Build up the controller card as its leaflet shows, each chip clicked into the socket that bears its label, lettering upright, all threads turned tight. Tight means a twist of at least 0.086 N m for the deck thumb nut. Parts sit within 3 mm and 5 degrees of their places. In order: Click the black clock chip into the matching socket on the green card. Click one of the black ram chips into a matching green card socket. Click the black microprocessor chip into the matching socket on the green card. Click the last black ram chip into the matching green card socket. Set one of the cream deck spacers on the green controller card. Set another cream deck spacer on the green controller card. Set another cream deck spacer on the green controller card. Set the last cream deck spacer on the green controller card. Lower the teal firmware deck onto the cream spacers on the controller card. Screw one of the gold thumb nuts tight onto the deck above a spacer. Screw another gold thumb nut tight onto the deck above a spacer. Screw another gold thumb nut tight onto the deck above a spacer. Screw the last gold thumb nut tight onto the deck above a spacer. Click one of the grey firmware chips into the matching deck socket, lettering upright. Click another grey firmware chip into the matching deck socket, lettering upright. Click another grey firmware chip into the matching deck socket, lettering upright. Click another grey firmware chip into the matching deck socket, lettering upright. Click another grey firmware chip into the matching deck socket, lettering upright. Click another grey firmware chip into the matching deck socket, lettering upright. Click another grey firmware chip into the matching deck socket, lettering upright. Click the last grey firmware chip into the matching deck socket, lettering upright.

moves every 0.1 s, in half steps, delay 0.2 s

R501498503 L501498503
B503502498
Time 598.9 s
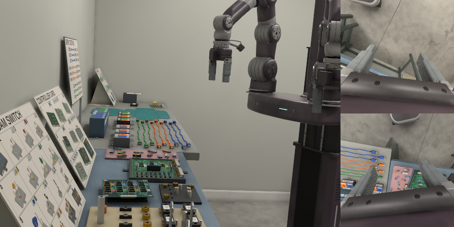C509 R552528676500600501543501410094e600434709 L619541544500600501544501410094e635441596

B511506494
B523513488
B534519482
B544524476
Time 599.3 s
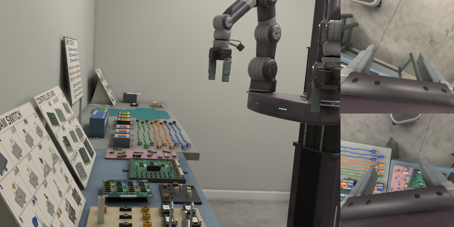C509 R551528674500600501542501409094e597434706 L615540542500600500542500409094e631441592

R493502491 B551527472
B555530470
B556531470
B555530470
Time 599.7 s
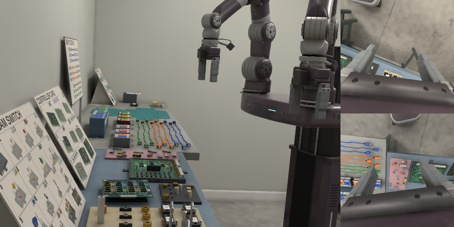C509 R535528661500600501535501406094e585434690 L589541524500600501535501406094e610441574

B552528472
B547525474
B538521479
B528516484
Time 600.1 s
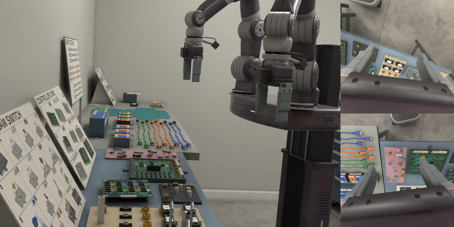C509 R519528649501600501527501404094e572434674 L561541508501600501527501404094e587441556

B517510490
hold
hold
hold
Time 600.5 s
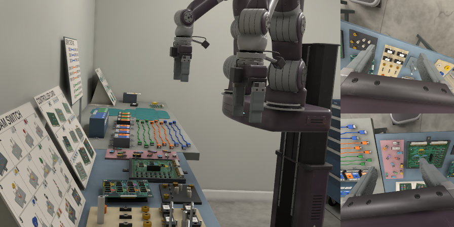C509 R512528645501600501523501403094e567434669 L550541503501600501524501403094e578441551

hold
hold
hold
hold
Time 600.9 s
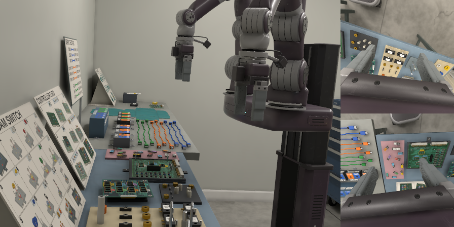C509 R513528646501600501523501403094e566434669 L551541504501600501524501403094e578441550

hold
hold
hold
R490516499500502500460 L483508519500500500460
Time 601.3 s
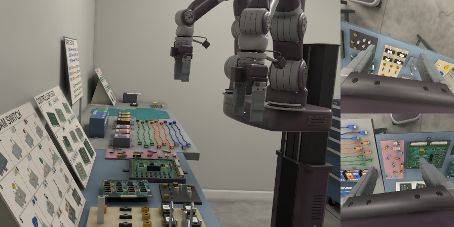C509 R513528646501600501524501403094e566434669 L550541503501600501524501403094e578441550

R475536493500506500460 L464520538500500500460
R456558491500510500460 L441530560500500500460
R444574489500512500470 L427538576500500500467
R439584487499512502500 L420542584
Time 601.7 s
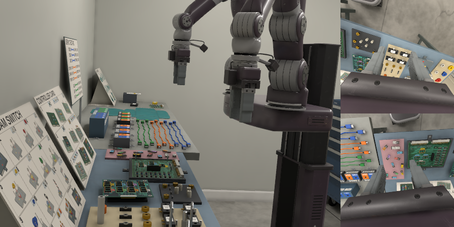C509 R508535644501600501520501402045e558436665 L543545510501600501524501403033e574441552

R439586485499512502500 L419544586
R439588485499514502500 L419542586501500503500
R440588483499514502500 L424542584
R442586484499514504500 L441532566
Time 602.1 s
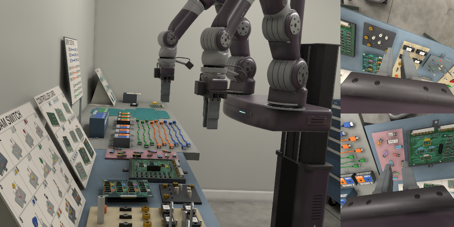C509 R495554641502600502510501401024e538445657 L526554528502600500524500403021e562445556

R441584486499514504500 L459522545
R441584486499512502500 L481510525
R446578485499512502500 L494502511
R458562487499510504500
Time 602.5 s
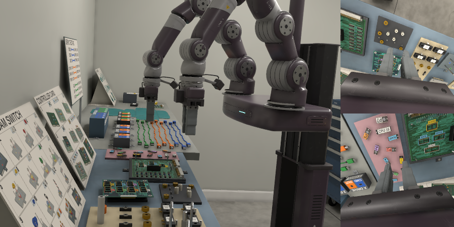C509 R482572638502600502501502400024e521459651 L517560538501600500524500403021e555448559

R471542492499506504500
R486518497
R496504501
hold
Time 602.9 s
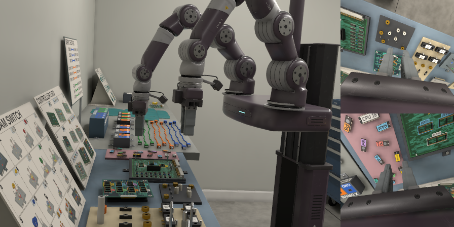C509 R476582636501600501496501400024e514468649 L516560538501600501524500403021e555448559

L502498501
hold
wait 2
R504496501 L502496501
hold
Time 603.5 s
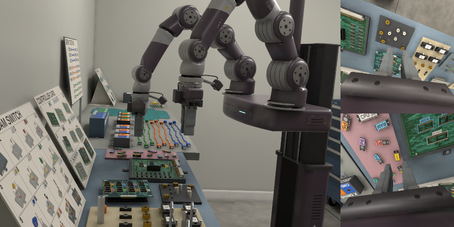C509 R475582636501600501496501400024e514468649 L516560538501600501524501403021e555448559

hold
hold
hold
R501508503e498512499 L504508501e498510499
R501524503e498528499 L504524501e498526499
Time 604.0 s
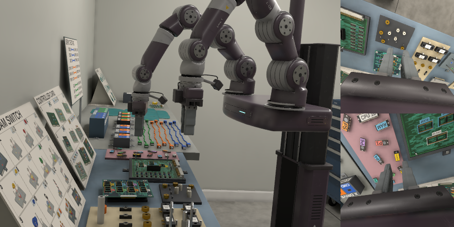C509 R476582636501600501496501400024e514468649 L516559538501600501524501403021e555448559

R502538501e496540499 L501538503e498540499
R502540501e498542499 L501540503e498542499
R502532501e500536500 L502530501e500536500
R502514501e502520501 L502514501e502520501
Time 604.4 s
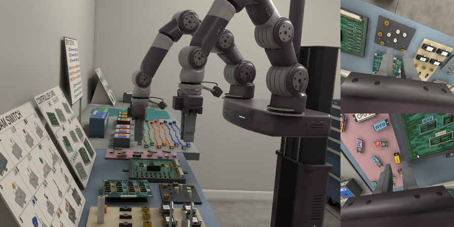C509 R476589636501600501496501400024e513475649 L516567538501600501524501403021e554455558

hold
hold
hold
hold
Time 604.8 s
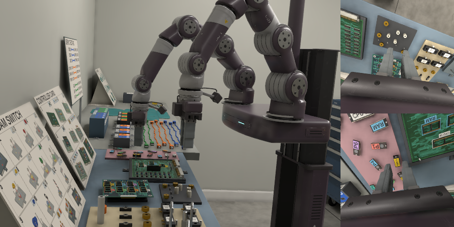C509 R476591636500600501496501400024e514477649 L516569538501600501524500403021e555457559

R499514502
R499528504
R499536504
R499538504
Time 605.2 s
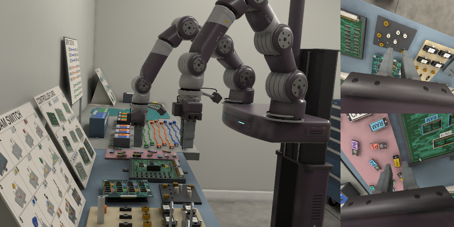C509 R475595636501600501496501400024e512480649 L516569538501600501524501403021e555457559

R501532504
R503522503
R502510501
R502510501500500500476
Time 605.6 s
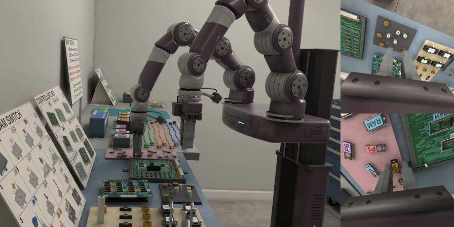C509 R475601636501600501496501400024e510484648 L516569538501600501524501403021e555457559

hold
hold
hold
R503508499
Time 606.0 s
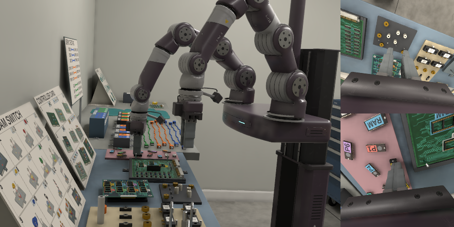C509 R475601637501600501496501400000e510485648 L517569538501600501524500403021e555458559

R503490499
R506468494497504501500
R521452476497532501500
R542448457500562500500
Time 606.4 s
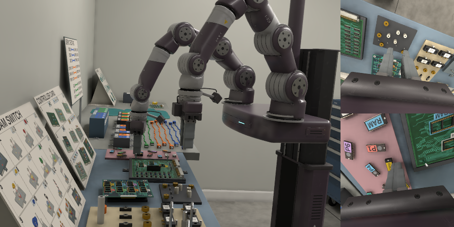C509 R475598636500600501495501400000e511482648 L516569538501600501524500403021e555458559

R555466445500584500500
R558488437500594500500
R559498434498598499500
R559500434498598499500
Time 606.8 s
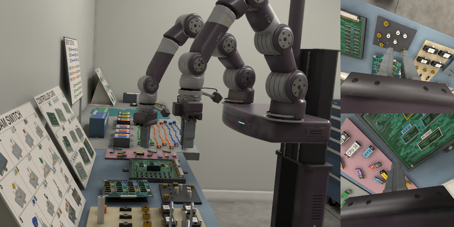C509 R486591623500600502435501424000e519476642 L517569538501600501524500403021e555457559

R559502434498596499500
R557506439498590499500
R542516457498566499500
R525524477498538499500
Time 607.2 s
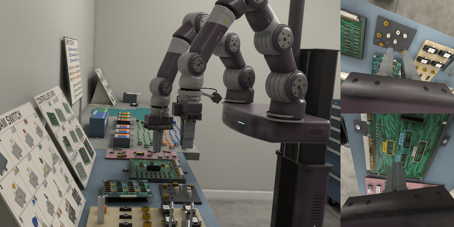C509 R497592611500600501403500474000e526475633 L516569538501600501524500403021e555457559

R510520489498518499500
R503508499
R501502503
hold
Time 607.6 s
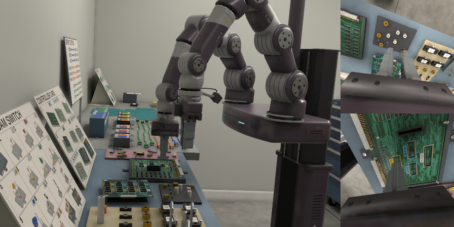C509 R500596607500600501400500492000e526478630 L516569538501600501524501403021e555457559

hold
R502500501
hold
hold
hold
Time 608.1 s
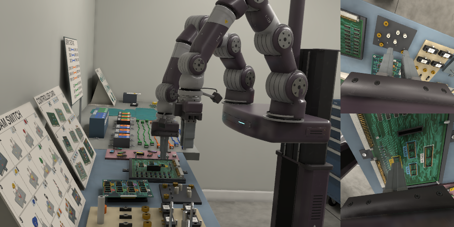C509 R500596607500600501400500492000e526478630 L516569538501600501524501403021e555457559

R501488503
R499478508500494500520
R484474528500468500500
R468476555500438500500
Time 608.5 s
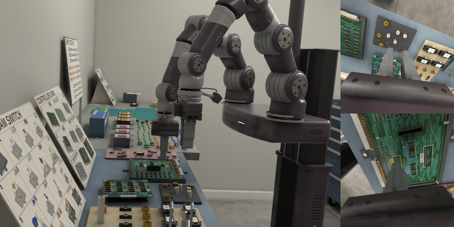C509 R500594608500600501400500491000e527477631 L516569538501600501524501403021e555457559

R455484575500416500500
R449494586500404500500
R446498587500400500500
R446500587502400501500
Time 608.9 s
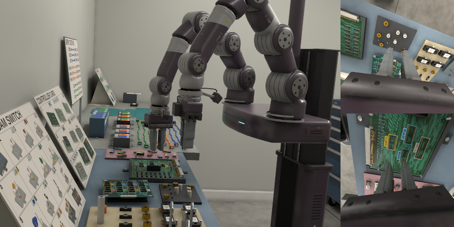C509 R491591622501600500421501439020e522474640 L516569538501600501524501403021e555457559

R448504588501400503500
R452510583501406503500
R467522558502434501500
R483530532502464501500
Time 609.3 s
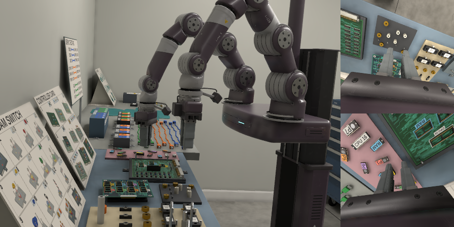C509 R480592639501600500481500402020e515476651 L516569538501600501524501403021e555457559

R494524513
hold
R502502501
hold
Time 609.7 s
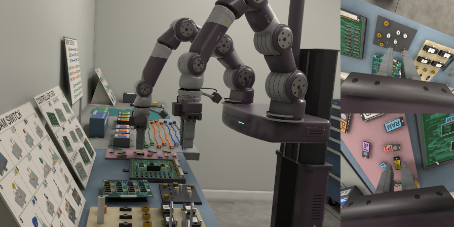C509 R477597644501600500496500400020e512480653 L516569538501600501524500403021e555457559

hold
hold
R503508499500502500500
R503518497500504500500
R503522499
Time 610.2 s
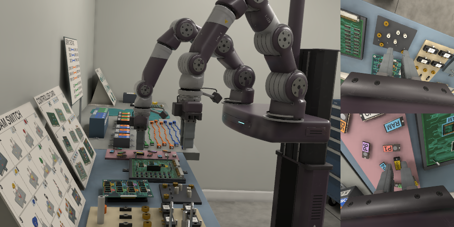C509 R477597644501600501496501400020e511480653 L516569538501600501524500403021e555457559

R502518501499502502500
R502510501
R502504501500500500480
hold
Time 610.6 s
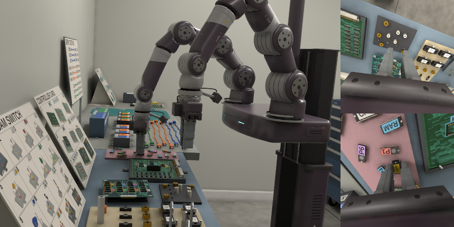C509 R478602643500600500494500400020e510483652 L516569538501600501524500403021e555457559

hold
hold
hold
hold
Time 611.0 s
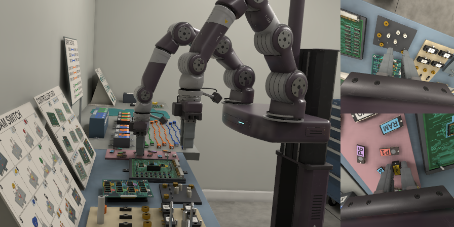C509 R478602643501600501494501400013e510484652 L516569538501600501524500403021e555457559

R502494501
R502478501
R505458498500506500500
R519448475500530500500
R535450449500558500500
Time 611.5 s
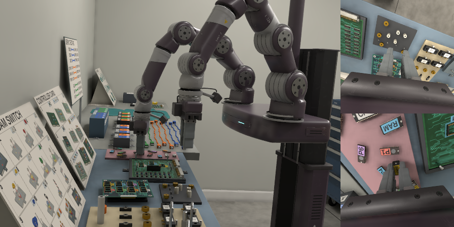C509 R478599643500600501494501400013e512480653 L516569538501600501524500403021e555457559

R548468430500582500500
R553488419498594499500
R555498415498596499500
R557500416498598499500
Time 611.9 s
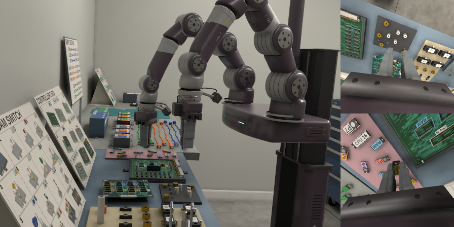C509 R485591632500600501450501414013e520474645 L517569538501600501524500403021e555457559

R558502418498596499500
R554508423496590499500
R538518445498564499500
R521524469498536499500
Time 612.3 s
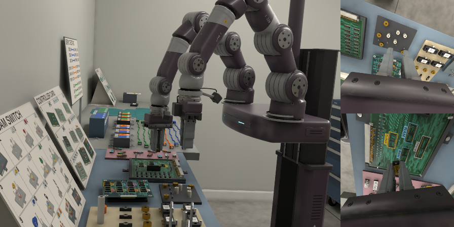C509 R496591614500600501406500467013e526475634 L516569538501600501524500403021e555457559

R510520489498516499500
R504508499
R501502503
R501502503500500500500
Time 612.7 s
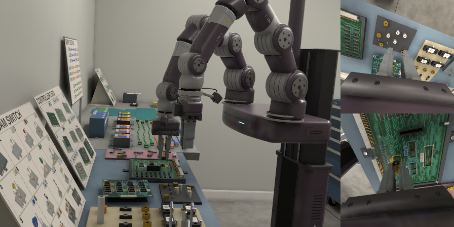C509 R500595608500600501400500491013e527478630 L516569538501600501524501403021e555457559

hold
hold
hold
R501510503
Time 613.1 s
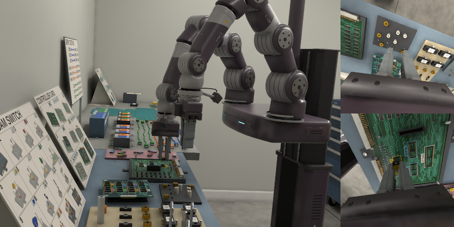C509 R500596608500600501400500491013e526478630 L516569538501600501524501403021e555457559

R501520503
R499520502
R499514502
hold
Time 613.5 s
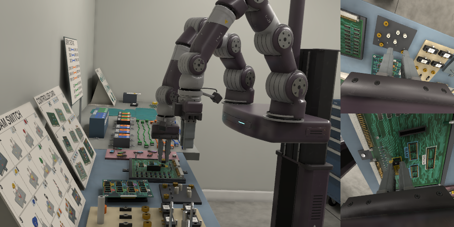C509 R500599608501600501400501491013e525481629 L516569538501600501524501403021e555457559

hold
hold
hold
R501506503
R501512503
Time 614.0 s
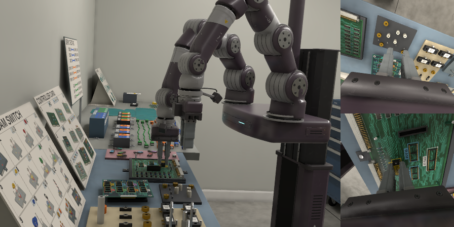C509 R500600608500600501400500491013e525482629 L516569538501600501524501403021e555457559

R501514503
R501518503
R501522503
R501524503
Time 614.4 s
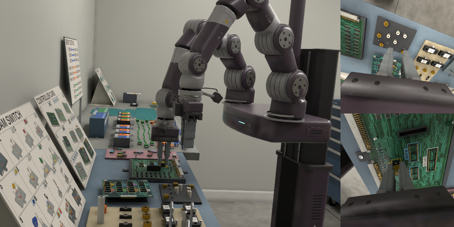C509 R500601608500600500400500491013e524482629 L517569538501600501524501403021e555458558

hold
hold
R501514503
R501506503
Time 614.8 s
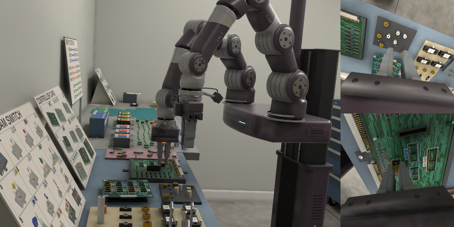C509 R500601608500600501400500491013e524482629 L517569538500600501524501403021e555458558

R501504503
R501502503500500500510
R501502503500500500506
hold
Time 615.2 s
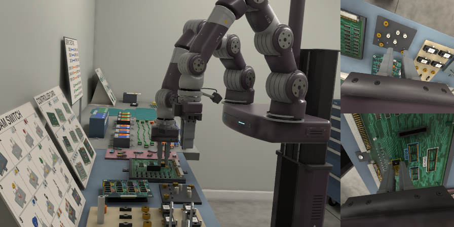C509 R500601608500600501400500491023e525482629 L516569538501600501524501403021e555458559

hold
hold
hold
hold
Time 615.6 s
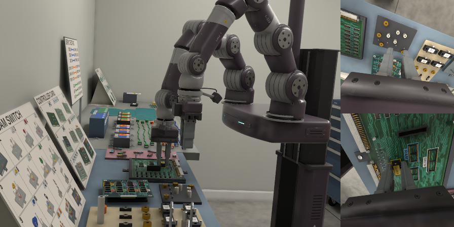C509 R500601608500600501400500491019e524482629 L516569538501600501524501403021e555457559

hold
hold
R503498503
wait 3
R501478503
R499458508
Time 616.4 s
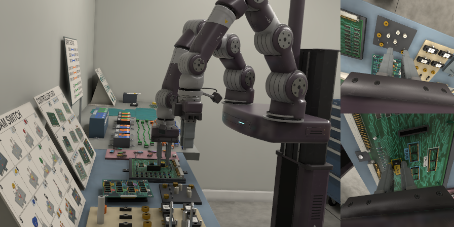C509 R500601608500600501400500491019e525482629 L516569538501600501524501403021e555457559

R498452537
R494456572
R491474599500498500500e487462557 Le500502500
R490492609500496500500
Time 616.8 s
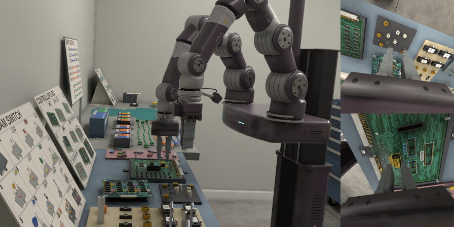C509 R499593613500600501400500491019e526474636 L516569538501600501524501403021e555457559

R491508607
R493518599502498501500
R496528566502498501500
R499534534
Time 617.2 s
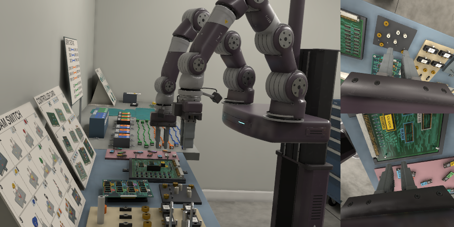C509 R497592634501600500401501489019e522471648 L516569538501600501524501403021e555458559

R500524513
R502510505
R502502501
hold
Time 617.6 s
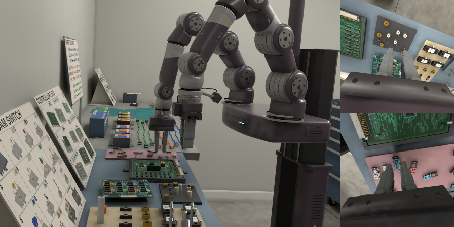C509 R497598641501600500401501488019e518475649 L516569538501600501524501403021e555458559

R502500501
hold
hold
hold
R502506501
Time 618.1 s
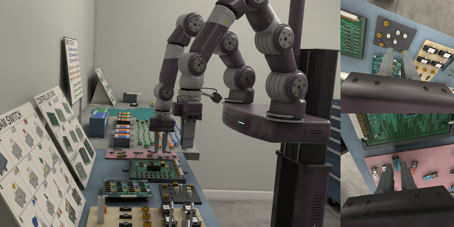C509 R497598641500600500401500488019e518475649 L516569538501600501524500403021e555458559

R503516499
R503518499500498500500
R502516501
hold
R502504501500500500481
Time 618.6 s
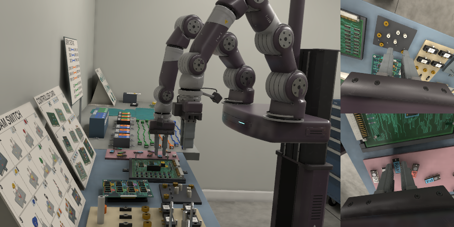C509 R497602641501600500401501487019e516478648 L516569538501600501524500403021e555458559

hold
hold
hold
R502494501
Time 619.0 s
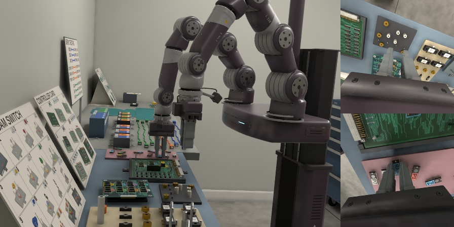C509 R497603641501600500401501487014e516478648 L516569538501600501524500403021e555458559

R502472501
R500450494
R496444456500502500500
R489454416
R484474388500502500500
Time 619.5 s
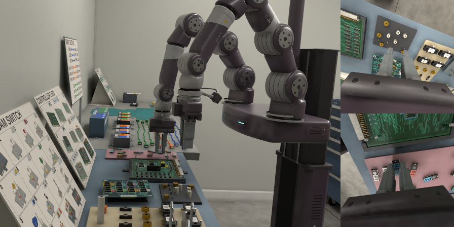C509 R497596639500600500401500488014e521472647 L516569538501600501524500403021e555458559

R483492378498502499500
R484506376498504499500
R486516387
R492530419
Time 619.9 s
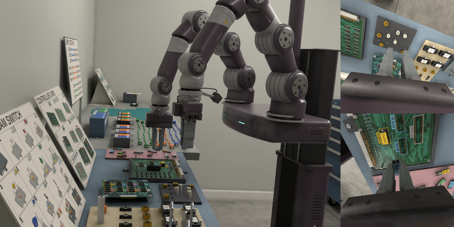C509 R493591616500600502401501490014e523476634 L516569538501600501524500403021e555458559

R497538459
R500528487
R501514498
hold
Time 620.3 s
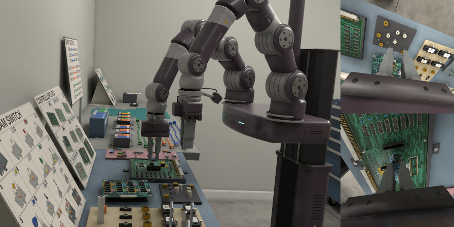C509 R491598601500600501400501491014e522484627 L516569538501600501524501403021e555458559

R501502503
hold
hold
hold
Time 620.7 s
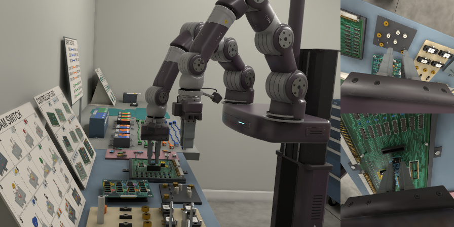C509 R491599601500600501400500490014e522485627 L516569538501600501524501403021e555458559

R499506502498502499500
R499514504
hold
hold
hold
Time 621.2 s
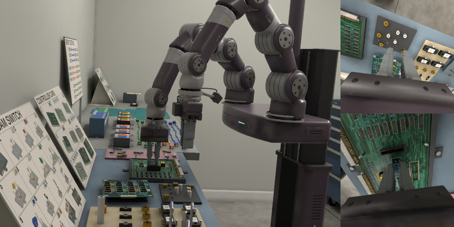C509 R491601601501600500400501491014e521486627 L516569538501600501524501403021e555458559

R501504503
R501510503
R501514503
R501518503
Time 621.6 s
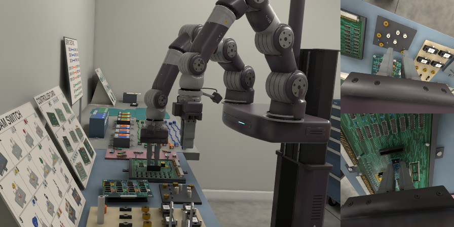C509 R491601601501600500400501491014e521487627 L517569538501600501524501403021e555458559

R501522503
R501526503
hold
R501524503
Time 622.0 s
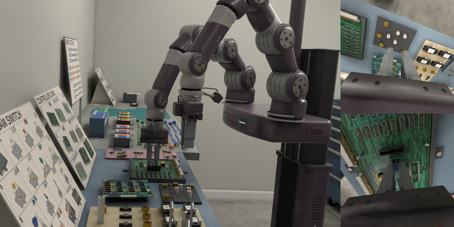C509 R491602601500600500400500491014e520487626 L517569538501600501524501403021e555458559

R501514503
R501506503
R501502503
R501502503500500500510
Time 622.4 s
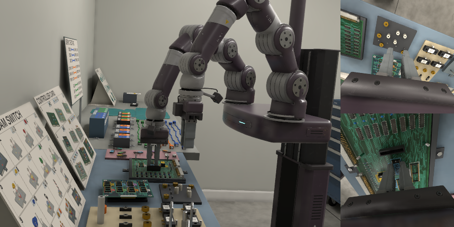C509 R491602601501600500400501491014e521487626 L517569538501600501524501403021e555458559

R501502503500500500506
hold
hold
hold
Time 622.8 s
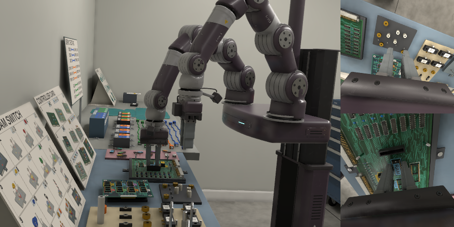C509 R491602601501600500400501491020e521487626 L516569538501600501524501403021e555458559

hold
R502474501
R504452508
R512448540
R520456577500502500500
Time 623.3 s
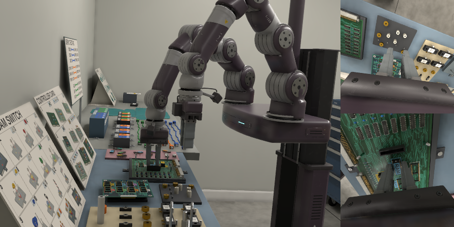C509 R491599601501600500400501491020e522483628 L516569538501600501524501403021e555458559

R528472603
R531490612502502501500
R532498615502504501500
R530502614
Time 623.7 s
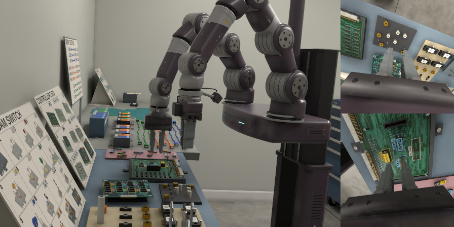C509 R495591617500600500400500492020e524473639 L516569538501600501524501403021e555458559

R531508612503502499500
R529516605503502499500
R521528573
R512536538
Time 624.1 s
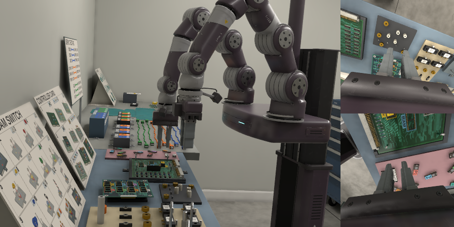C509 R501592640500600500400500494020e523469651 L516569538501600501524501403021e555458559

R506526515
R502510505
R502502501
hold
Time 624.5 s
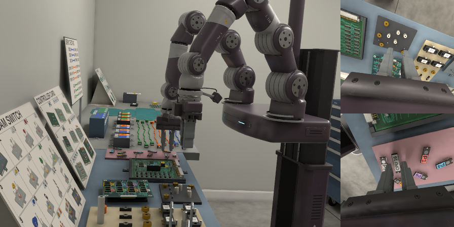C509 R503598648501600500400501495020e520473653 L516569538501600501524501403021e555458559

hold
R501500503
hold
hold
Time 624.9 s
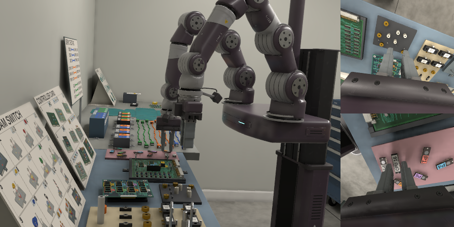C509 R503598648501600500400501495020e520473653 L516569538501600501524500403021e555458559

R504508499
R504516499
R504518501
R502514501
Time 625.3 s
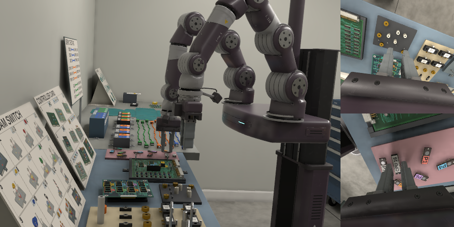C509 R504600647501600501400501495020e519475652 L516569538501600501524500403021e555458559

R500510500
R502504501499500502480
hold
hold
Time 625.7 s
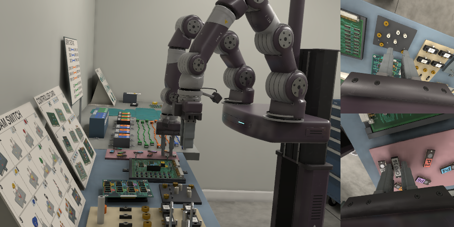C509 R504603647500600500400500495018e517477652 L516569538501600501524500403021e555458559

hold
R500494500
R500474500
R501454498500494500500
R493446485500462500500
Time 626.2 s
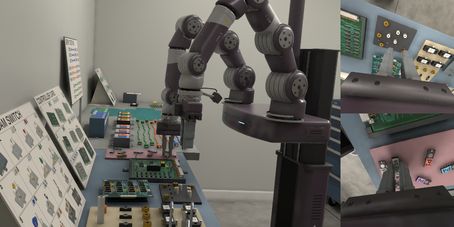C509 R504602647500600500400500495014e519475652 L516569538501600501524500403021e555458559

R484452467501426498500
R477470456501404498500
R476488454500398500500
R475498451500394500500
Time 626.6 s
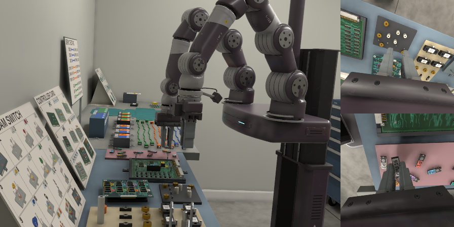C509 R501591643500600501409500459014e524469651 L517569538501600501524500403021e555458559

R475500451500392500500
R476498454498394499500
R476498454497392501500
R476498454499394502500
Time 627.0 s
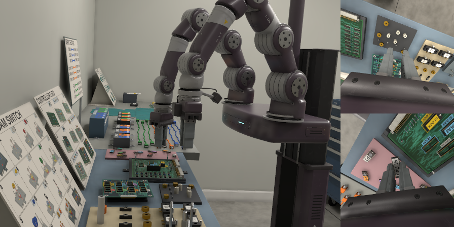C509 R495591632501600501464501407014e523472645 L516569538501600501524500403021e555458559

R476498454500394500500
R477500452500394500500
R475500451497392501500
R476498454497392501500
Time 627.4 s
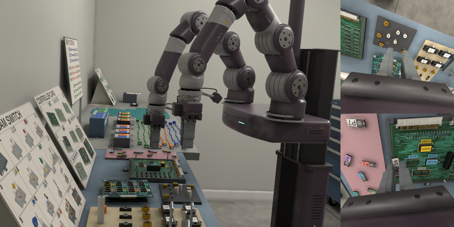C509 R490591622501600501541500409014e521475640 L516569538501600501524500403021e555458559

R474498453499392502500
R476506454499394502500
R476516458499402502500
R485528471499430502500
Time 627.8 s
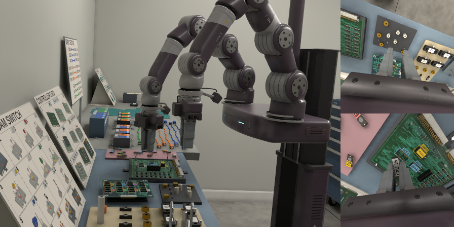C509 R484591611500600501594500465014e520480635 L516569538501600501524500403021e555458559

R494536487499464502500
R499528497500486500500
R502512501
R501502503
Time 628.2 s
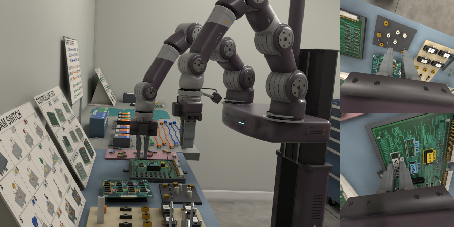C509 R481598606500600501600500508014e517487631 L516569538501600501524501403021e555458559

R501500503
hold
hold
hold
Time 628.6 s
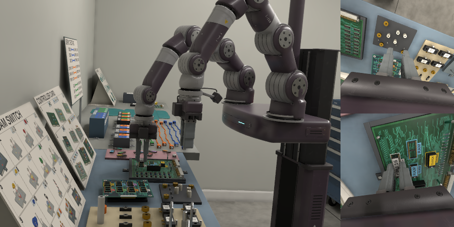C509 R481599606501600501600499509014e517488631 L516569538501600501524501403021e555458559

R501508503
R501516503
hold
R501502503497500501500
hold
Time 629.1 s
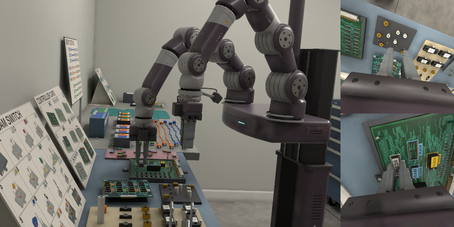C509 R481601606501600501600499509014e516489631 L516569538501600501524501403021e555458559

hold
R502504501
R502508501
R502512501
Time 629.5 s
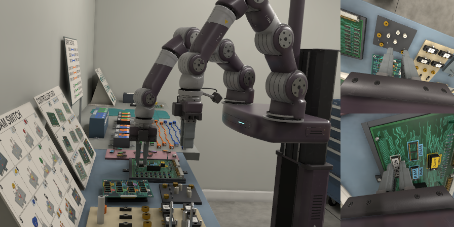C509 R481601606500600500600500509014e516489631 L516569538501600501524501403021e555458559

R501518503
R501520503
R501522503
R501524503
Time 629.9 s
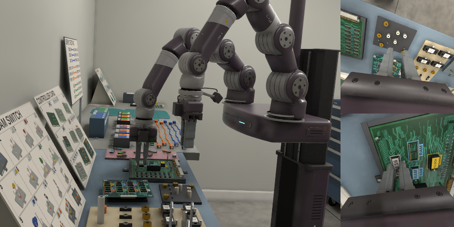C509 R481602606500600500600500509014e516490630 L517569538501600501524501403021e555458559

R501522503
R501514503
R501504503
R501502503
R502500501500500500510
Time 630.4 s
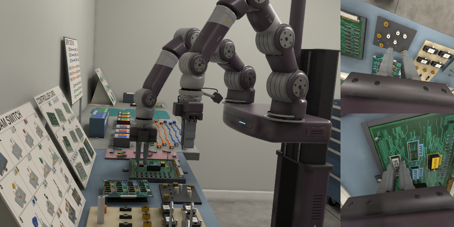C509 R481602606500600500600500509014e516490631 L517569538501600501524501403021e555458559

R502500501500500500506
hold
hold
hold
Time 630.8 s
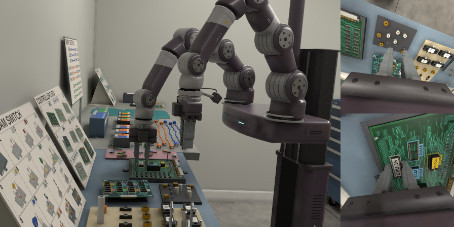C509 R481602606500600500600500509020e516490630 L516569538501600501524501403021e555458559

hold
R501472503
R497448509500500500503
R476446540500502500500
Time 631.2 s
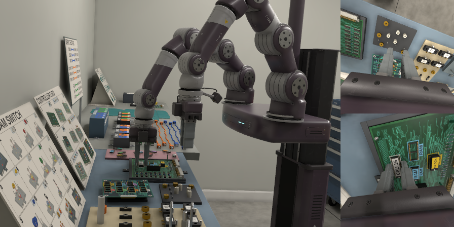C509 R481600606500600500600500509020e517488631 L516569538501600501524501403021e555458559

R449460573500506500500
R433476595500506500500
R427490602500506500500
R429498602502506501500
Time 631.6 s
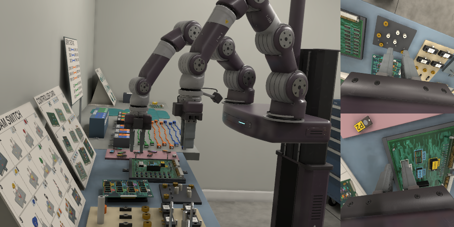C509 R472591619500600500600500506023e514483640 L516569538501600501524501403021e555458559

R429500602502508501500
R429506600502508501500
R434514593502506501500
R456528565
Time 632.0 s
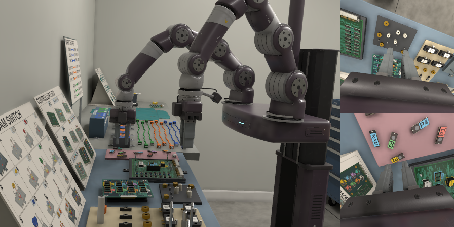C509 R456592640501600500600499500023e506487653 L516569538501600501524501403021e555457559

R477536536501502503500
R493526514
R499512504
hold
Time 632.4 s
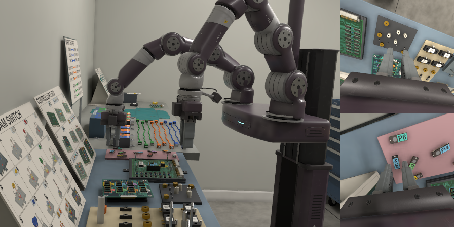C509 R450598649501600500600499499023e501494658 L516569538501600501524500403021e555457559

hold
hold
R502508501
R502518501
R502520501
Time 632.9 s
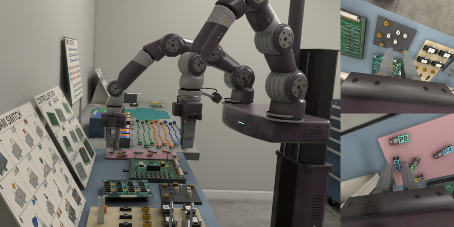C509 R450598649500600501600500499023e501495658 L516569538501600501524500403021e555457559

R502516501
R502510501
R502504501500500500477
hold
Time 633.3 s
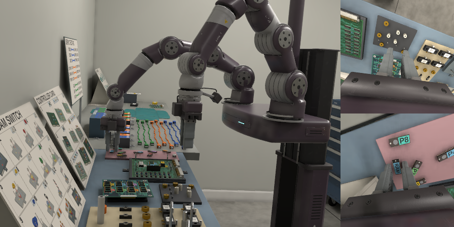C509 R450603649500600501600500499023e500498658 L516569538501600501524500403021e555457559

hold
hold
R502494501
R502474501
R504454499500506500500
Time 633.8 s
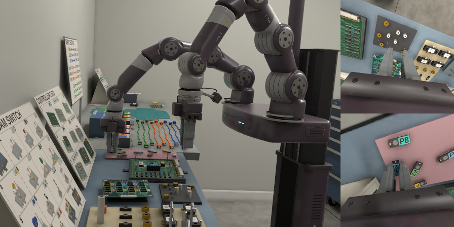C509 R450603649500600501600500499014e500498658 L516569538501600501524500403021e555458559

R517444487498534499500
R533448473498566499500
R544466464500588500500
R550486460501600498500
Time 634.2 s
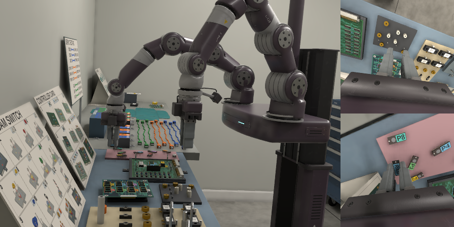C509 R452594647500600500598500482014e504489657 L516569538501600501524500403021e555457559

R550496458499604497500
R549500458499602497500
R549500458498604499500
R550498460498604499500e515480474 Le500502500
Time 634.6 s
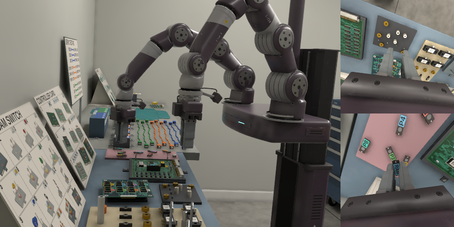C509 R463591637500600501553501416014e509483651 L516569538501600501524500403021e555458559

R550498460498604499500
R550500460498604499500
R550500460498604499500
R548498459499604497500
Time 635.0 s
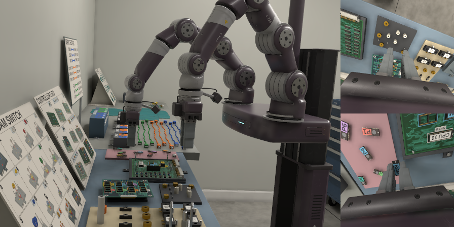C509 R472591630500600501489501401014e513479645 L516569538501600501524500403021e555458559

R548498459499604497500
R550500460498604499500
R550506460498604499500
R546516465498596499500
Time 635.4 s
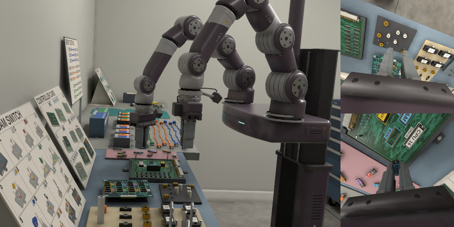C509 R482591621500600501423501436014e519477639 L516569538501600501524500403021e555458559

R529528476500564500500
R515536488500534500500
R505526498
R502512501
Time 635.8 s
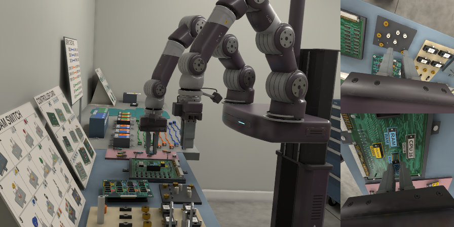C509 R489596614500600501401500488014e520481634 L517569538501600501524501403021e555458559

R503504503
hold
hold
hold
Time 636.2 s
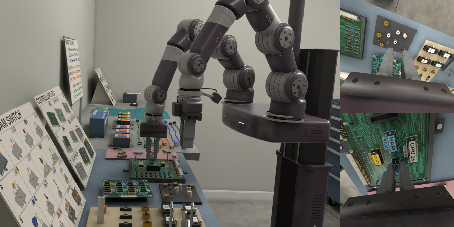C509 R490599614500600500400500491014e519482634 L516569538501600501524501403021e555458559

hold
R501508503
R501518503
hold
hold
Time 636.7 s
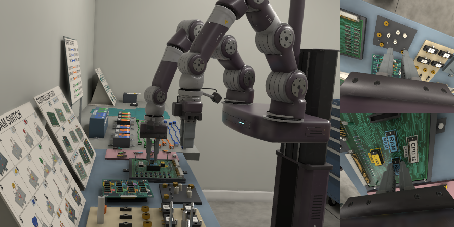C509 R490601614500600501400500491014e519483633 L516569538501600501524501403021e555458559

hold
hold
R501504503
R501510503
R502514501
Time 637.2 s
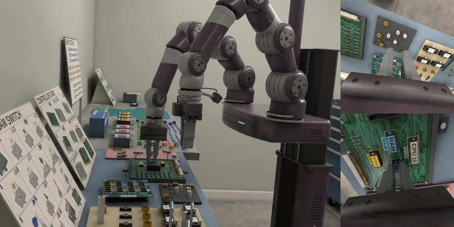C509 R490602614500600500400500491014e518484633 L516569538501600501524501403021e555458559

R502518501
R501522503
R501526503
hold
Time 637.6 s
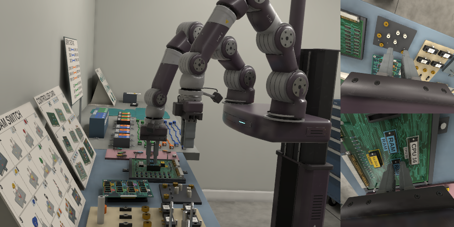C509 R490602614500600500400500491014e518484633 L517569538501600501524501403021e555458559

R501522503
R501514503
R501506503
R501502503
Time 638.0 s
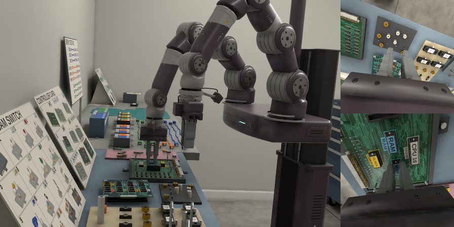C509 R490602614500600501400500491014e518484633 L517569538501600501524501403021e555458559

R502502501498500499510
R502500501498500499506
R501500503
hold
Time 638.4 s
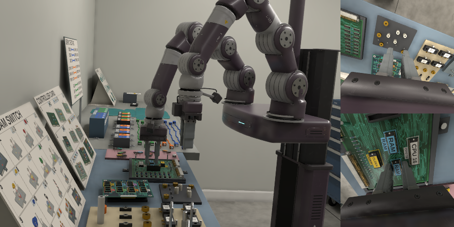C509 R490602614501600500400501491020e518484633 L516569538501600501524501403021e555458559

hold
hold
R502474501 L498524512500492500500
R500450506500498500500 L494552523500482500500
R496434537499482502500 L492580535500474500500
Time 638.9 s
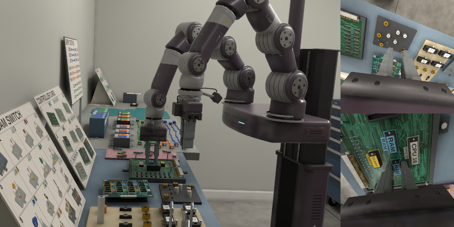C509 R490602614501600500400501491020e519483634 L516569538501600501525500403021e554459559

R495432570500464500500 L489596543500468500500
R490440596502452501500 L493584538499472502500
R488450608502446501500 L495560526499482502500
R490456613502444501500 L499532515
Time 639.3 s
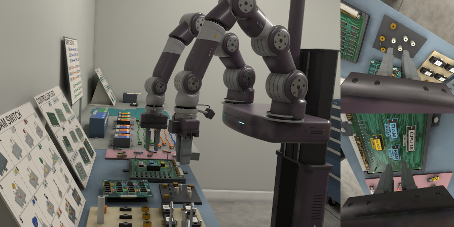C509 R489588623500600499404500473020e522471644 L514587545502600501543500410021e542469558

R490458615502442501500 L501512504
R490460615503442499500 L502502501
R490460613503442499500
R488460614502442501500
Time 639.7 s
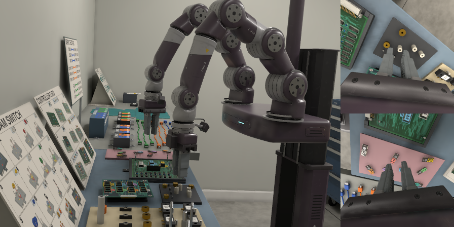C509 R486579647500600499422499437020e525464659 L514593547501600501548500412021e540472558

R489462606502446501500
R493470587504456499500
R495478562504468499500
R498488531502484501500
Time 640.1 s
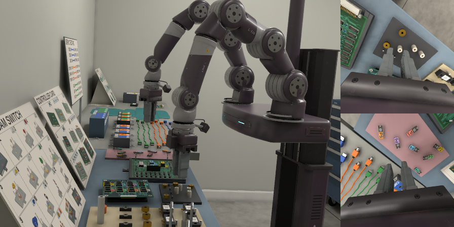C509 R484571671500600499456499410020e528459671 L514593547501600501548500412021e540472558

R501494511502494501500
hold
hold
R502500501
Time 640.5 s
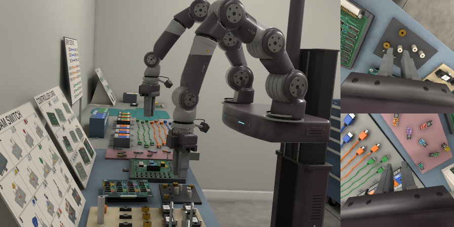C509 R483569675500600500464500407020e529459673 L514593547501600501548500412021e540472558

hold
hold
R501500498
hold
hold
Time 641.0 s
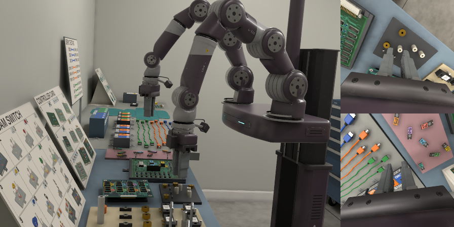C509 R483569675500600500463500407020e528459673 L514593547501600501548500412021e540472558

hold
L503510497
L506520494
L506522494
Re498502499 L506522494e483514488
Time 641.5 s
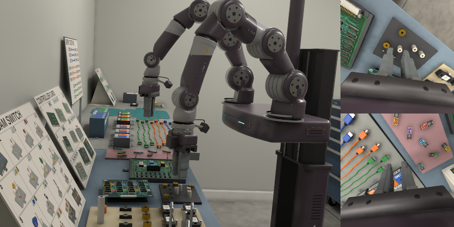C509 R483569675500600500463500407020e528459673 L514595547501600501548500412021e539474557

L503520497
L503518499
L502512501
R504498501 L502504501
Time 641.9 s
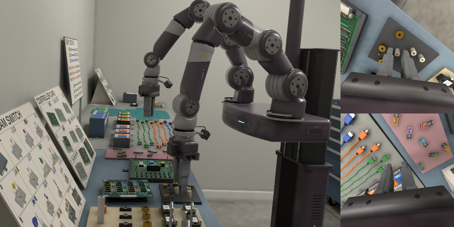C509 R483569675500600500463500407020e528459673 L514600546501600501548500412021e536477555

hold
L502498501499500502479
hold
hold
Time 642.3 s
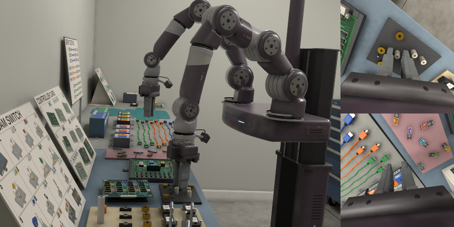C509 R483569675500600500463500407020e529459673 L514601546501600501548500412021e535478555

hold
L502494501
L502476501
L501456504
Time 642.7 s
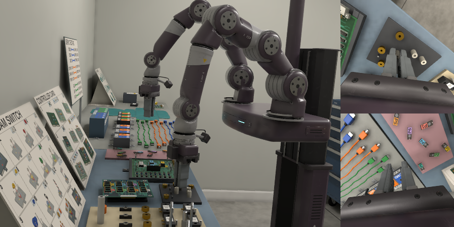C509 R483569675500600500463500407020e528459673 L514601546500600500548500412011e536477555

L497442528501506498500
L493442557501516498500
L490460585500524500500
L485480605502528501500
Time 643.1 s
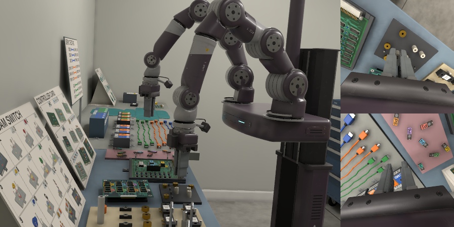C509 R483569675500600501463501407020e528459673 L513590552501600500543500410011e540469561

L482494612502532501500
L482498614503532499500
L484502613503532499500
L487504605502530501500
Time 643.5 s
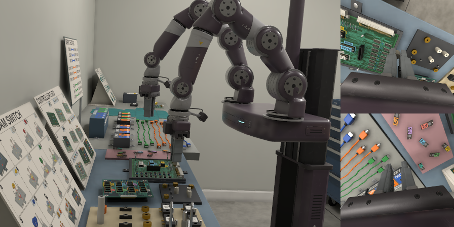C509 R483569675500600500463501407020e528459673 L509588574501600500523499403011e539467576

L490510579504522501500
L495514551504514501500
L500512525
L500506506
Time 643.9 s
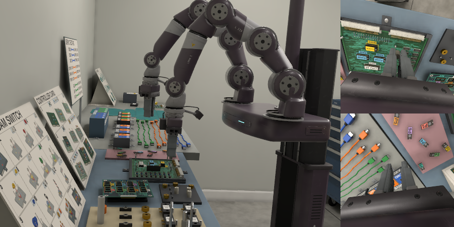C509 R483569675500600500463500407020e528459673 L507590591501600500506500400011e537469587

hold
L503502499
hold
hold
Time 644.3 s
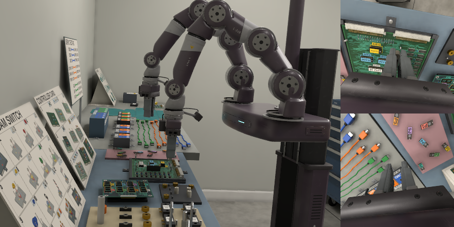C509 R483569675500600500463500407020e528459673 L507591592500600501506501400011e536470588

hold
L505506493
L509512486498500499500
L508514488
L505512493
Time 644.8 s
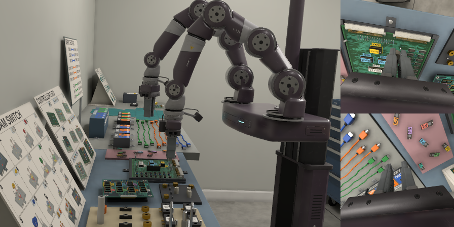C509 R483569675500600500463500407020e528459673 L507592591500600501506501400011e536471587

hold
hold
hold
hold
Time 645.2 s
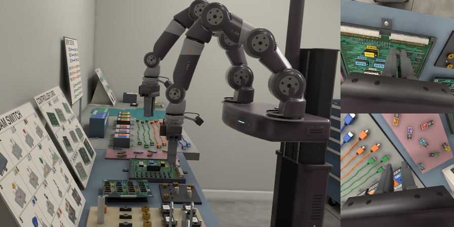C509 R483569675500600500463500407020e528459673 L508594590501600500506500400011e535472587

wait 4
L503514499
L503528499
L503530499
L503520499
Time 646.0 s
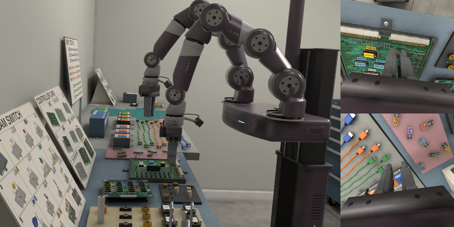C509 R483569675500600500463500407020e528459673 L508598590501600500506500400011e533475587

L503510499
L503502499499500502510
hold
hold
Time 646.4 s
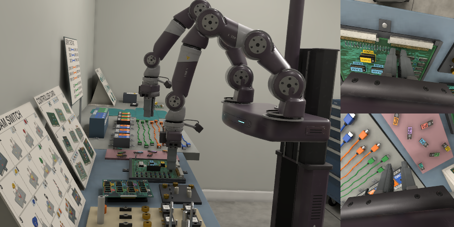C509 R483569675500600500463500407020e528459673 L508600590500600500506500400021e532477587

hold
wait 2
L502486501
L502472494
L504460465
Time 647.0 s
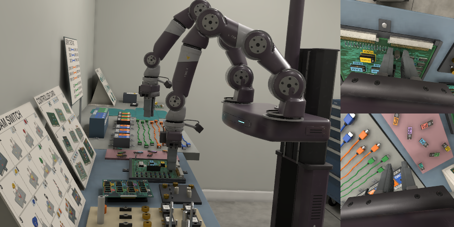C509 R483569675500600500463500407020e528459673 L508599590500600500506500400021e532476587

L507458431
L509470400
L511488383
L512496375
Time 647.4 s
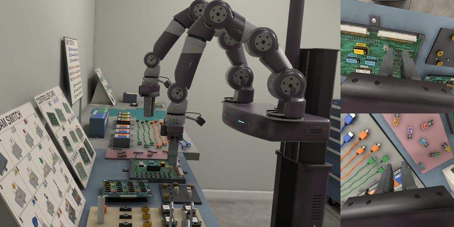C509 R483569675500600500463500407020e528459673 L508591577500600500506500400021e536470578

L512500373
L512504373
L512508379
L509516412
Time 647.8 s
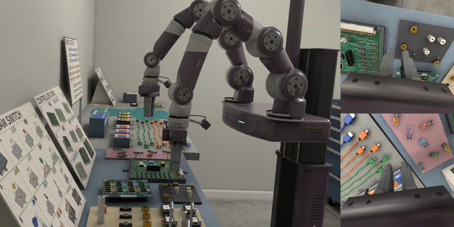C509 R483569675500600500463500407020e528459673 L510591551500600501506501400021e539471560

L506522445
L504518476
L503508492
hold
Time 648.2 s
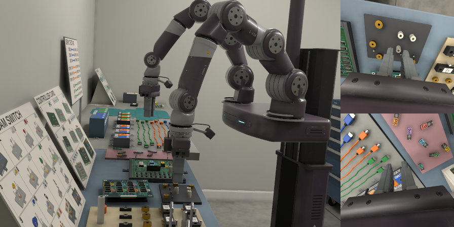C509 R483569674500600500463500407020e528459673 L511595538500600501506501400021e539475552

hold
L502500501
hold
L502500501
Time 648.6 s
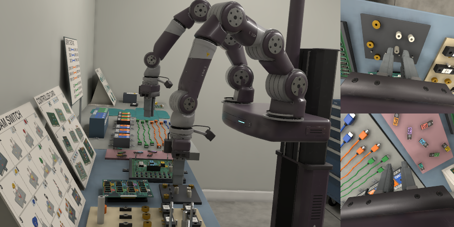C509 R483569675500600500463500407020e528459673 L512596538500600500506500400021e539476551

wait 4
L501498503
hold
hold
hold
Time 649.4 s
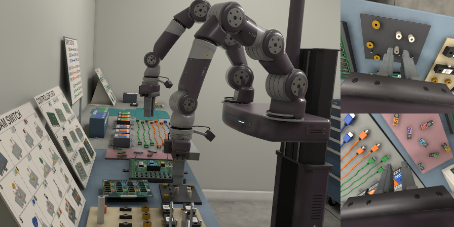C509 R483569675500600500463500407020e528459673 L512596538500600500506500400021e539476552

L502510501
L502520501
L502522501
L502516501
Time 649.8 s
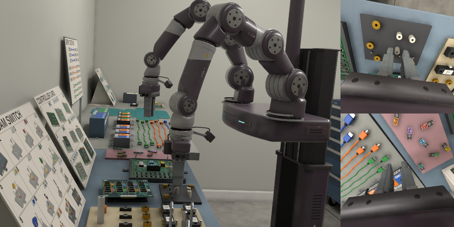C509 R483569675500600500463500407020e528459673 L512598538500600500506500400021e538477551

L502510501
L502504501
hold
hold
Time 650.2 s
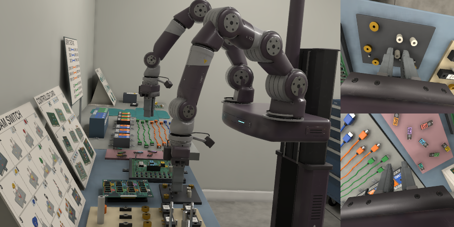C509 R483569675500600500463500407020e528459673 L512601538500600500506500400021e536480551

L502498501500502500479
hold
L500498500500500500500
hold
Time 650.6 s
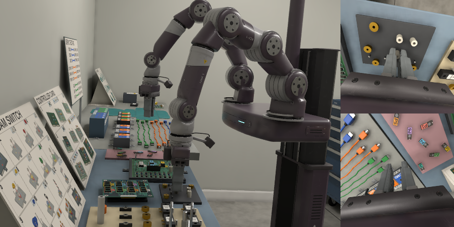C509 R483569675500600500463500407020e528459673 L512601538500600500505500400010e536480551

L503494499
L503476499
L498456506
L484446528
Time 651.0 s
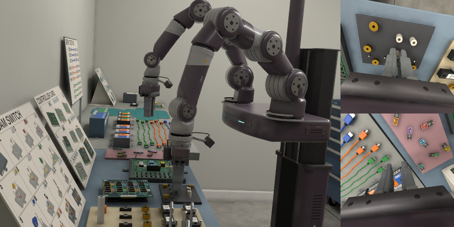C509 R483569675500600500463500407020e528459673 L512599538500600500505500400010e537478551

L466446554500498500500
L452464577500496500500
L443484590
L439496595503498499500
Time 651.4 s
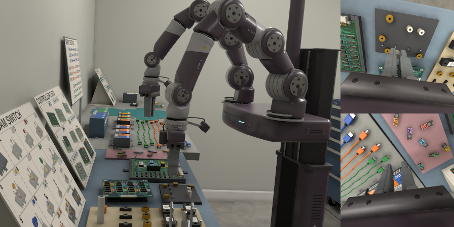C509 R483569675500600500463500407020e528459673 L505589548500600499507499400010e538472560

L439500595502496501500
L438500595502496501500
L439500595502496501500
L440502594
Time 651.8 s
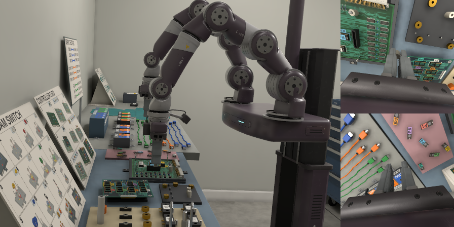C509 R483569675500600500463501407020e528459673 L492589567501600499509499400010e532475573

L445504587503496503500
L458510566
L473514541
L489512519
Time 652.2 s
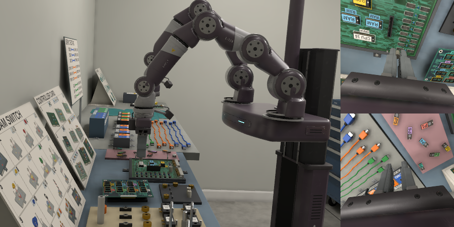C509 R483569675500600500463500407020e529459673 L479590586501600500511500401010e527481583

L498506506
L503502499500500500500
hold
L503500499
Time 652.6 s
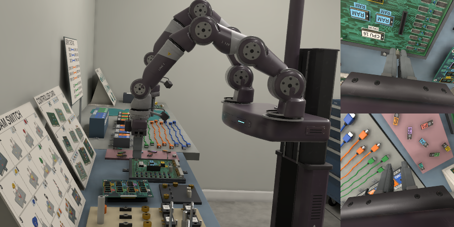C509 R483569675500600500463500407020e529459673 L478592587500600500511500401010e526484585

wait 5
L503498499
hold
hold
L503506497
L501514496
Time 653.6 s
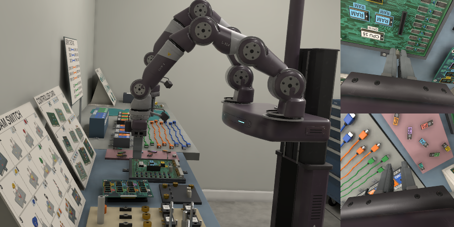C509 R483569675500600500463500407020e529459673 L478592587500600500511500401010e526484585

hold
hold
hold
L502514501
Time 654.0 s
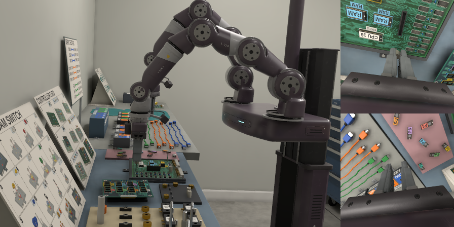C509 R483569675500600500463500407020e529459673 L478594587501600500511500401010e525485584

L504528501
L503528499
L503518499
L503510499
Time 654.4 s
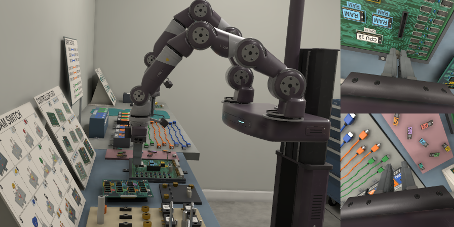C509 R483569675500600500463500407020e529459673 L478599587501600500511500401010e524488585

L502504501500500500510
hold
hold
hold
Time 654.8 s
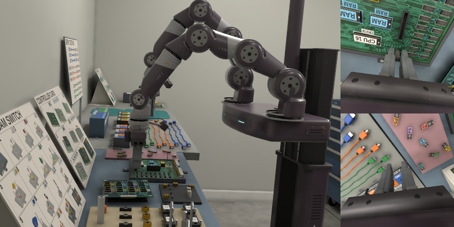C509 R483569675500600500463500407020e529459673 L478600587501600500511500401020e523490585

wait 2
L503484499
L506468496499498502500
L524458474500484500500
L545456450500468500500
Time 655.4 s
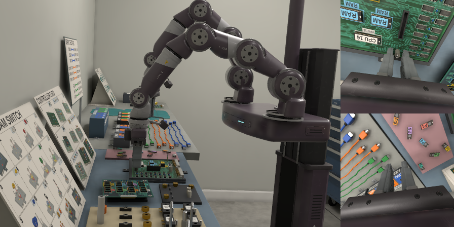C509 R483569675500600500463500407020e529459673 L479596586500600500513500401020e524487585

L563470427500452500500
L577486412500442500500
L584496404501436498500
L584498404501436498500
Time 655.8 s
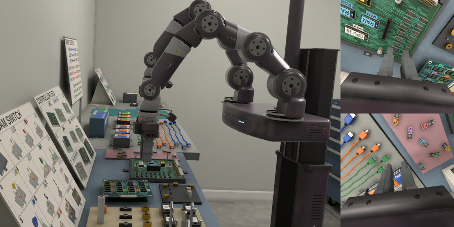C509 R483569675500600500463500407020e528459673 L490591573500600500543500409020e531477576

L582500404500438500500
L585500402498436499500
L583502406499438497500
L579506413499442497500
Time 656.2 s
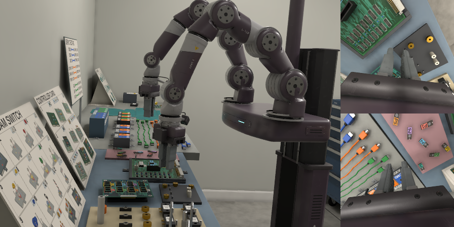C509 R483569675500600500463500407020e528459673 L508591553499600501579501438020e539471563

L559516434498456499500
L537524460498472499500
L517520481
L506508494
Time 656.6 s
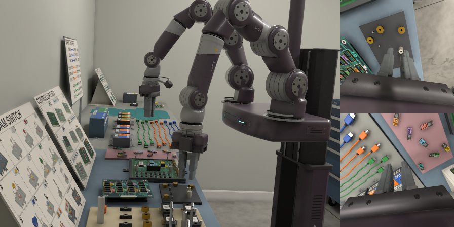C509 R483569675500600500463500407020e528459673 L520594540500600501594500467020e543472552

L502502501500500500500
hold
hold
hold
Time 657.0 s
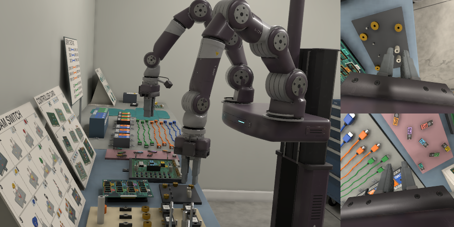C509 R483569675500600500463500407020e528459673 L521596539500600501595500468020e543473551

L502510501
L502520501
L502524501
L502520501
L502512501
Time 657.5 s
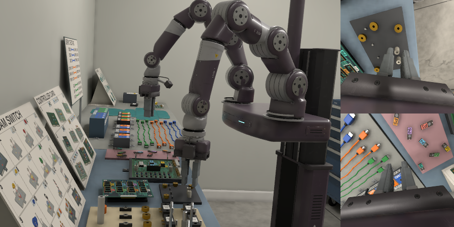C509 R483569675500600500463500407020e528459673 L521598539500600501595500468020e541476550

L502504501500500500480
hold
hold
hold
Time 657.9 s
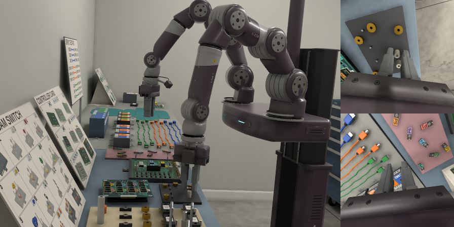C509 R483569675500600500463500407020e528459673 L521601539500600501595500468011e540478550

L502494501
L502474501
L498450506
L483442536
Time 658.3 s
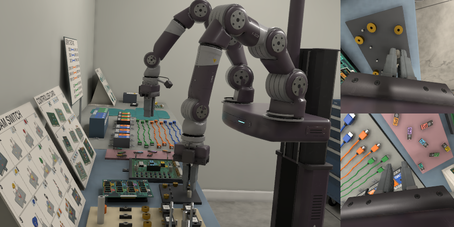C509 R483569675500600500463500407020e528459673 L520599539500600500595500468010e541476550

L465448570
L450468595
L444488606
L441496611
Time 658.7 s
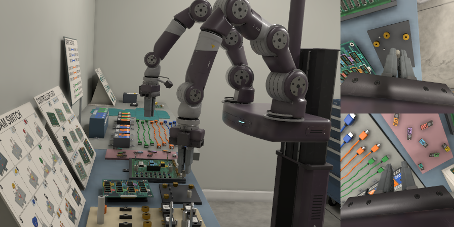C509 R483569675500600500463500407020e528459673 L514589551501600500595499468010e542469562

L441498611
L441500611
L443500609
L443500609
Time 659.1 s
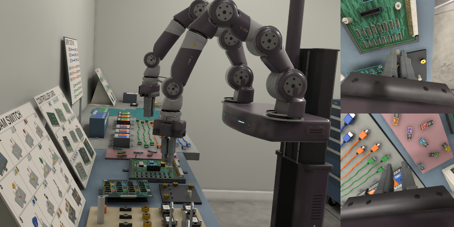C509 R483569675500600500463501407020e528459673 L501589574501600499595499468010e536471577

L442500611
L443500609
L444500608
L442500607
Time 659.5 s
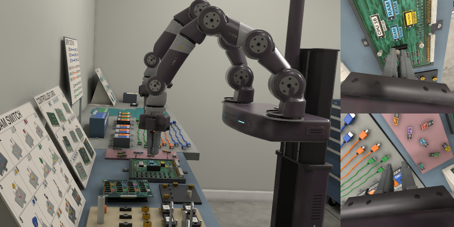C509 R483569675500600500463500407020e529459673 L488589596501600499595499468010e532477590

L446504602
L460510579
L473516552
L488512523
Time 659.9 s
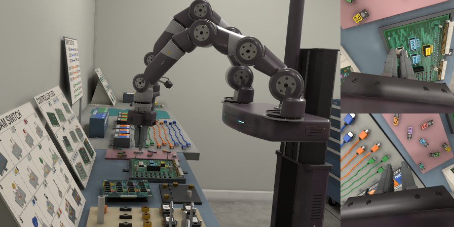C509 R483569675500600500463500407020e529459673 L477590617501600499595499468010e527487602

L497508508
L503502499502498501500
hold
hold
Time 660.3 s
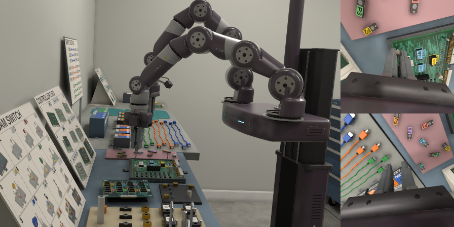C509 R483569675500600500463500407020e529459673 L475592620501600500595499469010e526490603

hold
L501508498
L499516496
L501512496
hold
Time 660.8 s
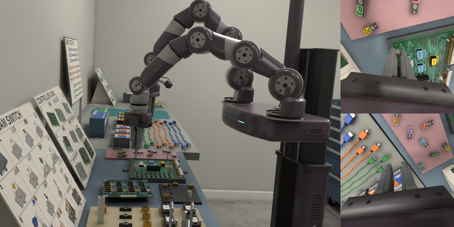C509 R483569675500600500463500407020e529459673 L475593620501600500595499469010e526492603

hold
L503498499
L503502499
L501514498
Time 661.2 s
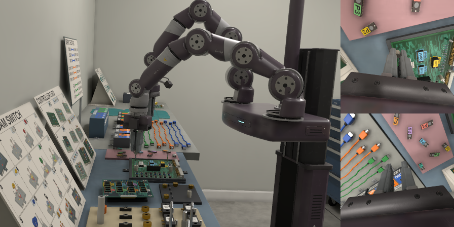C509 R483569675500600500463500407020e529459673 L475594620501600500595500469010e526492603

L503526499
L503526499
L503518499
L503508499
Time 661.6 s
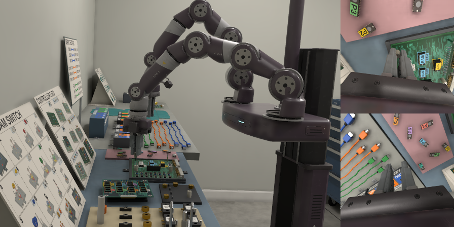C509 R483569675500600500463500407020e529459673 L475599620501600500595499469010e524495604

L503502499499500502510
hold
hold
hold
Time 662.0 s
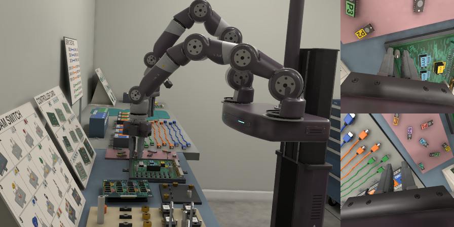C509 R483569675500600500463500407020e529459673 L475600620500600500595500469020e524496604

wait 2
L501484498
L504468495500504500500
L516458472500522500500
L530456445500544500500
L543468420500564500500
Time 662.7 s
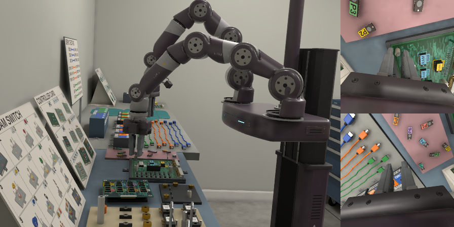C509 R483569675500600500463500407020e529459673 L475596619500600500594500466020e526491602

L551486401500578500500
L556496392498588499500
L556500392498588499500
L557500391496588499500
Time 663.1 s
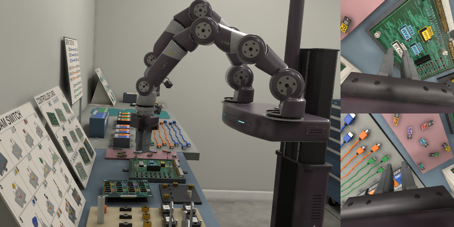C509 R483569675500600500463500407020e528459673 L484591601499600501567501426020e530480591

L559498391496588499500
L559498389498590499500
Re498502499 L559500391498588499500e513480432
L557500391496588499500
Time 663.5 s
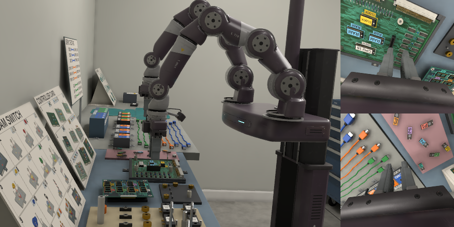C509 R483569675500600500463500407020e528459673 L496591579500600501508501400020e534474578

L556500392496588499500
L557500391496588499500
L559500391496588499500
L556502392498588499500
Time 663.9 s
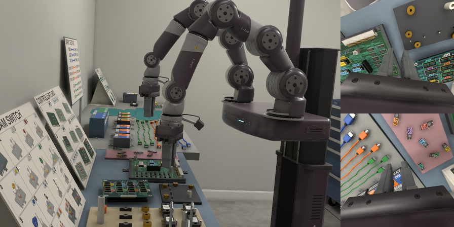C509 R483569675500600500463500407020e528459673 L508591557500600501446501416020e539471563

L554508398498582499500
L540518427496558499500
L525524458496534499500
L513518481498516499500
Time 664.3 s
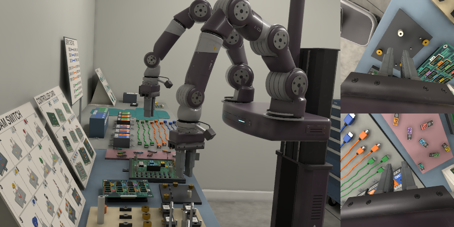C509 R483569675500600500463500407020e528459673 L519592535500600501408500461020e544472549

L504508495
hold
L502500501
hold
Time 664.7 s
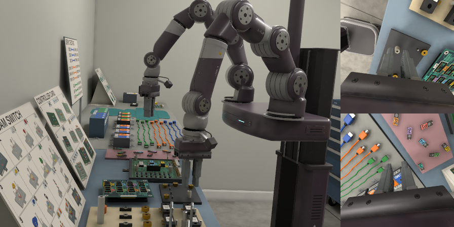C509 R483569675500600500463500407020e528459673 L521596532500600501404500471020e544474547

hold
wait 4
L501498503
hold
hold
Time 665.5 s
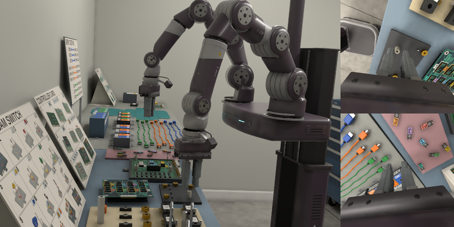C509 R483569675500600500463500407020e528459673 L521596532500600500404500471020e544474547

hold
L502510501
L502522501
L502524501
L502520501
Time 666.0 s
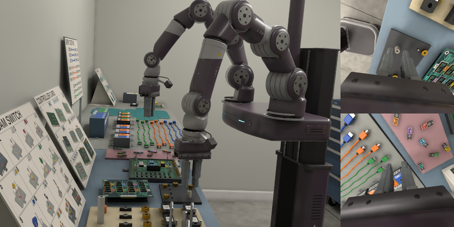C509 R483569675500600500463500407020e528459673 L521597532500600500404500471020e543476546

L502510501
L502504501500500500480
hold
hold
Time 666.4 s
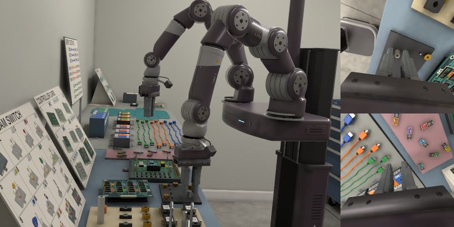C509 R483569675500600500463500407020e529459673 L520601532500600500404500471020e541478546

hold
L502494501
L502474501
L502452507500504500500
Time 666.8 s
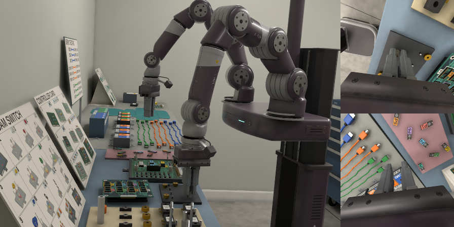C509 R483569675500600500463500407020e528459673 L520601532500600500404500471010e541478546

L495442539500522500500
L489446575500542500500
L483466604500556500500
L480486618500564500500
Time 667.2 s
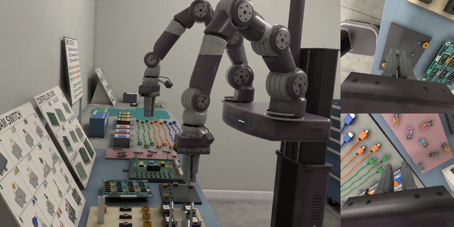C509 R483569674500600501463501407020e529459673 L519590539500600500401500486010e545469554

L481498622503568499500
L480500624503570499500
L482500625502570501500
L483500623502568501500
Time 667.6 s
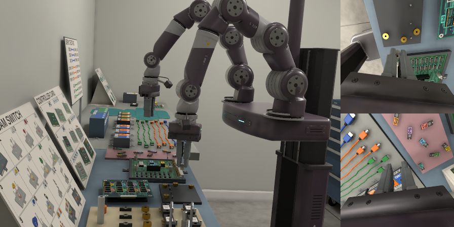C509 R483569675500600500463501407020e528459673 L514589564501600499406501534010e541467570

L482500625502568501500
L480500624503568499500
L480498624504570499500
L481500622504568501500
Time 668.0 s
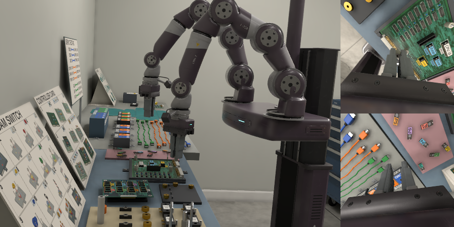C509 R483569675500600500463500407020e528459673 L510589590500600498433501574010e540468587

L482500621502568501500
L483502615502564501500
L488510591502550501500
L492516559502532501500
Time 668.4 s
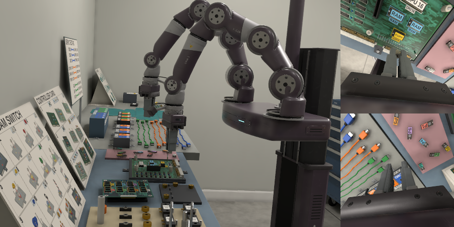C509 R483569675500600500463500407020e528459673 L506589615500600499476501597010e540472602

L497512527502516501500
L499506508
L502502501502502501500
hold
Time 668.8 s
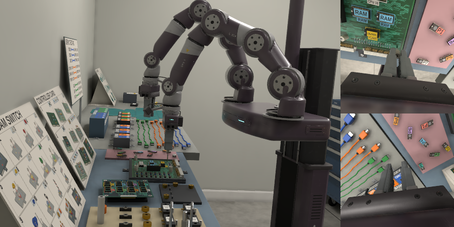C509 R483569675500600500463500407020e528459673 L504591623500600499491501600010e539475607

L503500499
hold
hold
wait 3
L503498497
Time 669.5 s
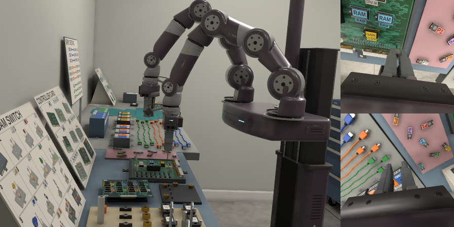C509 R483569675500600500463500407020e528459673 L504592623500600500491500600010e539476607

hold
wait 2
L503508497
L503514497
L503510497
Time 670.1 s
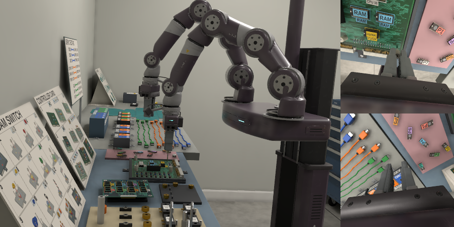C509 R483569675500600500463500407020e528459673 L505592622500600500491500600010e538476607

L501502498
hold
hold
L503512499
L503526499
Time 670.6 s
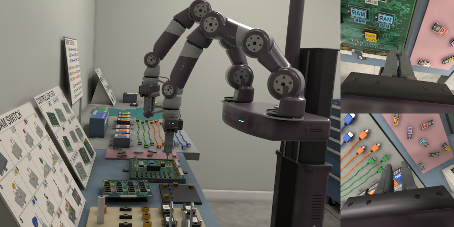C509 R483569675500600500463500407020e528459673 L505594622500600500491500600010e538477607

L503528499
L503522499
L503510499
L503502499500500500510
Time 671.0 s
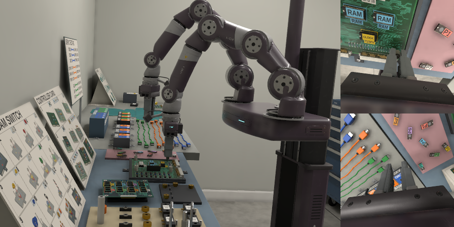C509 R483569675500600500463500407020e528459673 L505599622500600500491500600010e536481608

hold
hold
hold
hold
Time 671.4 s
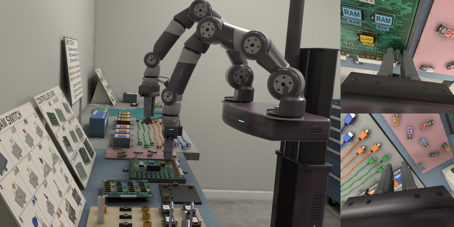C509 R483569675500600500463500407020e528459673 L505600622500600500491500600020e535481608

hold
L503486499
L502470494500498500536
L493460472500486500500
L483458445500472500500
L473470419500458500500
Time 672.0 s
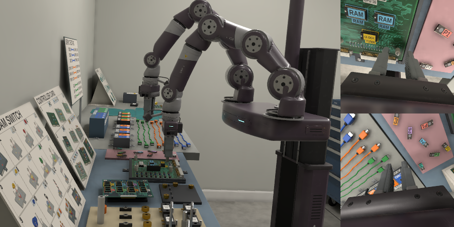C509 R483569675500600500463500407020e528459673 L504595620500600500487500599056e537478606

L469486400500448500500
L466496391500442500500
L466498391500442500500
L466498391498444499500
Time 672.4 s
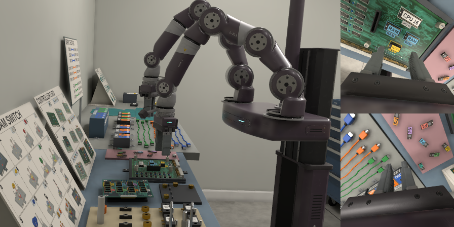C509 R483569675500600500463500407020e528459673 L497591601500600501453500588056e534475593

L466498391497444501500
L465500393497444501500
L465500393497442501500
L466500391498444499500
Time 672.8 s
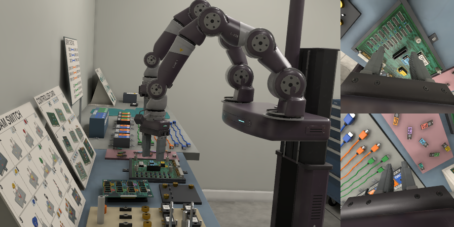C509 R483569675500600500463500407020e529459673 L490591579500600501421500562056e531477579

L464498390500444500500
L465500393499444502500
L465500393497444501500
L466500395497444501500
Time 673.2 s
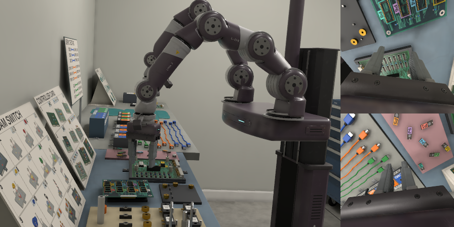C509 R483569675500600500463500407020e529459673 L482591556500600501403500525056e528483566

L468504402497448501500
L477510426497462501500
L487514453500474500500
L495512479
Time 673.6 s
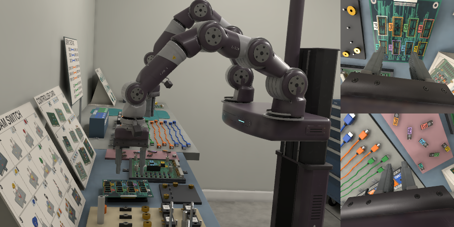C509 R483569675500600500463500407020e529459673 L476592536500600500401500489056e526491555

L498506493497496501500
hold
hold
hold
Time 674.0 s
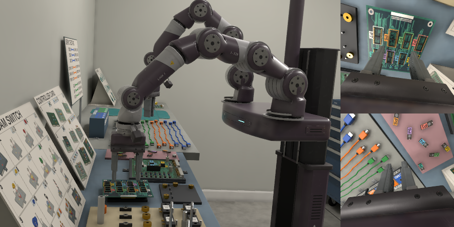C509 R483569675500600500463500407020e529459673 L475594533501600500401501483056e526494553

hold
hold
hold
L501498503
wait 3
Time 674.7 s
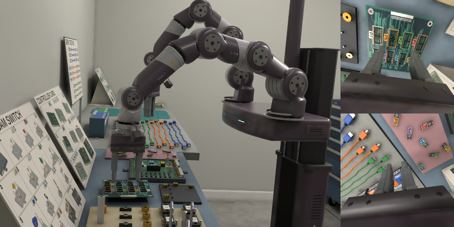C509 R483569675500600500463500407020e529459673 L475594534500600500401500483056e526494554

L503510499
L503522499
L503526499
L503520499
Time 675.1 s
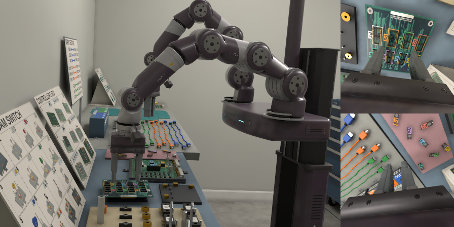C509 R483569675500600500463500407020e529459673 L475597533500600500401500483056e525496553

L502512501
hold
hold
L502498501500500500460
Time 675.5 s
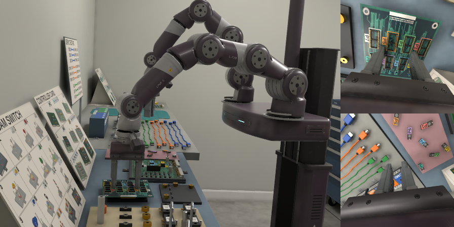C509 R483569675500600500463500407020e529459673 L474600533500600500401500483056e524498553

L502498501500500500460
L503498499500500500460
L503498499500500500490
L502496501500500500490
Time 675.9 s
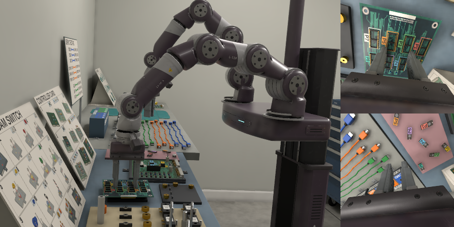C509 R483569675500600500463500407020e529459673 L475600533501600500401501483046e524498553

L502484501500500500490
L502470505
L510462531
L516460563500502500500
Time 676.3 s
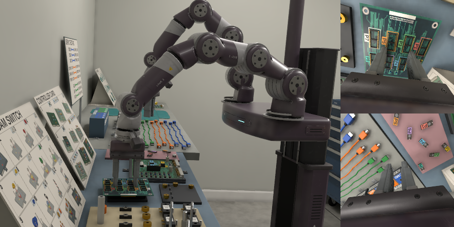C509 R483569675500600500463500407020e529459673 L474597533500600500401500483046e525496553

L521470592
L526484608502504501500
L528496615
L527498617503504499500
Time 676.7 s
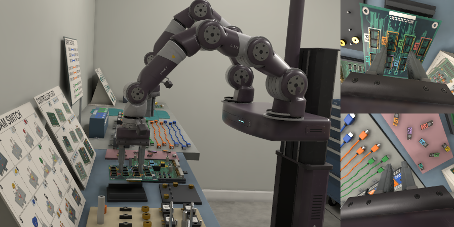C509 R483569675500600500463500407020e529459673 L479591554500600500401499485046e527486563

L528498615501504498500
L528498615501504498500
L528498615502504501500
L530498616502504501500
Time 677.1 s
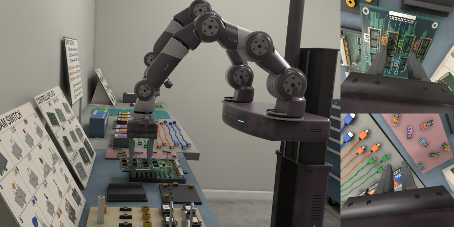C509 R483569675500600500463501407020e529459673 L483591575500600499401500487046e529481578

L528500614503504499500
L527504607503504499500
L521510581
L514514551
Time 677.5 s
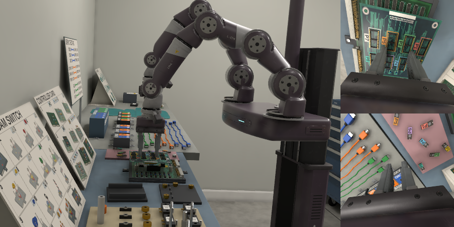C509 R483569675500600500463500407020e529459673 L489592598500600499400500490046e531479592

L509512524
L504504508
L500500500
hold
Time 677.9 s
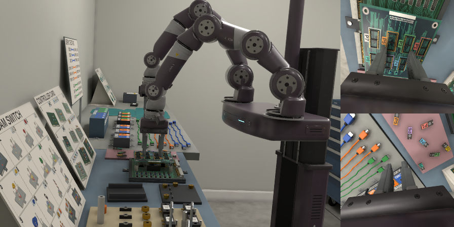C509 R483569675500600500463500407020e528459673 L490594606500600500400500491046e531481596

L503498499
hold
L503498499
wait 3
L503506499500502500500
L503512499
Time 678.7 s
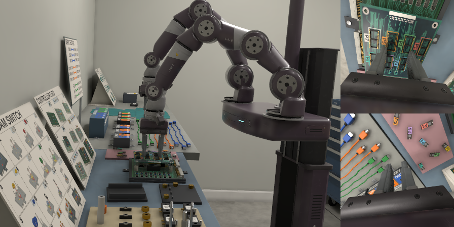C509 R483569675500600500463500407020e529459673 L490594606500600500400500491046e531481596

L501508498
L501502498
hold
hold
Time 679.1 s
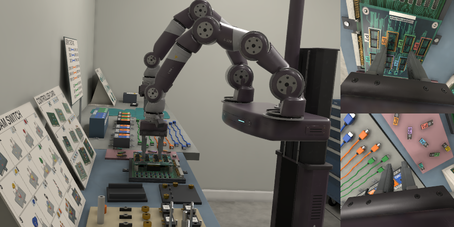C509 R483569675500600500463500407020e529459673 L490596605500600500400500491046e530483596

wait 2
L503502499
L504508499
hold
L503502499500500500510
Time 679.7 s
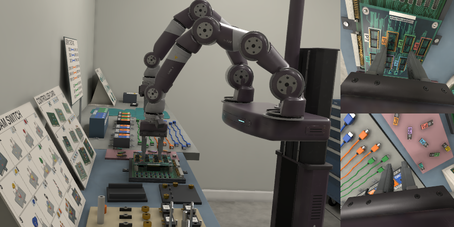C509 R483569675500600500463500407020e529459673 L490597606500600500400500491046e530483596

L503500499500500500509
hold
hold
hold
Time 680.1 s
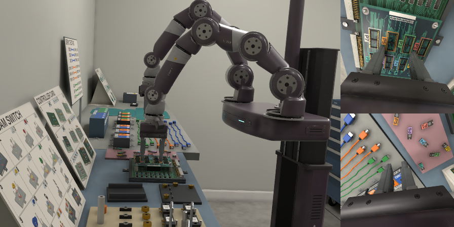C509 R483569675500600500463500407020e529459673 L490598606501600500400501491055e530484596

hold
hold
hold
L503498497
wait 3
L503486499
L504472495500496500500
L512466470500476500500
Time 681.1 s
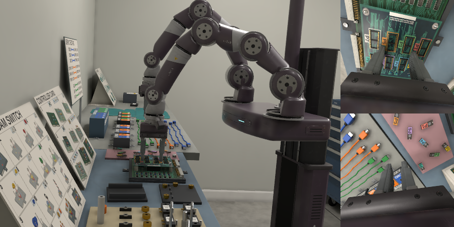C509 R483569675500600500463500407020e529459673 L490598605501600500400501491055e530483596

L525470441500452500470
L536480415502432501500
L541492400500422500500
L543498394500416500500
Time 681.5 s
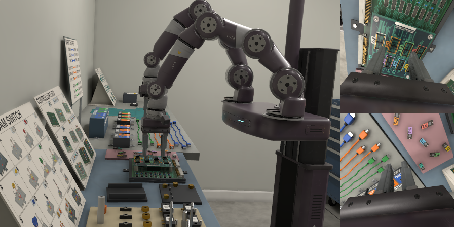C509 R483569675500600500463500407020e528459673 L494591597500600500405500468026e533476589

L542498396500416500500
L543498394498414499500
L542500396498416499500
L544508399499418497500
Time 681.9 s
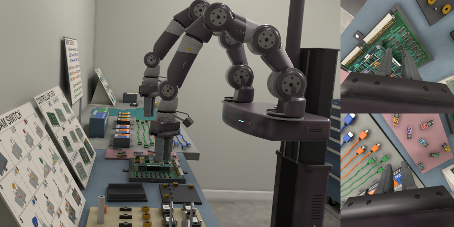C509 R483569675500600500463500407020e528459673 L503591573500600501447500415025e537472575

L538516407500426500500
L526526437498448499500
L515532469498474499500
L506524489
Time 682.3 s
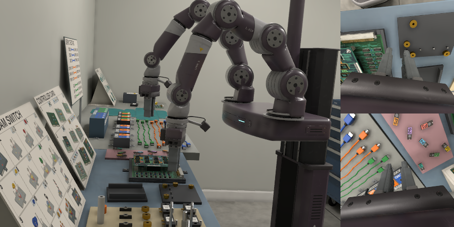C509 R483569675500600500463500407020e528459673 L510593556500600501493501400025e539474563

L501510498
hold
hold
hold
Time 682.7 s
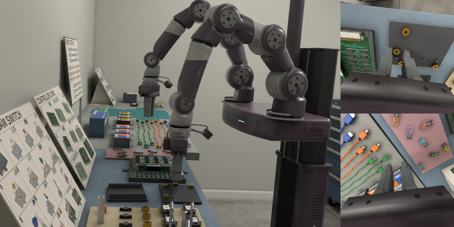C509 R483569675500600500463500407020e529459673 L511598554500600500500500400025e537476562

L502508501500490500500
L502516501500484500500
L502520501500488500500
L500516500500494500500
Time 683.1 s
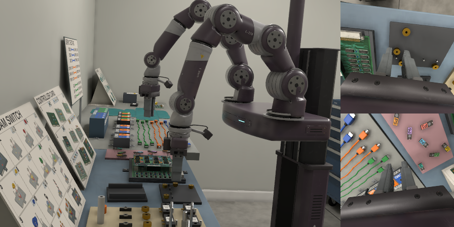C509 R483569675500600500463500407020e528459673 L511599554500600500504500400025e536478562

L502512501
L502504501500500500475
hold
L503498499
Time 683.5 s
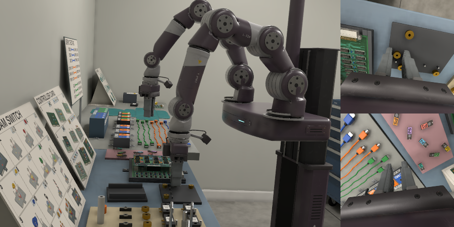C509 R483569675500600500463500407020e529459673 L511602554501600500509500400025e535480561

hold
L502496501
L502476501
L499456504499496502500
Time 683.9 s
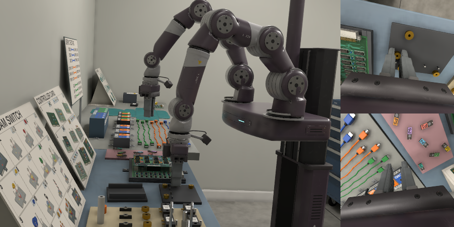C509 R483569675500600500463500407020e529459673 L511602554501600500508500400014e535480561

L482444521500474500500
L460444543502446501500
L438462563502424501500
L426484578502408501500
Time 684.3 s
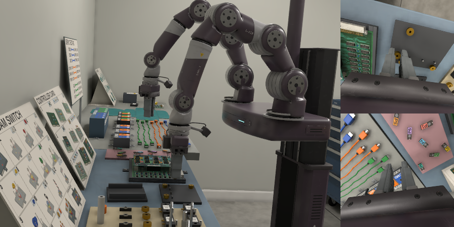C509 R483569675500600500463500407020e529459673 L508593556500600500521500402014e538473566

L423498581502404501500
L423500581502402501500
L423500581504402501500
L429502577503408503500
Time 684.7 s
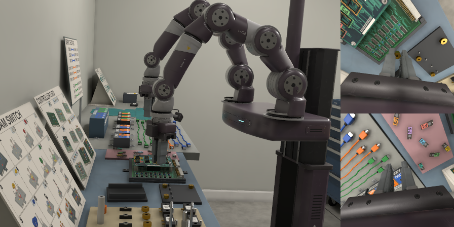C509 R483569675500600500463500407020e528459673 L493590572501600499577499436014e532477577

L447510556501432503500
L467516535501456503500
L486514516501478503500
L496506505
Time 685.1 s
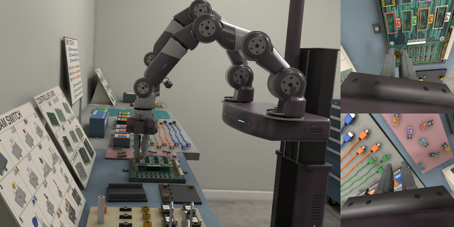C509 R483569675500600500463500407020e529459673 L480592586501600499599499488014e527484584

hold
L503500499
hold
hold
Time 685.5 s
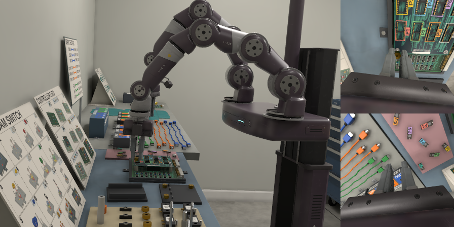C509 R483569675500600500463500407020e529459673 L478593587500600500600500494014e526485584

hold
L502504501
L501510503
L502510501
L502508501
hold
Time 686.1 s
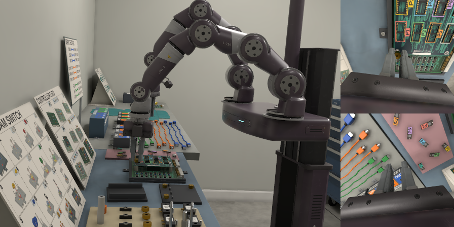C509 R483569675500600500463500407020e529459673 L478595587500600500600500494014e526487585

L503502499
hold
L503498499
L503498499499508502500
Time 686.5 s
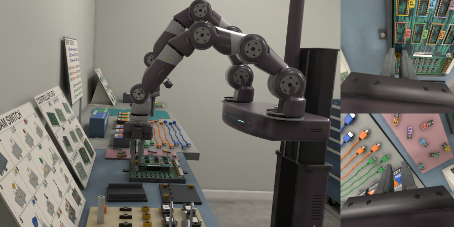C509 R483569675500600500463500407020e529459673 L478596587500600500600500494014e525487585

L503498499499546502500
L503498499499586502500
L503498499500604500500
L503498499500610500500
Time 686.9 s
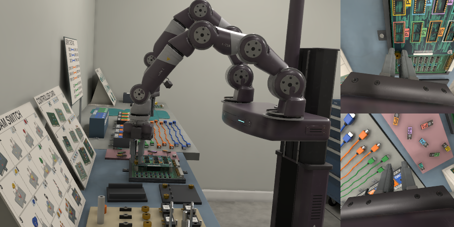C509 R483569675500600500463500407020e529459673 L478596587500600500596500472014e525487585

L503498499499610502500
L503498499497610501500
L503498499498610499500
L503498499498612499500
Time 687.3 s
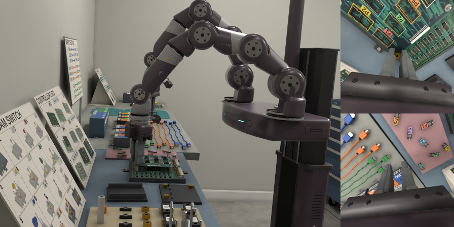C509 R483569675500600500463500407020e529459673 L478596587500600500546500411014e526487585

L503498499498612499500
L501498498498610499500
L501498498498612499500
L501498498497612501500
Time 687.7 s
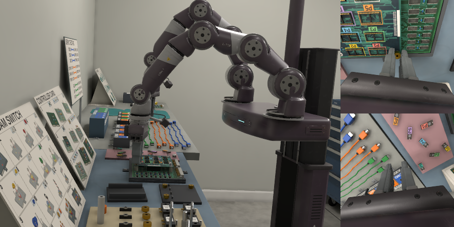C509 R483569675500600500463500407020e529459673 L478596587500600500467501406014e525487584

L501498498497612501500
L501498498497610501500
L501498498497610501500
L501498498499610502500
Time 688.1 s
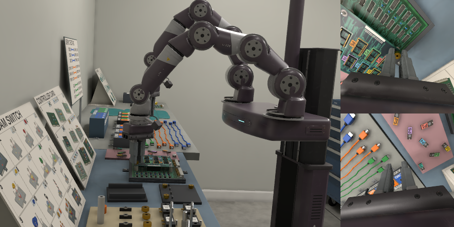C509 R483569675500600500463500407020e529459673 L478596587501600500408501460014e525488585

L501498498499614502500
L503498499499614502500
L503498499499610502500
L502498501499612502500
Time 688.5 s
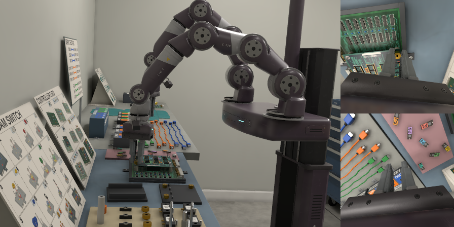C509 R483569675500600500463500407020e529459673 L478596587501600500408501540014e525488585

L502496501499610502500
L503496499499602502500
L503498499500566500500
L503498499500524500500
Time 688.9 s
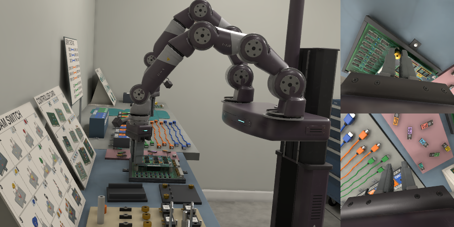C509 R483569675500600500463500407020e529459673 L478596587500600500474500597014e526487585

L503498499500504500500
hold
L503496499500494500510
L503496499500454500500
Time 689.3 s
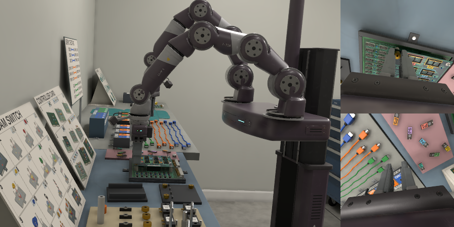C509 R483569675500600500463500407020e529459673 L478596587500600500485500599014e526488585

L503498499500410500500
L502500501502388501500
L502498501502386501500
L503498499500386500500
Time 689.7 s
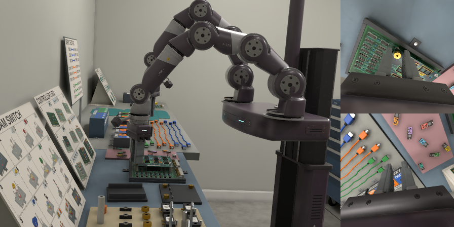C509 R483569675500600500463500407020e529459673 L478596587500600500436500577024e526488585

L503498499501386498500
L503498499502386501500
L503498499502386501500
L503500499502384501500
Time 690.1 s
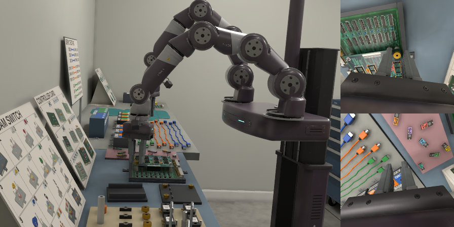C509 R483569675500600500463500407020e529459673 L478596587500600500400500504024e526488585

L503500499501386498500
L502498501501384498500
L502498501500384500500
L503498499502384501500
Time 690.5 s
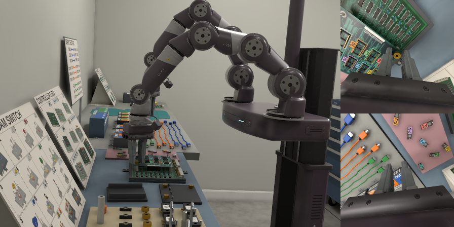C509 R483569675500600500463500407020e529459673 L478596587501600500431500427024e526488585

L503498499502386501500
L503498499502386501500
L502498501500384500500
L503498499500384500500
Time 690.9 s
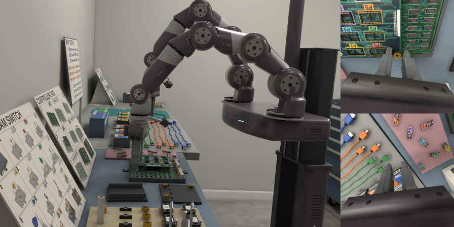C509 R483569675500600500463500407020e529459673 L478596587500600500520500402024e526488584

L503498499502386501500
Re498504499 L503498499502386501500e494496498
L503498499502384501500
L502498501502386501500
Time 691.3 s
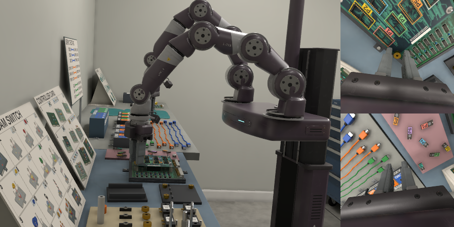C509 R483569675500600500463500407020e529459673 L478596587500600500581500441024e525487585

L502498501502386501500
L503498499500386500500
L503498499501384498500
L503498499502384501500
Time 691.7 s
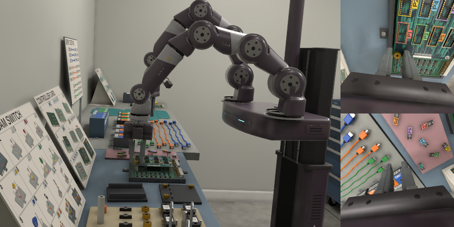C509 R483569675500600500463500407020e529459673 L478596587500600500598500521024e525487585

L503498499502388501500
L503498499500404500500
L503500499500430500475
L502500501500486500500
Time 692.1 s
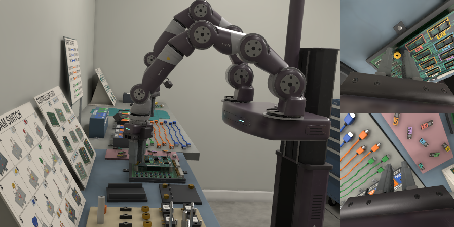C509 R483569675500600500463500407020e529459673 L478596587500600500553500585024e525487585

L502498501500542500500
L503498499500584500500
L503498499500606500500
L503498499499614502500
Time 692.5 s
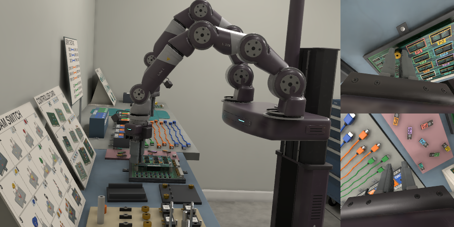C509 R483569675500600500463500407020e529459673 L478596587500600500575500566015e525487585

L503498499499616502500
L503498499497614501500
L503498499497614501500
L502498501500614500500
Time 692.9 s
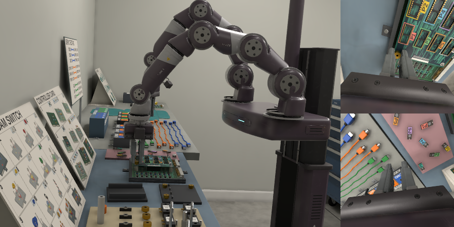C509 R483569675500600500463500407020e529459673 L478596587500600500600500497015e525487585

L500498500500614500500
L501498498500614500500
L503498499499616502500
L503498499497616501500
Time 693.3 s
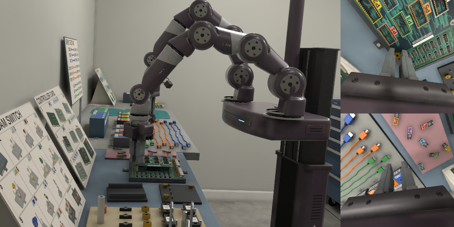C509 R483569675500600500463500407020e529459673 L478596587500600500564500424015e525488584

L503498499498614499500
L503498499498616499500
L503498499497616501500
L503498499497616501500
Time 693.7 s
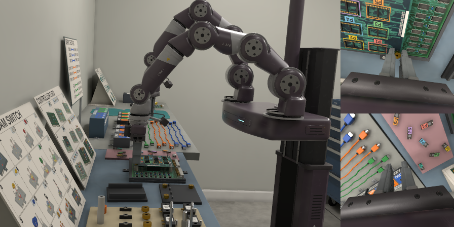C509 R483569675500600500463500407020e529459673 L478596587500600500486501401015e525488584

L503498499497614501500
L503498499497616501500
L503498499497614501500
L503498499497616501500
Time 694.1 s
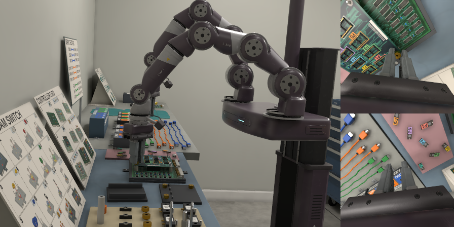C509 R483569675500600500463500407020e529459673 L478596587500600500416500445015e525488584

L503498499499614502500
L503498499499616502500
L503498499499616502500
L501498498499614502500
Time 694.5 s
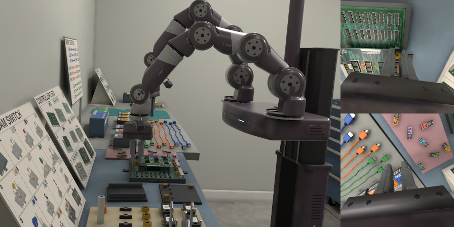C509 R483569675500600500463500407020e529459673 L478596587500600500404500527015e526488584

L501498498499614502500
L501498498499616502500
L500498500497608501500
L500498500499566502500
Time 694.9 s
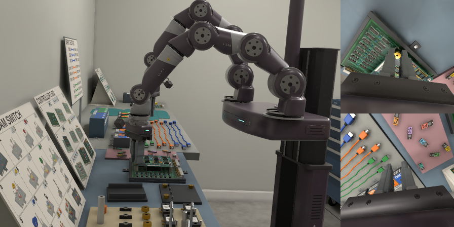C509 R483569675500600500463500407020e529459673 L478596587500600500457500590015e526488584

L503498499500526500500
hold
hold
L503498499500452500510
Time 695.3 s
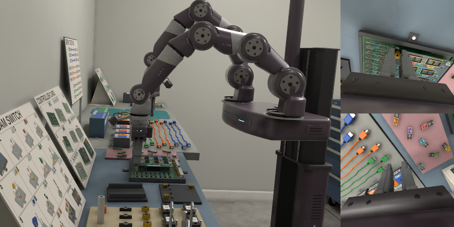C509 R483569675500600500463500407020e529459673 L478596587500600500486500599015e526488584

L503498499500404500500
L503498499502386501500
L502498501502386501500
L502498501500384500500
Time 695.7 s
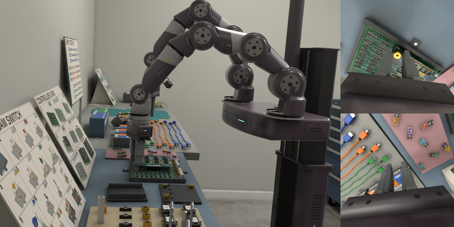C509 R483569675500600500463500407020e529459673 L478596587500600500437500577025e526488584

L503498499501384498500
L503498499503386499500
L503498499502386501500
L503498499500386500500
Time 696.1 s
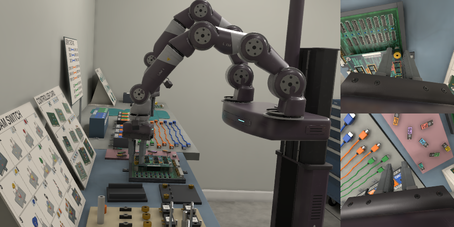C509 R483569675500600500463500407020e529459673 L478596587500600500400500503025e526488584

L503498499500384500500
L502498501500384500500
L502498501502384501500
L503500499502386501500
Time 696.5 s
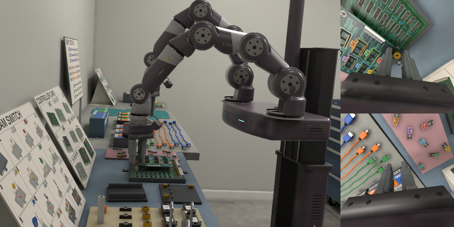C509 R483569675500600500463500407020e529459673 L478596587500600500431500427025e526488585

L503500499503386499500
L503498499503386499500
L503498499500386500500
Re498504499 L503498499500384500500e494496500
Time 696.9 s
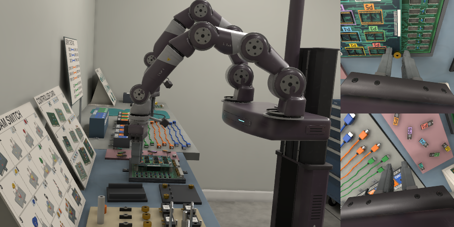C509 R483569675500600500463500407020e529459673 L478596587500600500509500400025e526488584

L503498499502386501500
L503498499502384501500
L503498499502384501500
L502498501502386501500
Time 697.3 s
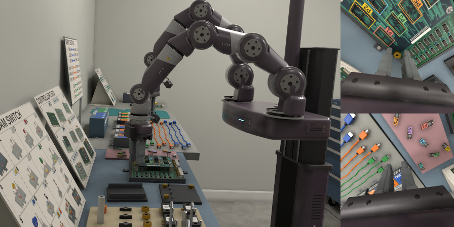C509 R483569675500600500463500407020e529459673 L478596587500600500581500441025e525487585

L502498501500386500500
L503498499500384500500
L503498499502386501500
L503498499502386501500
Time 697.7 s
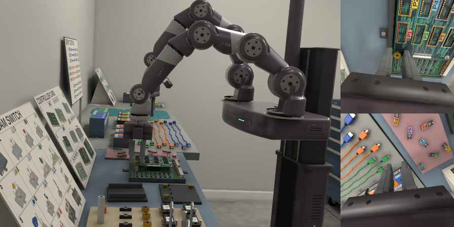C509 R483569675500600500463500407020e529459673 L478596587500600500598500522025e525487585

L503498499500390500500
L502498501500402500500
L502498501500430500475
L503498499500486500500
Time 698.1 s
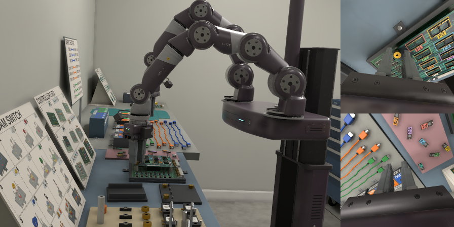C509 R483569675500600500463500407020e529459673 L478596587500600500553500585025e525487585

L503498499500542500500
L503498499500584500500
L503498499500606500500
L503498499500614500500
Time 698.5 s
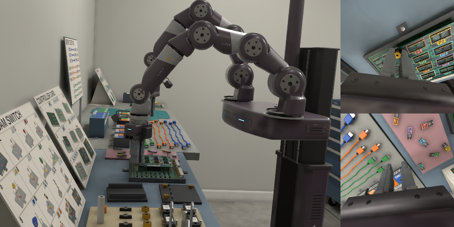C509 R483569675500600500463500407020e529459673 L478596587500600500568500573014e525487585

L503498499499614502500
L503498499499614502500
L503498499499616502500
L503498499500614500500
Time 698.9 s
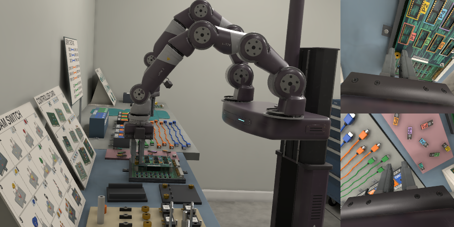C509 R483569675500600500463500407020e529459673 L478596587500600500600500497014e525487585

L501498498498614499500
L501498498497614501500
L503498499499616502500
L503498499500614500500
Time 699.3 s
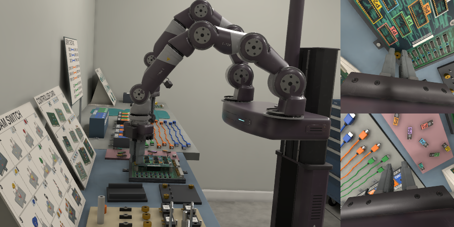C509 R483569675500600500463500407020e529459673 L478596587500600500564500423014e525487585

L503498499498616499500
L503498499498616499500
L503498499497616501500
L503498499499616502500
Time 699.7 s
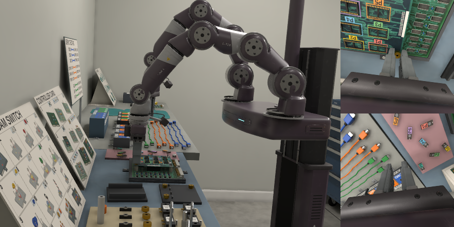C509 R483569675500600500463500407020e529459673 L478596587500600500485500401014e525487585

L503498499500614500500
L503498499498612499500
L503498499497616501500
L502498501499616502500
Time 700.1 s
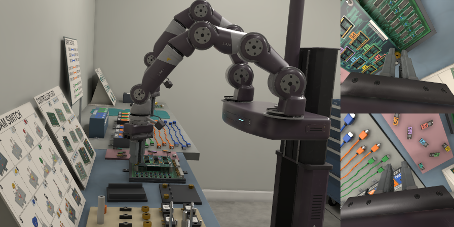C509 R483569675500600500463500407020e529459673 L478596587501600500416501446014e525488584

L502498501499616502500
L501498498499616502500
L501498498499616502500
L501498498499614502500
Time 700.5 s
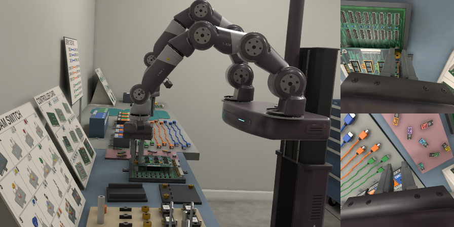C509 R483569675500600500463500407020e529459673 L478596587500600500404500527014e525488585

L503498499499614502500
L503498499499614502500
L503498499500608500500
L503498499498568499500
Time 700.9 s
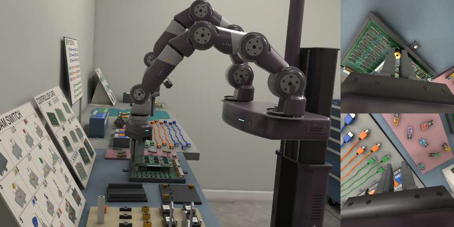C509 R483569675500600500463500407020e529459673 L478596587500600500457500590014e526487584

hold
L503498499500504500500
hold
hold
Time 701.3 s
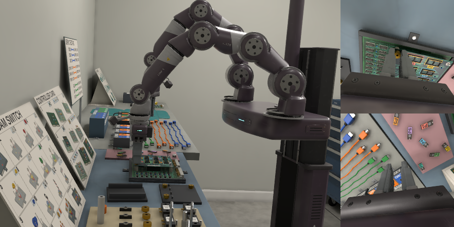C509 R483569675500600500463500407020e529459673 L478596587501600500486500599014e526488585

L503498499502452501510
L503498499502406501500
L503498499500388500500
L502498501500384500500
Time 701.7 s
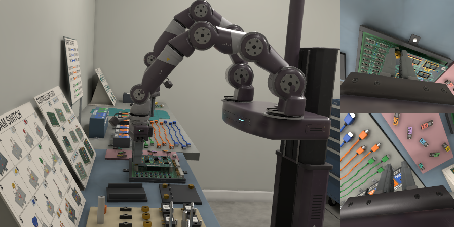C509 R483569675500600500463500407020e529459673 L478596587500600501454500589024e526488584

L502498501500386500500
L503498499502384501500
L503498499502384501500
L503498499500386500500
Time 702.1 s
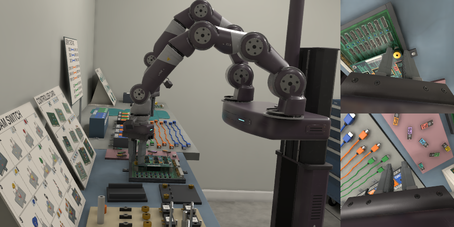C509 R483569675500600500463500407020e529459673 L478596587500600500403500524024e526487585

L502498501501384498500
L502500501503384499500
L503500499502384501500
L503498499500386500500
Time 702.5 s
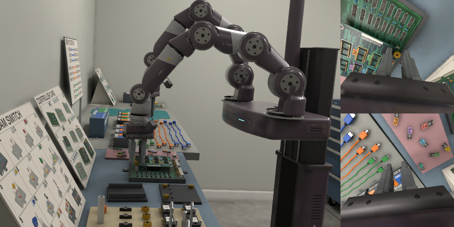C509 R483569675500600500463500407020e529459673 L478596587500600500418500443024e526488585

L503496499500386500500
L503498499502384501500
L503498499502386501500
L503498499502388501500
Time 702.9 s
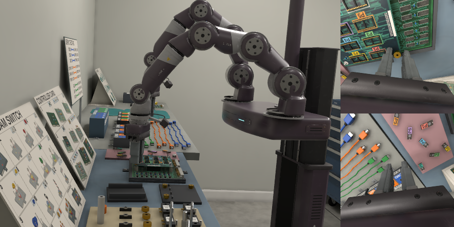C509 R483569675500600500463500407020e529459673 L478596587500600500489500401024e526488585

L502498501502386501500
L502498501502384501500
L503498499501384498500
L503498499501386498500
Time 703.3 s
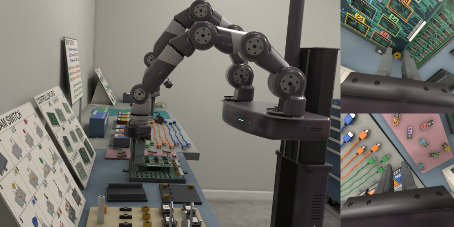C509 R483569675500600500463500407020e529459673 L478596587500600500567500426024e526488585

L501498498502386501500
L500498500501386503500
L503498499502386501500
L503498499500384500500
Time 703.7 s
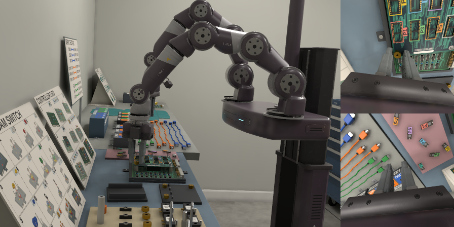C509 R483569675500600500463500407020e529459673 L478596587500600500600500500024e526488585

L503498499500386500500
L502498501502390501500
L502498501502402501500
L503498499500430500476
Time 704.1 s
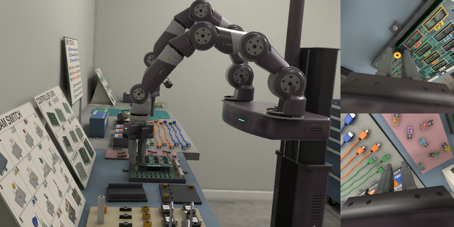C509 R483569675500600500463500407020e529459673 L478596587500600500567500575024e526488584

L503500499500486500500
L503500499500542500500
L503500499500584500500
L503500499499604502500
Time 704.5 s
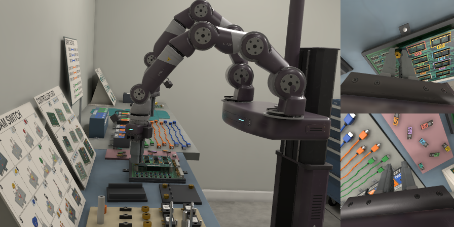C509 R483569675500600500463500407020e529459673 L478596587500600500555500584014e526488584

L503500499497614501500
L503498499498614499500
L503498499498616499500
L503498499500616500500
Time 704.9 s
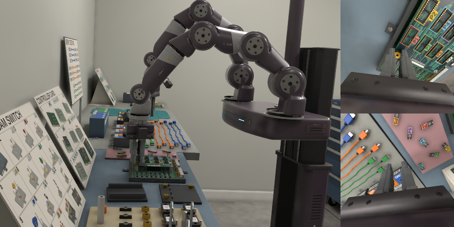C509 R483569675500600500463500407020e529459673 L478596587500600500598500519014e526488585

L503498499500616500500
L503498499500614500500
L503498499499614502500
L501498498497616501500
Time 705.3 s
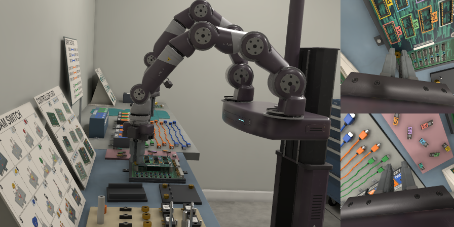C509 R483569675500600500463500407020e529459673 L478596587500600500572500431014e526488584

L501498498497616501500
L503498499498614499500
L503498499498614499500
L503498499498614499500
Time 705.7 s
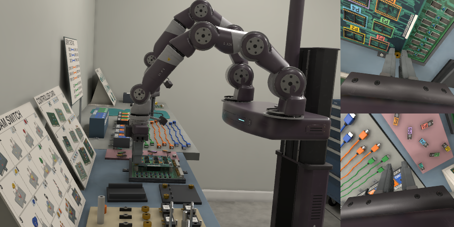C509 R483569675500600500463500407020e529459673 L478596587500600500506500400014e526488584

L503498499497614501500
L503498499499616502500
L503498499499616502500
L500498500497614501500
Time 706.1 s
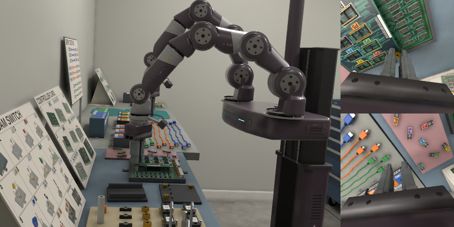C509 R483569675500600500463500407020e529459673 L478596587500600500429501430014e526488584

L500498500497614501500
L503498499499616502500
L503498499499614502500
L503498499499614502500
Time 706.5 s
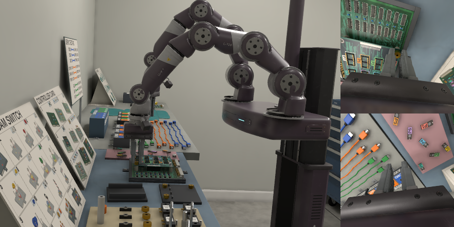C509 R483569675500600500463500407020e529459673 L478596587501600500400501506014e526488584

L503498499499614502500
L503498499499616502500
L500498500499614502500
L500498500499608502500
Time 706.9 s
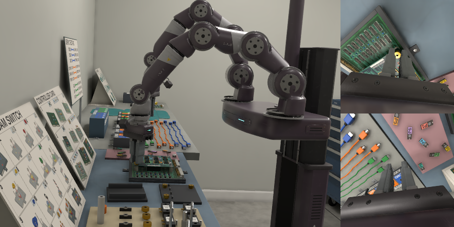C509 R483569675500600500463500407020e529459673 L478596587500600500438500579014e526488584

L503498499499568502500
L503498499
L503498499500504500500
hold
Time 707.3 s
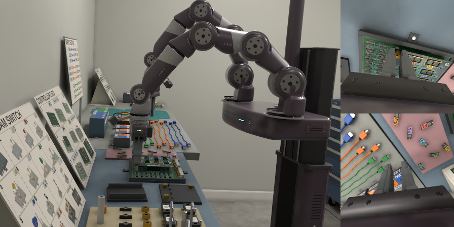C509 R483569675500600500463500407020e529459673 L478596587500600500485500599014e526488584

hold
L503498499500452500510
L503498499500406500500
L503498499500388500500
L502498501500384500500
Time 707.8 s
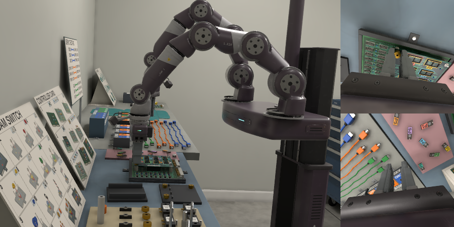C509 R483569675500600500463500407020e529459673 L478596587500600500463500593024e526488584

L502498501502382501500
L503498499502386501500
L503498499503384499500
L503498499503386499500
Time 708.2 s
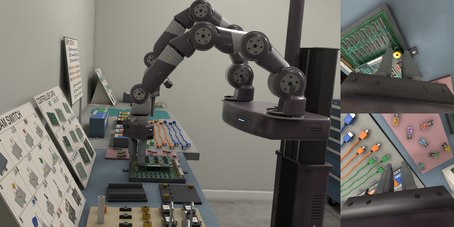C509 R483569675500600500463500407020e529459673 L478596587500600500406500534024e526488585

L503498499500386500500
L503498499500386500500
L502500501502386501500
L503500499502386501500
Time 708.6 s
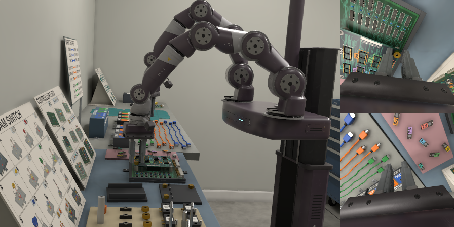C509 R483569675500600500463500407020e529459673 L478596587500600500412500452024e526488585

L503498499501386498500
L503498499501384498500
L502498501502386501500
L502498501502384501500
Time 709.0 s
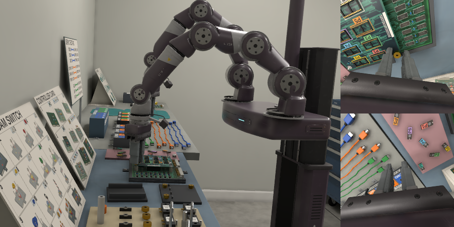C509 R483569675500600500463500407020e529459673 L478596587501600500477500403024e526488585

L503498499502384501500
L503498499500384500500
L501498498500386500500
L501498498502386501500
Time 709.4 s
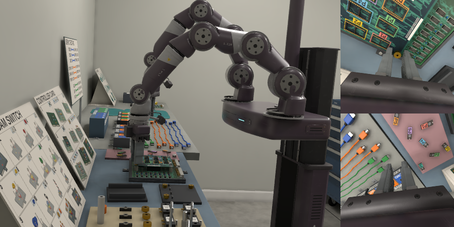C509 R483569675500600500463500407020e529459673 L478596587500600500558500419024e526488585

L503498499502384501500
L503498499502384501500
L502498501500384500500
L502498501500386500500
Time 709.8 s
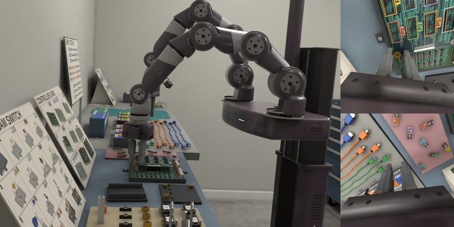C509 R483569675500600500463500407020e529459673 L478596587500600500600500490024e526488584

L503498499502386501500
L503498499502388501500
L503498499500404500500
L503498499500432500476
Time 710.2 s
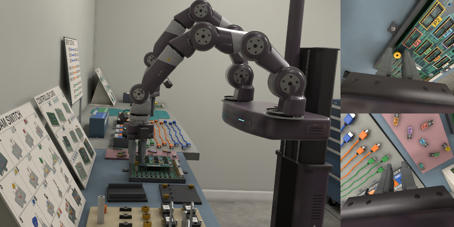C509 R483569675500600500463500407020e529459673 L478596587500600500573500568024e526488584

L502498501500486500500
L502498501500540500500
L503500499499580502500
L503500499499600502500
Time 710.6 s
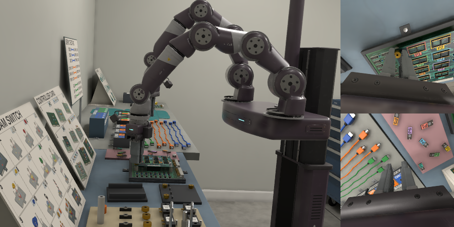C509 R483569675500600500463500407020e529459673 L478596587501600500548500587014e526488585

L503500499498610499500
L503498499498612499500
L503498499500612500500
L503498499500610500500
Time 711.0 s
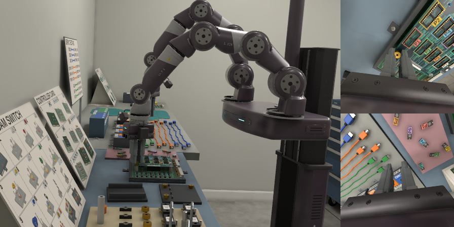C509 R483569675500600500463500407020e529459673 L478596587500600500594500533014e526488585

L503498499499610502500
L503498499499612502500
L503498499500612500500
L503498499498608499500
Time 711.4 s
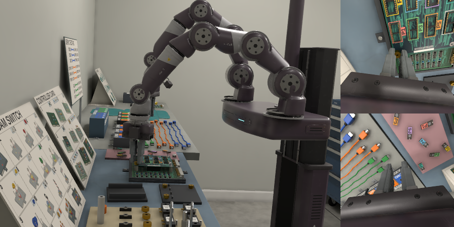C509 R483569675500600500463500407020e529459673 L478596587500600500588500453014e526488584

L503498499497610501500
L503498499497612501500
L503498499500610500500
L503498499498612499500
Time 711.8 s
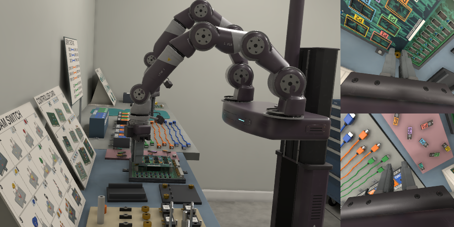C509 R483569675500600500463500407020e529459673 L478596587500600500528500404014e526488585

L501498498498610499500
L501498498500606500500
L503498499499586502500
L503498499499566502500
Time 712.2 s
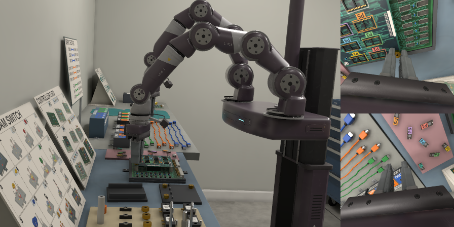C509 R483569675500600500463500407020e529459673 L478596587501600500449501414014e526488584

L503498499500554500500
L503498499498552499500
L501498498497550501500
L501498498499550502500
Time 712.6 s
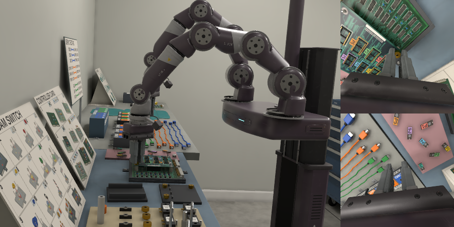C509 R483569675500600500463500407020e529459673 L478596587500600501415501448014e526488584

L503498499500552500500
L503498499500550500500
L503498499499538502500
L503498499499524502500
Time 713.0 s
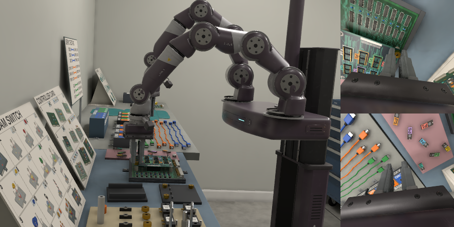C509 R483569675500600500463500407020e529459673 L478596587501600500402501482014e526488584

L503498499500496500500
hold
hold
hold
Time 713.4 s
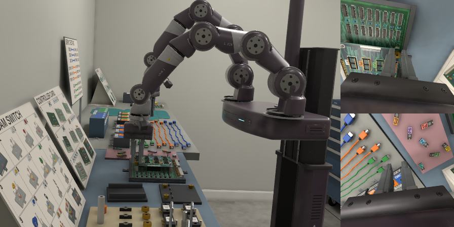C509 R483569675500600500463500407020e529459673 L478596587500600500400500492014e526488584

hold
L503498499500498500510
hold
hold
hold
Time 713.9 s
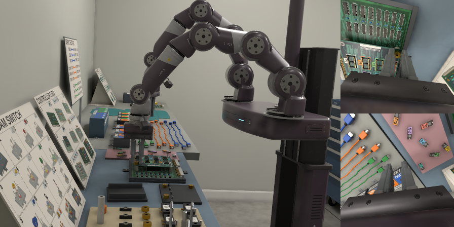C509 R483569675500600500463500407020e529459673 L478596587500600500400500491024e526488584

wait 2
L502488501
L506480496500496500500
L529476478500476500500
L555476458500450500500
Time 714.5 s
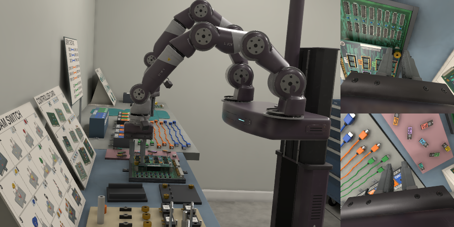C509 R483569675500600500463500407020e529459673 L478594587500600500401500490024e527487584

L574484439502432501500
L586494430502422501500
L590498430500418500500
L588500429499416497500
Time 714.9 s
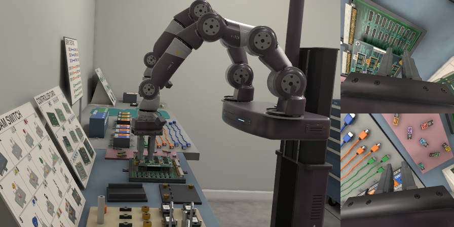C509 R483569675500600500463500407020e529459673 L490591578500600501412500453024e534477577

L588500429501416498500
L591500428501416498500
L590506430499418497500
L584514436499424497500
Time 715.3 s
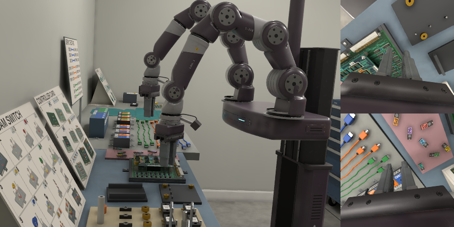C509 R483569675500600500463500407020e529459673 L508591563499600501455500411024e542472568

L557524456500448500500
L531530477500474500500
L511522491499490497500
L503510497
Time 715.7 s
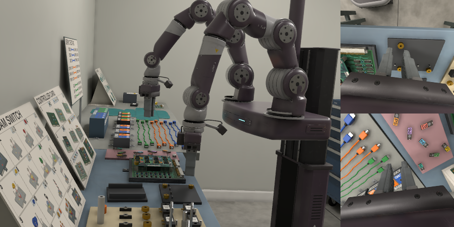C509 R483569675500600500463500407020e529459673 L523595552499600501499501400024e545473560

L502502501
hold
hold
hold
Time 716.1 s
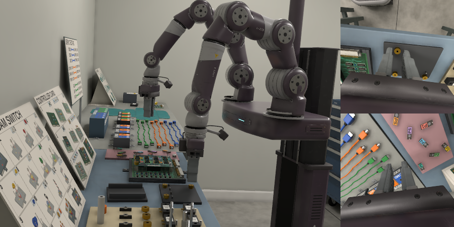C509 R483569675500600500463500407020e529459673 L523597551500600500501500400024e544474560

hold
hold
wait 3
L500510500
L500520500499500502500
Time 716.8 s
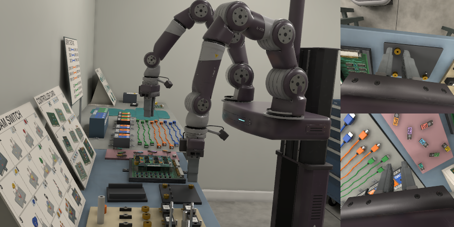C509 R483569675500600500463500407020e529459673 L523597551500600500501500400024e544474560

L500522500
L500518500
L502512501
L502504501500500500476
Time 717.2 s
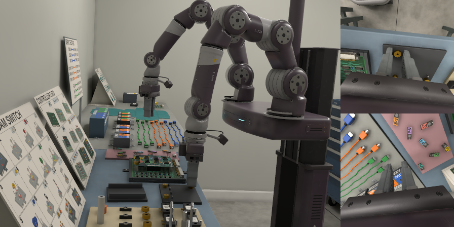C509 R483569675500600500463500407020e529459673 L523602551500600500501500400024e542478559

hold
hold
hold
L502494501
L502476501
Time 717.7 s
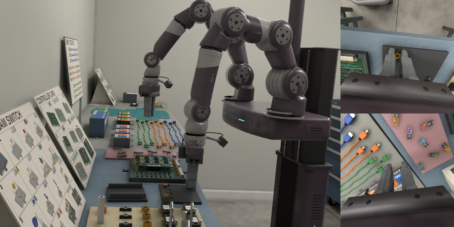C509 R483569675500600500463500407020e529459673 L523602551500600500501500400014e542478559

L501454504500496500500
L493444532500474500500
L486446565502450501500
L479464592502430501500
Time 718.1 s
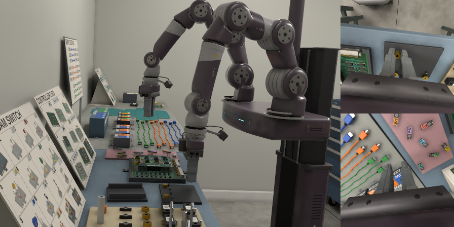C509 R483569675500600501463501407020e529459673 L522595554500600500509500400014e545472563

L475486610503416499500
L473498615504408499500
L473500615504408501500
L475500616504410501500
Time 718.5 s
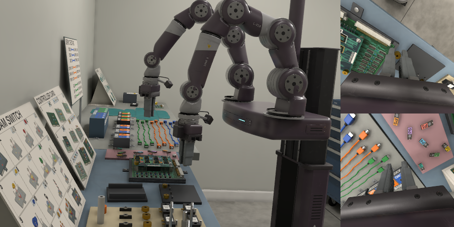C509 R483569675500600500463500407020e529459673 L517590575500600499562499422014e545469577

L475500614504410501500
L475498614504408501500
L473498614504410501500
L473500614504410501500
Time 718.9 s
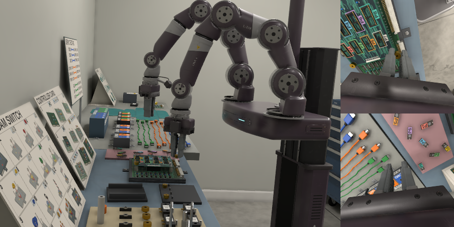C509 R483569675500600500463500407020e529459673 L511590599500600499597500477014e543471592

L476504606504416501500
L483510579504436501500
L491516550504458501500
L496512524502480501500
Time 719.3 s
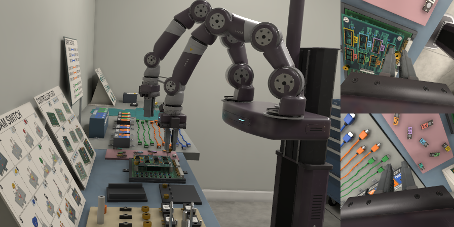C509 R483569675500600500463500407020e529459673 L505591620500600499594500534014e541476604

L500506506502494501500
hold
L503500499
hold
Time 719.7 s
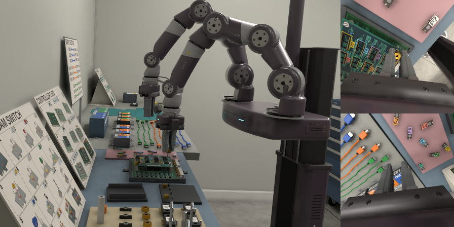C509 R483569675500600500463500407020e529459673 L505593623500600500591500542014e540478606

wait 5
L503498497
hold
hold
hold
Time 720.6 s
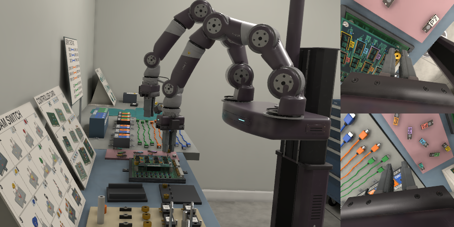C509 R483569675500600500463500407020e529459673 L505593623500600500591500542014e540478606

Re508508501 L501506498e501512498
L501512496
L501512496
L501508498
hold
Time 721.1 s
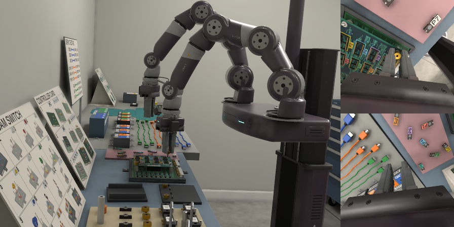C509 R483569675500600500463500407020e530460673 L504595622500600500591500542014e540480606

L503500499500500500500
hold
hold
L503498499500550500500
L503498499500600500500
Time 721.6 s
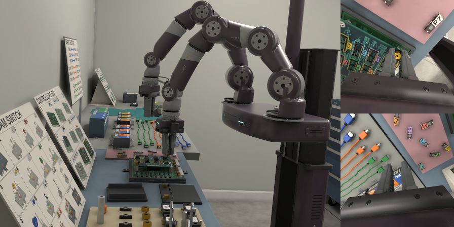C509 R483569675500600500463500407020e530460673 L504596622500600500591500542014e540481606

L503498499500618500500
L503498499497620501500
L503498499497622501500
L503498499500622500500
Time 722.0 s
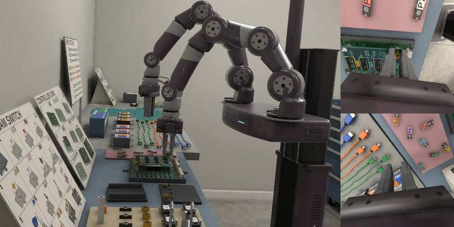C509 R483569675500600500463500407020e530460673 L504596622500600500597500476014e540481606

L503498499500622500500
L503498499499622502500
L503498499499620502500
L503498499497622501500
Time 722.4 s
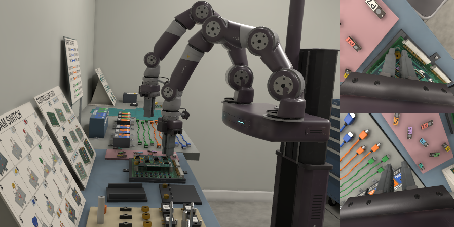C509 R483569675500600500463500407020e530460673 L504596622500600500541500409014e540481606

L503498499498622499500
L503498499498622499500
L501498498499622502500
L501498498499622502500
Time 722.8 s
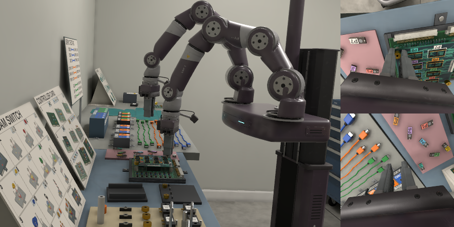C509 R483569675500600500463500407020e530460673 L505596622500600500455500411014e540481606

L501498496497622501500
L503498497497622501500
L503498499499622502500
L503498499499622502500
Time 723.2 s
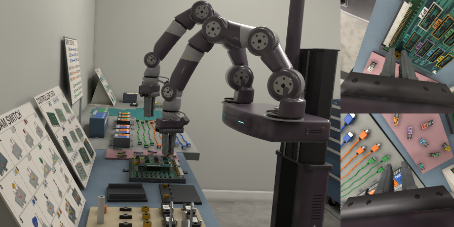C509 R483569675500600500463500407020e530460673 L504596622500600500402500479014e540481606

L501498498499622502500
L501498498499624502500
L501498498499620504500
L501498498499620504500
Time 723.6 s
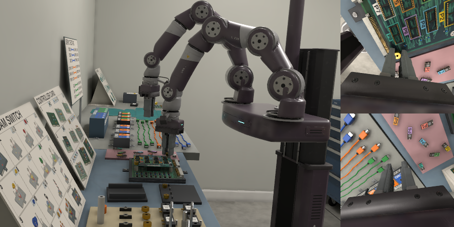C509 R483569675500600500463500407020e530460673 L504596622501600500423500564014e539481606

L501498498499622502500
L501498498499614502500
L501498498499570502500
L501498498499528502500
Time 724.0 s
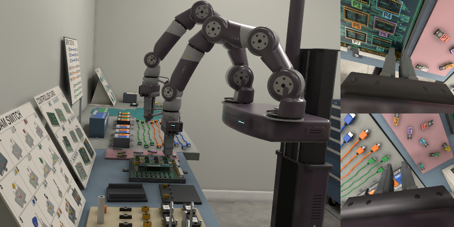C509 R483569675500600500463500407020e530460673 L504596622500600500501500600014e540481606

hold
hold
L503498499500452500510
L503498499501402498500
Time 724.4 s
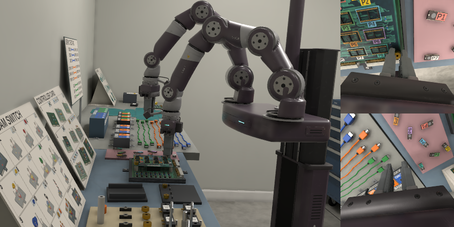C509 R483569675500600500463500407020e530460673 L504596622500600500522500597014e540481606

L503498499501382498500
L503498499500380500500
L503498499500380500500
L503498499502382501500
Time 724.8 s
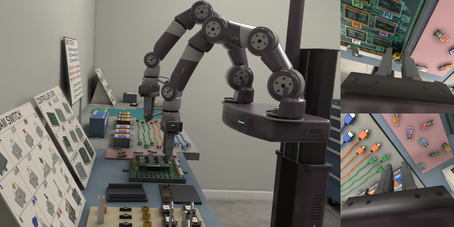C509 R483569675500600500463500407020e530460673 L504596622500600500457500590024e540481606

L503500499502382501500
L503500499501380498500
L503498499501380498500
L503498499500382500500
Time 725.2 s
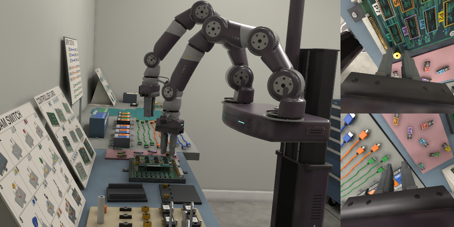C509 R483569675500600500463500407020e530460673 L504596622500600500403500524024e540481606

L503498499502382501500
L503498499502382501500
L503498499503380499500
L503498499501378498500
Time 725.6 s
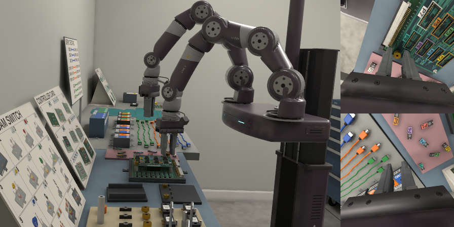C509 R483569675500600500463500407020e530460673 L504596622500600500419500441024e540481606

L501498498501378498500
L503498499502380501500
L503498499502380501500
L503498499502380501500
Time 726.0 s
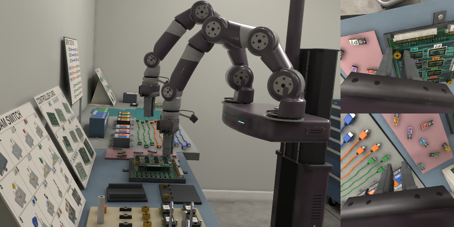C509 R483569675500600500463500407020e530460673 L504596622500600500495500400024e540481606

L503500499501380498500
L503500499501382498500
L503498499502382501500
L503498499502382501500
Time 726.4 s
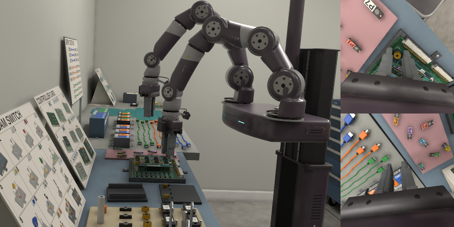C509 R483569675500600500463500407020e530460673 L504596622501600500574499433024e539481606

L503498499500382500500
L501498498500384500500
L503498499502400501500
L503498499502426501476
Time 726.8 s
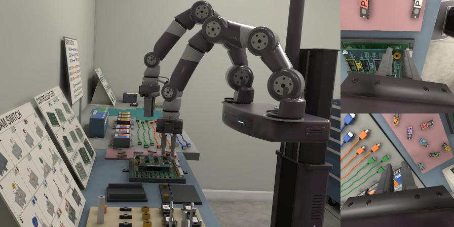C509 R483569675500600500463500407020e530460673 L504596622500600500597500523024e540481606

L503498499500486500500
L503498499500544500500
L503498499500586500500
L503498499499610502500
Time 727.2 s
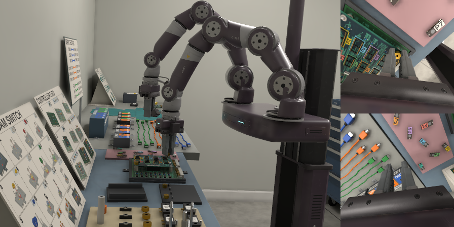C509 R483569675500600500463500407020e530460673 L504596622500600500589500545014e540481606

L503498499499618502500
L503498499497620501500
L501498498497620501500
L501498498500620500500
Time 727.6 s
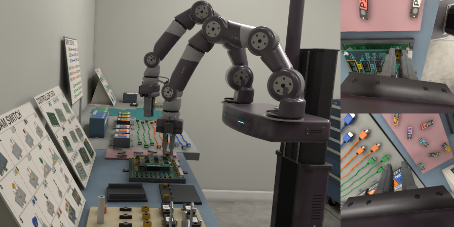C509 R483569675500600500463500407020e530460673 L504596622500600500591500458014e540481606

L501498498500618500500
L503498499499618502500
L503498499499620502500
L503498499499620502500
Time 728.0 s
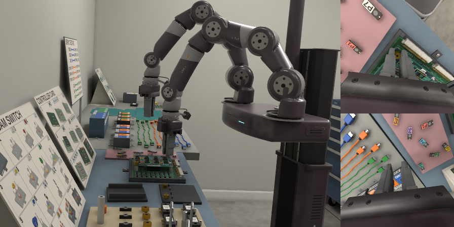C509 R483569675500600500463500407020e530460673 L504596622500600500535500407014e540481606

L501498498497620501500
L501498498497620501500
L503498499499620502500
L503498499499620502500
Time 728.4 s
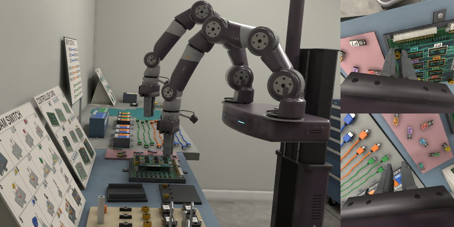C509 R483569675500600500463500407020e530460673 L504596622501600500450500413014e540481606

L503498499499618502500
L501498498499618502500
L501498498499620502500
L501498498499620504500
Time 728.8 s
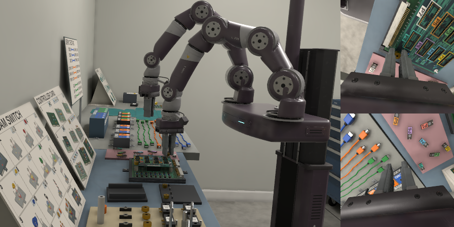C509 R483569675500600500463500407020e530460673 L505596622501600501401501483014e540481606

L503498499499618504500
L503498499499620502500
L503498499499618502500
L503498499499620502500
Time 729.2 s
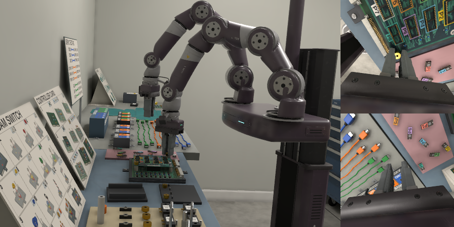C509 R483569675500600500463500407020e530460673 L504596622500600500424500565014e540481606

L503498499499620502500
L503498499499612502500
L501498498499570502500
L501498498500526500500
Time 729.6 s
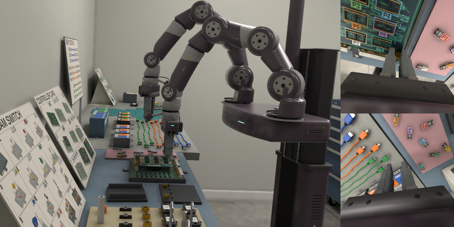C509 R483569675500600500463500407020e530460673 L504596622500600500502500600014e540481606

hold
hold
L503498499500452500510
L503498499500402500500
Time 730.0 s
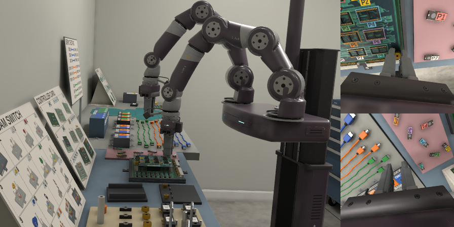C509 R483569675500600500463500407020e530460673 L504596622500600500523500597014e540481606

L503498499500382500500
L503498499502382501500
L503498499502380501500
L503498499501378498500
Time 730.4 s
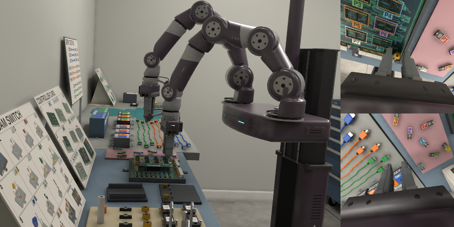C509 R483569675500600500463500407020e530460673 L504596622500600500457500590024e540481606

L503498499501382498500
L503498499502380501500
L503498499502380501500
L503498499501382498500
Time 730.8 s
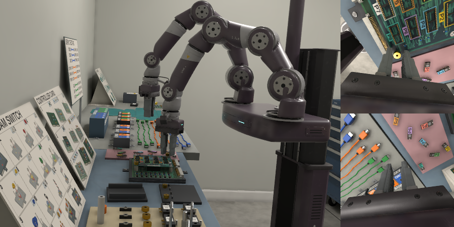C509 R483569675500600500463500407020e530460673 L504596622500600500403500524024e540481606

L501498498501380498500
L501498498502380501500
L503498499502380501500
L504498499501380498500
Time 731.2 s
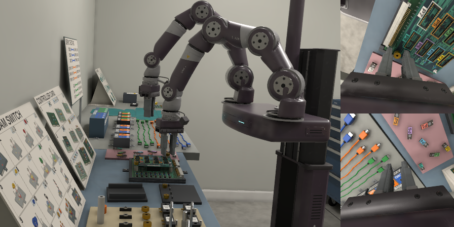C509 R483569675500600500463500407020e530460673 L504596622500600500419500441024e540481606

L503498499501382498500
L503500499502382501500
L503500499502380501500
L503498499502380501500
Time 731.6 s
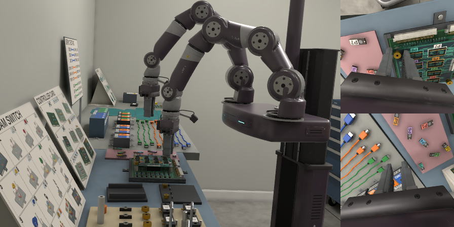C509 R483569675500600500463500407020e530460673 L504596622500600500494500400024e540481606

L501498498500380500500
L503498499501380498500
L503498499503382499500
L503498499502380501500
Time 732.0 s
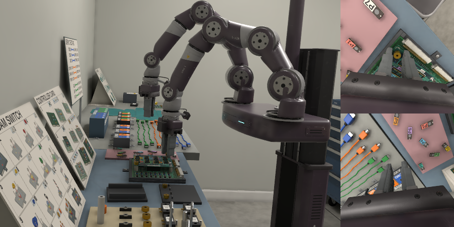C509 R483569675500600500463500407020e530460673 L504596622500600499574500432024e540481606

L503498499502380501500
L503498499500382500500
L503498499500398500500
L503498499500428500476
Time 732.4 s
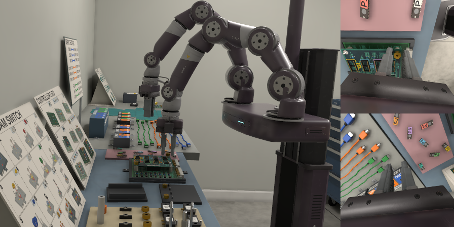C509 R483569675500600500463500407020e530460673 L504596622500600500599500513024e540481606

L503498499500486500500
L503498499500544500500
L503498499500586500500
L501498498499610502500
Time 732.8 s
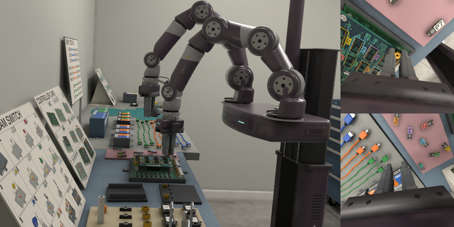C509 R483569675500600500463500407020e530460673 L504596622500600500589500545014e540481606

L501498498499618502500
L503498499499618502500
L503498499499620502500
L503498499500620500500
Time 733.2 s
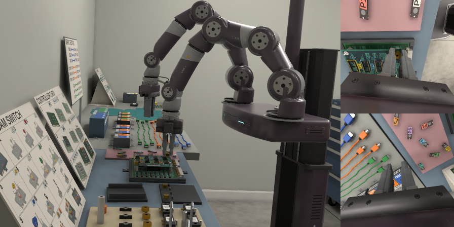C509 R483569675500600500463500407020e530460673 L504596622500600500595500468014e540481606

L503498499500620500500
L501498498499620502500
L501498498499622502500
L503498499497620501500
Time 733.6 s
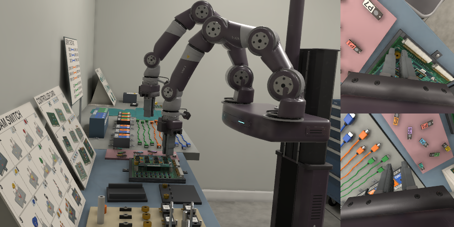C509 R483569675500600500463500407020e530460673 L504596622500600500535500406014e540481606

L503498499497620501500
L503498499497620501500
L503498499499622502500
L501498498499620502500
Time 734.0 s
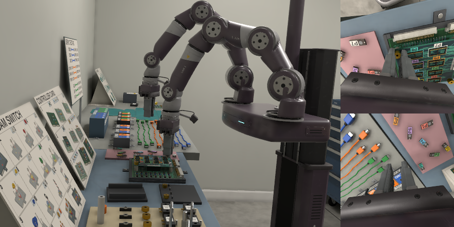C509 R483569675500600500463500407020e530460673 L504596622500600500451500413014e540481606

L501498498499618502500
L501498498497620501500
L501498498499620502500
L503498499499620502500
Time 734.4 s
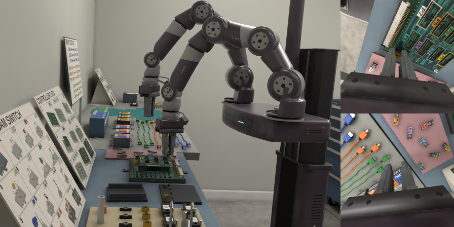C509 R483569675500600500463500407020e530460673 L504596622501600501402501483014e540481606

L503498499499622502500
L503498499499622502500
L503498499499620502500
L503498499499620502500
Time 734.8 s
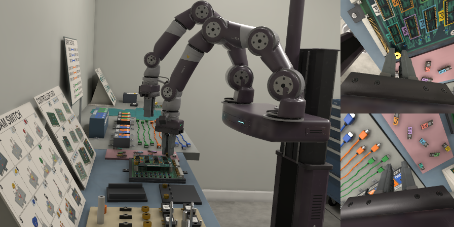C509 R483569675500600500463500407020e530460673 L504596622501600500424501565014e540481606

L501498498499620502500
L501498498499612502500
L501498498499572502500
hold
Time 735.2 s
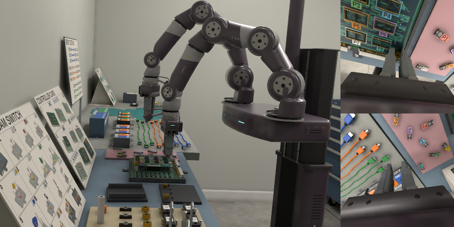C509 R483569675500600500463500407020e530460673 L504596622501600500501500600014e540481606

L503498499500504500500
hold
hold
L503498499500450500510
L503498499502402501500
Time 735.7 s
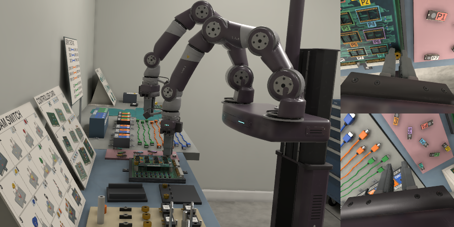C509 R483569675500600500463500407020e530460673 L504596622500600500523500597014e540481606

L503498499502382501500
L503498499500382500500
L501498498501380498500
L501498498503382499500
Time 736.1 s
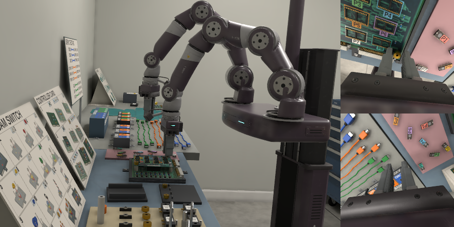C509 R483569675500600500463500407020e530460673 L504596622500600500456500590024e540481606

L503498499500382500500
L503498499500380500500
L503498499500380500500
L503498499503380499500
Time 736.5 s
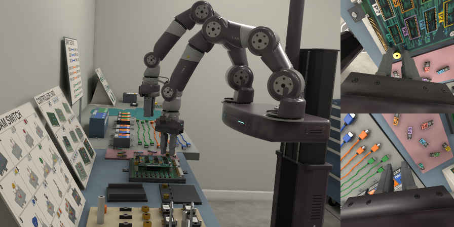C509 R483569675500600500463500407020e530460673 L504596622500600500403500524024e540481606

L503498499503380499500
L503500499500382500500
L503500499500380500500
L503498499502380501500
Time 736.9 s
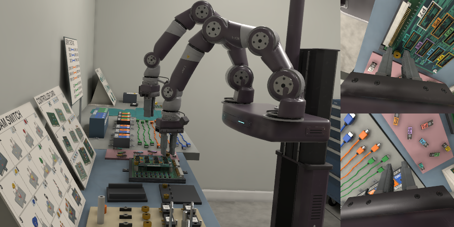C509 R483569675500600500463500407020e530460673 L504596622500600500419500441024e540481606

L503498499503380499500
L503498499503382499500
L501498498500380500500
L503498499500378500500
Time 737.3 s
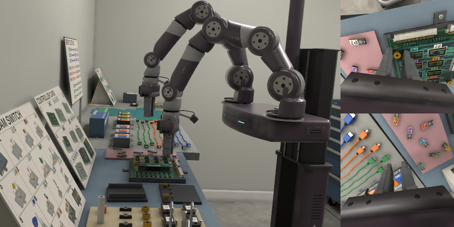C509 R483569675500600500463500407020e530460673 L504596622500600500494500400024e540481606

L503498499502380501500
L503498499502380501500
L503498499503380499500
L503498499503382499500
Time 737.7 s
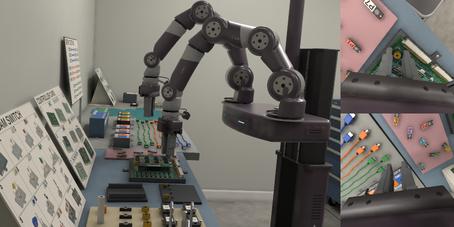C509 R483569675500600500463500407020e530460673 L504596622500600500574500432024e540481606

L503498499500382500500
L503498499500382500500
L503498499502400501500
L501498498502428501476
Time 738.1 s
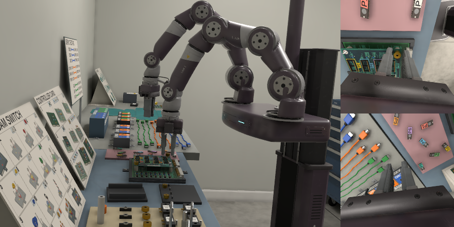C509 R483569675500600500463500407020e530460673 L504596622500600500597500524024e540481606

L501498498500486500500
L503500499500544500500
L503498499499588502500
L503498499499610502500
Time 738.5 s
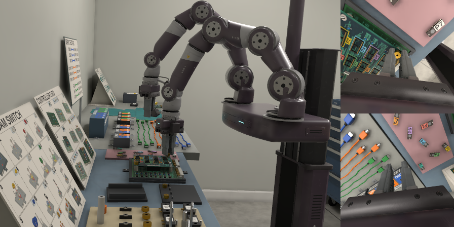C509 R483569675500600500463500407020e530460673 L504596622500600500589500545014e540481606

L503498499497616501500
L503498499497618501500
L503498499500622500500
L503498499500620500500
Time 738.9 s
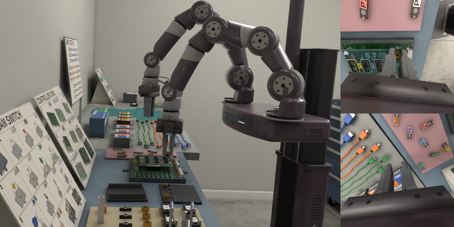C509 R483569675500600500463500407020e530460673 L504596622500600500591500458014e540481606

L501498498500618500500
L501498498499620502500
L503498499497620501500
L503498499497622501500
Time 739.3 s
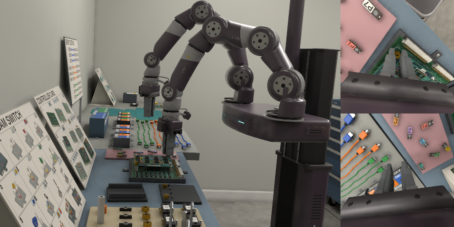C509 R483569675500600500463500407020e530460673 L504596622500600500536500407014e540481606

L503498499497620501500
L503498499499618502500
L503498499497620501500
L501498498497620501500
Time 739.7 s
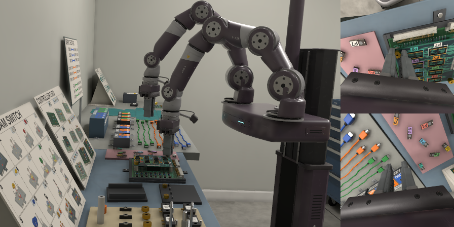C509 R483569675500600500463500407020e530460673 L504596622500600500450500413014e540481606

L501498498499620502500
L501498498499620502500
L503498499499620502500
L503498499499620502500
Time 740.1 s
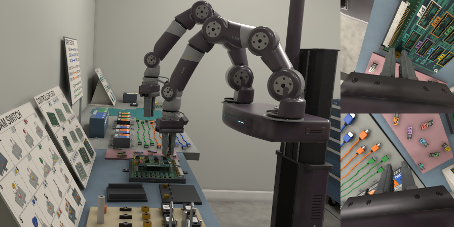C509 R483569675500600500463500407020e530460673 L504596622500600500400500494014e540481606

L501498498499620502500
L501498498499620502500
L501498498499620502500
L501498498499620502500
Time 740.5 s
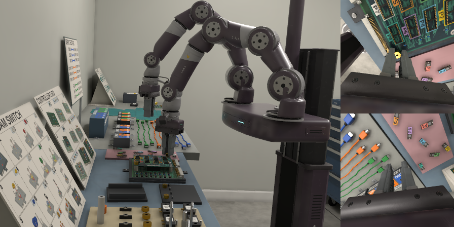C509 R483569675500600500463500407020e530460673 L504596622501600500424500565014e540481606

L501498498499620502500
L501498498499612502500
L501498498499570502500
L501498498499526502500
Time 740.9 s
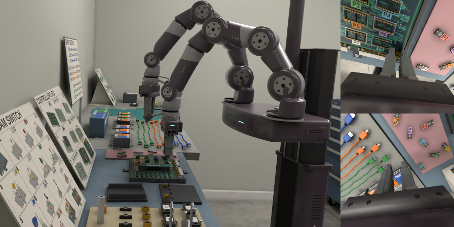C509 R483569675500600500463500407020e530460673 L505596622501600500511500599014e540481606

hold
hold
L501498498499452502510
L501498498501402503500
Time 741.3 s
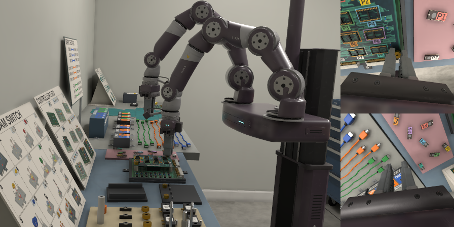C509 R483569675500600500463500407020e530460673 L505596622501600500522500597014e540481606

L503498499502382501500
L504498499501380498500
L503498499501382498500
L503498499500380500500
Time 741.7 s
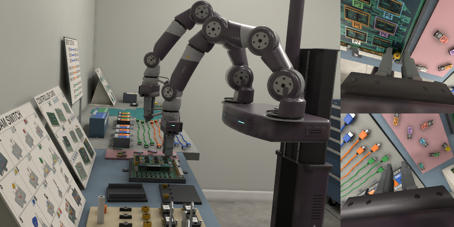C509 R483569675500600500463500407020e530460673 L504596622500600500457500590024e540481606

L503498499500380500500
L503500499500380500500
L503500499502382501500
L503498499502380501500
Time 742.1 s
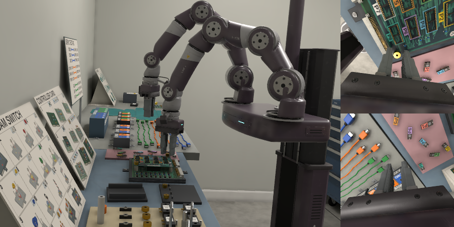C509 R483569675500600500463500407020e530460673 L504596622500600500403500524024e540481606

L503498499503378499500
L503498499501382498500
L503498499501380498500
L503498499502382501500
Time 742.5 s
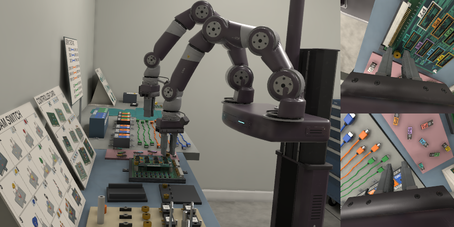C509 R483569675500600500463500407020e530460673 L504596622500600500420500440024e540481606

L503498499502382501500
L503498499503380499500
L501498498501380498500
L501498498500380500500
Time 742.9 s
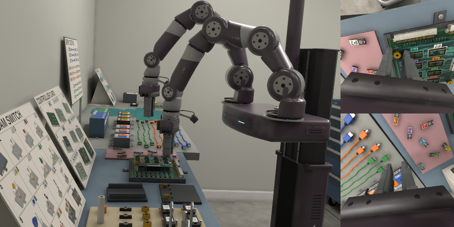C509 R483569675500600500463500407020e530460673 L504596622500600500495500400024e540481606

L503498499500380500500
L504498499502380501500
L503498499502380501500
L503500499502380501500
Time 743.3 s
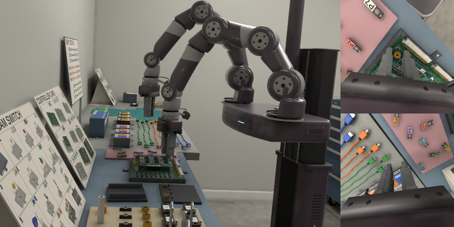C509 R483569675500600500463500407020e530460673 L504596622500600500574499432024e540481606

L501500498502380501500
L503498499503384499500
L503498499501400498500
L503498499500426500476
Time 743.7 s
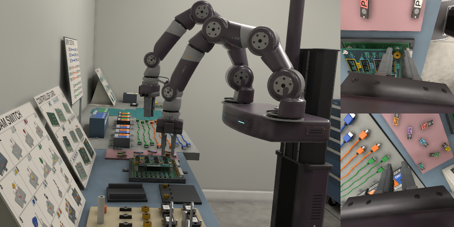C509 R483569675500600500463500407020e530460673 L504596622500600500599500513024e540481606

L503498499499486502500
L503498499499542502500
L503498499500584500500
L501498498500608500500
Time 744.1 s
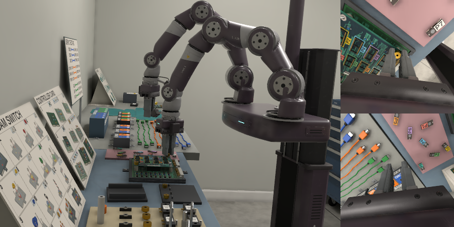C509 R483569675500600500463500407020e530460673 L504596622500600500589500545014e540481606

L501498498499616502500
L503498499499618502500
L503498499499616502500
L503498499499616502500
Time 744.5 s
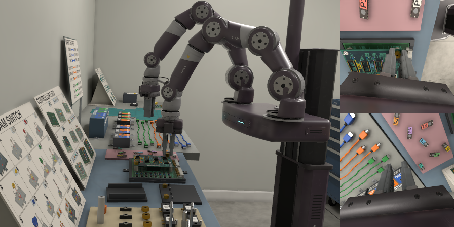C509 R483569675500600500463500407020e530460673 L504596622500600500595500469014e540481606

L503498499499616502500
L503498499499616502500
L503498499497618501500
L501498498497616501500
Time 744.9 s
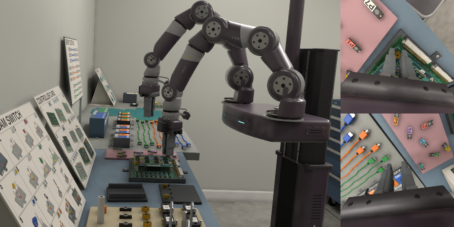C509 R483569675500600500463500407020e530460673 L504596622500600500539500408014e540481606

L501498498498618499500
L501498498498618499500
L503498499499618502500
L503498499499612502500
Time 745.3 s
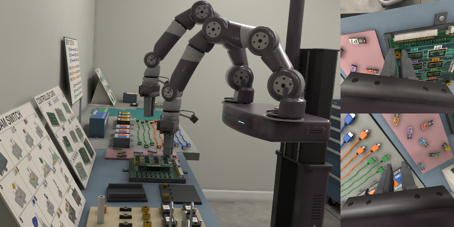C509 R483569675500600500463500407020e530460673 L504596622500600500455500411014e540481606

L503498499499590502500
L503498499499564502500
L501498498499554502500
L501498498499552502500
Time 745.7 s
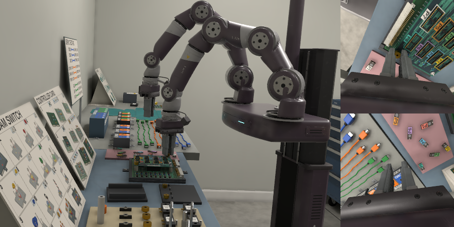C509 R483569675500600500463500407020e530460673 L504596622501600501407501464014e540481606

L501498498499552502500
L501496498499550502500
L501496498499538502500
L501498498499526502500
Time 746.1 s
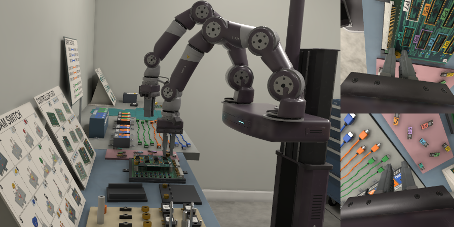C509 R483569675500600500463500407020e530460673 L504596622501600501400501500014e540481606

L503498499500494500500
hold
hold
hold
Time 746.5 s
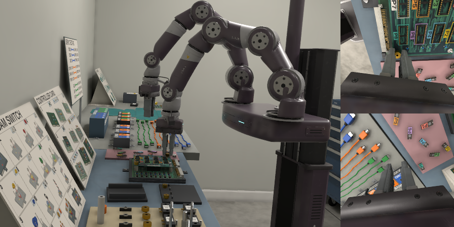C509 R483569675500600500463500407020e530460673 L504596623501600500400501509014e540481606

hold
L503498499500498500510
hold
hold
hold
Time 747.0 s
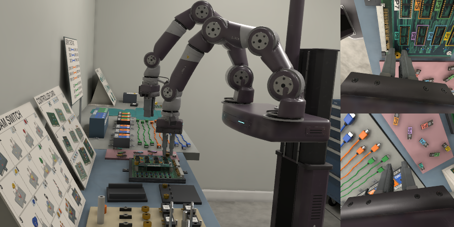C509 R483569675500600500463500407020e530460673 L504596623501600500400501508024e540481606

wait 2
L503488499
L503478492499498502500
L500474462499484502500
L502478427500468500500
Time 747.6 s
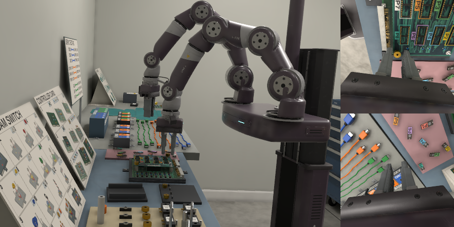C509 R483569675500600500463500407020e530460673 L504594622500600500400500507024e541479606

L502486401502458501500
L501492386500452500500
L503498382498450499500
L503500380498448499500
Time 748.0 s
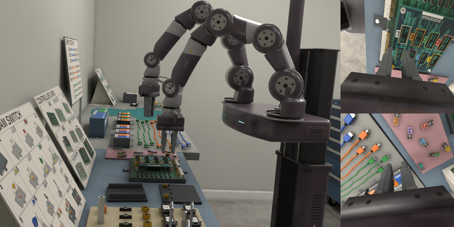C509 R483569675500600500463500407020e530460673 L504591604500600501402500479024e541475594

L503500382498448499500
L503500380498448499500
L503500380498448499500
L504500379498448499500
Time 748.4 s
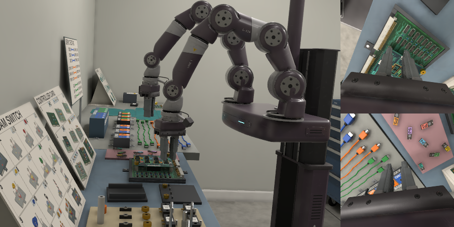C509 R483569675500600500463500407020e530460673 L505591579500600501417501445024e540474579

L503498380498450499500
L503498382498450499500
L503500380498448499500
L501502380497448501500
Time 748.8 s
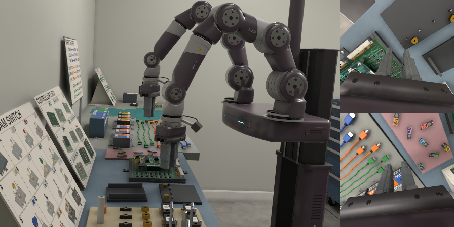C509 R483569675500600500463500407020e530460673 L505591551500600501447501415024e541475565

L503506382497448501500
L503514393498452499500
L505526425498468499500
L502532463498484499500
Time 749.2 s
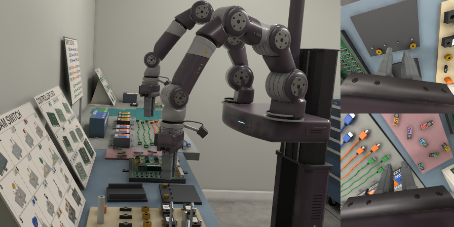C509 R483569675500600500463500407020e530460673 L505593530500600501476501403024e542480550

L501524485
L501510498
L502502501
hold
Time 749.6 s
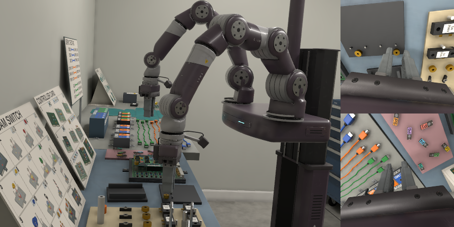C509 R483569675500600500463500407020e530460673 L505598525500600501483501401024e540484547

hold
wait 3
L501498503
hold
L501498503
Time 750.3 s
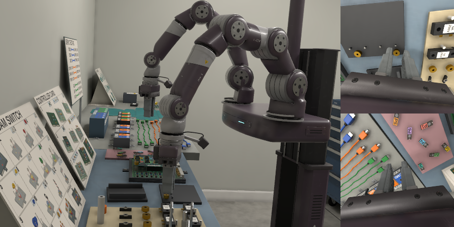C509 R483569675500600500463500407020e530460673 L505598526500600500483500401024e540484547

hold
hold
L499508502
L497516503
L497518501
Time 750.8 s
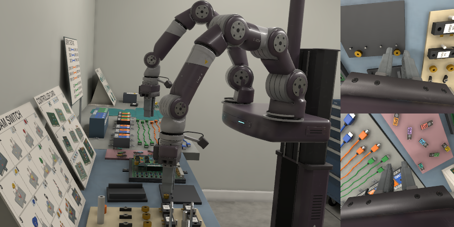C509 R483569675500600500463500407020e530460673 L505599526500600500483501401024e540485547

L498516499499500502500
L502510501
L502504501500500500476
hold
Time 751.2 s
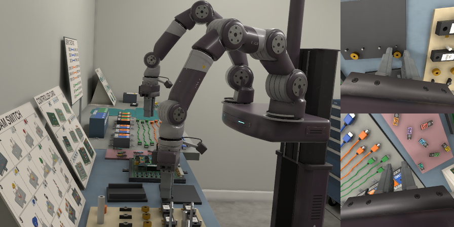C509 R483569675500600500463500407020e530460673 L504602526500600500483500401024e539488546

hold
hold
L502494501
L502474501
L500454506499496502500
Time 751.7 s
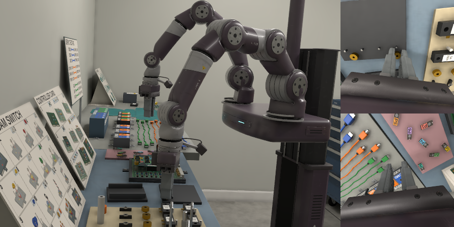C509 R483569675500600500463500407020e530460673 L504603526500600500483500401014e538488546

L493444533500484500500
L483446566500470500500
L474464593502456501500
L470484606503448499500
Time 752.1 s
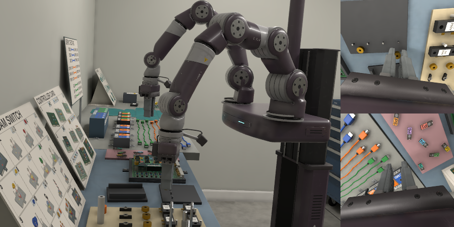C509 R483569674500600501463501407020e530460673 L503593530500600500491500400014e541480553

L467496613503446499500
L467498613502446501500
L469500614504446501500
L470500612504446501500
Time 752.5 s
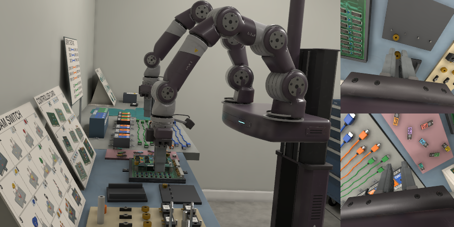C509 R483569675500600501463501407020e530460673 L496590552500600499528499404014e537478566

L469500614502446501500
L467500613502446501500
L468498612504446501500
L470498612504446501500
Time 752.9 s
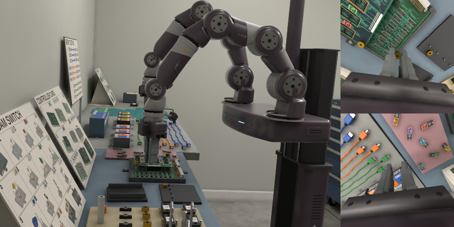C509 R483569675500600501463501407020e530460673 L489590576500600499563499422014e533480580

L469500614502446501500
L468500612502446501500
L468502610502446501500
L473504603504450501500
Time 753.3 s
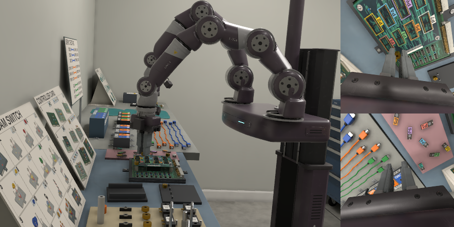C509 R483569675500600500463500407020e530460673 L480590602500600499590499457014e530485593

L480510578504462501500
L487514549502474501500
L495512521
L500506506
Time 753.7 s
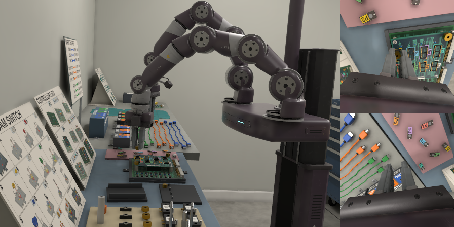C509 R483569675500600500463500407020e530460673 L476592618501600500598499483014e528492602

L502502501
hold
L503500499
hold
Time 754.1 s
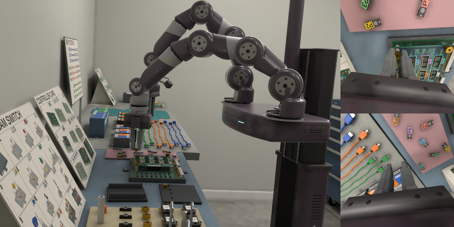C509 R483569675500600500463500407020e530460673 L475593620500600500599500486014e528493603

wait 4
L503498497
hold
L503498497
hold
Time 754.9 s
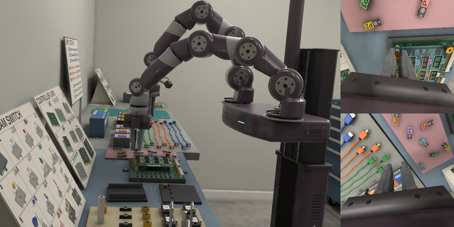C509 R483569675500600500463500407020e530460673 L475593620500600500599500486014e528493603

hold
L502504501
L502510501
L502512501
L501510498
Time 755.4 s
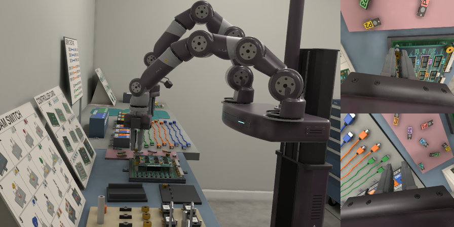C509 R483569675500600500463500407020e530460673 L475594620500600500599500486014e527494603

hold
L503500499
L503498499499500502500
hold
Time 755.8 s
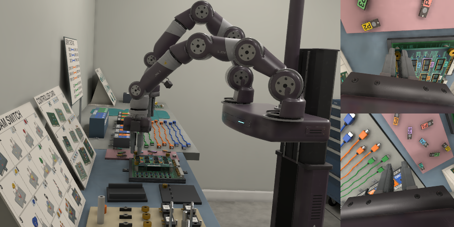C509 R483569675500600500463500407020e530460673 L475596620501600500599500486014e527495603

hold
L503498499499546502500
L503498497499594502500
L503498497499614502500
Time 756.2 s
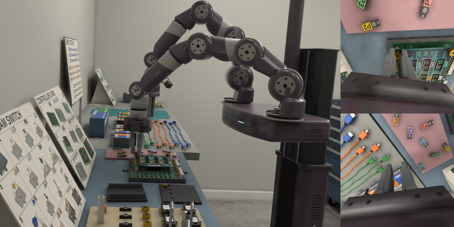C509 R483569675500600500463500407020e530460673 L475596620500600500598500482014e527495603

L503498497499616502500
L503498499499616502500
L503498499497616501500
L503498499497614501500
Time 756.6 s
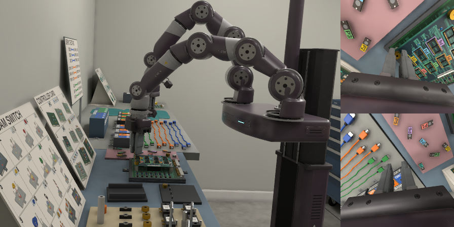C509 R483569675500600500463500407020e530460673 L475596620499600500553501415014e527495603

L503498499498616499500
L503498497498616499500
L501498496497614501500
L501498498497616501500
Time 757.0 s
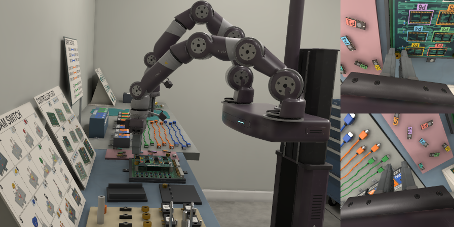C509 R483569675500600500463500407020e530460673 L475596620500600501472501404014e527495603

L501498498497618501500
L501498498497616503500
L501498498497614503500
L503498499497614501500
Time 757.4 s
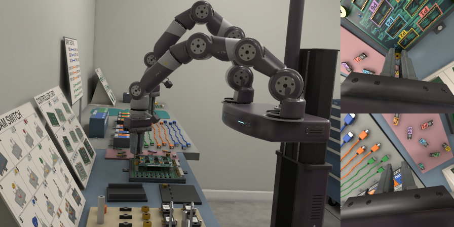C509 R483569675500600500463500407020e530460673 L475596620500600500405500468014e527495603

L503498499497614501500
L503498499497616501500
L503498499499616502500
L503498499499614502500
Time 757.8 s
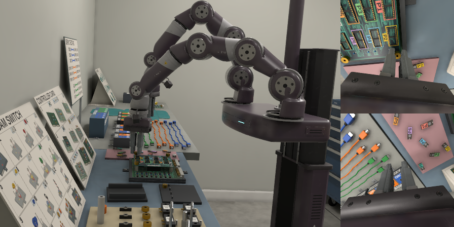C509 R483569675500600500463500407020e530460673 L475596620500600500413500550014e527495603

L501498498497616501500
L501498498497616501500
L501498498499606502500
L503498499500568500500
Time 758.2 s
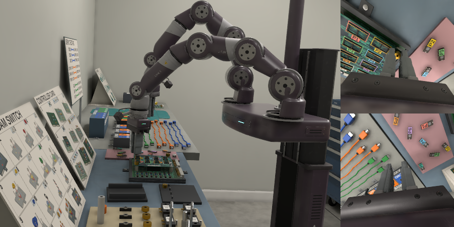C509 R483569675500600500463500407020e530460673 L475596620500600500480500598014e527495603

L503496499500524500500
L503496499500504500500
hold
L503498499500494500510
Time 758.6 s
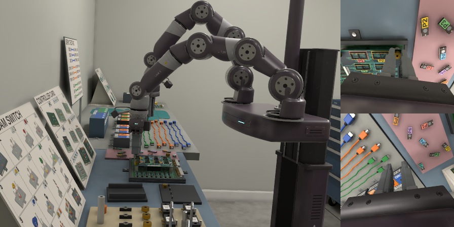C509 R483569675500600500463500407020e530460673 L475596620500600500511500599014e527495603

L503498499500454500500
L503498497500412500500
L503498497503390499500
L503498499503386499500
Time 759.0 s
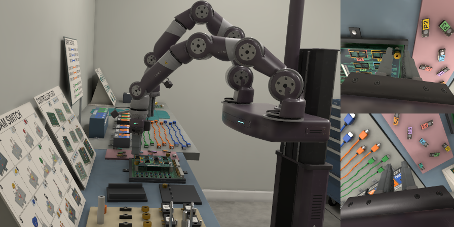C509 R483569675500600500463500407020e530460673 L475596620500600500488500599024e527495603

L503498499500384500500
L503498499500384500500
L503498499502386501500
L503498499502386501500
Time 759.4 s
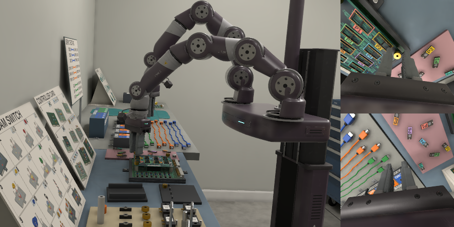C509 R483569675500600500463500407020e530460673 L475596620500600500418500558024e527495603

L503498499503386499500
L503498499503386499500
L503498499500386500500
L503498499500384500500
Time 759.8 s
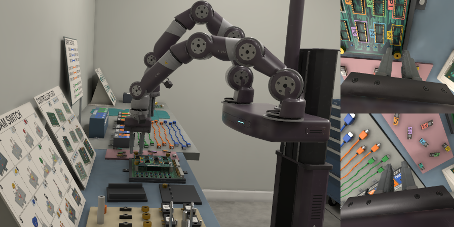C509 R483569675500600500463500407020e530460673 L475596620500600500402500478024e527495603

L503498499502386501500
L503498499503386499500
L503498499503386499500
L501498498502386501500
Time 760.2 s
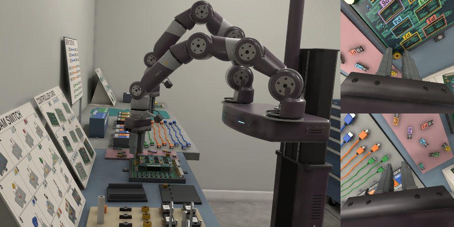C509 R483569675500600500463500407020e530460673 L475596620500600500452500412024e527495603

L503498499502384501500
L503498499502386501500
L503498499502386501500
L503498499503388499500
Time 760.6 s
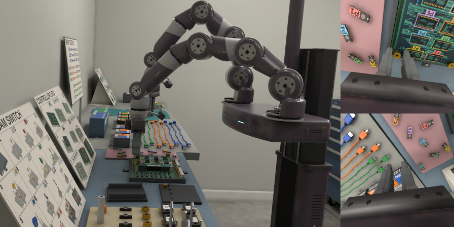C509 R483569675500600500463500407020e530460673 L475596620500600500534500406024e527495603

L503498499503386499500
L503498499502386501500
L503498499500386500500
L503498499500386500500
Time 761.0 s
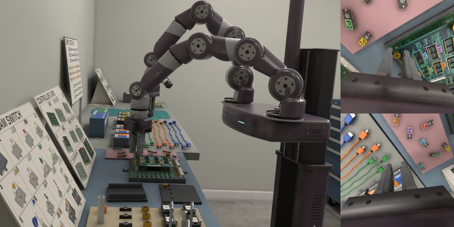C509 R483569675500600500463500407020e530460673 L475596620500600500593500462024e527495603

L503498499502384501500
L503498499502390501500
L501498498502406501500
L501498498502430501476
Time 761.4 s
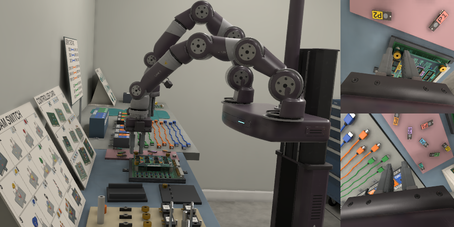C509 R483569675500600500463500407020e530460673 L475596620500600500590500543024e527495603

L503498499500486500500
L503498499500542500500
L503498499500582500500
L503498499497604501500
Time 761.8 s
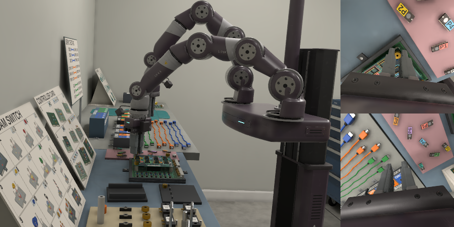C509 R483569675500600500463500407020e530460673 L475596620500600500573500569014e527495603

L503498499497612501500
L503498499500614500500
L503498499500614500500
L503496499497614501500
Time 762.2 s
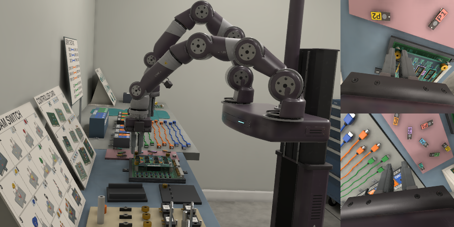C509 R483569675500600500463500407020e530460673 L475596620500600500600500500014e527495603

L503496499497614501500
L503498499499614502500
L503498499500614500500
L503496497498612499500
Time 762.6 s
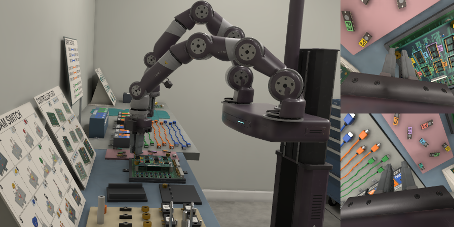C509 R483569675500600500463500407020e530460673 L475596620500600500566500425014e527495603

L503496497497614501500
L503496499497616501500
L503498499497614501500
L503498497498614499500
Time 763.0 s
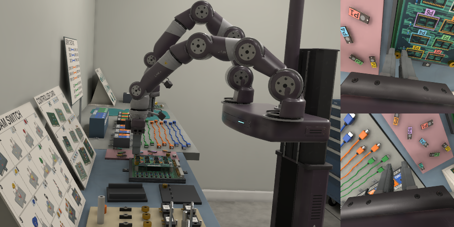C509 R483569675500600500463500407020e530460673 L475596620500600500489500401014e527495603

L503496497497614501500
L501496496497614501500
L501496496497614501500
L501496496497614501500
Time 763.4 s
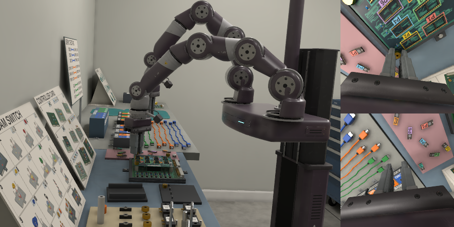C509 R483569675500600500463500407020e530460673 L475596620500600500418500442014e527495603

L503496497497614501500
L501498496497614501500
L501498496497614501500
L501496496499612502500
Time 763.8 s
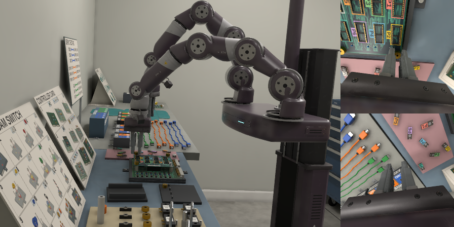C509 R483569675500600500463500407020e530460673 L475596620500600500403500522014e527496603

L503496497499616502500
L503496497499616504500
L501498496499616504500
L501498496497606501500
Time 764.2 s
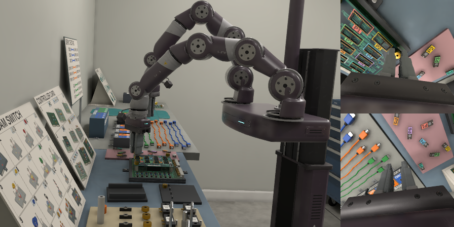C509 R483569675500600500463500407020e530460673 L475596620501600500451500587014e527495603

L501496498499568502500
L501496498499526502500
hold
hold
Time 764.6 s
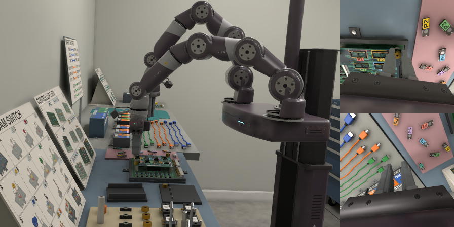C509 R483569675500600500463500407020e530460673 L475596620500600500511500599014e527495603

L503496499500452500510
L503496499500406500500
L503498499500386500500
L503500499502388501500
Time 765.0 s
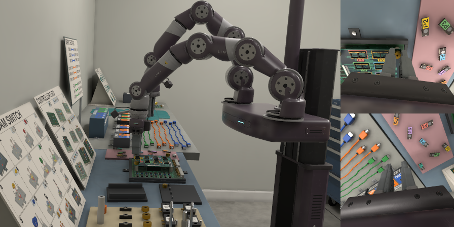C509 R483569675500600500463500407020e530460673 L475596620500600500488500599024e527495603

L503498499502388501500
L503498497500384500500
L503498499501384498500
L503498499503388499500
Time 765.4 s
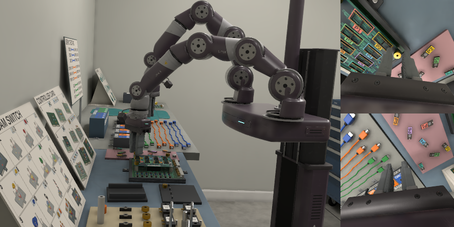C509 R483569675500600500463500407020e530460673 L475596620499600500418500558024e527495603

L503498499502388501500
L503498499502384501500
L503498499502384501500
L503498499501388498500
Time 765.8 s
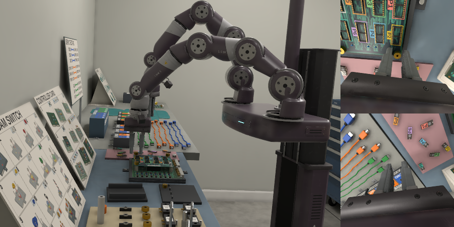C509 R483569675500600500463500407020e530460673 L475596620500600500403500477024e527495603

L503498499501386498500
L503498499502386501500
L503498499502386501500
L503498499502386501500
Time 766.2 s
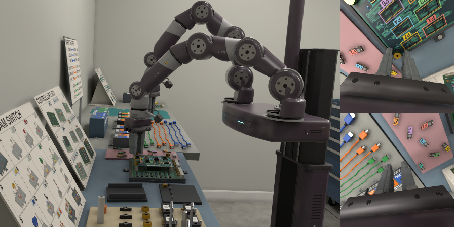C509 R483569675500600500463500407020e530460673 L475596620500600500452500412024e527495603

L503498499503388499500
L503498499503386499500
L501498498502386501500
L503498499502386501500
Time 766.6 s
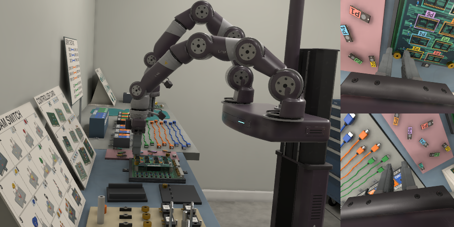C509 R483569675500600500463500407020e530460673 L475596620500600500533500406024e527495603

L503498499502388501500
L503498499500386500500
L503498499503386499500
L503498499502386501500
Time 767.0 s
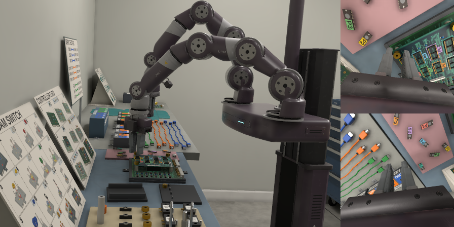C509 R483569675500600500463500407020e530460673 L475596620500600500592500462024e527495603

L501498496502386501500
L503498499502388501500
L503498499502404501500
L503498499500430500476
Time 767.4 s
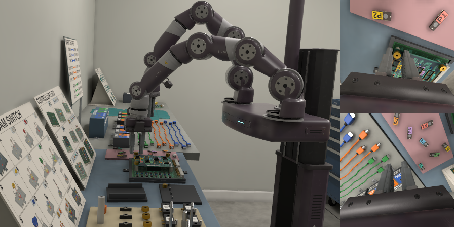C509 R483569675500600500463500407020e530460673 L475596620500600500590500543024e527495603

L503498499500486500500
L503498499500542500500
L503498499500584500500
L503498499498604499500
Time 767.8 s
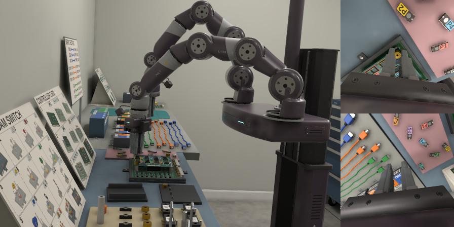C509 R483569675500600500463500407020e530460673 L475596620500600500572500569014e527495603

L503498499497612501500
L503498499499614502500
L503498499499614502500
L503498499499614502500
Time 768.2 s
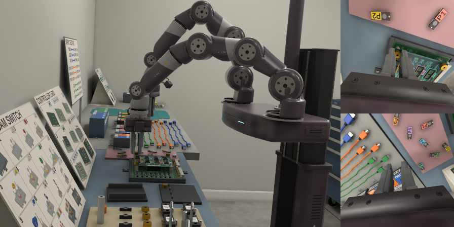C509 R483569675500600500463500407020e530460673 L475596620500600500600500500014e527495603

L503498499497614501500
L503498499497614501500
L503498499498614499500
L503498497498614499500
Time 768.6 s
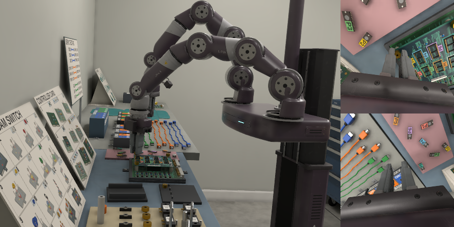C509 R483569675500600500463500407020e530460673 L475596620500600500567500426014e527495603

L503498497498616499500
L503498497497616501500
L503498499497614501500
L503498497497614501500
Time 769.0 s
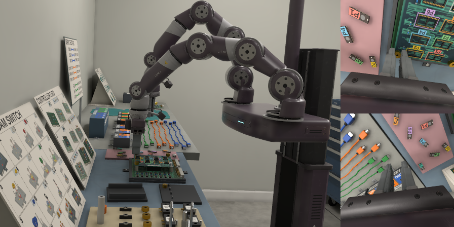C509 R483569675500600500463500407020e530460673 L475596620500600500489500401014e527495603

L503498497497614501500
L503498497497614501500
L501498496497614501500
L501498496497614501500
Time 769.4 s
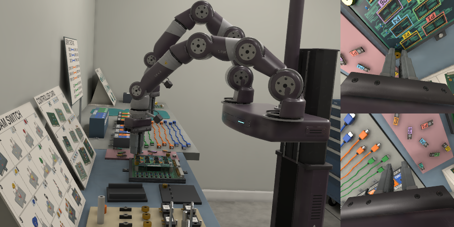C509 R483569675500600500463500407020e530460673 L475596620500600501419500442014e527495603

L501496496497614501500
L501496496497614503500
L501496496497614503500
L501496496497614501500
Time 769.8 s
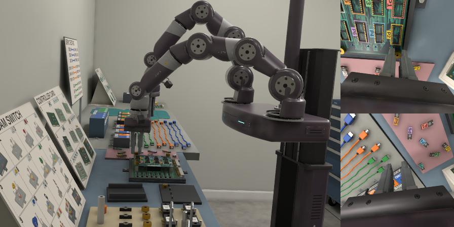C509 R483569675500600500463500407020e530460673 L475596620501600501402500522014e527495603

L501496496499614502500
L501496496499614502500
L501498496499614502500
L501496498499608502500
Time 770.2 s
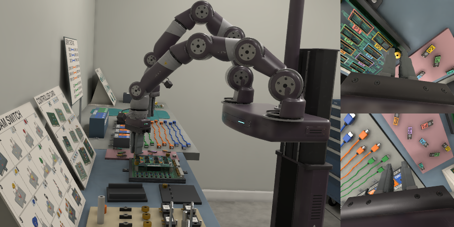C509 R483569675500600500463500407020e530460673 L475596620501600500461500592014e527495603

L501496498499568502500
L501496498499524502500
hold
hold
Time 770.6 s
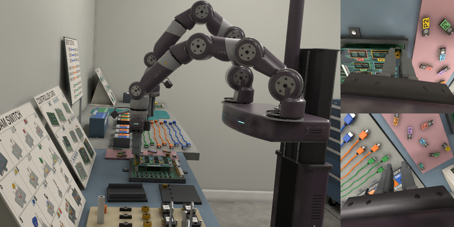C509 R483569675500600500463500407020e530460673 L475596620501600500511499599014e527496603

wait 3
L501494498
hold
hold
L501496498499454502510
L501496498499406502500
L501496498500386500500
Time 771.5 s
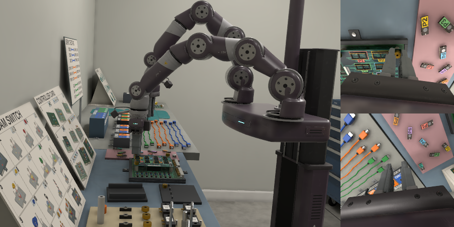C509 R483569675500600500463500407020e530460673 L475596620500600500499500600022e527495603

L503498499501386498500
L503500499502388501500
L503500499502386501500
L504498499500386500500
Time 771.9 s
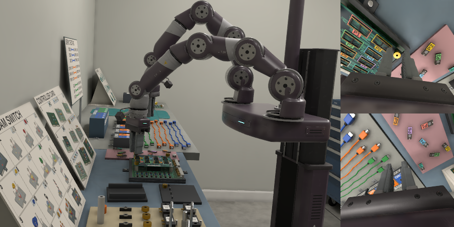C509 R483569675500600500463500407020e530460673 L475596620500600500425500566024e527495603

L503498499501386498500
L503498499503384499500
L503498497502386501500
L503498497502388501500
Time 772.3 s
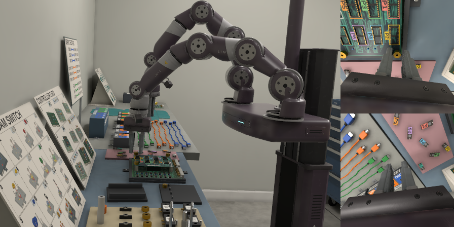C509 R483569675500600500463500407020e530460673 L475596620500600500401500487024e527495603

L503498499502386501500
L503498499503384499500
L503498499501386498500
L503498499501388498500
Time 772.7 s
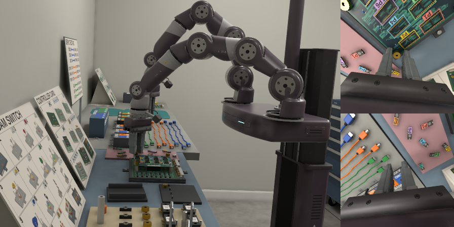C509 R483569675500600500463500407020e530460673 L475596620500600500444500417024e527495603

L503498499502386501500
L503498499502386501500
L503498499502386501500
L503498499502388501500
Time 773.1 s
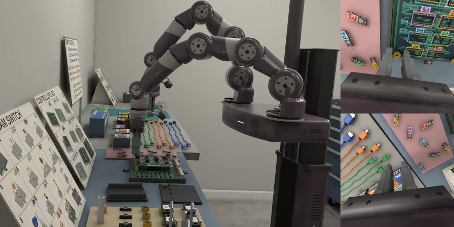C509 R483569675500600500463500407020e530460673 L475596620500600500524500403024e527495603

L503498499502388501500
L503498499503386499500
L503498499503384499500
L501498498502384501500
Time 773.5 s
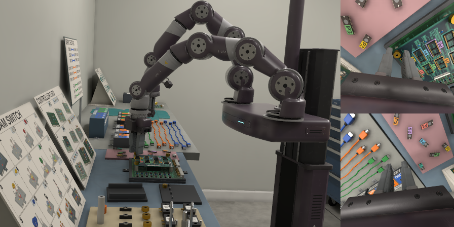C509 R483569675500600500463500407020e530460673 L475596620500600500588500452024e527495603

L503498499500388500500
L503498499500386500500
L503498499502388501500
L503498499502404501500
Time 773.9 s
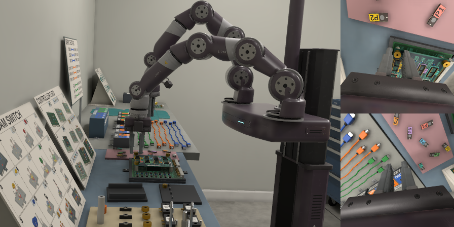C509 R483569675500600500463500407020e530460673 L475596620500600500594500534024e527495603

L503498499502432501476
L503498499500488500500
L501498498500542500500
L501498498499582502500
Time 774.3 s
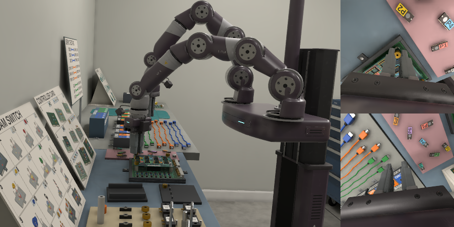C509 R483569675500600500463500407020e530460673 L475596620500600500569500572014e527495603

L503498499499604502500
L503498499497614501500
L503498499497614501500
L503498499497612501500
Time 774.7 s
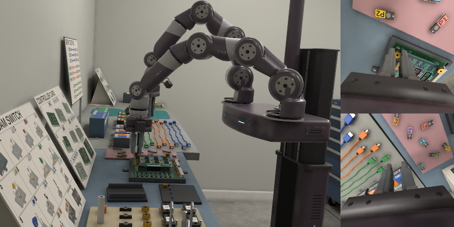C509 R483569675500600500463500407020e530460673 L475596620500600500599500510014e527495603

L503498499497614501500
L503498499499616502500
L503498499500614500500
L501498498498612499500
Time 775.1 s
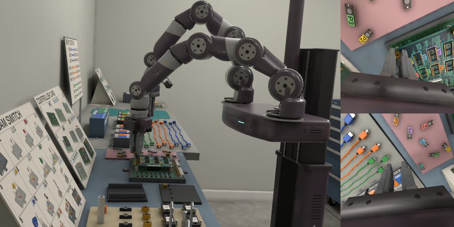C509 R483569675500600500463500407020e530460673 L475596620500600500574500433014e527495603

L501496498497614501500
L503496499497614501500
L503498499497614501500
L503498497498614499500
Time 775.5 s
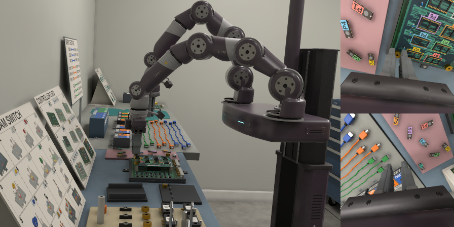C509 R483569675500600500463500407020e530460673 L475596620500600500499500400014e527495603

L503496497498614499500
L503496497497614501500
L503496497497616501500
L501498496497616501500
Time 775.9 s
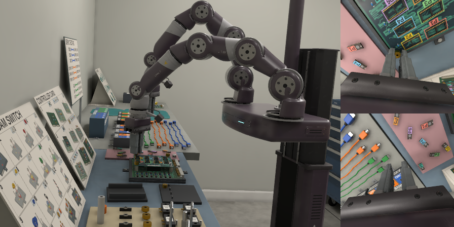C509 R483569675500600500463500407020e530460673 L475596620500600500426500433014e527495603

L501498496497614501500
L501498496497612501500
L501498496497614501500
L501498496499616502500
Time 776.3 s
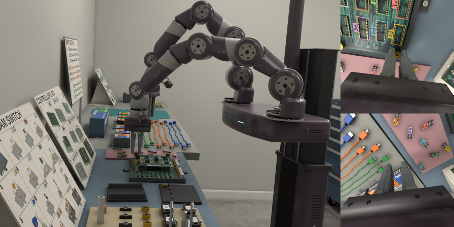C509 R483569675500600500463500407020e530460673 L475596620500600500401500511014e527495603

L501498496499612502500
L501496496499614504500
L501496498499614504500
L501496498499614502500
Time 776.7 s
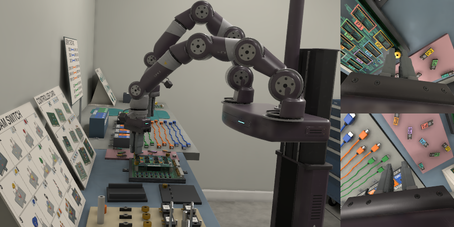C509 R483569675500600500463500407020e530460673 L475596620501600500442500582014e527495603

L501496498499608502500
L501496498499568502500
L501496498499526502500
hold
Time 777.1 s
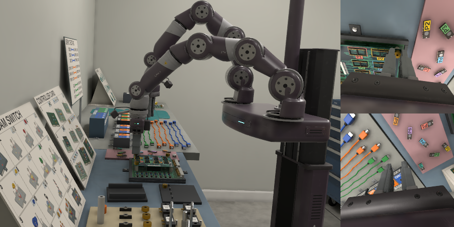C509 R483569675500600500463500407020e530460673 L475596620500600500509500600014e527495603

hold
L501496498499452502510
L501496498500406500500
L501496498500386500500
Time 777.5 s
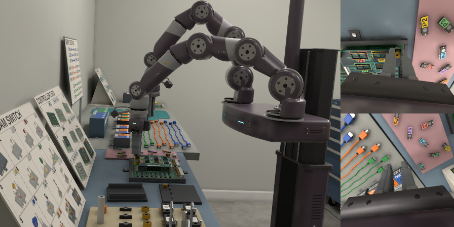C509 R483569675500600500463500407020e530460673 L475596620500600500499500600014e527495603

L503500497500386500500
L504500499502386501500
L504498499502388501500
L503498499502386501500
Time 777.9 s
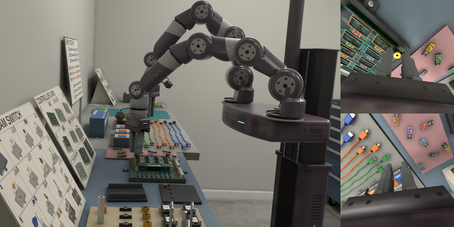C509 R483569675500600500463500407020e530460673 L475596620500600500425500566024e527495603

L503498499501386498500
L503498499501386498500
L503498499502384501500
L503498499502386501500
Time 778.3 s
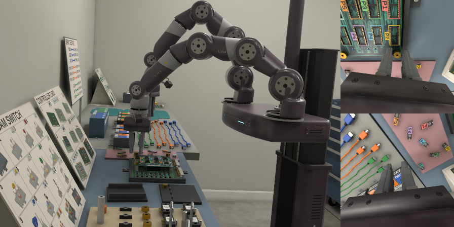C509 R483569675500600500463500407020e530460673 L475596620500600500401500488024e527495603

L503498499503386499500
L503498499503386499500
L501498498500386500500
L503498499500386500500
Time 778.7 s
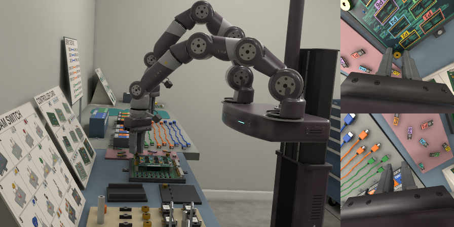C509 R483569675500600500463500407020e530460673 L475596620500600500443500418024e527495603

L503498499502386501500
L503498499502386501500
L503498499503384499500
L503498499503386499500
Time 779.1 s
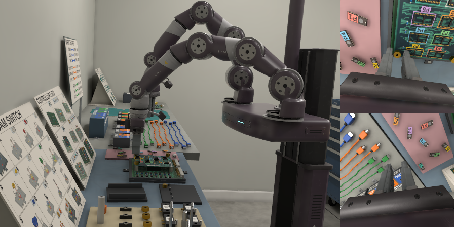C509 R483569675500600500463500407020e530460673 L475596620500600500523500403024e527495603

L503498499502386501500
L503498499502386501500
L503498499502386501500
L501498498502386501500
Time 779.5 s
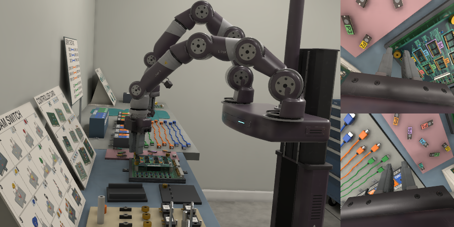C509 R483569675500600500463500407020e530460673 L475596620500600500588500452024e527495603

L503498499502386501500
L503498499503386499500
L503498499503388499500
L503498499500404500500
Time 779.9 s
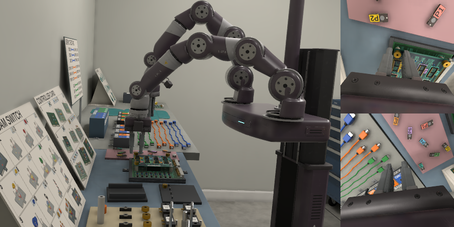C509 R483569675500600500463500407020e530460673 L475596620500600500594500534024e527495603

L503498499500430500476
L503498499500484500500
L503498499500538500500
L503498499499580502500
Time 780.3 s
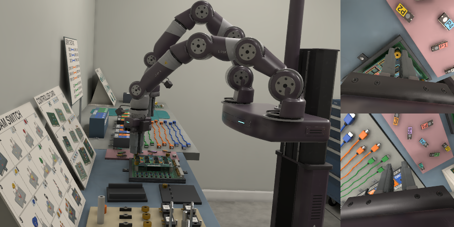C509 R483569675500600500463500407020e530460673 L475596620500600500569500573014e527495603

L503498499499600502500
L503498499497608501500
L501498498497610501500
L501498498497610501500
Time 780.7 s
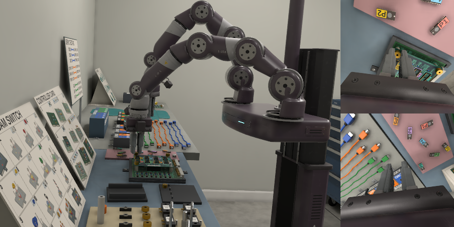C509 R483569675500600500463500407020e530460673 L475596620500600500599500515014e527495603

L503498499500610500500
L503498499498610499500
L503498499497608501500
L503498499499610502500
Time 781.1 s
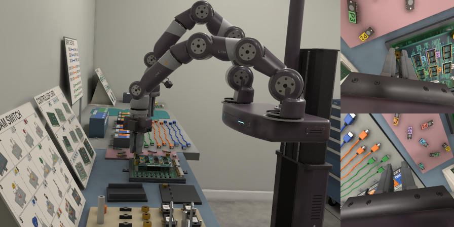C509 R483569675500600500463500407020e530460673 L475596620500600500579500439014e527495603

L503498499500608500500
L501498496498608499500
L501498496497610501500
L503498499497610501500
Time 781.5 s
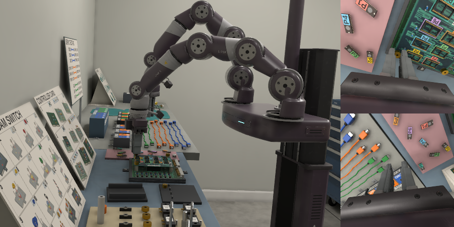C509 R483569675500600500463500407020e530460673 L475596620500600500511500401014e527495603

L503498499497610501500
L503498499497608501500
L503498499497604501500
L503498499497584501500
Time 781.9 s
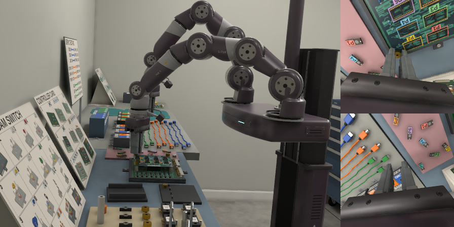C509 R483569675500600500463500407020e530460673 L475596620500600500436500423014e527495603

L503498499499564502500
L501498496499554502500
L501498496499552502500
L501498498497550501500
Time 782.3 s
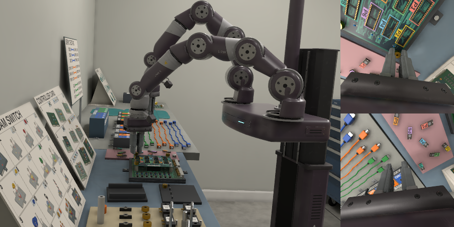C509 R483569675500600500463500407020e530460673 L475596620500600500406500466014e527495603

L501498498497550501500
L503498499499552502500
L503498499500550500500
L503498499500552500500
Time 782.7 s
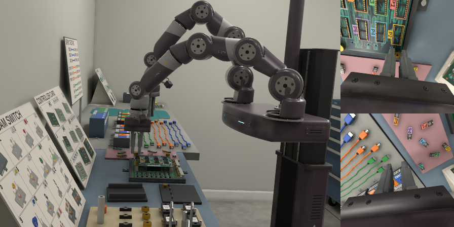C509 R483569675500600500463500407020e530460673 L475596620500600500400500503014e527495603

L503498499499550502500
L501498498499536502500
L501498498500524500500
L501498498500520500500
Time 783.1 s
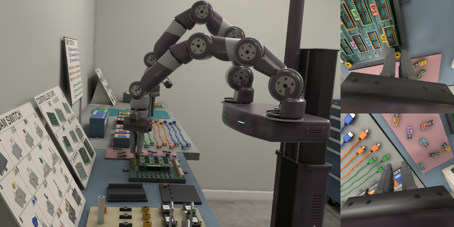C509 R483569675500600500463500407020e530460673 L475596620500600500407500536014e527495603

L503498499500498500500
hold
hold
hold
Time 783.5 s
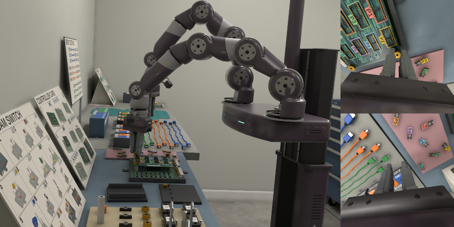C509 R483569675500600500463500407020e530460673 L475596620500600500408500539014e527495603

hold
L503498499500498500510
hold
hold
hold
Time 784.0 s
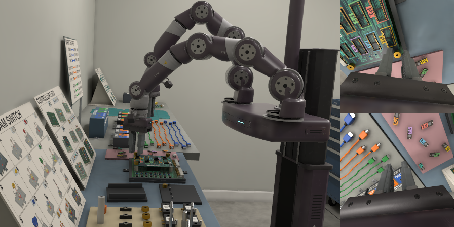C509 R483569675500600500463500407020e530460673 L475596620500600500408500538024e527496603

hold
hold
L503500499
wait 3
L503488499
L505478493502494501500
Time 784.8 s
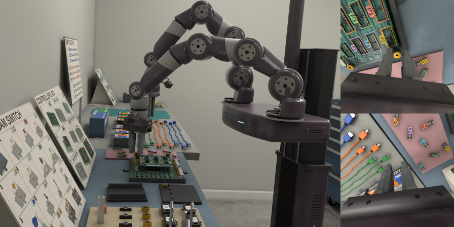C509 R483569675500600500463500407020e530460673 L475596620500600500408500538024e527496603

L511474474502468501500
L521478452500438500500
L529486436500414500500
L532492426500402500500
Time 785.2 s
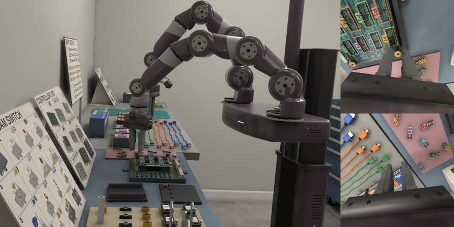C509 R483569675500600500463500407020e530460673 L476592617500600501403500523024e529490600

L532498424501398498500
L531500424501398498500
L531498424501396498500
L532498424500396500500
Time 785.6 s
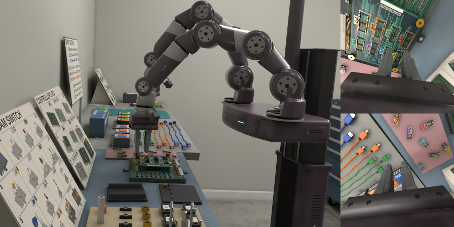C509 R483569675500600500463500407020e530460673 L483591599500600501416500445024e531484591

L532498424500396500500
L532498424501396498500
L532500424501398498500
L532500424500398500500
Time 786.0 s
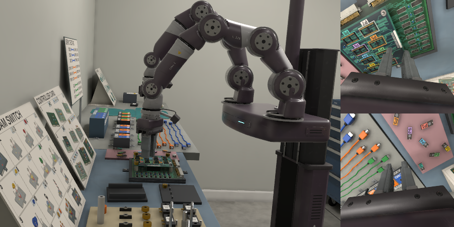C509 R483569675500600500463500407020e530460673 L489591586499600501469500405024e534480582

L532498424500396500500
L532498426501398498500
L530498426501398498500
L531500424500398500500
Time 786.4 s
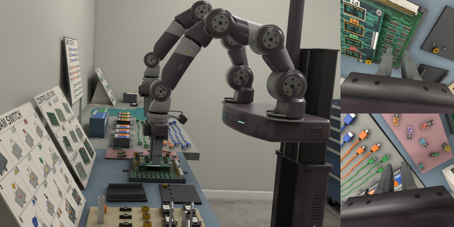C509 R483569675500600500463500407020e530460673 L496591570499600501544501410024e537477573

L532506426500398500500
L530512432500406500500
L520524454498436499500
L511534474498464499500
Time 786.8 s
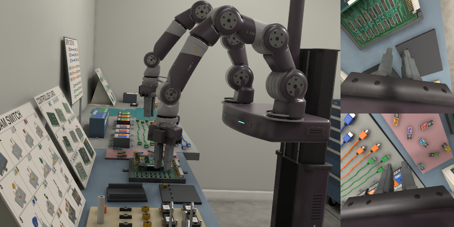C509 R483569675500600500463500407020e530460673 L502592554499600501593501464024e540477563

L505524491
L503510499
L502502501500500500500
hold
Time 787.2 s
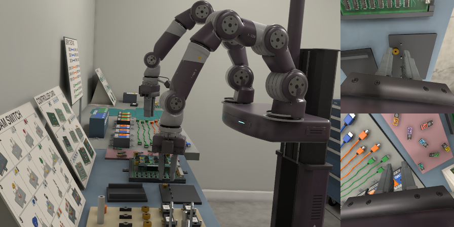C509 R483569675500600500463500407020e530460673 L504598549500600500599500487024e538481561

hold
hold
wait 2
L501498503
hold
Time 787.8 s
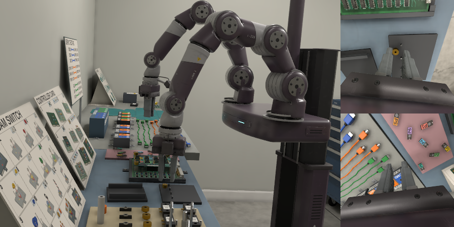C509 R483569675500600500463500407020e530460673 L504598549500600500599500487024e538481561

hold
hold
L496506499500490500500
L495514496500482500500
L497518497499486502500
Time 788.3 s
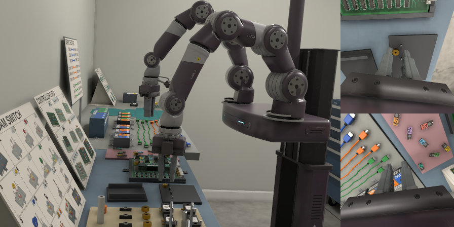C509 R483569675500600500463500407020e530460673 L504598550500600500599500488024e538481561

L501518498
L502512501
L502504501500500500476
hold
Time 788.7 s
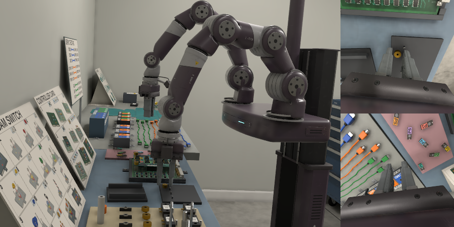C509 R483569675500600500463500407020e530460673 L503602549500600500600500496024e536484560

hold
hold
L502494501
L502472501
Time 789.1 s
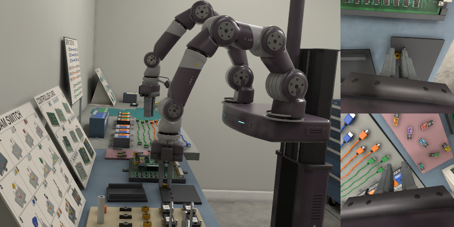C509 R483569675500600500463500407020e530460673 L503602549500600500600500496014e536485560

L504450508500496500500
L507442541500468500500
L511448578500438500500
L515468605503416499500
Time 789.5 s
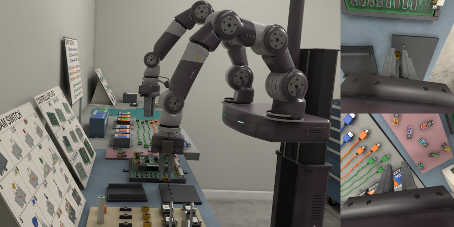C509 R483569675500600501463501407020e530460673 L503594552499600500600501506014e539478564

L516488620503404499500
L516498624503400499500
L514502617504406501500
L514510589504426501500
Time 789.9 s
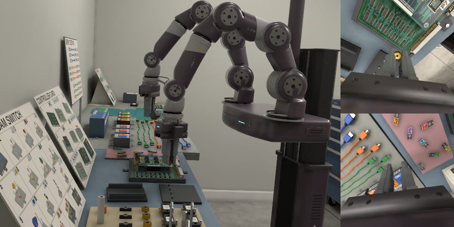C509 R483569675500600500463500407020e530460673 L506590576500600499575501566014e542473578

L511516559504450501500
L505514529502476501500
hold
L502502501
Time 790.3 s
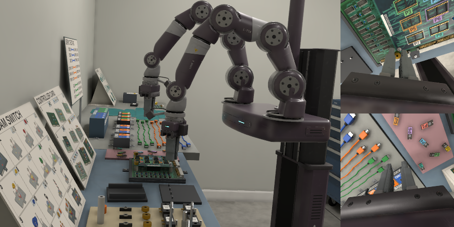C509 R483569675500600500463500407020e530460673 L507593590500600499544501590014e541474586

hold
L504500499
hold
hold
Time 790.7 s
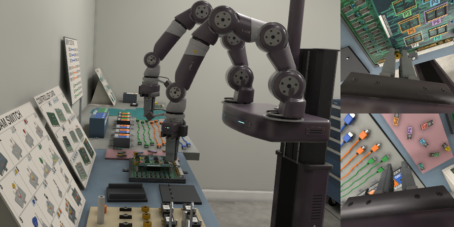C509 R483569675500600500463500407020e530460673 L508593590500600500544501590014e541475587

hold
hold
hold
L503498497
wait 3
L500506500
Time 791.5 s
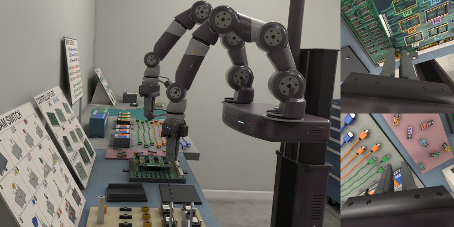C509 R483569675500600500463500407020e530460673 L508593590500600499544501590014e541474586

L499512502
L500512500
L500508500
L502504501
hold
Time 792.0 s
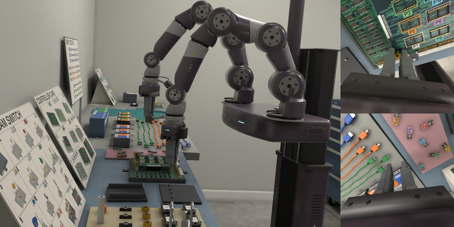C509 R483569675500600500463500407020e530460673 L507595590500600499544500590014e540477587

hold
L503498499500548500500
L503498499500598500500
L503498499500618500500
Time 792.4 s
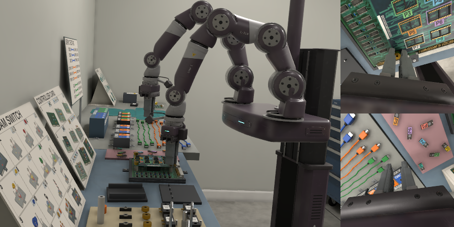C509 R483569675500600500463500407020e530460673 L507596590500600499547501588014e540477587

L503498499500620500500
L503498499498618499500
L503498499498618499500
L503498499498620499500
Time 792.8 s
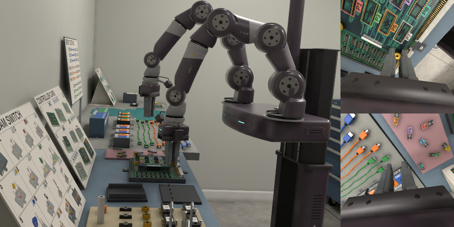C509 R483569675500600500463500407020e530460673 L508596590500600500598500521014e540477587

L503498499499620502500
L503498499499620502500
L503498499498622499500
L503498499497620501500
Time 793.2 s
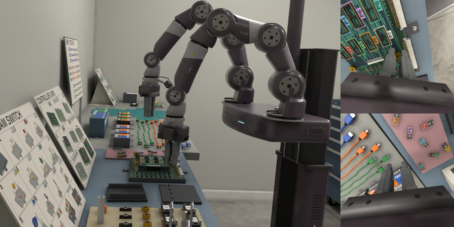C509 R483569675500600500463500407020e530460673 L508596590500600500579500439014e540477586

L503498499497618501500
L503498499498620499500
L503498499498620499500
L501498498498620499500
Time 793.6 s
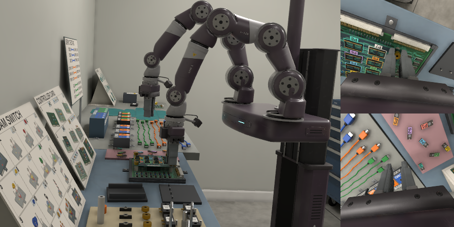C509 R483569675500600500463500407020e530460673 L508596590500600500502500400014e540477586

L501498498498618499500
L501498498497618501500
L503498499497622501500
L503498499497622501500
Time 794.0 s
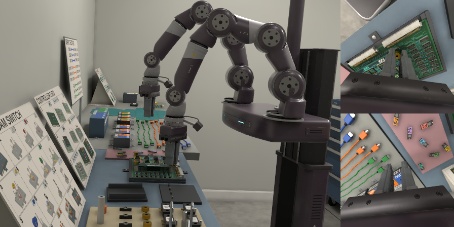C509 R483569675500600500463500407020e530460673 L508596590501600500425501434014e539477586

L503498499497620501500
L503498499497618501500
L503498499497620501500
L503498499500620500500
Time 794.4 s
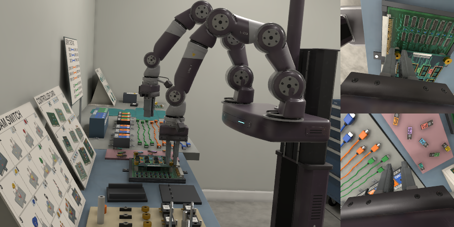C509 R483569675500600500463500407020e530460673 L508596590500600500401500517014e539477587

L503498499500620500500
L503498499498620499500
L503498499498612499500
L503498499498570499500
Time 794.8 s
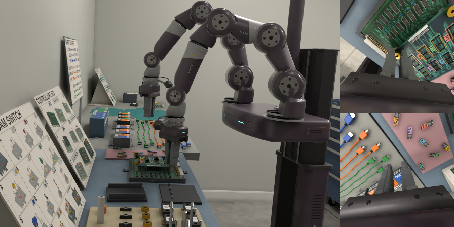C509 R483569675500600500463500407020e530460673 L508596590500600500451500587014e539476587

L503498499500526500500
hold
hold
L503498499500454500510
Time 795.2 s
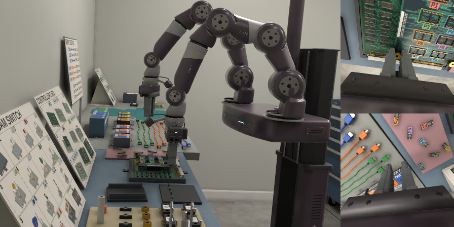C509 R483569675500600500463500407020e530460673 L508596590500600500492500600014e539476587

L503498499502406501500
L503498499502386501500
L503498499500382500500
L502498501501380498500
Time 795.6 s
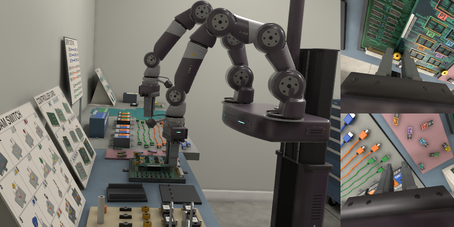C509 R483569675500600500463500407020e530460673 L508596590500600500450500587024e539476586

L502498501502382501500
L501498498502382501500
L503498499500384500500
L503498499500384500500
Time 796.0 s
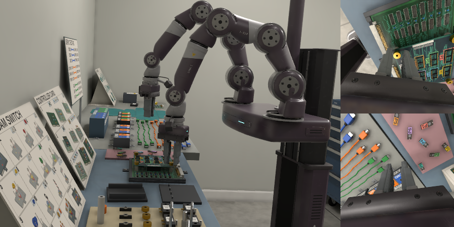C509 R483569675500600500463500407020e530460673 L508596590500600500400500507024e539476586

L502500501502382501500
L502500501502380501500
L503498499503384499500
L503498499503384499500
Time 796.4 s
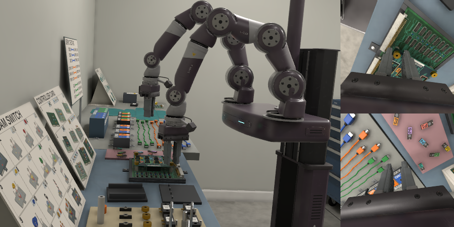C509 R483569675500600500463500407020e530460673 L508596590500600500423500436024e539476587

L503498499500382500500
L503498499500382500500
L502498501502382501500
L502498501502382501500
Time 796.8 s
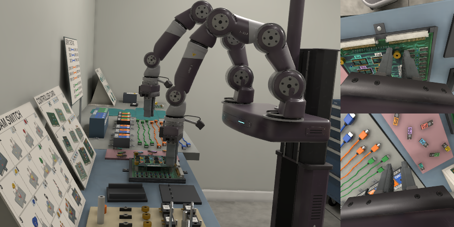C509 R483569675500600500463500407020e530460673 L508596590500600500498500400024e539476587

L503498499502384501500
L501498498502384501500
L501500498502382501500
L502500501500382500500
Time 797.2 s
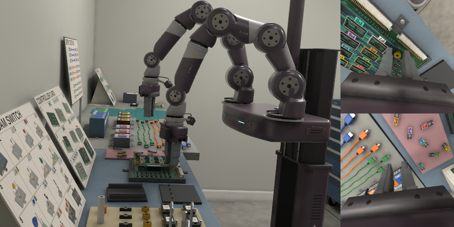C509 R483569675500600500463500407020e530460673 L508596590500600500575500434024e539476586

L502498501500382500500
L503498499502384501500
L503498499502388501500
L503498499502402501500
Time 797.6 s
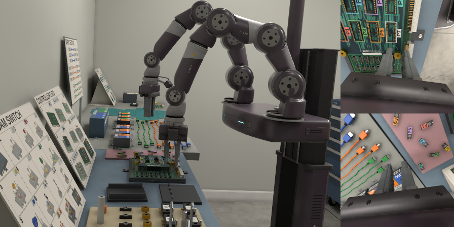C509 R483569675500600500463500407020e530460673 L507596590500600500599500514024e539476587

L502498501500430500476
L503498499500484500500
L501498498500542500500
L503498499500586500500
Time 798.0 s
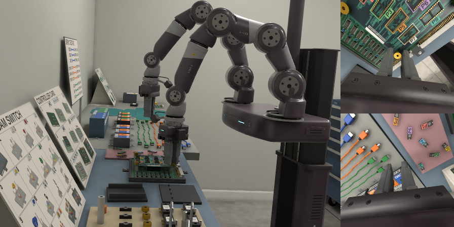C509 R483569675500600500463500407020e530460673 L508596590500600500573500569014e539476587

L502498501499608502500
L502498501499616502500
L503498499500618500500
L503498499498618499500
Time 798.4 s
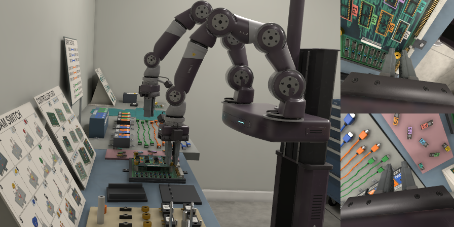C509 R483569675500600500463500407020e530460673 L508596590500600500599500512014e539476587

L503498499497616501500
L503498499500616500500
L503498499500618500500
L503498499498616499500
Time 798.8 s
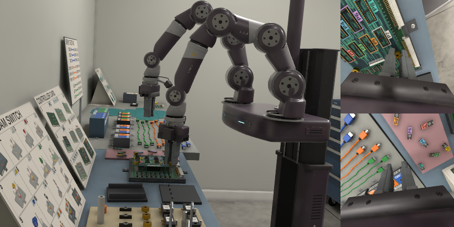C509 R483569675500600500463500407020e530460673 L508596590500600500573500432014e539476586

L503498499497618501500
L503498499497618501500
L503498499498618499500
L503498499498618499500
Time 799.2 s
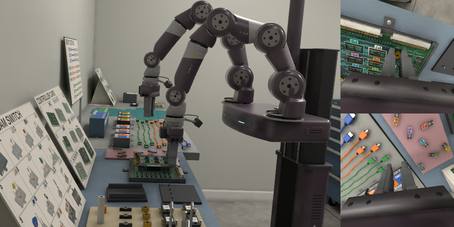C509 R483569675500600500463500407020e530460673 L508596590500600500496500400014e539476586

L501498498500618500500
L501498498499618502500
L501498498497618501500
L501498498497618501500
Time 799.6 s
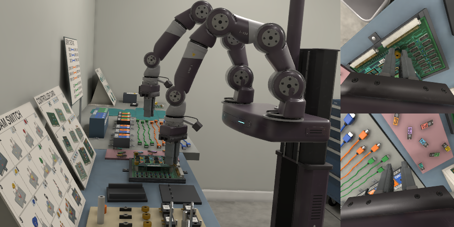C509 R483569675500600500463500407020e530460673 L508596590501600501421501439014e539476586

L501498498499616502500
L501498498499618502500
L501498498499618502500
L501498498499616502500
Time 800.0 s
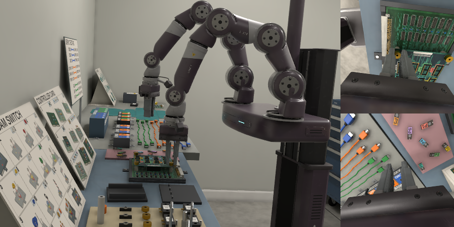C509 R483569675500600500463500407020e530460673 L508596590501600500402501521014e539476586

L501498498499616502500
L501498498499618502500
L503498499499610502500
L503498499499568502500
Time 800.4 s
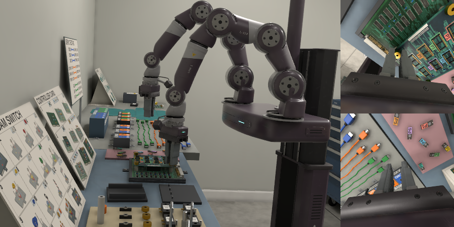C509 R483569675500600500463500407020e530460673 L508596590500600500453500588014e539477586

hold
L503498499500504500500
hold
hold
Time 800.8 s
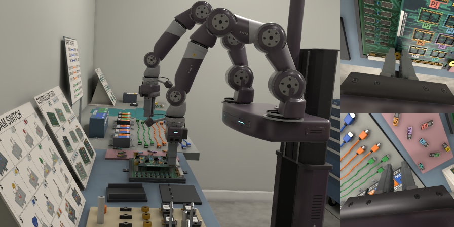C509 R483569675500600500463500407020e530460673 L508596590500600500492500600014e539476586

L503498499500452500510
L503498499500404500500
L503498499501384498500
L503498499503382499500
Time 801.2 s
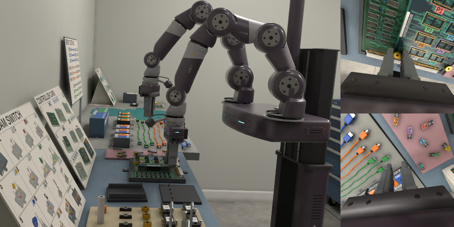C509 R483569675500600500463500407020e530460673 L508596590500600500459500591024e539476587

L501498498502382501500
L502498501500384500500
L502498501500382500500
L503500499500384500500
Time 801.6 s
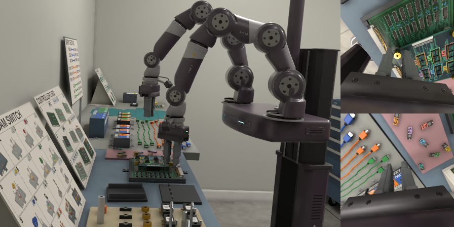C509 R483569675500600500463500407020e530460673 L508596590500600500404500528024e539476586

L503500499502382501500
L503498499502384501500
L503498499502382501500
L502498501503382499500
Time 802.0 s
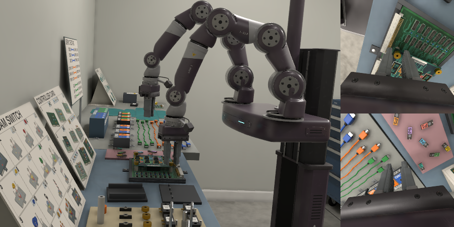C509 R483569675500600500463500407020e530460673 L508596590500600500416500446024e539476586

L502498501503384499500
L503498499500382500500
L503498499500380500500
L502498501502384501500
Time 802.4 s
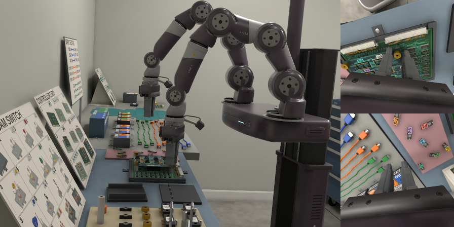C509 R483569675500600500463500407020e530460673 L508596590500600500488500401024e539476587

L500498500502384501500
L503500499502382501500
L503500499502382501500
L503498499502382501500
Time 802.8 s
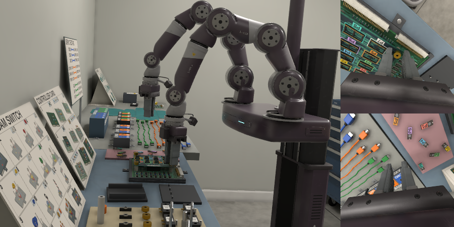C509 R483569675500600500463500407020e530460673 L508596590500600500568500426024e539476587

L503498499503382499500
L503498499503382499500
L500498500500382500500
L502498501500388500500
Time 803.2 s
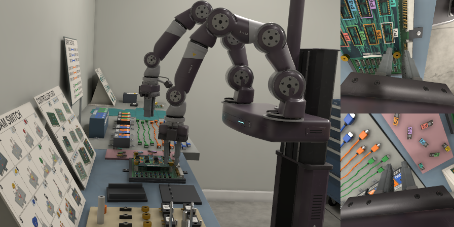C509 R483569675500600500463500407020e530460673 L508596590500600501600500504024e539476586

L502498501500404500500
L503498499500428500476
L503498499500484500500
L503500499499542502500
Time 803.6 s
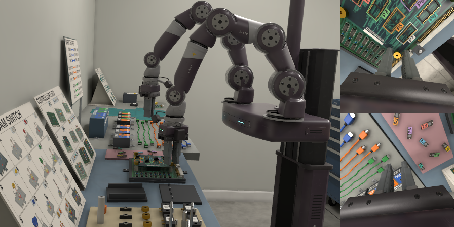C509 R483569675500600500463500407020e530460673 L508596590501600500574500568015e539476587

L503500499499586502500
L503500499500608500500
L503500499500616500500
L503498499498618499500
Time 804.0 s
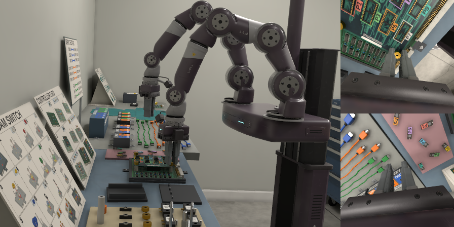C509 R483569675500600500463500407020e530460673 L508596590500600500597500523015e539476586

L503498499498618499500
L503498499498618499500
L503498499500616500500
L503498499498616499500
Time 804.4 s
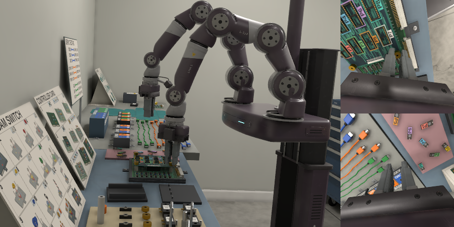C509 R483569675500600500463500407020e530460673 L508596590500600500580500440015e539476586

L503498499497618501500
L503498499497618501500
L503498499498620499500
L503498499498616499500
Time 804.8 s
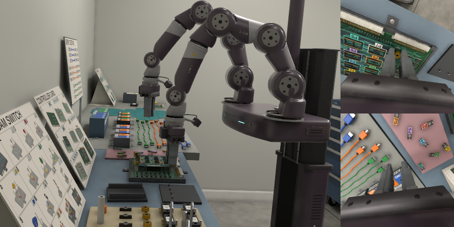C509 R483569675500600500463500407020e530460673 L508596590500600500506500400015e539476586

L501498498498618499500
L501498498497618501500
L501498498497618501500
L503498499499618502500
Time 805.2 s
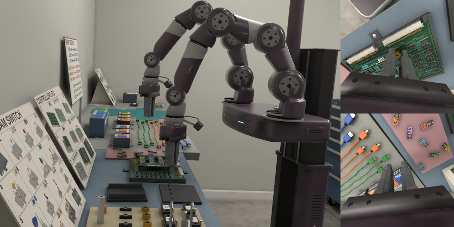C509 R483569675500600500463500407020e530460673 L508596590501600500428501430014e539476586

L503498499499618502500
L501498498499616502500
L501498498497618501500
L501498498499618502500
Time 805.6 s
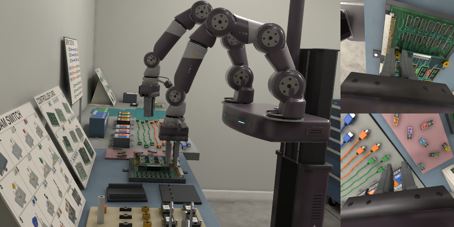C509 R483569675500600500463500407020e530460673 L508596590501600501400501509014e539476586

L501498498499618502500
L503498499499616502500
L503498499499616502500
L503498499499610502500
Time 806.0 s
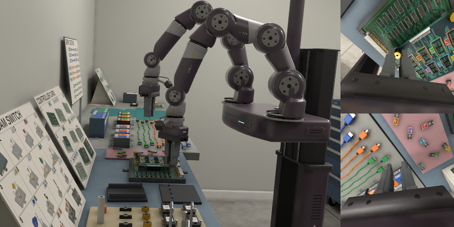C509 R483569675500600500463500407020e530460673 L508596590501600500443500582014e539476586

L503498499499570502500
L503498499500526500500
hold
hold
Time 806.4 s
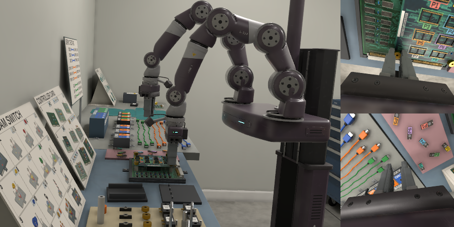C509 R483569675500600500463500407020e530460673 L508596590500600500492500600014e539476586

L503498499500452500510
L503498499500404500500
L503498499500384500500
L501498498502382501500
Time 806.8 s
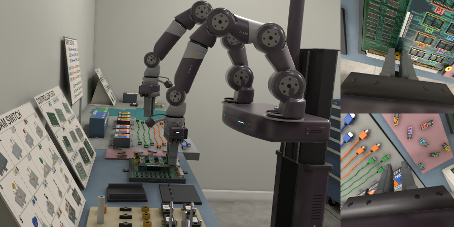C509 R483569675500600500463500407020e530460673 L508596590500600500460500592024e539476586

L500498500502382501500
L502498501500384500500
L502498501501384498500
L503500499502382501500
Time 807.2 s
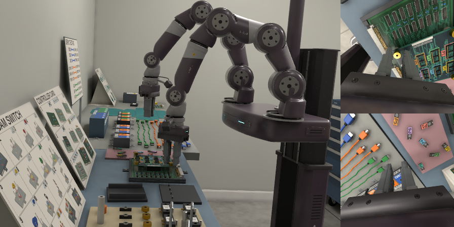C509 R483569675500600500463500407020e530460673 L508596590500600500404500528024e539476587

L503500499502382501500
L503498499502382501500
L503498499501382498500
L503498499501384498500
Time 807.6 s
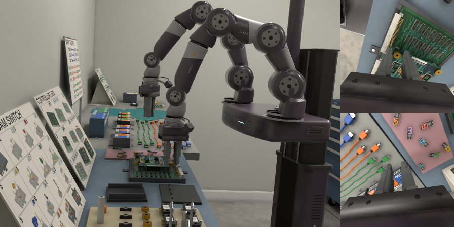C509 R483569675500600500463500407020e530460673 L508596590500600500417500445024e539476586

L502498501502382501500
L502498501502382501500
L503498499502384501500
L501498498500384500500
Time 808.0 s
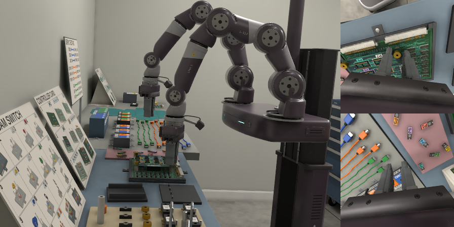C509 R483569675500600500463500407020e530460673 L508596590500600500488500401024e539476586

L503500499500384500500
L502500501502382501500
L503498499502382501500
L503498499502384501500
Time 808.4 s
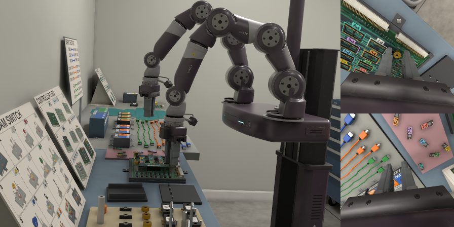C509 R483569675500600500463500407020e530460673 L508596590500600500568500426024e539476587

L503498499502382501500
L502498501502382501500
L502498501502382501500
L502498501502386501500
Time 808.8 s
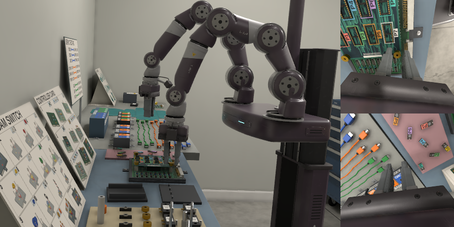C509 R483569675500600500463500407020e530460673 L508596590500600500600500504024e539476586

L503498499500402500500
L501498498500430500475
L501500498500486500500
L503500499500542500500
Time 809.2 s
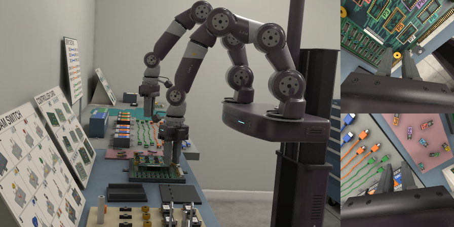C509 R483569675500600500463500407020e530460673 L508596590500600500574500568022e539476587

L503500499500586500500
L503500499500608500500
L503500499498616499500
L503500499497618501500
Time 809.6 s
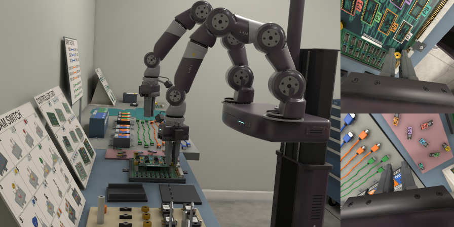C509 R483569675500600500463500407020e530460673 L508596590500600500597500522014e539476586

L503500499499620502500
L503500499500616500500
L503500499500616500500
L503498499499618502500
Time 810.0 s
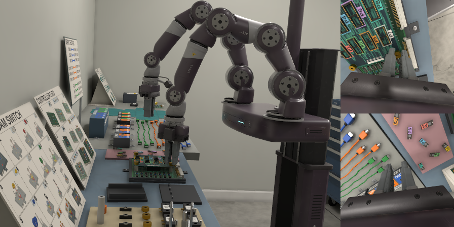C509 R483569675500600500463500407020e530460673 L508596590500600500580500441014e539476586

L503498499497620501500
L503498499497620501500
L503498499498618499500
L503498499498618499500
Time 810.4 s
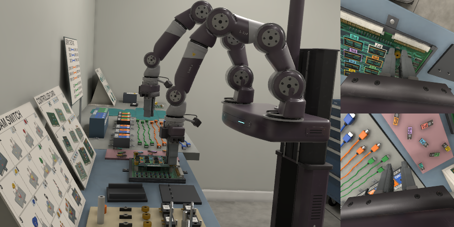C509 R483569675500600500463500407020e530460673 L508596590500600500506500400014e539476587

L501498498498618499500
L501498498498618499500
L503498499497616501500
L503498499499620502500
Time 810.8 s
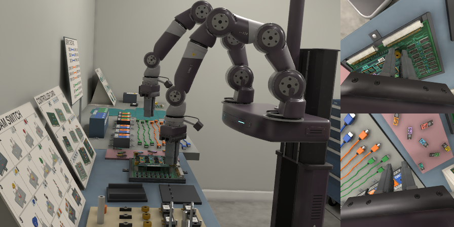C509 R483569675500600500463500407020e530460673 L508596590501600500429501430014e539476586

L503498499499618502500
L501498498497616501500
L501498498497618501500
L501498498499620502500
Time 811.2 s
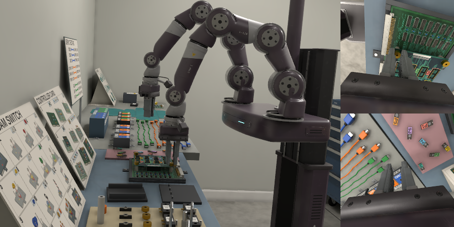C509 R483569675500600500463500407020e530460673 L508596590501600500400501509014e539476586

L501498498499618502500
L501498498499618502500
L501498498499618502500
L501498498499610502500
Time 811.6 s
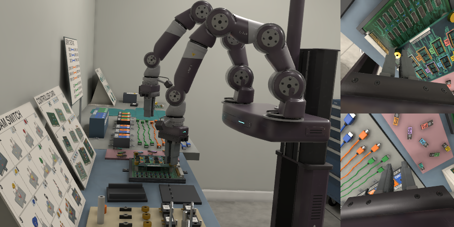C509 R483569675500600500463500407020e530460673 L508596590501600500443501582014e539476587

L501498498499568502500
L501498498500526500500
L503498499500504500500
hold
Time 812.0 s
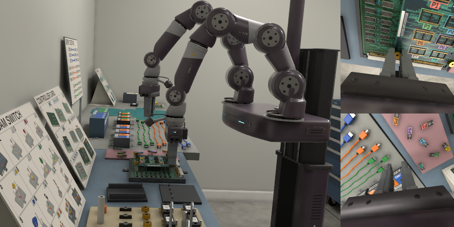C509 R483569675500600500463500407020e530460673 L508596590500600500492500600014e539476587

L503498499500492500510
L503498499500452500500
L503498499502408501500
L503498499502386501500
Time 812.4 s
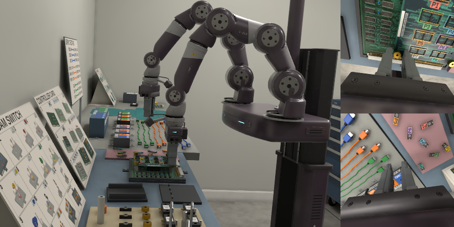C509 R483569675500600500463500407020e530460673 L508596590500600500479500598024e539476587

L502498501500382500500
L502498501500382500500
L503500499502382501500
L503500499502382501500
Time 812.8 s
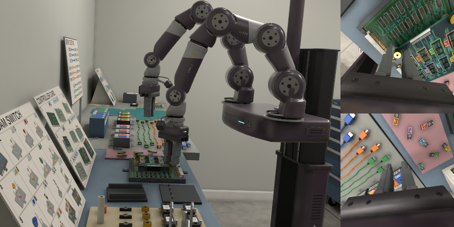C509 R483569675500600500463500407020e530460673 L508596590500600500413500549024e539476587

L501498498500382500500
L500498500501384498500
L502498501502382501500
L503498499502382501500
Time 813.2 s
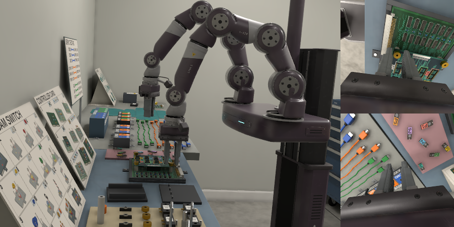C509 R483569675500600500463500407020e530460673 L507596590500600500406500465024e539476587

L503498499502382501500
L503498499502382501500
L503500499503382499500
L502500501503384499500
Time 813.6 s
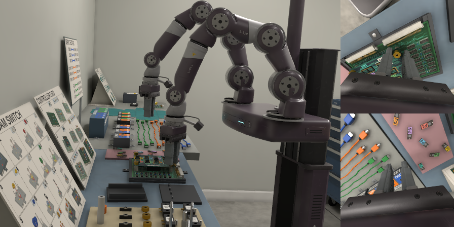C509 R483569675500600500463500407020e530460673 L508596590500600500467500406024e539476586

L502498501500384500500
L503498499500384500500
L503498499502380501500
L503498499502382501500
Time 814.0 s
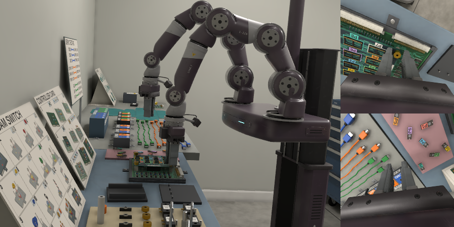C509 R483569675500600500463500407020e530460673 L508596590500600500550500413024e539476587

L503498499502384501500
L502498501502384501500
L502498501502384501500
L502498501500382500500
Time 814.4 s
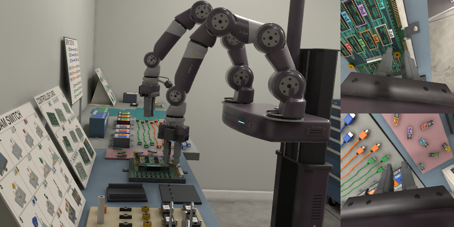C509 R483569675500600500463500407020e530460673 L508596590500600500598500482024e539476586

L503500499501386498500
L503500499502402501500
L501498498502430501476
L503498499500484500500
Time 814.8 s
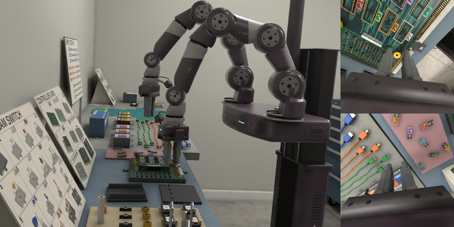C509 R483569675500600500463500407020e530460673 L508596590500600500581500559024e539476587

L503498499500540500500
L503498499499582502500
L503498499497604501500
L503498499497614501500
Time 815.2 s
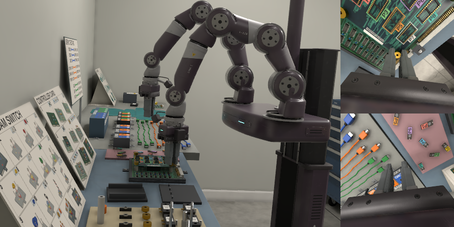C509 R483569675500600500463500407020e530460673 L508596590500600500594500534014e539476586

L502498501500614500500
L503498499500614500500
L503498499498614499500
L503498499498614499500
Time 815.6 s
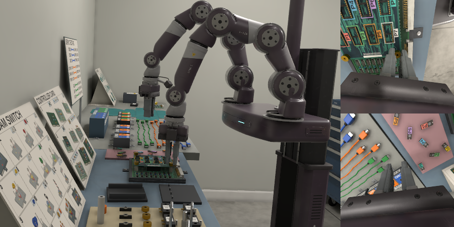C509 R483569675500600500463500407020e530460673 L508596590500600500593500462014e539476586

L503498499500612500500
L503498499500612500500
L503498499499614502500
L503498499497614501500
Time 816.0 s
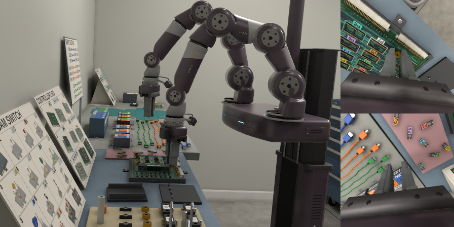C509 R483569675500600500463500407020e530460673 L508596590500600500534500406014e539476586

L503498499497614501500
L503498499498614499500
L501498498498610499500
L501498498498590499500
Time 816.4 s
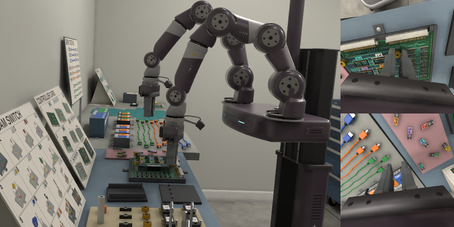C509 R483569675500600500463500407020e530460673 L508596590500600500453500412014e539476586

L501498498499566502500
L501498498499554502500
L501498498499550502500
L501498498497550501500
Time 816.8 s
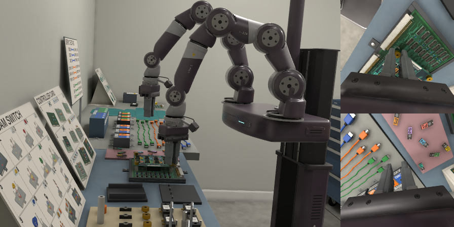C509 R483569675500600500463500407020e530460673 L508596590500600501414501449014e539476586

L501498498497552501500
L501498498499550502500
L503498499500548500500
L503498499500538500500
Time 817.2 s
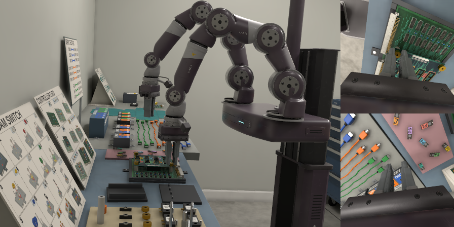C509 R483569675500600500463500407020e530460673 L508596590500600500401500484014e539476587

L503498499499526502500
L503498499500498500500
hold
hold
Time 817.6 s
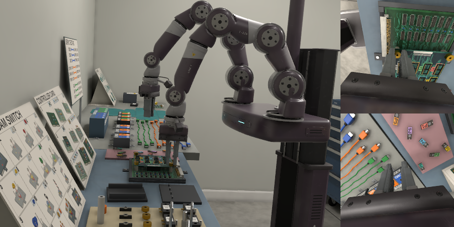C509 R483569675500600500463500407020e530460673 L508596590500600500400500501014e539476587

hold
hold
L503498499499508502500
L503498499499518502500
L503498499499524502500
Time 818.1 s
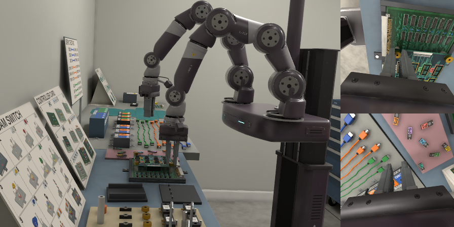C509 R483569675500600500463500407020e530460673 L508596590500600500400500500014e539476587

L503498499500524500500
L503498499500518500500
L503498499500512500500
L503498499500510500500
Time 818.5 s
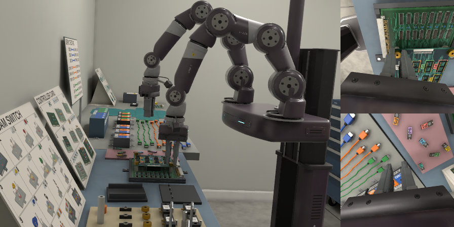C509 R483569675500600500463500407020e530460673 L508596590500600500401500515014e539476587

L503498499500510500500
L503498499500510500500
L503498499499510502500
L503498499500500500500
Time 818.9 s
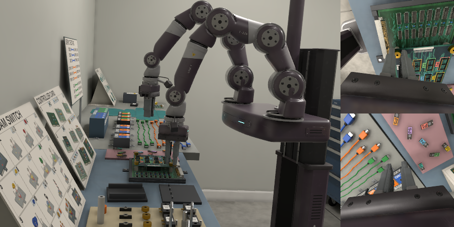C509 R483569675500600500463500407020e530460673 L508596590500600500402500521014e539476587

hold
hold
hold
hold
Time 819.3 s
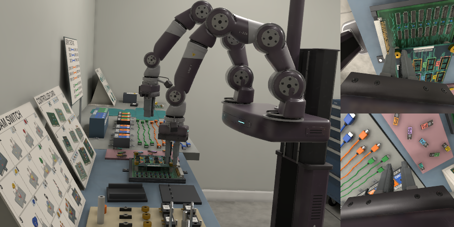C509 R483569675500600500463500407020e530460673 L508596590500600500402500521014e539476587

L503498499500498500510
hold
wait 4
R496516480500484500503 L502486501
R489536458500464500500 L502472494
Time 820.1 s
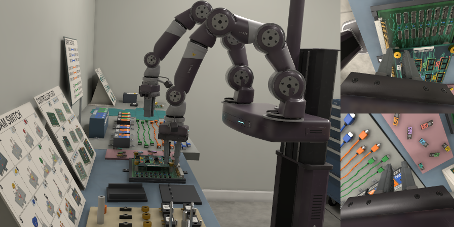C509 R483569675500600500463500407020e530460673 L508596590501600500402501521024e539476586

R482556437500444500500 L500458468
R476572422500428500500 L503448437500496500500
R476584416499424502500 L503446412499494502500
R478584423499432502500 L504448396500494500540
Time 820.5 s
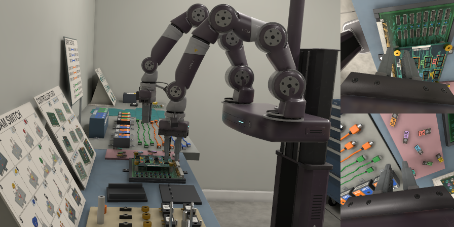C509 R480579665501600500493501400023e521468666 L508589586500600500402500520024e543470582

R486572449499454502500 L504450389500494500540
R494556475499476502500 L503450389498494499540
R501534492 L504452389496494499530
R503512499 L504454396498494499500
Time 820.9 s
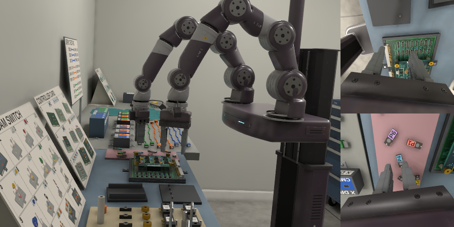C509 R475595652501600501534501406023e512481659 L508579564499600501401499516077e550464570

R502502501 L503462417498494499500
L504474440
L502486469498498499500
hold
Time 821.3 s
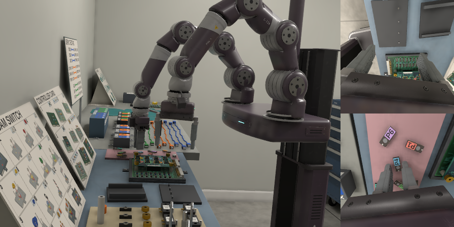C509 R476598651500600501536500407023e512482658 L508570545500600501401500511094e553462562

hold
hold
hold
hold
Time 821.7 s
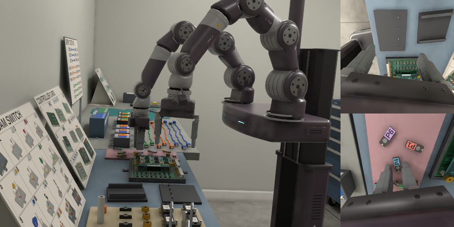C509 R475599651500600501536500407023e512482658 L508569542500600501401500511094e553462562

R502496501 L501498503
hold
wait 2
R502508501
R502516501
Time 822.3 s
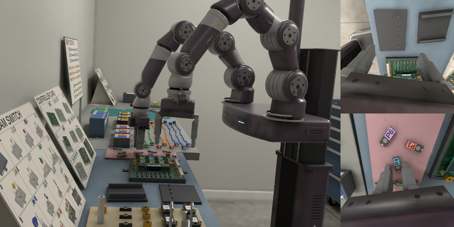C509 R476598651500600501536500407023e512482658 L508569543500600500401500511094e553462562

R502518501
R502516501
R502510501
R502504501499500502477
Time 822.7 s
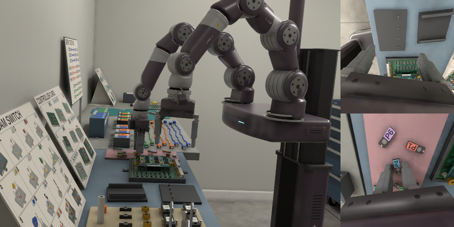C509 R475602651500600501536500407023e510485658 L508569543500600500401500511094e553462562

hold
hold
hold
R504494501
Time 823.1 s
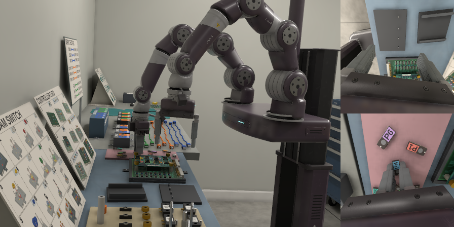C509 R475603651500600500536500407014e510485658 L508569543500600500401500511094e553462562

R502472501
R505452493500492500500
R511444462501462498500
R522452425501428498500
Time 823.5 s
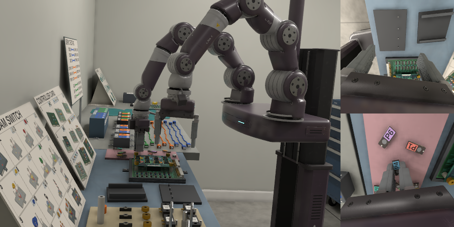C509 R476598651499600500538500408014e513481658 L508569543500600500401500511094e553462562

R526472399500404500500
R530490390500394500500
R530500390500392500500 L502500501
R528502393498396499500
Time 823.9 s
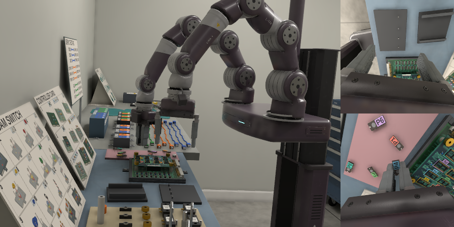C509 R480591632500600501585501448014e518477647 L508569542500600500401500511094e553462562

R522508417498420499500
R516514446498446499500
R509510475498472499500
R505506493
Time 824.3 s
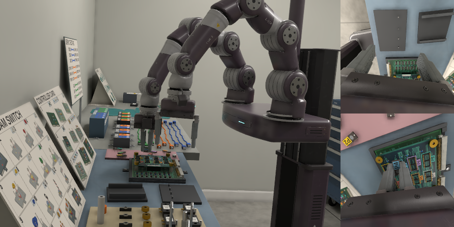C509 R485593614500600501600500505014e521481637 L509569542500600500401500511094e553462562

hold
R501502503
hold
hold
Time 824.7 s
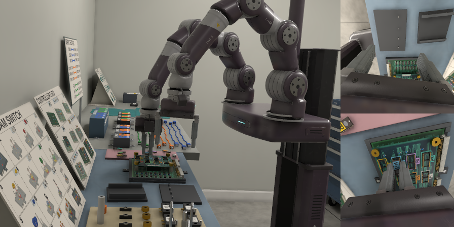C509 R485594613500600500600500509014e521482636 L508569543500600500401500511094e553462562

hold
R502508501
R504514501
R504510501
hold
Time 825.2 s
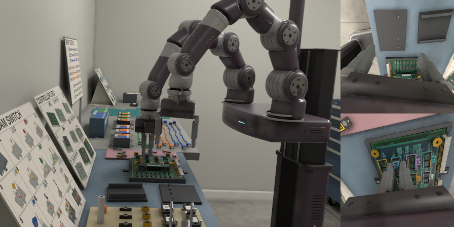C509 R485596613500600501600500509014e520483636 L509569543500600500401500511094e553462562

hold
R502504501
R502510501
R501514503
R501518503
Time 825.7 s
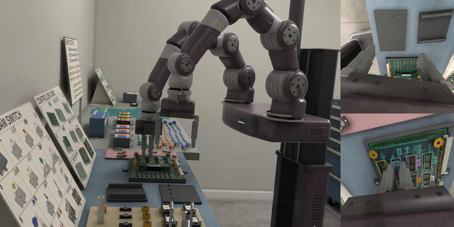C509 R485597613500600500600500509014e520483636 L509569543500600500401500511094e553462562

R501522503
R501524503
hold
hold
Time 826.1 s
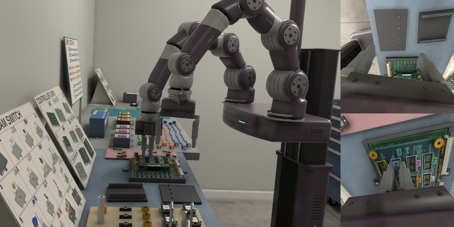C509 R485597613500600500600500509014e519484635 L509569543500600500401500511094e553462562

R501514503
R501506503
R502502501
R502502501500500500510
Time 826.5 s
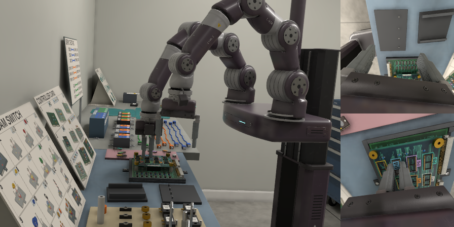C509 R485597613500600500600500509014e520484636 L509569543500600500401500511094e553463562

R502502501500500500506
hold
hold
hold
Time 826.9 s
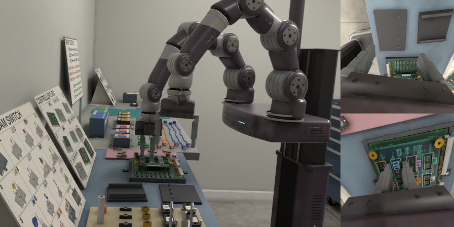C509 R485597613500600501600500509020e520484635 L508569542500600501401500511094e553462562

hold
R501498503
R501498503
R501498504
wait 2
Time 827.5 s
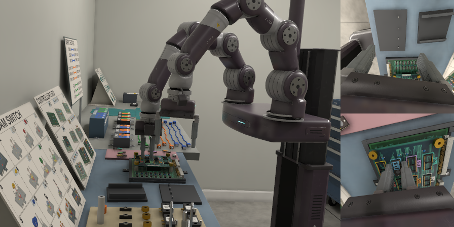C509 R485597613500600501600500509020e520484636 L508569542500600501401500511094e553462562

hold
R502488501
R502476507500502500503
R503470533500508500500
R506474563500514500500
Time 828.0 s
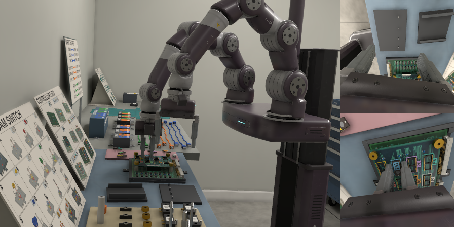C509 R485596613500600500600500509020e520482636 L508569542500600501401500511094e553462562

R507482591500520500500
R506494606500524500500
R506506606500524500500
R507516596502522501500
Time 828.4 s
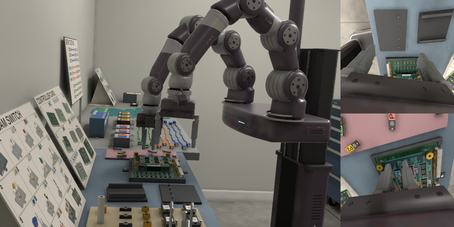C509 R486591628500600500600500497023e521476647 L509569543500600501401500511094e553462562

R507528564502514501500
R504532531502506501500
R502522511
R501510503
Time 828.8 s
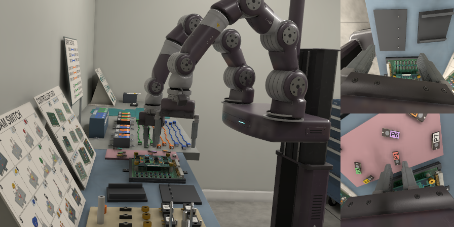C509 R487596644500600500599500484023e518477654 L508569543500600500401500511094e553462562

hold
R502500501
hold
hold
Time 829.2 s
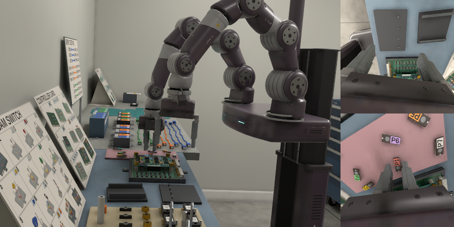C509 R487598645500600500599500484023e517478654 L509569543500600500401500511094e553462562

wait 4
R503508499
R503516499
R503518499
R502516501
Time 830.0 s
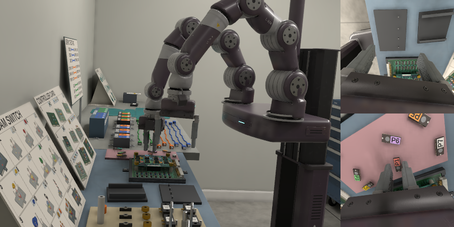C509 R487599644500600500599500484023e516480653 L509569543500600500401500511094e553462562

R502510501
R502504501
hold
hold
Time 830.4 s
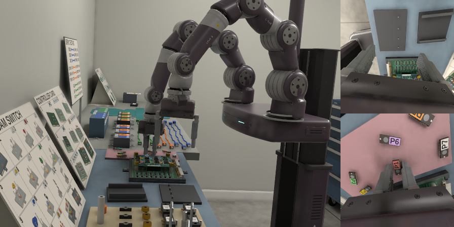C509 R487602644500600500599500484023e515482653 L508569543500600500401500511094e553462562

R502500501500502500477
hold
R502498501500500500500
hold
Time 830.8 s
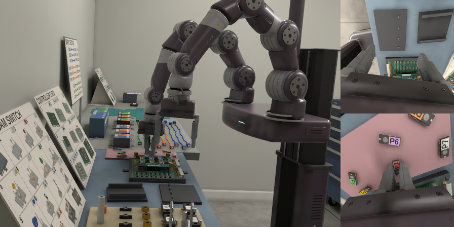C509 R487603644500600500599500483014e515482653 L509569543500600500401500511094e553462562

R501488503
R501468503
R499452485500498500500
R492446455500492500500
R488458426500488500500
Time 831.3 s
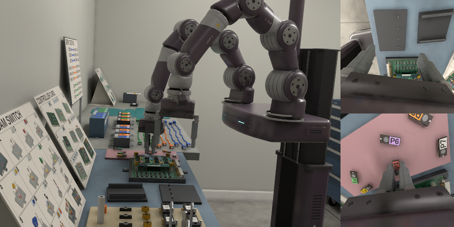C509 R487598644500600500599500483014e518478653 L508569543500600500401500511094e553462562

R484476406498484499500
R481490396498482499500
R480498394498482499500
R481502396498484499500
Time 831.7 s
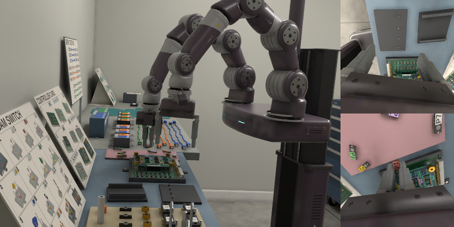C509 R484591628500600501600500493014e520478643 L509569543500600500401500511094e553462562

R483502401498484499500
R486504417497486501500
R491510442497490501500
R494512468
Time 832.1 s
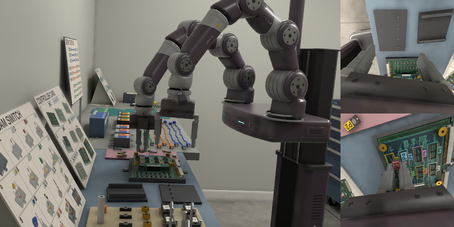C509 R479592606501600501600499505014e519485632 L508569542500600500401500511094e553462562

R498510489
hold
R501502503
hold
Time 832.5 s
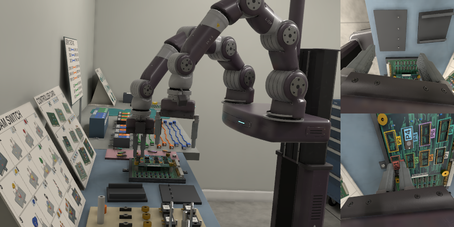C509 R478594600500600501600500508014e519488630 L508569542500600500401500511094e553462562

R501500503
hold
hold
hold
hold
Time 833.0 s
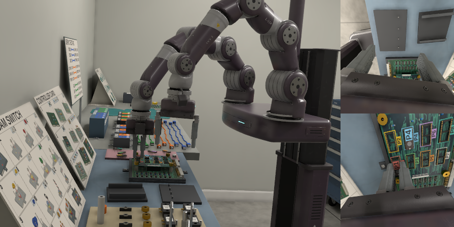C509 R478594600500600500600500508014e518489630 L508569542500600501401500511094e553462562

R501506503500498500500
R499514502
hold
R501502503
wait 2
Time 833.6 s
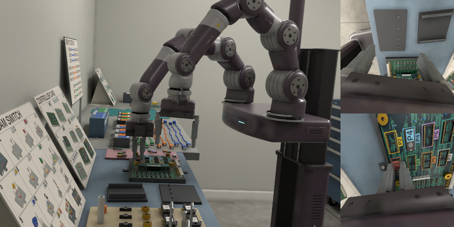C509 R478596600500600500600500509014e518490630 L508569542500600501401500511094e553462562

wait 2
R502504501
R502508501
R501512503
R501518503
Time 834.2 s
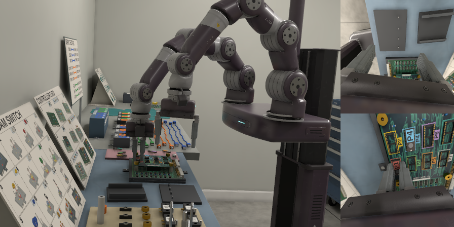C509 R478597600500600500600500509014e518491629 L509569543500600500401500511094e553462562

R501520503
R501522503
hold
hold
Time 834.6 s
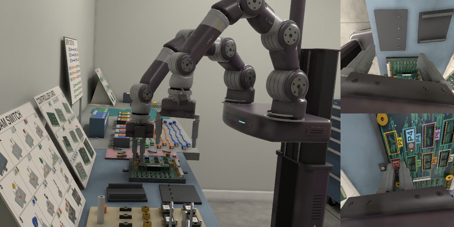C509 R478597600500600500600500509014e517491629 L509569543500600500401500511094e553462562

R501512503
R501504503
R501502503
R502500501500500500510
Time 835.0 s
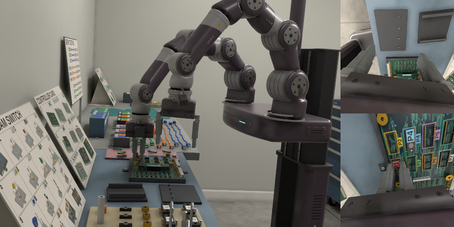C509 R478597600500600500600500509014e518491629 L509569543500600500401500511094e553463562

R502500501500500500506
hold
hold
hold
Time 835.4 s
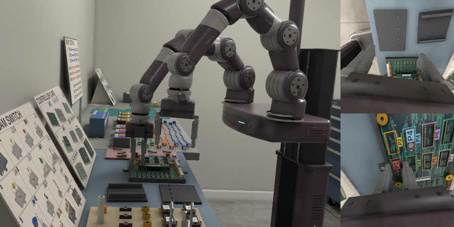C509 R478597600500600501600499509020e518491629 L508569542500600501401500511094e553462562

R503498503
hold
R501498503
hold
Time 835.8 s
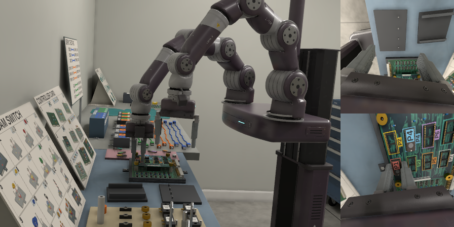C509 R478597600500600501600500509020e518491629 L509569542500600501401500511094e553462562

R501496503
R501488503
R500478506499504502503
R488472528499528502500
R475472553500556500500
R466482573499578497500
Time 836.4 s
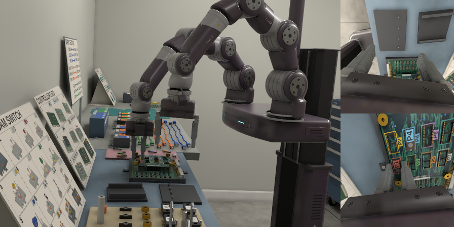C509 R477594601500600500600500505023e518488631 L508569542500600501401500511094e553462562

R460492586498590499500
R458498591500594500500
R458500591502594501500
R461508588501592498500
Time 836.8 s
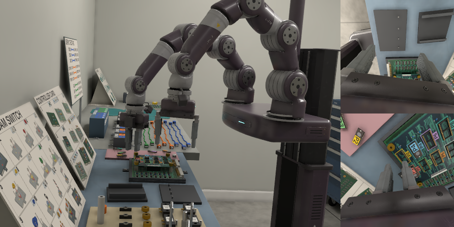C509 R470591617500600499586500449023e514485641 L508569543500600501401500511094e553462562

R464518579500582500500
R476528551502554501500
R491534525502526501500
R498522506
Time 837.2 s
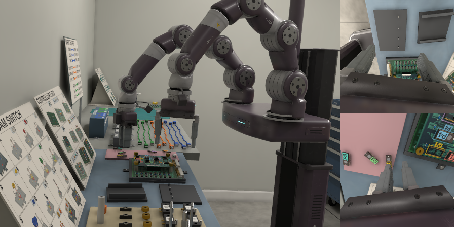C509 R461594634500600500539500408023e508488650 L508569543500600501401500511094e553462562

R502508501
R502500501
R504500501
R502500501
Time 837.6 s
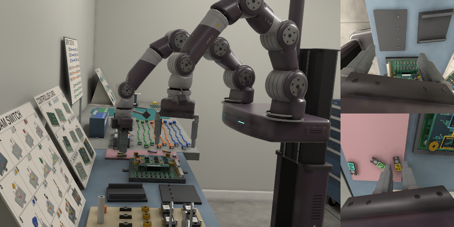C509 R461598635500600500533500406023e507491650 L508569543500600500401500511094e553462562

hold
hold
hold
R502508501
R502516501
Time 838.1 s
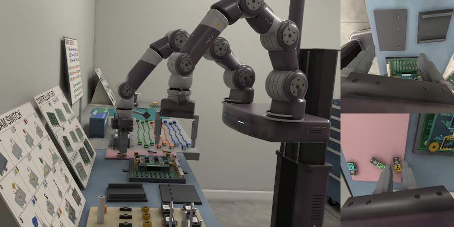C509 R461598635500600500534500406023e507491650 L508569543500600500401500511094e553462562

R502518501
R500514500
R499510502
R501504503500502500477
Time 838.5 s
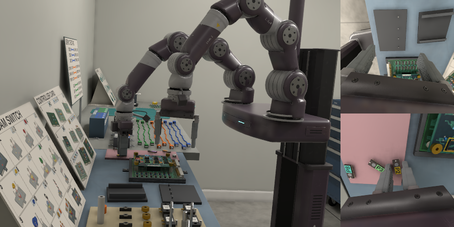C509 R461602635500600500534500406023e506494649 L508569543500600500401500511094e553462562

hold
hold
hold
R502494501
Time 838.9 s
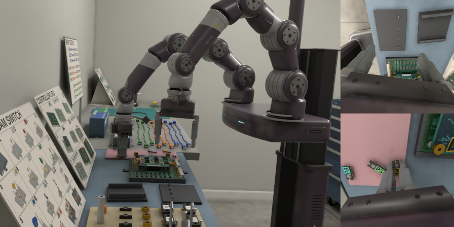C509 R461603635500600501533500406014e506494649 L508569543500600500401500511094e553462562

R502478501
R505458498500504500500
R511446487500530500500
R521446476500558500500
R527466465498580499500
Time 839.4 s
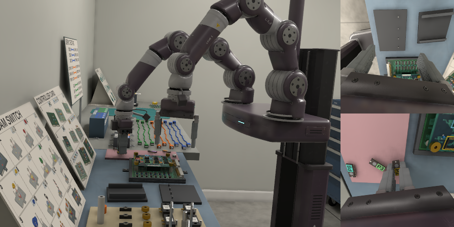C509 R461597635500600500529500404014e508489649 L508569543500600500401500511094e553462562

R531486460498592499500
R533496459499598497500
R533498459498600499500
R531498460498598499500
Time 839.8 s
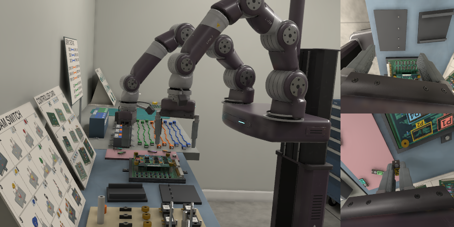C509 R466591627500600501470500405014e513484645 L509569543500600500401500511094e553462562

R531498460498598499500
R533500461498596499500
R530502464500590500500
R522508472500570500500
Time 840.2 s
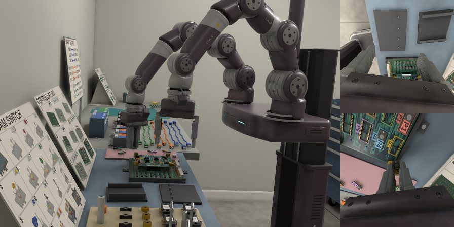C509 R473591618500600500414500448014e516483640 L509569543500600500401500511094e553462562

R515512482498544499500
R507510492498522499500
R503504499
R501502503
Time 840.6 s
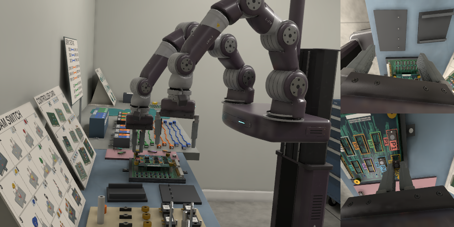C509 R477593613500600500400500490014e517485637 L509569542500600501401500511094e553462562

hold
hold
hold
hold
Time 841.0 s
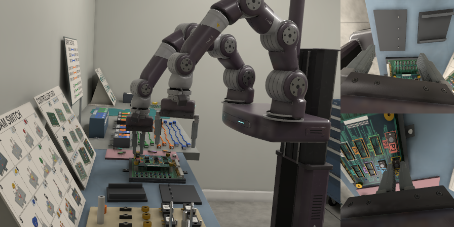C509 R477594613500600500400500492014e517485637 L509569543500600501401500511094e553462562

R501508503
R503516503
R504512501
R502504501
hold
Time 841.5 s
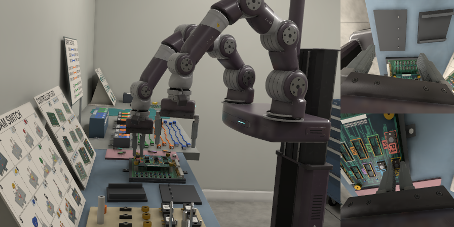C509 R477596613500600500400500492014e516487636 L508569543500600500401500511094e553462562

hold
R501504503
R501508503
R501514503
R501518503
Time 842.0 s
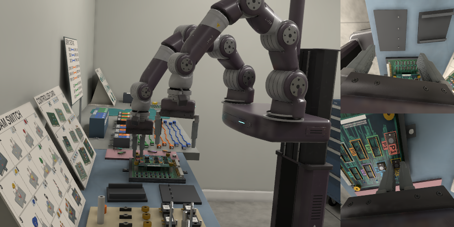C509 R477597613500600500400500492014e516487636 L509569543500600500401500511094e553462562

R501522503
R502522501
R502524501
R502522501
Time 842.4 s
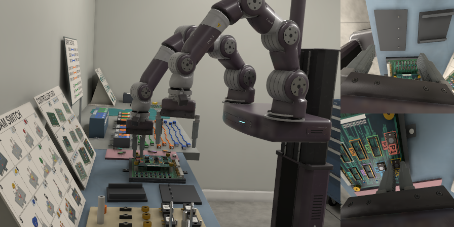C509 R477597613500600501400500492014e516488636 L509569543500600500401500511094e553462562

R502514501
R502504501
R502502501
R502500501500500500510
R502500501500500500506
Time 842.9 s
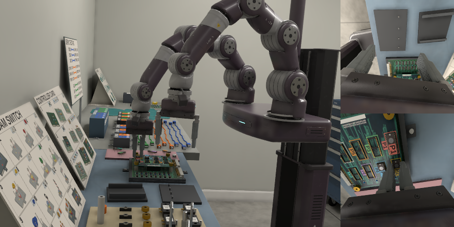C509 R477597613500600501400500492014e516487636 L508570543500600501401500511094e553463562

hold
hold
hold
hold
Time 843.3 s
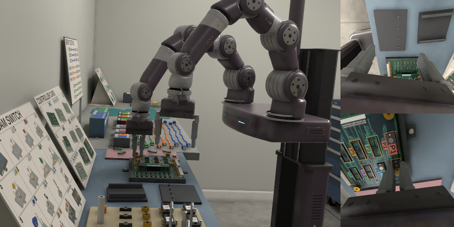C509 R477597613500600501400500492020e516487636 L508569543500600500401500511094e553462562

hold
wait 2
R501488503
R499476508500502500503
R484472535500516500500
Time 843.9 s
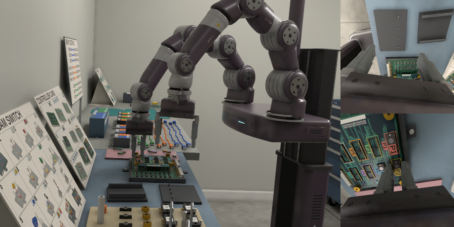C509 R477597613500600501400500492020e516487636 L508569543500600500401500511094e553462562

R466474569498534499500
R453484594498546499500
R446494606500552500500
R445504610502554501500
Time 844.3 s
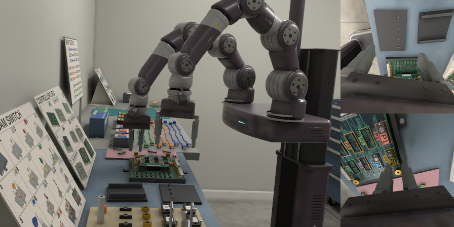C509 R471591625500600500401500513023e514483645 L509569542500600501401500511094e553462562

R449512603502552501500
R466526575502538501500
R482534540502520501500
R493526514
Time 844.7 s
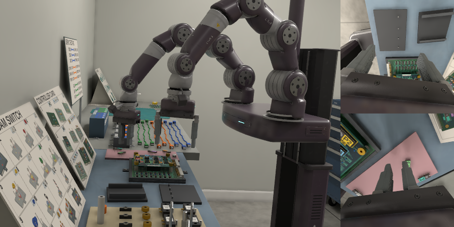C509 R461593644501600500410501544023e508487656 L508569543500600501401500511094e553462562

R499512504
hold
R504500501499500502500
R502500501
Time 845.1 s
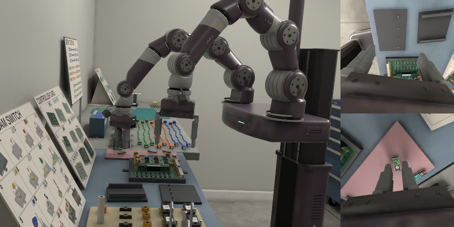C509 R459598647501600500413500549023e506490656 L508569543500600500401500511094e553462562

hold
hold
hold
R503508499
R504516499
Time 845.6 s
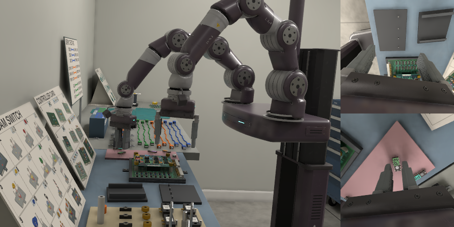C509 R459598647500600500413500549023e506490657 L508569543500600500401500511094e553462562

R504518499
R502514501
R502510501
R502504501500500500477
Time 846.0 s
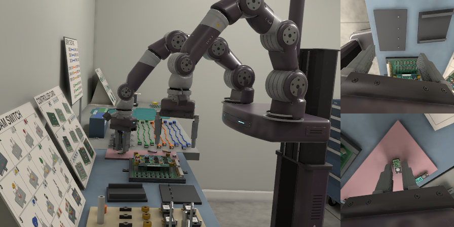C509 R460602646500600500413500549023e505492656 L508569543500600500401500511094e553462562

R502500501
hold
hold
R502494501
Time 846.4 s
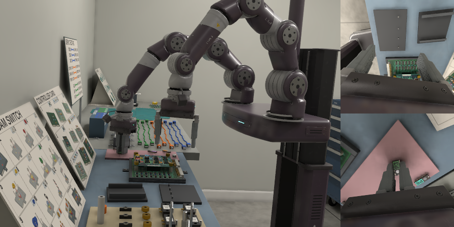C509 R460603646500600500413500549014e505493656 L508569543500600500401500511094e553462562

R502474501
R503452499500494500500
R512444483500460500500
R522452467500424500500
R527470459502402501500
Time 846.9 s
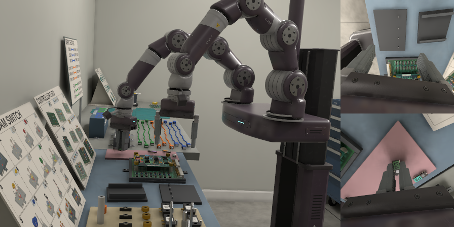C509 R460596646500600500410500544014e508487656 L508569543500600500401500511094e553462562

R528488455502394501500
R528498455501392498500
R528498455501390498500
R530498455500392500500
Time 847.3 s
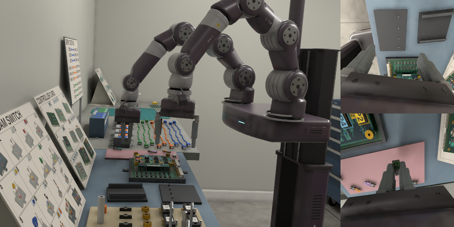C509 R465591637499600501404500473014e512483650 L509569543500600500401500511094e553462562

R530498455498392499500
R530498455500392500500
R528498455500390500500
R528498455500390500500
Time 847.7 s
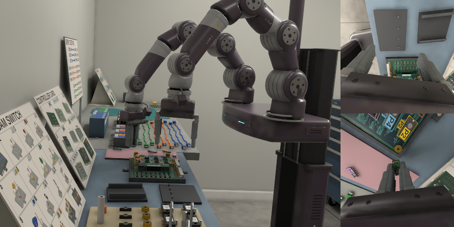C509 R471591627500600500452500412014e515482645 L509569543500600500401500511094e553462562

R528500455500390500500
R530500455500392500500
R530498455500390500500
R530498455500390500500
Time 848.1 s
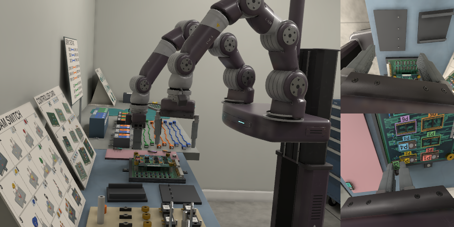C509 R477591617500600501531501405014e518482639 L508569543500600500401500511094e553462562

R528498455500390500500
R528500457500392500500
R527502459500398500500
R521506469500422500500
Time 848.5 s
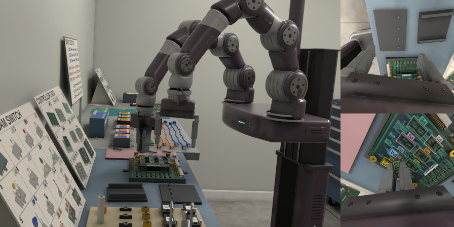C509 R482591607500600501590500457014e521483633 L509569543500600500401500511094e553462562

R515512482498448499500
R508510490498474499500
R503504499
R501502503
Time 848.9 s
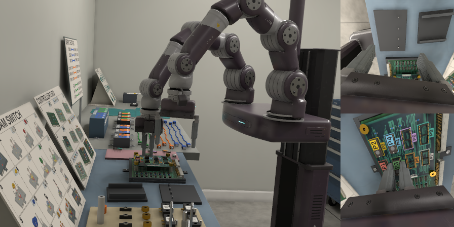C509 R486593601500600500600500507014e523484630 L509569542500600501401500511094e553462562

R501502503500500500500
hold
hold
hold
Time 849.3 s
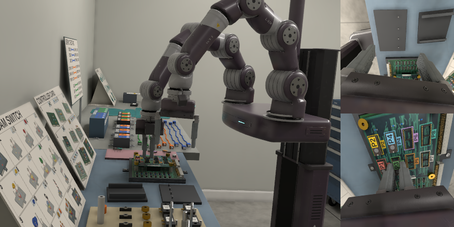C509 R486594601500600500600500508014e522485630 L509569542500600501401500511094e553462562

R501506503
R501512504
R501510504
hold
hold
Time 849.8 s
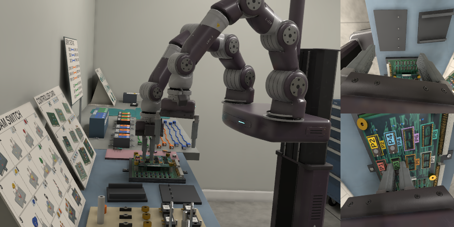C509 R486596601501600500600499508014e522486629 L509569542500600501401500511094e553462562

hold
R499500502
hold
hold
R501500503
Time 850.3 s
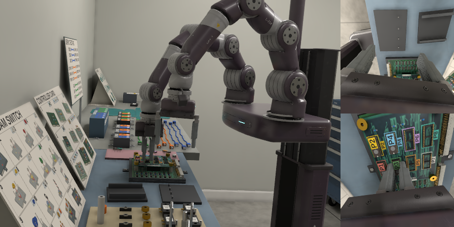C509 R486596601500600500600499508014e522486629 L508569542500600501401500511094e553462562

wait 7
R503504503
R503508503
R503512503
R503518503
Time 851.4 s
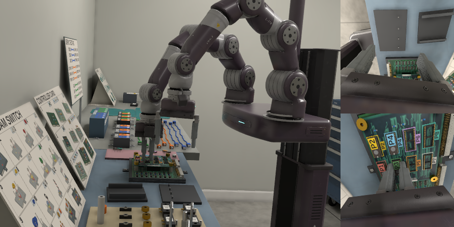C509 R486596601500600500600500508014e522487629 L509569542500600501401500511094e553462562

R503520503
R502522505
hold
hold
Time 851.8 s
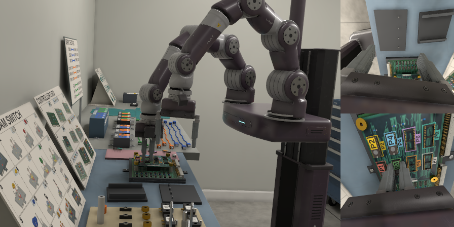C509 R486597601500600500600500508014e521487629 L509569543500600500401500511094e553462562

R502512505
R502504505
R503502503
R503500503500500500510
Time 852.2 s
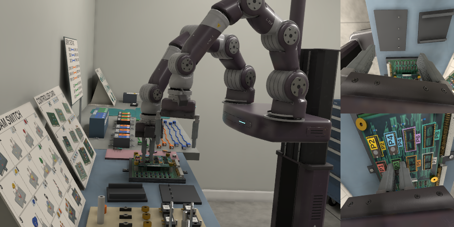C509 R486597601500600500600500508014e521487629 L509570542500600501401500511094e553463562

R503500503499500502506
hold
R501498503
hold
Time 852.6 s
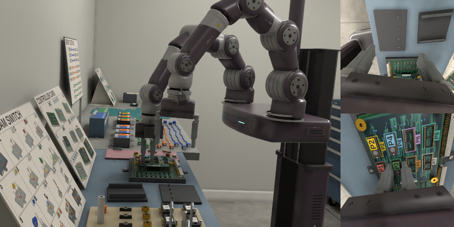C509 R486597601500600501600500508020e522487629 L508569543500600501401500511094e553462562

hold
R502486501
R504476506500500500503
R515472529
R529476557500502500500
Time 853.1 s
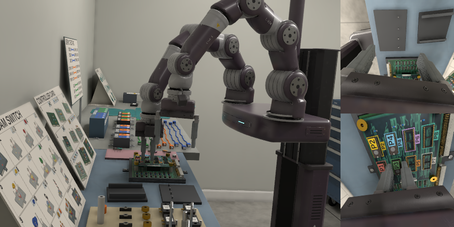C509 R486595601500600501600500508023e523485630 L508569542500600501401500511094e553462562

R541482578500506500500
R549492591500506500500
R552498594501506498500
R552498594501506498500
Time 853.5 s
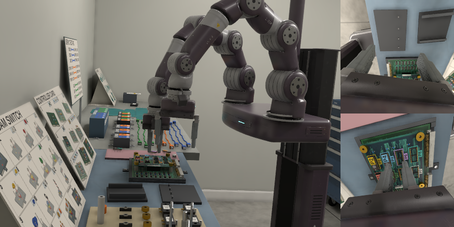C509 R494591616499600500600501505023e526476638 L509569543500600501401500511094e553462562

R550500594502506501500
R550502595502506501500
R550510594503506499500
R545520583
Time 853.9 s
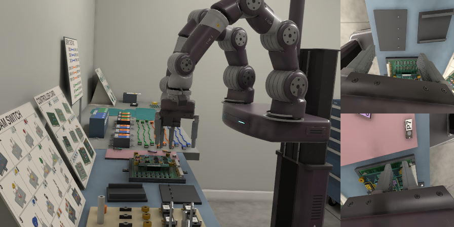C509 R505591635499600500600501501023e530470648 L508569543500600501401500511094e553462562

R530528555501502498500
R514532526500502500500
R506524508
R503510503
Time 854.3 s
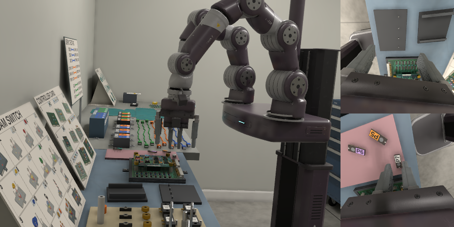C509 R511597647500600500600500498023e528472654 L509569543500600500401500511094e553462562

R502502501
hold
hold
hold
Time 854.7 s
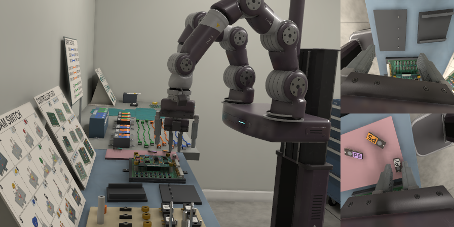C509 R511598647500600500600500498023e527473653 L509569543500600500401500511094e553462562

hold
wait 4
R503508499
R503516497
R503518497
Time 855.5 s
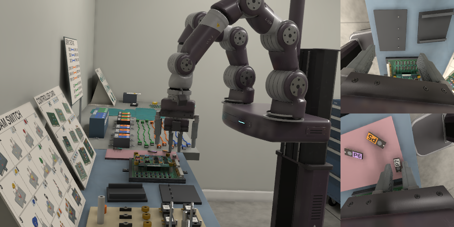C509 R511599647500600500600500498023e526474653 L509569543500600500401500511094e553462562

R503516499
R502510501
R502504501
hold
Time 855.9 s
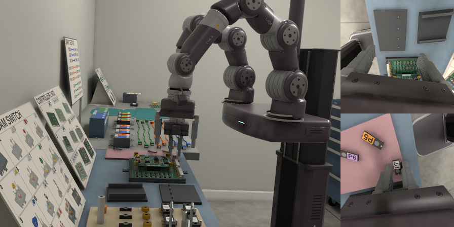C509 R511602647500600500600500498023e524477652 L508569543500600500401500511094e553462562

hold
R502498501500500500477
hold
hold
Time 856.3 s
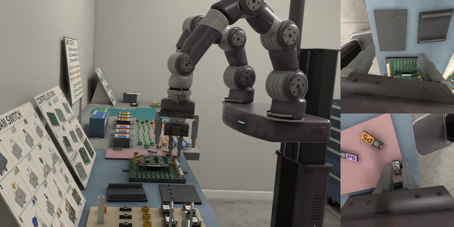C509 R512603647500600500600500498015e524477652 L508569543500600500401500511094e553462562

hold
R502496501
R502478501
R501460496
R495448471500498500500
R489450441500496500500
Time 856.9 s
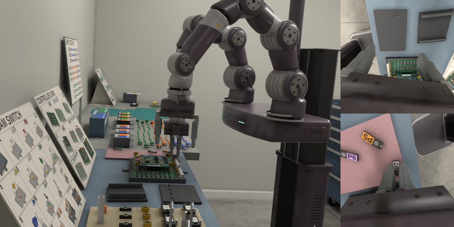C509 R511600646500600500600500498014e527473652 L508569543500600500401500511094e553462562

R485466414500494500500
R482484399498494499500
R482496392498494499500
R482500392498494499500
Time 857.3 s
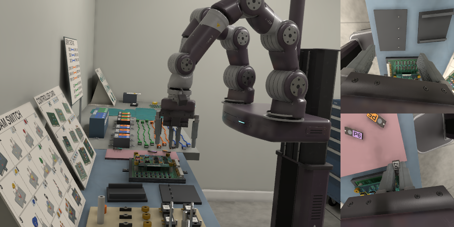C509 R509591633499600501600501502014e532470645 L509569543500600500401500511094e553462562

R483502397498492499500
R484502406
R489508428498496499500
R492512455498496499500
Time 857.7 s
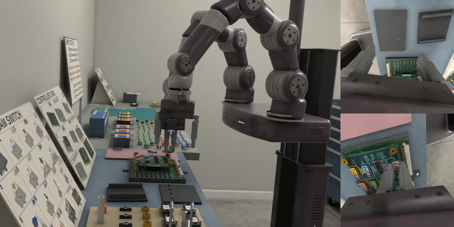C509 R504591611500600501600500507014e532475633 L508569542500600500401500511094e553462562

R497510478
R500506494
R501504503
hold
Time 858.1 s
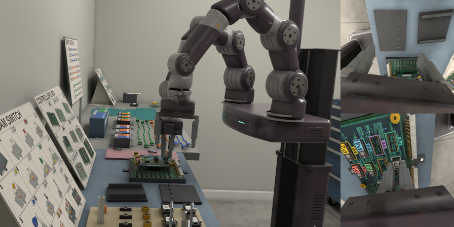C509 R502593602500600501600500508014e531479629 L508569542500600501401500511094e553462562

hold
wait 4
R501500503
hold
hold
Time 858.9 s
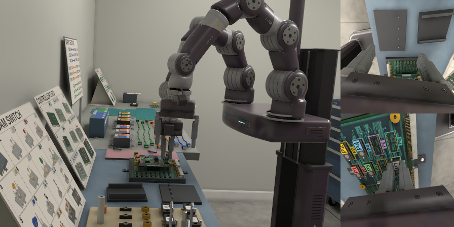C509 R502594602500600501600500508014e530479629 L509569542500600501401500511094e553462562

R503498503
hold
hold
R501506503
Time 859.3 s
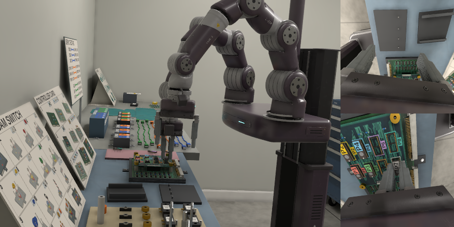C509 R503594602500600501600500508014e530479629 L508569542500600501401500511094e553462562

R500514500
hold
R502502501
R501500503
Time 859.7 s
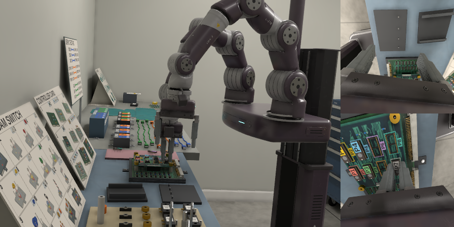C509 R502596602500600501600500508014e530480628 L509569543500600500401500511094e553462562

hold
R501498503
R501504503
R501510503
R501512503
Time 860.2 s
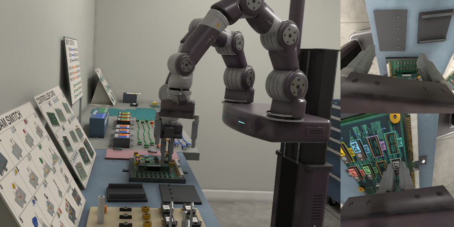C509 R502596602500600501600500508014e530481628 L509569542500600501401500511094e553462562

R501516503
R501520503
R501522503
hold
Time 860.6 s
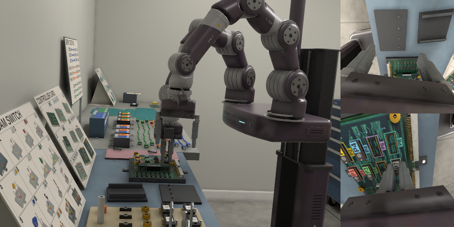C509 R502597602500600501600500508014e529481628 L509569543500600500401500511094e553462562

hold
R503512503
R503504503
R503500503
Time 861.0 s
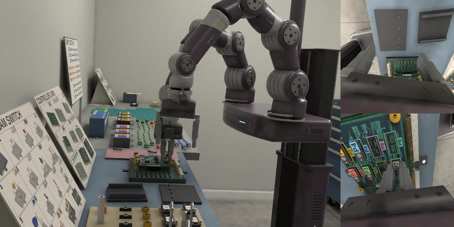C509 R502597602500600501600500508014e529481628 L509569543500600500401500511094e553462562

R503500503498500499510
R503500503497500501506
hold
hold
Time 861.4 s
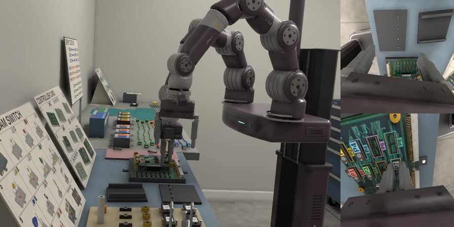C509 R503597602500600500600500508024e530481629 L508569542500600501401500511094e553462562

hold
hold
R499486502
R502474507500498500503
R502470537500488500500
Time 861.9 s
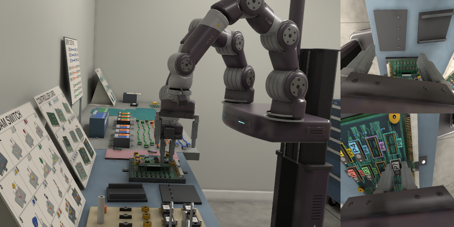C509 R503597602500600500600500508020e530480629 L508569542500600501401500511094e553462562

R502476573502476501500
R501484600502468501500
R503494613502462501500
R503498620500460500500
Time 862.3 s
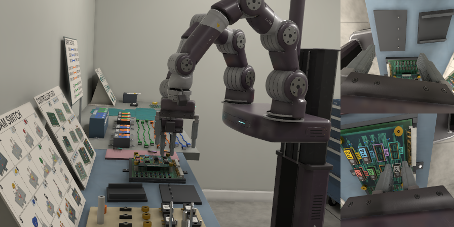C509 R503591615500600500597500523023e531474637 L509569542500600501401500511094e553462562

R504500622502460501500
R505500620502460501500
R504500622502460501500
R504508618504462501500
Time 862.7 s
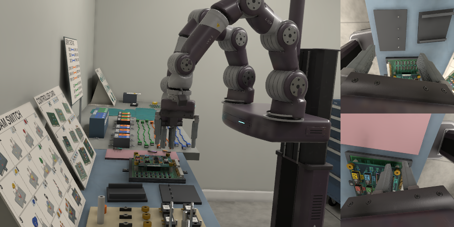C509 R503591637500600499588501547023e529469652 L508569543500600501401500511094e553462562

R504516609504464501500
R504528575503476499500
R501534539503488499500
R501524515
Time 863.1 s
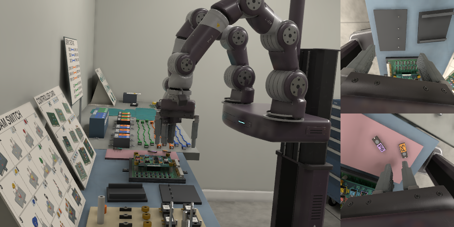C509 R504593660500600499573501569023e525471664 L509569543500600501401500511094e553462562

R502510505
R502502501
hold
R502500501
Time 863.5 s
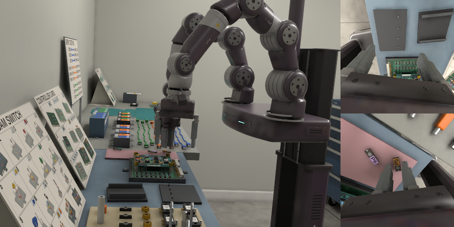C509 R504598663500600500570500571023e523473665 L508569543500600500401500511094e553462562

hold
hold
hold
hold
hold
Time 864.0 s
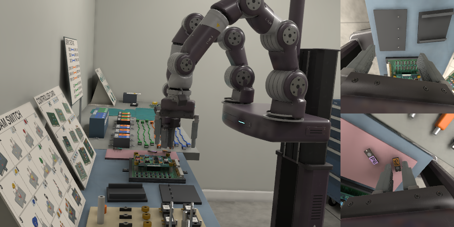C509 R504598663500600500570500571023e523473665 L508569543500600500401500511094e553462562

hold
R503498499
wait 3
R502508501500498500500
R502518501
R502520501
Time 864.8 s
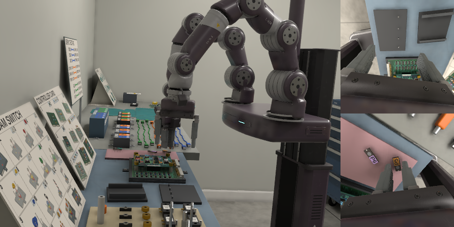C509 R504598662500600500570500571023e522474665 L508569543500600500401500511094e553462562

R502516501
R502510501
hold
hold
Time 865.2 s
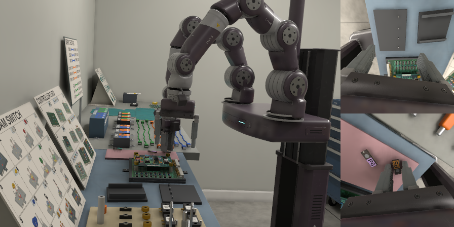C509 R504602662501600500570499572023e520477664 L508569543500600500401500511094e553462562

R502498501499500502477
hold
hold
hold
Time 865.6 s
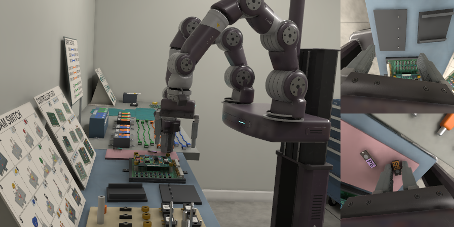C509 R504602662500600500570500572014e520477664 L508569543500600500401500511094e553462562

R500496500
R502476501
R502456494500502500500
R497448465500512500500
R491452429501522498500
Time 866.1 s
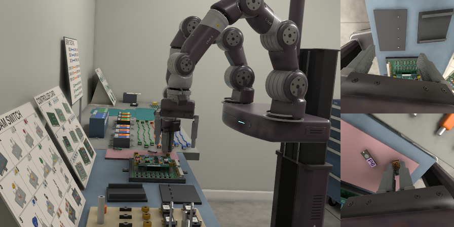C509 R504599662499600500570501572014e523473664 L508569543500600500401500511094e553462562

R487468402499532497500
R485486389498536499500
R485496385498538499500
R485498385498538499500
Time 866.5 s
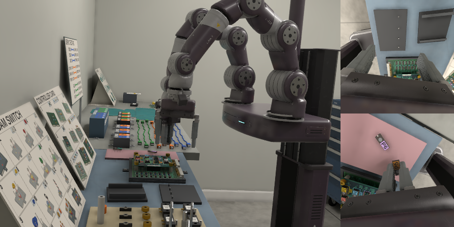C509 R502591647500600501582500558014e527470653 L509569543500600500401500511094e553462562

R487500385496540499500
R487500385496538501500
R486502387497538501500
R485502395498536499500
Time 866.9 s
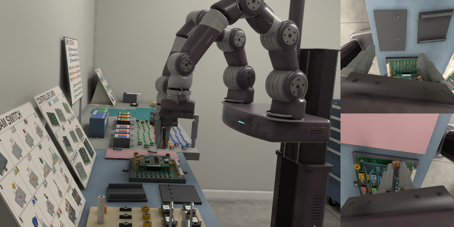C509 R498591623500600501594499533014e527474640 L508569543500600500401500511094e553462562

R490508420496528499500
R494512449497518501500
R498512476497508501500
R500506494
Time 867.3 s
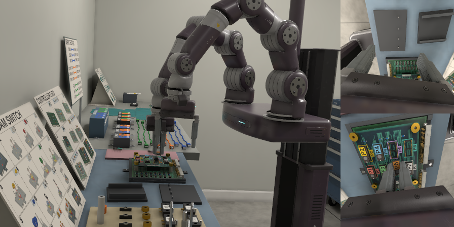C509 R495592603500600501599500511014e527480630 L508569542500600500401500511094e553462562

hold
R501502503
hold
hold
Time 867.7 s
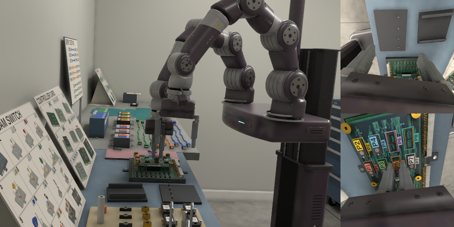C509 R494594601500600500600500509014e527481630 L509569543500600500401500511094e553462562

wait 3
R501498503
hold
hold
R501506503
R501514503
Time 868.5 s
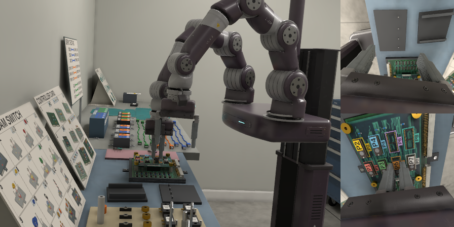C509 R494594601500600500600500509014e526481630 L508569542500600501401500511094e553462562

R501512503
hold
R501498503
hold
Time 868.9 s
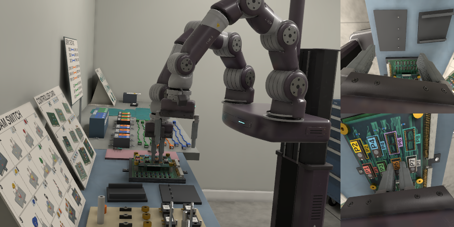C509 R494596602500600500600500509014e526483629 L508569542500600501401500511094e553462562

hold
R501504503
R501508503
R501512503
R501516503
R501520503
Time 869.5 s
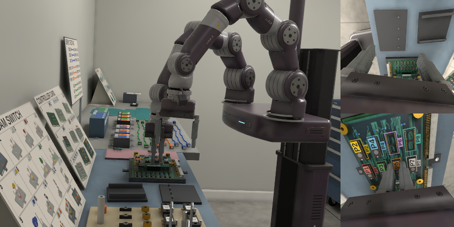C509 R494597602500600500600500509014e526483629 L509569543500600500401500511094e553462562

R501522503
hold
hold
R501512503
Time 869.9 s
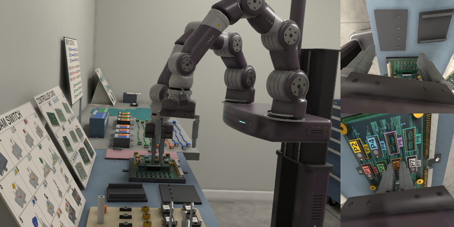C509 R494597602499600500600501509014e525484629 L509569543500600500401500511094e553462562

R501504503
R501500503
R501500503500500500510
R501500503500500500506
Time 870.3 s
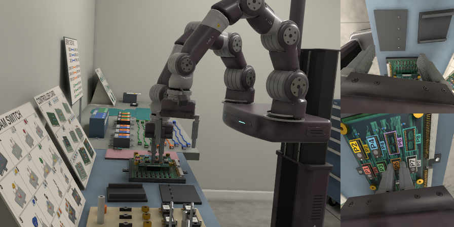C509 R494597602500600500600500509014e526483629 L508570542500600501401500511094e553463562

hold
hold
hold
hold
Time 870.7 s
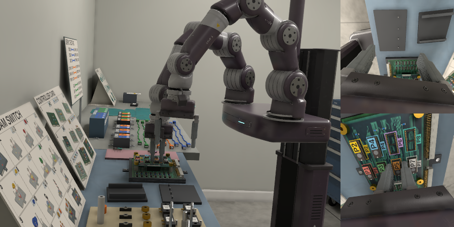C509 R494597602500600500600500509020e526484629 L508569542500600501401500511094e553462562

R501486503
R497476508500504500503
R483472532500524500500
R463474559500544500500
R446484583498562499500
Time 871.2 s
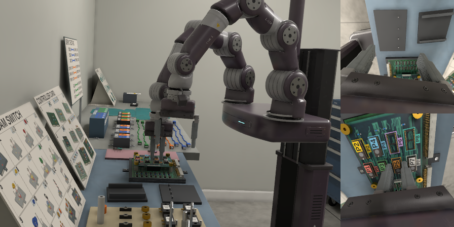C509 R493594603500600500600500506023e526481631 L509569542500600501401500511094e553462562

R438492595500572500500
R436498600500574500500
R434498600500576500500
R436498600502576501500
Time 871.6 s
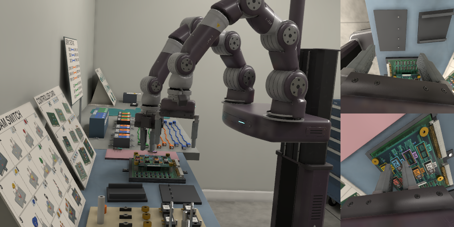C509 R482591620500600500592500460023e519479643 L508569543500600501401500511094e553462562

R436500599502574501500
R436500599502576501500
R436500599500576500500
R436506599500574500500
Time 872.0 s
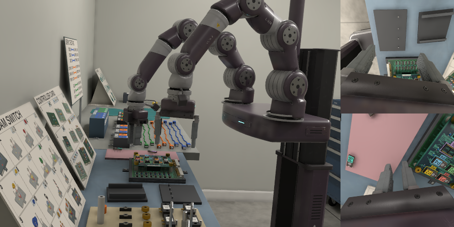C509 R466591643500600500551499414023e511482655 L508569543500600501401500511094e553462562

R441514590502568501500
R459526562502548501500 L502498501
R481532531502524501500
R494524511501508503500
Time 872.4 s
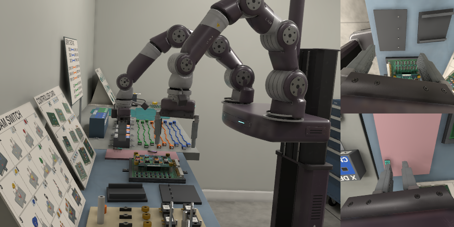C509 R455593660501600499509499400023e505489665 L508569543500600500401500511094e553462562

R499510502501502503500
hold
hold
hold
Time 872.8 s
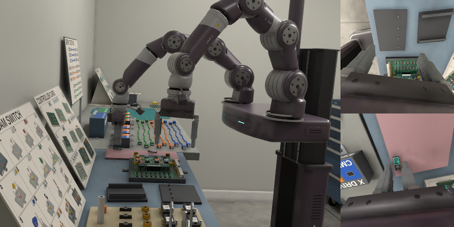C509 R454598662500600500503500400023e503492666 L508569543500600500401500511094e553462562

R502500501
hold
R503500499
hold
hold
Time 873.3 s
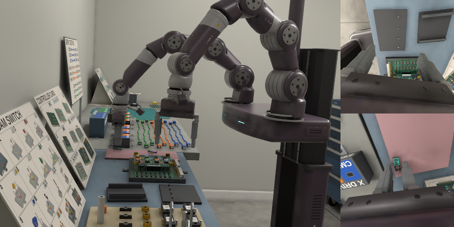C509 R454598662500600500503500400023e503492666 L508569543500600500401500511094e553462562

hold
R501508503
R501518504
R501520503
R502516501
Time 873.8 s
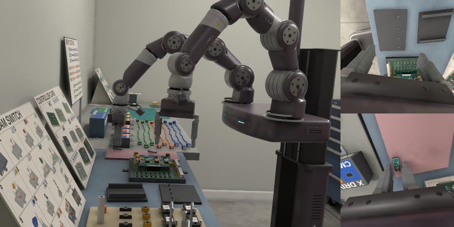C509 R454599662500600500503500400023e503493666 L508569543500600500401500511094e553462562

R502510501
R502502501500500500477
hold
hold
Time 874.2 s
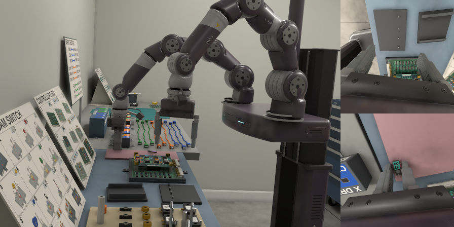C509 R454603662500600500503500400023e502495666 L508569543500600500401500511094e553462562

hold
R502494501
R502474501
R506452496500496500500
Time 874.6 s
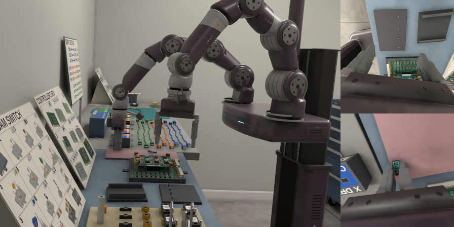C509 R454602662500600500503500400014e502495666 L508569543500600500401500511094e553462562

R531444471500472500500
R560450443500444500500
R579470424500426500500
R588488416500418500500
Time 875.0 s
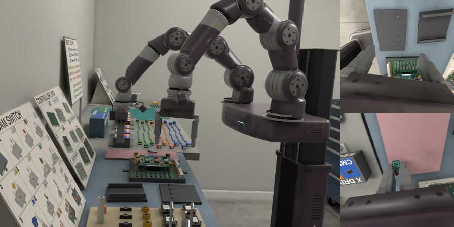C509 R459592656499600500523500403014e508485662 L508569543500600500401500511094e553462562

R589498414501414498500
R589500414501414498500
R591500413500414500500
R591500413498414499500
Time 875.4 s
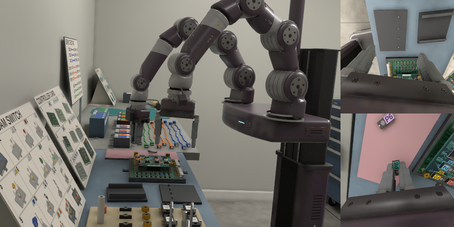C509 R477591638499600501575501434014e517478652 L508569543500600500401500511094e553462562

R591500413499414497500
R585502419501420498500
R566510438500438500500
R543514460498458499500
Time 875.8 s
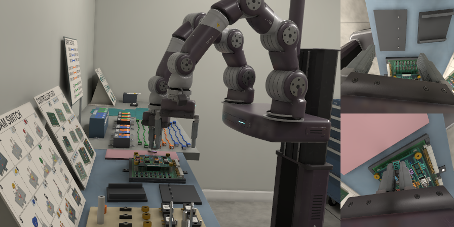C509 R496591620499600501599501489014e527475640 L509569543500600500401500511094e553462562

R522512478498478499500
R508506494
R504502501
R501502503
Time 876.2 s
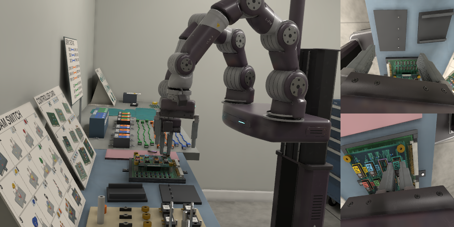C509 R501594615499600500600501508014e529476636 L508569542500600500401500511094e553462562

hold
hold
hold
hold
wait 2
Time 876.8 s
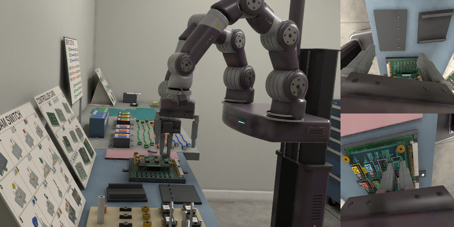C509 R501594615499600500600501508014e529476636 L508569542500600501401500511094e553462562

R501498503
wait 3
R504506501
R504512501
R502510501
hold
hold
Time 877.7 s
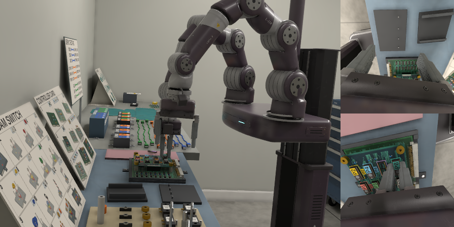C509 R501596615499600500600501508014e528477635 L508569542500600501401500511094e553462562

hold
R503504503
R501510503
R502512501
R501518503
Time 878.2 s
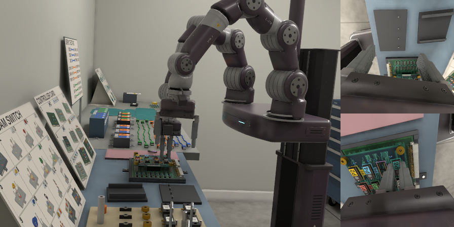C509 R501596615499600500600501508014e528478635 L509569543500600500401500511094e553462562

R501522503
R501522503
R501524503501498498500
R501522503
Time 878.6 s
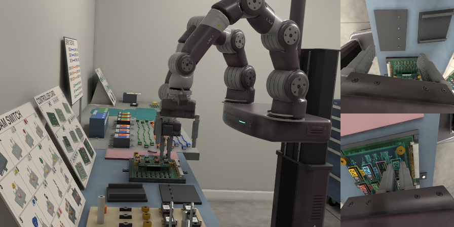C509 R501597615499600500600501508014e528478635 L509569543500600500401500511094e553462562

R501514503
R501504503
R501502503
R501500503500500500510
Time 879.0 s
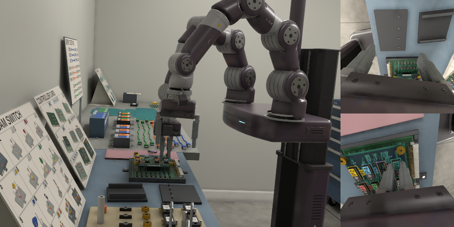C509 R501597615500600500600500509014e528478635 L509569542500600501401500511094e553463562

R501500503500500500506
hold
hold
hold
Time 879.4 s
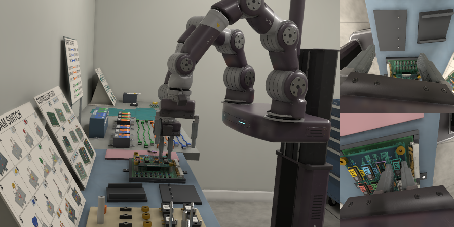C509 R501597615500600500600500509020e528478635 L508569542500600501401500511094e553462562

R504498501
hold
hold
hold
R501488503
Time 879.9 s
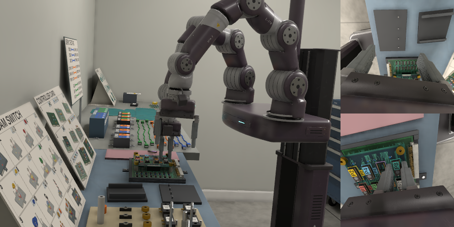C509 R502597615500600500600500509020e528478635 L509569542500600501401500511094e553462562

R501476504500504500503
R494472523500530500500
R489474545500562500500
R485482562498584499500
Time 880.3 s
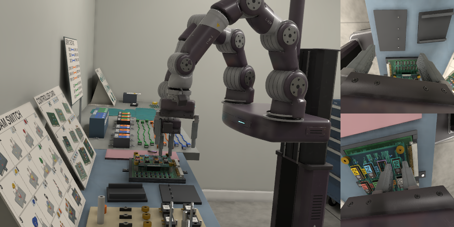C509 R501593616500600500600500500023e529475637 L509569542500600501401500511094e553462562

R482492570498594499500
R480498571500598500500
R481500572502600501500
R481500572502600501500
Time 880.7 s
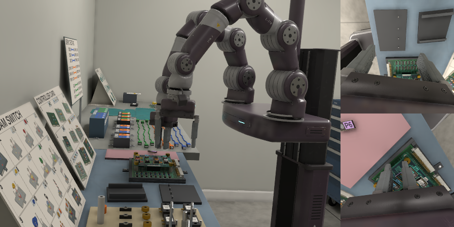C509 R497591630500600499578499438023e527472646 L508569543500600501401500511094e553462562

R481498574500602500500
R481498574500600500500
R481502574500600500500
R481508572500598500500
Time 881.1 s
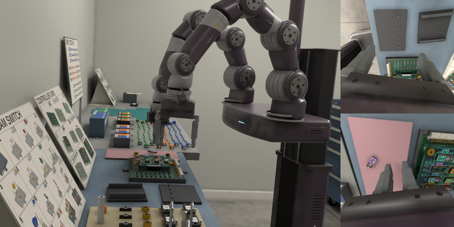C509 R493591645500600500516500401023e524471655 L508569543500600501401500511094e553462562

R483516566500590500500
R489528543502560501500
R495536521502530501500
R498526506502510501500
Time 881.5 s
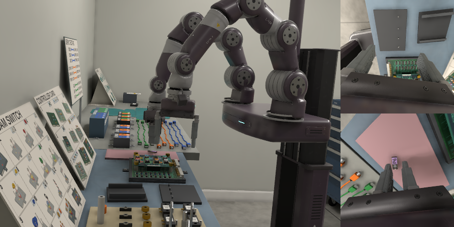C509 R490594658500600499456500410023e520474663 L508569543500600500401500511094e553462562

R501512503
R502502501
hold
hold
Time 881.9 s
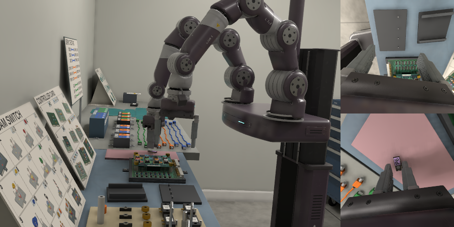C509 R489598659500600500451500413023e517477663 L508569543500600500401500511094e553462562

hold
R501508498
R501516498
R503518499
R504514499
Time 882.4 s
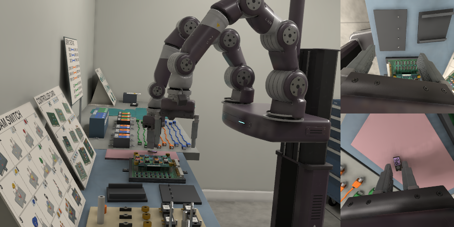C509 R489600659500600500452500412023e516479662 L508569543500600500401500511094e553462562

R502508501
R500504500500500500477
hold
hold
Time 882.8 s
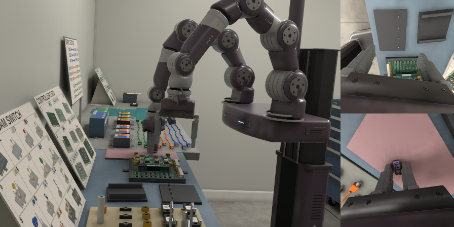C509 R489602658500600500452500412022e515480662 L508569543500600500401500511094e553462562

hold
R502494501
R502472501
R503450497500494500500
R506444470500460500500
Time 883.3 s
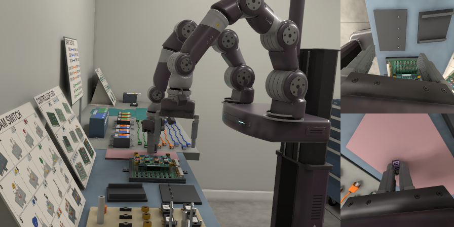C509 R489602658500600500452500412014e516479662 L508569543500600500401500511094e553462562

R507454443500420500500
R508472427500398500500
R510490421500392500500
R509498419500388500500
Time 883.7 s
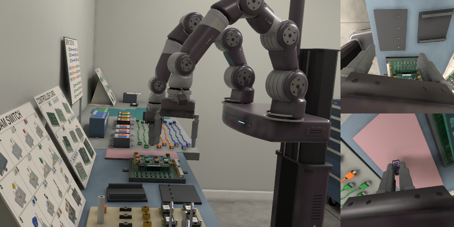C509 R490592651500600501488501401014e522472657 L509569543500600500401500511094e553462562

R509500420500388500500
R510500421498388499500
R510500421498388499500
R510500421500388500500
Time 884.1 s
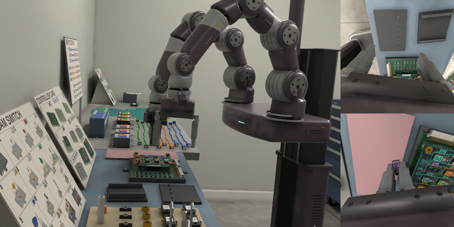C509 R491591634500600501564501423014e524474647 L508569543500600500401500511094e553462562

R509502425500394500500
R508508441500418500500
R505512461498446499500
R502510482497472501500
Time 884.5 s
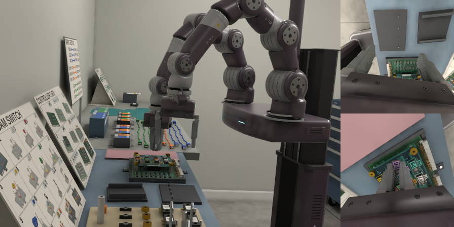C509 R493592618500600501600500491014e525477638 L508569542500600500401500511094e553462562

R501506496
hold
R504500501500500500500
R502500501
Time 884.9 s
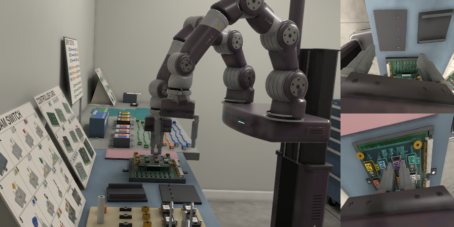C509 R493594614500600500600500509014e525478636 L508569543500600500401500511094e553462562

hold
hold
hold
R501506503
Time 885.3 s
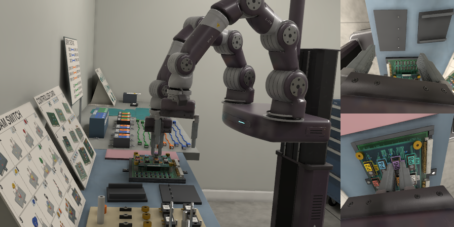C509 R493594614500600500600500509014e525479636 L508569542500600501401500511094e553462562

R501514503
R501512503
hold
hold
hold
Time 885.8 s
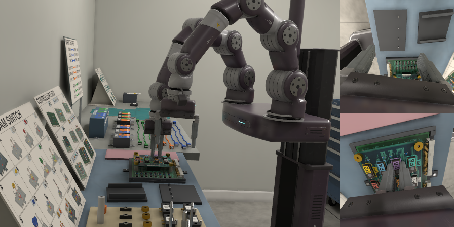C509 R493596614500600500600500509014e524480636 L508569542500600501401500511094e553462562

R502502501
R502508501
R501512503
R501516503
R501520503
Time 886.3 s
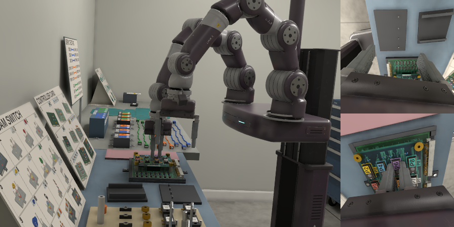C509 R493597614500600500600500509014e524480636 L509569543500600500401500511094e553462562

R501522503
hold
hold
R501512503
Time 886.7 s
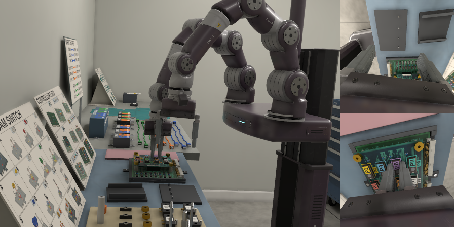C509 R493597614499600500600501509014e524481635 L509569543500600500401500511094e553462562

R501504503
R501500503
R501500503500500500510
R501500503500500500506
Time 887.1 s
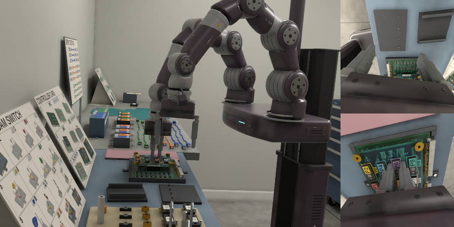C509 R493597614500600500600500509014e524481636 L508570542500600501401500511094e553462562

hold
hold
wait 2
R502486501
R501472504
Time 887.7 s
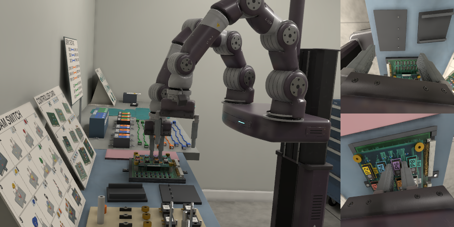C509 R493597614500600500600500509020e524481636 L508569542500600501401500511094e553462562

R498456525
R494448549
R487444569
R483444585500500500540
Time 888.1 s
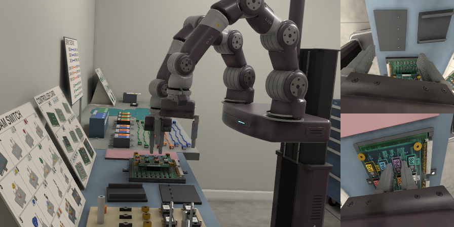C509 R493590617500600500600500509020e526474640 L508569542500600501401500511094e553462562

R483448592500500500540
R482448593502500501540
R483448592503500499540
R486452584503500499540
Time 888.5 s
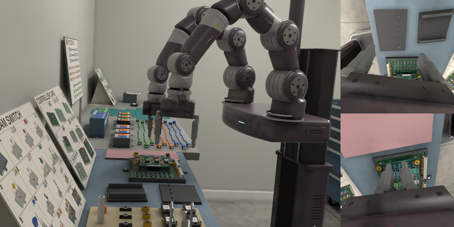C509 R489579634499600499600501509020e529465653 L508569543500600501401500511094e553462562

R488462566502500501540
R493476546502500501533
R498488525
hold
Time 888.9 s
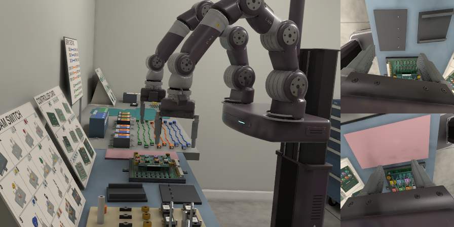C509 R486570650500600499600501508081e532461661 L508569543500600501401500511094e553462562

hold
R502498501
hold
hold
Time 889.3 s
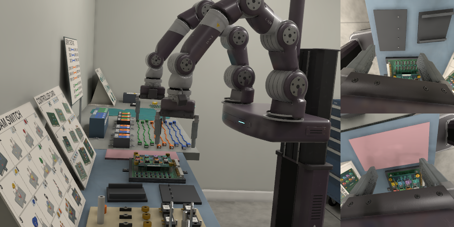C509 R486569651500600500600500509094e532461662 L508569543500600500401500511094e553462562

hold
hold
hold
hold
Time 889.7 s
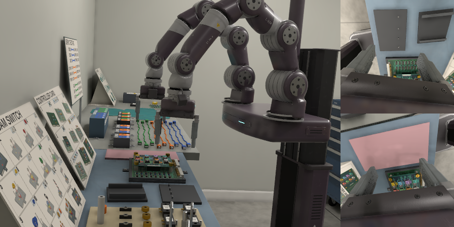C509 R486569652500600500600500509094e532461662 L508569543500600500401500511094e553462562

hold
hold
hold
hold
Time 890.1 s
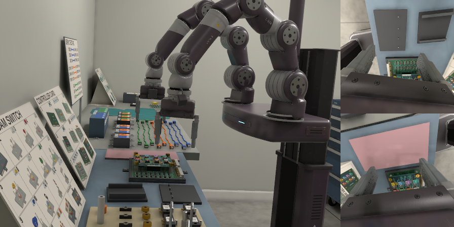C509 R486569652500600500600500509094e532461662 L508569543500600500401500511094e553462562

done
